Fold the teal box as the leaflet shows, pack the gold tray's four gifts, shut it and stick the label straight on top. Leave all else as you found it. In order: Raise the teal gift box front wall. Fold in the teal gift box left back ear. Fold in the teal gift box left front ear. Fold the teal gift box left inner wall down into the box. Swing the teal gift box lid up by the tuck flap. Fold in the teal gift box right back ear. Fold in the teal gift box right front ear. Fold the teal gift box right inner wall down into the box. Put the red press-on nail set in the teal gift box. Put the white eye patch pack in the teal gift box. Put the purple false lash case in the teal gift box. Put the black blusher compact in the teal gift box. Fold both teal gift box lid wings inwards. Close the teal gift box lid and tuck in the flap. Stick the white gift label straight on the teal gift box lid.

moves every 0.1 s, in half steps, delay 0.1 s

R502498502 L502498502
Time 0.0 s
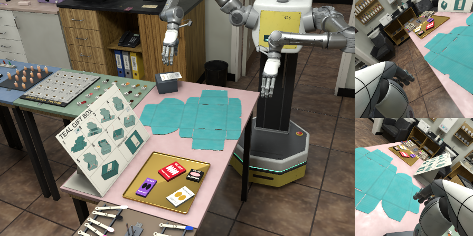C533 R483704707500600500467500406104t509490633i525612635m507613635r489613631e515608801 L597724646500600500533500594104t509510633i525388635m506387635r489387631e688664642

R502492502 L502492502
R502478502e497484496 L502480502e498484500
R503460504e497466496 L502462502e500466500
R505448503e499454496 L502450502e500454500
R505446503e499456496 L502448502e500454500
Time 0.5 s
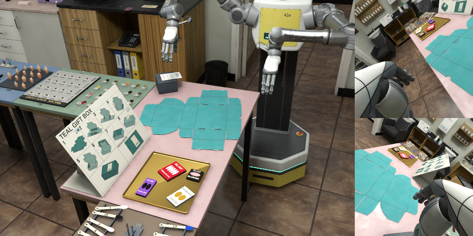C533 R483698707500600500467500406104t509490633i525612635m507613635r489613631e515605801 L597718646500600500533500594104t509510633i525388635m506387635r489387631e688660642

R502450502e499458496 L502452502e500456500
R502456500e497460494 L502456502e500460500
R502470502e491466491 L502470502e498470500
Re491480493 Le498484498
L502498502
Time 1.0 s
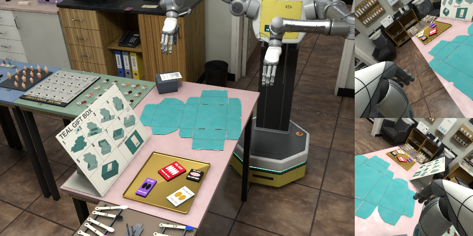C533 R483688707500600500467500406104t509490633i525612635m507613635r489613631e515593801 L597708646500600500533500594104t509510633i525388635m506387635r489387631e688648642

hold
hold
L504496501
B500501499
B499504494
B498510484
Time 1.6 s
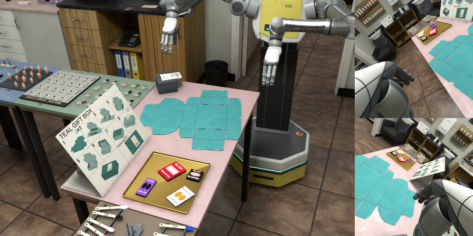C533 R483688707500600500467500406104t509490633i525612635m507613635r489613631e515592801 L597708646500600500533500594104t509510633i525388635m506387635r489387631e688648642

B497518472
B496526461
B495532452
R506494501 B495537443
B495542435
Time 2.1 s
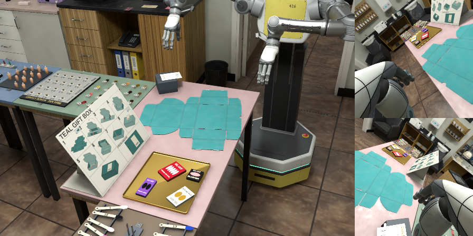C533 R487688723500600500456500410104t509490633i525612635m507613635r489613631e530592813 L593708650500600500544500590104t509510633i525388635m506387635r489387631e683648635

B494546429
B494549424
B494551421
B494553419
B494553420
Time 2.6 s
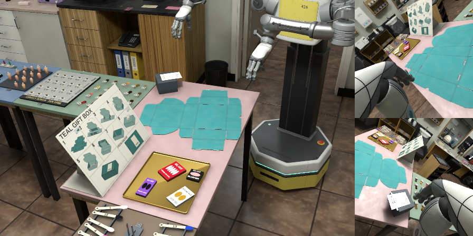C533 R501688760500600500434500425104t509490633i525612635m507613635r489613631e566592835 L584708661500600500566500575104t509510633i525388635m506387635r489387631e668648623

B494551423
B494549425
B494545430
B495541436
B495536445
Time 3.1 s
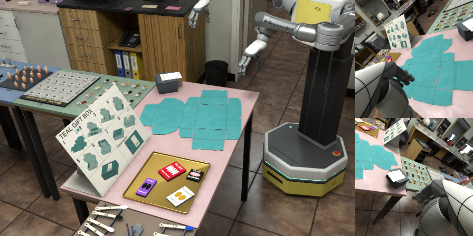C533 R528688792500600500416500446104t509490633i525612635m507613635r489613631e611592847 L580708674500600500584500554104t509510633i525388635m506387635r489387631e648648615

B496530454
B497523464
B497517474
B498509486
B499504494
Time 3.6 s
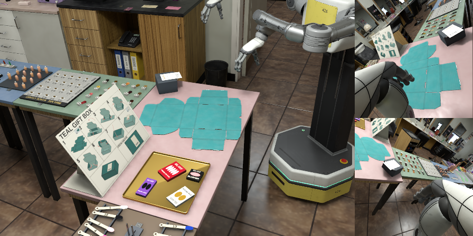C533 R546688807500600500408500460104t509490633i525612635m507613635r489613631e637592847 L578708682500600500592500540104t509510633i525388635m506387635r489387631e637648613

B501505496
B501511493
B501518489
B501525485
B502532481
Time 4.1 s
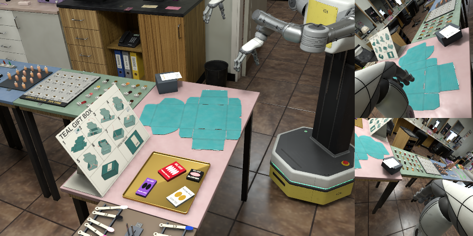C533 R549688808500600500407500463104t509490633i525612635m507613635r489613631e642592844 L578708682500600500593500537104t509510633i525388635m506387635r489387631e635648610

B502537477
B502542474
B503548470
B504553467
B504557464
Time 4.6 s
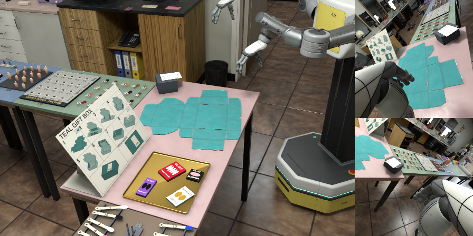C533 R563688801500600500404500471104t509490633i525612635m507613635r489613631e658592830 L580708673500600500596500529104t509510633i525388635m506387635r489387631e631648597

B504561462
B505566459
B506568457
B506570456
B505572455
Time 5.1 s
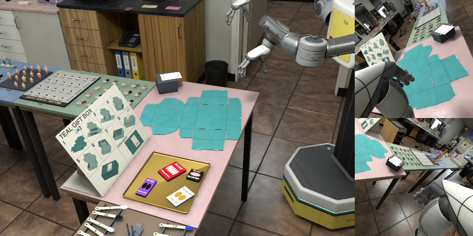C533 R583688789500600500401500486104t509490633i525612635m507613635r489613631e681592804 L582708660500600500599500514104t509510633i525388635m506387635r489387631e621648577

B505574454
B506574454
B506574454
B506574453
B506572454
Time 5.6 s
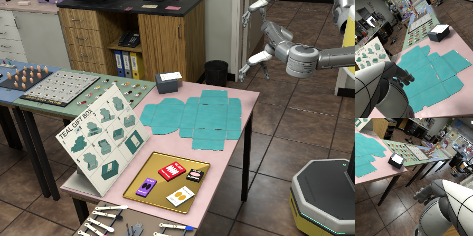C533 R605688772500600500400500503104t509490633i525612635m507613635r489613631e704592770 L581708645500600500600500497104t509510633i525388635m506387635r489387631e605648557

B506571455
B505569457
B505567459
B505562461
B505558463
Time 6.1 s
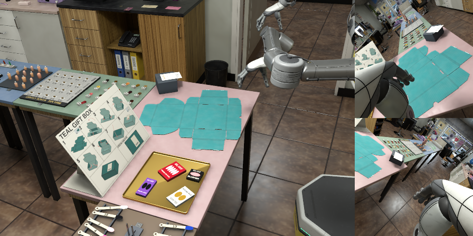C533 R622688752500600500402500519104t509490633i525612635m507613635r489613631e720592734 L578708630500600500598500481104t509510633i525388635m506387635r489387631e588648540

B504554466
B503550469
B502545472
B502539476
B502533480
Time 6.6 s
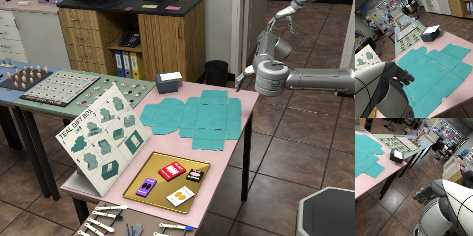C533 R633688735500600500405500531104t509490633i525612635m507613635r489613631e728592706 L574708620500600500595500469104t509510633i525388635m506387635r489387631e572648529

B502527483
B501521487
B501514491
B500507495
hold
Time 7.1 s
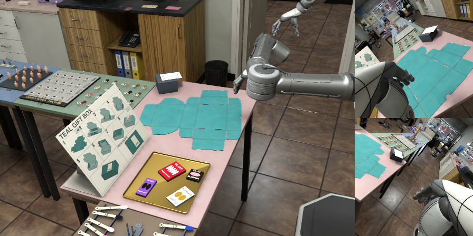C533 R637688727500600500407500536104t509490633i525612635m507613635r489613631e730592692 L572708615500600500593500464104t509510633i525388635m506387635r489387631e565648525

hold
hold
hold
hold
hold
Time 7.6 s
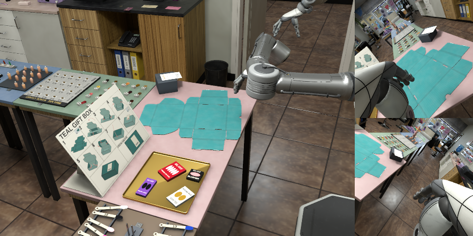C533 R638688727500600500407500537104t509490633i525612635m507613635r489613631e730592691 L572708616500600500593500463104t509510633i525388635m506387635r489387631e565648525

hold
hold
hold
L504500497502500498500
L512504498505498491500e499504496
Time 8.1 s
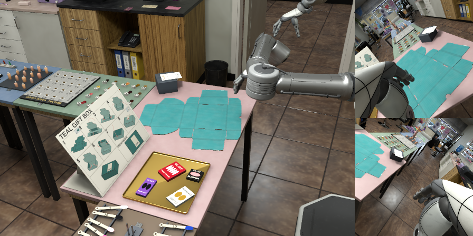C533 R638688727500600500407500537104t509490633i525612635m507613635r489613631e730592691 L572708615500600500593500463104t509510633i525388635m506387635r489387631e565648525

L524510500509494482500e498506490
L537514502516488471500e500508490
Re496502503 L549516504520484460500e499510482
L560514509525478452500e499512478
L569506512529470439500e500512474
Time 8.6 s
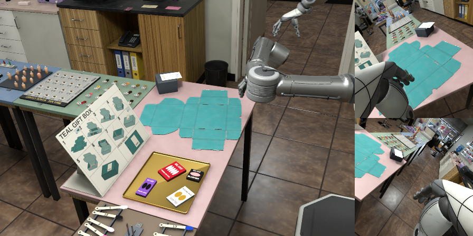C533 R638688727500600500407500537104t509490633i525612635m507613635r489613631e730593691 L580711617520597511594484470104t509510633i525388635m506387635r489387631e564649522

Re495502505 L573496515531462428500e499520466
Re495496507 L572478521534452418500e500522460
Re493498507 L565462526534440408500e501522457
L547446529530430396500e502526451
L519426533529420388500e504526451
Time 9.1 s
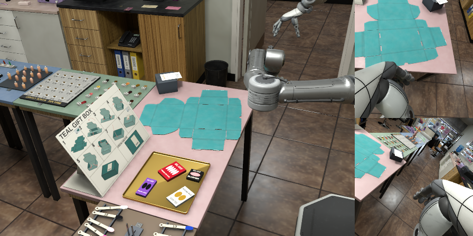C533 R637688727500600500407500537104t509490633i525612635m507613635r489613631e730592691 L600707624562559552572431492104t509510633i525388635m506387635r489387631e564653513

L483414537526410379500e506526448
L440410534525404373500e508526448
L397412528524400367500e510532448
L357420518527396362500e510536458
L325436505531394364500
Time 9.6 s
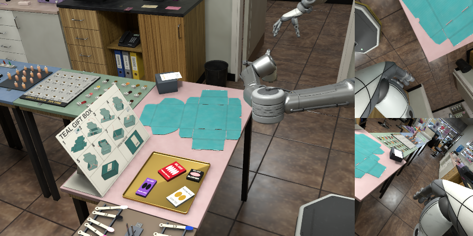C533 R638688727500600500407500537104t509490633i525612635m507613635r489613631e730592691 L590682636518487598471405492104t509510633i525388635m506387635r489387631e566657500

L306456488534396369500
L299474469539396374500
L308502449540400382500e504542499
L322528433539402389500e503548508
L346552419538402393500
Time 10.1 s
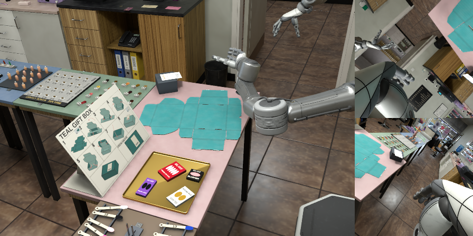C533 R637688727500600500407500537104t509490633i525612635m507613635r489613631e730592691 L536673631420504560440488421104t509510633i525388635m506387635r489387631e567665495

L377572410535404399500
L409584409534408406500
L440588412531412414500
L467586418530416418500
L489578427527420425500
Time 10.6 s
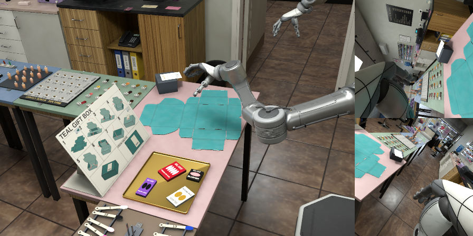C533 R637688727500600500407500537104t509490633i525612635m507613635r489613631e730592691 L506696607431573502533533411104t509510633i525388635m506387635r489387631e568674498

L507570438524424434500
L518558449519432442500
L524548458516438449500
L525534466511448456500
L524526474509458464500
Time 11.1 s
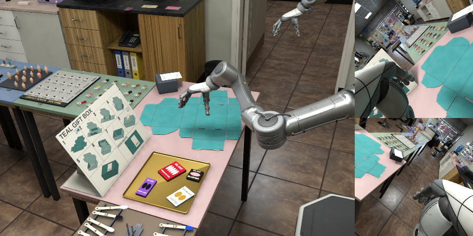C533 R637688727500600500407500537104t509490633i525612635m507613635r489613631e730592691 L509715592488599493591508460104t509510633i525388635m506387635r489387631e569682502

L521520480506468473500
L516514487503478481500
L509506491500486490500
hold
hold
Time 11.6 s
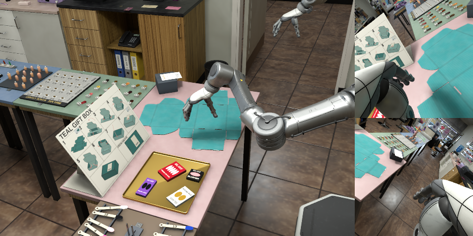C533 R637688727500600500407500537104t509490633i525612635m507613635r489613631e730592691 L514720588512599498598488485104t509510633i525388635m506387635r489387631e570685504

L502498498
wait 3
L501496496
hold
L503496495
hold
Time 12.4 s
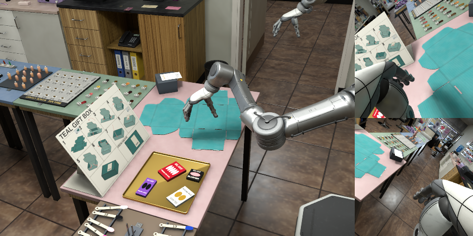C533 R637688727500600500407500537104t509490633i525612635m507613635r489613631e730592691 L515720588512599498598488486104t509510633i525388635m506387635r489387631e570685504

hold
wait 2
R498496500500500502500
R491494505501498508500
R482490513502496512500
R473488520502494516500e509534529
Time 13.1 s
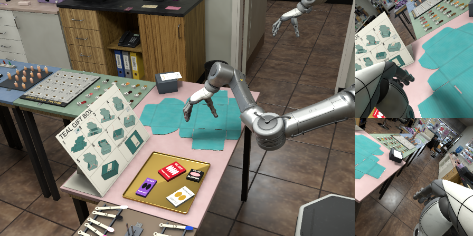C533 R637687727499600500407499537104t509490633i525612635m507613635r489613631e731594692 L515720587512599498598488486104t509510633i525388635m506387635r489387631e570685504

R466488528503494522500e511544535
R459486535504494526500e515558542
R456486539506496527500e516570548
R451488546509496531500e512584553
R445492551509498533500
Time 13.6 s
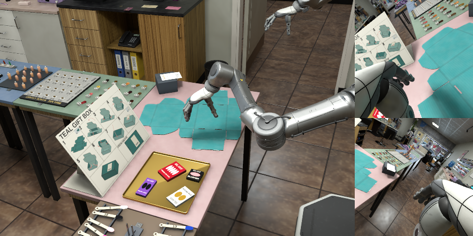C533 R625684736479598503407479531104t509490633i525612635m507613635r489613631e736607702 L515719587512599498598488486104t509510633i525388635m506387635r489387631e570685504

R442500554509500531500
R436508555509502529500
R431520553510504527500
R426532548510504523500 L499500496
R416544535507504517500e439630540
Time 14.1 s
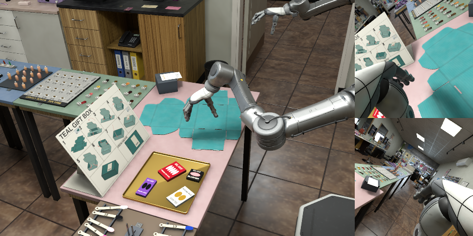C533 R608685752454588510416453528104t509490633i525612635m507613635r489613631e734635716 L515719587512599498598488486104t509510633i525388635m506387635r489387631e570685504

R406556519506504511500e428634529 Le501502504
R397578500505502505500e406638523
R385586477502498500500e394634508
R380582456501494496500e384616496
R373582427503488491500e374606483
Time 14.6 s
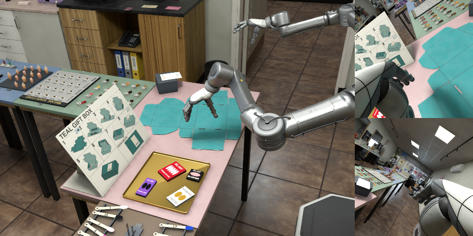C533 R582702757447584513421445527104t509490633i525612635m506613635r489613631e714667723 L515720587512599498598488486104t509510633i525388635m506387635r489387631e570685504

R372578405502484488500e366592472
R372566394495488481500e356568462
R381550397489498469500e350532457
R399530400490504461500e351498454
R417514396491502457500e362480449
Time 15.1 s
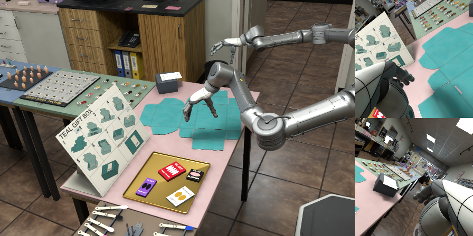C533 R551721737457590505412457520104t509490633i525612635m507613635r489613631e679685716 L515720587512599498598488486104t509510633i525388635m506387635r489387631e570685504

R434500391494498459500e372476443
R449490391496494462500e386468443
R462484399499492466500
R474480411500490472500
R484478424500492476500
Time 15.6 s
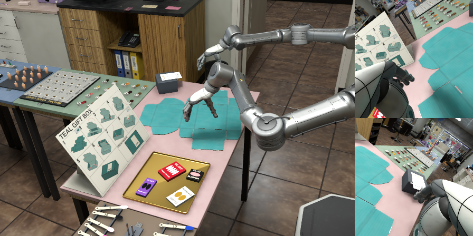C533 R532724707496600497402496520104t509490633i525612635m506613635r489613631e649678703 L515720587512599498598488486104t509510633i525388635m506387635r489387631e570685504

R490480439501494480500
R495482456502494486500
R500488474
R502494488500498498500
hold
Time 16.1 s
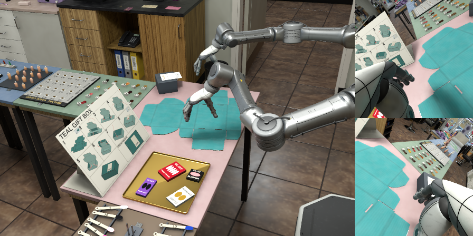C533 R529720692512599498402512514104t509490633i525612635m507613635r489613631e638673695 L515720587512599498598488486104t509510633i525388635m506387635r489387631e570685504

R502498500500500500500
hold
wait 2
R504496499
R506496499
hold
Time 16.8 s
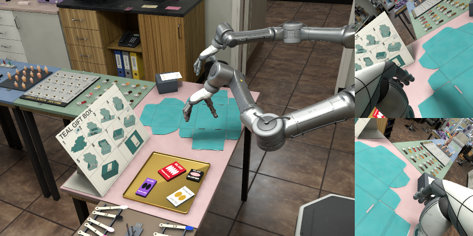C533 R529720692512599498402512514104t509490633i525612635m506613635r489613631e637673695 L515720587512599498598488486104t509510633i525388635m506387635r489387631e570685504

hold
hold
R504540497 L504540499
R504582497 L504584501
R504606497 L503606504
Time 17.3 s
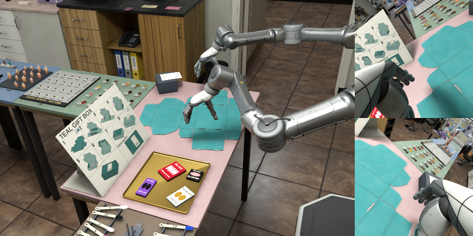C533 R530725692512599498402512514104t509490633i525612635m507613635r489613631e638674695 L515725587512599498598488486104t509510633i525388635m506387635r489387631e570687504

R502600498e492544477 L503600504502500500500
R506580497 L504578499
R506552499 L504554499
R506542499 L504542499
R506538497500502500500 L504540497500502502500
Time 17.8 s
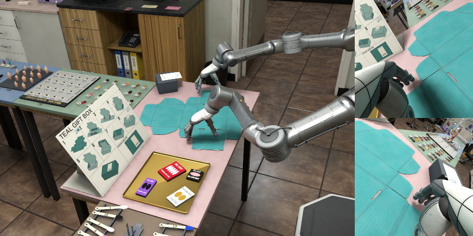C533 R530747692512599498402512514104t509490633i525612635m506613635r489613631e638685692 L515747588513599499598487486104t509510633i525388635m506387635r489387631e575698505

R525526490500504500500 L511526492500504500500
R544508481500506500500 L522508488500506500500
R559502477500508500500 L530502483500508500500
R561500474500508498500 L530500483500508500500
R557500477500508498500m500498501 L526500484500508498500m500503501e503496477
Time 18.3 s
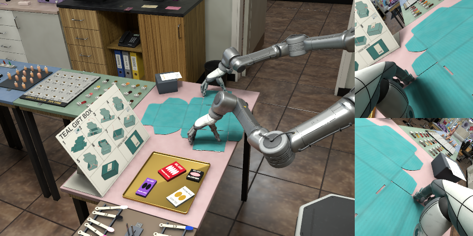C533 R539751688511599498402511519104t509490633i525613635m506614635r489613631e645690696 L519751585511599498598489481104t509510633i525387635m507386635r489387631e577702501

R555500477500508498500m500498501 L524500484500508498500
R557500477497510496500m500497501 L526500484500508498500
R559500475497510496500e533506519 L528500484500508498500
R559502477500508498500 L528500484500508498500
R559502477500508498500 L528500484500508498500m499503500
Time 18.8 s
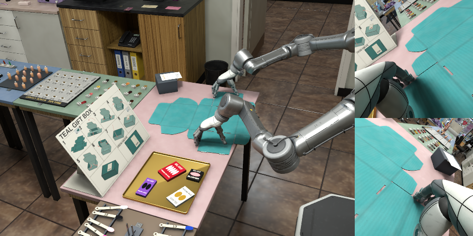C533 R553751682511599497404511527104t509490633i525613635m506613636r489613631e657694703 L525751581511599497596489474104t509510633i525387635m507387635r489387631e579702494

R557500477499508496500 L526500484500508498500
R557500477497508496500 L526500484500508498500
R557500477497508496500 L526500484500508498500
R559500477499508496500m500498500 L526500484500508498500m500501501
R557502477500508498500 L526500484500510498500
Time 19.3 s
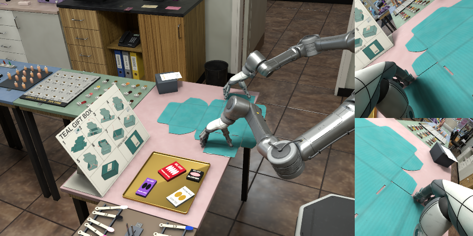C533 R568751676510599496407511534104t509490633i525613635m506613636r489613631e667697707 L532751577511599496594489466104t509510633i525387635m506388635r489387631e581702487

R553502478500508498500e524504508 L526500486500508498500
R534500487 L517502489500504498500m501502501
R515500494499502496500
R504500497 L502502500
hold
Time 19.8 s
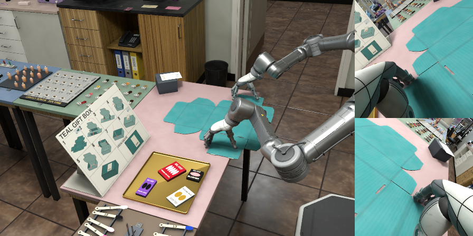C533 R576751672511599496408511538104t509490633i525613635m506613635r489613631e673698709 L536751575510599496592489462104t509510633i525388635m507387636r489387631e583702482

R498496502496500501500t501504501i500498501m501497500r500498500 L507498505
R482470517487502506500t501507501i500495501m500494500r500495500 L524476527502502502500
R465446534476502512500t502510501i500492501m500492500r500492500 L545454554505504507500m500502500
R457448539468504517500t502510500i500491500m500491500r500490500 L565456567509510517500m500499499e494512529
R457470533466504517500t502510500i500496498m500490500r500489500 L579476567512518522500
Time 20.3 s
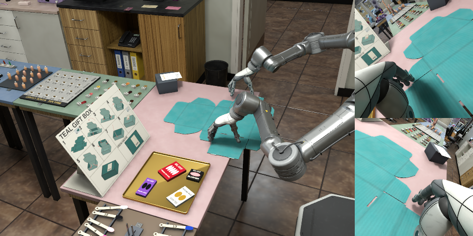C533 R571744676505599484408511538089t510498634i524602638m506605635r489607631e674695710 L542745582506600498591494460104t509510633i525387635m507389636r489387631e582703485

R456486527466502517500t502509500m500489500r500489500 L587490565516522524500
R453494525469502519500t501504500i500498499m500495500r500495500 L587496563516524524500
R453498524469504519500t501503500i500496500m500495500r500495500 L587500563516524524500
R453500524469504519500t500503500i500495500m500496500r500496500 L585500564516522524500e525546529
R455500523467504519500 L573510553516518522500e526544522
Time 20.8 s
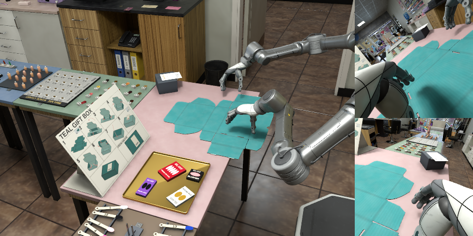C533 R557741682489589455407508537071t512508634i524597636m506594635r489595631e676697710 L563743600485598512580520444104t509510633i525388635m507388635r489387631e587713491

R455500523467504519500i500496500m500498500 L558520537513516520500
R455502521468504517500t500501500i500499500 L533528519508510513500
R453500522470504517500t500507500i500496500m500498500 L513530504507504507500
R452506518469504519500t500500499i500498500m500501500 L504532497505500505500
R455514511469502519500t500503500i500497500m500499500 L503530495505500505500
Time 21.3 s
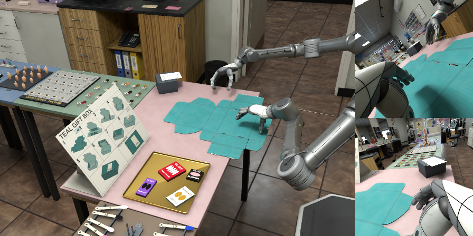C533 R544741688475568432407504538062t512513634i524592635m506590635r489592631e670701706 L573749608473594523571535439104t509510633i525388635m507388635r489387631e594723493

R458528504468502517500t499497500i500499500m500501500 L502518498
R460536492472502514500
R469526470481502511500
R476508453
R481496446
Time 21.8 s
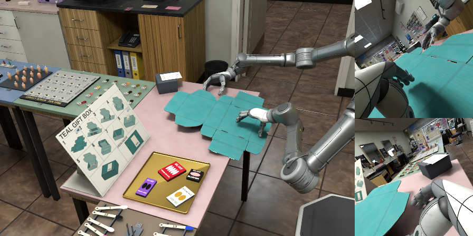C533 R533747685466546418408500538064t512511634i524591635m506591635r489592631e658709694 L573752608472593524570537439104t509511633i525388635m507388635r489387631e597725492

R484494448e484496490 L502498498500500500500
R489496467 L500498500493500491500
R496496488 L499496504485500482500e464472526
R500496498 L499494508480500477500
L501494508480500477500
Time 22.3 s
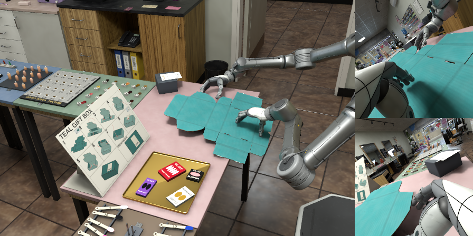C533 R530747677466547418408500538064t512511634i524591635m506591635r489592631e656709692 L573752608480596518573527437104t509510633i525388635m507388635r489387631e594723494

R502492500 L503494506480500477500
R502492498 L503498504480500477500
R500494498 L501504504482500478500
R500496498 L498510502485500480500
Ri501501500 L500510500490500487500
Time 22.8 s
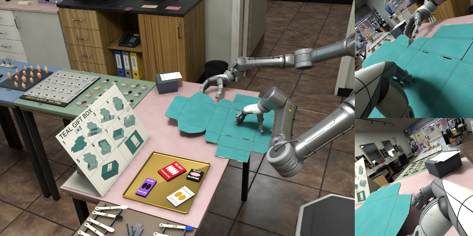C533 R529746677466547418408500538064t512511634i524590635m506591635r489592631e656709693 L574752609500600501576500435104t509510633i525388635m506386634r489387631e586716503

hold
Lm501502502
hold
R504490497i501501500
R517460491 Lm501503502
R532428483
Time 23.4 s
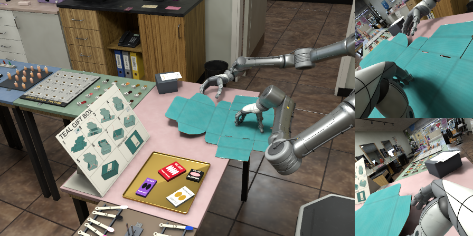C533 R529746677466547418408500539064t512511634i524591635m506591635r489592631e656709693 L574752609502600499576498435104t509510633i525388635m506386634r489387631e584715505

R545416475500496500500 L504512497m502503502
R552420470500494500500i501498500 Lm502503503
R558430467500492500500i501496500
R563436466498488500500
R571446465498484500500 Lm501501501
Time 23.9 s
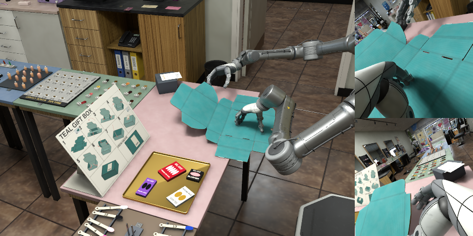C533 R541726671468548418407500536065t512511634i525593635m506591635r489592631e670702705 L574752609501600499576498435104t509510633i525388635m507388636r489387631e584715505

R576456466498484500500i499500500
R580468465500484500500e553480526
R584478465500484500500e554482524
R588490466498484500500e558488519 Lm500501501
R588500466498484500500
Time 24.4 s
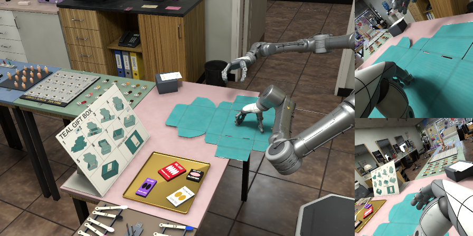C533 R562716662479548415403500524064t512511634i525591635m506591635r489592631e685697713 L574752609501600499576498435104t509510633i525388635m507388636r489387631e584715505

R584512467500486500500 Lm500501501
R580524467500486498500
R572532471498488498500
R561532476500490500500
R525514490504494501500
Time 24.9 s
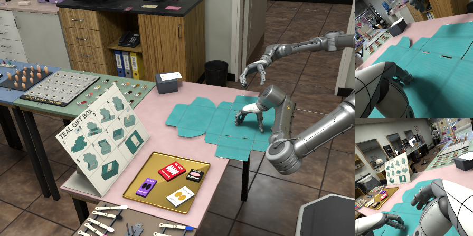C533 R584720653489547412401500513064t512511634i525591635m506591635r489592631e701697715 L574752609502600499576498435104t509510633i525388635m507387635r489387631e584715505

R485492508510500502500
R445472525517508503500 Lm500502501
R422466534521514503500
R411470540521516503500
R407482543519516503500
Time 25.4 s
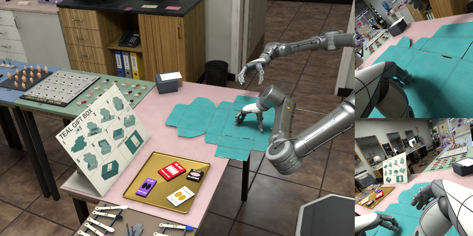C533 R578718657485556419401497516064t512511634i525591635m506591635r489592631e696694716 L574752609502600499576498435104t509510633i525388635m507387635r489387631e584715505

R408498547519514503500 Lm499502501
R412512548521514505500
R420522555523514505500
R435526563523512506500 Lm499503502
R470522580526512508500 L501512496495500495500
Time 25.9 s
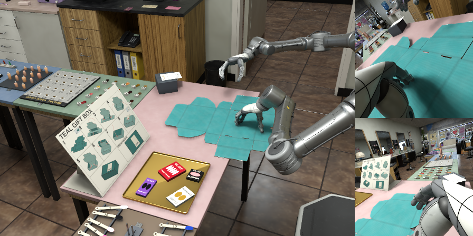C533 R554719671475569432404490526064t512511634i525591635m506591635r489592631e679695712 L574752609502600499576498435104t509510633i525388635m507387635r489387631e584715505

R505514586526510508500
R515508558517506505500
R507502519
hold
Lm500504502
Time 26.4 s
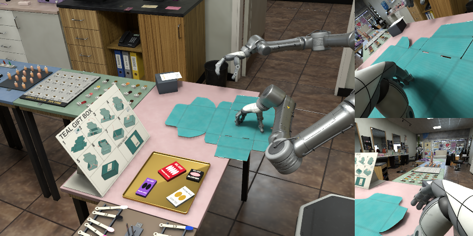C533 R552723687467577446406481529064t512511634i525591635m506591635r489592631e681694713 L574752609501600498576498435104t509510633i525388635m506386635r489387631e584714505

hold
hold
R500500498
R498500498 Lm500504501
hold
hold
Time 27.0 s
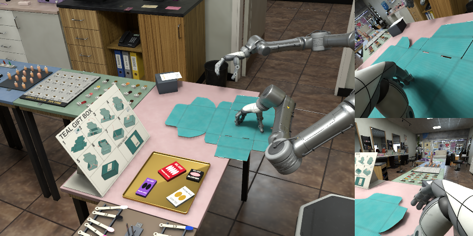C533 R551723687467577446406481530064t512511634i525591635m506591635r489592631e680694713 L574752609501600498576498435104t509510633i525388635m506387635r489387631e584714506

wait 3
Lm500504502
hold
hold
R490508500494500499500 L490514498497504494500
R482516501490502498500 L478514499497510494500
R476520502488502498500 L474508500497510494500
R476522504486500498500 L480500499497508496500
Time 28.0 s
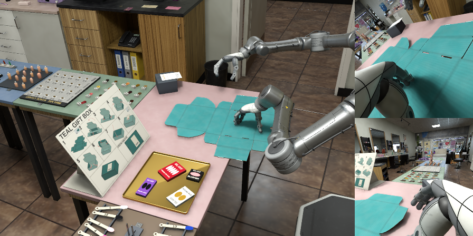C533 R550725687467575443406483531064t512511634i525591635m506591635r489592631e678695712 L572752610501600498573498432104t509510633i525388635m507390636r489387631e583713505

R479522505486500498500 L493490493505502503500m499499501e496492490
R480520503488502498500 L506480487512494512500e509508478
R482516501488502498500 L518476483520488521500m500497499e524526472
R482516501488502498500 L522482482522488525500
R480520503488502498500 L518496485522490525500
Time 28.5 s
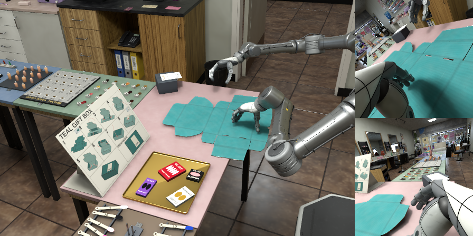C533 R543731689469568433406489533064t512511634i525591635m506591635r489592631e672697709 L570748609493600506574509433104t509510633i525388635m506390637r489387631e585714501

R478522503488502498500 L514512488522492525500m500499499
R476522504487502496500 L511524490520496523500
R476522504485502496500 L509528493515500518500
R474532504484500499500 L505520495508500511500
R472542502480502499500
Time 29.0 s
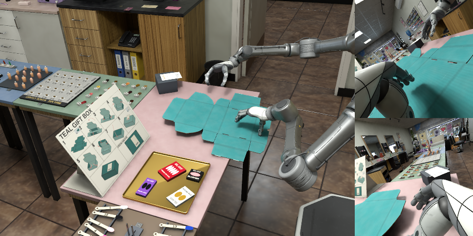C533 R537736690469559425407496535064t512511634i525591635m506591635r489592631e663700703 L573751607473594522573535441104t509510633i525388635m506387635r489387631e596725493

R479548493480502501500
R490546485486500502500
R498530488492500503500
hold
hold
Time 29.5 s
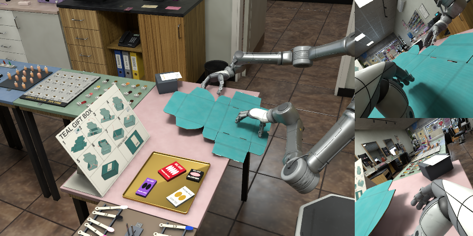C533 R532747688469547417406500535064t512511634i525591635m506591635r489592631e653706693 L573752607471593523572537442104t509511633i525388635m506387635r489387631e597726492

Lt500499500
hold
hold
hold
R504494497 L502500500
hold
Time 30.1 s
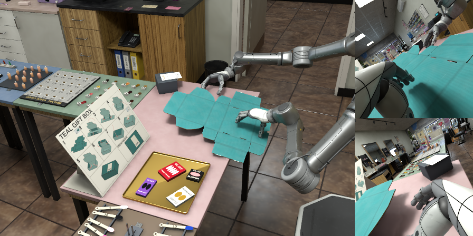C533 R532747688468547417407500536064t512511634i525591635m506591635r489592631e653706693 L573752607471593523572537442104t509511633i525388635m506387635r489387631e597726492

Lt500498500
hold
hold
hold
R494498475 L500504500t500498501
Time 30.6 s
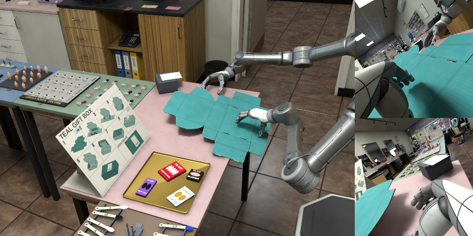C533 R532747688468547417407500536064t512511634i525591635m506591635r489592631e654706693 L573752607471593523572537442104t509510632i525388635m506387635r489387631e597726492

R486498452500496500500e484498488 L500508500t500497501
R483498440e479498485 L502506498t501496501
R483496442502496500500
R485498442500496500500
R485498446500496500500 L502500500500500500500
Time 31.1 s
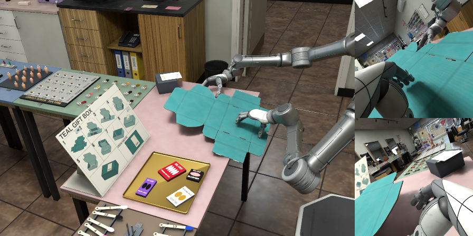C533 R529747677471547417406500533064t512511634i525591635m506591635r489592631e652707691 L573753607471593523572537442104t509507633i525388635m506387635r489387631e598726492

R491496467 L500496502493498491500
R496496488 L503492506485496480500e466478532
R500494498 L505488509482496474500
R500494500 L505490507480496473500t500502500
R500492500 L505492505480496475500t499503500
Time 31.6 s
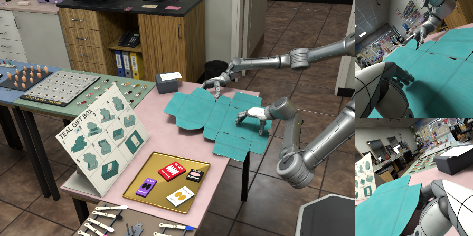C533 R526747670472547416405500532064t512511634i525591635m506591635r489592631e650707689 L573753607482597514577523441102t509506633i525388635m506387635r489387631e593723498

R500492498 L505496505482496474500t499504500
R500494498 L505506503484498478500
R502488498 L502514502487500484500
R515458494 L502516500492500489500
R532428487500498500500 Lm502504502
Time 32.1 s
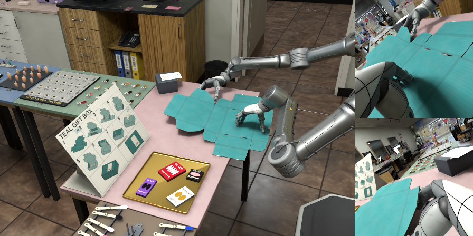C533 R525745670472547416405500532065t512510634i524591635m506591635r489592631e649707689 L575752608501600499581498441104t509510633i525388635m505384634r489387631e588719506

R548416480500496500500i501500500e552470561 Lm502504503
R555420477500494500500 Lm502505503
R563428474498490500500
R569434473498488500500i501497500 Lm503506503
R577444472498486500500i501496500
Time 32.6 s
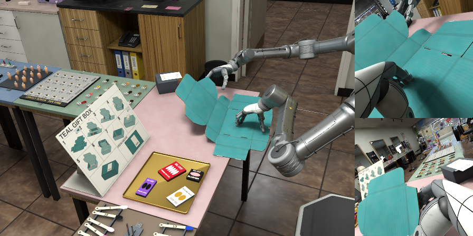C533 R538726666475547416404500528066t512511634i524594635m506591635r489592631e663700703 L575752609501600499581499442104t509510633i525388635m505385634r489387631e588719507

R582456469500482500500i502496500 L504518497495502493500m503506503
R586466468500482500500e553486528 L504518497m503505503
R588478470498482500500i502496501e557488526
R590492470498482500500
R590502468498484500500
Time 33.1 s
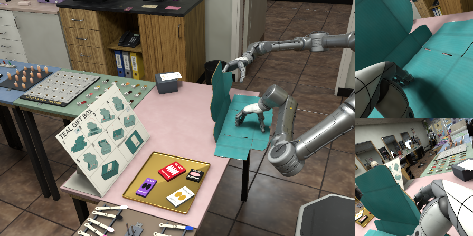C533 R560716659486547413401500516064t512511634i525591635m506591635r489592631e680694713 L574752609501600499581499442104t509510633i525388635m506388635r489387631e587719507

R586514470500486500500
R583526471500486500500i500499500 Lm503503502
R575534474500486500500
R561536478500488500500
R523516494504496501500i499502500 Lm502502502
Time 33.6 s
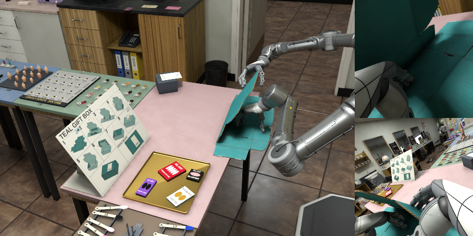C533 R583720651496547412400500505064t512511634i526589636m506592635r489592631e697696716 L575752609501600499581499441104t509510633i525388635m507389636r489387631e587719507

R481490511510502502500m500498500
R443468523515508504500 Lm502501502
R420462531519512503500e440470503
R409468537519514503500e431472499
R403478537519516505500 Lm501500501
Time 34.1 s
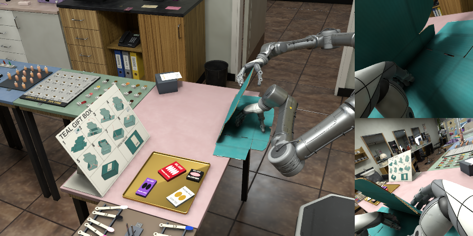C533 R577718655492556417400497508064t512511634i525591636m506591635r489592631e692692716 L575752609501600499581499441104t509510633i525388635m507389636r489387631e587719507

R401496540519516505500i500500499m500501500
R404508543521514507500
R413522550521514507500 Lm501499501
R426526560523514506500
R462522579526512510500 Lm500499502
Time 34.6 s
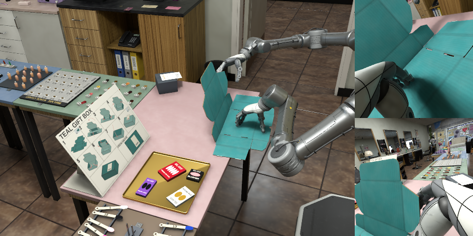C533 R552719668480568430402490518065t512511634i525592635m506591635r489592631e674691712 L575752609501600499581499441104t509510633i525388635m507389635r489387631e587719507

R495514588526510512500
R510508561517506507500 Lm500499502
hold
R498500500
hold
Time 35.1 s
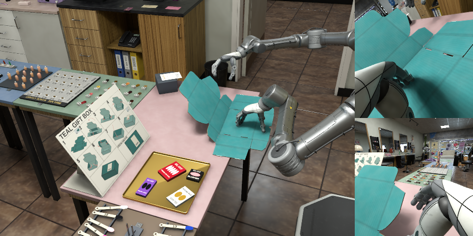C533 R548722684472577443404481522065t512511634i525591635m506591635r489592631e674690713 L575752609501600499581499441104t509510633i525388635m506387636r489387631e587719507

hold
Lm500500501
R500500498
R500502498
hold
hold
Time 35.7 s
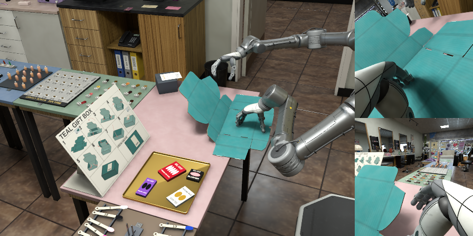C533 R547723684472577443404481522065t512511634i525591635m506591635r489592631e674690713 L575752609501600499581499441104t509510633i525388635m507387635r489387631e587719507

hold
Re495484505
Re494464511
Re494452513 Lm500501501
R500498498e494452511
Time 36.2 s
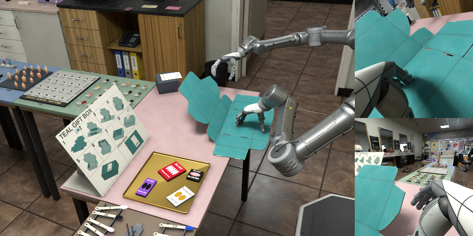C533 R547723684472577443404481522065t512511634i525591635m506591635r489592631e674687714 L575752609501600499581499441104t509510633i525388635m507387635r489387631e587719507

R504498497502502502500t500498500i500502501m500502500r500502500e498460510 L499514496497502492500t501495501i500502501m500502501r500502500
R528500487511504506500t499495500i500505501m500505500r500505500e530502510 L494500501494514489500t501492501i500505501m500506501r500505500e482476499
R555498475520508511500t499491500i500508500m500508500r500509500 L489482506494526487500t502489501i500508501m500509501r500508500
R571498465523510517500t498489500i500510500m500510500r500510500 L487478506496534486500t502489500i500509499m501511500r500510500
R579496461525510520500t498489500i500511500m500511500r500511500 L486482500498536490500t502489500i500504498m500511500r500511500
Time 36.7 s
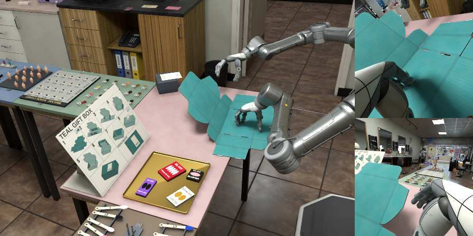C533 R554723681465581453407474524077t511505634i525598636m506598635r489599631e681684717 L573750610506600496572493431089t510501634i525398638m506394636r489393631e584715507

R582496457528512522500t498489499i500509500m500511500r500510500 L485490494501534492500t502490500m500511500r500511500
R581500451528512522500t499491499i500508500m500510500r500509500 L487496494503528493500t502490500i500502499m500511500r500511500
R580508441528512522500i500505499r500506500 L489500496503524495500t502489500i500506500m500511500r500511500
R577512433526510522500 L489500496503522495500t502490500i500510500m500511500r500511500
R573516426524508523500e559602426 L489500496503522495500t500498500i500511500m500505500r500505500
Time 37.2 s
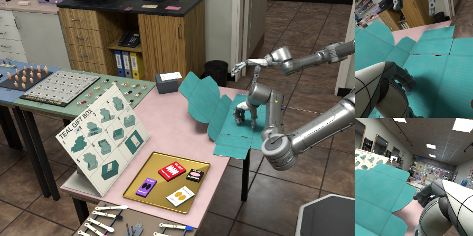C533 R574724669445581478417450523104t509490633i525611635m507612635r489612632e702710709 L570749609510599494550489414061t513485634i525404635m507411635r489411631e580707502

R568522419522508523500i500501500e555602414 L489498496503522495500t500498500i500511500m500505500r500505500
R565524413520508521500e555600400 L489498496501524496500t500498500i500505500m500504500r500504500
R563526411518508522500e557592388 L490498498501524496500i500505500
R561528412518508522500 L490498498503522495500t500497500i500502500m500501500
R561528410517506520500 L490500498503522495500t500501500i501500500m500501500
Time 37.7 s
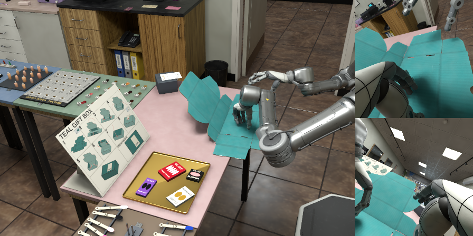C533 R591729648429570498430431518104t509490633i525613635m507613635r489613632e717736685 L567749609513599493530489405046t514480634i525416635m507419635r489418631e577701501

R557532414517506520500e577556358 L491500495501522496500t500499500i500502500
R552540417518506524500e587542343 L491498497501524496500t500501500i500502500
R535558436514506522500e574524365 L491498497503524495500t500499500
R513582455511504519500e530504457 L491498497503522495500
R486580478508500513500e484498527 L490504500502522498500
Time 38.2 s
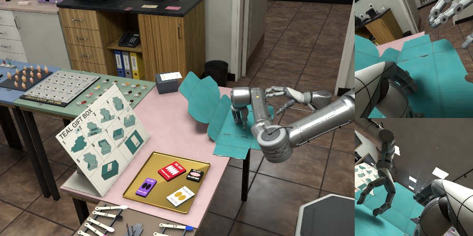C533 R602739628417555512446416510104t509490633i525613635m507613635r489613632e737749648 L564749608516598492508491401045t514480634i525419635m506419635r489418631e574696501

R460546504503498508500e453504536 L488514504501522496500
R458518515 L490522502501518496500
R479504507 L494526499
R494490501499500494500 L499524496m500498501
R490472504498500484500e498516436 Lr500498501
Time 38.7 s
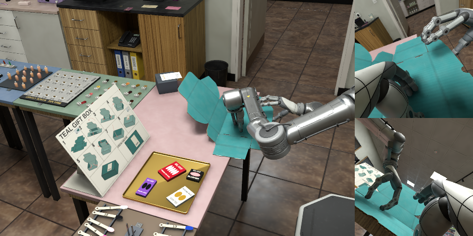C533 R595748628415551513450414508104t509490633i525613635m507613635r489613632e731750652 L562752609517598492493493400043t514479634i525419635m507422634r489421630e573695504

R481460507496502476500e476516463 Lm499495502r500497501
R475460506495502470500e438506530 Lm499494503r500496502
R468468505496500464500 Lm499494503r500496502
R466476505496498460500t501506502 Lm499494504r500495502
R464482506496500458500t501507503 L505520493493500497500m499493504
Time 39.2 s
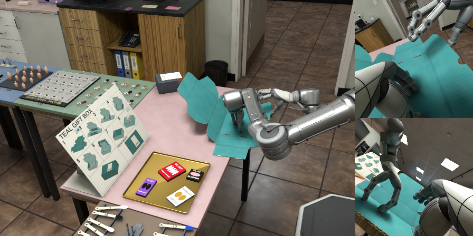C533 R590740630427568511433427511104t508485631i525613635m507613635r489613632e720752652 L561752609516599493494494400043t514479634i525419635m507422633r489421630e573695504

R462488506496500460500t501509503 Lm500492504r500494502
R461496508496500460500t501510503 Lm500491504r500493502
R461504508496500462500t502512504 Lm500491504
R463512508496502462500t502513504 Lm501490504r500493502
R465518508496502462500t502514504
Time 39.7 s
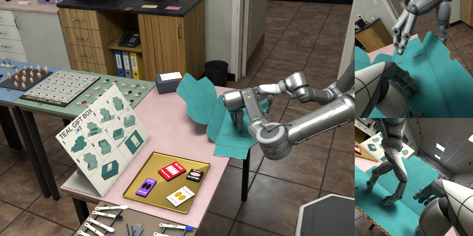C533 R582740631456590506411456513104t508484631i525613635m507613635r489613632e693747664 L561752609515599493494494400043t514479634i525419635m506421634r488420631e573695504

R469526507494502462500t502515505e424476508 Lm502489505r500493502
R475532506494504464500t502516505 Lr501493502
R484536504494504464500t502517505 Lm502489505r501493501
R492536503495502466500t503519506 Lm502488504r501493501
R498534500497502468500t503520506 Lm502487504
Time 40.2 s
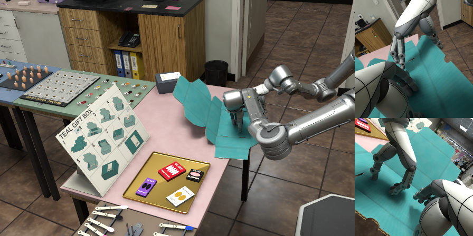C533 R578747633493600501401493514104t508485631i525613635m507613635r489613632e675742665 L561751609515599493494494400043t514479634i525419635m506422635r489418632e573695504

R500534500499504480500t503520505 Lm502486504
R496534501t503519505
R496526501t502517504 Lm502486504r501496501
R498524502 Lm502486504r501497501
Rm500498502 Lr501499500
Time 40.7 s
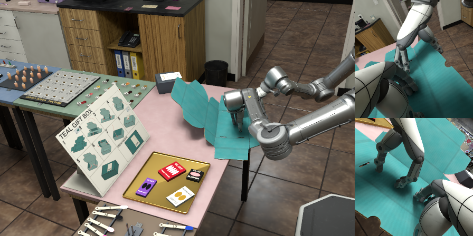C533 R579752632502600500401502513104t509490633i525613635m507615634r489613632e672741664 L561751609515599493494494400044t514479634i525419635m507419635r489415632e574695504

Lr500499500
Rm499495503 Lr500500501
Rt502513503 Lr500501500
Rt502511502m498492503 Lm501489504
Rt501510502m498491503 Lm500490504r500502500
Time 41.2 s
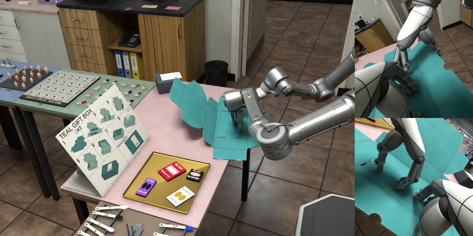C533 R578752632501600500401501513104t509494634i525613635m508618634r489613632e673741664 L561751609515599494494495400045t514479634i525419635m507417635r489415632e573695504

Rt501508502m498489503
Rt501506501m498488503 Lm500491505r499502500
Rt501506501m498486503 Lm500492505
Rt501506501m498485504 Lr500501499
Rt501504501m498484504 Lm500492504
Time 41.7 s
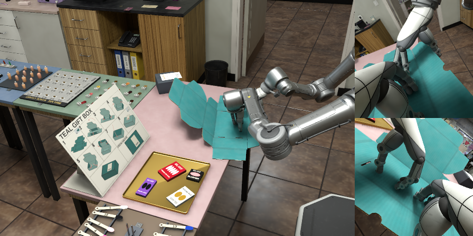C533 R578752632501600500401501513104t510496634i525613635m507618634r489613632e673741664 L561751609515599494494495400045t514479634i525419635m507417636r488418632e573695504

Rm497484504 Lm500492504
Rt500503501m497483503 Lm500493504
Rm497482503
Rt500503501m498481503
Lm500494504
R503516506499502494500t501504501m498480503 L505518493
R507506503499498506500m498479503 L503500493493498497500
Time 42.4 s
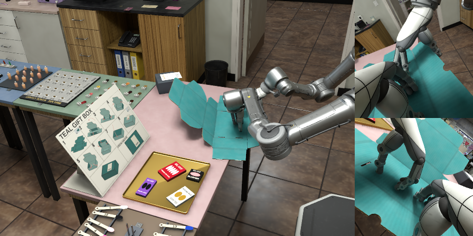C533 R578752632500600500401500513104t509492634i525613635m507617635r489613632e672741664 L561751609515599494494495400045t514479634i525419635m507417636r489418631e573695504

R510496500499492518500t501504501m498480502 L494488489496492499500m500495503
R512486498500488526500 L475490484505482503500
R512478498501488530500t500498499m501504499 L463498482511478506500m499500499
R512478498501490534500t499495499m502514499 L467510481513480506500m500505497
R510484498499492535500t499495499m502515498 L478520487509486505500m500506497
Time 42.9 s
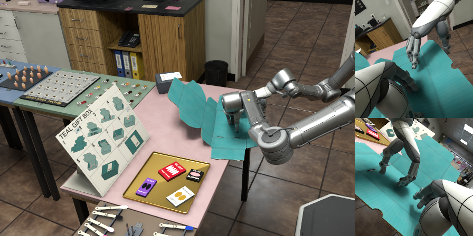C533 R579749631478598500402478502095t509495634i525613635m505599637r489613632e683743667 L555750606514599501506500400047t514479634i525419635m506413639r489418631e575696498

R510490500499494535500m501510498 L491530495m500505497e508514497
R510492502500498536500t500499500m500505499 L498530500500498502500e505510503
R509496505500500538500m500502500
R505500505498500539500
R505502503498500537500 Li500502500
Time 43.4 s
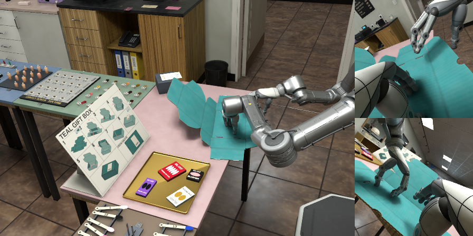C533 R580745631447585499415447498104t509490633i525613635m506613635r489613632e701748664 L553752606511599504510502401045t514480634i525419635m507418635r489418631e576697496

R505498503499500535500 L503528495t500494499i500504499m500501500
R499484504499502531500e536514456 Lt500490499i500505499m500502500
R486470504e500504486 Lt500491499
R470460505499500496500e447488535 Lt500492500
R456456505501500478500 Lt500493500
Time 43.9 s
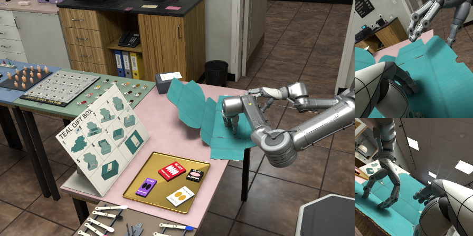C533 R578740632430571499429430499104t509489633i525613635m506613635r489613632e711751655 L552752606511599503511502401042t514479633i525424635m507418634r489418631e576697496

R444462507501500467500 Lt500494500
R438472506501500465500 Lt500495500i500499500
R434484506503500465500t501506502 L506526497t500496500
R442492505502500471500t501508503 Lt500497501i500498501m500502501
R468496501500500484500t501510503 Lt500498501
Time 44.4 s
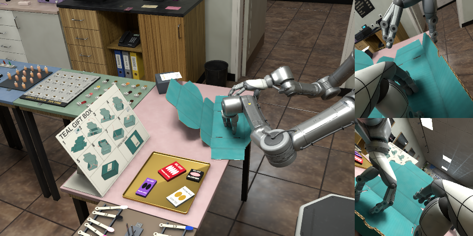C533 R564734634453588499412453498104t508484631i525613635m506613635r489613632e682742670 L552752606510599503511502401040t514478633i525423635m506419634r489418631e576697497

R490498500t501511504 Lt500499501i500498501
Rt501511504 Lm500500501
Rt501510503
Rt501509503 Lt500500501i500499500
hold
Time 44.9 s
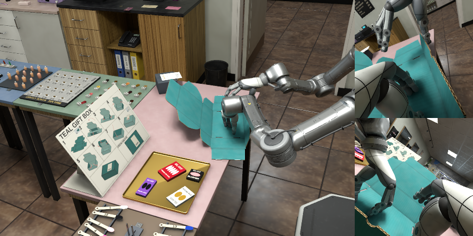C533 R562733634457590499410457498104t509489632i525613635m506613635r489613632e675738672 L552752606510599503510502401041t514478634i525421636m506420635r489418631e576697496

hold
Li500499500
R496502499
R482514503500494498500 Lt500501501
R471526507501490492500
R475540506501494482500t501505501
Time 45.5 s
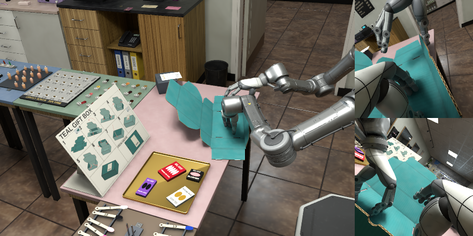C533 R560734634458591498410458496104t509491634i525613635m506613635r489613632e674737673 L552752606510599503510502401041t514477634i525419636m506420635r489418631e576697497

R486546502502498475500
R496546499501500469500t500502501
R502540498501500465500
R506534499503500465500t500500501
R506532501503500465500t500501500
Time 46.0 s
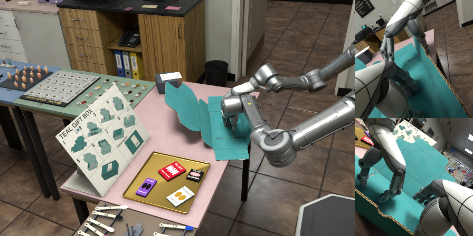C533 R558745635480598498402480493104t509493634i525613635m506613635r489613632e666732675 L552752606510599503511502401040t514476634i525419636m506420635r489418631e576697497

R506530499503500469500t500501500
R506532499502500473500
R504534499501500484500
R504536497501502494500
R511530492500510498500 L514528496503508495500
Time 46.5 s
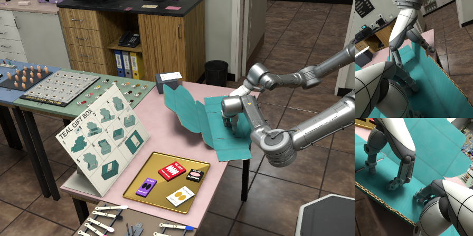C533 R561751635505600500400505492104t509489632i525613635m506613635r489613632e658727675 L552752606510599503510502401041t514478634i525419636m506421635r489418631e576697497

R522528486500516498500e516520487 L519528495503514495500
R528526484501518496500t501506502m499496502 L521528493503516495500
R530524483501518494500m499491503 L521528491501516496500
R532522483501518492500m499488503 L521528491501516496500
R532520485500518490500t500502500m499485503 L521528493504518497500
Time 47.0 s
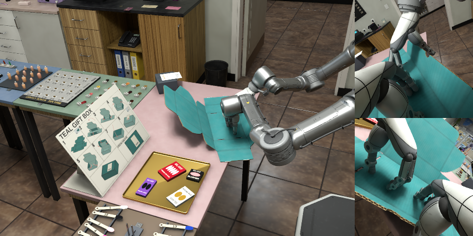C533 R565753632501600499400501503104t509490633i525614634m507622633r489613632e662731673 L554752605511599502500502400042t514478634i525419636m506421635r489418631e575695497

R532520487500518490500t500498499i500498501m500483504 L519528491504518497500
R532520487498518490500t500496499m500481504 L519528491503518495500
R534520487498518490500m500479504 L517528491501516496500t500501500
R530520487498516488500m500478504 L517528491501516496500
R521518491498510488500m500476504 Lm500499501
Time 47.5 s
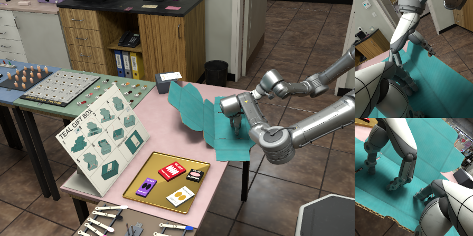C533 R573753629500600500402500519104t509488632i525612635m506622633r489613632e666736668 L557752603511599500484502401041t514477634i525419636m506420635r489418631e574694497

Rm500477504
Rt500502500m500477503
Rt500503501m501478503
R505520503496498488500t500503501i500502500m501479503 L506524497
R507516509496484488500t500503501m501480503 L504518497507500495500
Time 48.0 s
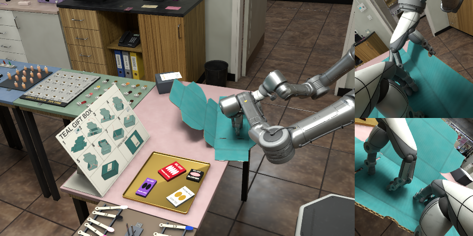C533 R575752628500600500403500523104t509489632i525610636m506613634r489613632e666737666 L558752603511599500480502402042t514478633i525419636m507420634r489418631e574694497

R508510515496472488500t501505501 L504512497511500494500
R509504517496466490500 L502504498514500496500
R509500519496464490500 L502500500514500496500t500502501m500499500
R511496521499464492500t500502501m500490501 L502500502t499503501
R515494518499468494500m500496501 L504502501
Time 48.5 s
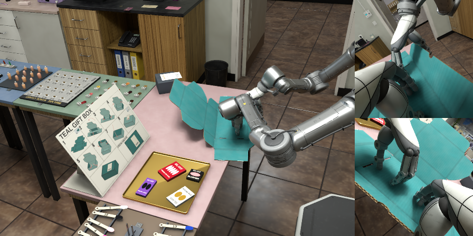C533 R575751631503600501400503499098t509492633i525612635m507601637r489613632e668734675 L558751603513599508481510402042t514478634i525419636m506419636r489418631e576696494

R528494512497488496500m500501500 Lt499504501
R543494505498508498500t500498499m500513498
R553498500500518498500t500497499m500515498
R552500496500520500500t500496499m500513498 L504504497502500500500
R541502488500520500500
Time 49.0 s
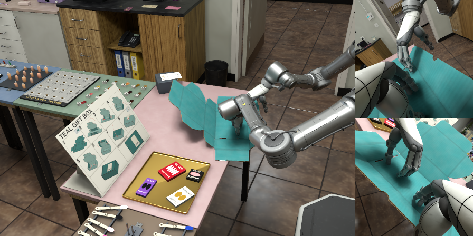C533 R584750634505600500400505493101t509492633i525612635m507606636r489613632e674733679 L558751603514599509481512403044t514479634i525419636m506419636r489418631e576696494

R531502481500520500500e509516480 Lt500503500
R527502478500520498500m500501500
R525500476500518498500
R525500476500518498500
R527500476502518500500
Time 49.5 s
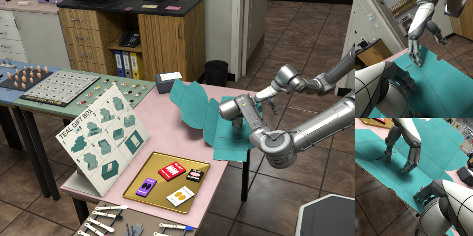C533 R592750629505600499401505511104t509490633i525613634m507613635r489613632e678738674 L558751603514599509481512403045t514480634i525419636m506419636r489418631e576696494

R527500476502518500500
R523500478500516500500
R512500488
R505502495500502498500m499499500
hold
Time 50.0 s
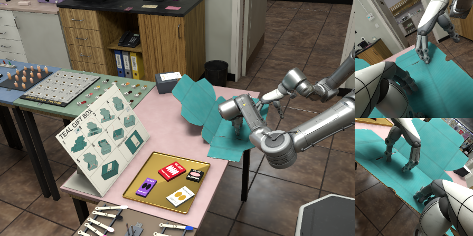C533 R598750623504600499403505525104t509490633i525613634m507613635r489613632e679742666 L558751603514599509481512403044t514480634i525419636m506419636r489418631e576696494

Ri500499500
hold
R496498501501500504500i500498500 L504506499500502500500
R478490501504496516500i500496501 L502512502494502501500
R458482504507492529500i500499501 L503518504490500502500
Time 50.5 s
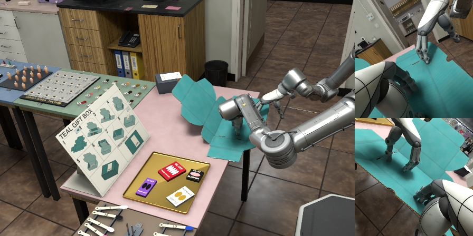C533 R597750623504600499403504525104t509490633i525612634m506613635r489613632e679742666 L558751603514599509481512403045t514480634i525419636m506419636r489418631e576696494

R448478506506490536500 L503524504488500502500
R446476506506490536500i500502500m501500500 L503528504488500502500
R451468510507492531500e495488521
R453460511504496526500e487486518 L502526498498500498500t500501501
R456458515503498522500e484488513
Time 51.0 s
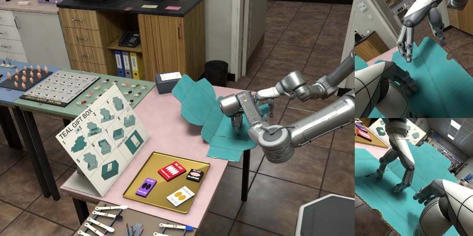C533 R584744625476597504404476517104t509490633i525612635m507612635r489613632e679740671 L558752604511599500481502402045t513481634i525419636m507419635r489418631e574694498

R454464515503500520500e483490509
R450476518502500516500t501505502e479488509
R450492518e479488507 Lt500500501
R465518509497500496500t501509503e484492500 Lm501498502
R482540503496500484500t501510503
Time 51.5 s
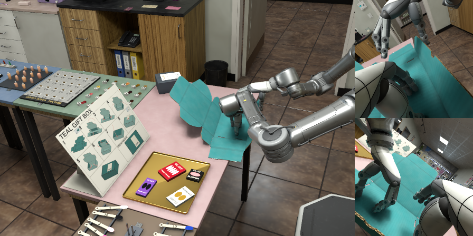C533 R571736630463593507409463515104t508484631i525612635m507612635r489613632e673737674 L557752604510599499482501402045t513481634i525419636m506420634r489418631e574694499

R498548498496500474500t501510503 Lt500499500
R504546497495500468500 Lm501497502
R506538497494500464500 Lm501496502
R508532497494500464500
R508532497495500466500 Lt500498501
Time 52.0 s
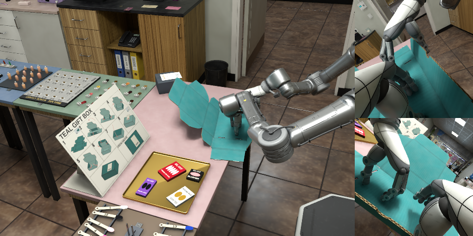C533 R571746629486599502402486516104t509492633i525612635m507612635r489613632e668735673 L557752604510599499481501402045t513481634i525419636m507420635r489418631e574694498

R506534497496500472500 Lm500495503
R502536500498500484500t500503501
R500534500
R502530500 Lt500498500
Rt501504501 Lm501495502
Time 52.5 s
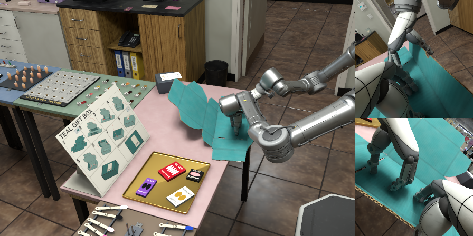C533 R573752629503600499401503516104t509490633i525612635m507613634r489613632e664734671 L557752604510599500481501402044t513480635i525419636m506420635r489418631e574694498

Rm499498502
hold
R500524502498502490500m499498503
R503522504498498488500 L508524497501500496500
R505514509498484488500m499498503 L506518497507500495500
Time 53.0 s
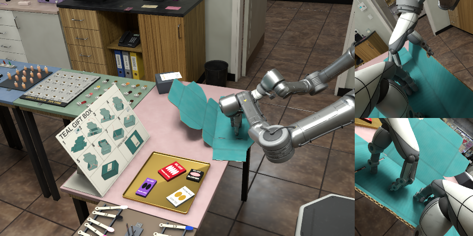C533 R573752629500600500401500516104t509491633i525612635m507614634r489613632e665734671 L557752604510599500481502402045t513480634i525419636m507419635r489418631e574694498

R510506515500472490500 L504512497511500492500t500498500
R513498516498466490500e503472546 L502506498513500494500t500498500m500497501
R517492516499468492500m501495502 L502502498514500496500m499501500
R532492511m502493502 L502502500510502496500t500499500m499503499
R547492505498498498500t500501500 L504502499506502497500m500504498
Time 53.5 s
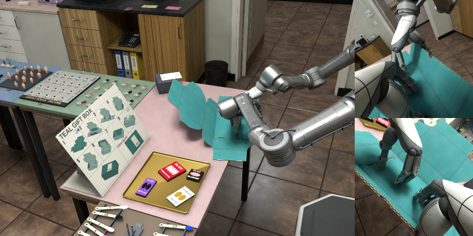C533 R575751632503600501400503494104t509493634i525612635m505614636r489613632e667730680 L557751604513599508482510402044t514478634i525419636m507415637r489418631e575696495

R557496501498510500500t500498500m501500499 Lt500502500
R558500497498518502500t499496499m500502498
R551504490501520504500m500503498 Lt500503500
R544506483501520506500 Lt499503500
R535506478501518508500 Lt499504500
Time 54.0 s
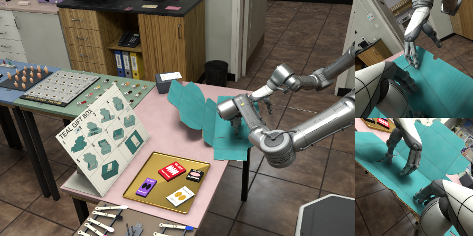C533 R588751632501600500400501502104t509491633i525612635m507612636r489613632e678734680 L557751604514599510481512403042t514477634i525419636m507419635r489418631e576696495

R532506475501516508500
R531506475501516508500
R531506475501516508500
R531506475501516508500 Lt499504501
R527506480501514506500
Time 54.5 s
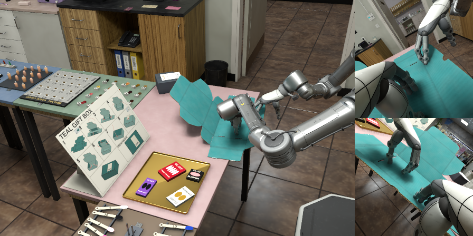C533 R596752625493600501402493518104t509490633i525613635m507613635r489613632e685742672 L557751604514599510481512403043t514479634i525419636m507419635r489418631e576696495

R516504487503510504500
R508502497i499498501
hold
Lt499505500
R494502501500500502500i499497501 L504506501498500500500
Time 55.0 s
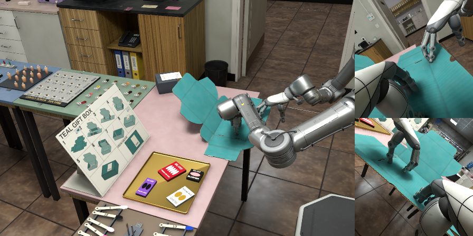C533 R599753623489599503404489525104t509490633i525614634m507613635r489613632e688745667 L557751604514599510481512403043t514479634i525419636m507419635r489418631e576696495

R476508502502498516500m499499501e504494512 L505512503488500502500
R460512500506498527500m500499500 L505518503480500503500
R454514501507496533500i500501500 L505524505476500504500t499504501
R452514503507496529500 L505526503480500503500
R451508508m500501500 L504524497488500502500
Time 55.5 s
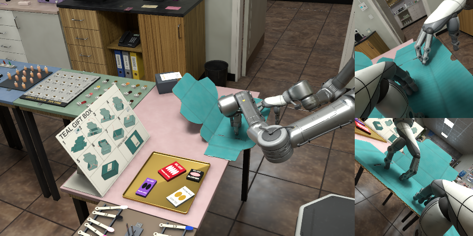C533 R591754623474596507407473523104t509490633i524611635m507612635r489613632e690744669 L557752605512599498481500402045t513481634i525419636m507420634r489418631e574694500

R451500510500498500500 Lt500499500i500498500e497500509
R457490511496500484500 Lt501497500m499497503
R466486513494500475500i501502499e435476510 L503524493t501496500i500497501m499496504
R466486515493500471500 L507524495m500494504r499499501
R462486516494500473500t501504501 L509524495493502497500i501496501r499498501
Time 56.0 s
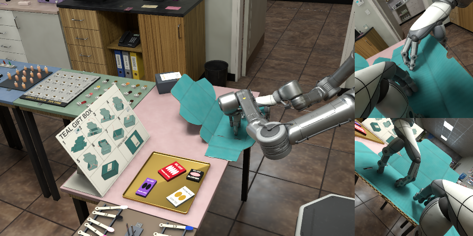C533 R581754625474596506406474522104t508487632i524611635m507613635r489613632e680741670 L556752605510599496482498402045t513483634i524421635m506422633r489419631e573692501

R460490514495500479500t501505502 L509524495t500498499m501491504r500499501
R465494511498500486500 Li502495501m501490505
R481500509501500492500t501505502 Lm501489505
Rt501506502 Lt500501500m501488505
Rt501506502 Li501495501m501487505r500498500
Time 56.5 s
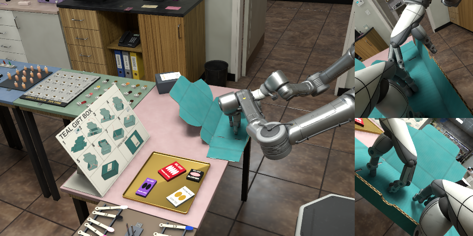C533 R573751629492600501403492522104t508487632i525608636m507613635r489613632e668736671 L556752605509599496482498402041t514479634i525420635m506423634r488419631e573692501

hold
Lm501486505
Lm501485505
Lm502484505
R498504500500500498500 Lm502483505
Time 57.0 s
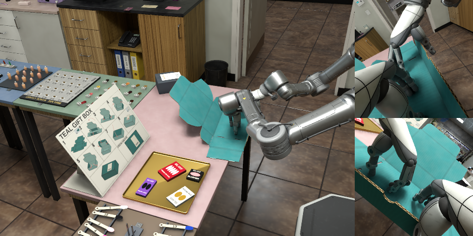C533 R573751629493600502403493522103t509491633i525608636m507613635r489613632e668736671 L556752605509599496482498402043t514480634i525419635m506422634r488417631e573692501

R492502501498500488500 L510526496497500496500r500501500
R486500500497498478500 L510528496499500496500i501495500m502482505
R484504499497498478500t500502500 Lm502481506
R488510498495498483500t500501500
R494516501496498486500 Lm501481506
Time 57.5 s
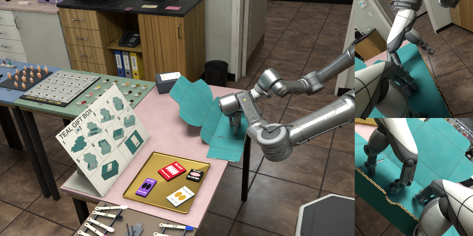C533 R571751629505600499402505521102t509492634i525608636m506612635r489613632e662733670 L556752604510600498483500402045t514480634i526415636m507422634r488418631e573693500

R498524500498500488500 Li499502500m501480506
R500526500t500500499 L510528498495502495500i499504500
Ri500506498m501502502
Ri500507498 Lt500500501m502479506
Li500501500m502479505
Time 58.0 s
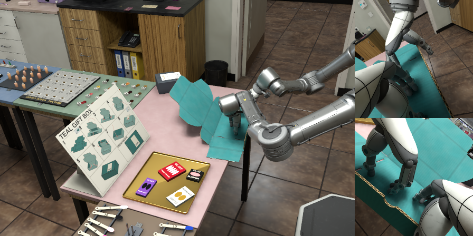C533 R570751629506600499402507521103t509491632i525608636m506611634r489613632e660732669 L556752604510600499483500402044t514480634i525418636m506422634r488418631e573693500

Rt500502501i500506498m502503503
Rt500502501i500501500m502504503 Lm502478505
Rt500503501i500499500
Ri500498501m502505503 Lm503478505
Lt500501500
Rm503506502
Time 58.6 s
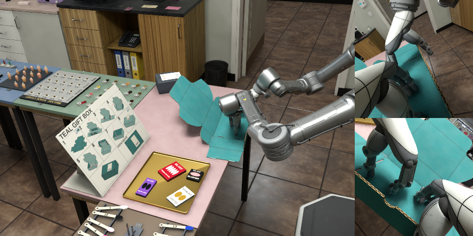C533 R570751629506600499402506521104t509492633i525613634m506611635r489613632e660732669 L556752604510600498483500401043t514479634i525418636m506421634r488418631e573693500

Rm503507501 Lt500502500m503477505
R502526502496498486500 L510528500
Rm503508501
Lm503476505
hold
Rm503509500
Lt500502500
Lm503475504
Rm503510500 Lt500503500
L510524498t499504500i500499500m503474504r500499500
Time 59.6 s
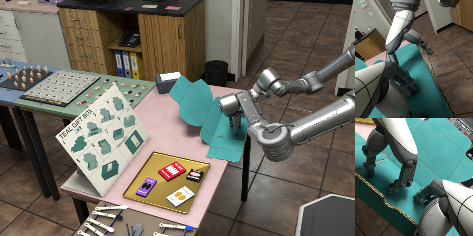C533 R570751629505600499402505521103t509493633i525613635m506611636r489613632e660733669 L556752604510600498483500401043t514479634i525418636m506421634r488418631e573693500

R500528500 L498490488491494491500t499508500i500496500m502470503r500496500
R500530500 L482452474488482488500t498510500i500492500m502468502r500492500
L460434462501484492500t499509500i500490500m501479498r500490500
Rm501493503 L446438450519490495500t499509500i500489500m498505498r500489500
Ri500498501m501489504 L443462444530498499500t499509500i500489500m498511499r500489500
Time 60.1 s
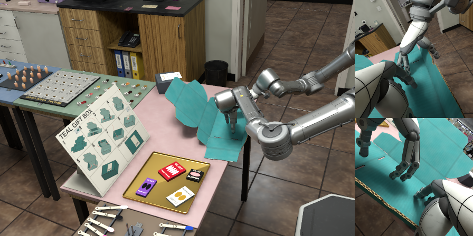C533 R569752629505600499402505521104t509493633i525614634m508628632r489613632e661733669 L550742598515599499493501400076t512490634i525410636m509387636r488409631e572688495

Ri500497501m500486505 L441478446536502500500t498510500i500489500m498508500r500489500
Rm500483505 L442488450539504502500t498511500i500489500m499498500r500489500
Ri500496501m500480505 L442490450539504502500t498511500i500489500m500493500r500490500
Ri500497501m499477505 L444492452539504502500r500492500
Rm499474506 L445494456537504502500
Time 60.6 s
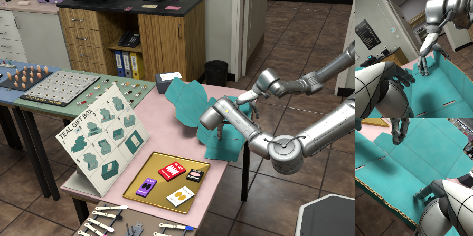C533 R569752629505600499402505521104t509492633i525612635m508628632r489613632e661733669 L534737586515593533491534407098t509506634i525391636m506392636r488392632e579692482

Rm499471505 L444498466537504502500
Rm499469504 L444504480537504502500
Ri501500500m499468504 L451512496535502501500
Ri501502499m499468503 L459514506528500500500
Ri501503499m499470503 L473512510518498501500
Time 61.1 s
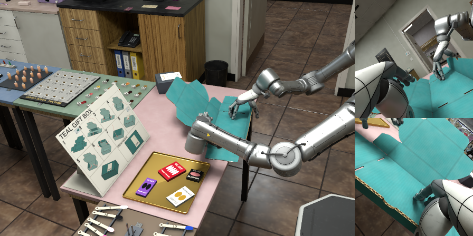C533 R569752629505600499402505520104t509492633i524608636m507618633r489613632e661733669 L520737580515577562488563424102t509508634i525390636m507390636r488389632e581703488

Ri501505498m499471503 L489506508508498501500
Rt500502501i501508498m499472503 L497504505504500501500
Ri501508498 L494504503504500501500
Ri501507498m500479503 L489506508506500501500
Ri500501500m500484503 L484508515510500500500
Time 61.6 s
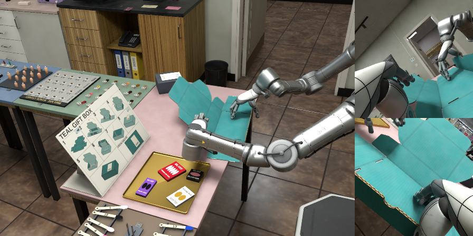C533 R569751629505600499402505520101t509492633i525613635m506603635r489613632e660732669 L516738582514571568488570430102t509508634i525390636m507390636r488389632e580705495

Ri499499500m500488502 L488508538514500500500
Rt500502500m500491503 L497508561514498500500e489500560
Rm500493503 L519488556508498501500
Rm500495503 L544466534
Rm500499503 L564452520
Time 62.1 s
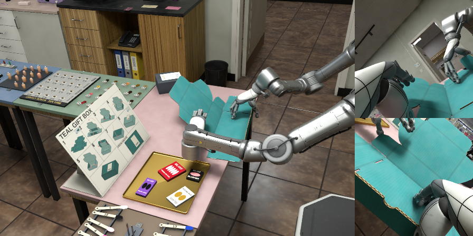C533 R569751629505600499402506520096t509492633i524608636m506601636r489613632e660732669 L517738592514564575488576437104t509511633i525390636m507390636r488389632e579706505

Rm501502503 L572450523
Rm502504503 L569458540t501495502e520512458
Rm502505503 L560468559e508506487
Rm502507502 L542486572e499508520
Rm502510502 L524502577e493510544
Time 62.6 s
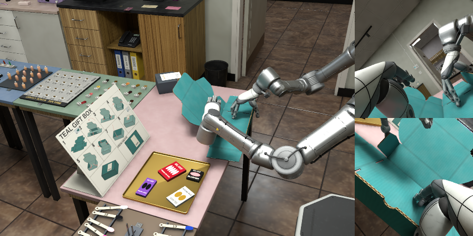C533 R570751629505600499402505521096t509493633i524608636m505602636r489613632e660732669 L533727603514565575488576436102t509509633i525390636m507390636r488389632e584710492

Rm502511502 L510506553t500497501e492508538
Rm503512501 L501502522e497502517
Rm503511501
Rm502507501 Lt500499500
hold
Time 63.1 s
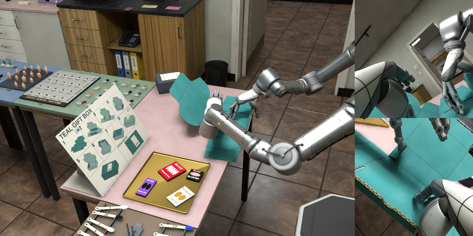C533 R570751629505600500402505521103t509493633i524608636m507616635r489613632e661732669 L535727611514564575488577437100t509506634i525390636m507390636r488389632e583711498

Rm501496502
Ri501505499m501493503 Lt500501499
Ri501505498m501491503 L501502504
Ri501505498m501490503 Lt500502499
Ri500502499m500488503
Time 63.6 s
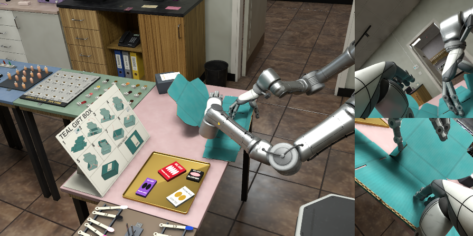C533 R570752629505600500402505521104t509493633i525613635m507622634r489613632e661733669 L535727612514564575488577437100t509506633i525390636m507390636r488389632e583711498

Ri500500501m500486504 Lt500502500
Rm500484504
Ri500498501m500483505
Rm500481505
Rt500502501m500480505 Lt500502500
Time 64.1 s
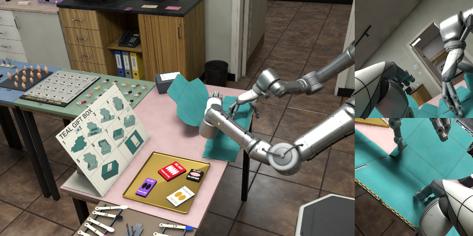C533 R569752629505600499402505521104t509492633i525613635m507621633r489613632e661733669 L535727612514564575488577437101t509507634i525390636m507390636r488389632e583711498

Rm500478504
Rm500477504
Rm500475504
Rm499474504
Rt501505502i500499500m499481503r500499500 L501498496t500499500i500499500m500501500r500501500
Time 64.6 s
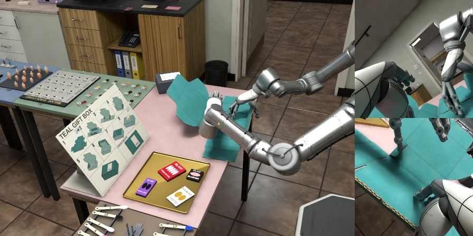C533 R569752629505600499402505520104t509492633i525612635m507620634r489613632e661732669 L535728612514564575488577437102t509508634i525390636m507390636r488389632e583711498

R510528500t500504501i500495501m500484502r500495500 L509486464502498500500t501495500i500503500m500505500r500504500
Rt500503501i500492501m500483502r500492500 L517476429506496499500t501491500i500506500m500508500r500508500
R512526500t500502500i500490500m500480502r500490500 L526476409508496499500t502489500i500509500m500510500r500510500
R512526500498502484500i500488500r500489500 L530486408508496499500t502489500i500510500m500511500r500511500e542508417
Ri500488501r500496500 L530498420508496497500t502490500i500511500m500511500r500511500e544510428
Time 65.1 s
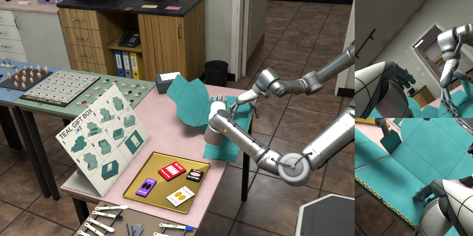C533 R570752628506600499402506520104t509492633i525608635m507617633r489604632e661732669 L539723596511561578490579439083t511498634i525398636m507399635r488398632e589712485

R510526500t500502501i500492501m500483503r500496500 L530508435508496497500t502489500i500511500m500511500r500511500e546516446
Rt501509502m499495502r500499500 L526514445508498499500t501495500i500510500m500505500r500510500e544520461
R512528500496500484500t501512502i499493501r500499500 L525514452508498499500t501496500i500503500m500505500r500504500e539518468
Rt501512502 L523512454508498499500t500497500i500504500m500503500r500503500
R512528500t500507501 L523512454506498499500t500497500i500501500m500502500
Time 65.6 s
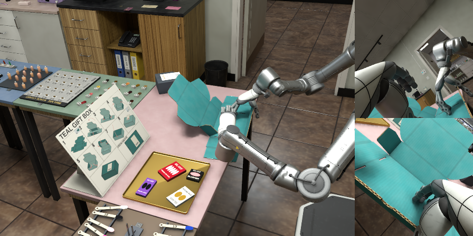C533 R570751628507600498402507521094t510498634i525604635m507612633r489599632e660732669 L546725580509556583494583445060t512487634i525411636m507411636r488412632e600716470

R512528500498502486500t499504500 L523514454506498499500t501488499i499507499m500504499
R512528500498502484500 L523514454506498499500t500499500i500502500m500501500
L523512454506498499500
Rt499503500i500490501m500491502r500499500 L522510458506498499500
R512528500t499504501m500490503 L514508475i500499500
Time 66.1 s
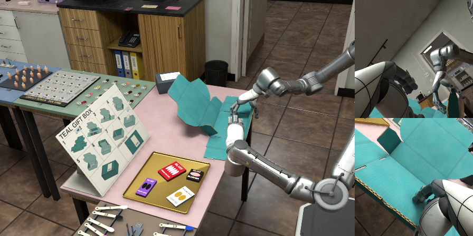C533 R571751628507600498403508521091t511502634i525604635m507613633r489599632e660733669 L551729567507551586495586449053t513483634i525414636m507414635r488413632e612720461

Rt499505501i500489501r500498500 L505504493
Rt499504500
Rt499503500
Rt499502500
Rt499502500m500490502r500499500 L504502501498498500500e499492492
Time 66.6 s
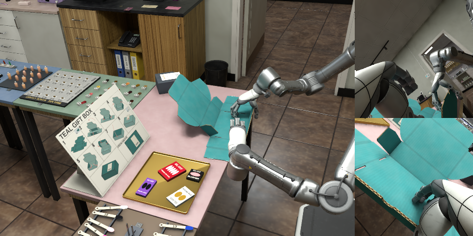C533 R571751628508600498403508522086t511505635i525601635m507612633r489597632e660733669 L553729564507550586496587450054t513484634i525414636m507414636r488413632e615721460

L525516502484498500500
L548532507470498501500
L558536523468498501500
L551532541472498502500
L523514555
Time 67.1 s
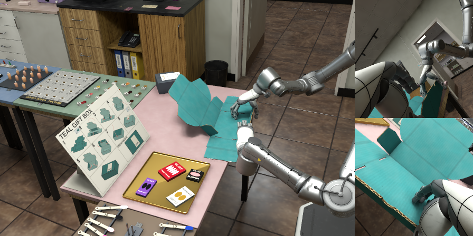C533 R571751628508600498403508522085t511505634i525601635m507611633r489596632e660733669 L562737567505565575496576435054t513484634i525414636m507414636r488413632e616714452

R509528503 L489496562494502501500e452490530
L457484561498504498500e437496550
L439482560498508500500e433500565
Rt499503500i499492501r500499500 L448484569500510500500e436504573
L470486582500510500500
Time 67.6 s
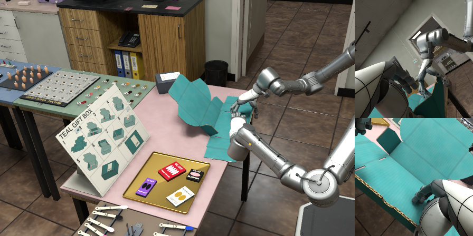C533 R571751628508600498403508522084t511505634i525600635m507610633r489596632e660733669 L555735582508569572493572431055t513485634i525414636m507414636r488413632e603711461

L503492585500510498500
L531498580500508498500
L552504563500508500500
Rt499502500m500491502r500499500 L561508541500508500500t500498501e498506514
L552508522500506500500
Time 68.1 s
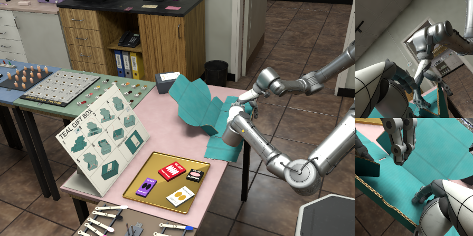C533 R571751628508600498403508522082t511506634i525599635m507610633r489595632e660733669 L561735601516569570488572432055t513486634i525414636m507414636r488413632e593713477

Rt499502500 L526506508t500498500
Rt499502500 L476498492500498500500t500498500
Rt499502500 L438488477500492500500
Rt499502500i499492500m500490502r500499500 L447488482
Rt499502500 Lt500501500
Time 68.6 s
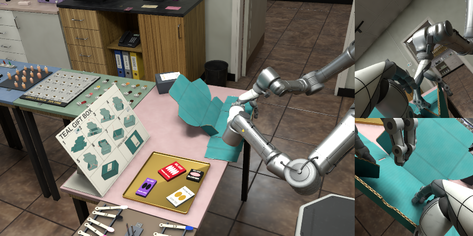C533 R571751628508600498403508521082t511506634i525599635m507609633r489594632e660733669 L557734600514569571489572432053t513483635i525414636m507414636r488413632e593713477

Rt499502500
Rt499502500 L502500502
Rt499502500 L497500494502498502500
Rt499502500 L479500459506492501500
Rt499502500 L465502420512486500500e540516457
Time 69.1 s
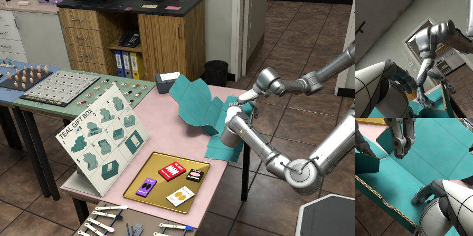C533 R571751628508600498403508521081t511506634i525598635m507609633r489594632e660732669 L556734599514569571489572432054t513484634i525414636m507414636r488413632e593713477

Rt499503500 L474506397514486502500e554518445
Rt499502500 L491510392514488502500e564520443
Rt499502500 L507512392512490500500
Rt499502500m500492502 L518514392512494498500
Rt499502500 L522514391512494498500
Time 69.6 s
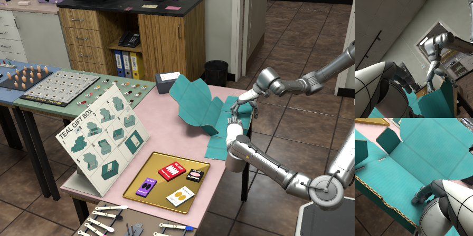C533 R571751628508600498403508522080t511507634i525597635m507608633r489594632e660733669 L551736571504559580496580441054t513484634i525414636m507414636r488413632e609717462

Rt499502500 L522516391512494498500
Rt499502501 L524516393512496500500e574522470
Rt499502501 L522520395510496500500e568522481
Rt499502500 L514542409510496498500e552526498
Rt499503500 L507566426508496499500e538542524
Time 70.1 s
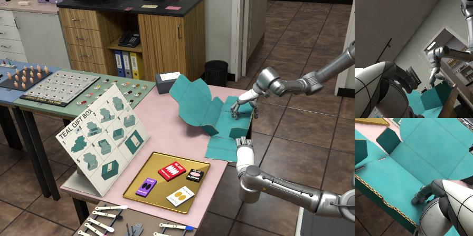C533 R571751628508600498403508521081t511506635i525597635m507608633r489594632e660733669 L556740542499551586499586449054t513484634i525414636m507414636r488413632e629722452

Rt499503500 L496590458506498499500
Rt499502500 L488606486
Rt499502500 L483610505502502500500
Rt499502500 L484602515
Rt499502500 L489568546
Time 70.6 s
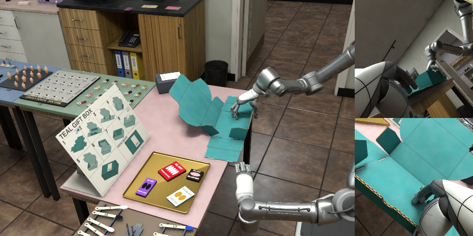C533 R571751628508600498403508521079t511507634i525597635m507608633r489594632e660732669 L554765534499546589500589454054t513484634i525414636m507414636r488413632e630733463

Rt499502500 L495526572e483514535
Rt499502500 L497480561
Rt499502500 L495446533496500499500
Rt499502500 L493424517492502499500
Rt499502500 L490418516486506500500
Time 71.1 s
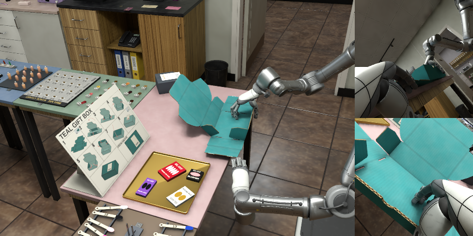C533 R571751628508600498403508521079t511507634i525596635m507608633r489594632e660732669 L552764546500548588501588452054t513484634i525414636m507414636r488413632e627736470

Rt499502500 L491416522480508501500e473456456
Rt499502500 L494416527478510501500e461446456
Rt499502500 L495418533474512502500
Rt499501500 L498420539472514502500m499498500
Rt499500500i500495501 L501426548470514503500
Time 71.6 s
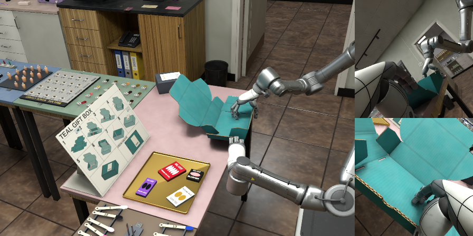C533 R571751628508600498403508522079t511507634i525596635m507608633r489594632e660733669 L550745552506563578495578437054t513484634i525414636m507415636r488413632e619723459

Rt499500500 L503432558468514503500
Rt499500500i500496501m500493502 L504438566466512505500
Rt499501501i500495501 L505446570467512507500
Rt499503501 L507456574465512508500e422434532
Rt500505500i500493500m500490502r500499500 L508464580465510508500e422438545
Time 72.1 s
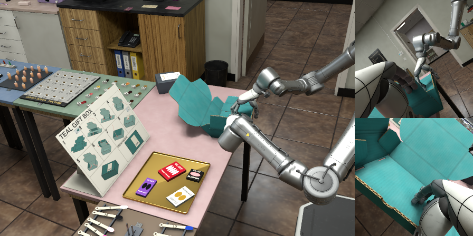C533 R571751628508600498403508522081t511505634i525596635m507608633r489594632e660733669 L552728568511585551482553417054t513484634i525414636m506414635r488413632e601706459

Rt500505500r500498500 L510474579463506510500m501499500
Rt500504500 L510488575463504510500
Rt499503500 L503502574463500510500
Rt499503500 L495518574465496509500
Rt499503500 L481538560465492509500m500498500
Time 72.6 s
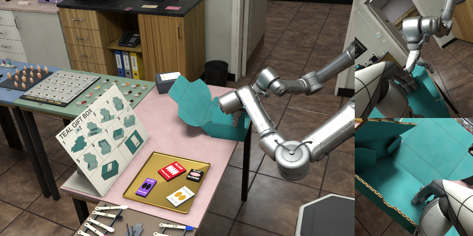C533 R571751628508600498403508522077t512508634i525595635m507607633r489592632e660733669 L553725586505598519476520405053t513484634i525415635m507414635r488413632e582693475

Rt499502500 L472550543467490507500
Rt499501500 L481536523479492505500i500497500m499500500
Rt499499500i499495501m500492502 L493516509i500497500
Rt499498500i499496501 Li499497500m500501500
Rt499498500 Li499497500m500501500
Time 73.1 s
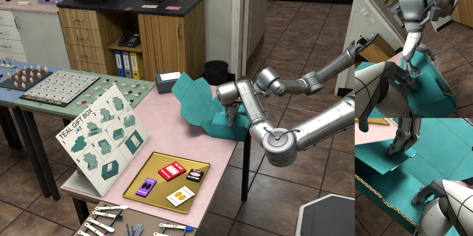C533 R571751628508600498403508522078t512507634i525595635m507607633r489592632e660732669 L549732593500600500480500402054t513484634i525415635m506413635r488413632e575691490

Rt499500500 L500506500
Rt500505500i500493500m500491501
Rt500506500
Rt500507500m500490501
Rt500506501i500493501m500490502r500499500
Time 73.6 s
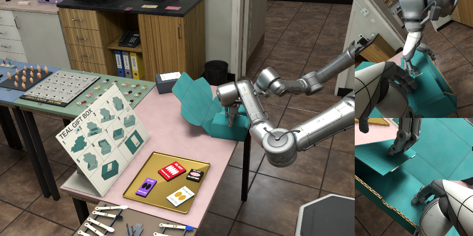C533 R571751628508600498403508522077t512508634i525595635m507607633r489592632e660733669 L549733593500600501480501402054t513484634i525413635m506414635r488413632e575691490

Rt499502501i500494501m500491502 Li500499501
Rt499499501i500495501
Rt499499500m500493502
Rt500502500m500492502
Rt500505500i499493500 Li500499500
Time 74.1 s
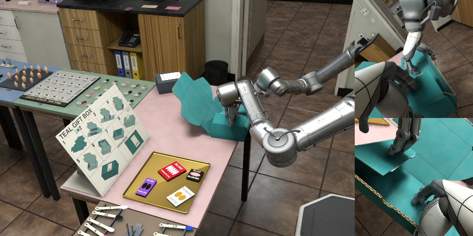C533 R571751628508600498403508522078t511506634i525595635m507606634r489591632e660733669 L549733593500600501480501402054t513484634i525413636m506414635r488413632e575691490

R510524500t499502501i500496501m500493502r500503500 L496506499i499500500
R510518500t498493501i499502502m500499502r500511501 L488506500i499500500
R508508501t498487500i500511501m500504502r500519500 L482506501i499501500
R506496501498498488500t498486499i500514500m500505501e484488504 L480506499
R502464502499496494500t498488497i500514498m500504500r500512499 L486506498
R500420500500492502500t499494498i500509498 L493506497
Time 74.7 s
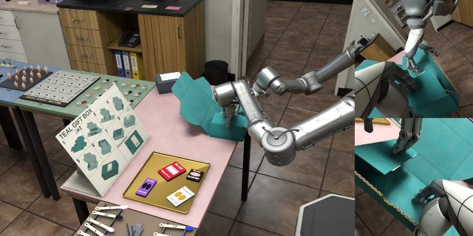C533 R572750628511599498403511521097t509495634i525604637m507611635r489608632e659732669 L545733594500600501480501402055t513484634i525413636m506414635r488413632e575691491

R490396502502488510500i500504499 Li500501500
R473398506502486512500i500501500
R447412512500488512500m500499500
R426432518500490512500 Li500502500
R412444522500490514500
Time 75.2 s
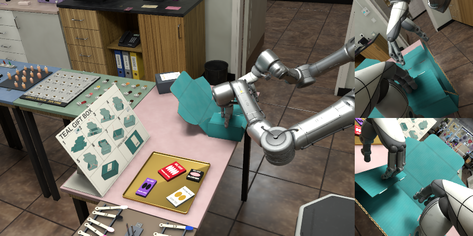C533 R567729629504600499401504512104t509489633i525612635m507613635r489613632e649722672 L544733594500600501480501402055t513484634i524413635m506414635r488413632e574691491

R408448522500490514500
R408448522500492514500e456444505
R408446522500492514500
R411446524500490514500
R410448522500490516500
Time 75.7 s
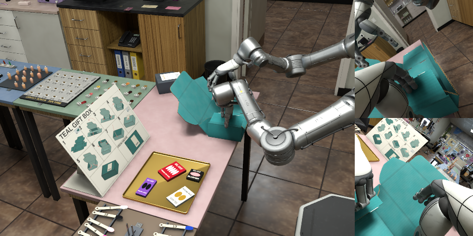C533 R540713636492600500400492503104t509489633i525611635m507613635r489613632e636708673 L544733594500600501480501402054t513484634i525413635m506414635r488413632e574690491

R408448522500492516500
R408450522500492516500
R407456527500492514500 Li501502500
R403466529500494512500
R413492526499496508500 Li501503501
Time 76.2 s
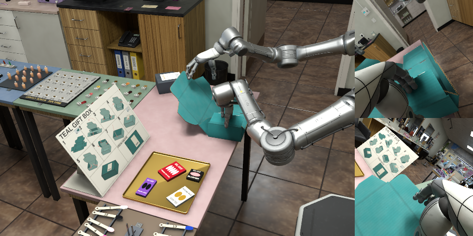C533 R518701641482598499402482495104t509489633i525611635m507612635r489613632e625692670 L544733594500600501480501402054t513484634i525413635m506414635r488413632e575690491

R432526521 Li500502501
R467546511
R507548503501500504500
R540522494501496504500
R561482490500492502500
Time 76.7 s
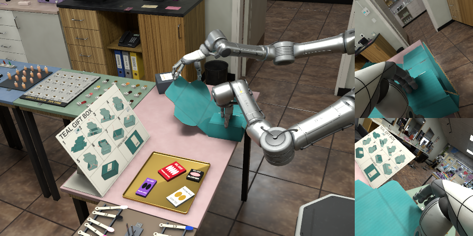C533 R501705646478598498403478492104t509489633i525611635m507612635r489613632e620687663 L544733594500600501480501402054t513484634i525414636m506414635r488413632e575690491

R575456486500488500500
R578452484500486498500 Li499502499
R580458483500486498500e527506544
R582462483500486498500
R584468483500484498500
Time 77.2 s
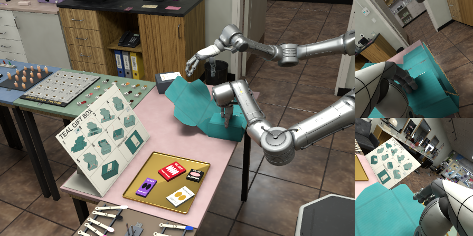C533 R519696641477597496404477482104t509489633i525611635m507612635r489613632e629694675 L544733594500600501480501402054t513484634i525415635m506414635r488413632e575691491

R586474483500484498500
R584482483500484498500
R580488481499486496500
R574494482499488496500
R569498485500488498500 Li500500501
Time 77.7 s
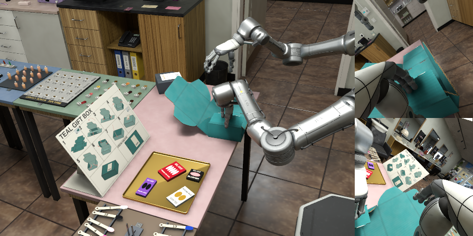C533 R541690636478597493408477469104t509489633i525611635m507612635r489613632e637698684 L544733594500600501480501402054t513484634i525415635m506414635r488413632e574691491

R565502486500488498500
R563502486500488498500
R547502489
R521500495
R506500499500498498500
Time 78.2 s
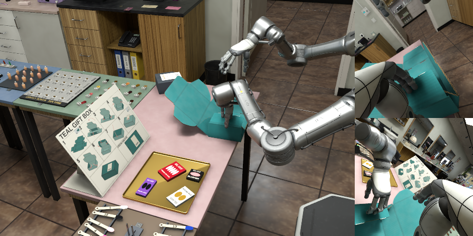C533 R557690632478597491411477461104t509489633i525611635m507612635r489613632e645702688 L544733594500600501480501402054t513484634i525415636m506414635r488413632e574691491

Li501500500
hold
hold
Li500499500
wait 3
R459512508498510502500
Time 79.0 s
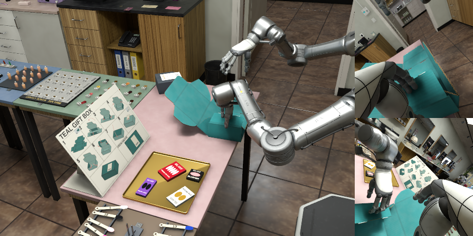C533 R557690632479597491411478460104t509489633i525611635m507612635r489613632e645702689 L544733594500600501480501402054t513484634i525414635m506414635r488413632e574691491

R414524517499520504500
R394530521499524506500
R394530521499524508500
R396528520500526510500
R396528520500526510500
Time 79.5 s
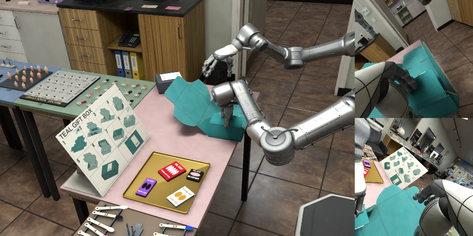C533 R534697637475597494406474477104t509489632i525611635m507612635r489613632e638702681 L544733594500600501480501402054t513484634i525414635m506414635r488413632e574691491

R394526523500526510500 Li499500500
R394528523500524510500
R396528522500524510500
R395526525499522508500
R395522528501514506500
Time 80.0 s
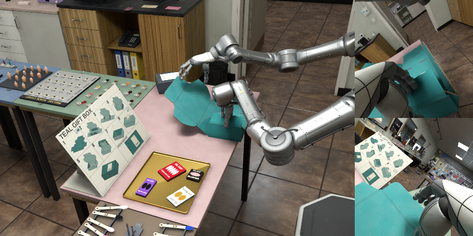C533 R505705643468595499405468498104t509489632i525611635m507612635r489613632e627698667 L544733594500600501480501402054t513484634i525414635m506414635r488413632e574691491

R405522529
R443538521502504500500
R483550509501502494500
R514540500500500490500
R533516493500498488500
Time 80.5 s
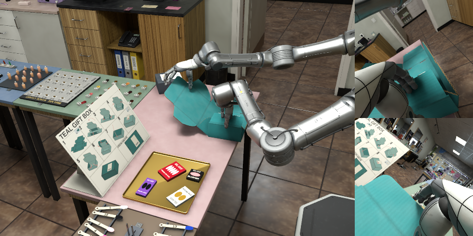C533 R489715648471596500404471502104t509489632i525611635m507612635r489613632e616686653 L544733594500600501480501402054t513484634i525413635m506414635r488413632e574691491

R547486489500496490500
R554464485499492494500
R557454487499490496500 L502500498
R557452487500488498500i501498501 L502496498
R559452487500488498500e521506541
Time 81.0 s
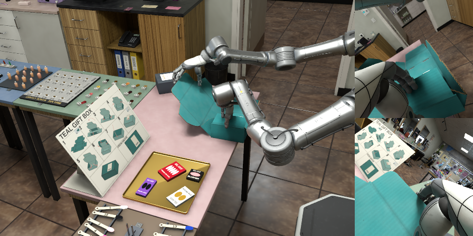C533 R502709645477597499403477496104t509489632i524613635m507612635r489613632e620691660 L544733594500600501480501402053t513484634i525415635m506414635r488413632e574690491

R562456484500486498500
R562458484500486498500 Li500498500
R564462484500488498500
R566466484500488498500i501498501 Li500497501
R568470481500486498500
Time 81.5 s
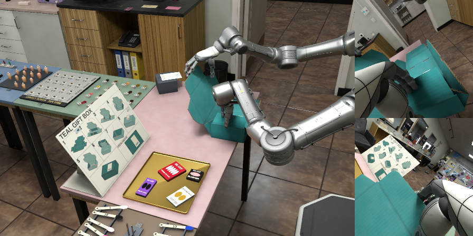C533 R516698641477597497404477487104t509489632i525614634m507612635r489613632e627695671 L544732593500600500480500402054t513484634i525415635m506414635r488413632e574690491

R568474483500486498500i500497501
R564478484500488498500i500497501 L502502500
R541488492
hold
hold
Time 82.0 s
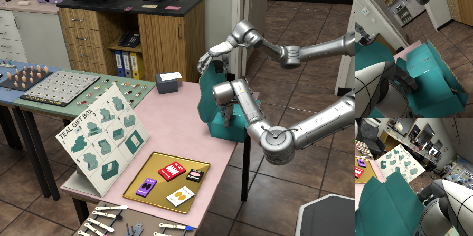C533 R532692637477597495405477478104t509489632i525611635m507612635r489613632e632698677 L544732594500600500480500402054t513484634i525413636m506414635r488413632e574690491

Ri500501500
R506498499 Li499500499
R527496494 L503508493
R551492488500498500500i500501500 L504512489
R560492485i500501500
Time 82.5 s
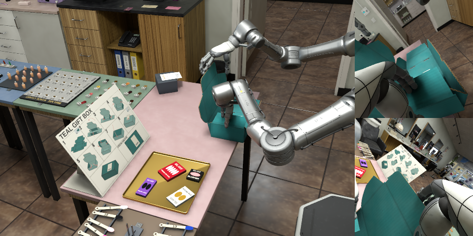C533 R535692636478597495405477477104t509489632i525612635m507612635r489613632e633699677 L544733593500600501480501402055t513484634i524412635m506414635r488413632e574690491

R560494485500498500500 L505510493
R556498485500496498500 Li500502500
R552498484500492498500 Li500502501
R552498484500490498500 L502508498i500503501
R548498484500492500500 Li500503501
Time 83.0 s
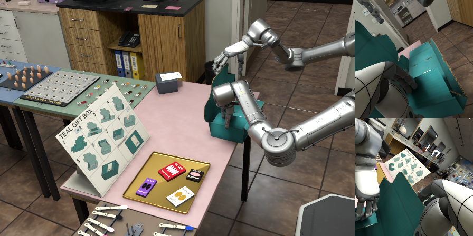C533 R550691631478597494406477473104t509489632i525614634m507612635r489613632e639704680 L545733593500600501480501402055t513484634i525412635m506414635r488413632e575691490

R531498491i500498501
R514498496500498498500
R502498500
Ri500498501
L501510496498502500500
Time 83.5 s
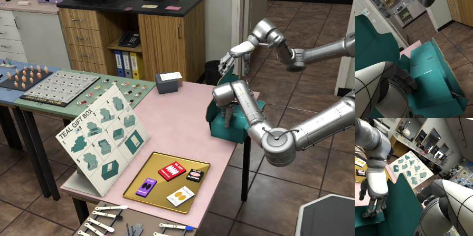C533 R555691629479598494407478471104t509489632i525612635m507612635r489613632e641705682 L545733593500600501480501402054t513484634i525414635m506414635r488413632e575691490

L499518496498516500500
L499528496496530501500i499502500
L497536494496536501500
L497536494498534500500i500503500
L501534492496522501500m500498501
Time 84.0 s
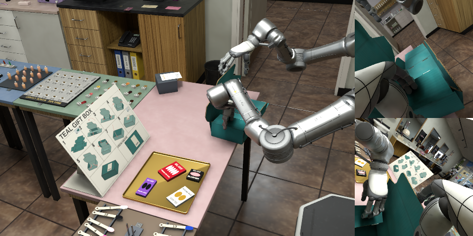C533 R555691629479598494407478471104t509489632i525612635m507612635r489613632e641705682 L544735593501600503461503408054t513484634i524413635m506416634r488413632e574690494

Ri501500500 Li500504501m500497502
Li501505501m501496502
hold
L503532491492502503500m501495502
L500532488492504503500i501506501
L500532484490506504500m501494502
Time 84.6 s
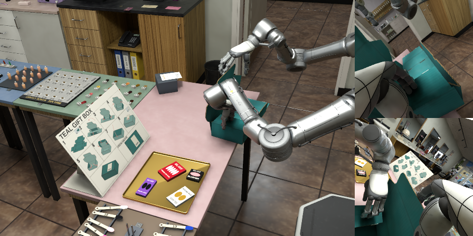C533 R555691629479597493407478471104t509489632i525612635m507612635r489613632e641705682 L543735593501600504455504411054t513484634i524412635m506416634r488413632e573690496

L497532480490508502500i501508501m501495503
L497532478490508502500m500495503
Ri500499500 L495530479492508503500i501511500
L495530479492506503500i501512500
L495530483490504504500i500513499m499497502
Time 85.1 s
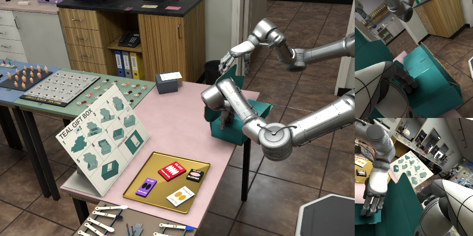C533 R555691629479597493407478471104t509489632i525613635m507612635r489613632e641705682 L542735590501600504450504413057t513484634i525409636m507413635r488413632e573690495

L498530488i500513499
Li500514499
Ri499498500 Li500514499m499497503
Ri499497501 Li500515499m498497503
Ri499495501
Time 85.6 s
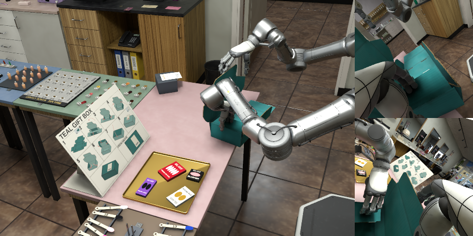C533 R555691630479598493407478471104t509489632i525611635m507612635r489613632e641705682 L542734590501600504449504414054t513484634i525412636m507415635r488413632e573689495

Ri500495501 Li499512499
Ri500494502 Li499509499m499494503
Lm499493503
Ri500495501 Li500508499
Rt500502501i500496501m500499500r500499500 Li500507499m500492503
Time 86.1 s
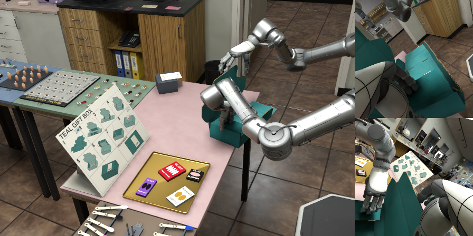C533 R555691629479598493407478471104t509489633i524606637m507612635r489613632e641705682 L542734589501600503449503414051t513484634i525417635m506416635r488413632e573689495

R498484500t501508501i501502499m500495500r500496500 Li500506499m500491503
R496460503i501506499m500494500r500495500
R502444500500502500500m500494500r500496500 Li499506500m500490503
R513442492500504498500t501504500m500494500r500496500 Li499505500m500490503
R537462476499514494500t501505500i500501499m500494500r500496500
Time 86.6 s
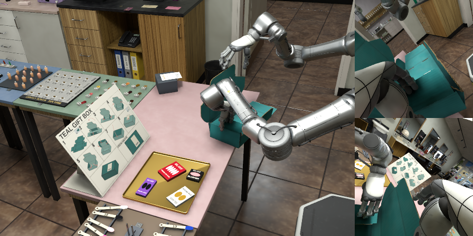C533 R555684630479597493407478471095t510497634i525609636m507607635r489609631e638700682 L542735589501600503449503414052t513484634i525416635m506416635r488413632e573689495

R565494460498526490500t501505500m500494500r500496500e488494488 Li499505500m500490503
R569530451498534490500t501505500i500502499m500494500r500495500e499490504 Li499505500m500489503
R556560455500536488500t501505500m500494500r500495500e505480521 Li499505500
R541582461500536486500t501505500i500501500m500495500r500495500e504474524 Li499505500
R531590465498536484500t501505500m500495500r500495500e499474516
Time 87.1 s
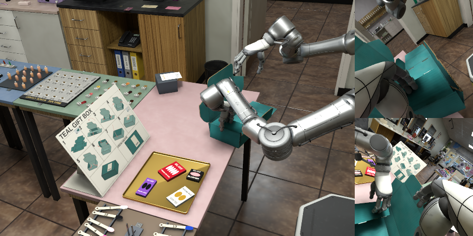C533 R571687619485599497401485498083t511505634i525611635m507597635r489601631e636696683 L541735589501600503449503414053t513484634i525415635m506414635r488413632e573689495

R527594465498536486500t501505500m500495500r500495500e491472507 Li499504500m501489503
R525594466498536486500t501505500m500495500r500495500e486474498
R525594468498534486500t501505500m500495500r500495500e480474489
R525594468498534486500t501504500m500495500r500495500e475476482 Li499504500
R525594468498536486500t501504500m500495500r500495500e472480474 Lm501489503
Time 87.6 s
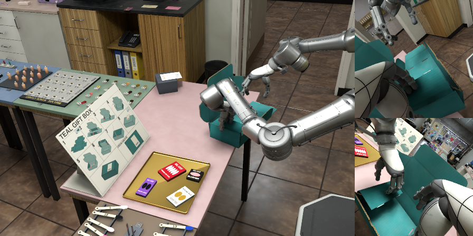C533 R578713610497600499405497530072t512512634i525611635m507589635r489594631e633689684 L541735589501600503449503414054t513484634i525415635m506414635r488413632e573689495

R524592470498536486500m500495500r500495500e469478468
R515578479496528488500t500503500m500495500r500495500e476478477
R505564491494516489500t500503500m500496500r500495500e486478490
R500552500494508489500m500496500r500495500e494480501 Li498504500
R497546505494504489500t500503500m500496500r500495500e501494504 Lm502489503
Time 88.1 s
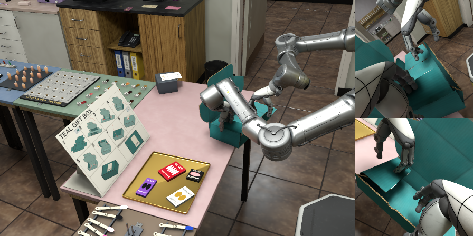C533 R583733604506600496415507552065t513516634i525611635m507582635r489587631e627683678 L541735589501600503449503414054t513484634i525414635m506414635r488413632e573689495

R495544505493504491500t500503500m500496500r500495500e507512505
R495544505493504491500m500496500r500495500
R497542505495504491500t500502500m500496500r500495500
R497536505495504493500t500502500m500496500r500495500 Lm502489504
R497524505495502495500t500502500m500496500r500495500 Li499503501
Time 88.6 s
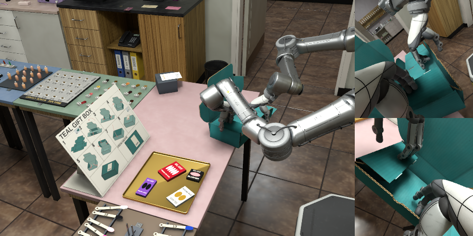C533 R582745604515598490418518555058t514520634i525611635m507576635r489579631e628686679 L541735589501600503449503414054t513484634i525415635m507414635r488413632e573689495

R498510502t500502500m500496500r500495500
R500502500500500500500t500502500m500496500r500495500
R500500500t500502500m500496500r500495500 Li499502500
Rt500502500m500496500r500495500
Rt500502500m500496500r500495500
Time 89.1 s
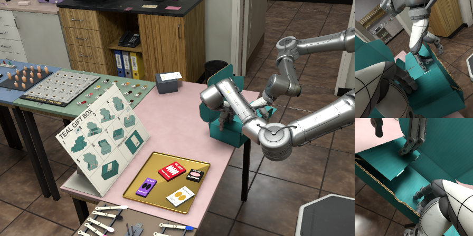C533 R582748605517598488419521555052t514523634i525611635m507570635r489571631e629688679 L541734589501600503449503414054t513484634i525415636m507414635r488413632e573689495

Rt500503500m500496500r499495500
Rm500496500r499495500
Rt500503500m500496500r500495500 Li499501500m501489503
Rt500503500m500496500r500495500
Rm500496500r500495500
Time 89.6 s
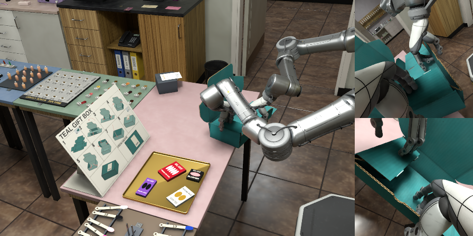C533 R582748605517598488419521555045t515526634i525611635m507564635r489563632e629688679 L541734589500600504449503414054t513484634i525415636m507414635r488413632e573689495

Rt500503500m500495500r500494500
Rt500503500m500501500r500495500
Rr500499500 Li499501500
Rt500503500r500500499 Lm501490503
Rt500503500
hold
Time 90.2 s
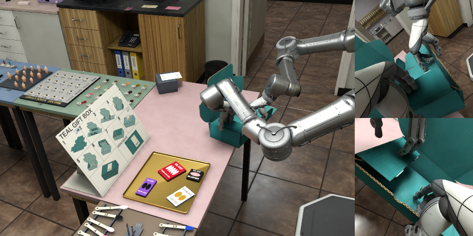C533 R582748605517598488419521555041t515531634i525611635m507563635r488559632e629688679 L541734589500600504449503414054t513484634i525414635m507413635r488413632e573689495

Rt500503500
Li499500500
Rt500502500
R500500502t500502500
R501502504t500502500
Rt500502500
Rt500502500
Rt500502500
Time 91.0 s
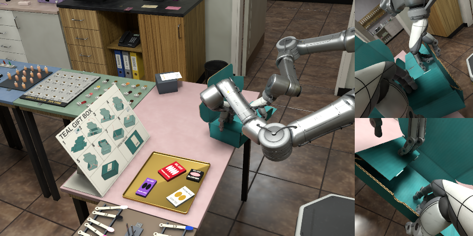C533 R582748605517598488419521555036t516535634i525611635m507564635r488559631e629688679 L541735589500600504449503414054t513484634i525414635m507413635r488413632e573689495

Rt500502500
Rt500502500
Rt500502500
Rt500502500 Li500500501m500491504
Rt500502500
Rt500502500
Rt500502500
Rt500502500
Rt500502500 Li500499500
Rt500502500
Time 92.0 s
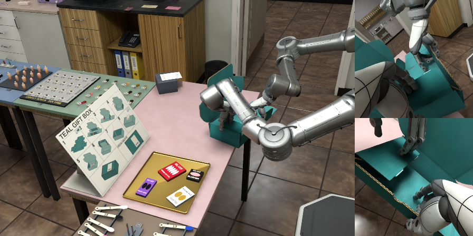C533 R582748605517598488419521555029t517542634i525611635m507564635r488559631e629688679 L541734589500600504449503414054t513484634i525414636m507413635r488413632e573689495

Rt500502500 Lm500491503
Rt500502500
Rt500502500
Rt500502500
Rt500506498i500493502m500498499r500521500 Li500499500m500492503
Rt502518492i499486503m500494497r500522500
Rt503528485i499479503m499491496
Rt503528485i499483502m499491496
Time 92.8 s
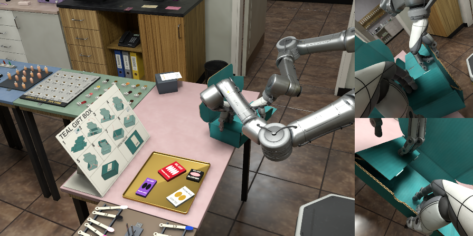C533 R582748605517598488419521555022t518546633i525605637m507563635r488574632e629688679 L541735589500600504449503414054t513484634i525414635m506413635r488413632e573689495

R495498509500498500500t502525487i500489501m499490496 L506530499492498501500
R491498520500492498500t502524487i500496500m500489495r500497499 L508530501492496499500
R488498526498488498500t502523488m500488495r500496499 L509528503492494499500i501498501
R488498528498488498500t502524488 L511528504492492499500
R488498528498488498500t502524487r500501500 L513528504494492501500m501491504
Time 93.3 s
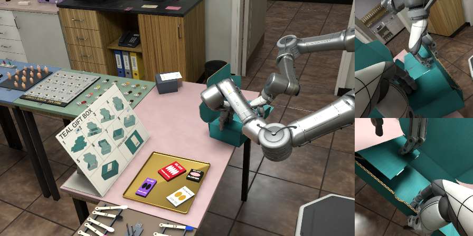C533 R581748608519598489416522550011t518548632i524587638m507564635r488578631e630687682 L541735590500600503452503412053t513484634i524415635m506414635r488413632e573689495

R488498528498488498500t502524487r500503501 L513528504494494501500m502491504
R488498526497488496500t502524487 L513526504494494499500
R486498526497488496500t502524487r501500500e509478521 L513526506492494499500m502489503
R486498526498488498500t502524488r500498500e512480522 L513526504494494499500i501497500
R488498526498488498500t502524487 L513524504494494499500m502488503
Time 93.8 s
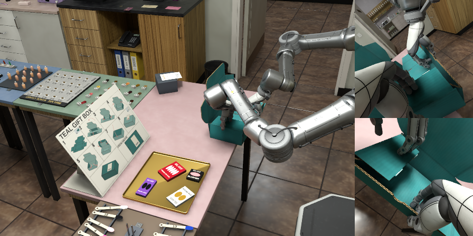C533 R579748615522597491412524540012t518548633i524587638m507564635r489580631e634683688 L542734592500600503460503409052t513484634i524415636m506416635r488413632e573690494

R490498526497488496500t502524487r499500500 L513524504494494499500i502496500m502488503
R490498526497488496500t502524488r500503500 L511522506494496499500
R491498520498492498500t502524488 L510522502494498499500
Rt502524488r500501500
Rt502524488r500496499 Li499500500m502489503
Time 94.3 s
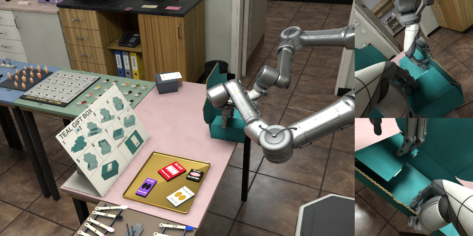C533 R577748621524597492408525531012t518548633i524587638m507564635r488580631e637680692 L543735594500600503465503406055t513484634i526412635m506414635r488413632e574691494

Rt502524488
Rt502524488r500497500 Li499501500
Rt502524488r500503501 L507522493
Rt501524488 L504522485i499502500
Rt501524488 L501522480
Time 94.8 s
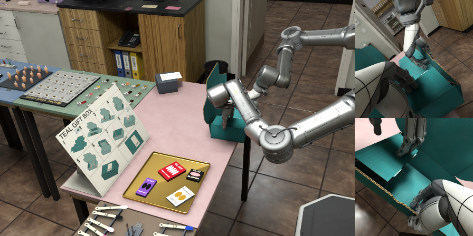C533 R577748621524597492408525530012t518548633i524587638m507564635r488578631e637680692 L543735594499600503465502406056t513484634i525411635m506413635r488413632e574691494

Rt501524488r500499500 L501520478i499504500
Rt501524488m499487494r500498499 L501520478m503496503
Rt501524488 L499520478i500504500m503500502
Rt501523488r500501500 L499520478m502504502
Rt501523488r500501500 L498520476m501508501
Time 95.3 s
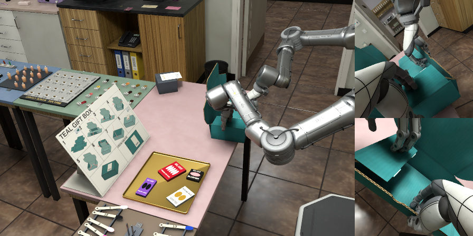C533 R577748621524597492408525530012t518548632i524587638m507564635r488578631e637680692 L542734590500600503465503406061t513484634i524413636m507401637r488413632e574690491

Rt501523489 L499520480m500511501
Rt501522489r500498500 Lm500515500
Rt501522489 L500520490m499518500
Rt501521489 Li500503500m499520499
Rt501521489r500502500 Lm499523498
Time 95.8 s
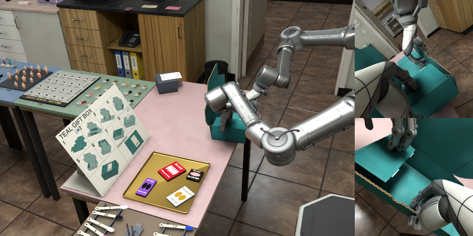C533 R576748621524597492408525530012t518549632i524587638m507566635r488578631e637680692 L541734588501600504464504407061t513484634i525414635m508400637r488413632e575690490

Rt501521489m499485493r500503501 L500520490492498501500m499525497
Rt501521489 Lm498524497
Rt501521489r500499500 Lm498520497
Rt500521489m499484493 Lm499512498
Rt500520490r500499499 Li499504500m500503499
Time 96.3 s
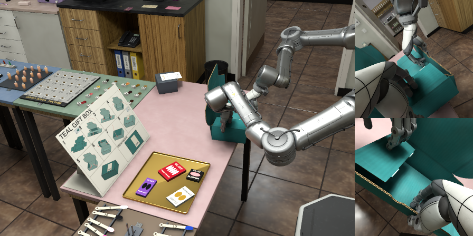C533 R576748621524597492408525530011t518549632i524587638m507566635r488580632e637680692 L541734587500600503465503406050t513484634i525412635m506424634r488413632e575690490

Rt500520490r500501500 L501518494m500491502
Rt500520490 L501514494494498503500i499506500m500487502
Rt500520490m498484493r500499500 L501508492494496503500m500487502
Rt500520490 L501504492496494501500m500489502
Rt500520490 L501504494i499508500m500491501
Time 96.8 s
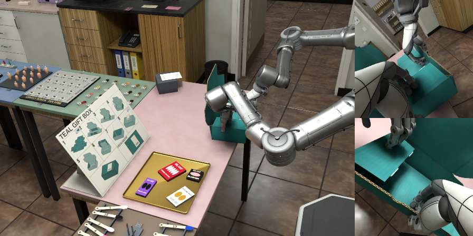C533 R576748621524597492408525530011t518549632i524587638m507566635r488579631e637680692 L541734587501600502467502406053t513484634i525412635m506417634r488413632e575690489

Rt500520490r500501500 L503504495496498503500m501493501
Rt500520490r500502500
Rt500520490 Li499505500
Rt500520490r500499500
Rt500520490r500497500 Lm500499501
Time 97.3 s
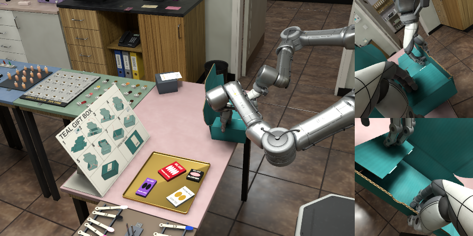C533 R576748621524597492408525530011t518549632i524587638m507566635r488580631e637680692 L541734586500600501469501405055t513484634i525416635m507411635r488413632e575689488

Rt500520490m499484493 Li499503500m500500501
Rt500511495m499491496r500499500 Li499502500
R502496502t500501500m500499500r500502500 Lm500501501
R502494502500500498500t500499500i500501500m500501500r500503500
R502492502r500503500 Li500500501m499502501
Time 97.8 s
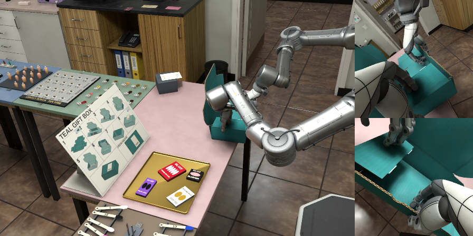C533 R577748621524597492408526530013t518548633i524587638m507566635r488578631e637680692 L541734586500600501468501405054t513484634i524417635m507411635r488413632e575689488

R502492500t500499500i500502501m500501500r500503500
R500494500i500502501 Li501499500
R500488500500500502500t499496500i500504501m500504500r500505500 Li501498500m500503500
R500478500501496504500t497484501i500512499m500511500r500508500 Li501497500
R502462498502490510500t496477501i501516497m500515500r500510500 L501508496i501497500
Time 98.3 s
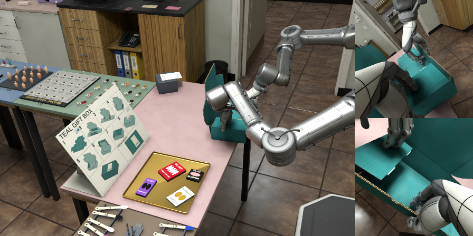C533 R577745621524597492408525530020t518545633i524592639m507570635r488584631e637679693 L541734586500600501468501405053t513484634i524417636m507412636r488413632e575689488

R504444497504486516500t496477501i501516497m500514500 Li501496500m499503500
R500430498505482519500t497482500i501511497r500503500
R493420497503480520500i500507498r500499500e504452516 Li500496500m499504500
R481416493503480520500r500498500
R462412488501480518500r500497500
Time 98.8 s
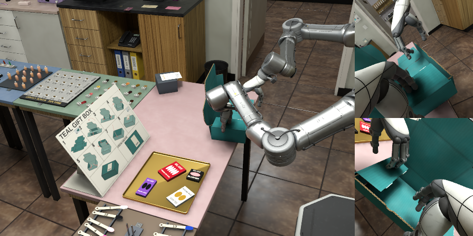C533 R575728621509600498402509516065t513517634i525611635m507586635r488591631e638671696 L541734586500600501468501405054t513484634i525415635m506413635r488413632e575689488

R449410484499480516500t500499500r500497500 Li500497500
R443408483499480516500r500497500
R443408483499480516500e486454490 Lm500504500
R445408482499480516500e488452490
R443408485499480518500i500499500e488456490 Le499500504
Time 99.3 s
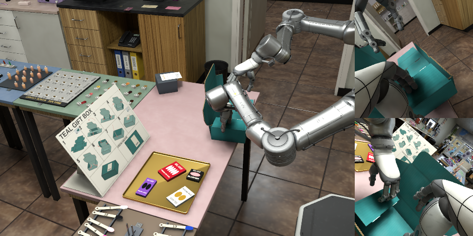C533 R560704617494600498400494497067t513516634i525612635m507586635r488587631e636658695 L541734586500600501468501405054t513484634i525413635m506414635r488413632e575689488

R443408485499480518500i500498500e490462489
R439414487499482516500i500497500e487464484
R432418490498484514500
R419438500498486512500i500498500 Lm501502500
R407466512499492508500i500498500 Li500499500
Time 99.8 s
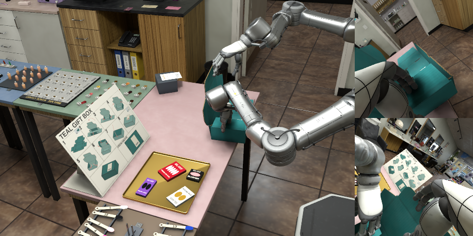C533 R542682613481598496404481480065t513516634i525609635m507586635r488587631e632646691 L541734586500600501468501405054t513484634i525413635m506414635r488413632e575689488

R410498522i500497500
R432528519498500502500i500497500
R462550514i500497500
R491562507i500498500 Lm500501501
R518554497i500498500e504538510
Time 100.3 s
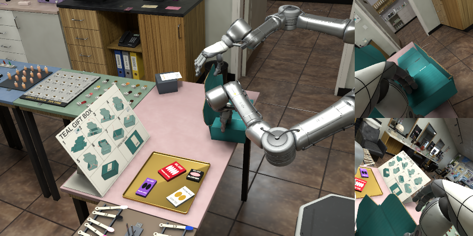C533 R524686618479598495405478478063t513516634i525604635m507586635r488587631e626649685 L541734586500600501468501405054t513484634i525413635m507415635r488413632e575689488

R541528490500500502500i500498500e511520519 Li499500501
R556504485i500497500e516506522 Lm500500501
R560496483i500497500e515500520
R556496485i500497500
R554500485
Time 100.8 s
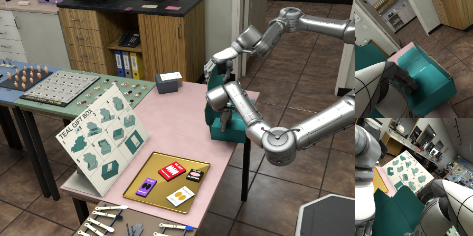C533 R536690614477597495405477478061t513516634i524600635m507586635r488587631e630654689 L541734586500600501469501405054t513484634i525413636m507415636r488413632e575689488

R550500486i500498500m499500500 Lm500499500
R550502486i500498500 Li500501499
R543502489i500497500
hold
R506498499i500497500
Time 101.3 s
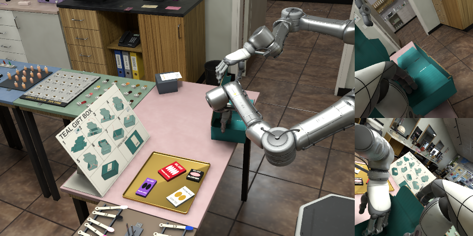C533 R547691611478597495405477478060t513516634i524597635m506587635r488587631e633655693 L541734586500600500469500405054t513484634i524414635m507414635r488413632e575689488

hold
R502498500
hold
Ri501498501 Lm499499501
R504498499
Li501500501
R504498499i500498500
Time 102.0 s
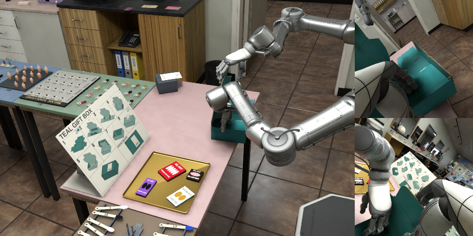C533 R547691610478597495405478478059t513516634i525595636m506586635r488587631e633655693 L541734586500600500468500405054t513484634i524414635m506414635r488413632e575689488

Ri500498500
Lm500499501
hold
L502504498t500498499i500502499m500501500r500502500
L506512501t501495500i500506500m500505500r500505500
L513522506498498500500m500505500r500505500
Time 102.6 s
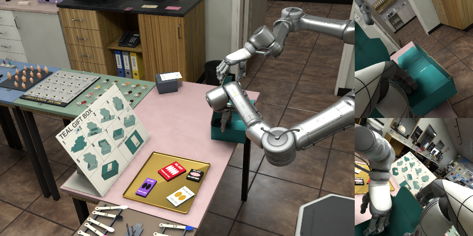C533 R548691610478597495405478478058t513516634i525594636m506586635r488587631e633655693 L541734586500600500469500405054t513484634i525414636m506414636r488413632e575689488

L520532509t501496500i500505500m500505500r500506500
L522542511496498499500t501496500i500506500m500505500r500506500
L520548509493498497500t501496500i500506500r500506500
L515538506t501496500i500506500m500499501r500506500
L517532503496500501500t500501500i500506500r500501500
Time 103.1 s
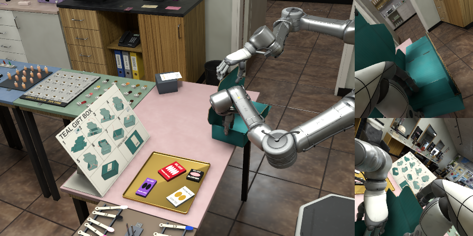C533 R548691610478597495405478478058t513516634i525593636m506586635r488587631e633655693 L544741589499600498470498404040t514479634i525423636m506421635r489422632e576693490

L516530501494500501500i500506500
L512530500492500503500t500499500i500501500m500501500r500501500
L510530498490500504500t501489498i499502499m500503499r500502499
L508522497490500504500t501488498
L506510497494500501500t501488498i499503499m500503499
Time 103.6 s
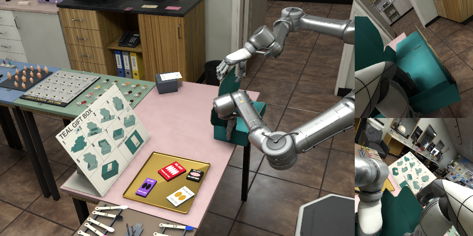C533 R548691610478597495405478478058t513516634i525593636m506586635r488587631e633655693 L547750589497600492471491405038t514479634i525429636m506421635r489424632e577696492

L504502497496500501500t500492499i500504499r500501500
L501500496t500494499i500505499m500502500r500502500
L501500496t499493499i500506499m500502500
L501498494504500499500t499491499i499507499m500503500
L501496492508500499500t499490498i499507499r500502500
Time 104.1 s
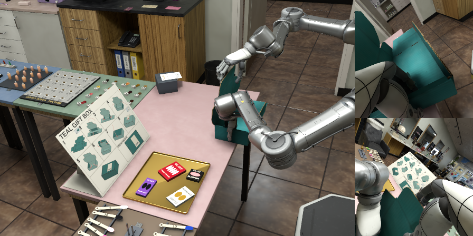C533 R548691610478597495405478478058t513516634i525593636m506586635r488587631e633655693 L547751588496599488471487405028t515471633i525430635m506424634r489426631e576696492

L498494488512500496500t499488498i499509498m500503500r500503500
L498494488514500496500t499487497i499511497m500504499
L499492492514500496500t499486496i499512496r500504499
L501492494512500496500t499485496i499513496m500504499r500505499
L501494494510500496500t499485495m500504499r500505499
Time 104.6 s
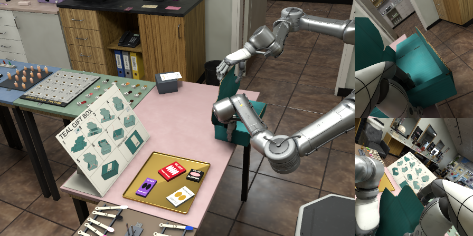C533 R548691610478597495405478478058t513516634i525593636m506586635r488587631e633655693 L547750586499600498471498404021t516468633i525433635m506428634r489427631e578697487

L501496496508500499500t499485495i498512496
L502494498504500499500t499484495i498512496m500503499r500505499
L502496500504500499500t498484495i498513496m500503499r500505499
L502496500t498484495m500503499r500505499
L502498498502500498500t498483494i498514495m500504499r500505499
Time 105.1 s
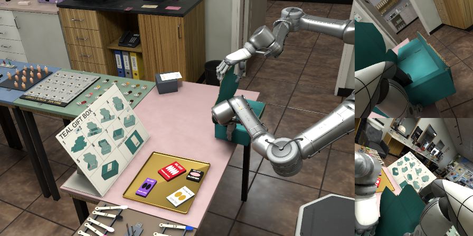C533 R548691610478597495405478478058t513516634i525593636m506586635r488587631e633655693 L546749586501600504471504405015t516464632i525435635m506431633r489430631e580698485

L502496500504500497500t498482494i498514495m500504499r500505498
Lt498481493i498515494r500506498
L504496501500502502500t497481493m500503499
L505498509492506503500t497482494i498515494m500504499
L507500517486510504500t496482494i498515494m500504499
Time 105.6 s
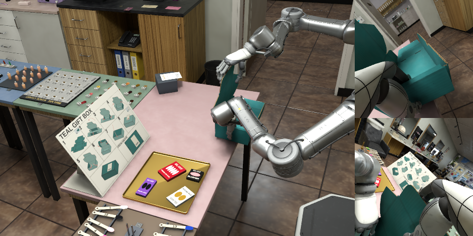C533 R548691610478597495405478478058t513516634i525593636m506586635r488587631e633655693 L546749585502600506471506405006t517459631i524439634m506435633r488434630e580698484

L509502521483512507500t496481493i498516494r500504499
L509500521483514507500t496479491i497518493m500505499
L509504517487510506500t496477490i497518492
L506506511490506504500t496476490i497518492m500505499
L505504505t496475490i498519492r501503499
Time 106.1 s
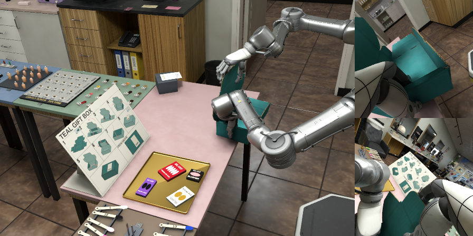C533 R548691610478597495405478478058t513516634i525593636m506586635r488587631e633655693 L548750590497600493461492408004t517460632i524440635m506438633r488436630e576696493

Lt496475489
Lt495475489i497517493
Ri500500499 Lt495474488
Lt495474488i495515493
Re495532495 Lt495474488
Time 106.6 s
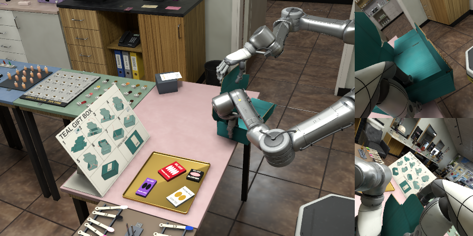C533 R548691610478597495405478478058t513516634i525593636m506586635r488587631e633655693 L548750590496599491460490409004t517461633i527442635m506438633r489436630e575695495

Re494576487 Lt495474488e497496505
Re493598481 Lt494474489i497516493
Re491604469 Lt494474489
Re492604461 Lt494474489
Ri500499501e492600451 Lt494474489
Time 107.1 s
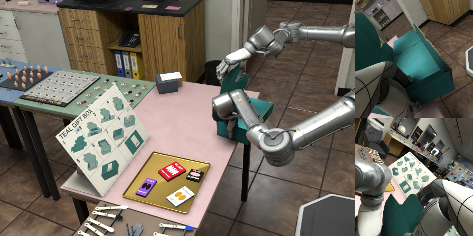C533 R548691610478597494405478478058t513516634i525594635m506586635r488587631e632673689 L548750590496599491460490409004t517460633i526442635m506438633r489436630e575695495

Re495584452 Lt493474489
Re495548466 Lt493474489
Lt493474489
Lt493474488
Lt492474488
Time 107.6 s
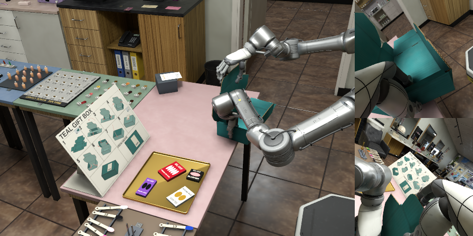C533 R548691610478597494405478478058t513516634i525593636m506586635r488587631e631690681 L548750590496600491460490409004t517461633i526442635m506438633r489436630e575695495

Lt492474488
R502482500 L498500500500498502500t492474489
R502452502 L494500503500492502500t492474489
R505436517500500502500 L491498505500486500500t491474489
R505444548499498504500 L491498507500484500500t491474488i496515493
R506462580495496507500 L491498509500486500500t491474488
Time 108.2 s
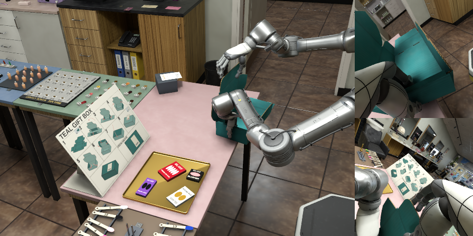C533 R548683612478597495405477478058t513516634i525593636m506586635r488587631e629685681 L547750591497599490465490407004t517461633i526442635m506438633r489435630e575695495

R508482604493494509500 L491498509500486502500t491473488i496517493m500506498r500504499
R510496614494494511500i500499500 L493498507500488502500t491473488
R508502616496494511500i500498500 L496502503500492500500t491473488
R508500614496494511500i500497500 L498502500500496500500t491472488i495515493
R508500614494494511500i500497500 Lt491472488m499505498
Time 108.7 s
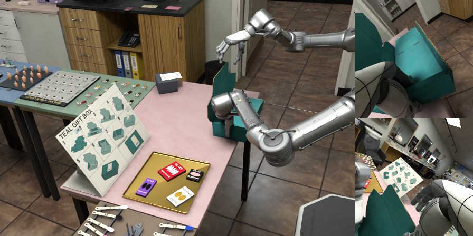C533 R549678638470595489409468474057t513516634i525592636m506586635r488587631e645686697 L544750593498600490475490404004t517461633i527443635m507438634r489435630e575696496

R506500588495496509500i500497500 Lt491472488
R503500544i500497500 Lt491472488
R501500508500500500500i500497500 Lt491472488
Lt491472488i496515493
Lt491472488
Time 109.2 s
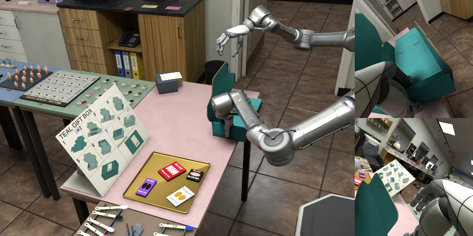C533 R550679656465593485412462472055t513516634i525588636m506586635r488587631e656688705 L544750593498600490476490404004t517461633i526443635m506438634r489436630e575696496

Lt491472488i496516493
Lt491472488
R502498498 Lt491472488
Lt491472487
Lt491472487
Lt491472487
Lt491472488
R503502506 Lt494479492i497512495m500504498r500503499
R512518541498496502500 Lt497493498i499504499m500501500r500501500
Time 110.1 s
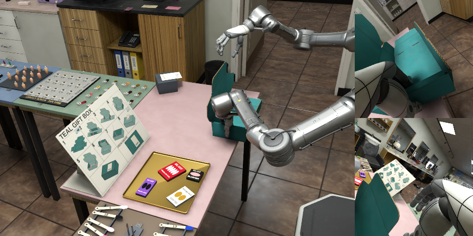C533 R550679655465593485411463472054t513516634i525587636m506586635r488587631e656688705 L544750593498600490476490404004t517461633i525443635m506438634r489436630e575696496

R524538579495490507500 Lt500501500i500499500m500499500r500499500
R530550599493488507500
R530558599495488505500 L504500499i500499500m500499500r500499500
R525570585494488501500 L504484497500504500500t500500499i500499500m500498500r500498500
R523582571494486499500 L507460495502510500500t500502500i500497500m500497500r500496500
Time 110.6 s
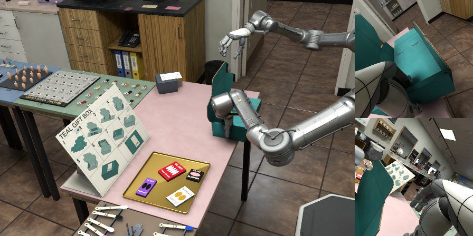C533 R556691676463590478416458466054t513516634i525587636m506586635r488587631e672692711 L544750593498599490475490404009t516464633i525441635m506437634r489435631e575696496

R519592560495486495500 L511424492504518499500t499507500i500490500m500493501r500493500
R518598550495486493500 L513404490504524499500t498510501i500485499m500490501r500491501
R515602534495486493500 L501424482502520500500t499507501i500488500m500492501
R511608517497488494500 L490456475500512500500i500494500r499497501
R503610495499490494500 L486488478r499500500
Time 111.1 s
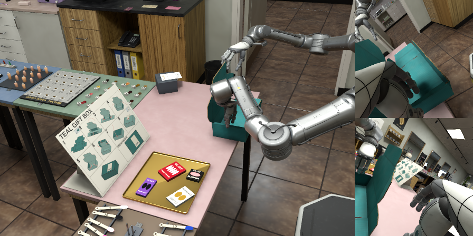C533 R560714689470590469419459458054t513516634i525587636m506586635r488587631e680698711 L546734591496600493461492408029t515472634i525427635m506427635r489426631e573687493

R501610478499492494500 L492508485498502498500
R501608469501494494500 L497520492
R501600469501494496500 L500520498
R501562482 L502514498
R501522492 L501512496m500497502
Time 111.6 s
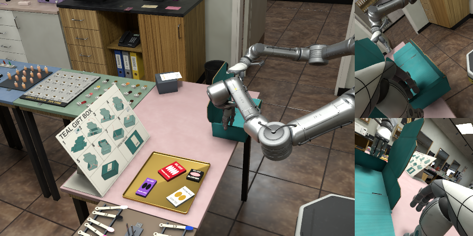C533 R561745684477591466421462452054t513516634i525586636m506586635r488587631e678710704 L543734588497600493459492409029t515473634i525426635m506429633r488425631e573687493

Lm500496503
Lm501495504
Lm501494505
R500496498 Lm501493505
R498496498 Lm500492505
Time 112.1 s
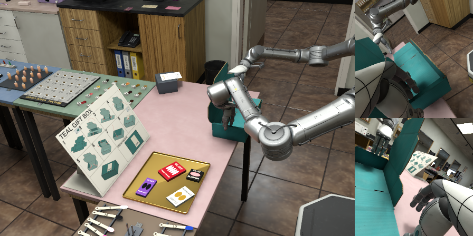C533 R561746684477591466421462452054t513516634i525586636m506586635r488587631e678711703 L543734588496600493459492409029t515473634i525426635m507430633r488425631e573687493

R497494496 Lm500491505
hold
Lm500490505
Lm500489505
hold
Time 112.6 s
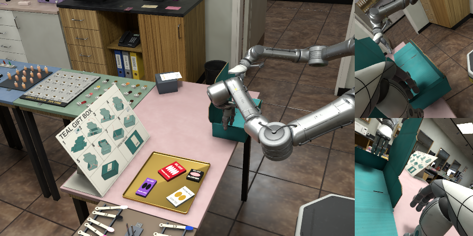C533 R561746683477591466421462452054t513516634i525586636m506586635r488587631e677711703 L543734588496600493459492409029t515473634i525426635m506429634r488425631e573687493

Lm501488505
Lm501488505
L509500507498494498500t499503500i500497500m501483505r500496500
L522478525499486496500t499507500i500493500m500478504r500493500
L530466552503480493500t499509500i500491500m500490499r500491500
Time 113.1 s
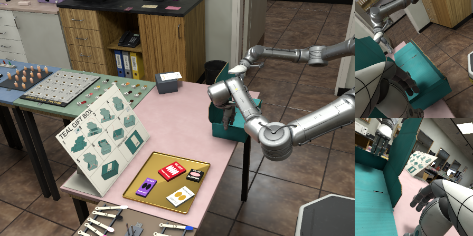C533 R560746683477591466421462452054t513516634i525586636m506586635r488587631e677711703 L544734589498600493462492408037t515474634i525425635m507416639r488424631e573687493

L532476574504478489500m499501497
R504498499 L526512573504480489500m500506497
L516552550503486493500m500505498e504532538
L510580525m500503499
L505592505502498500500
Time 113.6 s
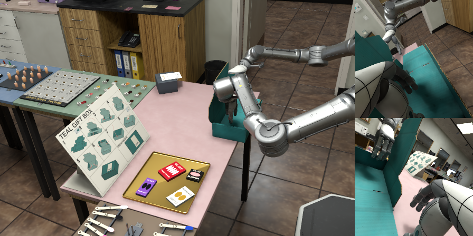C533 R561746684477591466421462452054t513516634i525586636m506586635r488587631e677711703 L551737605506600495477497403050t513482634i525417635m507415635r488416631e572691502

L502578498
L501552496
L502530498
L502524498
L501522496
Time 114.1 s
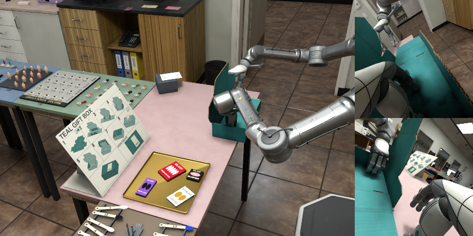C533 R561746684477591466421462452054t513516634i525586636m506586635r488587631e677711703 L551752606506600497477498403048t513482634i525417635m507418634r488416631e575699504

R500500498500500498500 Lm500498502
R498500498 Lm500497502
hold
Li499498501m500496503
R493500481
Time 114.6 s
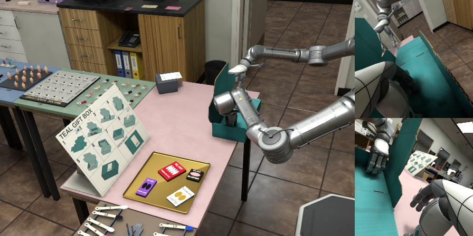C533 R561746683478591466420463452054t513516634i525586636m506586635r488587631e677711703 L551752606506600498477499403048t513482634i525418635m507418634r488416631e576700504

R480500452500498500500 Lm500495503
R483500432502496502500 Lm500494503
R503498431504496501500 Li499497500
R533494438508494501500 Lm500493503
R558494446510492502500 Li499497500m500493503
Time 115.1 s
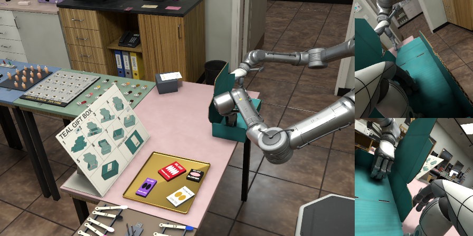C533 R560746670478592468422463450054t513516634i525586636m506586635r488587631e675713700 L551752606506600498477500403048t513482634i525417635m506418634r488416631e576700504

R564492441512490502500 L501520496m500493504
R549494428514488502500 Lm500492504
R521496416515488504500i501499499
R490498410515488504500
R463496417517486505500 Li501497501m500490505
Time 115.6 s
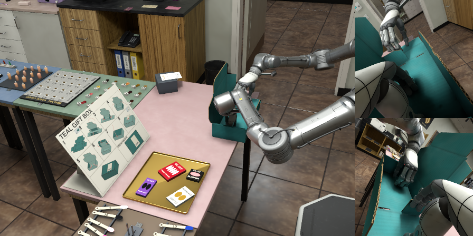C533 R571745652478595478428469439054t513516634i525585635m506586635r488586631e683716701 L551752606505600498477499403048t513482634i524417635m506419634r488416631e576700504

R443498436519484507500i500501500m501501500 Lm500489505
R449500459515486506500 Lm500488505
R471500482 Li501497500
R512496512496500503500 Li501498500m500487504
R557490542484504502500r500501501 Lm500486504
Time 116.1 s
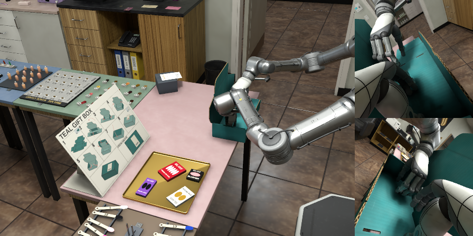C533 R560744641476596486435474428054t513516634i525586635m507586635r488586631e668716695 L551752606505600499477500403049t513482634i525415636m506419635r488416631e576700504

R583484562475500508500
R581478566474492516500 Lm500485504
R572474560473486520500 Li501500500m500485505
R564472547469486521500 Li501501500m501484505
R567476526467488519500
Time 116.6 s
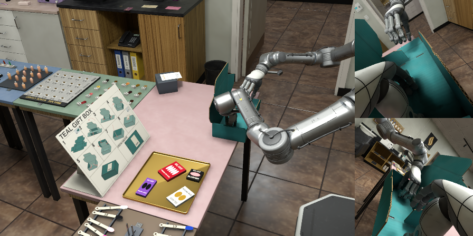C533 R578740653467589468442454433054t513516634i525586635m507586635r489587632e692715704 L551752606505600499477500403049t513482634i525414636m506419635r488416631e576700503

R575486502466490517500 Li500502500m501483505
R571496475472492516500 Li499502500
R556502447480494513500 Lm500482505
R520504436487496506500 Lm500482504
R475504445
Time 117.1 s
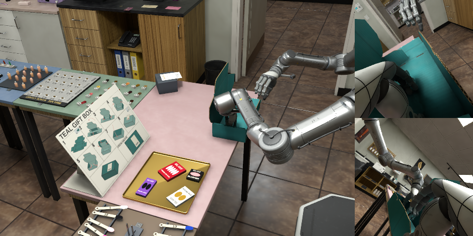C533 R596736648457570444458429444054t513516634i525586635m507586635r489587632e711723699 L551752606505600499477500403049t513482634i525416636m507417635r488416631e576700503

R438500467498496500500
R420498490500492498500
R414496491500490498500
R418496470498490500500
R435496445500490500500 Lm500487504
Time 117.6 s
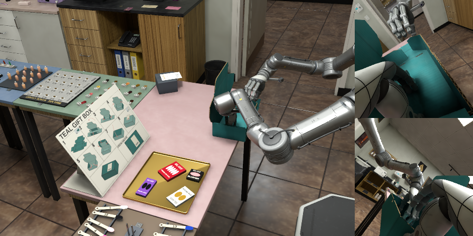C533 R578736641461569440461428443055t513515634i525586635m507586635r488587632e694726695 L551752606505600499477500403050t513482634i525417636m506414635r488416631e576700503

R458498426500492500500e436500478
R487500419500492498500t500501501 Lm501488504
R514500423500492498500
R525500439500492500500t500502501 Lm501489504
R524500460
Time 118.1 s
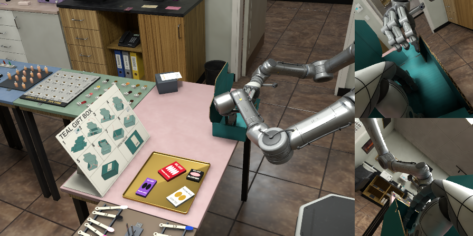C533 R572736624467570437464428440056t513514634i525586635m507586635r489587632e680727690 L551752606505600499477500403050t513482634i525417636m506414635r488416631e576700503

R504500499t500502500
R475500546500506500500 Lm500490504
R465498560500508500500t500502499
R479498536t500500499 Lm499491504
R493500509 Lm499491504
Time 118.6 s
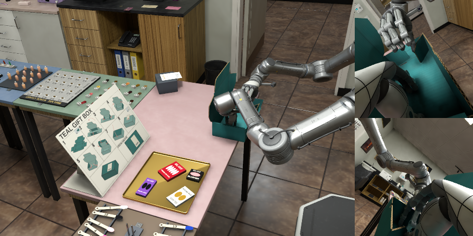C533 R570735628465570437464428441054t513517634i525586635m507586635r488587632e679727690 L551752606505600499477501403050t513482634i525417636m508414635r488416631e576700503

Rt500499500 Lm498491504
Lm499492504
R500500500 Lm499492504
hold
R500504502 Lm499493504
hold
Lm498493504
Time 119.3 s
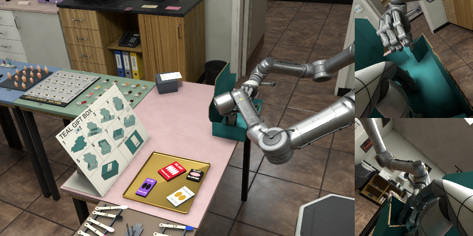C533 R570736628465570437464428440054t513516634i525586635m507586635r489587632e679727690 L551752606505600499477501403050t513482634i525417636m507415636r488416631e576700503

hold
Lm498493504
R500500502500502500500
R513496534497508505500 Lm499494504
R530492574491516509500
R551494593489518510500e583510515
R567502591489514508500e591510512 Lm499494503
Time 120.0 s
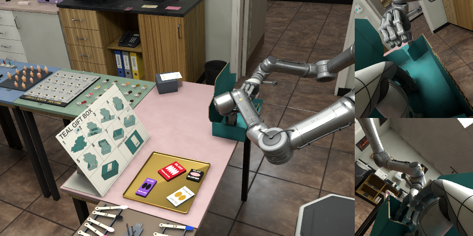C533 R573735636459567438463426445055t513516634i525586635m507586635r489587632e686728691 L551752606505600500476501403050t513482634i525417636m506415636r488416631e576700504

R575508581489510508500e591512502 Lm499494503
R582512572491508507500
R586514570491506507500
R588514569491504507500
R588516569491504507500 Lm499495503
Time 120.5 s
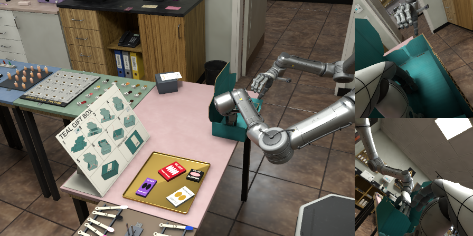C533 R593736657448558437464418455055t513516634i525586635m507586635r489587632e711731691 L551752606505600499477501403050t513482634i525417636m506415636r488416631e576700504

R586516570489506506500e571500487
R575534565491506505500
R560558558493504505500
R531584542494500503500
R502600526496500503500 Lm500495503
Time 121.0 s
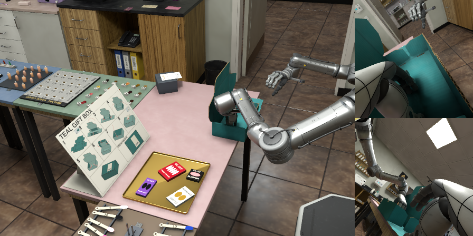C533 R614744675441549436467413463055t513516634i525586635m507586635r489587632e728733686 L551752606505600499477500403050t513482634i525417636m506415635r488416631e576700504

R484610515e443524483
R479608505498500500500e435520488
R465576483 Lm500496503
R450538455
R454492454
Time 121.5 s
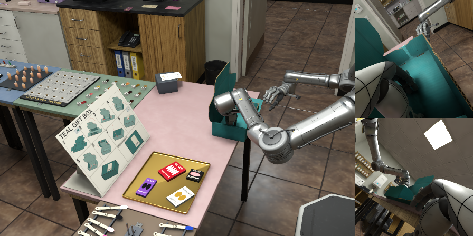C533 R611770678440546434469411467055t513516634i525586635m507586635r489587632e714739680 L551752606505600499477500403050t513482634i525417636m507416635r488416631e576700504

R469456468 Lm499495504
R482430487505498495500
R489420492511494490500 Lm499496504
R486416488514492488500e514460550
R481416483518490487500m499501500e501452559
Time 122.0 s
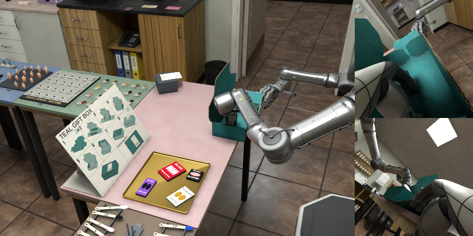C533 R603759671443551435466414462054t513516634i525586635m507586635r489587632e714738682 L551752606505600499477500403049t513482634i525417636m506416635r488416631e576700504

R477418479520488485500e487448563
R474420474522486482500
R470424464526486482500
R465430455528486484500
R462438449528486484500m500502500
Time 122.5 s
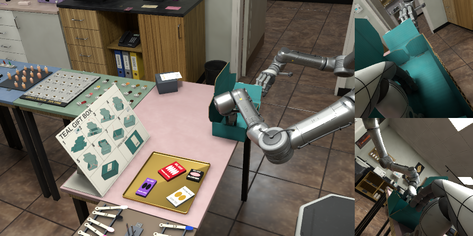C533 R597739665460571442460429442054t513516634i525586635m506585635r489587632e710723699 L551752606505600499477500403049t513482634i525417636m507416635r488416631e576700504

R461444443528488484500
R456452440530490483500
R453460432532490483500m500506501 Lm500491504
R455472430534492483500m500508501 Li500499500m500489504
R457484434534494485500m500508501 Lm501488504
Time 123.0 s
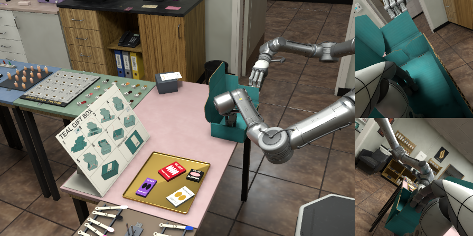C533 R587726652479589460458455421053t513516634i525586635m506582635r489587632e689708708 L551752606505600499477500403047t513483634i525417636m505422635r488416631e576700504

R454500440534500485500 Lm501486504
R449518443536504482500m500509501 Lm502484504
R445538458536508482500m499509501 Li500497500m502482504
R446552480532510483500 Lm502483504
R467542493522508488500 Li500498500m501484504
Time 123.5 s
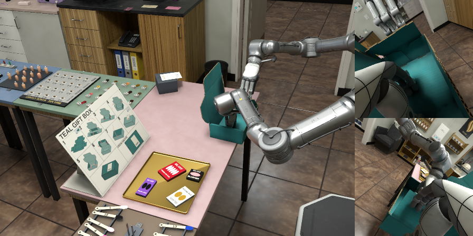C533 R575728639495599490453489413055t513515634i525585635m507587635r489587632e664699704 L550752606505600498477500403048t513482634i525417635m506419634r488416631e576700504

R488520498 Lm501484504
Rm500501501 Li500501500m501484504
Rm500500501r500499499
Rm500499501
Rm500499501 Lt500501500m501484504
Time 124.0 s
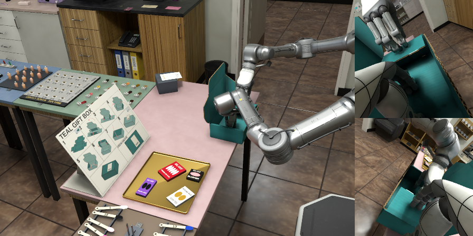C533 R571733638500600500449500414056t513515634i525586635m506590635r489587632e657698701 L550752606505600499478500403049t513482634i525416635m506417634r488416631e576700503

Rm500499501
hold
hold
Lm501487505
Rm500501500
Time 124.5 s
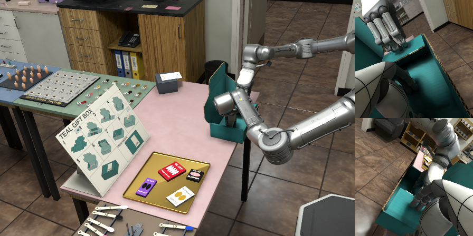C533 R571733638499600500449500414055t513515634i525586635m506586636r488586631e657698701 L551752606505600499477500403050t513482634i525416635m507414635r488416631e576700503

Lm501488505
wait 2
Lm500488504
hold
R500506498t500502500i500498500m500497500r500498500 Lm500489504
R501514492500496498500t501505500i500495500m500495500r500495500
R500526488500492498500m500495500
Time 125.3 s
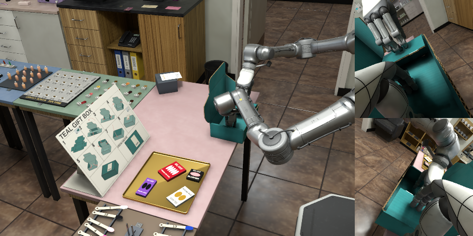C533 R571733638499600500449500414054t513516634i525586635m506586635r488586631e657699701 L551752606505600499477500403050t513482634i525416635m507415635r488416631e576700503

R498538486502490498500t501504500i500495500m500495500r500495500
R498546486504490497500t501504500i500496500m501495500r500496500
R496546490506494497500t501504500i500496500m501496500r500496500 Lm500490504
R496546499508498497500t501504500i500496500m500499500r500496500
R495548505509498495500t500499500i500496501m500502501r500496500
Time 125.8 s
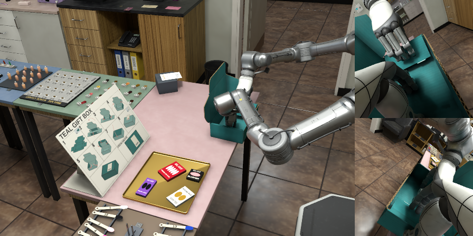C533 R570742635501600502456502410041t514521634i525579635m507577635r489579631e655702697 L551752606505600499477500403050t513482634i525416635m507415635r488416631e576700503

R495546507511498494500i500496501r500496500
R495530509510500496500t500508499i499498500m500498500r500497500 L501518494
R497512509508500497500t501508499i499498499 L499506494493502497500m501491504
R499504508t501509499i499498499m500496499r500497500 L496484490493504497500
R501500506502500498500t500507499i500496499m500497500 L496458490494502499500m501494502
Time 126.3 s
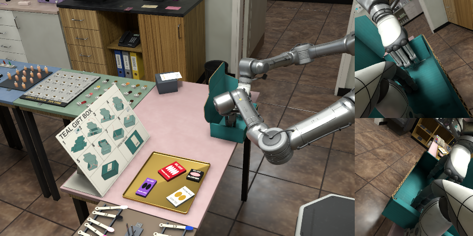C533 R569751637504599510457511411035t514525634i525575635m507577635r489574631e653703695 L550752605505600499477500403052t513482634i525416635m506412637r488416631e576700503

R503498506t500507499i500495499m500497500r500499500 L503434491494486501500m500502499
R505494505498500500500t500507499i500495499m500497500r500499500 L513424490496472503500m500508497
R507492505492500503500t500509498i499494499m500497499r500498500 L516428485499464504500m499509497
R507492507489500506500t500510498i499493499m500496499 L511434480501464504500
R507494509487500506500t500511498i499492499m500496499 L503448467500464502500
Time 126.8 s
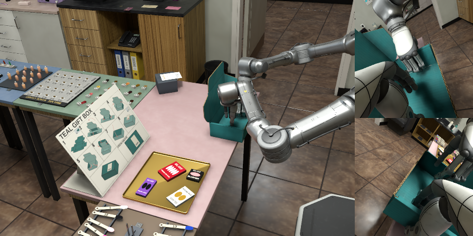C533 R569750639504600509457510410028t515529634i525573635m507574635r489572631e654703696 L551736603504600497493497400051t513482634i525416635m507414637r488416631e574694497

R505494507489500506500t500511497i500491498m500496499r500498499 L492462447502464500500m500501499
R503494506489500506500t500513497i499490497m500495499r500497499 L478476422504462497500
R505496503490500504500t500514496i499489497m500495499r500498500 L469486406503464495500
R505496503494500503500t500515496i499488497m500494499 L466492400504464497500
R502498502496500503500t500516495 L470494414504468497500
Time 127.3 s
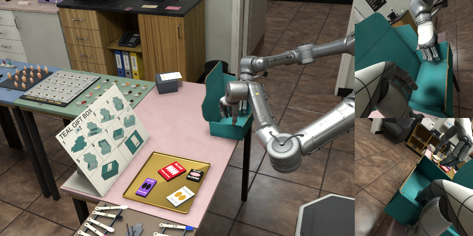C533 R570749640499600498457498410024t515531633i525571635m507572635r489570631e659705698 L547727587506600501527499404050t513482634i525416635m506417635r488416631e579691480

R502498502t500517495i499487496m499494498r500497499 L484496450502482498500
R502498502496500501500t500519495m499493498
R503498504496500501500t500520494i498486495m499493497r500496499
R501498504t500520494m500493497r500497499
R495498505t499519493i498485495m500492497r500497499
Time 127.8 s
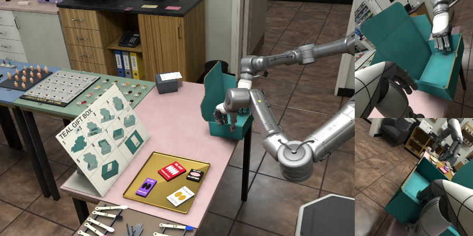C533 R570749640498600495457495410019t516535633i525569635m506570635r489569631e661705699 L543727575507600503541500409050t513482634i525416635m506417635r488416631e583690470

R485498506502498500500t499518494r500497499
R467500511510496496500t498517494i498485496
R454500515514494496500t498518494i498486496m500494498r500499500
R450500518515494494500t498519493i498485495m500494498r500499500
R454504515515496494500t498521492i498484494m500493498
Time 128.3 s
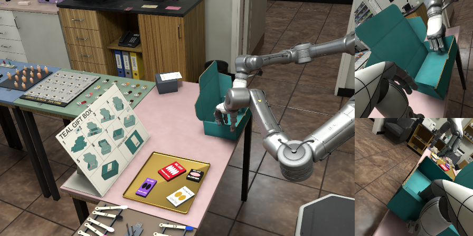C533 R563749643500600500459501409010t517539632i524565635m506565634r489565630e653702696 L543726575507600503541500409050t513482634i525416635m506417635r488416631e583690470

R465504511512496496500t497519492i499485494m500494498r500499500
R479506509508498499500t497520492i499484494m500493498r500499500
Rt497522491r500499500
R500500502t497523490m499493498r500498500
Rt497525489i497485494m499492497
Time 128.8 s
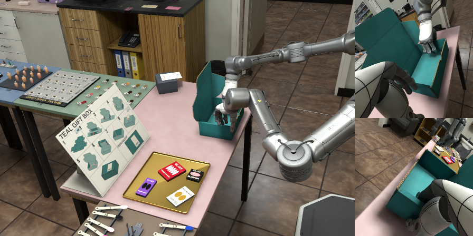C533 R555751647504599509462510408004t517541632i526561634m507563634r489564630e644698690 L543727575507600503541500409050t513482634i525416635m506417635r488416631e583690470

Rt497525489i496484494m499491497
R502498500502500500500t497525489r500498499
Rt497526489
Rt496526489i498483493 L504496499
R502498502t496526488m500491496r500499500
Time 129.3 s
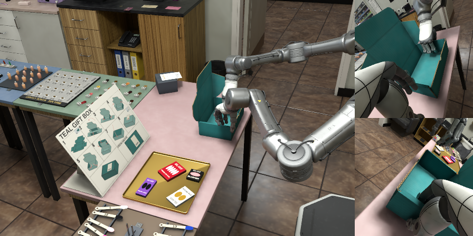C533 R555751647504599510462511408004t517541632i524561635m506562634r489563630e644698690 L543727575507600503541500409050t513482634i525416635m506417635r488416631e583690470

R502498502500500500500t496527488
Rt496527488
Rt495527488r500498500
Rt495527488
Rt495527488 B504500500
Rt494527488r500497499 B514500500
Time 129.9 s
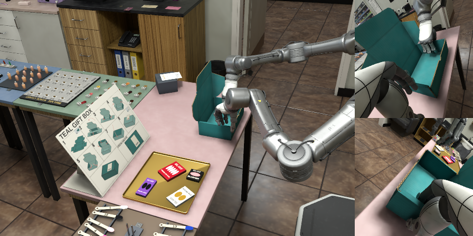C533 R555751647504599510462510408004t517541633i524561635m507562634r489562630e644698690 L543726575507600503541500409050t513482634i525416635m506417635r488416631e583689470

Rt494527488 B525500500
Rt494527488 B535500500
Rt494527488 B542500500
Rt493527488 B544500500
Rt493527488 B541500500
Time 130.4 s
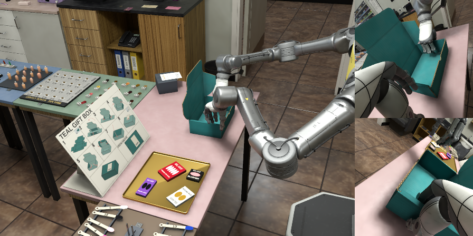C533 R542751652504599510462510408004t517541633i524561635m507561634r489562630e630698695 L529726580507600503541500409050t513482634i525416635m506417635r488416631e570690476

Rt493527488i498484493 B534500500
Rt492527488 B524500500
Rt492527488 B512500500
Rt492527488
Rt492527488m499492497
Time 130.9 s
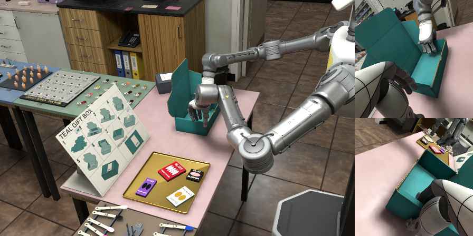C533 R527751658504599510462510408004t517541633i525561635m507561634r489562630e616698702 L515727586507600503541500409050t513482634i525416635m506417635r488416631e556689481

Rt491527488
Rt491526488
Rt491526487r500497499
Rt491527487
Rt491527488i497485494
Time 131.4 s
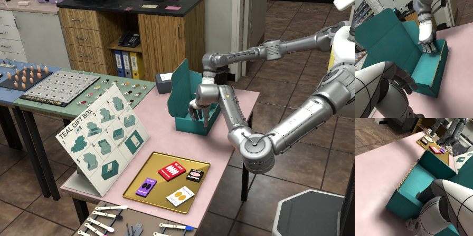C533 R527751658504599510462510408004t517541633i525561635m507561634r489562630e616698701 L515726586507600503541500409050t513482634i525416635m506417635r488416631e556689481

Rt491527488
Rt491527488
Rt497523491i497487495m499493497 Lt500501500i500499500m500499500r500499500
Rt496511496i499494498m500497499r500499500 L484504474500496502500t499504500i500495500m500495500r500495500
Rt500500499i501500500m501500500r500501500 L460508435498492502500t499507500i500492500m500492500r500492500
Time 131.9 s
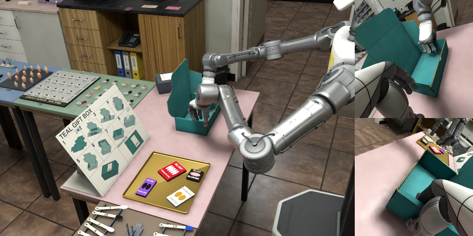C533 R528751658504599510462510408004t517541633i525561635m507561634r489561630e616698701 L515726586507600503541500409050t513483634i525416635m506416635r488416631e556689481

Rt500499500i501501500m500501500 L446512411498490502500t498510500i500490500m500490500r500489500
Rm500501500r500501500 L441514406499488504500t498511500i500489500m500489500r500489500
R502484500i500501500m500501500r500501500 L441514408497488505500t498511500i500489500m500489500r500489500
R500466502498500500500t500500499i500502500m500502500r500503500 L441514410497488505500
R498434502496500503500t499495500i500507500m500506500r500506500 L441514410497488505500
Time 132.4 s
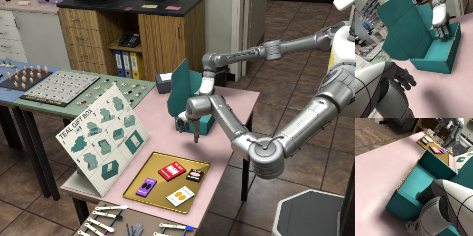C533 R528750657504599510462511408009t516538633i526563635m507563635r489563630e616698701 L501730565504600502549500413077t511496634i525402636m506402635r488401631e562685470

R498408502496498503500t498489500i499511499m500510500r500510501 L443514410497488505500
R500416512t498490501i499509500m500509500 L443512408497488505500
R502446528t499494501r500506501 L441512410497490505500
R503482530 L460510437496492503500
R501506520500500498500 L484502476
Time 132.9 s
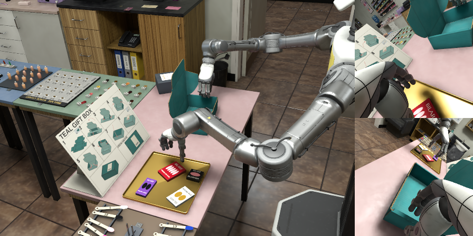C533 R527732660502600508462508408030t515528634i525573635m507573635r488573631e615690705 L484734540501600501558500418085t510500634i525398635m506398635r488398631e566682464

R504520510 L500498498
R505522503
R504516501
Rm500502502
Rm500503503
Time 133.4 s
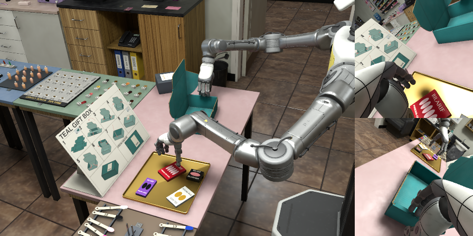C533 R527734662503600507462508408028t515527634i525572635m507571633r488574631e616690705 L482735537500600500559500419085t510500634i525398635m506398635r488398631e566681464

Ri500502501m500504504
Rm499505504
Rm499506505
Rm500508505
Rm500510505 L501496504
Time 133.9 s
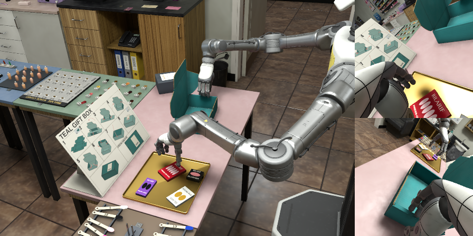C533 R527734663502600507462507408028t515527634i525574636m506569633r488574631e616690705 L482735537500600500559500419085t510500634i525398635m506398635r488398631e566682464

Rm500511505
Rm501512505
Ri500499499m501513505 L502498502
Rm501514505
R506514501502500502500t500503500i500498499m500505503r500497500 L502508502t500499500i500502500m500503500r500502500
R508512501507500517500i500498500m500503502r500495500 L502540502t501496500i500505500m500505500r500505500
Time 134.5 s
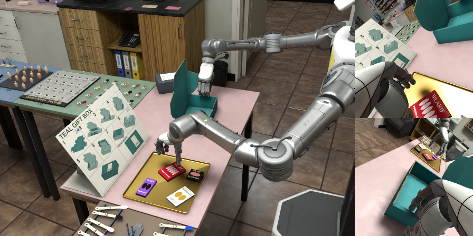C533 R527734663502600507462507408028t515528634i525574635m506570634r488574631e616690705 L482735537500600500559500419085t510500634i525398635m506398635r488398631e566682464

R514508500511500529500t501507498i500495499m500501501r500494500 L502564500m500505500
R525494502511500533500t500506498 L502564500t501496500i500505500m500505500r500505500
R535476503508504527500t500505499m500501501r500497500 L502550502t501496500i500505500m500505500r500505500
R543454505500512516500t500503500i500498500r500503500 L504538499t501496500i500505500m500505500r500505500
R540446510492518503500t500503500i500498500m500499500 L504526499t501496500i500505500m500505500r500505500
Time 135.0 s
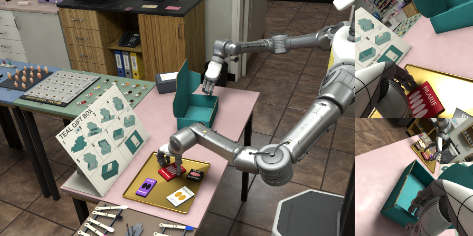C533 R531731663479597515458505409019t516535633i525569634m506570635r488568631e627695712 L482750537501600500559499419072t511494634i525406635m506406635r488405631e567689466

R525458514487524494500t499495501i500502501m500501501 L502512500t500501500i500505500m500505500r500505500
R511476517482530489500i500502501 Lt500497500i500501500m500501500r500505500
R502484516479532485500 Lt500491500i500503500m500501500
R500486516481530485500 Lt501484500i500504500r500501500
R499484518481530485500 Lt501484500i500505500m500501500
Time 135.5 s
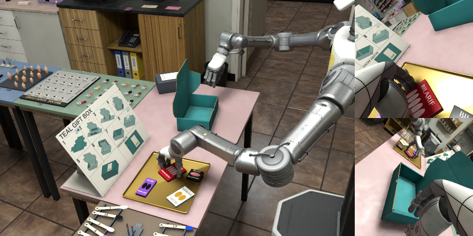C533 R535723666489599505437497422024t515531634i525571635m506570635r488571632e634694716 L482752537500600500559500419069t511494634i525409635m506409635r488410631e567691467

R499486518481530485500 Lt501484500i500506500m500504500
R501488518482530487500 Lt501485500i499507500
R500488516482532487500 Lt501486500
R500486516482532487500 Lt501486500
R500488516482532487500 Lt501485499
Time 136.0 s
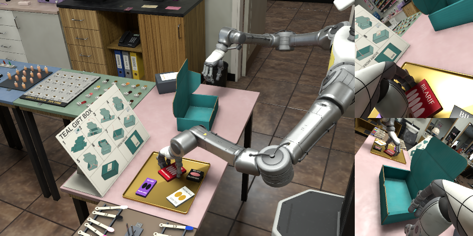C533 R535720670501600491419495442024t515531634i525571635m506571635r488571632e635693717 L482752537500600500559500419067t512492634i525409636m506408635r488409631e567691467

R500488516482532489500 Lt501485499i500507500
R498488514482532489500 L502494502t501485499
R498488512482532491500 L502472502t501486500
R500488512483532493500 L502448502t501486499
R502486512483532495500 L504436499t500486499
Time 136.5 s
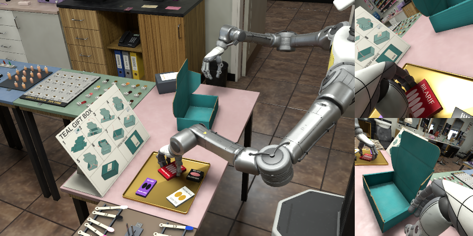C533 R535716673506595471404497472024t515531634i525571635m506571635r488571632e637694718 L481749537500600500559500419067t512492634i525409636m506408635r488408631e567690466

R502488510485530496500 L504442501t501486499
R501492504491518497500 L502466500t500486499
Lt500486499
Lt500486500
Lt500486500
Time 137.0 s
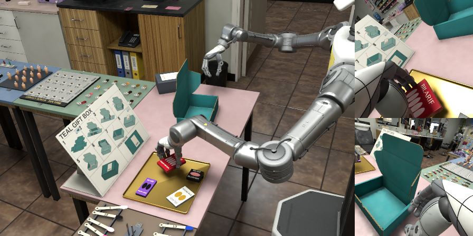C533 R534714674503592462401499489024t515531634i525571635m506571635r488571632e640696718 L482740537500600499559500419067t512492634i525409636m506408635r488408631e566684465

Lt500486500
Lt500486499
R506496501 L504496499t500486499
R506496501 Lt500486499
L504498499t500486499
Lt500486499
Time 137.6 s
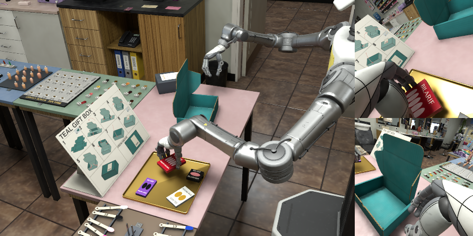C533 R535714674503592462401498489024t515531634i525571635m506571635r488571632e640696718 L482740537500600500559500419067t512492634i525409636m506408635r488408631e566684464

Lt500486499
Lt500486500
L514490522500496500500t500486500
L534478560500486500500t500486500
L548468586500480500500t500486499
L553466595500478502500t500486499
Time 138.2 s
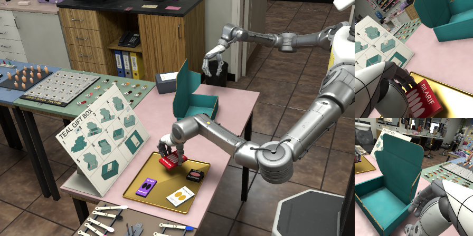C533 R535714674503592462401499489024t515531634i525571635m506571635r488571632e640696718 L483739540500600500561499421068t512492634i525409636m506408635r488408631e566685465

L551466595500478502500t500486499
L551468595502478500500t500486499
L549472596502478500500t500486499
L548474598500478500500t500486499
L542480601500480500500t500486500e458526583
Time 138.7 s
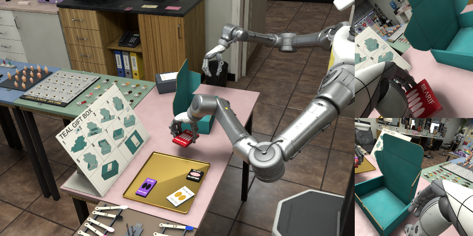C533 R535714674503592462401499489024t515531634i525571635m506571635r488571632e640696718 L498730568500600500577500437067t512492634i525409636m506408635r488408631e561693475

L538484603500482500500t500486500
L534490604500482500500t500486500
L531494607500484498500t500485499
L527498607500484500500t500486499
L525498607500486500500t500486499
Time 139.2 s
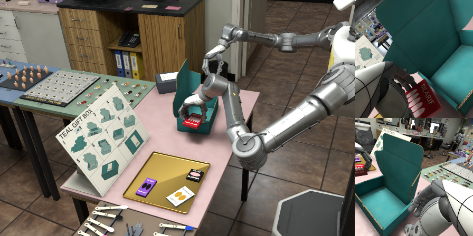C533 R535714675503592462401499489024t515531634i525571635m506571635r488571632e640696718 L507727592500600500587500450067t512492634i525409636m506408635r488408631e552700500

L525500607500486500500t500486499
L523500606500484500500t500486499
L525500605500484502500t500486499e494498616
L525498605500484502500t500486499e499492613
L523510596502486502500t500486500e508498604
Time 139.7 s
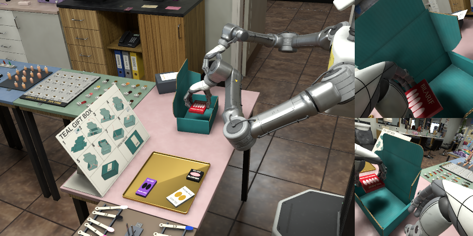C533 R535714675503592462401499489024t515531634i525571635m506571635r488571632e640696718 L514727624501600499594499465067t512492634i525409636m506408635r488408631e548703531

L519530582502488500500t500486500
L513552555500492502500t500486500
L508572523t500486499
L502580502502500500500t500486499
L501572494t500486499
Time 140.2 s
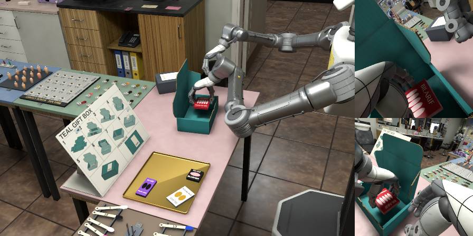C533 R535714675503592462401498489024t515531634i525571635m506571635r488571632e640696718 L518738643500600499597500474067t512492634i525409636m506408635r488408631e553706550

L501558494t500486499r501502500e513520492
L501542496t500486499
L499526496t500486500
Lt500486500
Lt500486500r500502500
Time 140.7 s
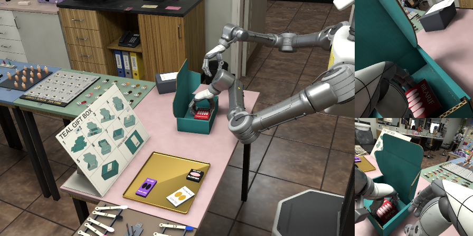C533 R535714675503592462401498489024t515531634i525571635m506571635r488571632e640696718 L518752643500600500596500474067t512492634i525409636m506408635r489408631e556712548

L501498496t500485499
Lt500486499
Lt500486499
Lt500486499m500505499
L499498494t500486499
Lt500486499
Lt501486500
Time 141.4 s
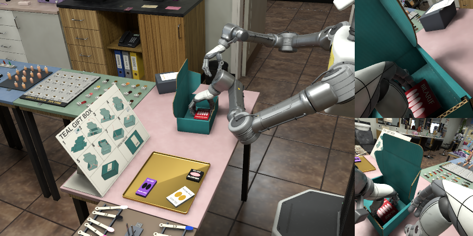C533 R535714675503592462401498489024t515531634i525571635m506571635r488571632e640696718 L518752643500600500596500474067t512492634i525409636m507408635r489408631e556712548

Lt501486500
Lt501486500
L502500498t501488500i499506500m500504500
Lt500495500i500503500m500502500r500501500
Lt500501500i500499500m500499500r500499500
hold
Li500499500m500499500r500499500
Lt500501500i500499500m500499500r500498500
Lt500502500i500497500m500497500r500497500
Lt499505500i500493500m500493500r500494500
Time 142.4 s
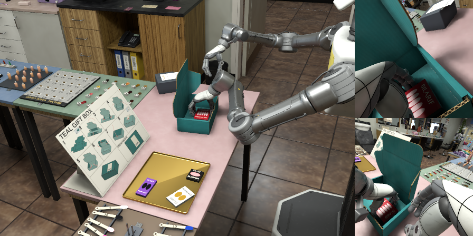C533 R535714675503592462401498489024t515531634i525571635m506571635r488571632e640696718 L518752642500600500596500474071t511494634i525407636m507407635r489407631e556712548

Lt499503500i500493500m500492500
Lt500501500i500494499m500493500
Li500499500
Li500501500m500496501
L502496498
L502470498m500498501
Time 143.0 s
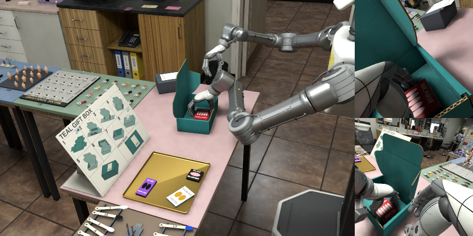C533 R535714675503592462401498489024t515531634i525571635m506571635r488571632e640696718 L518752642500600500596500474081t511497634i525400635m507399635r489401632e556712548

L500434498m500498500
L499404496t500495500i500502500m500502499e475460508
L501392492t500499500i500501500m500500499e473454506
L494412462500504500500t500501500m500503500e474464476
L486444425500508500500i500499500m500503500e478482435
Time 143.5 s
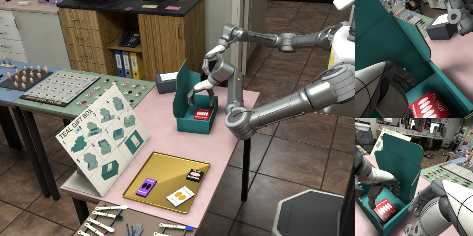C533 R535714675503592462401498489024t515531634i525571635m506571635r488571632e640696718 L518735642500600500596500474078t511494634i525402635m507398635r489401632e552705548

L480472396500510500500e485496405
L478488386500510500500e493500392
L478498384500512500500
L478498386498512498500
L478496386498512498500
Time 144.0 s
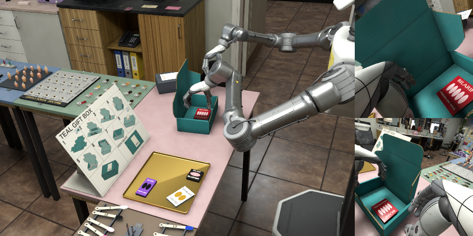C533 R535714675503592462401498489024t515531634i525571635m506571635r488571632e640696718 L512727617499600501594501465079t511497634i525401636m507401635r489401632e549703523

L478498386500512498500
L478500386500512500500e523480387
L478498386500512500500
L480500386500512500500
L480502386500512500500
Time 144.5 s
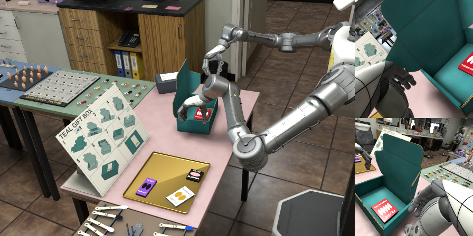C533 R535714675503592462401498489024t515531634i525571635m506571635r488571632e640696718 L507727590500600500590500456079t511497634i525401636m507401635r489401632e554699493

L480506388500512500500
L480508388500514498500
L482508387500514498500
L482508387500514500500
L480510388498516500500
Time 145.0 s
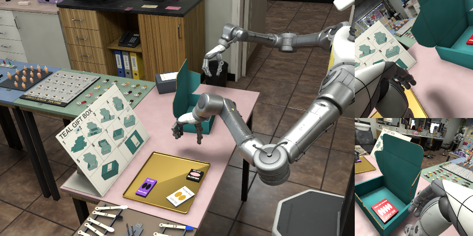C533 R535714675503592462401498489024t515531634i525571635m506571635r488571632e640696718 L500729557500600500582500443079t511497634i525401635m507401635r489401632e566690467

L481510390498516500500
L480510388500514500500
L482510387500514500500
L483510389500514500500
L483510389500514500500
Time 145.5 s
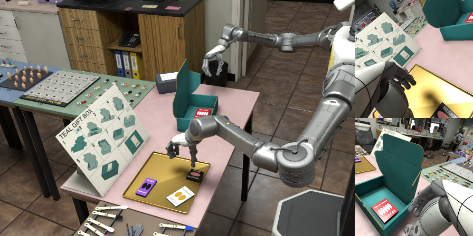C533 R535714674503592462401498489024t515531634i525571635m506571635r488571632e640696718 L494732527500600500573500432079t511497634i525401635m507401635r489401632e579676451

L483510389498516500500
L483508391498516500500
L489504427500510500500
hold
hold
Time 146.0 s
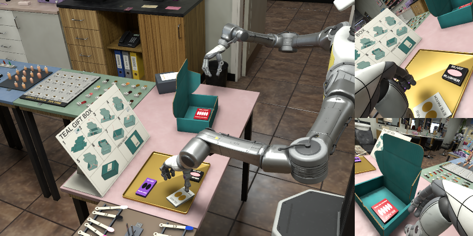C533 R535714674503592462401499489024t515531634i525571635m506571635r488571632e640696718 L489735500500600501564501423079t511497634i525401635m507401635r489401632e584668446

L505498503
L504500501t500499500i500501500m500501500
L504526499t501496500i500504500m500505500r500504500
L502558500t501495500i500505500
L502568500t501495500i500505500m500505500r500505500e494540511
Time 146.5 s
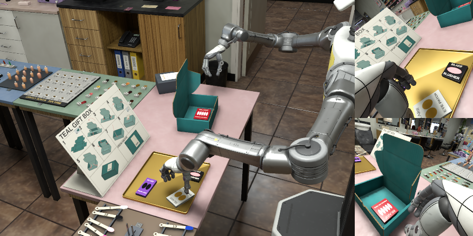C533 R535714674503592462401498489024t515531634i525571635m506571635r488571632e640696718 L489737499500600500564500423077t511496634i525402635m507403635r489402631e584670446

L502556500t501495500i500505500m500505500r500505500
L504542501t501495500i500505500m500505500r500505500
L504532501t501496500i500505500m500505500r500505500
R504498501 L504518501t501496500i500505500m500505500r500505500
Lt501496500i500505500m500499500r500505500
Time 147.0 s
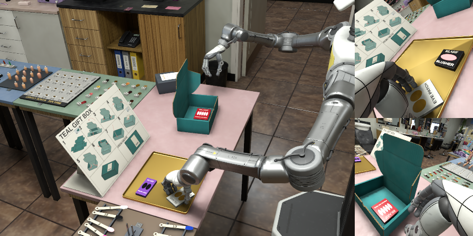C533 R535714674503592462401499489024t515531634i525571635m506571635r488571632e640696718 L489751499500600500564500423063t512489634i525410635m506410635r489409631e583678448

L504502499t501496500i500505500m500498500r500505500
Lt500500501i500501500r500505500
Lt500496500i500502500m500503500r500501500
Lt500490500i499505500m500505500r500501500
Lt501486498i499507499r500502500
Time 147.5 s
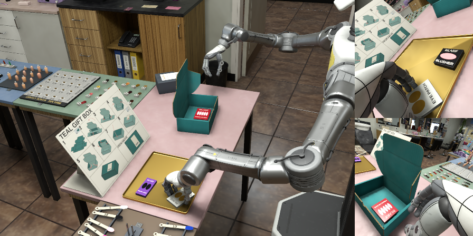C533 R535714675503592462401498489024t515531634i525571635m506571635r488571632e640696718 L489752499500600500564500423059t512487634i525413636m506411635r489415632e583678449

Lt501486498
Lt501486498i500508499m500504499
Lt500487498i500508499m500505499
Lt500487499
L504500499t500487499m500504500
L504482499t500487499r500503499
L504458499t500487499
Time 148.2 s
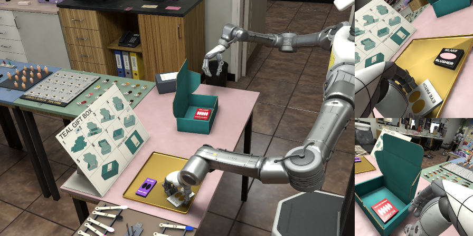C533 R535714674503592462401499489024t515531634i525571635m506571635r488571632e640696718 L489752499500600500564500423055t513485634i525414635m507414635r489415632e583678449

L502440502t500487499
L502436502t500486498
L502454502t500486498
Lt500486498
Lt500487498
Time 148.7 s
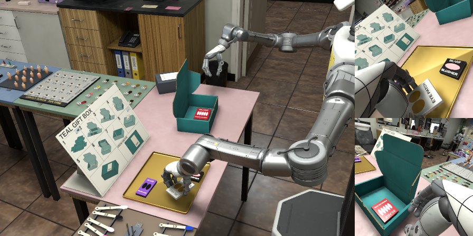C533 R535714675503592462401498489024t515531634i525571635m506571635r488571632e640696718 L489740499500600500564500423055t513485634i525414635m507414635r489416631e583671447

Lt500487498
Lt500487498
Lt500487499
L505496503t500487499
L505494505t500487499
Lt500486499r500501500
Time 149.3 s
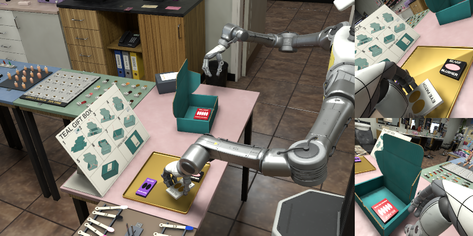C533 R535714674503592462401499489024t515531634i525571635m506571635r488571632e640696718 L489740500500600500564500423055t513485634i525414635m507414635r489416631e583671447

Lt500486499
Lt500486498
Lt500487498
L504496512t500487498
L512490551500494500500t500487499
L520482590500488500500t500487499
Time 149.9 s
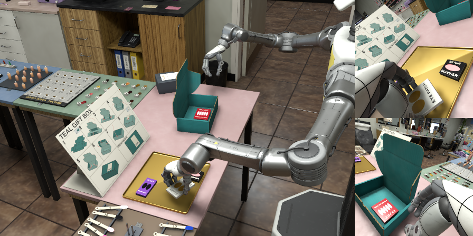C533 R535714674503592462401499489024t515531634i525571635m506571635r488571632e640696718 L489740500500600500564500423055t513485634i525414635m507414635r489415631e583671447

L523478608498484500500t499487499
L523478610500484500500t499486498
L521478610500484502500t499486498
L521480610500484502500t499486498
L521478610502486500500t499487498m500504499
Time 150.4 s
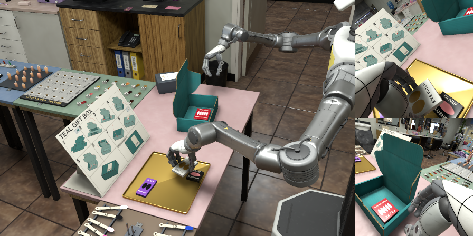C533 R535714675503592462401499489024t515531634i525571635m506571635r488571632e640696718 L494735527500600499574499433055t513485634i525414635m507414635r489415631e578676451

L523480610502486500500t499487499
L523478610500486500500t499487499
L523480610500486500500t499487499
L521480610500484502500t499486498
L521482610500486502500t499486498
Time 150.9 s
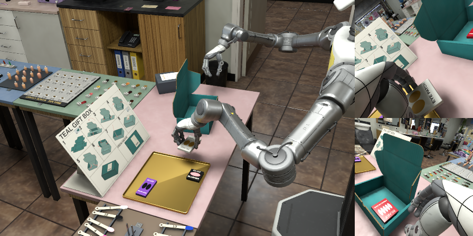C533 R535714674503592462401499489024t515531634i525571635m506571635r488571632e640696718 L499730553500600500582500442055t513485634i525414635m507414635r489415631e567689466

L523484610500486500500t499486498
L523488608500486500500t499487498
L523492608500488500500t499487498
L523494610500488500500t499487498e460518607
L525496609502488500500t499487498
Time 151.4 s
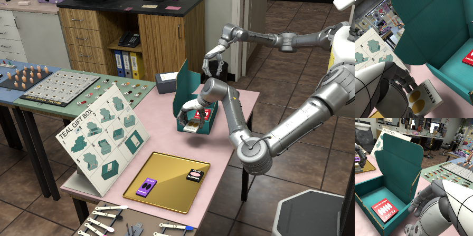C533 R535714675503592462401499489024t515531634i525571635m506571635r488571632e640696718 L505727583500600500589500454055t513485634i525414635m507414635r489415631e555699492

L523498610502488502500t499487499
L523500610500490502500t499487499
L525500607500490500500t499486499
L525500607500490500500t499486498
L523500608500488502500t499486498e497494614
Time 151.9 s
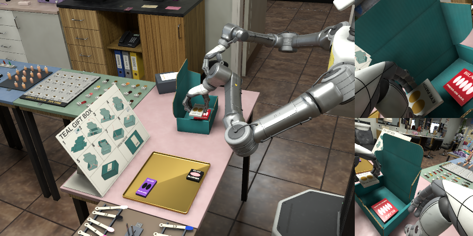C533 R535714675503592462401499489024t515531634i525571635m506571635r488571632e640696718 L512727615500600500594500465055t513485634i525414635m507414635r489415631e549703522

L522506604500488502500t499486498e503492609
L522520592502490500500t499487498e511500595
L515548558502494500500t499487498
L506572523t499487498
L502576500t499487499
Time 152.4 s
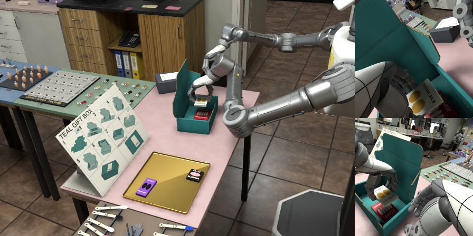C533 R535714675503592462401498489024t515531634i525571635m506571635r488571632e640696718 L517732641500600499597499474055t513485634i525414635m507414635r489415631e551703547

L501566496t499487499
L501550496t499487499
L500534498t499486498
L502516498t499486498
Lt499486498
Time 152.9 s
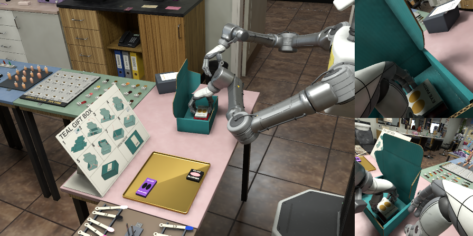C533 R535714675503592462401498489024t515531634i525571635m506571635r488571632e640696718 L517748641500600500597500474055t513485634i525414635m507414635r489415631e555711547

L501498496t498487498
Lt498487498
Lt498487498
Lt498486498
L499500494t498486499
Lt498486499
L499500494t498486498
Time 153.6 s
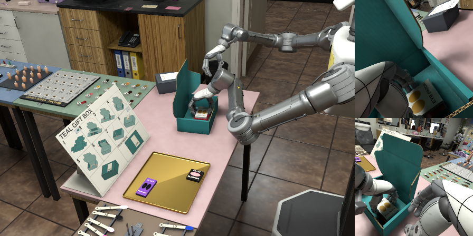C533 R535714675503592462401498489024t515531634i525571635m506571635r488571632e640696718 L517749641500600500597500474055t513485634i525414635m507414635r489415631e555711546

Lt498486498
Lt498486498
Lt498486498
Lt499492499i500504500m500502499r500501500
Lt500499500i500501500m500501500r500501500
Lt500501500i500499500m500499500r500499500
hold
Lt500501500i500499500m500498500r500498500
Li500499500r500498500
Lt499504500i500495500m500494500r500495500
L502498498t499505500i500495500r500493500
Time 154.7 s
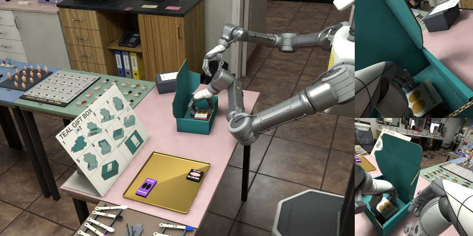C533 R535714675503592462401498489024t515531634i525571635m506571635r488571632e640696718 L517749641500600500597500474059t512488634i525413635m507413635r489414631e555711546

Lt499503500
hold
hold
hold
L502484498e492486503
L502456498
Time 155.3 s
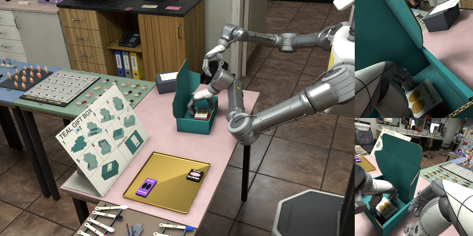C533 R535714675503592462401498489024t515531634i525571635m506571635r488571632e640696718 L517749641500600500597500474068t512492634i525408635m507407635r489407631e555711546

L501424496
L501404492
L496410472
L488440435498502500500e478476451
L483470403e483490416
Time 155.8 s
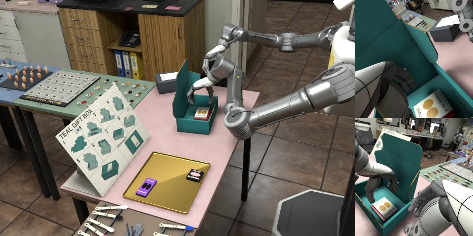C533 R535714675503592462401498489024t515531634i525571635m506571635r488571632e640696718 L517731638500600500597500474068t512492634i525408635m507407635r489407631e551704545

L479488390500504500500e493500400
L480496388e502504396
L481498390500504498500e506500398
L481498390500504498500e510496397
L479498390e515492399
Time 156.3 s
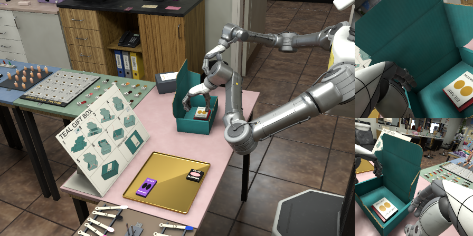C533 R535714675503592462401498489024t515531634i525571635m506571635r488571632e640696718 L511727611500600500596500471068t512492634i525408635m507407635r489407631e549703519

L477498390498504500500
L475498391
L469500393500504500500
L462502397500504500500
L454504400500504500500
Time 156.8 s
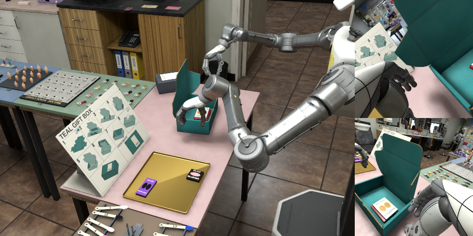C533 R535714675503592462401498489024t515531634i525571635m506571635r488571632e640696718 L504727583500600500595500468068t512492634i525408635m507407635r489407631e555700492

L446506403500504500500e524470435
L441508408500504500500e520468446
L437510411500504500500
L436510411500504500500
L436510411500504500500
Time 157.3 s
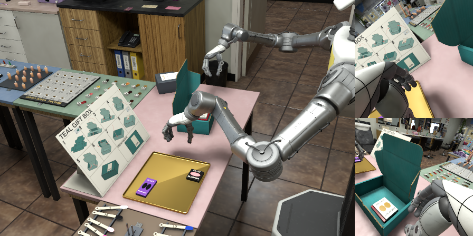C533 R535714675503592462401498489024t515531634i525571635m506571635r488571632e640696718 L488729557500600500593500464068t512492634i525408635m507407635r489407631e561693475

L438510413500504502500
L438508413500504502500
L436508413500504502500
L436508413498504502500
L438510413498504502500
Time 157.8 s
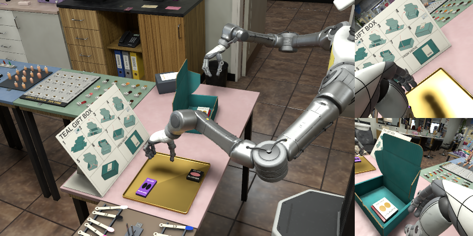C533 R535714674503592462401498489024t515531634i525571635m506571635r488571632e640696718 L471732534501600500591500459068t512492634i525408635m507407635r489407631e564687469

L438508413500504502500
L450506429500504502500
L476502465
L497498492
hold
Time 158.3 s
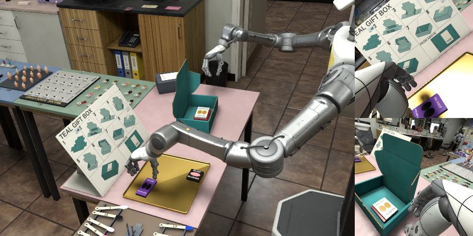C533 R535714674503592462401499489024t515531634i525571635m506571635r488571632e640696718 L456735515500600501590500456068t512492634i525408635m507407635r489407631e561684471

hold
hold
hold
L503498506
hold
hold
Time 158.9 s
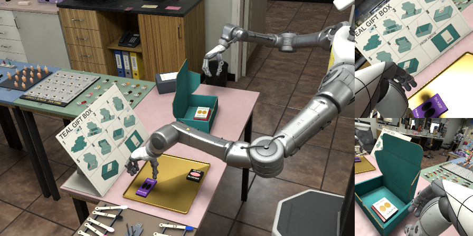C533 R535714674503592462401499489024t515531634i525571635m506571635r488571632e640696718 L456735515500600500590500456068t512492634i525408635m507407635r489407631e561684471

hold
L504532499t501497500i500504500m500503501r500503500
L504564499t501495500i500506500m500505501r500505500
L504572499t501495500
L502554500t501495500i500505500m500505500r500505500
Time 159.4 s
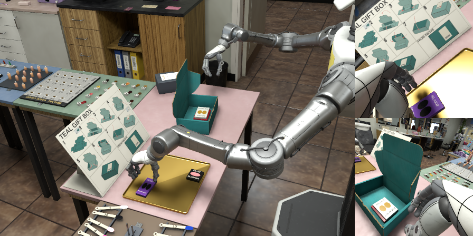C533 R535714674503592462401498489024t515531634i525571635m506571635r488571632e640696718 L457742516500600500590500456063t512490634i525411635m507410635r489409631e561688472

L504540501t501496500i500505500m500505500r500505500
L504528501t501496500i500505500m500505500r500505500
L504516501t501496500i500505500m500506500r500505500
Lt501496500i500505500m500506500r499505500
Li500504500r499505500
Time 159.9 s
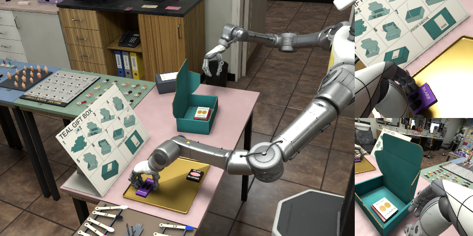C533 R535714674503592462401498489024t515531634i525571635m506571635r488571632e640696718 L456752516499600500590501456050t513484634i525418635m507417635r489416631e562693474

Lt501495500i500504500m500505500r500505500
Li500504500m500505500r500505500
Lt501495500i500504500m500505500r500505500
Lt500499500i500504500m500502500r500505500
Lt500496500i499501500r500502500
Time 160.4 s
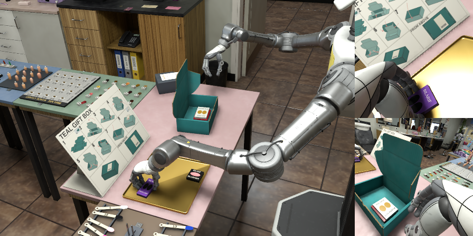C533 R535714675503592462401498489024t515531634i525571635m506571635r488571632e640696718 L457752516500600500590500456042t513483634i525425635m507424636r488424631e562693474

Lt501490499i499502499m500502499
Lt501485498i499504499m500503499r500501500
Lt501484498i500505499
L502498500500500500500t501484498i500506499m500504499
L502478500t501485498i500507499r500503499
L502454500t501486498m500505499e493474493
L502438502t501486498
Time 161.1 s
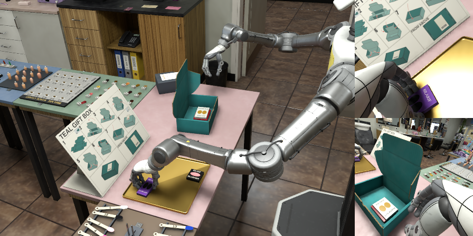C533 R535714674503592462401499489024t515531634i525571635m506571635r488571632e640696718 L456749516500600500590500456039t513480634i525425635m507424635r488424632e562692474

L504438501t501486498
L504460501t501486498
Lt501486498
Lt501486498
Lt500486498
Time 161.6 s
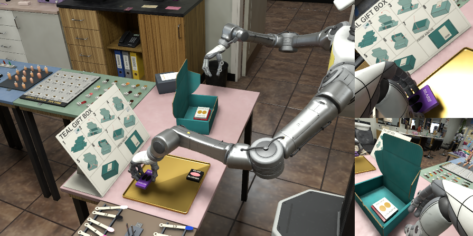C533 R535714675503592462401499489024t515531634i525571635m506571635r488571632e640696718 L457740516500600500590500456039t513481634i525425635m507425636r488425631e561686471

L507496507t500486498
L530488536500498500500t500486498
L553482569500496500500t500486498r500502500
L566478587500496500500t500485498
L568478589500496500500t500485498
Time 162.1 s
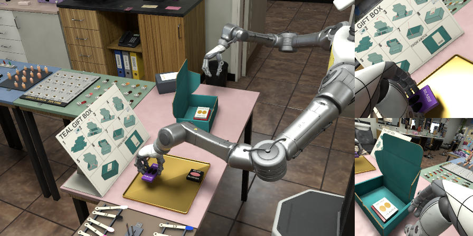C533 R535714674503592462401499489024t515531634i525571635m506571635r488571632e640696718 L464738525500600500591500458039t513481634i525425635m507425636r488424631e563687469

L566478587500496500500t500486497r500503499
L566480587500494498500t500486497
L566480589t500486497
L566480587502496500500t500486498
L566480587502496500500t500486498e483518531
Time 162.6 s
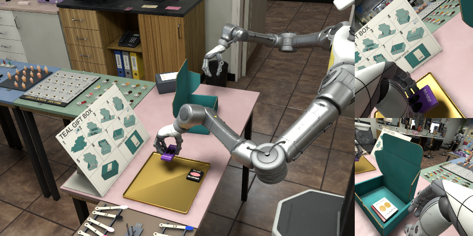C533 R535714675503592462401499489024t515531634i525571635m506571635r488571632e640696718 L481733548500600500593500462039t513481634i525425635m507425636r488425631e564691471

L568480587500496498500t500486498e478516538
L564480587500496498500t500485498e475520548
L563482589500496500500t500485498e473522559
L557486592500496500500t500485498
L549488596500496498500t500486498
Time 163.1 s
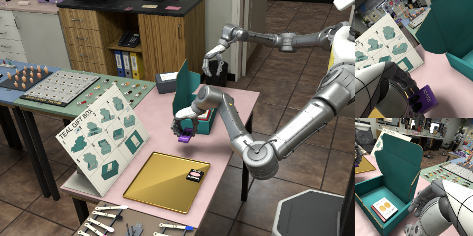C533 R535714675503592462401499489024t515531634i525571635m506571635r488571632e640696718 L498728571499600500594501466039t513481634i525426635m507425636r488425631e559697481

L542490601500496498500t500486498
L536494604t500486498
L528496605500498500500t500485498
L525498605500496500500t500485498
L525500605500496500500t500485498e480504604
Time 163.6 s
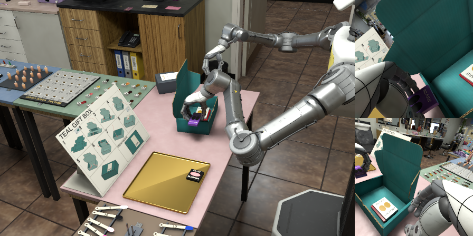C533 R535714675503592462401499489024t515531634i525571635m506571635r488571632e640696718 L508727599500600500595500469039t513481634i525426635m507425636r488425631e551703505

L525500605t500486497e486500603
L525500605502498500500t500486497e492500603
L522500604502496502500t500486497e498498604
L522502602500496502500t500486498e502494603
L523508598t500486498e509494598
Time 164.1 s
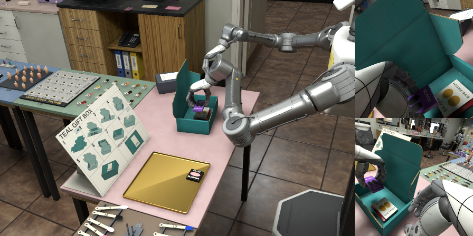C533 R535714675503592462401499489024t515531634i525571635m506571635r488571632e640696718 L514727627500600500596500473039t513481634i525426635m507425636r488425631e549703533

L518532574502498500500t499486498e515508571
L511558543t499486498e520522537
L504570516t499485498e518528511
L502562500502500502500t499485498m499504499
L501548496t499485498
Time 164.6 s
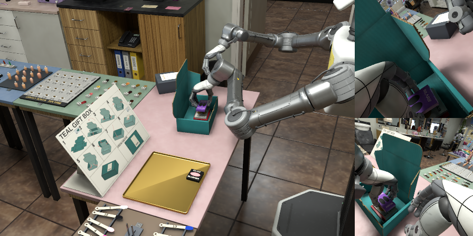C533 R535714675503592462401498489024t515531634i525571635m506571635r488571632e640696718 L517740642501600499597499474039t513481634i525426635m507425636r488425631e552706548

L501534496t499486498
L502516498t499486497
L502504498t499486497
Lt499486497
Lt499486498
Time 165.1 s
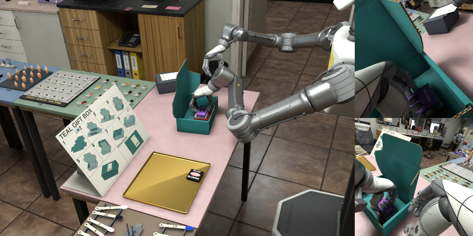C533 R535714675503592462401498489024t515531634i525571635m506571635r488571632e640696718 L517746642500600500597500474039t513481634i525426635m506425636r488425631e554709547

Lt499486498
Lt499486498
L501498494t499486498
Lt499486498
L499498494t499486498
Lt499486498
Lt499486498
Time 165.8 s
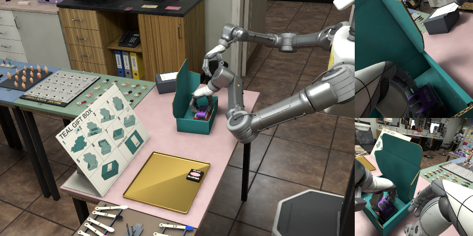C533 R535714675503592462401498489024t515531634i525571635m506571635r488571632e640696718 L517746641500600500597500474039t513481634i525426635m506425636r488425631e554709547

Lt498486498
Lt499492499i499504499m500502499r500501500
Lt500499500i500501500m500501500r500501500
Lt500501500i500499500m500499500r500499500
hold
Lt500500499i500499500m500498500r500498500
Li500499500
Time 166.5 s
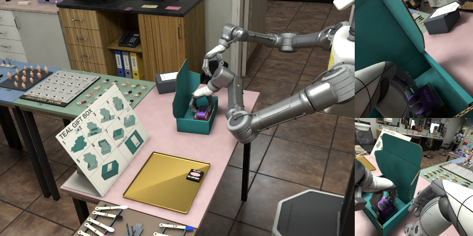C533 R535714675503592462401498489024t515531634i525571635m506571635r488571632e640696718 L517746641500600500597500474043t513483634i525424636m506424636r488424631e554709547

Lt499504500i500495500m500496500r500495500
Lt499507500i500488500m500490500r500490500
Lt499509501i500487500m500487500r500487500
Lt499509500i500487500m500487500r500487500
Lt499507500i500491500m500490500r500490500
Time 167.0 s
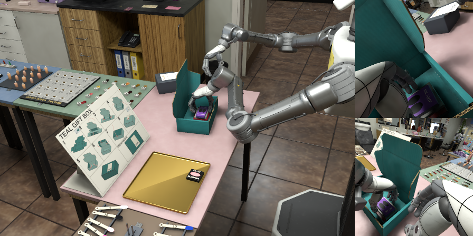C533 R535714675503592462401498489024t515531634i525571635m506571635r488571632e640696718 L517746641500600500597500474059t512489634i525414636m506414636r488414632e554709547

Lt499504500
Lt500501500
Lt500498500
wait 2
L502484498
L502456498
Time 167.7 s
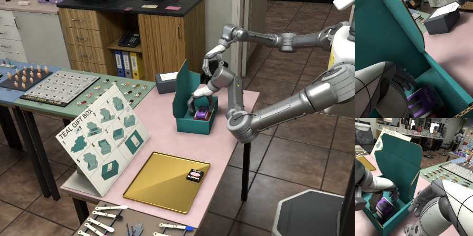C533 R535714675503592462401498489024t515531634i525571635m506571635r488571632e640696718 L517746641500600500597500474073t511494634i525405636m506404636r488404632e554709547

L501430492500502500500
L497412480500506500500e474460490
L493420457500514500500e471462460
L486452425500526500500e477478419
L483482403500536500500e486490387
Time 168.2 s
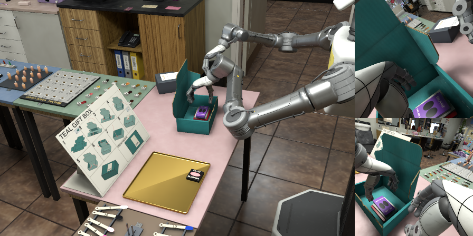C533 R535714675503592462401498489024t515531634i525571635m506571635r488571632e640696718 L516729637500600500595500469073t511494634i525405636m506404636r488404632e549702543

L479496394500538498500e495490375
L479498394500538498500
L482498396500538500500
L482496396500538500500
L482498396500538498500
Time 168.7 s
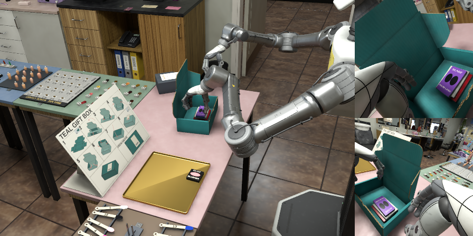C533 R535714675503592462401498489024t515531634i525571635m506571635r488571632e640696718 L511727614500600500581500442073t511494634i525405636m506404636r488404632e548699511

L482498396500538498500
L482498400500538500500
L485500403500538500500
L490504408500538498500
L492504412500538498500
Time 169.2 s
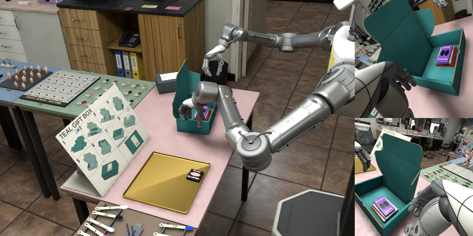C533 R535714675503592462401498489024t515531634i525571635m506571635r488571632e640696718 L506727584499600500553500415073t511494634i525405636m506404636r488404632e555689483

L495506416500538498500
L498506419500538500500
L502508423500538500500
L504510424500538498500
L505510428498538498500
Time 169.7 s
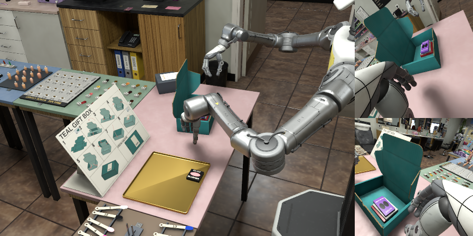C533 R535714675503592462401498489024t515531634i525571635m506571635r488571632e640696718 L504729562499600500520501402073t511494634i525405636m506404636r488404632e562679468

L505512428498538498500
L505512428498538498500
L505512428500538498500
L507512428500538498500
L505512428498538500500
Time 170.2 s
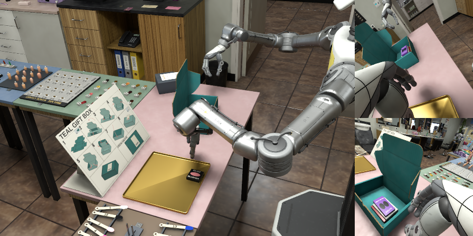C533 R535714675503592462401498489024t515531634i525571635m506571635r488571632e640696718 L505732543500600501485501401073t511494634i525405636m506404636r488404632e565676463

L505512428498538500500
L505510441498532498500
L505504469
hold
L504500499
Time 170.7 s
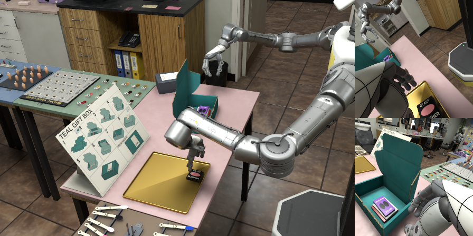C533 R535714674503592462401499489024t515531634i525571635m506571635r488571632e640696718 L505735528500600501458501409073t511494634i525405636m506404636r488404632e566676462

hold
L502514500t500497500i500502500m500503500r500503500
L502546500t501495500i500504500m500505500r500505500
L502566502e494530515
L502564502t501496500i500504500m500505499r500505500
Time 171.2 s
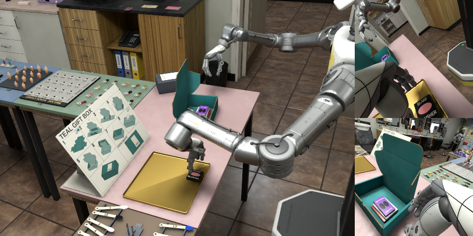C533 R535714674503592462401498489024t515531634i525571635m506571635r488571632e640696718 L505737527500600500458500409071t511493634i525406636m506406636r488405632e566678463

L502548500t501496500i500504500m500505499r500505500
L504536501t501496500i500504500m500505500r500505500
L502524502t501496500i500505500m500505500r500505500
L502510500t501496500i500505500m500505500r500505500
L502502500t501496500i500505500m500505500r500505500
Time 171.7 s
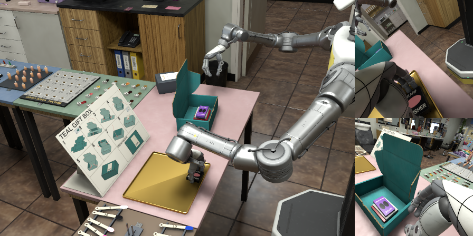C533 R535714674503592462401499489024t515531634i525571635m506571635r488571632e640696718 L505752527500600500458500409057t513486634i525412636m506413635r488413632e566684465

Lt500501500i500505500m501500500r500505500
Li500505500m500499500r500500499
Li499506500r500499500
Lt500499500
Li499506500
Li500502499
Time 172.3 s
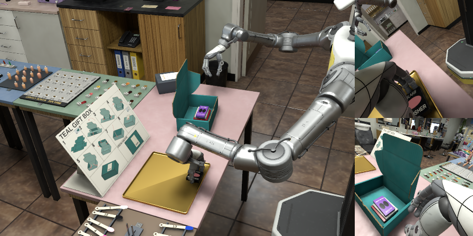C533 R535714675503592462401498489024t515531634i525571635m506571635r488571632e640696718 L505752528500600501458501409055t512487634i525416636m506415635r488416632e566684465

Lt500493500i500504499m500502500r500501500
Lt501488499i499507499m500503499r500502499
Lt501485498i499508499m500504499
L502490500t501486498r500502500
L502468500t501486499i499510499m500503500
L502446502t500487499m500504500
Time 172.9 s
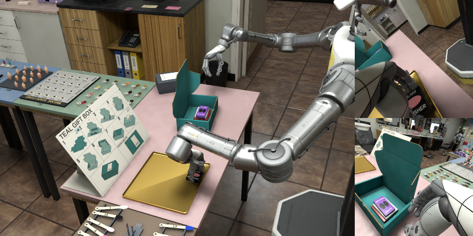C533 R535714674503592462401499489024t515531634i525571635m506571635r488571632e640696718 L505751527500600500458500409051t513484634i525417635m506417635r488417631e566684465

L504436501t500487499r500503499
L504448499t500486498
L502472500t500486498m500503499
Lt500485498r500501500
Lt500486498
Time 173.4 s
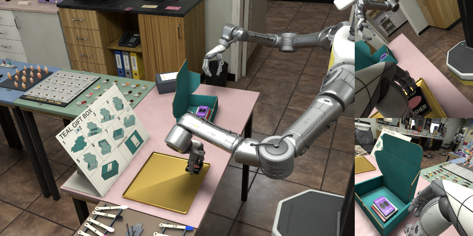C533 R535714675503592462401498489024t515531634i525571635m506571635r488571632e640696718 L505740527500600500458500409051t513485634i525418636m506418635r488418631e566678463

Lt500486498
Lt500486498
Lt500486498
L505496503t500486499i500508499
Lt500486499
Lt500486498
Lt500486498
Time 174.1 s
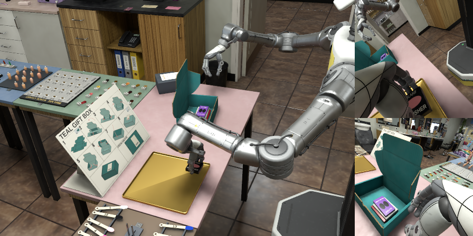C533 R535714674503592462401499489024t515531634i525571635m506571635r488571632e640696718 L505740528500600500458500409051t513485634i525418636m506417635r488417631e566678463

Lt500486498
L503498504t500486498
L502492526500486500500t500486498
L502484550500470500500t500486498
L502480562500462500500t500486498
L500480565500460502500t500486498e496490501
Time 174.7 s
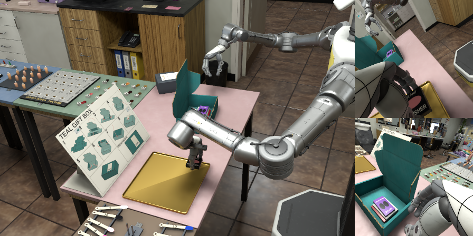C533 R535714674503592462401499489024t515531634i525571635m506571635r488571632e640696718 L505738535501600500471500404051t513485634i525418636m506417635r488417631e566678463

L500480565500460502500t500486498e494492503
L500478565500460502500t500486498
L500480565502460502500t500486498
L500480565502460502500t499486498
L500480565502460502500t499486498
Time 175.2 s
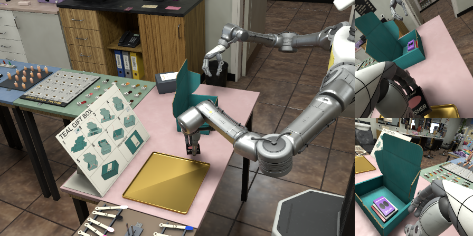C533 R535714674503592462401499489024t515531634i525571635m506571635r488571632e640696718 L505733552500600500508500400051t513485634i525418636m506417635r488417631e565677463

L500480567500460502500t499486498
L500480567500460500500t499486498
L502482566500460500500t499486498
L503484568500460502500t499486498
L505486572500460502500t499486498
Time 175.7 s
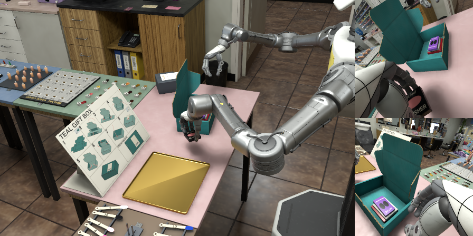C533 R535714675503592462401499489024t515531634i525571635m506571635r488571632e640696718 L504729569501600499543499410051t513485634i525418636m506417635r488417631e560681470

L507488574502460502500t499486498
L508490576500460502500t499486498
L510494579500462502500t499486498
L513496583500462502500t499486498
L517498582500460500500t499486498
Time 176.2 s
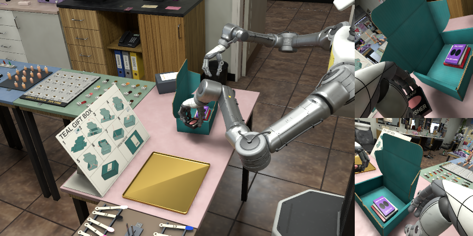C533 R535714675503592462401499489024t515531634i525571635m506571635r488571632e640696718 L506727589500600500573500431051t513485634i525418636m506417635r488417631e553691486

L517498586500460500500t499486498
L517500586500460502500t499486498
L517502586498462502500t499486498
L517516580498464500500t499486498
L515534573500466500500t499486498
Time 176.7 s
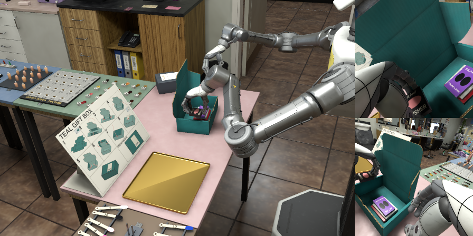C533 R535714675503592462401499489024t515531634i525571635m506571635r488571632e640696718 L510727612500600500593500462051t513485634i525418636m506417635r488417631e548700514

L509558547500478502500t499486498e512530561
L505578517t499486498e517532520
L502582498t499486498e520534499
L503572493t499486498e519530495
L501554496t499486498
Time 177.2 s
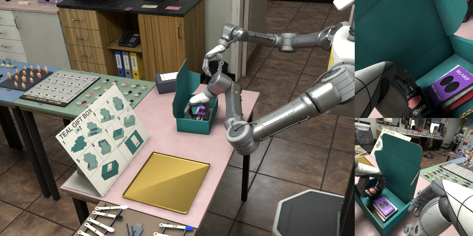C533 R535714675503592462401498489024t515531634i525571635m506571635r488571632e640696718 L512745621500600499597500475051t513485634i525418636m506417635r488417631e551708527

L502538498t499486498
L502520498t499486498r501502500
Lt499486498
Lt499486498
Lt499486498
Lt499486498
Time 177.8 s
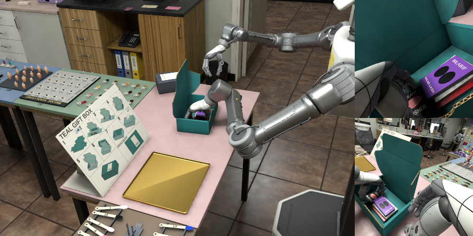C533 R535714675503592462401498489024t515531634i525571635m506571635r488571632e640696718 L512752621499600500597500474051t513485634i526418636m506417635r489417631e554712526

Lt499486498
Lt499492499i499505499m500502499r500501500
Lt500499500i500501500m500501500r500501500
Lt500501500i500499500m500499500r500499500
hold
Lt500500499i500498500m500498500r500498500
Lt500501500i500498500m500498500r500498500
Lt499504500i500494500m500495500r500495500
Li500491500m500495500r500494500
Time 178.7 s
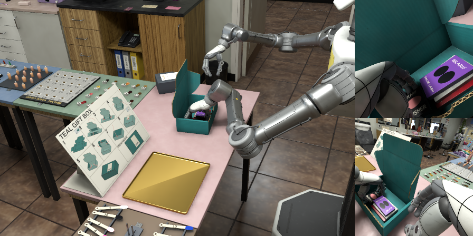C533 R535714675503592462401498489024t515531634i525571635m506571635r488571632e640696718 L512752620500600500597500474055t512487633i526416636m507415635r489416631e554712526

Lt500501500i499491499
Lt500499500i499494499m500498500
Lt500498500i499499500
Li500502500
L502492498
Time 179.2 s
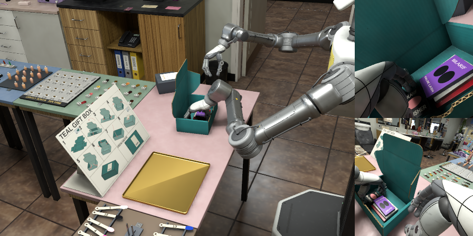C533 R535714675503592462401498489024t515531634i525571635m506571635r488571632e640696718 L512752620500600500597500474064t512489634i525407635m507410635r489410631e554712526

L502478498i500502500
L502454498
L502426498
L502408498i500501500e473458510
L502400500e472452513
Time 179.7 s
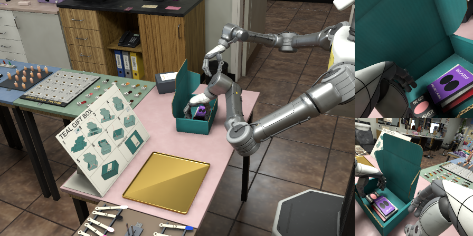C533 R535714675503592462401498489024t515531634i525571635m506571635r488571632e640696718 L512741620500600500597500474062t512489634i525409635m507410635r489410631e552709527

L502418500e478460514
L502458498
L500488498
hold
hold
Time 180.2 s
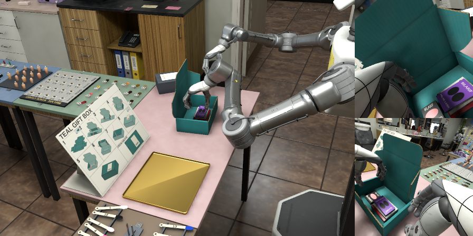C533 R535714675503592462401498489024t515531634i525571635m506571635r488571632e640696718 L512727621500600500597500474062t512489634i525410635m507410635r489410631e548701528

hold
hold
L501498496
hold
L501500496
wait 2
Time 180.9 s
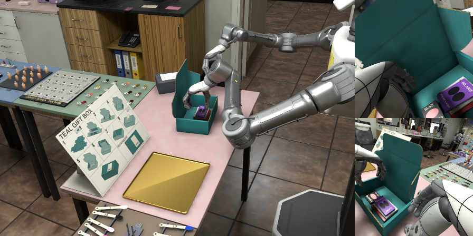C533 R535714675503592462401498489024t515531634i525571635m506571635r488571632e640696718 L512728620500600500597500474062t512489634i525410635m507410635r489410631e548701528

R501494494494514503500 L492484461516498496500t500498500i500502500m500501500r500501500
R498490490491530505500 L482470424531498491500t501495500i500505500m500505500r500505500
R498486486491536507500 L479464406537500490500t501491500i500508500m500508500r499508500
R500486484489536508500 L479466406537500492500t502489500i500510500m500510500r499511500
R498488488489534506500 L478468412537500492500t502489500i500511500m500511500r500511500e537506389
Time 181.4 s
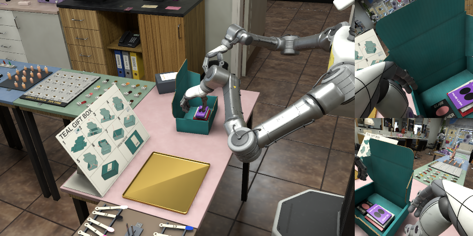C533 R534712673491590457401494509024t515531634i525571635m506571635r488571632e643700718 L508722606505598520597500475050t513483634i525416635m507416635r489416632e551704511

R498490490489534506500 L475468417537500490500t501491500i500511500m500511500r500511500
R498488490489536506500 L468464426537498490500t501492500i500504500m500505500r500505500
R498488488489536506500 L462460437537496492500t500499500i500504500m500505500r500504500
R498490488489536508500 L452456455537496492500t500498500i500502500
R498490488489534508500 L441452475537496492500t500501500i500501500m500501500
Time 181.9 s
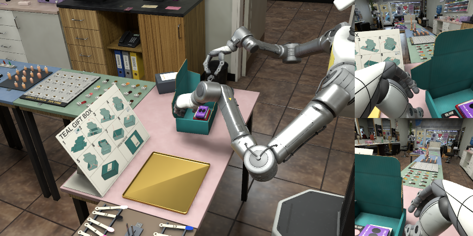C533 R532709671473584454408492539024t515531634i525571635m506571635r488571632e644710712 L501713590512586549597500476028t515471634i525427635m507427635r488427632e560705486

R498490488489534506500 L430446495535494492500t500495499i500502499m500501499
R498490488489534506500 L431446509533492493500t500499500i500501500m500501500
R498490488489536506500 L457464509522494497500m500501500
R498490486489536506500 L486486502t500496499i500502500m500501500
R500488484491536505500e473524460 Lt500499500i500500501m500499500
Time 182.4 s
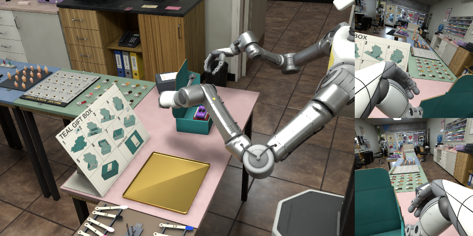C533 R530706668451576458429493570024t515531634i525571635m506571635r488571632e641720703 L484700589515567573598500480024t515470634i525429635m507430635r489428632e559704488

R500488486491534505500 L504498501500498500500t500497500i500501500m500501500
R498488486489534506500 Lt500502501i500499500m500499500
R496490486489536506500
R496490486489536506500
R498490486491532505500
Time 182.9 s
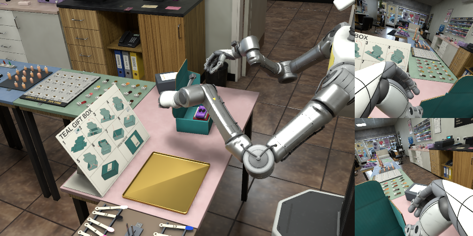C533 R529703665435569469456498590024t515531634i525571635m506571635r488571632e633726691 L484700589514567573598500481024t515469634i525429635m507429635r489428632e559705488

R499492492494520503500
R502496498
hold
hold
hold
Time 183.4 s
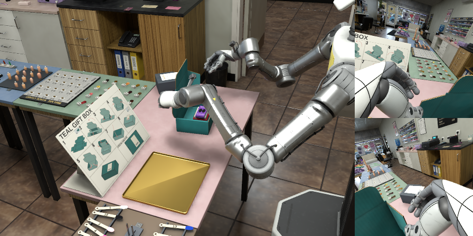C533 R528702664430567475467500594024t515531634i525571635m506571635r488571632e629728684 L484700589514567573598500481024t515469634i525429635m507429635r489428632e559705488

hold
R500498500
hold
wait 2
R470508503500506500500t500503501i500497500m500496500r500496500e483492495 L498512527500498500500t500497500i500502500m500503500r500504500
R438520506500512500500t501504501i500495500m500495500r500494500e467486485 L494528552500494500500t501496500i500504500m500504500r500506500
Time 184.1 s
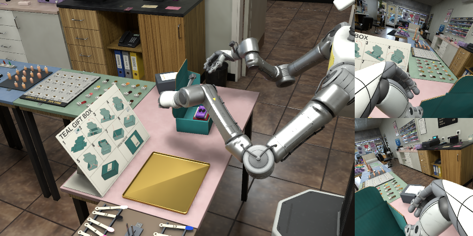C533 R527702663430567475467500594024t515531634i525571635m506571635r488571632e629728684 L484701589514567573598500482024t515469634i525429635m507429635r489428632e559705488

R420534504i500495500m500495500e464486479 L499542573t501496500
R421540502t501506500i500495500m500495500r500494500e471488480 L508544576t501496500i500504500m500504500r500506500
R451526499500502502500t501506500i500495500m500495500r500494500e482494487 L512526551500496502500i500504500m500504500r500506500
Rt501506500i500495500m500495500r500494500 L511508519500494502500t500497500i500504500m500504500r500506500
Rt501505500i500494500m500494500r500494500 L508496501500492500500t501497500i500504500m500504500r500506500
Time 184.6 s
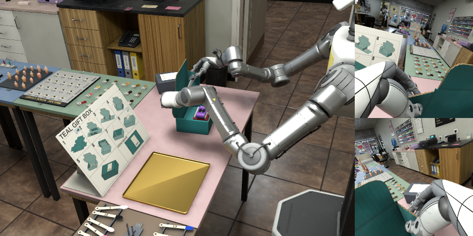C533 R509710664429567479472500596009t516538635i525563636m506562636r488562632e621724680 L484710605511567574599500485012t516464634i525435635m507435635r489438632e558712501

Rt501505500i500500499m500494500r500494500 L506496499500490500500t501497500i500504500m500504500r500506500
Rt501505500i500501500m500495500 L502498502500488500500t501497500i500504500m500504500
R500500502500502500500t500503499i500497499m500500499r500496500 L502500502500486500500t500501500i500505500m500504500r500501499
Rt501507497i499493499m500499498 L504500501500484500500i500505500m500504500
R502500500500502500500t501511495i499491497m500497497 L506500501500480500500i500505500m500504500
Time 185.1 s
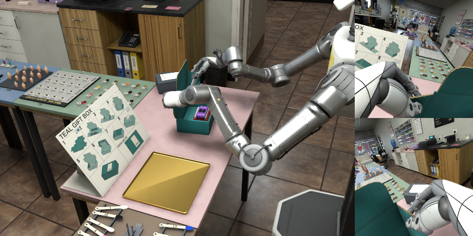C533 R510710664428567480473500596001t517542635i525561636m506558636r488555632e621724679 L485710604503567574600500496005t516463634i525441635m507441635r489442632e560715503

R504498497t501513495m500496498 L510500500500474500500t501495499i500501499m500499500
R503498495t501512496r500497499 L516498501500470500500t501490497i499502498m500500499r500502499
R501498494t501512496 L521498503500466500500t502485496i499503498m500501499
R501498492t501512496i498492498 L523500505500464500500t501486496m500502499
R502500490t501512496r500499499 L525500506498462498500t501488497e509522547
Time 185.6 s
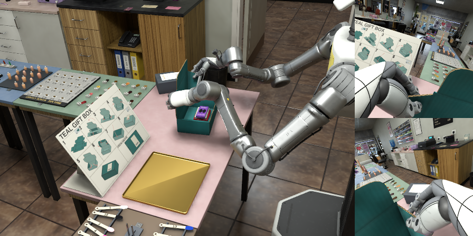C533 R510710664428567481474500597000t517543634i525560635m507557635r488553632e620725679 L486710604486567573598500519001t517461634i524445634m507442635r489439632e564722510

R504500489500500502500t501511496i498491497 L528500508497462496500t501489497i499504499m500503499
R504500489501500504500t500511496 L526500512497464492500t501490497i499504498r500505498
R502500490501498504500t500511496r500499500 L525500516496466490500t500490497m499504498
R502500488501498504500t500511496 L523500521496470490500t500491497
R502502488501498506500t500511496 L524500523496472490500t500491497i499506498
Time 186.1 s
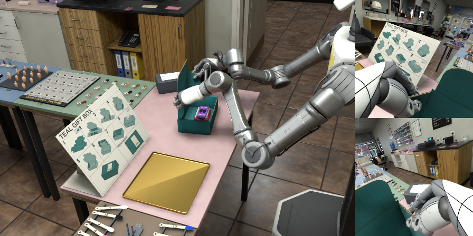C533 R510710662427565482475499597000t517544634i525562636m506558635r488552631e621726677 L492710605464570562585497553000t517458634i524444634m506442635r488440631e566727523

R502502486501496508500t500510496i499489496 L522500523495476491500t500492497i499507497r500501499
R504502485502496510500t500510496r500501500 L520500525495480493500t500492498i499506498
R506502485502496510500t500510497 L520502525497486492500t500492497m500502499e492488542
R507502483502496510500t500510497 L520502525497492492500t500492497e495490533
R507504483504496512500t500510497 L520506523t500493497i499510496
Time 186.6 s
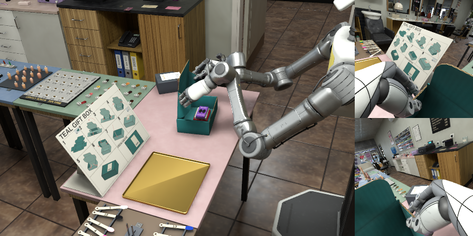C533 R511710661422561483475495597001t517544634i525564636m506559635r488552631e623728677 L496710608457574552572493569001t517457634i525438636m506442635r488442630e566726536

R509504482502496512500t500509497i498487496r500499500 L518508524t499493497i499512496
R509506480502494512500t500508497 L518510524t499493497m500502499
R509506480502494510500t499508497i498485495m500493497 L518510524500506502500t500491497i498513496m500503499
R513510480502494510500t501511496i499484495m500493497 L521514519503506506500t500491497
R517512479502494510500t501510496r500501500e525514506 L523518515503506508500
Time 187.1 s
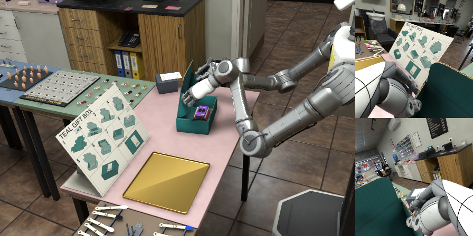C533 R514711660417554486477491597004t518545634i525568638m507562637r488551631e628732676 L500711610456574550570494571004t517457633i526433637m506441635r488442630e567726539

R521516479502494510500t501510496 L526524512503506508500
R521520479504492512500t501510496i498483495 L528528510503508508500t500492497
R523524480504492512500t501510496 L530534508501508508500t500492497i498517495
R521528480502492510500t501510496r500499500 L529536506501508508500t500492497
R520530483502494510500t501510496 L527538504504508510500t500492497e525522468
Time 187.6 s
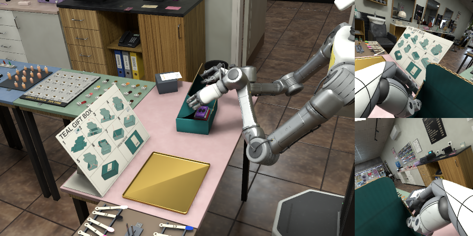C533 R521716658412545488479485597005t518545634i526569638m507562637r488552631e637737677 L506715609447567552570501571004t517456633i526432638m506440636r488442630e573732535

R520530485503494508500t501511496 L525540504504508512500t500492497e527522463
R518532485503494506500 L523542503504506516500t500492497e530524461
R516532487501494506500 L520540501505506517500t500491497
R517532489501494504500e530508508 L518542499505506521500t500491497
R515532492t501512496m499496498r500501500e526504510 L516542500506506523500t500491497
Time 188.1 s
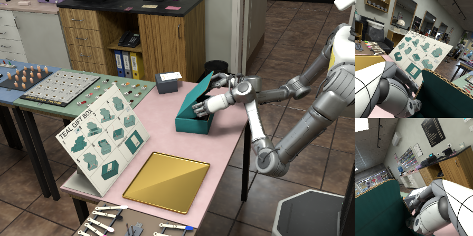C533 R525723656409539488480482596005t517543634i527569638m507560636r488551631e647742676 L511722607439557555570508571004t517457633i526432637m506441635r488442630e580739525

R511528494 L514538500505504521500t501490496i498515495
R507524495t501513495m500497499 L510532500505504519500t501490497
R506520497502496500500 L508526501504504516500t501490497
R506514497 L506520501504504512500t501490497i497514496
R503508495 L504514501501504506500t501490496
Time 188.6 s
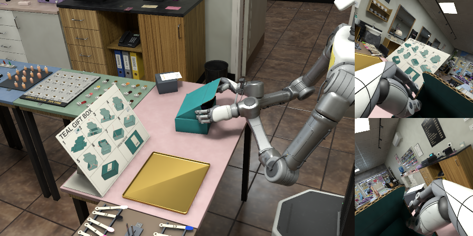C533 R528730656408538487479481596004t517543634i527567638m507559636r489552631e652743676 L514729606429540558568518571003t517457633i527434637m506441635r488442630e588742517

Rt502514495m500499500 L503508504
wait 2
Rt502513496i497485496 Lt501492497
Rt501506498i499493498 L501506504t500496498i499506498m500502499
R500506498t500500499i501500500m500500499 Lt500499500i500499500m500499500
Rt500499500i500501500m500501500r500501500 Lt500501500r500499500
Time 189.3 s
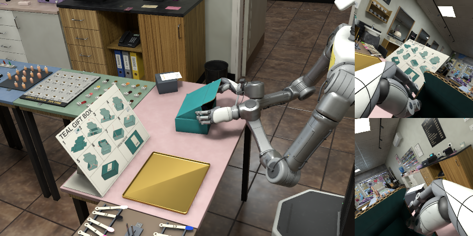C533 R529730656408538487479480596004t517543634i526567638m507559636r489553631e653743676 L514730606428538559568519571003t517457633i526434637m506441635r488442630e589743515

Ri500501500 Lm500499500r500499500
Rt500499500m500502501r500502500 Lt500502500i499500500m500499500r500499500
Rt500499500i500501500m500502500r500502500 Lt500502500i499500500m500499500r500498500
Rt499495500i500503499m500506500r500505500 L500502502500502500500t499506500i499496499m500494500r500495500
Rt499492500i499502498m500507500r500513501 Lt498510500i499493498m500490499r500490500
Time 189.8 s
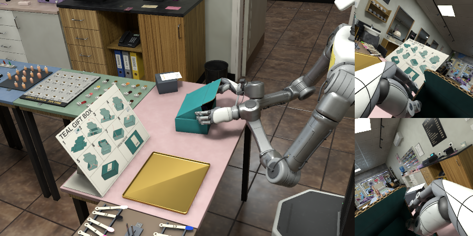C533 R529730656408538486478480595009t517540634i526571638m507561636r489554630e653743677 L514730606429538559569519570008t517459633i526430638m506438636r488440630e589743515

Rt499494500i499499497m500505500r499512500 Lt498513501i499490498m500486499r500484500
Rt500497500i499496498r499511500 Lt498514501i499492498m500488500r500486501
Ri500496499r499511500 Lt498513500i500494499m500489500r500487501
Ri500497500 Lt498513500i500494499m500491500r500489501
Lt498512500i500492500m500490500r500489500
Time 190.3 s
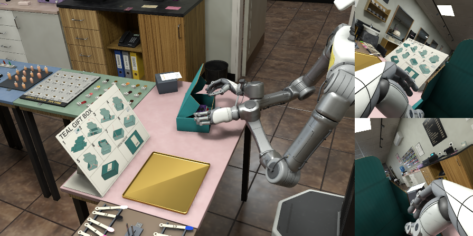C533 R528730656409538486477480595017t516534634i525568635m507566636r489570630e653743677 L514731606429538559569519570041t514477634i525419635m506421635r488421631e589743515

Rr500502501 Lt498512500i500490500m500489500r500489500
Ri500499500r500502501 Lt498512500i500489500m500489500r500489500
Rr500501501 Li500491500m500491500r500491500
Rr499499501
Rr499498501 Lt500501500
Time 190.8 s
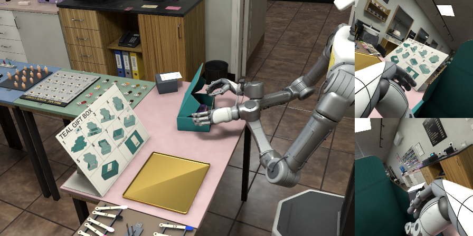C533 R528731656409538486477480595016t516534634i525567635m507566636r489574631e653743677 L514731606429538559569519570072t511494634i525405635m506405635r488405631e589743515

Rr500496501
Rr500494500
Rr500494499 L500498498
Rr500494499
R504498501 L503498495
R509496503r500497499 L509494491
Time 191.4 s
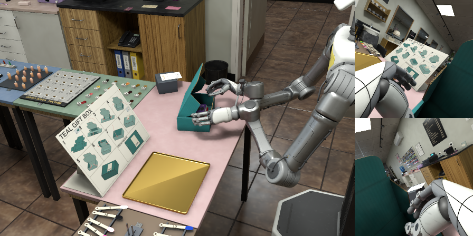C533 R528731656409538486477480595016t516534634i525567635m507566636r489568632e653743677 L514731606429538559569519570074t511494634i525404635m506404635r488403631e589743515

R527488506 L525486478e505500481
R552476508 L545476465e515502469
R566470508506498497500r500502500 L543470453495502495500e512498460
R564470506515498492500 L522468446488508486500e495486452
R549474502524498486500 L498472448480514479500e476474449
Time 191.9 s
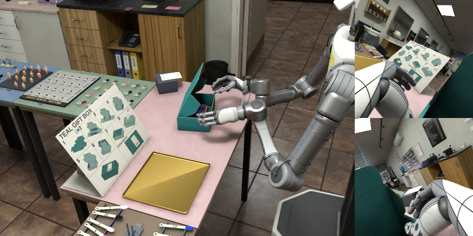C533 R538727658409539486477479595016t516534634i525567635m507566636r489565631e660744680 L521727599430540559570519569074t511494634i525404635m506404635r488403631e591743508

R535480501529496481500 L480476452480516475500e462464453
R526484498531496481500 L470480460484520472500
R526484498533496481500e485478531 L463484469487524472500
R528482496533496481500e483476531 L458486480494526473500
R526482496531494481500 L456492491502526475500
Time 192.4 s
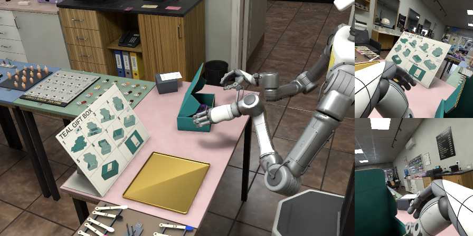C533 R548722658417556496469460586016t516534634i525567635m507566636r489567631e661740688 L516722588453563562584511553074t511494634i525404635m506404635r488403631e582733495

R523484494531494481500 L451494498508528476500
R523480492533494481500 L450498502512528476500
R520476487534492483500e471478519 L450498504514526475500
R517474479534490487500e464476518 L450498506514526475500
R510468470533488491500e457476513 L449500510512526476500
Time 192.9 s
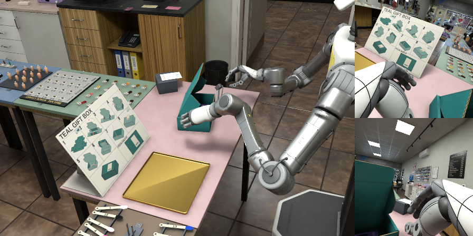C533 R554718657428569511456443569016t516534634i525567635m507566636r489567631e655734693 L504721588486565574595487530074t511494634i525404635m506404635r488403631e574721486

R502458459531484493500e451474508 L448500514512524474500
R492450449530480495500e442470503 L448500518511522470500
R485446442530476497500e435468500 L449500522509520468500
R469442444526478496500e422462494 L452502528507518469500
R450434449521480493500e409452488 L452502532505518467500
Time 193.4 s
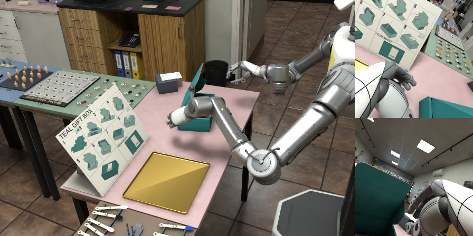C533 R553707645430568520443429542016t516534634i525567635m507566636r489567631e641727695 L492721593519556580592460505074t511494634i525404635m506404635r488403631e562708487

R434434454515482492500e408444484 L453502534505518467500
R425434459509484491500e412440481 L453500534505518467500
R419434464504486489500e416438479 L458502545503516467500
R420436466504486489500e423436476 L467502562503516469500
R441452475503490491500 L489502583503512477500
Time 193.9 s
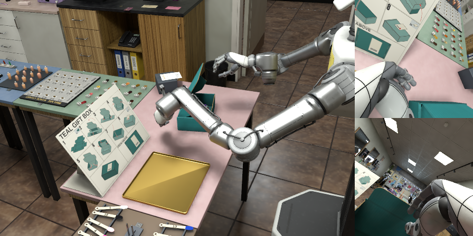C533 R535690633433572519432430523016t516534634i525567635m507566636r489567631e617713690 L480722602549541577574434488074t511494634i525404635m506404635r488403631e548696507

R476474492 L515500599500506490500
R500492500 L533502606
L537500608
L537502608
R500500502 L533502606
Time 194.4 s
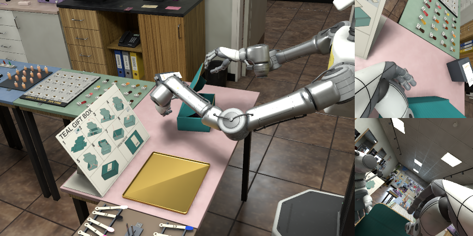C533 R527684630435574517428433519016t516534634i525567635m507567636r489567631e610706687 L483722624558534574566427482074t511494634i525404635m506404635r488403631e544693531

L524502579
L514500536
hold
hold
L504498497
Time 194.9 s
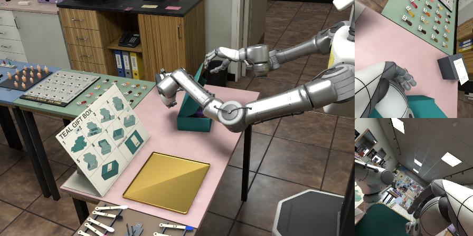C533 R527684630435574517429433519016t516534634i525567635m507567636r489567631e610706687 L488723644557534574566427483074t511494634i525404635m506404635r488403631e545693542

hold
R500498502t500502500i500499500m500497499r500499500 L506500501499498496500
R495500507500498498500t501505500i500496500m500494499r500496500 L514510502496494484500
R488500512499496496500 L521520503494488477500
R484502517499494496500t501505500i500496500m500495500r500496500 L516516501495490481500
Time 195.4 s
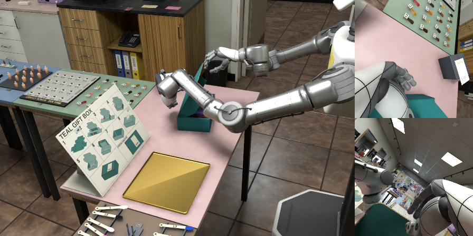C533 R526685631435574517428433519013t516536634i525566635m507564635r489566631e610706688 L489724644557532575563424485074t511494634i525404635m506404635r488403631e545694542

R482500515499494496500t501504500i500496500m500496500r500496500 L510508500498496488500
R484500515497494494500t501504500i500496500m500496500r500496500
R484502515497496494500t501504500i500496500m500495500r500496500
R486506512499496496500t501504500i500495500r500495500
R489510508t501504500i500495500r500496500e506494513
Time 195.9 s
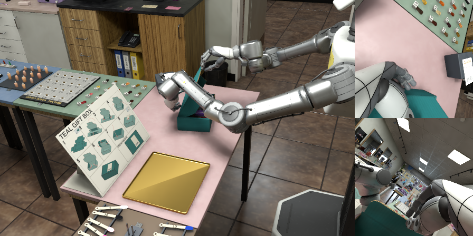C533 R521686635438578512424437516000t517543634i525559635m507557635r489560631e611705691 L491727644557528577555417489074t511494634i525404635m506404635r488403631e546695543

R496514503500498502500t500504499i499498500r500497500e509502509
R508520501t501509497i498495498m499497499
R526530496501500506500t501508497i499496498m499498499
R537538492502500512500t500504499i500497499m500499500
R541546492502500514500 L504500499500498500500
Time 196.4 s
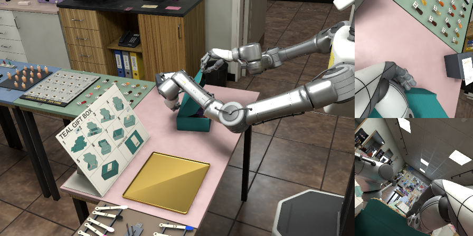C533 R521689636438577512424437515000t518546634i525556635m506554634r489556631e615707693 L491727644557528577555417489074t511494634i525404635m506404635r489402631e546695543

R541552494502500516500t501509497i499495498m500499500 L506500499500498502500r499503500
R537558492503500518500t501515495i498492497m500498500e556548506 L508500499501500506500
R533564493503500518500t501515494e558546507 L510500500501500508500
R524568496503500520500t501514494e559546503 L510502500501500508500r498506501e500506488
R514572498503500520500t501513495e557544499 L512502500501500506500r497508502
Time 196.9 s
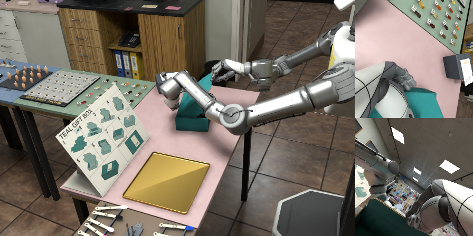C533 R532700634427567514435425513000t518546634i525556635m506552633r489555631e628719694 L492726644555530578559420489074t511494634i525404635m506404635r491399630e546696540

R498576500503500520500t501513495e548536497 L512502500501500506500r497510502
R482578503503498520500t501509497i499496498m500501502r500496500e536526494 L514506500501500506500r496513502
R469572507502498514500t500507498i499497499e519516493 L514506500501500504500r496516502
R468556505t500506498e503508493 L512502500503500504500r496514501
R482532503t500506498m500501501r500503500 L512498500503500506500r496510500
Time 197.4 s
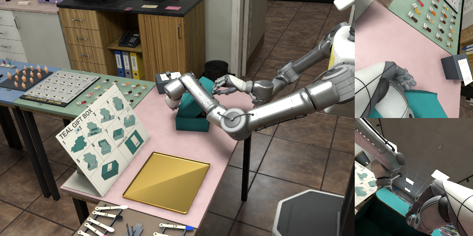C533 R532719634416552516449414510000t518547634i525555635m506552634r489553631e639728692 L493727644552535578567427488074t511494634i525404635m506404635r490403632e547699536

Rt501508497i499496498 L512498498501500508500
Rt501509497m500499500r500503500 Lr498506499
Rt501510496i499494497m500499499 Lr499505499
Rt501511496i498494498 Lr500504499
Rt501512496i498493498m500498499 Lr500503500
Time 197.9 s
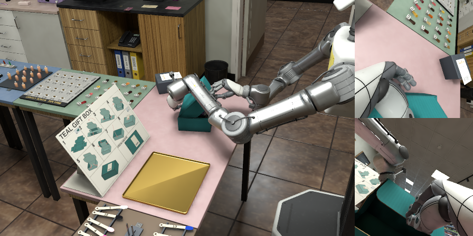C533 R529723634416551516450414510000t518547634i525556635m506553635r489555631e639729692 L494727644550536578570430487074t511494634i525404635m506404635r486407631e547701534

Rt501512495 Lr500502500
Rt500502499i500498499m500501500 Lr501501500
Rt500501499i500499499m500501500 Lr501501500
Lr501500500
R500500500 L506498499501500504500r501500500
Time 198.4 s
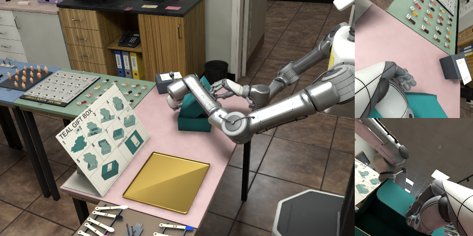C533 R529723634416551516450414510000t518546634i525557635m506553634r489555631e639728692 L494727644551536578570430487074t511494634i525404635m506404635r487406631e547701534

R500504500 L508498499502500512500r502500500
R502510502500498498500 L510500496502500514500
R503518504499496494500 L510500496504498514500r501501500
R501516504499498492500 L510502498504500514500r500501500
R500512500499500494500 L510502498502500516500
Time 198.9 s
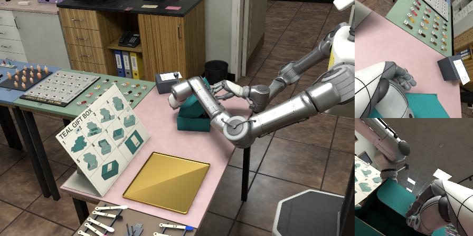C533 R530726635417553514447415509000t518546634i525557635m506553634r489555631e640728693 L495728643546539579577438486074t511494634i525404635m506404635r490403631e549704531

R500514498499500492500 L510502498502500516500
R500518500498500490500 L512504498502500516500
R502514500498500490500 L512504498502500516500t500501500
R502508500 L512504498504500516500r499502501
R504506499499500496500 L514506498505500517500
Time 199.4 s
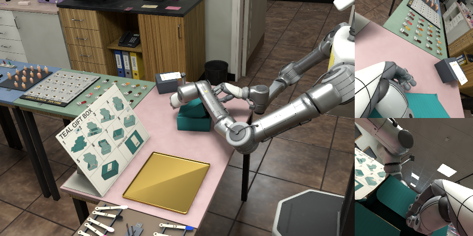C533 R530730635421560514441420510000t518545634i525555635m506553634r489555631e641729692 L497728643540544580585450484074t511494634i525404635m506404635r489403631e551708527

R508508497499500494500 L514508498503500520500
R508506497 L514508498504500524500r499502500
Re496496503 L514510498504500524500
R516498498t500502499 L514510498504500524500
R532496495 L514510498503500522500t500502500
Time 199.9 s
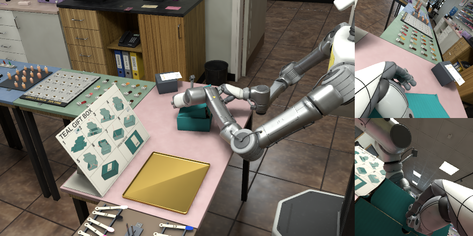C533 R531732634423562513439422510000t518545634i525555635m506553634r489555631e641729692 L499729643531548582593468483074t511494634i525404635m506404635r488403632e555714524

R541494494500500502500i500499500 L512510498505500519500
R540494494i500499500e519506505 L510508498505500519500r501499500
R526494496500500502500e509500505 L508506499502500514500
R510498498 L504506499501500506500t500499500
Rt500502499
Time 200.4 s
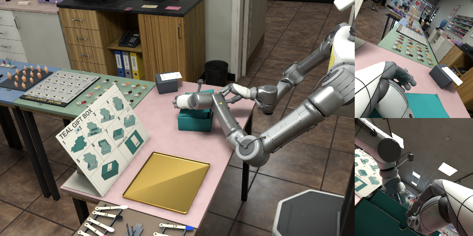C533 R540731633422561513440421510000t518545633i526557636m506553634r489555631e646731694 L501731642524550583597483482075t511495634i525404635m506404635r489404632e560720522

L502502500
R502498502 L502500500500500502500t500499500i500499500m500499500r500498500
R517494532499500492500t500499500i500501500m500503501r500503500 L506504501502500510500t499503500i500496500m500495500r500495500
R534488574497500482500t498491501i501509501m500509501r500509500e540464563 L510508500503498518500t499505500i500495500r500494500
R544484598497500478500t497485501i500511500m500515502r500514500e552442585 L514510502504498524500t499506500
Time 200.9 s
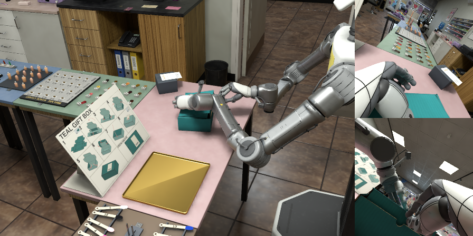C533 R541731635424563513438422511000t518545633i526557636m506553634r489556631e648730696 L501731643523549584597486482077t511496634i525402635m506402635r489402632e561721522

R542486603496500476500t498486501i500514500m500513500e552430587 L515508504504498526500
R525488605496500476500i499508499m500510500r500509500e545420580 L512508502503498522500
R506486606496500474500e536412573 L510508500505498517500
R488486607496500476500e522406563 L500500500
R478488607496500476500 L488494498500498502500
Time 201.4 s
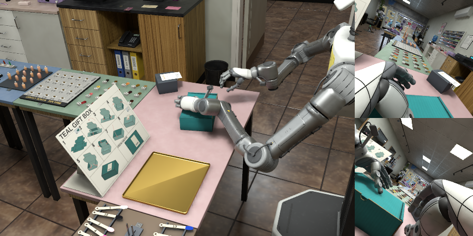C533 R549728663439579510422438513025t515530634i525571635m506570635r489571631e661711717 L503733643512550586598505483086t510501634i525399635m506399635r489398632e569729523

R468490608499500478500 L469480495499500492500
R466490605499498480500 L456462489495500483500t500498500
R459494602499494482500 L463456459487504484500e433420462
R454496596498490486500 L487462427480510491500e442416426
R448500593498486490500 L507468404475514498500
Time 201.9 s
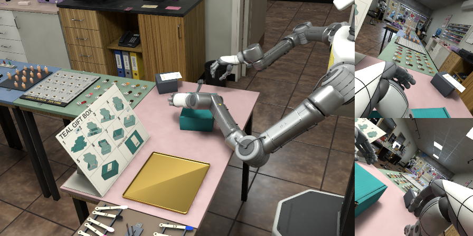C533 R541727692456589506411455512026t515530634i525571635m506571635r489572631e663688729 L496728640517553583598496482085t510500634i525399635m506399635r489398632e560719520

R443502592501484492500 L518474394470518503500
R441506592501482492500e450440502 L522478393470518505500
R439508590501482494500e433432496 L524478393470518505500
R436508581501482504500e433460488 L526482395470518505500
R433512565498482514500 L524482397470518505500
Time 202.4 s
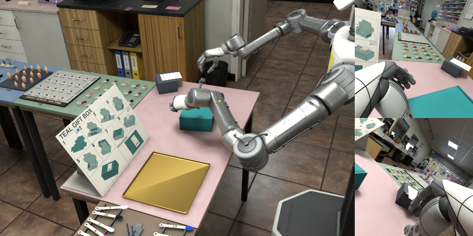C533 R525729719463593498407463497026t515530634i525571635m506571635r489572631e653671730 L500722610526573563595492470085t510500634i525399635m506399635r489397632e553699494

R437518538498484525500 L517486429478514503500
R445522513497488533500 L510492470
R455528499496490537500
R461528494494492539500 L502498500
R464526487494494539500
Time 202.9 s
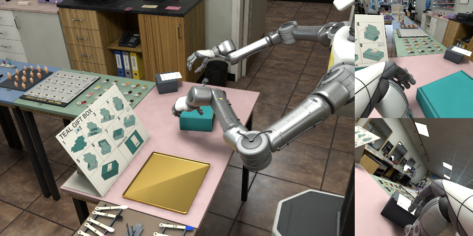C533 R508733727441580489421440488026t515530634i525571635m506571635r489572631e642684724 L502720598529581552593490464085t510500634i525399635m506399635r489397632e554688484

R465526485496494537500
R476520488498496527500
hold
R501502494
R503500495
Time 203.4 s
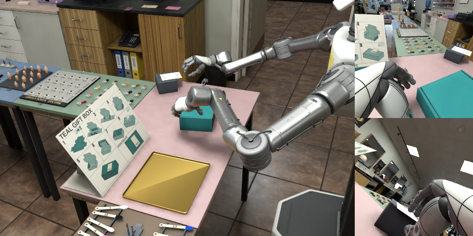C533 R501736725425564485437424487026t515530634i525571635m506571635r489572631e635701713 L502720598529581552593490464085t510500634i525399635m506399635r489397632e554688483

R501500496t500502500m500499500r500499500
R474500490t501505500i500497500m500496500r500496500
R443500485t501506500i500496500m500495500r500495500
R441498483500500500500t501505500m500495500r500495500
R464496487t501504500i500496500m500495500r500495500
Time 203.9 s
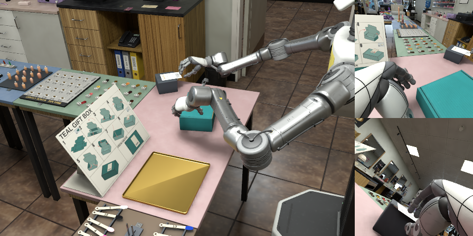C533 R493737723425564484437423487017t516534634i525568635m506567635r489568631e627700709 L502720598529581551593490464085t510500634i525399635m506399635r489397632e554688483

R489496494t501504500i500496500m500495500r500495500
R502494498t501504500i500496500m500495500r500495500
Rt501504500i500496500m500495500r500495500
Rt501504500i500496500m500495500r500495500
Rt501504500i500496500m500498500r500495500
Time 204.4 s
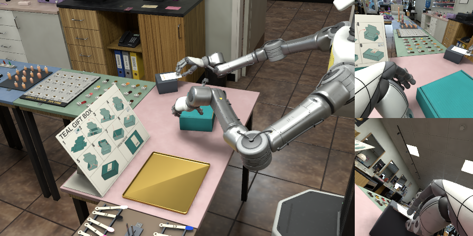C533 R490736722425564485437423487006t517539635i525563635m506561636r489561631e621699704 L502720598529581552593490464085t510500634i525399635m506399635r489397632e554688483

Rt501506500i500495500m500500499r500495500
Rt500501499i500495500m500500499r500497500
Rt500501499i500497500
Rt501507498i499498499m500497500
R504498497t501511498
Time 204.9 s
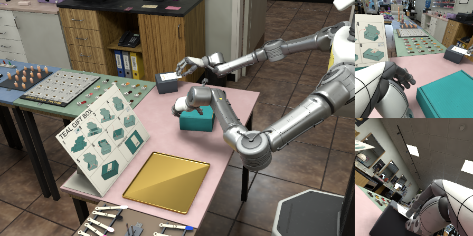C533 R490736722425564485437423487005t516538635i525558636m506560635r489556631e621699704 L502720598529581552593490464085t510500634i525399635m506399635r489397632e554688483

R504490497t501511497m500498499
R501482496t501509497m500497498
R499468496t501507498i499496499m500496498r500498499
R499456496t500505499r500497499
R499440496t500504499r500499499
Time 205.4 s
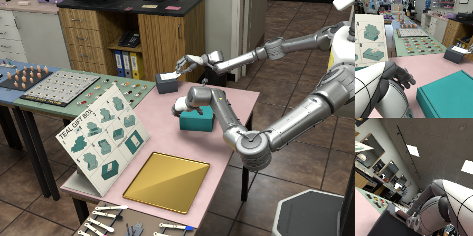C533 R490732722425564485437424487000t518544634i525559635m507558635r489556631e622698706 L502720598529581552593490464085t510500634i525399635m506399635r489397632e554688483

R497428496t500504499
R497420496t500504499
R495422497t499504499
R497448496t499504499
R502476498t499504499r500501500
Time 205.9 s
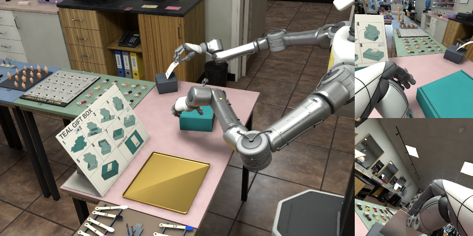C533 R488715722425565485437424487000t517544634i524558635m507558635r489555631e624689713 L502720598529581552593490464085t510500634i525399635m506399635r489397632e554688483

Rt499504499
Rt499504499
Rt499504499
Rt499504499
Rt499504499
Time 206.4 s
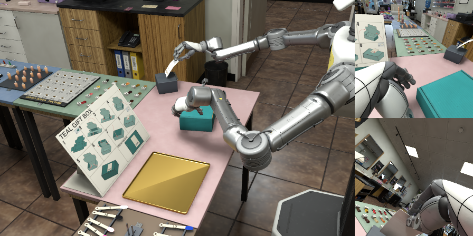C533 R488713722425564485437424487000t517544635i524558635m507558635r489556631e625688713 L502720598529581552593490464085t510500634i525399635m506399635r489397632e554688483

R503498495t498504498
Rt498504498
Rt498503498
Rt498504499
Rt498504499
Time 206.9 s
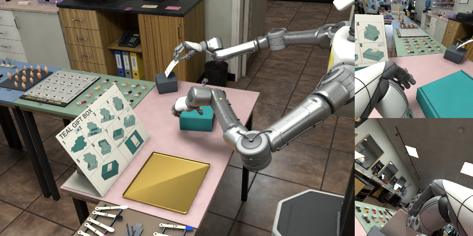C533 R488713721425564485437424487000t517544634i524558635m507557635r489556631e625688713 L502720598529581552593490464085t510500634i525399635m506399635r489397632e554688483

R509496482500502500500t498504499i500498499m500499500 L502500502500502500500t500497500i500504500m500503500r500501500
R523488442500506498500t498504499 L504500510496504501500t501494500i500508500m500507500r500505500
R536478407499508496500t498504499 L502500516494506501500t502491500i500511500m500510500r500508500
R542472394501508496500t498504499 L503500518494506503500t502489500i500511500m500511500r500511500
R544474392501510496500t498504499 L503502518494506503500t502489500i500511500m500511500r500511500
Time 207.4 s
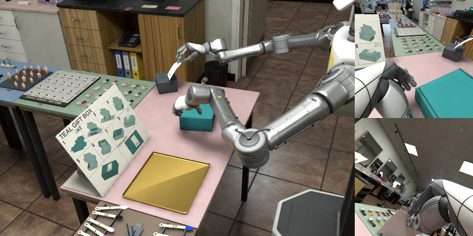C533 R493710708426566488435425490000t517544634i525558635m507558635r489556631e632695715 L502720600530582548591489461069t511493634i525408635m506407635r489403632e552687486

R542480392501510496500t498504499 L501502518494506503500t502489500i500511500m500511500r500511500
R542488392500512498500t498504499m500498499 L501502518494506501500t502489500i500511500m500511500r500511500
R542494392500514502500t498504499 L503502518494504501500t501491500i500511500m500511500r500511500
R542500394501514506500t498503499 L503500518494504503500t501491500i500510500m500510500r500511500
R544506392501514508500t498503498 L503500520494506503500t501491500i500504500m500505500r500506499
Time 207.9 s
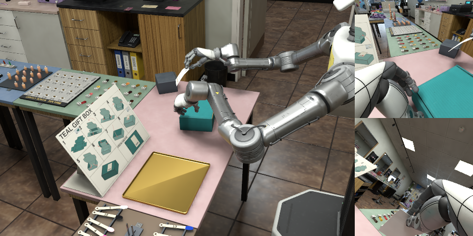C533 R504706680426567497433426497000t517544635i525558635m507558635r489556631e639717704 L502722605531585542590488457037t514477634i525425635m506424635r489421632e549687491

R544512392499516508500t498503498 L503502520492506503500t501496500m500501500r500506500
R542516390500518510500t498504499 L501502520492506503500t500496499i500504499m500502499r500504500
R540518391502518510500t498504499e511574365 L501502518494506503500t500502500i500500501m501500500r500501500
R542520390502518510500t498504499e515554388 L503502518494506501500t500499500i500501500m500502500r500501500
R540522403502516510500t498504498e515532429 L503502518494506501500t500494499i500502499m500501500
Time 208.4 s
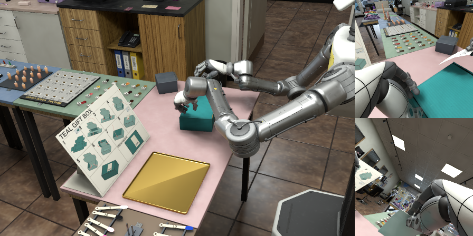C533 R514709656422561509439421506000t517544634i525558635m507557635r489556631e641741673 L503723609532588536587488453025t515471633i525430635m506428635r489428632e546686498

R530532433501510506500t498504498e515516469 L503502520494506503500t500501501i500501500m500500501
R520542462t498504499e516506500 L504500524494506503500t500499501m500501501
R516542483500500502500t498504499e519504515 L503502522494506503500t500496499i500502500m500502500
R519540493t498504499e524506510 L503502520494506503500t500499500i500499500m500501500
R523534494500498500500t498504499 L503500520494506503500i500499500
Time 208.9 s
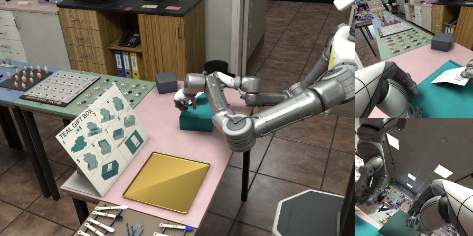C533 R521717641420557516444418511000t517544634i525558635m507557635r489556631e647746665 L503724614532590530585486449023t515469634i525430635m506429636r489428632e544685504

R525532494t498504499 L503500520492506503500
R523534494500498498500t498504499 L503502520492506501500
R520534497499500496500t498504498 L503500520494506501500
R516536498496500490500t498504498 L503502518494506503500
R512530498498500490500t498504499 L502500516496504503500
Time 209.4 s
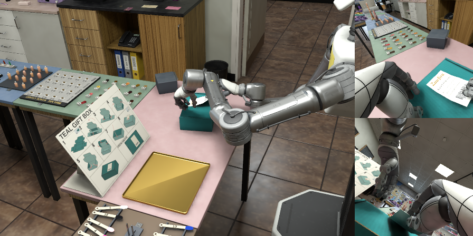C533 R526727640420558516443419511000t517544634i525558635m507557635r489556631e655749664 L503725619532592522582484445023t515469634i525429635m506430636r489428632e542683511

R508516499499500494500t498504499 L502498510
Rt498504499
Rt498504499
Rt498504499
Rt498504499
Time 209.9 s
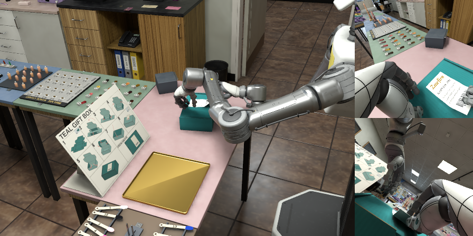C533 R528731639423562515439422512000t517544634i525558635m507557635r489556631e657749663 L503725621532593520581484444023t515469634i525429635m506430636r489428632e542683514

Rt498504498
R500498502t498504498
Rt498504499
Rt498504499
R502498502t498504499
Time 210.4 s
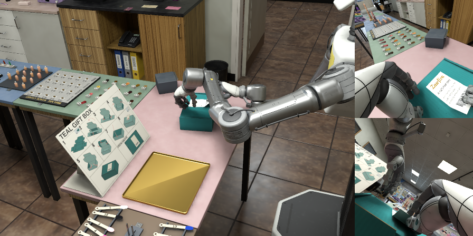C533 R527731639423562515439422512000t517544634i525558635m507557635r489556631e656749663 L503725621532593520581484444023t515469634i525429635m506430636r489428632e542683514

Rt498504498
Rt498504498
Rt498504499m499498499 L504498501498500500500
R501498504t498504499 L509500519495504505500
R499498506t498504499 L515502542489508508500
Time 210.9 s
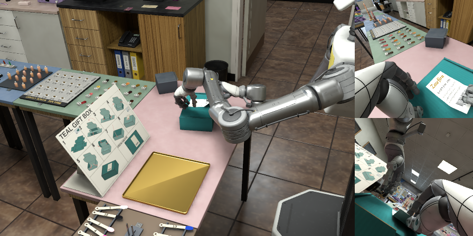C533 R527731640423562515439422512000t517544634i525558635m506557635r489556631e657749663 L503725621531593519581484444023t515469634i525429635m506430636r489429632e541683514

R499498508t498504499 L519504556485510510500
R499498508t498504499 L519502558484510513500e490482568
R501498506t498504499 L514500538
Rt498504498 L506498515497502505500
R502498498t498504498
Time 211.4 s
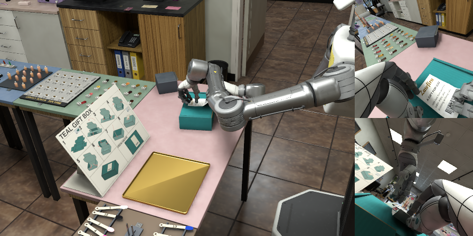C533 R527731642423562515439422512000t517544635i525558635m506557635r489556631e656749664 L506726633525597507578484440023t515469634i525429635m506430636r489429632e540680527

Rt498505498 L502498498500500500500
Rt498505499m500497499
Rt498505499
Rt498504499m500498499 L504498501
Rt499502499i500499499m500499499 L513506534493506507500
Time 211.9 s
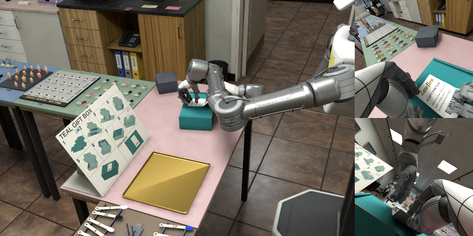C533 R527731641423562515439422512000t517544634i525558635m506557635r489556631e656749664 L506727633525597507578484440023t515469634i525429635m506430636r489429632e540680528

R502496500t500500499i500501500m500501500 L525516571482512515500
Rt500499500r500501500 L525518567484510513500
R503496504t500499500i500501500m500501500r500502500 L513516534
R502494498t500498500i500501500m500502500 L503514504498500502500
Rt500497500i500503500m500503500r500503500 L501514496
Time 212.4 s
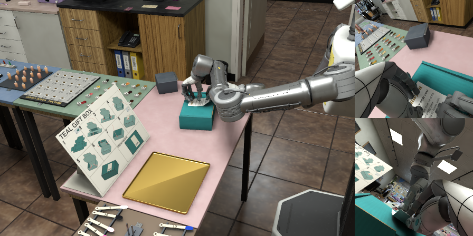C533 R527731642423562515439422512000t517543634i525559635m506558635r489557631e656749664 L510731644518598496576484436023t515469634i525429635m506430636r489429632e540680541

Rt499493500i500506500m500506500r500507500 L502514498
Rt499493500 L502516500
Rt499493500r500505501 L502512500
Rt499495500
L504508497m500497501
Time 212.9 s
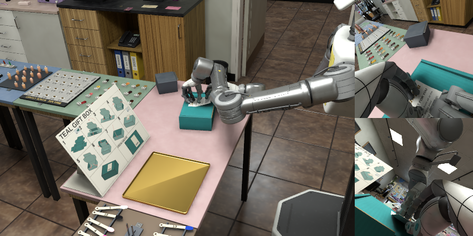C533 R527730641423562515439422512013t516535634i525564635m506564635r489564631e656749664 L510734644517598497576485436022t515469634i525430635m506432634r489429632e541682542

Rr500501500
Rt500500501 Lm500496502
Rt500501500 Li500498501m500495502r499500500
Rt500502500m501501500
Lm500494502
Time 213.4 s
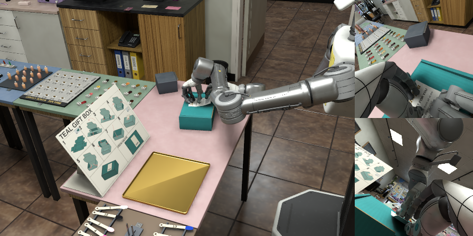C533 R527730641423562515439422512015t516533635i525565635m506564635r488566631e656749664 L510734644517599497576485436022t515469634i525430635m506432634r489429632e541682542

Rt500502500
hold
R510498498t500502500 Li501498501m501494503r501500500
R524500496e513502508
R536500494 Li501497501m501493503
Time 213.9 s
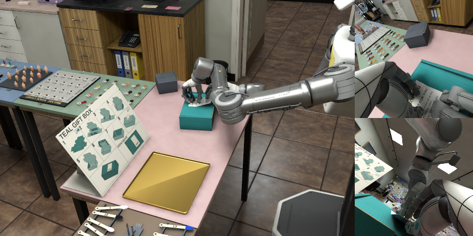C533 R528731641423562515439422512013t516536634i525565635m507565635r488566631e656749664 L510734644517599497576485436021t515469634i525432635m506432634r489429631e541682541

R543500493 Li500494501m500491503r500499500
R549504492500498498500 Lm500490504
R558510493499498496500 Li500493501m500490504
R548526497498498488500 Li501493501
R520548501496498476500e505494521
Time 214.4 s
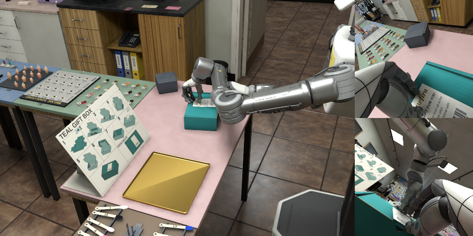C533 R539732640424563514438422512013t516536634i525565635m507565635r488566631e666751665 L510733644517599497576485436022t515469634i525430635m507430635r489429631e541682542

R496554503495498470500 Lm500491503
R484546502496500472500
R486540502497502480500 L510510496500506498500
R488540504i500497500m499494500r500498500 L521512495500514498500i500501501
R488540504498500490500m499492500 L531514491499522496500i499504500m501497502
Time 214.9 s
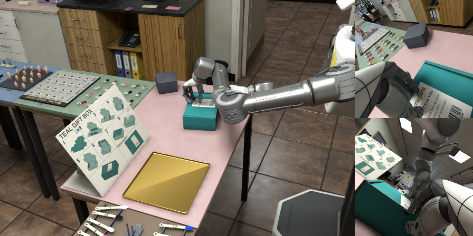C533 R541739639435575512426434513018t516536634i525569635m507571635r488568632e664749669 L511733643516599497574486434028t515469634i526425636m506424636r489429631e541682541

Ri499495500m499491500r500496499 L537516490499524496500m501500502
Ri499494500m499489500 L537516490497524496500m501501502e497498482
Ri499493499m499488500r500495499 L537514490497524496500m500501502
Ri500492499m499487499 L537514488497524494500m500501502
Ri500492498m499486499r501495498 L537512488499524494500
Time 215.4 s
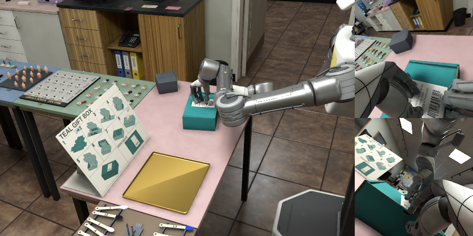C533 R541739639435575511426434513017t516536634i525568637m506571636r488568632e664749669 L520733640514599493559486420025t515469634i525429636m506428636r489429631e540681536

R491542505i500492498m500485498 L537512490499524496500
Ri499491497m500485498r501495498 L537510490497524496500m501498502
Rm499484497 L529510491497518496500m501497502
Rm499483497 L516510496499510496500
Ri499491497m499482497 Lm500496502
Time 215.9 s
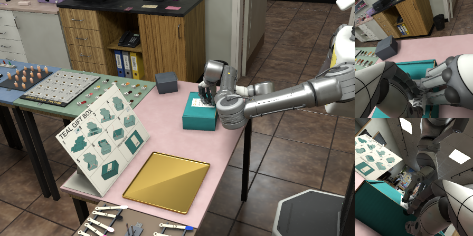C533 R540739639435575512426434513016t516536634i525567636m507570636r489566631e663749669 L529734638513599490543485411023t515469634i525429636m507431636r489429631e540681532

Rm499482496r499496499
Ri499491496m499481496r499496499 Lm500495501
R493534505i499491496
R493518505m500480495 L500508500m501494502
R495502505
R499486504i499497500m499481494 L502504500i500500499
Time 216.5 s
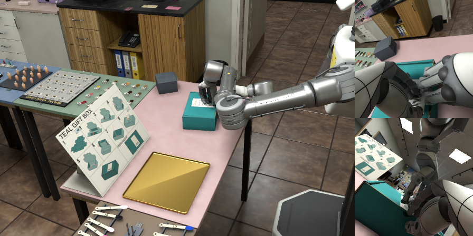C533 R540738639436576512425435513012t516536634i525561633m506567637r488564631e662749670 L529734638514599490542485410023t515469634i525429636m506431635r489429631e540682532

R515476504i499500501r500502500e490492514 L504498497m500493503
R537472502i500504502m499490495r500503501 L506490497m500492503
R551472502i501506502m500494495r500503501 L516486496m500492503
R557476501i501506502m501511503 L532490495
R542482499m501515505 L531500493i500500501m500502499
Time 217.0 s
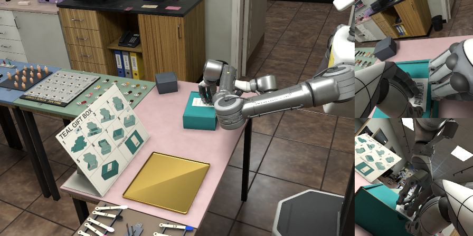C533 R546733641439578511423438514003t516536634i524561634m506549630r488565631e663748672 L530733638514598490542484411026t515469634i525429635m507425637r489429631e540681531

R522492501m501514505 L516510496m500505498
R504498499 L504514499
L500514500
Rm500501500 L502510498m500501500
hold
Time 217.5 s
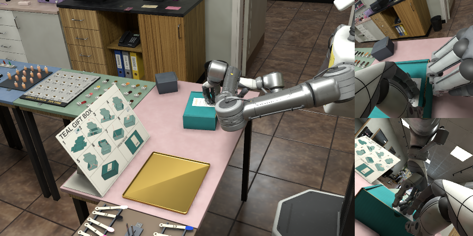C533 R551730641439578511423438514012t516536634i525565636m507564635r488565631e667748673 L533734637514598490542485410023t515469634i525429636m507430635r489429631e540682531

hold
L502508498m499498501
hold
Lm499497502
Li501498500
R500502498 Lm500496502
hold
Lm500495502
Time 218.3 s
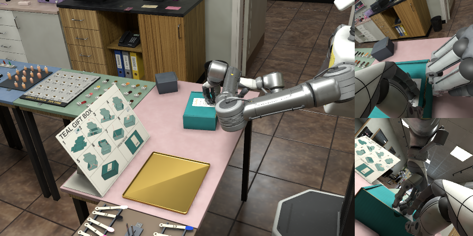C533 R551731640439578511423438514012t516536634i525565636m507565635r488565631e667748672 L533734637514599490542485410022t515469634i525430635m506431634r489429631e540683530

Lm501495503
hold
R503498506t500499500i500501500m500501500r500502500 L501502496t500502500i500496500m501492503r500498500
R510494537498500502500t499495500i500505500m500505500r500505500e520488535 L501480496t499506500i500492500m500487503r500494500
R515490571497498507500t499492500i500508500m500508500r500508500 L500454490500498498500t499509500i500490500m500482502r500491500
R519486586497496509500t498489500i500511500m500511500r500510500 L496444460504492499500t498511500i500490500m500486500r500490500
R522486588497496507500t498489500i500511500m500511500r500511500 L491450427510484498500t498511500i500491500m500492498r500489500e501480413
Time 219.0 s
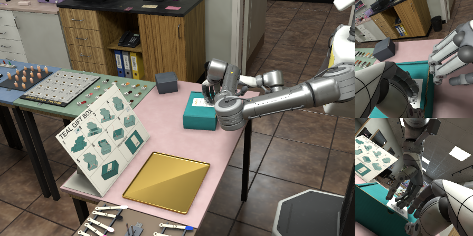C533 R552730648437577510424436514021t516532634i525569636m507569635r488570631e671746679 L533730636515598490542485411037t514474634i525422635m507419637r489423631e540680530

R521484586497498507500t498489500i500511500m500511500r500512500 L482464398514480498500t498511499i500491500m500495498r500489500e511490387
R519486584497498509500t498490500i500510500m500510500r500510500 L478476386516478496500t499509500i500492500m500496499r500491500e523498375
R519486586497498509500 L478482384516476496500e533498373
R519488582497498507500 L480482384514476496500m500499500
R512492553499500504500 L480482386514476496500
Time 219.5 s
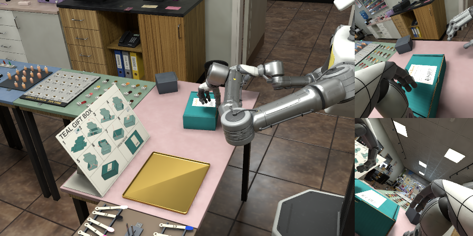C533 R557726671432573505428432514052t513517634i525585636m507585635r488586631e687737694 L528721612517598505558494419064t512489634i525409635m507409635r489409631e543677500

R505496519 L481484394514478496500
L489490431508486499500
L498496474502494500500
hold
hold
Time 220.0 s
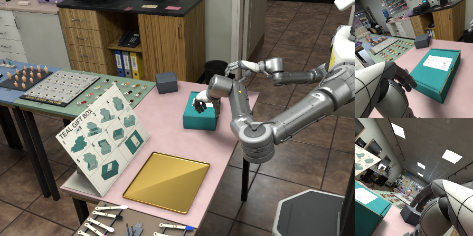C533 R559725678430572505429431514054t513516634i525586636m507586635r488586631e691734697 L524718591517597517570500428065t512490634i525409635m507409635r489408631e553675478

hold
L502498498
R504498497
R504498497
hold
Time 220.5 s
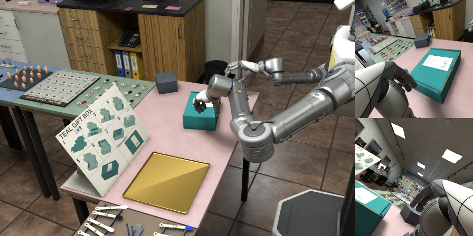C533 R559725678430572505429431514054t513516634i525586636m507586635r488586631e691734697 L524718592517597517570500428065t512490634i525409635m507409635r489408631e553675478

hold
hold
hold
hold
hold
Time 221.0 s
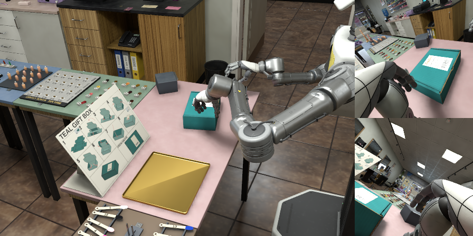C533 R559725678430572505429431514054t513516634i525586636m507586635r488586631e691734697 L524718592517597516570500428065t512490634i525409635m507409635r489408631e553675478

hold
hold
hold
hold
hold
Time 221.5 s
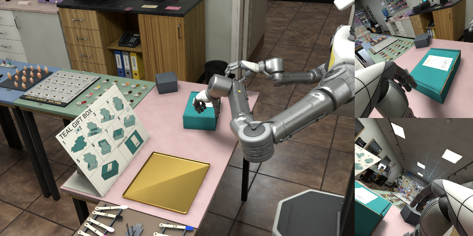C533 R559725678430572505429431514054t513516634i525586636m507586635r488586631e691734697 L524718592517597516570500428065t512490634i525409635m507409635r489408631e553675478

done
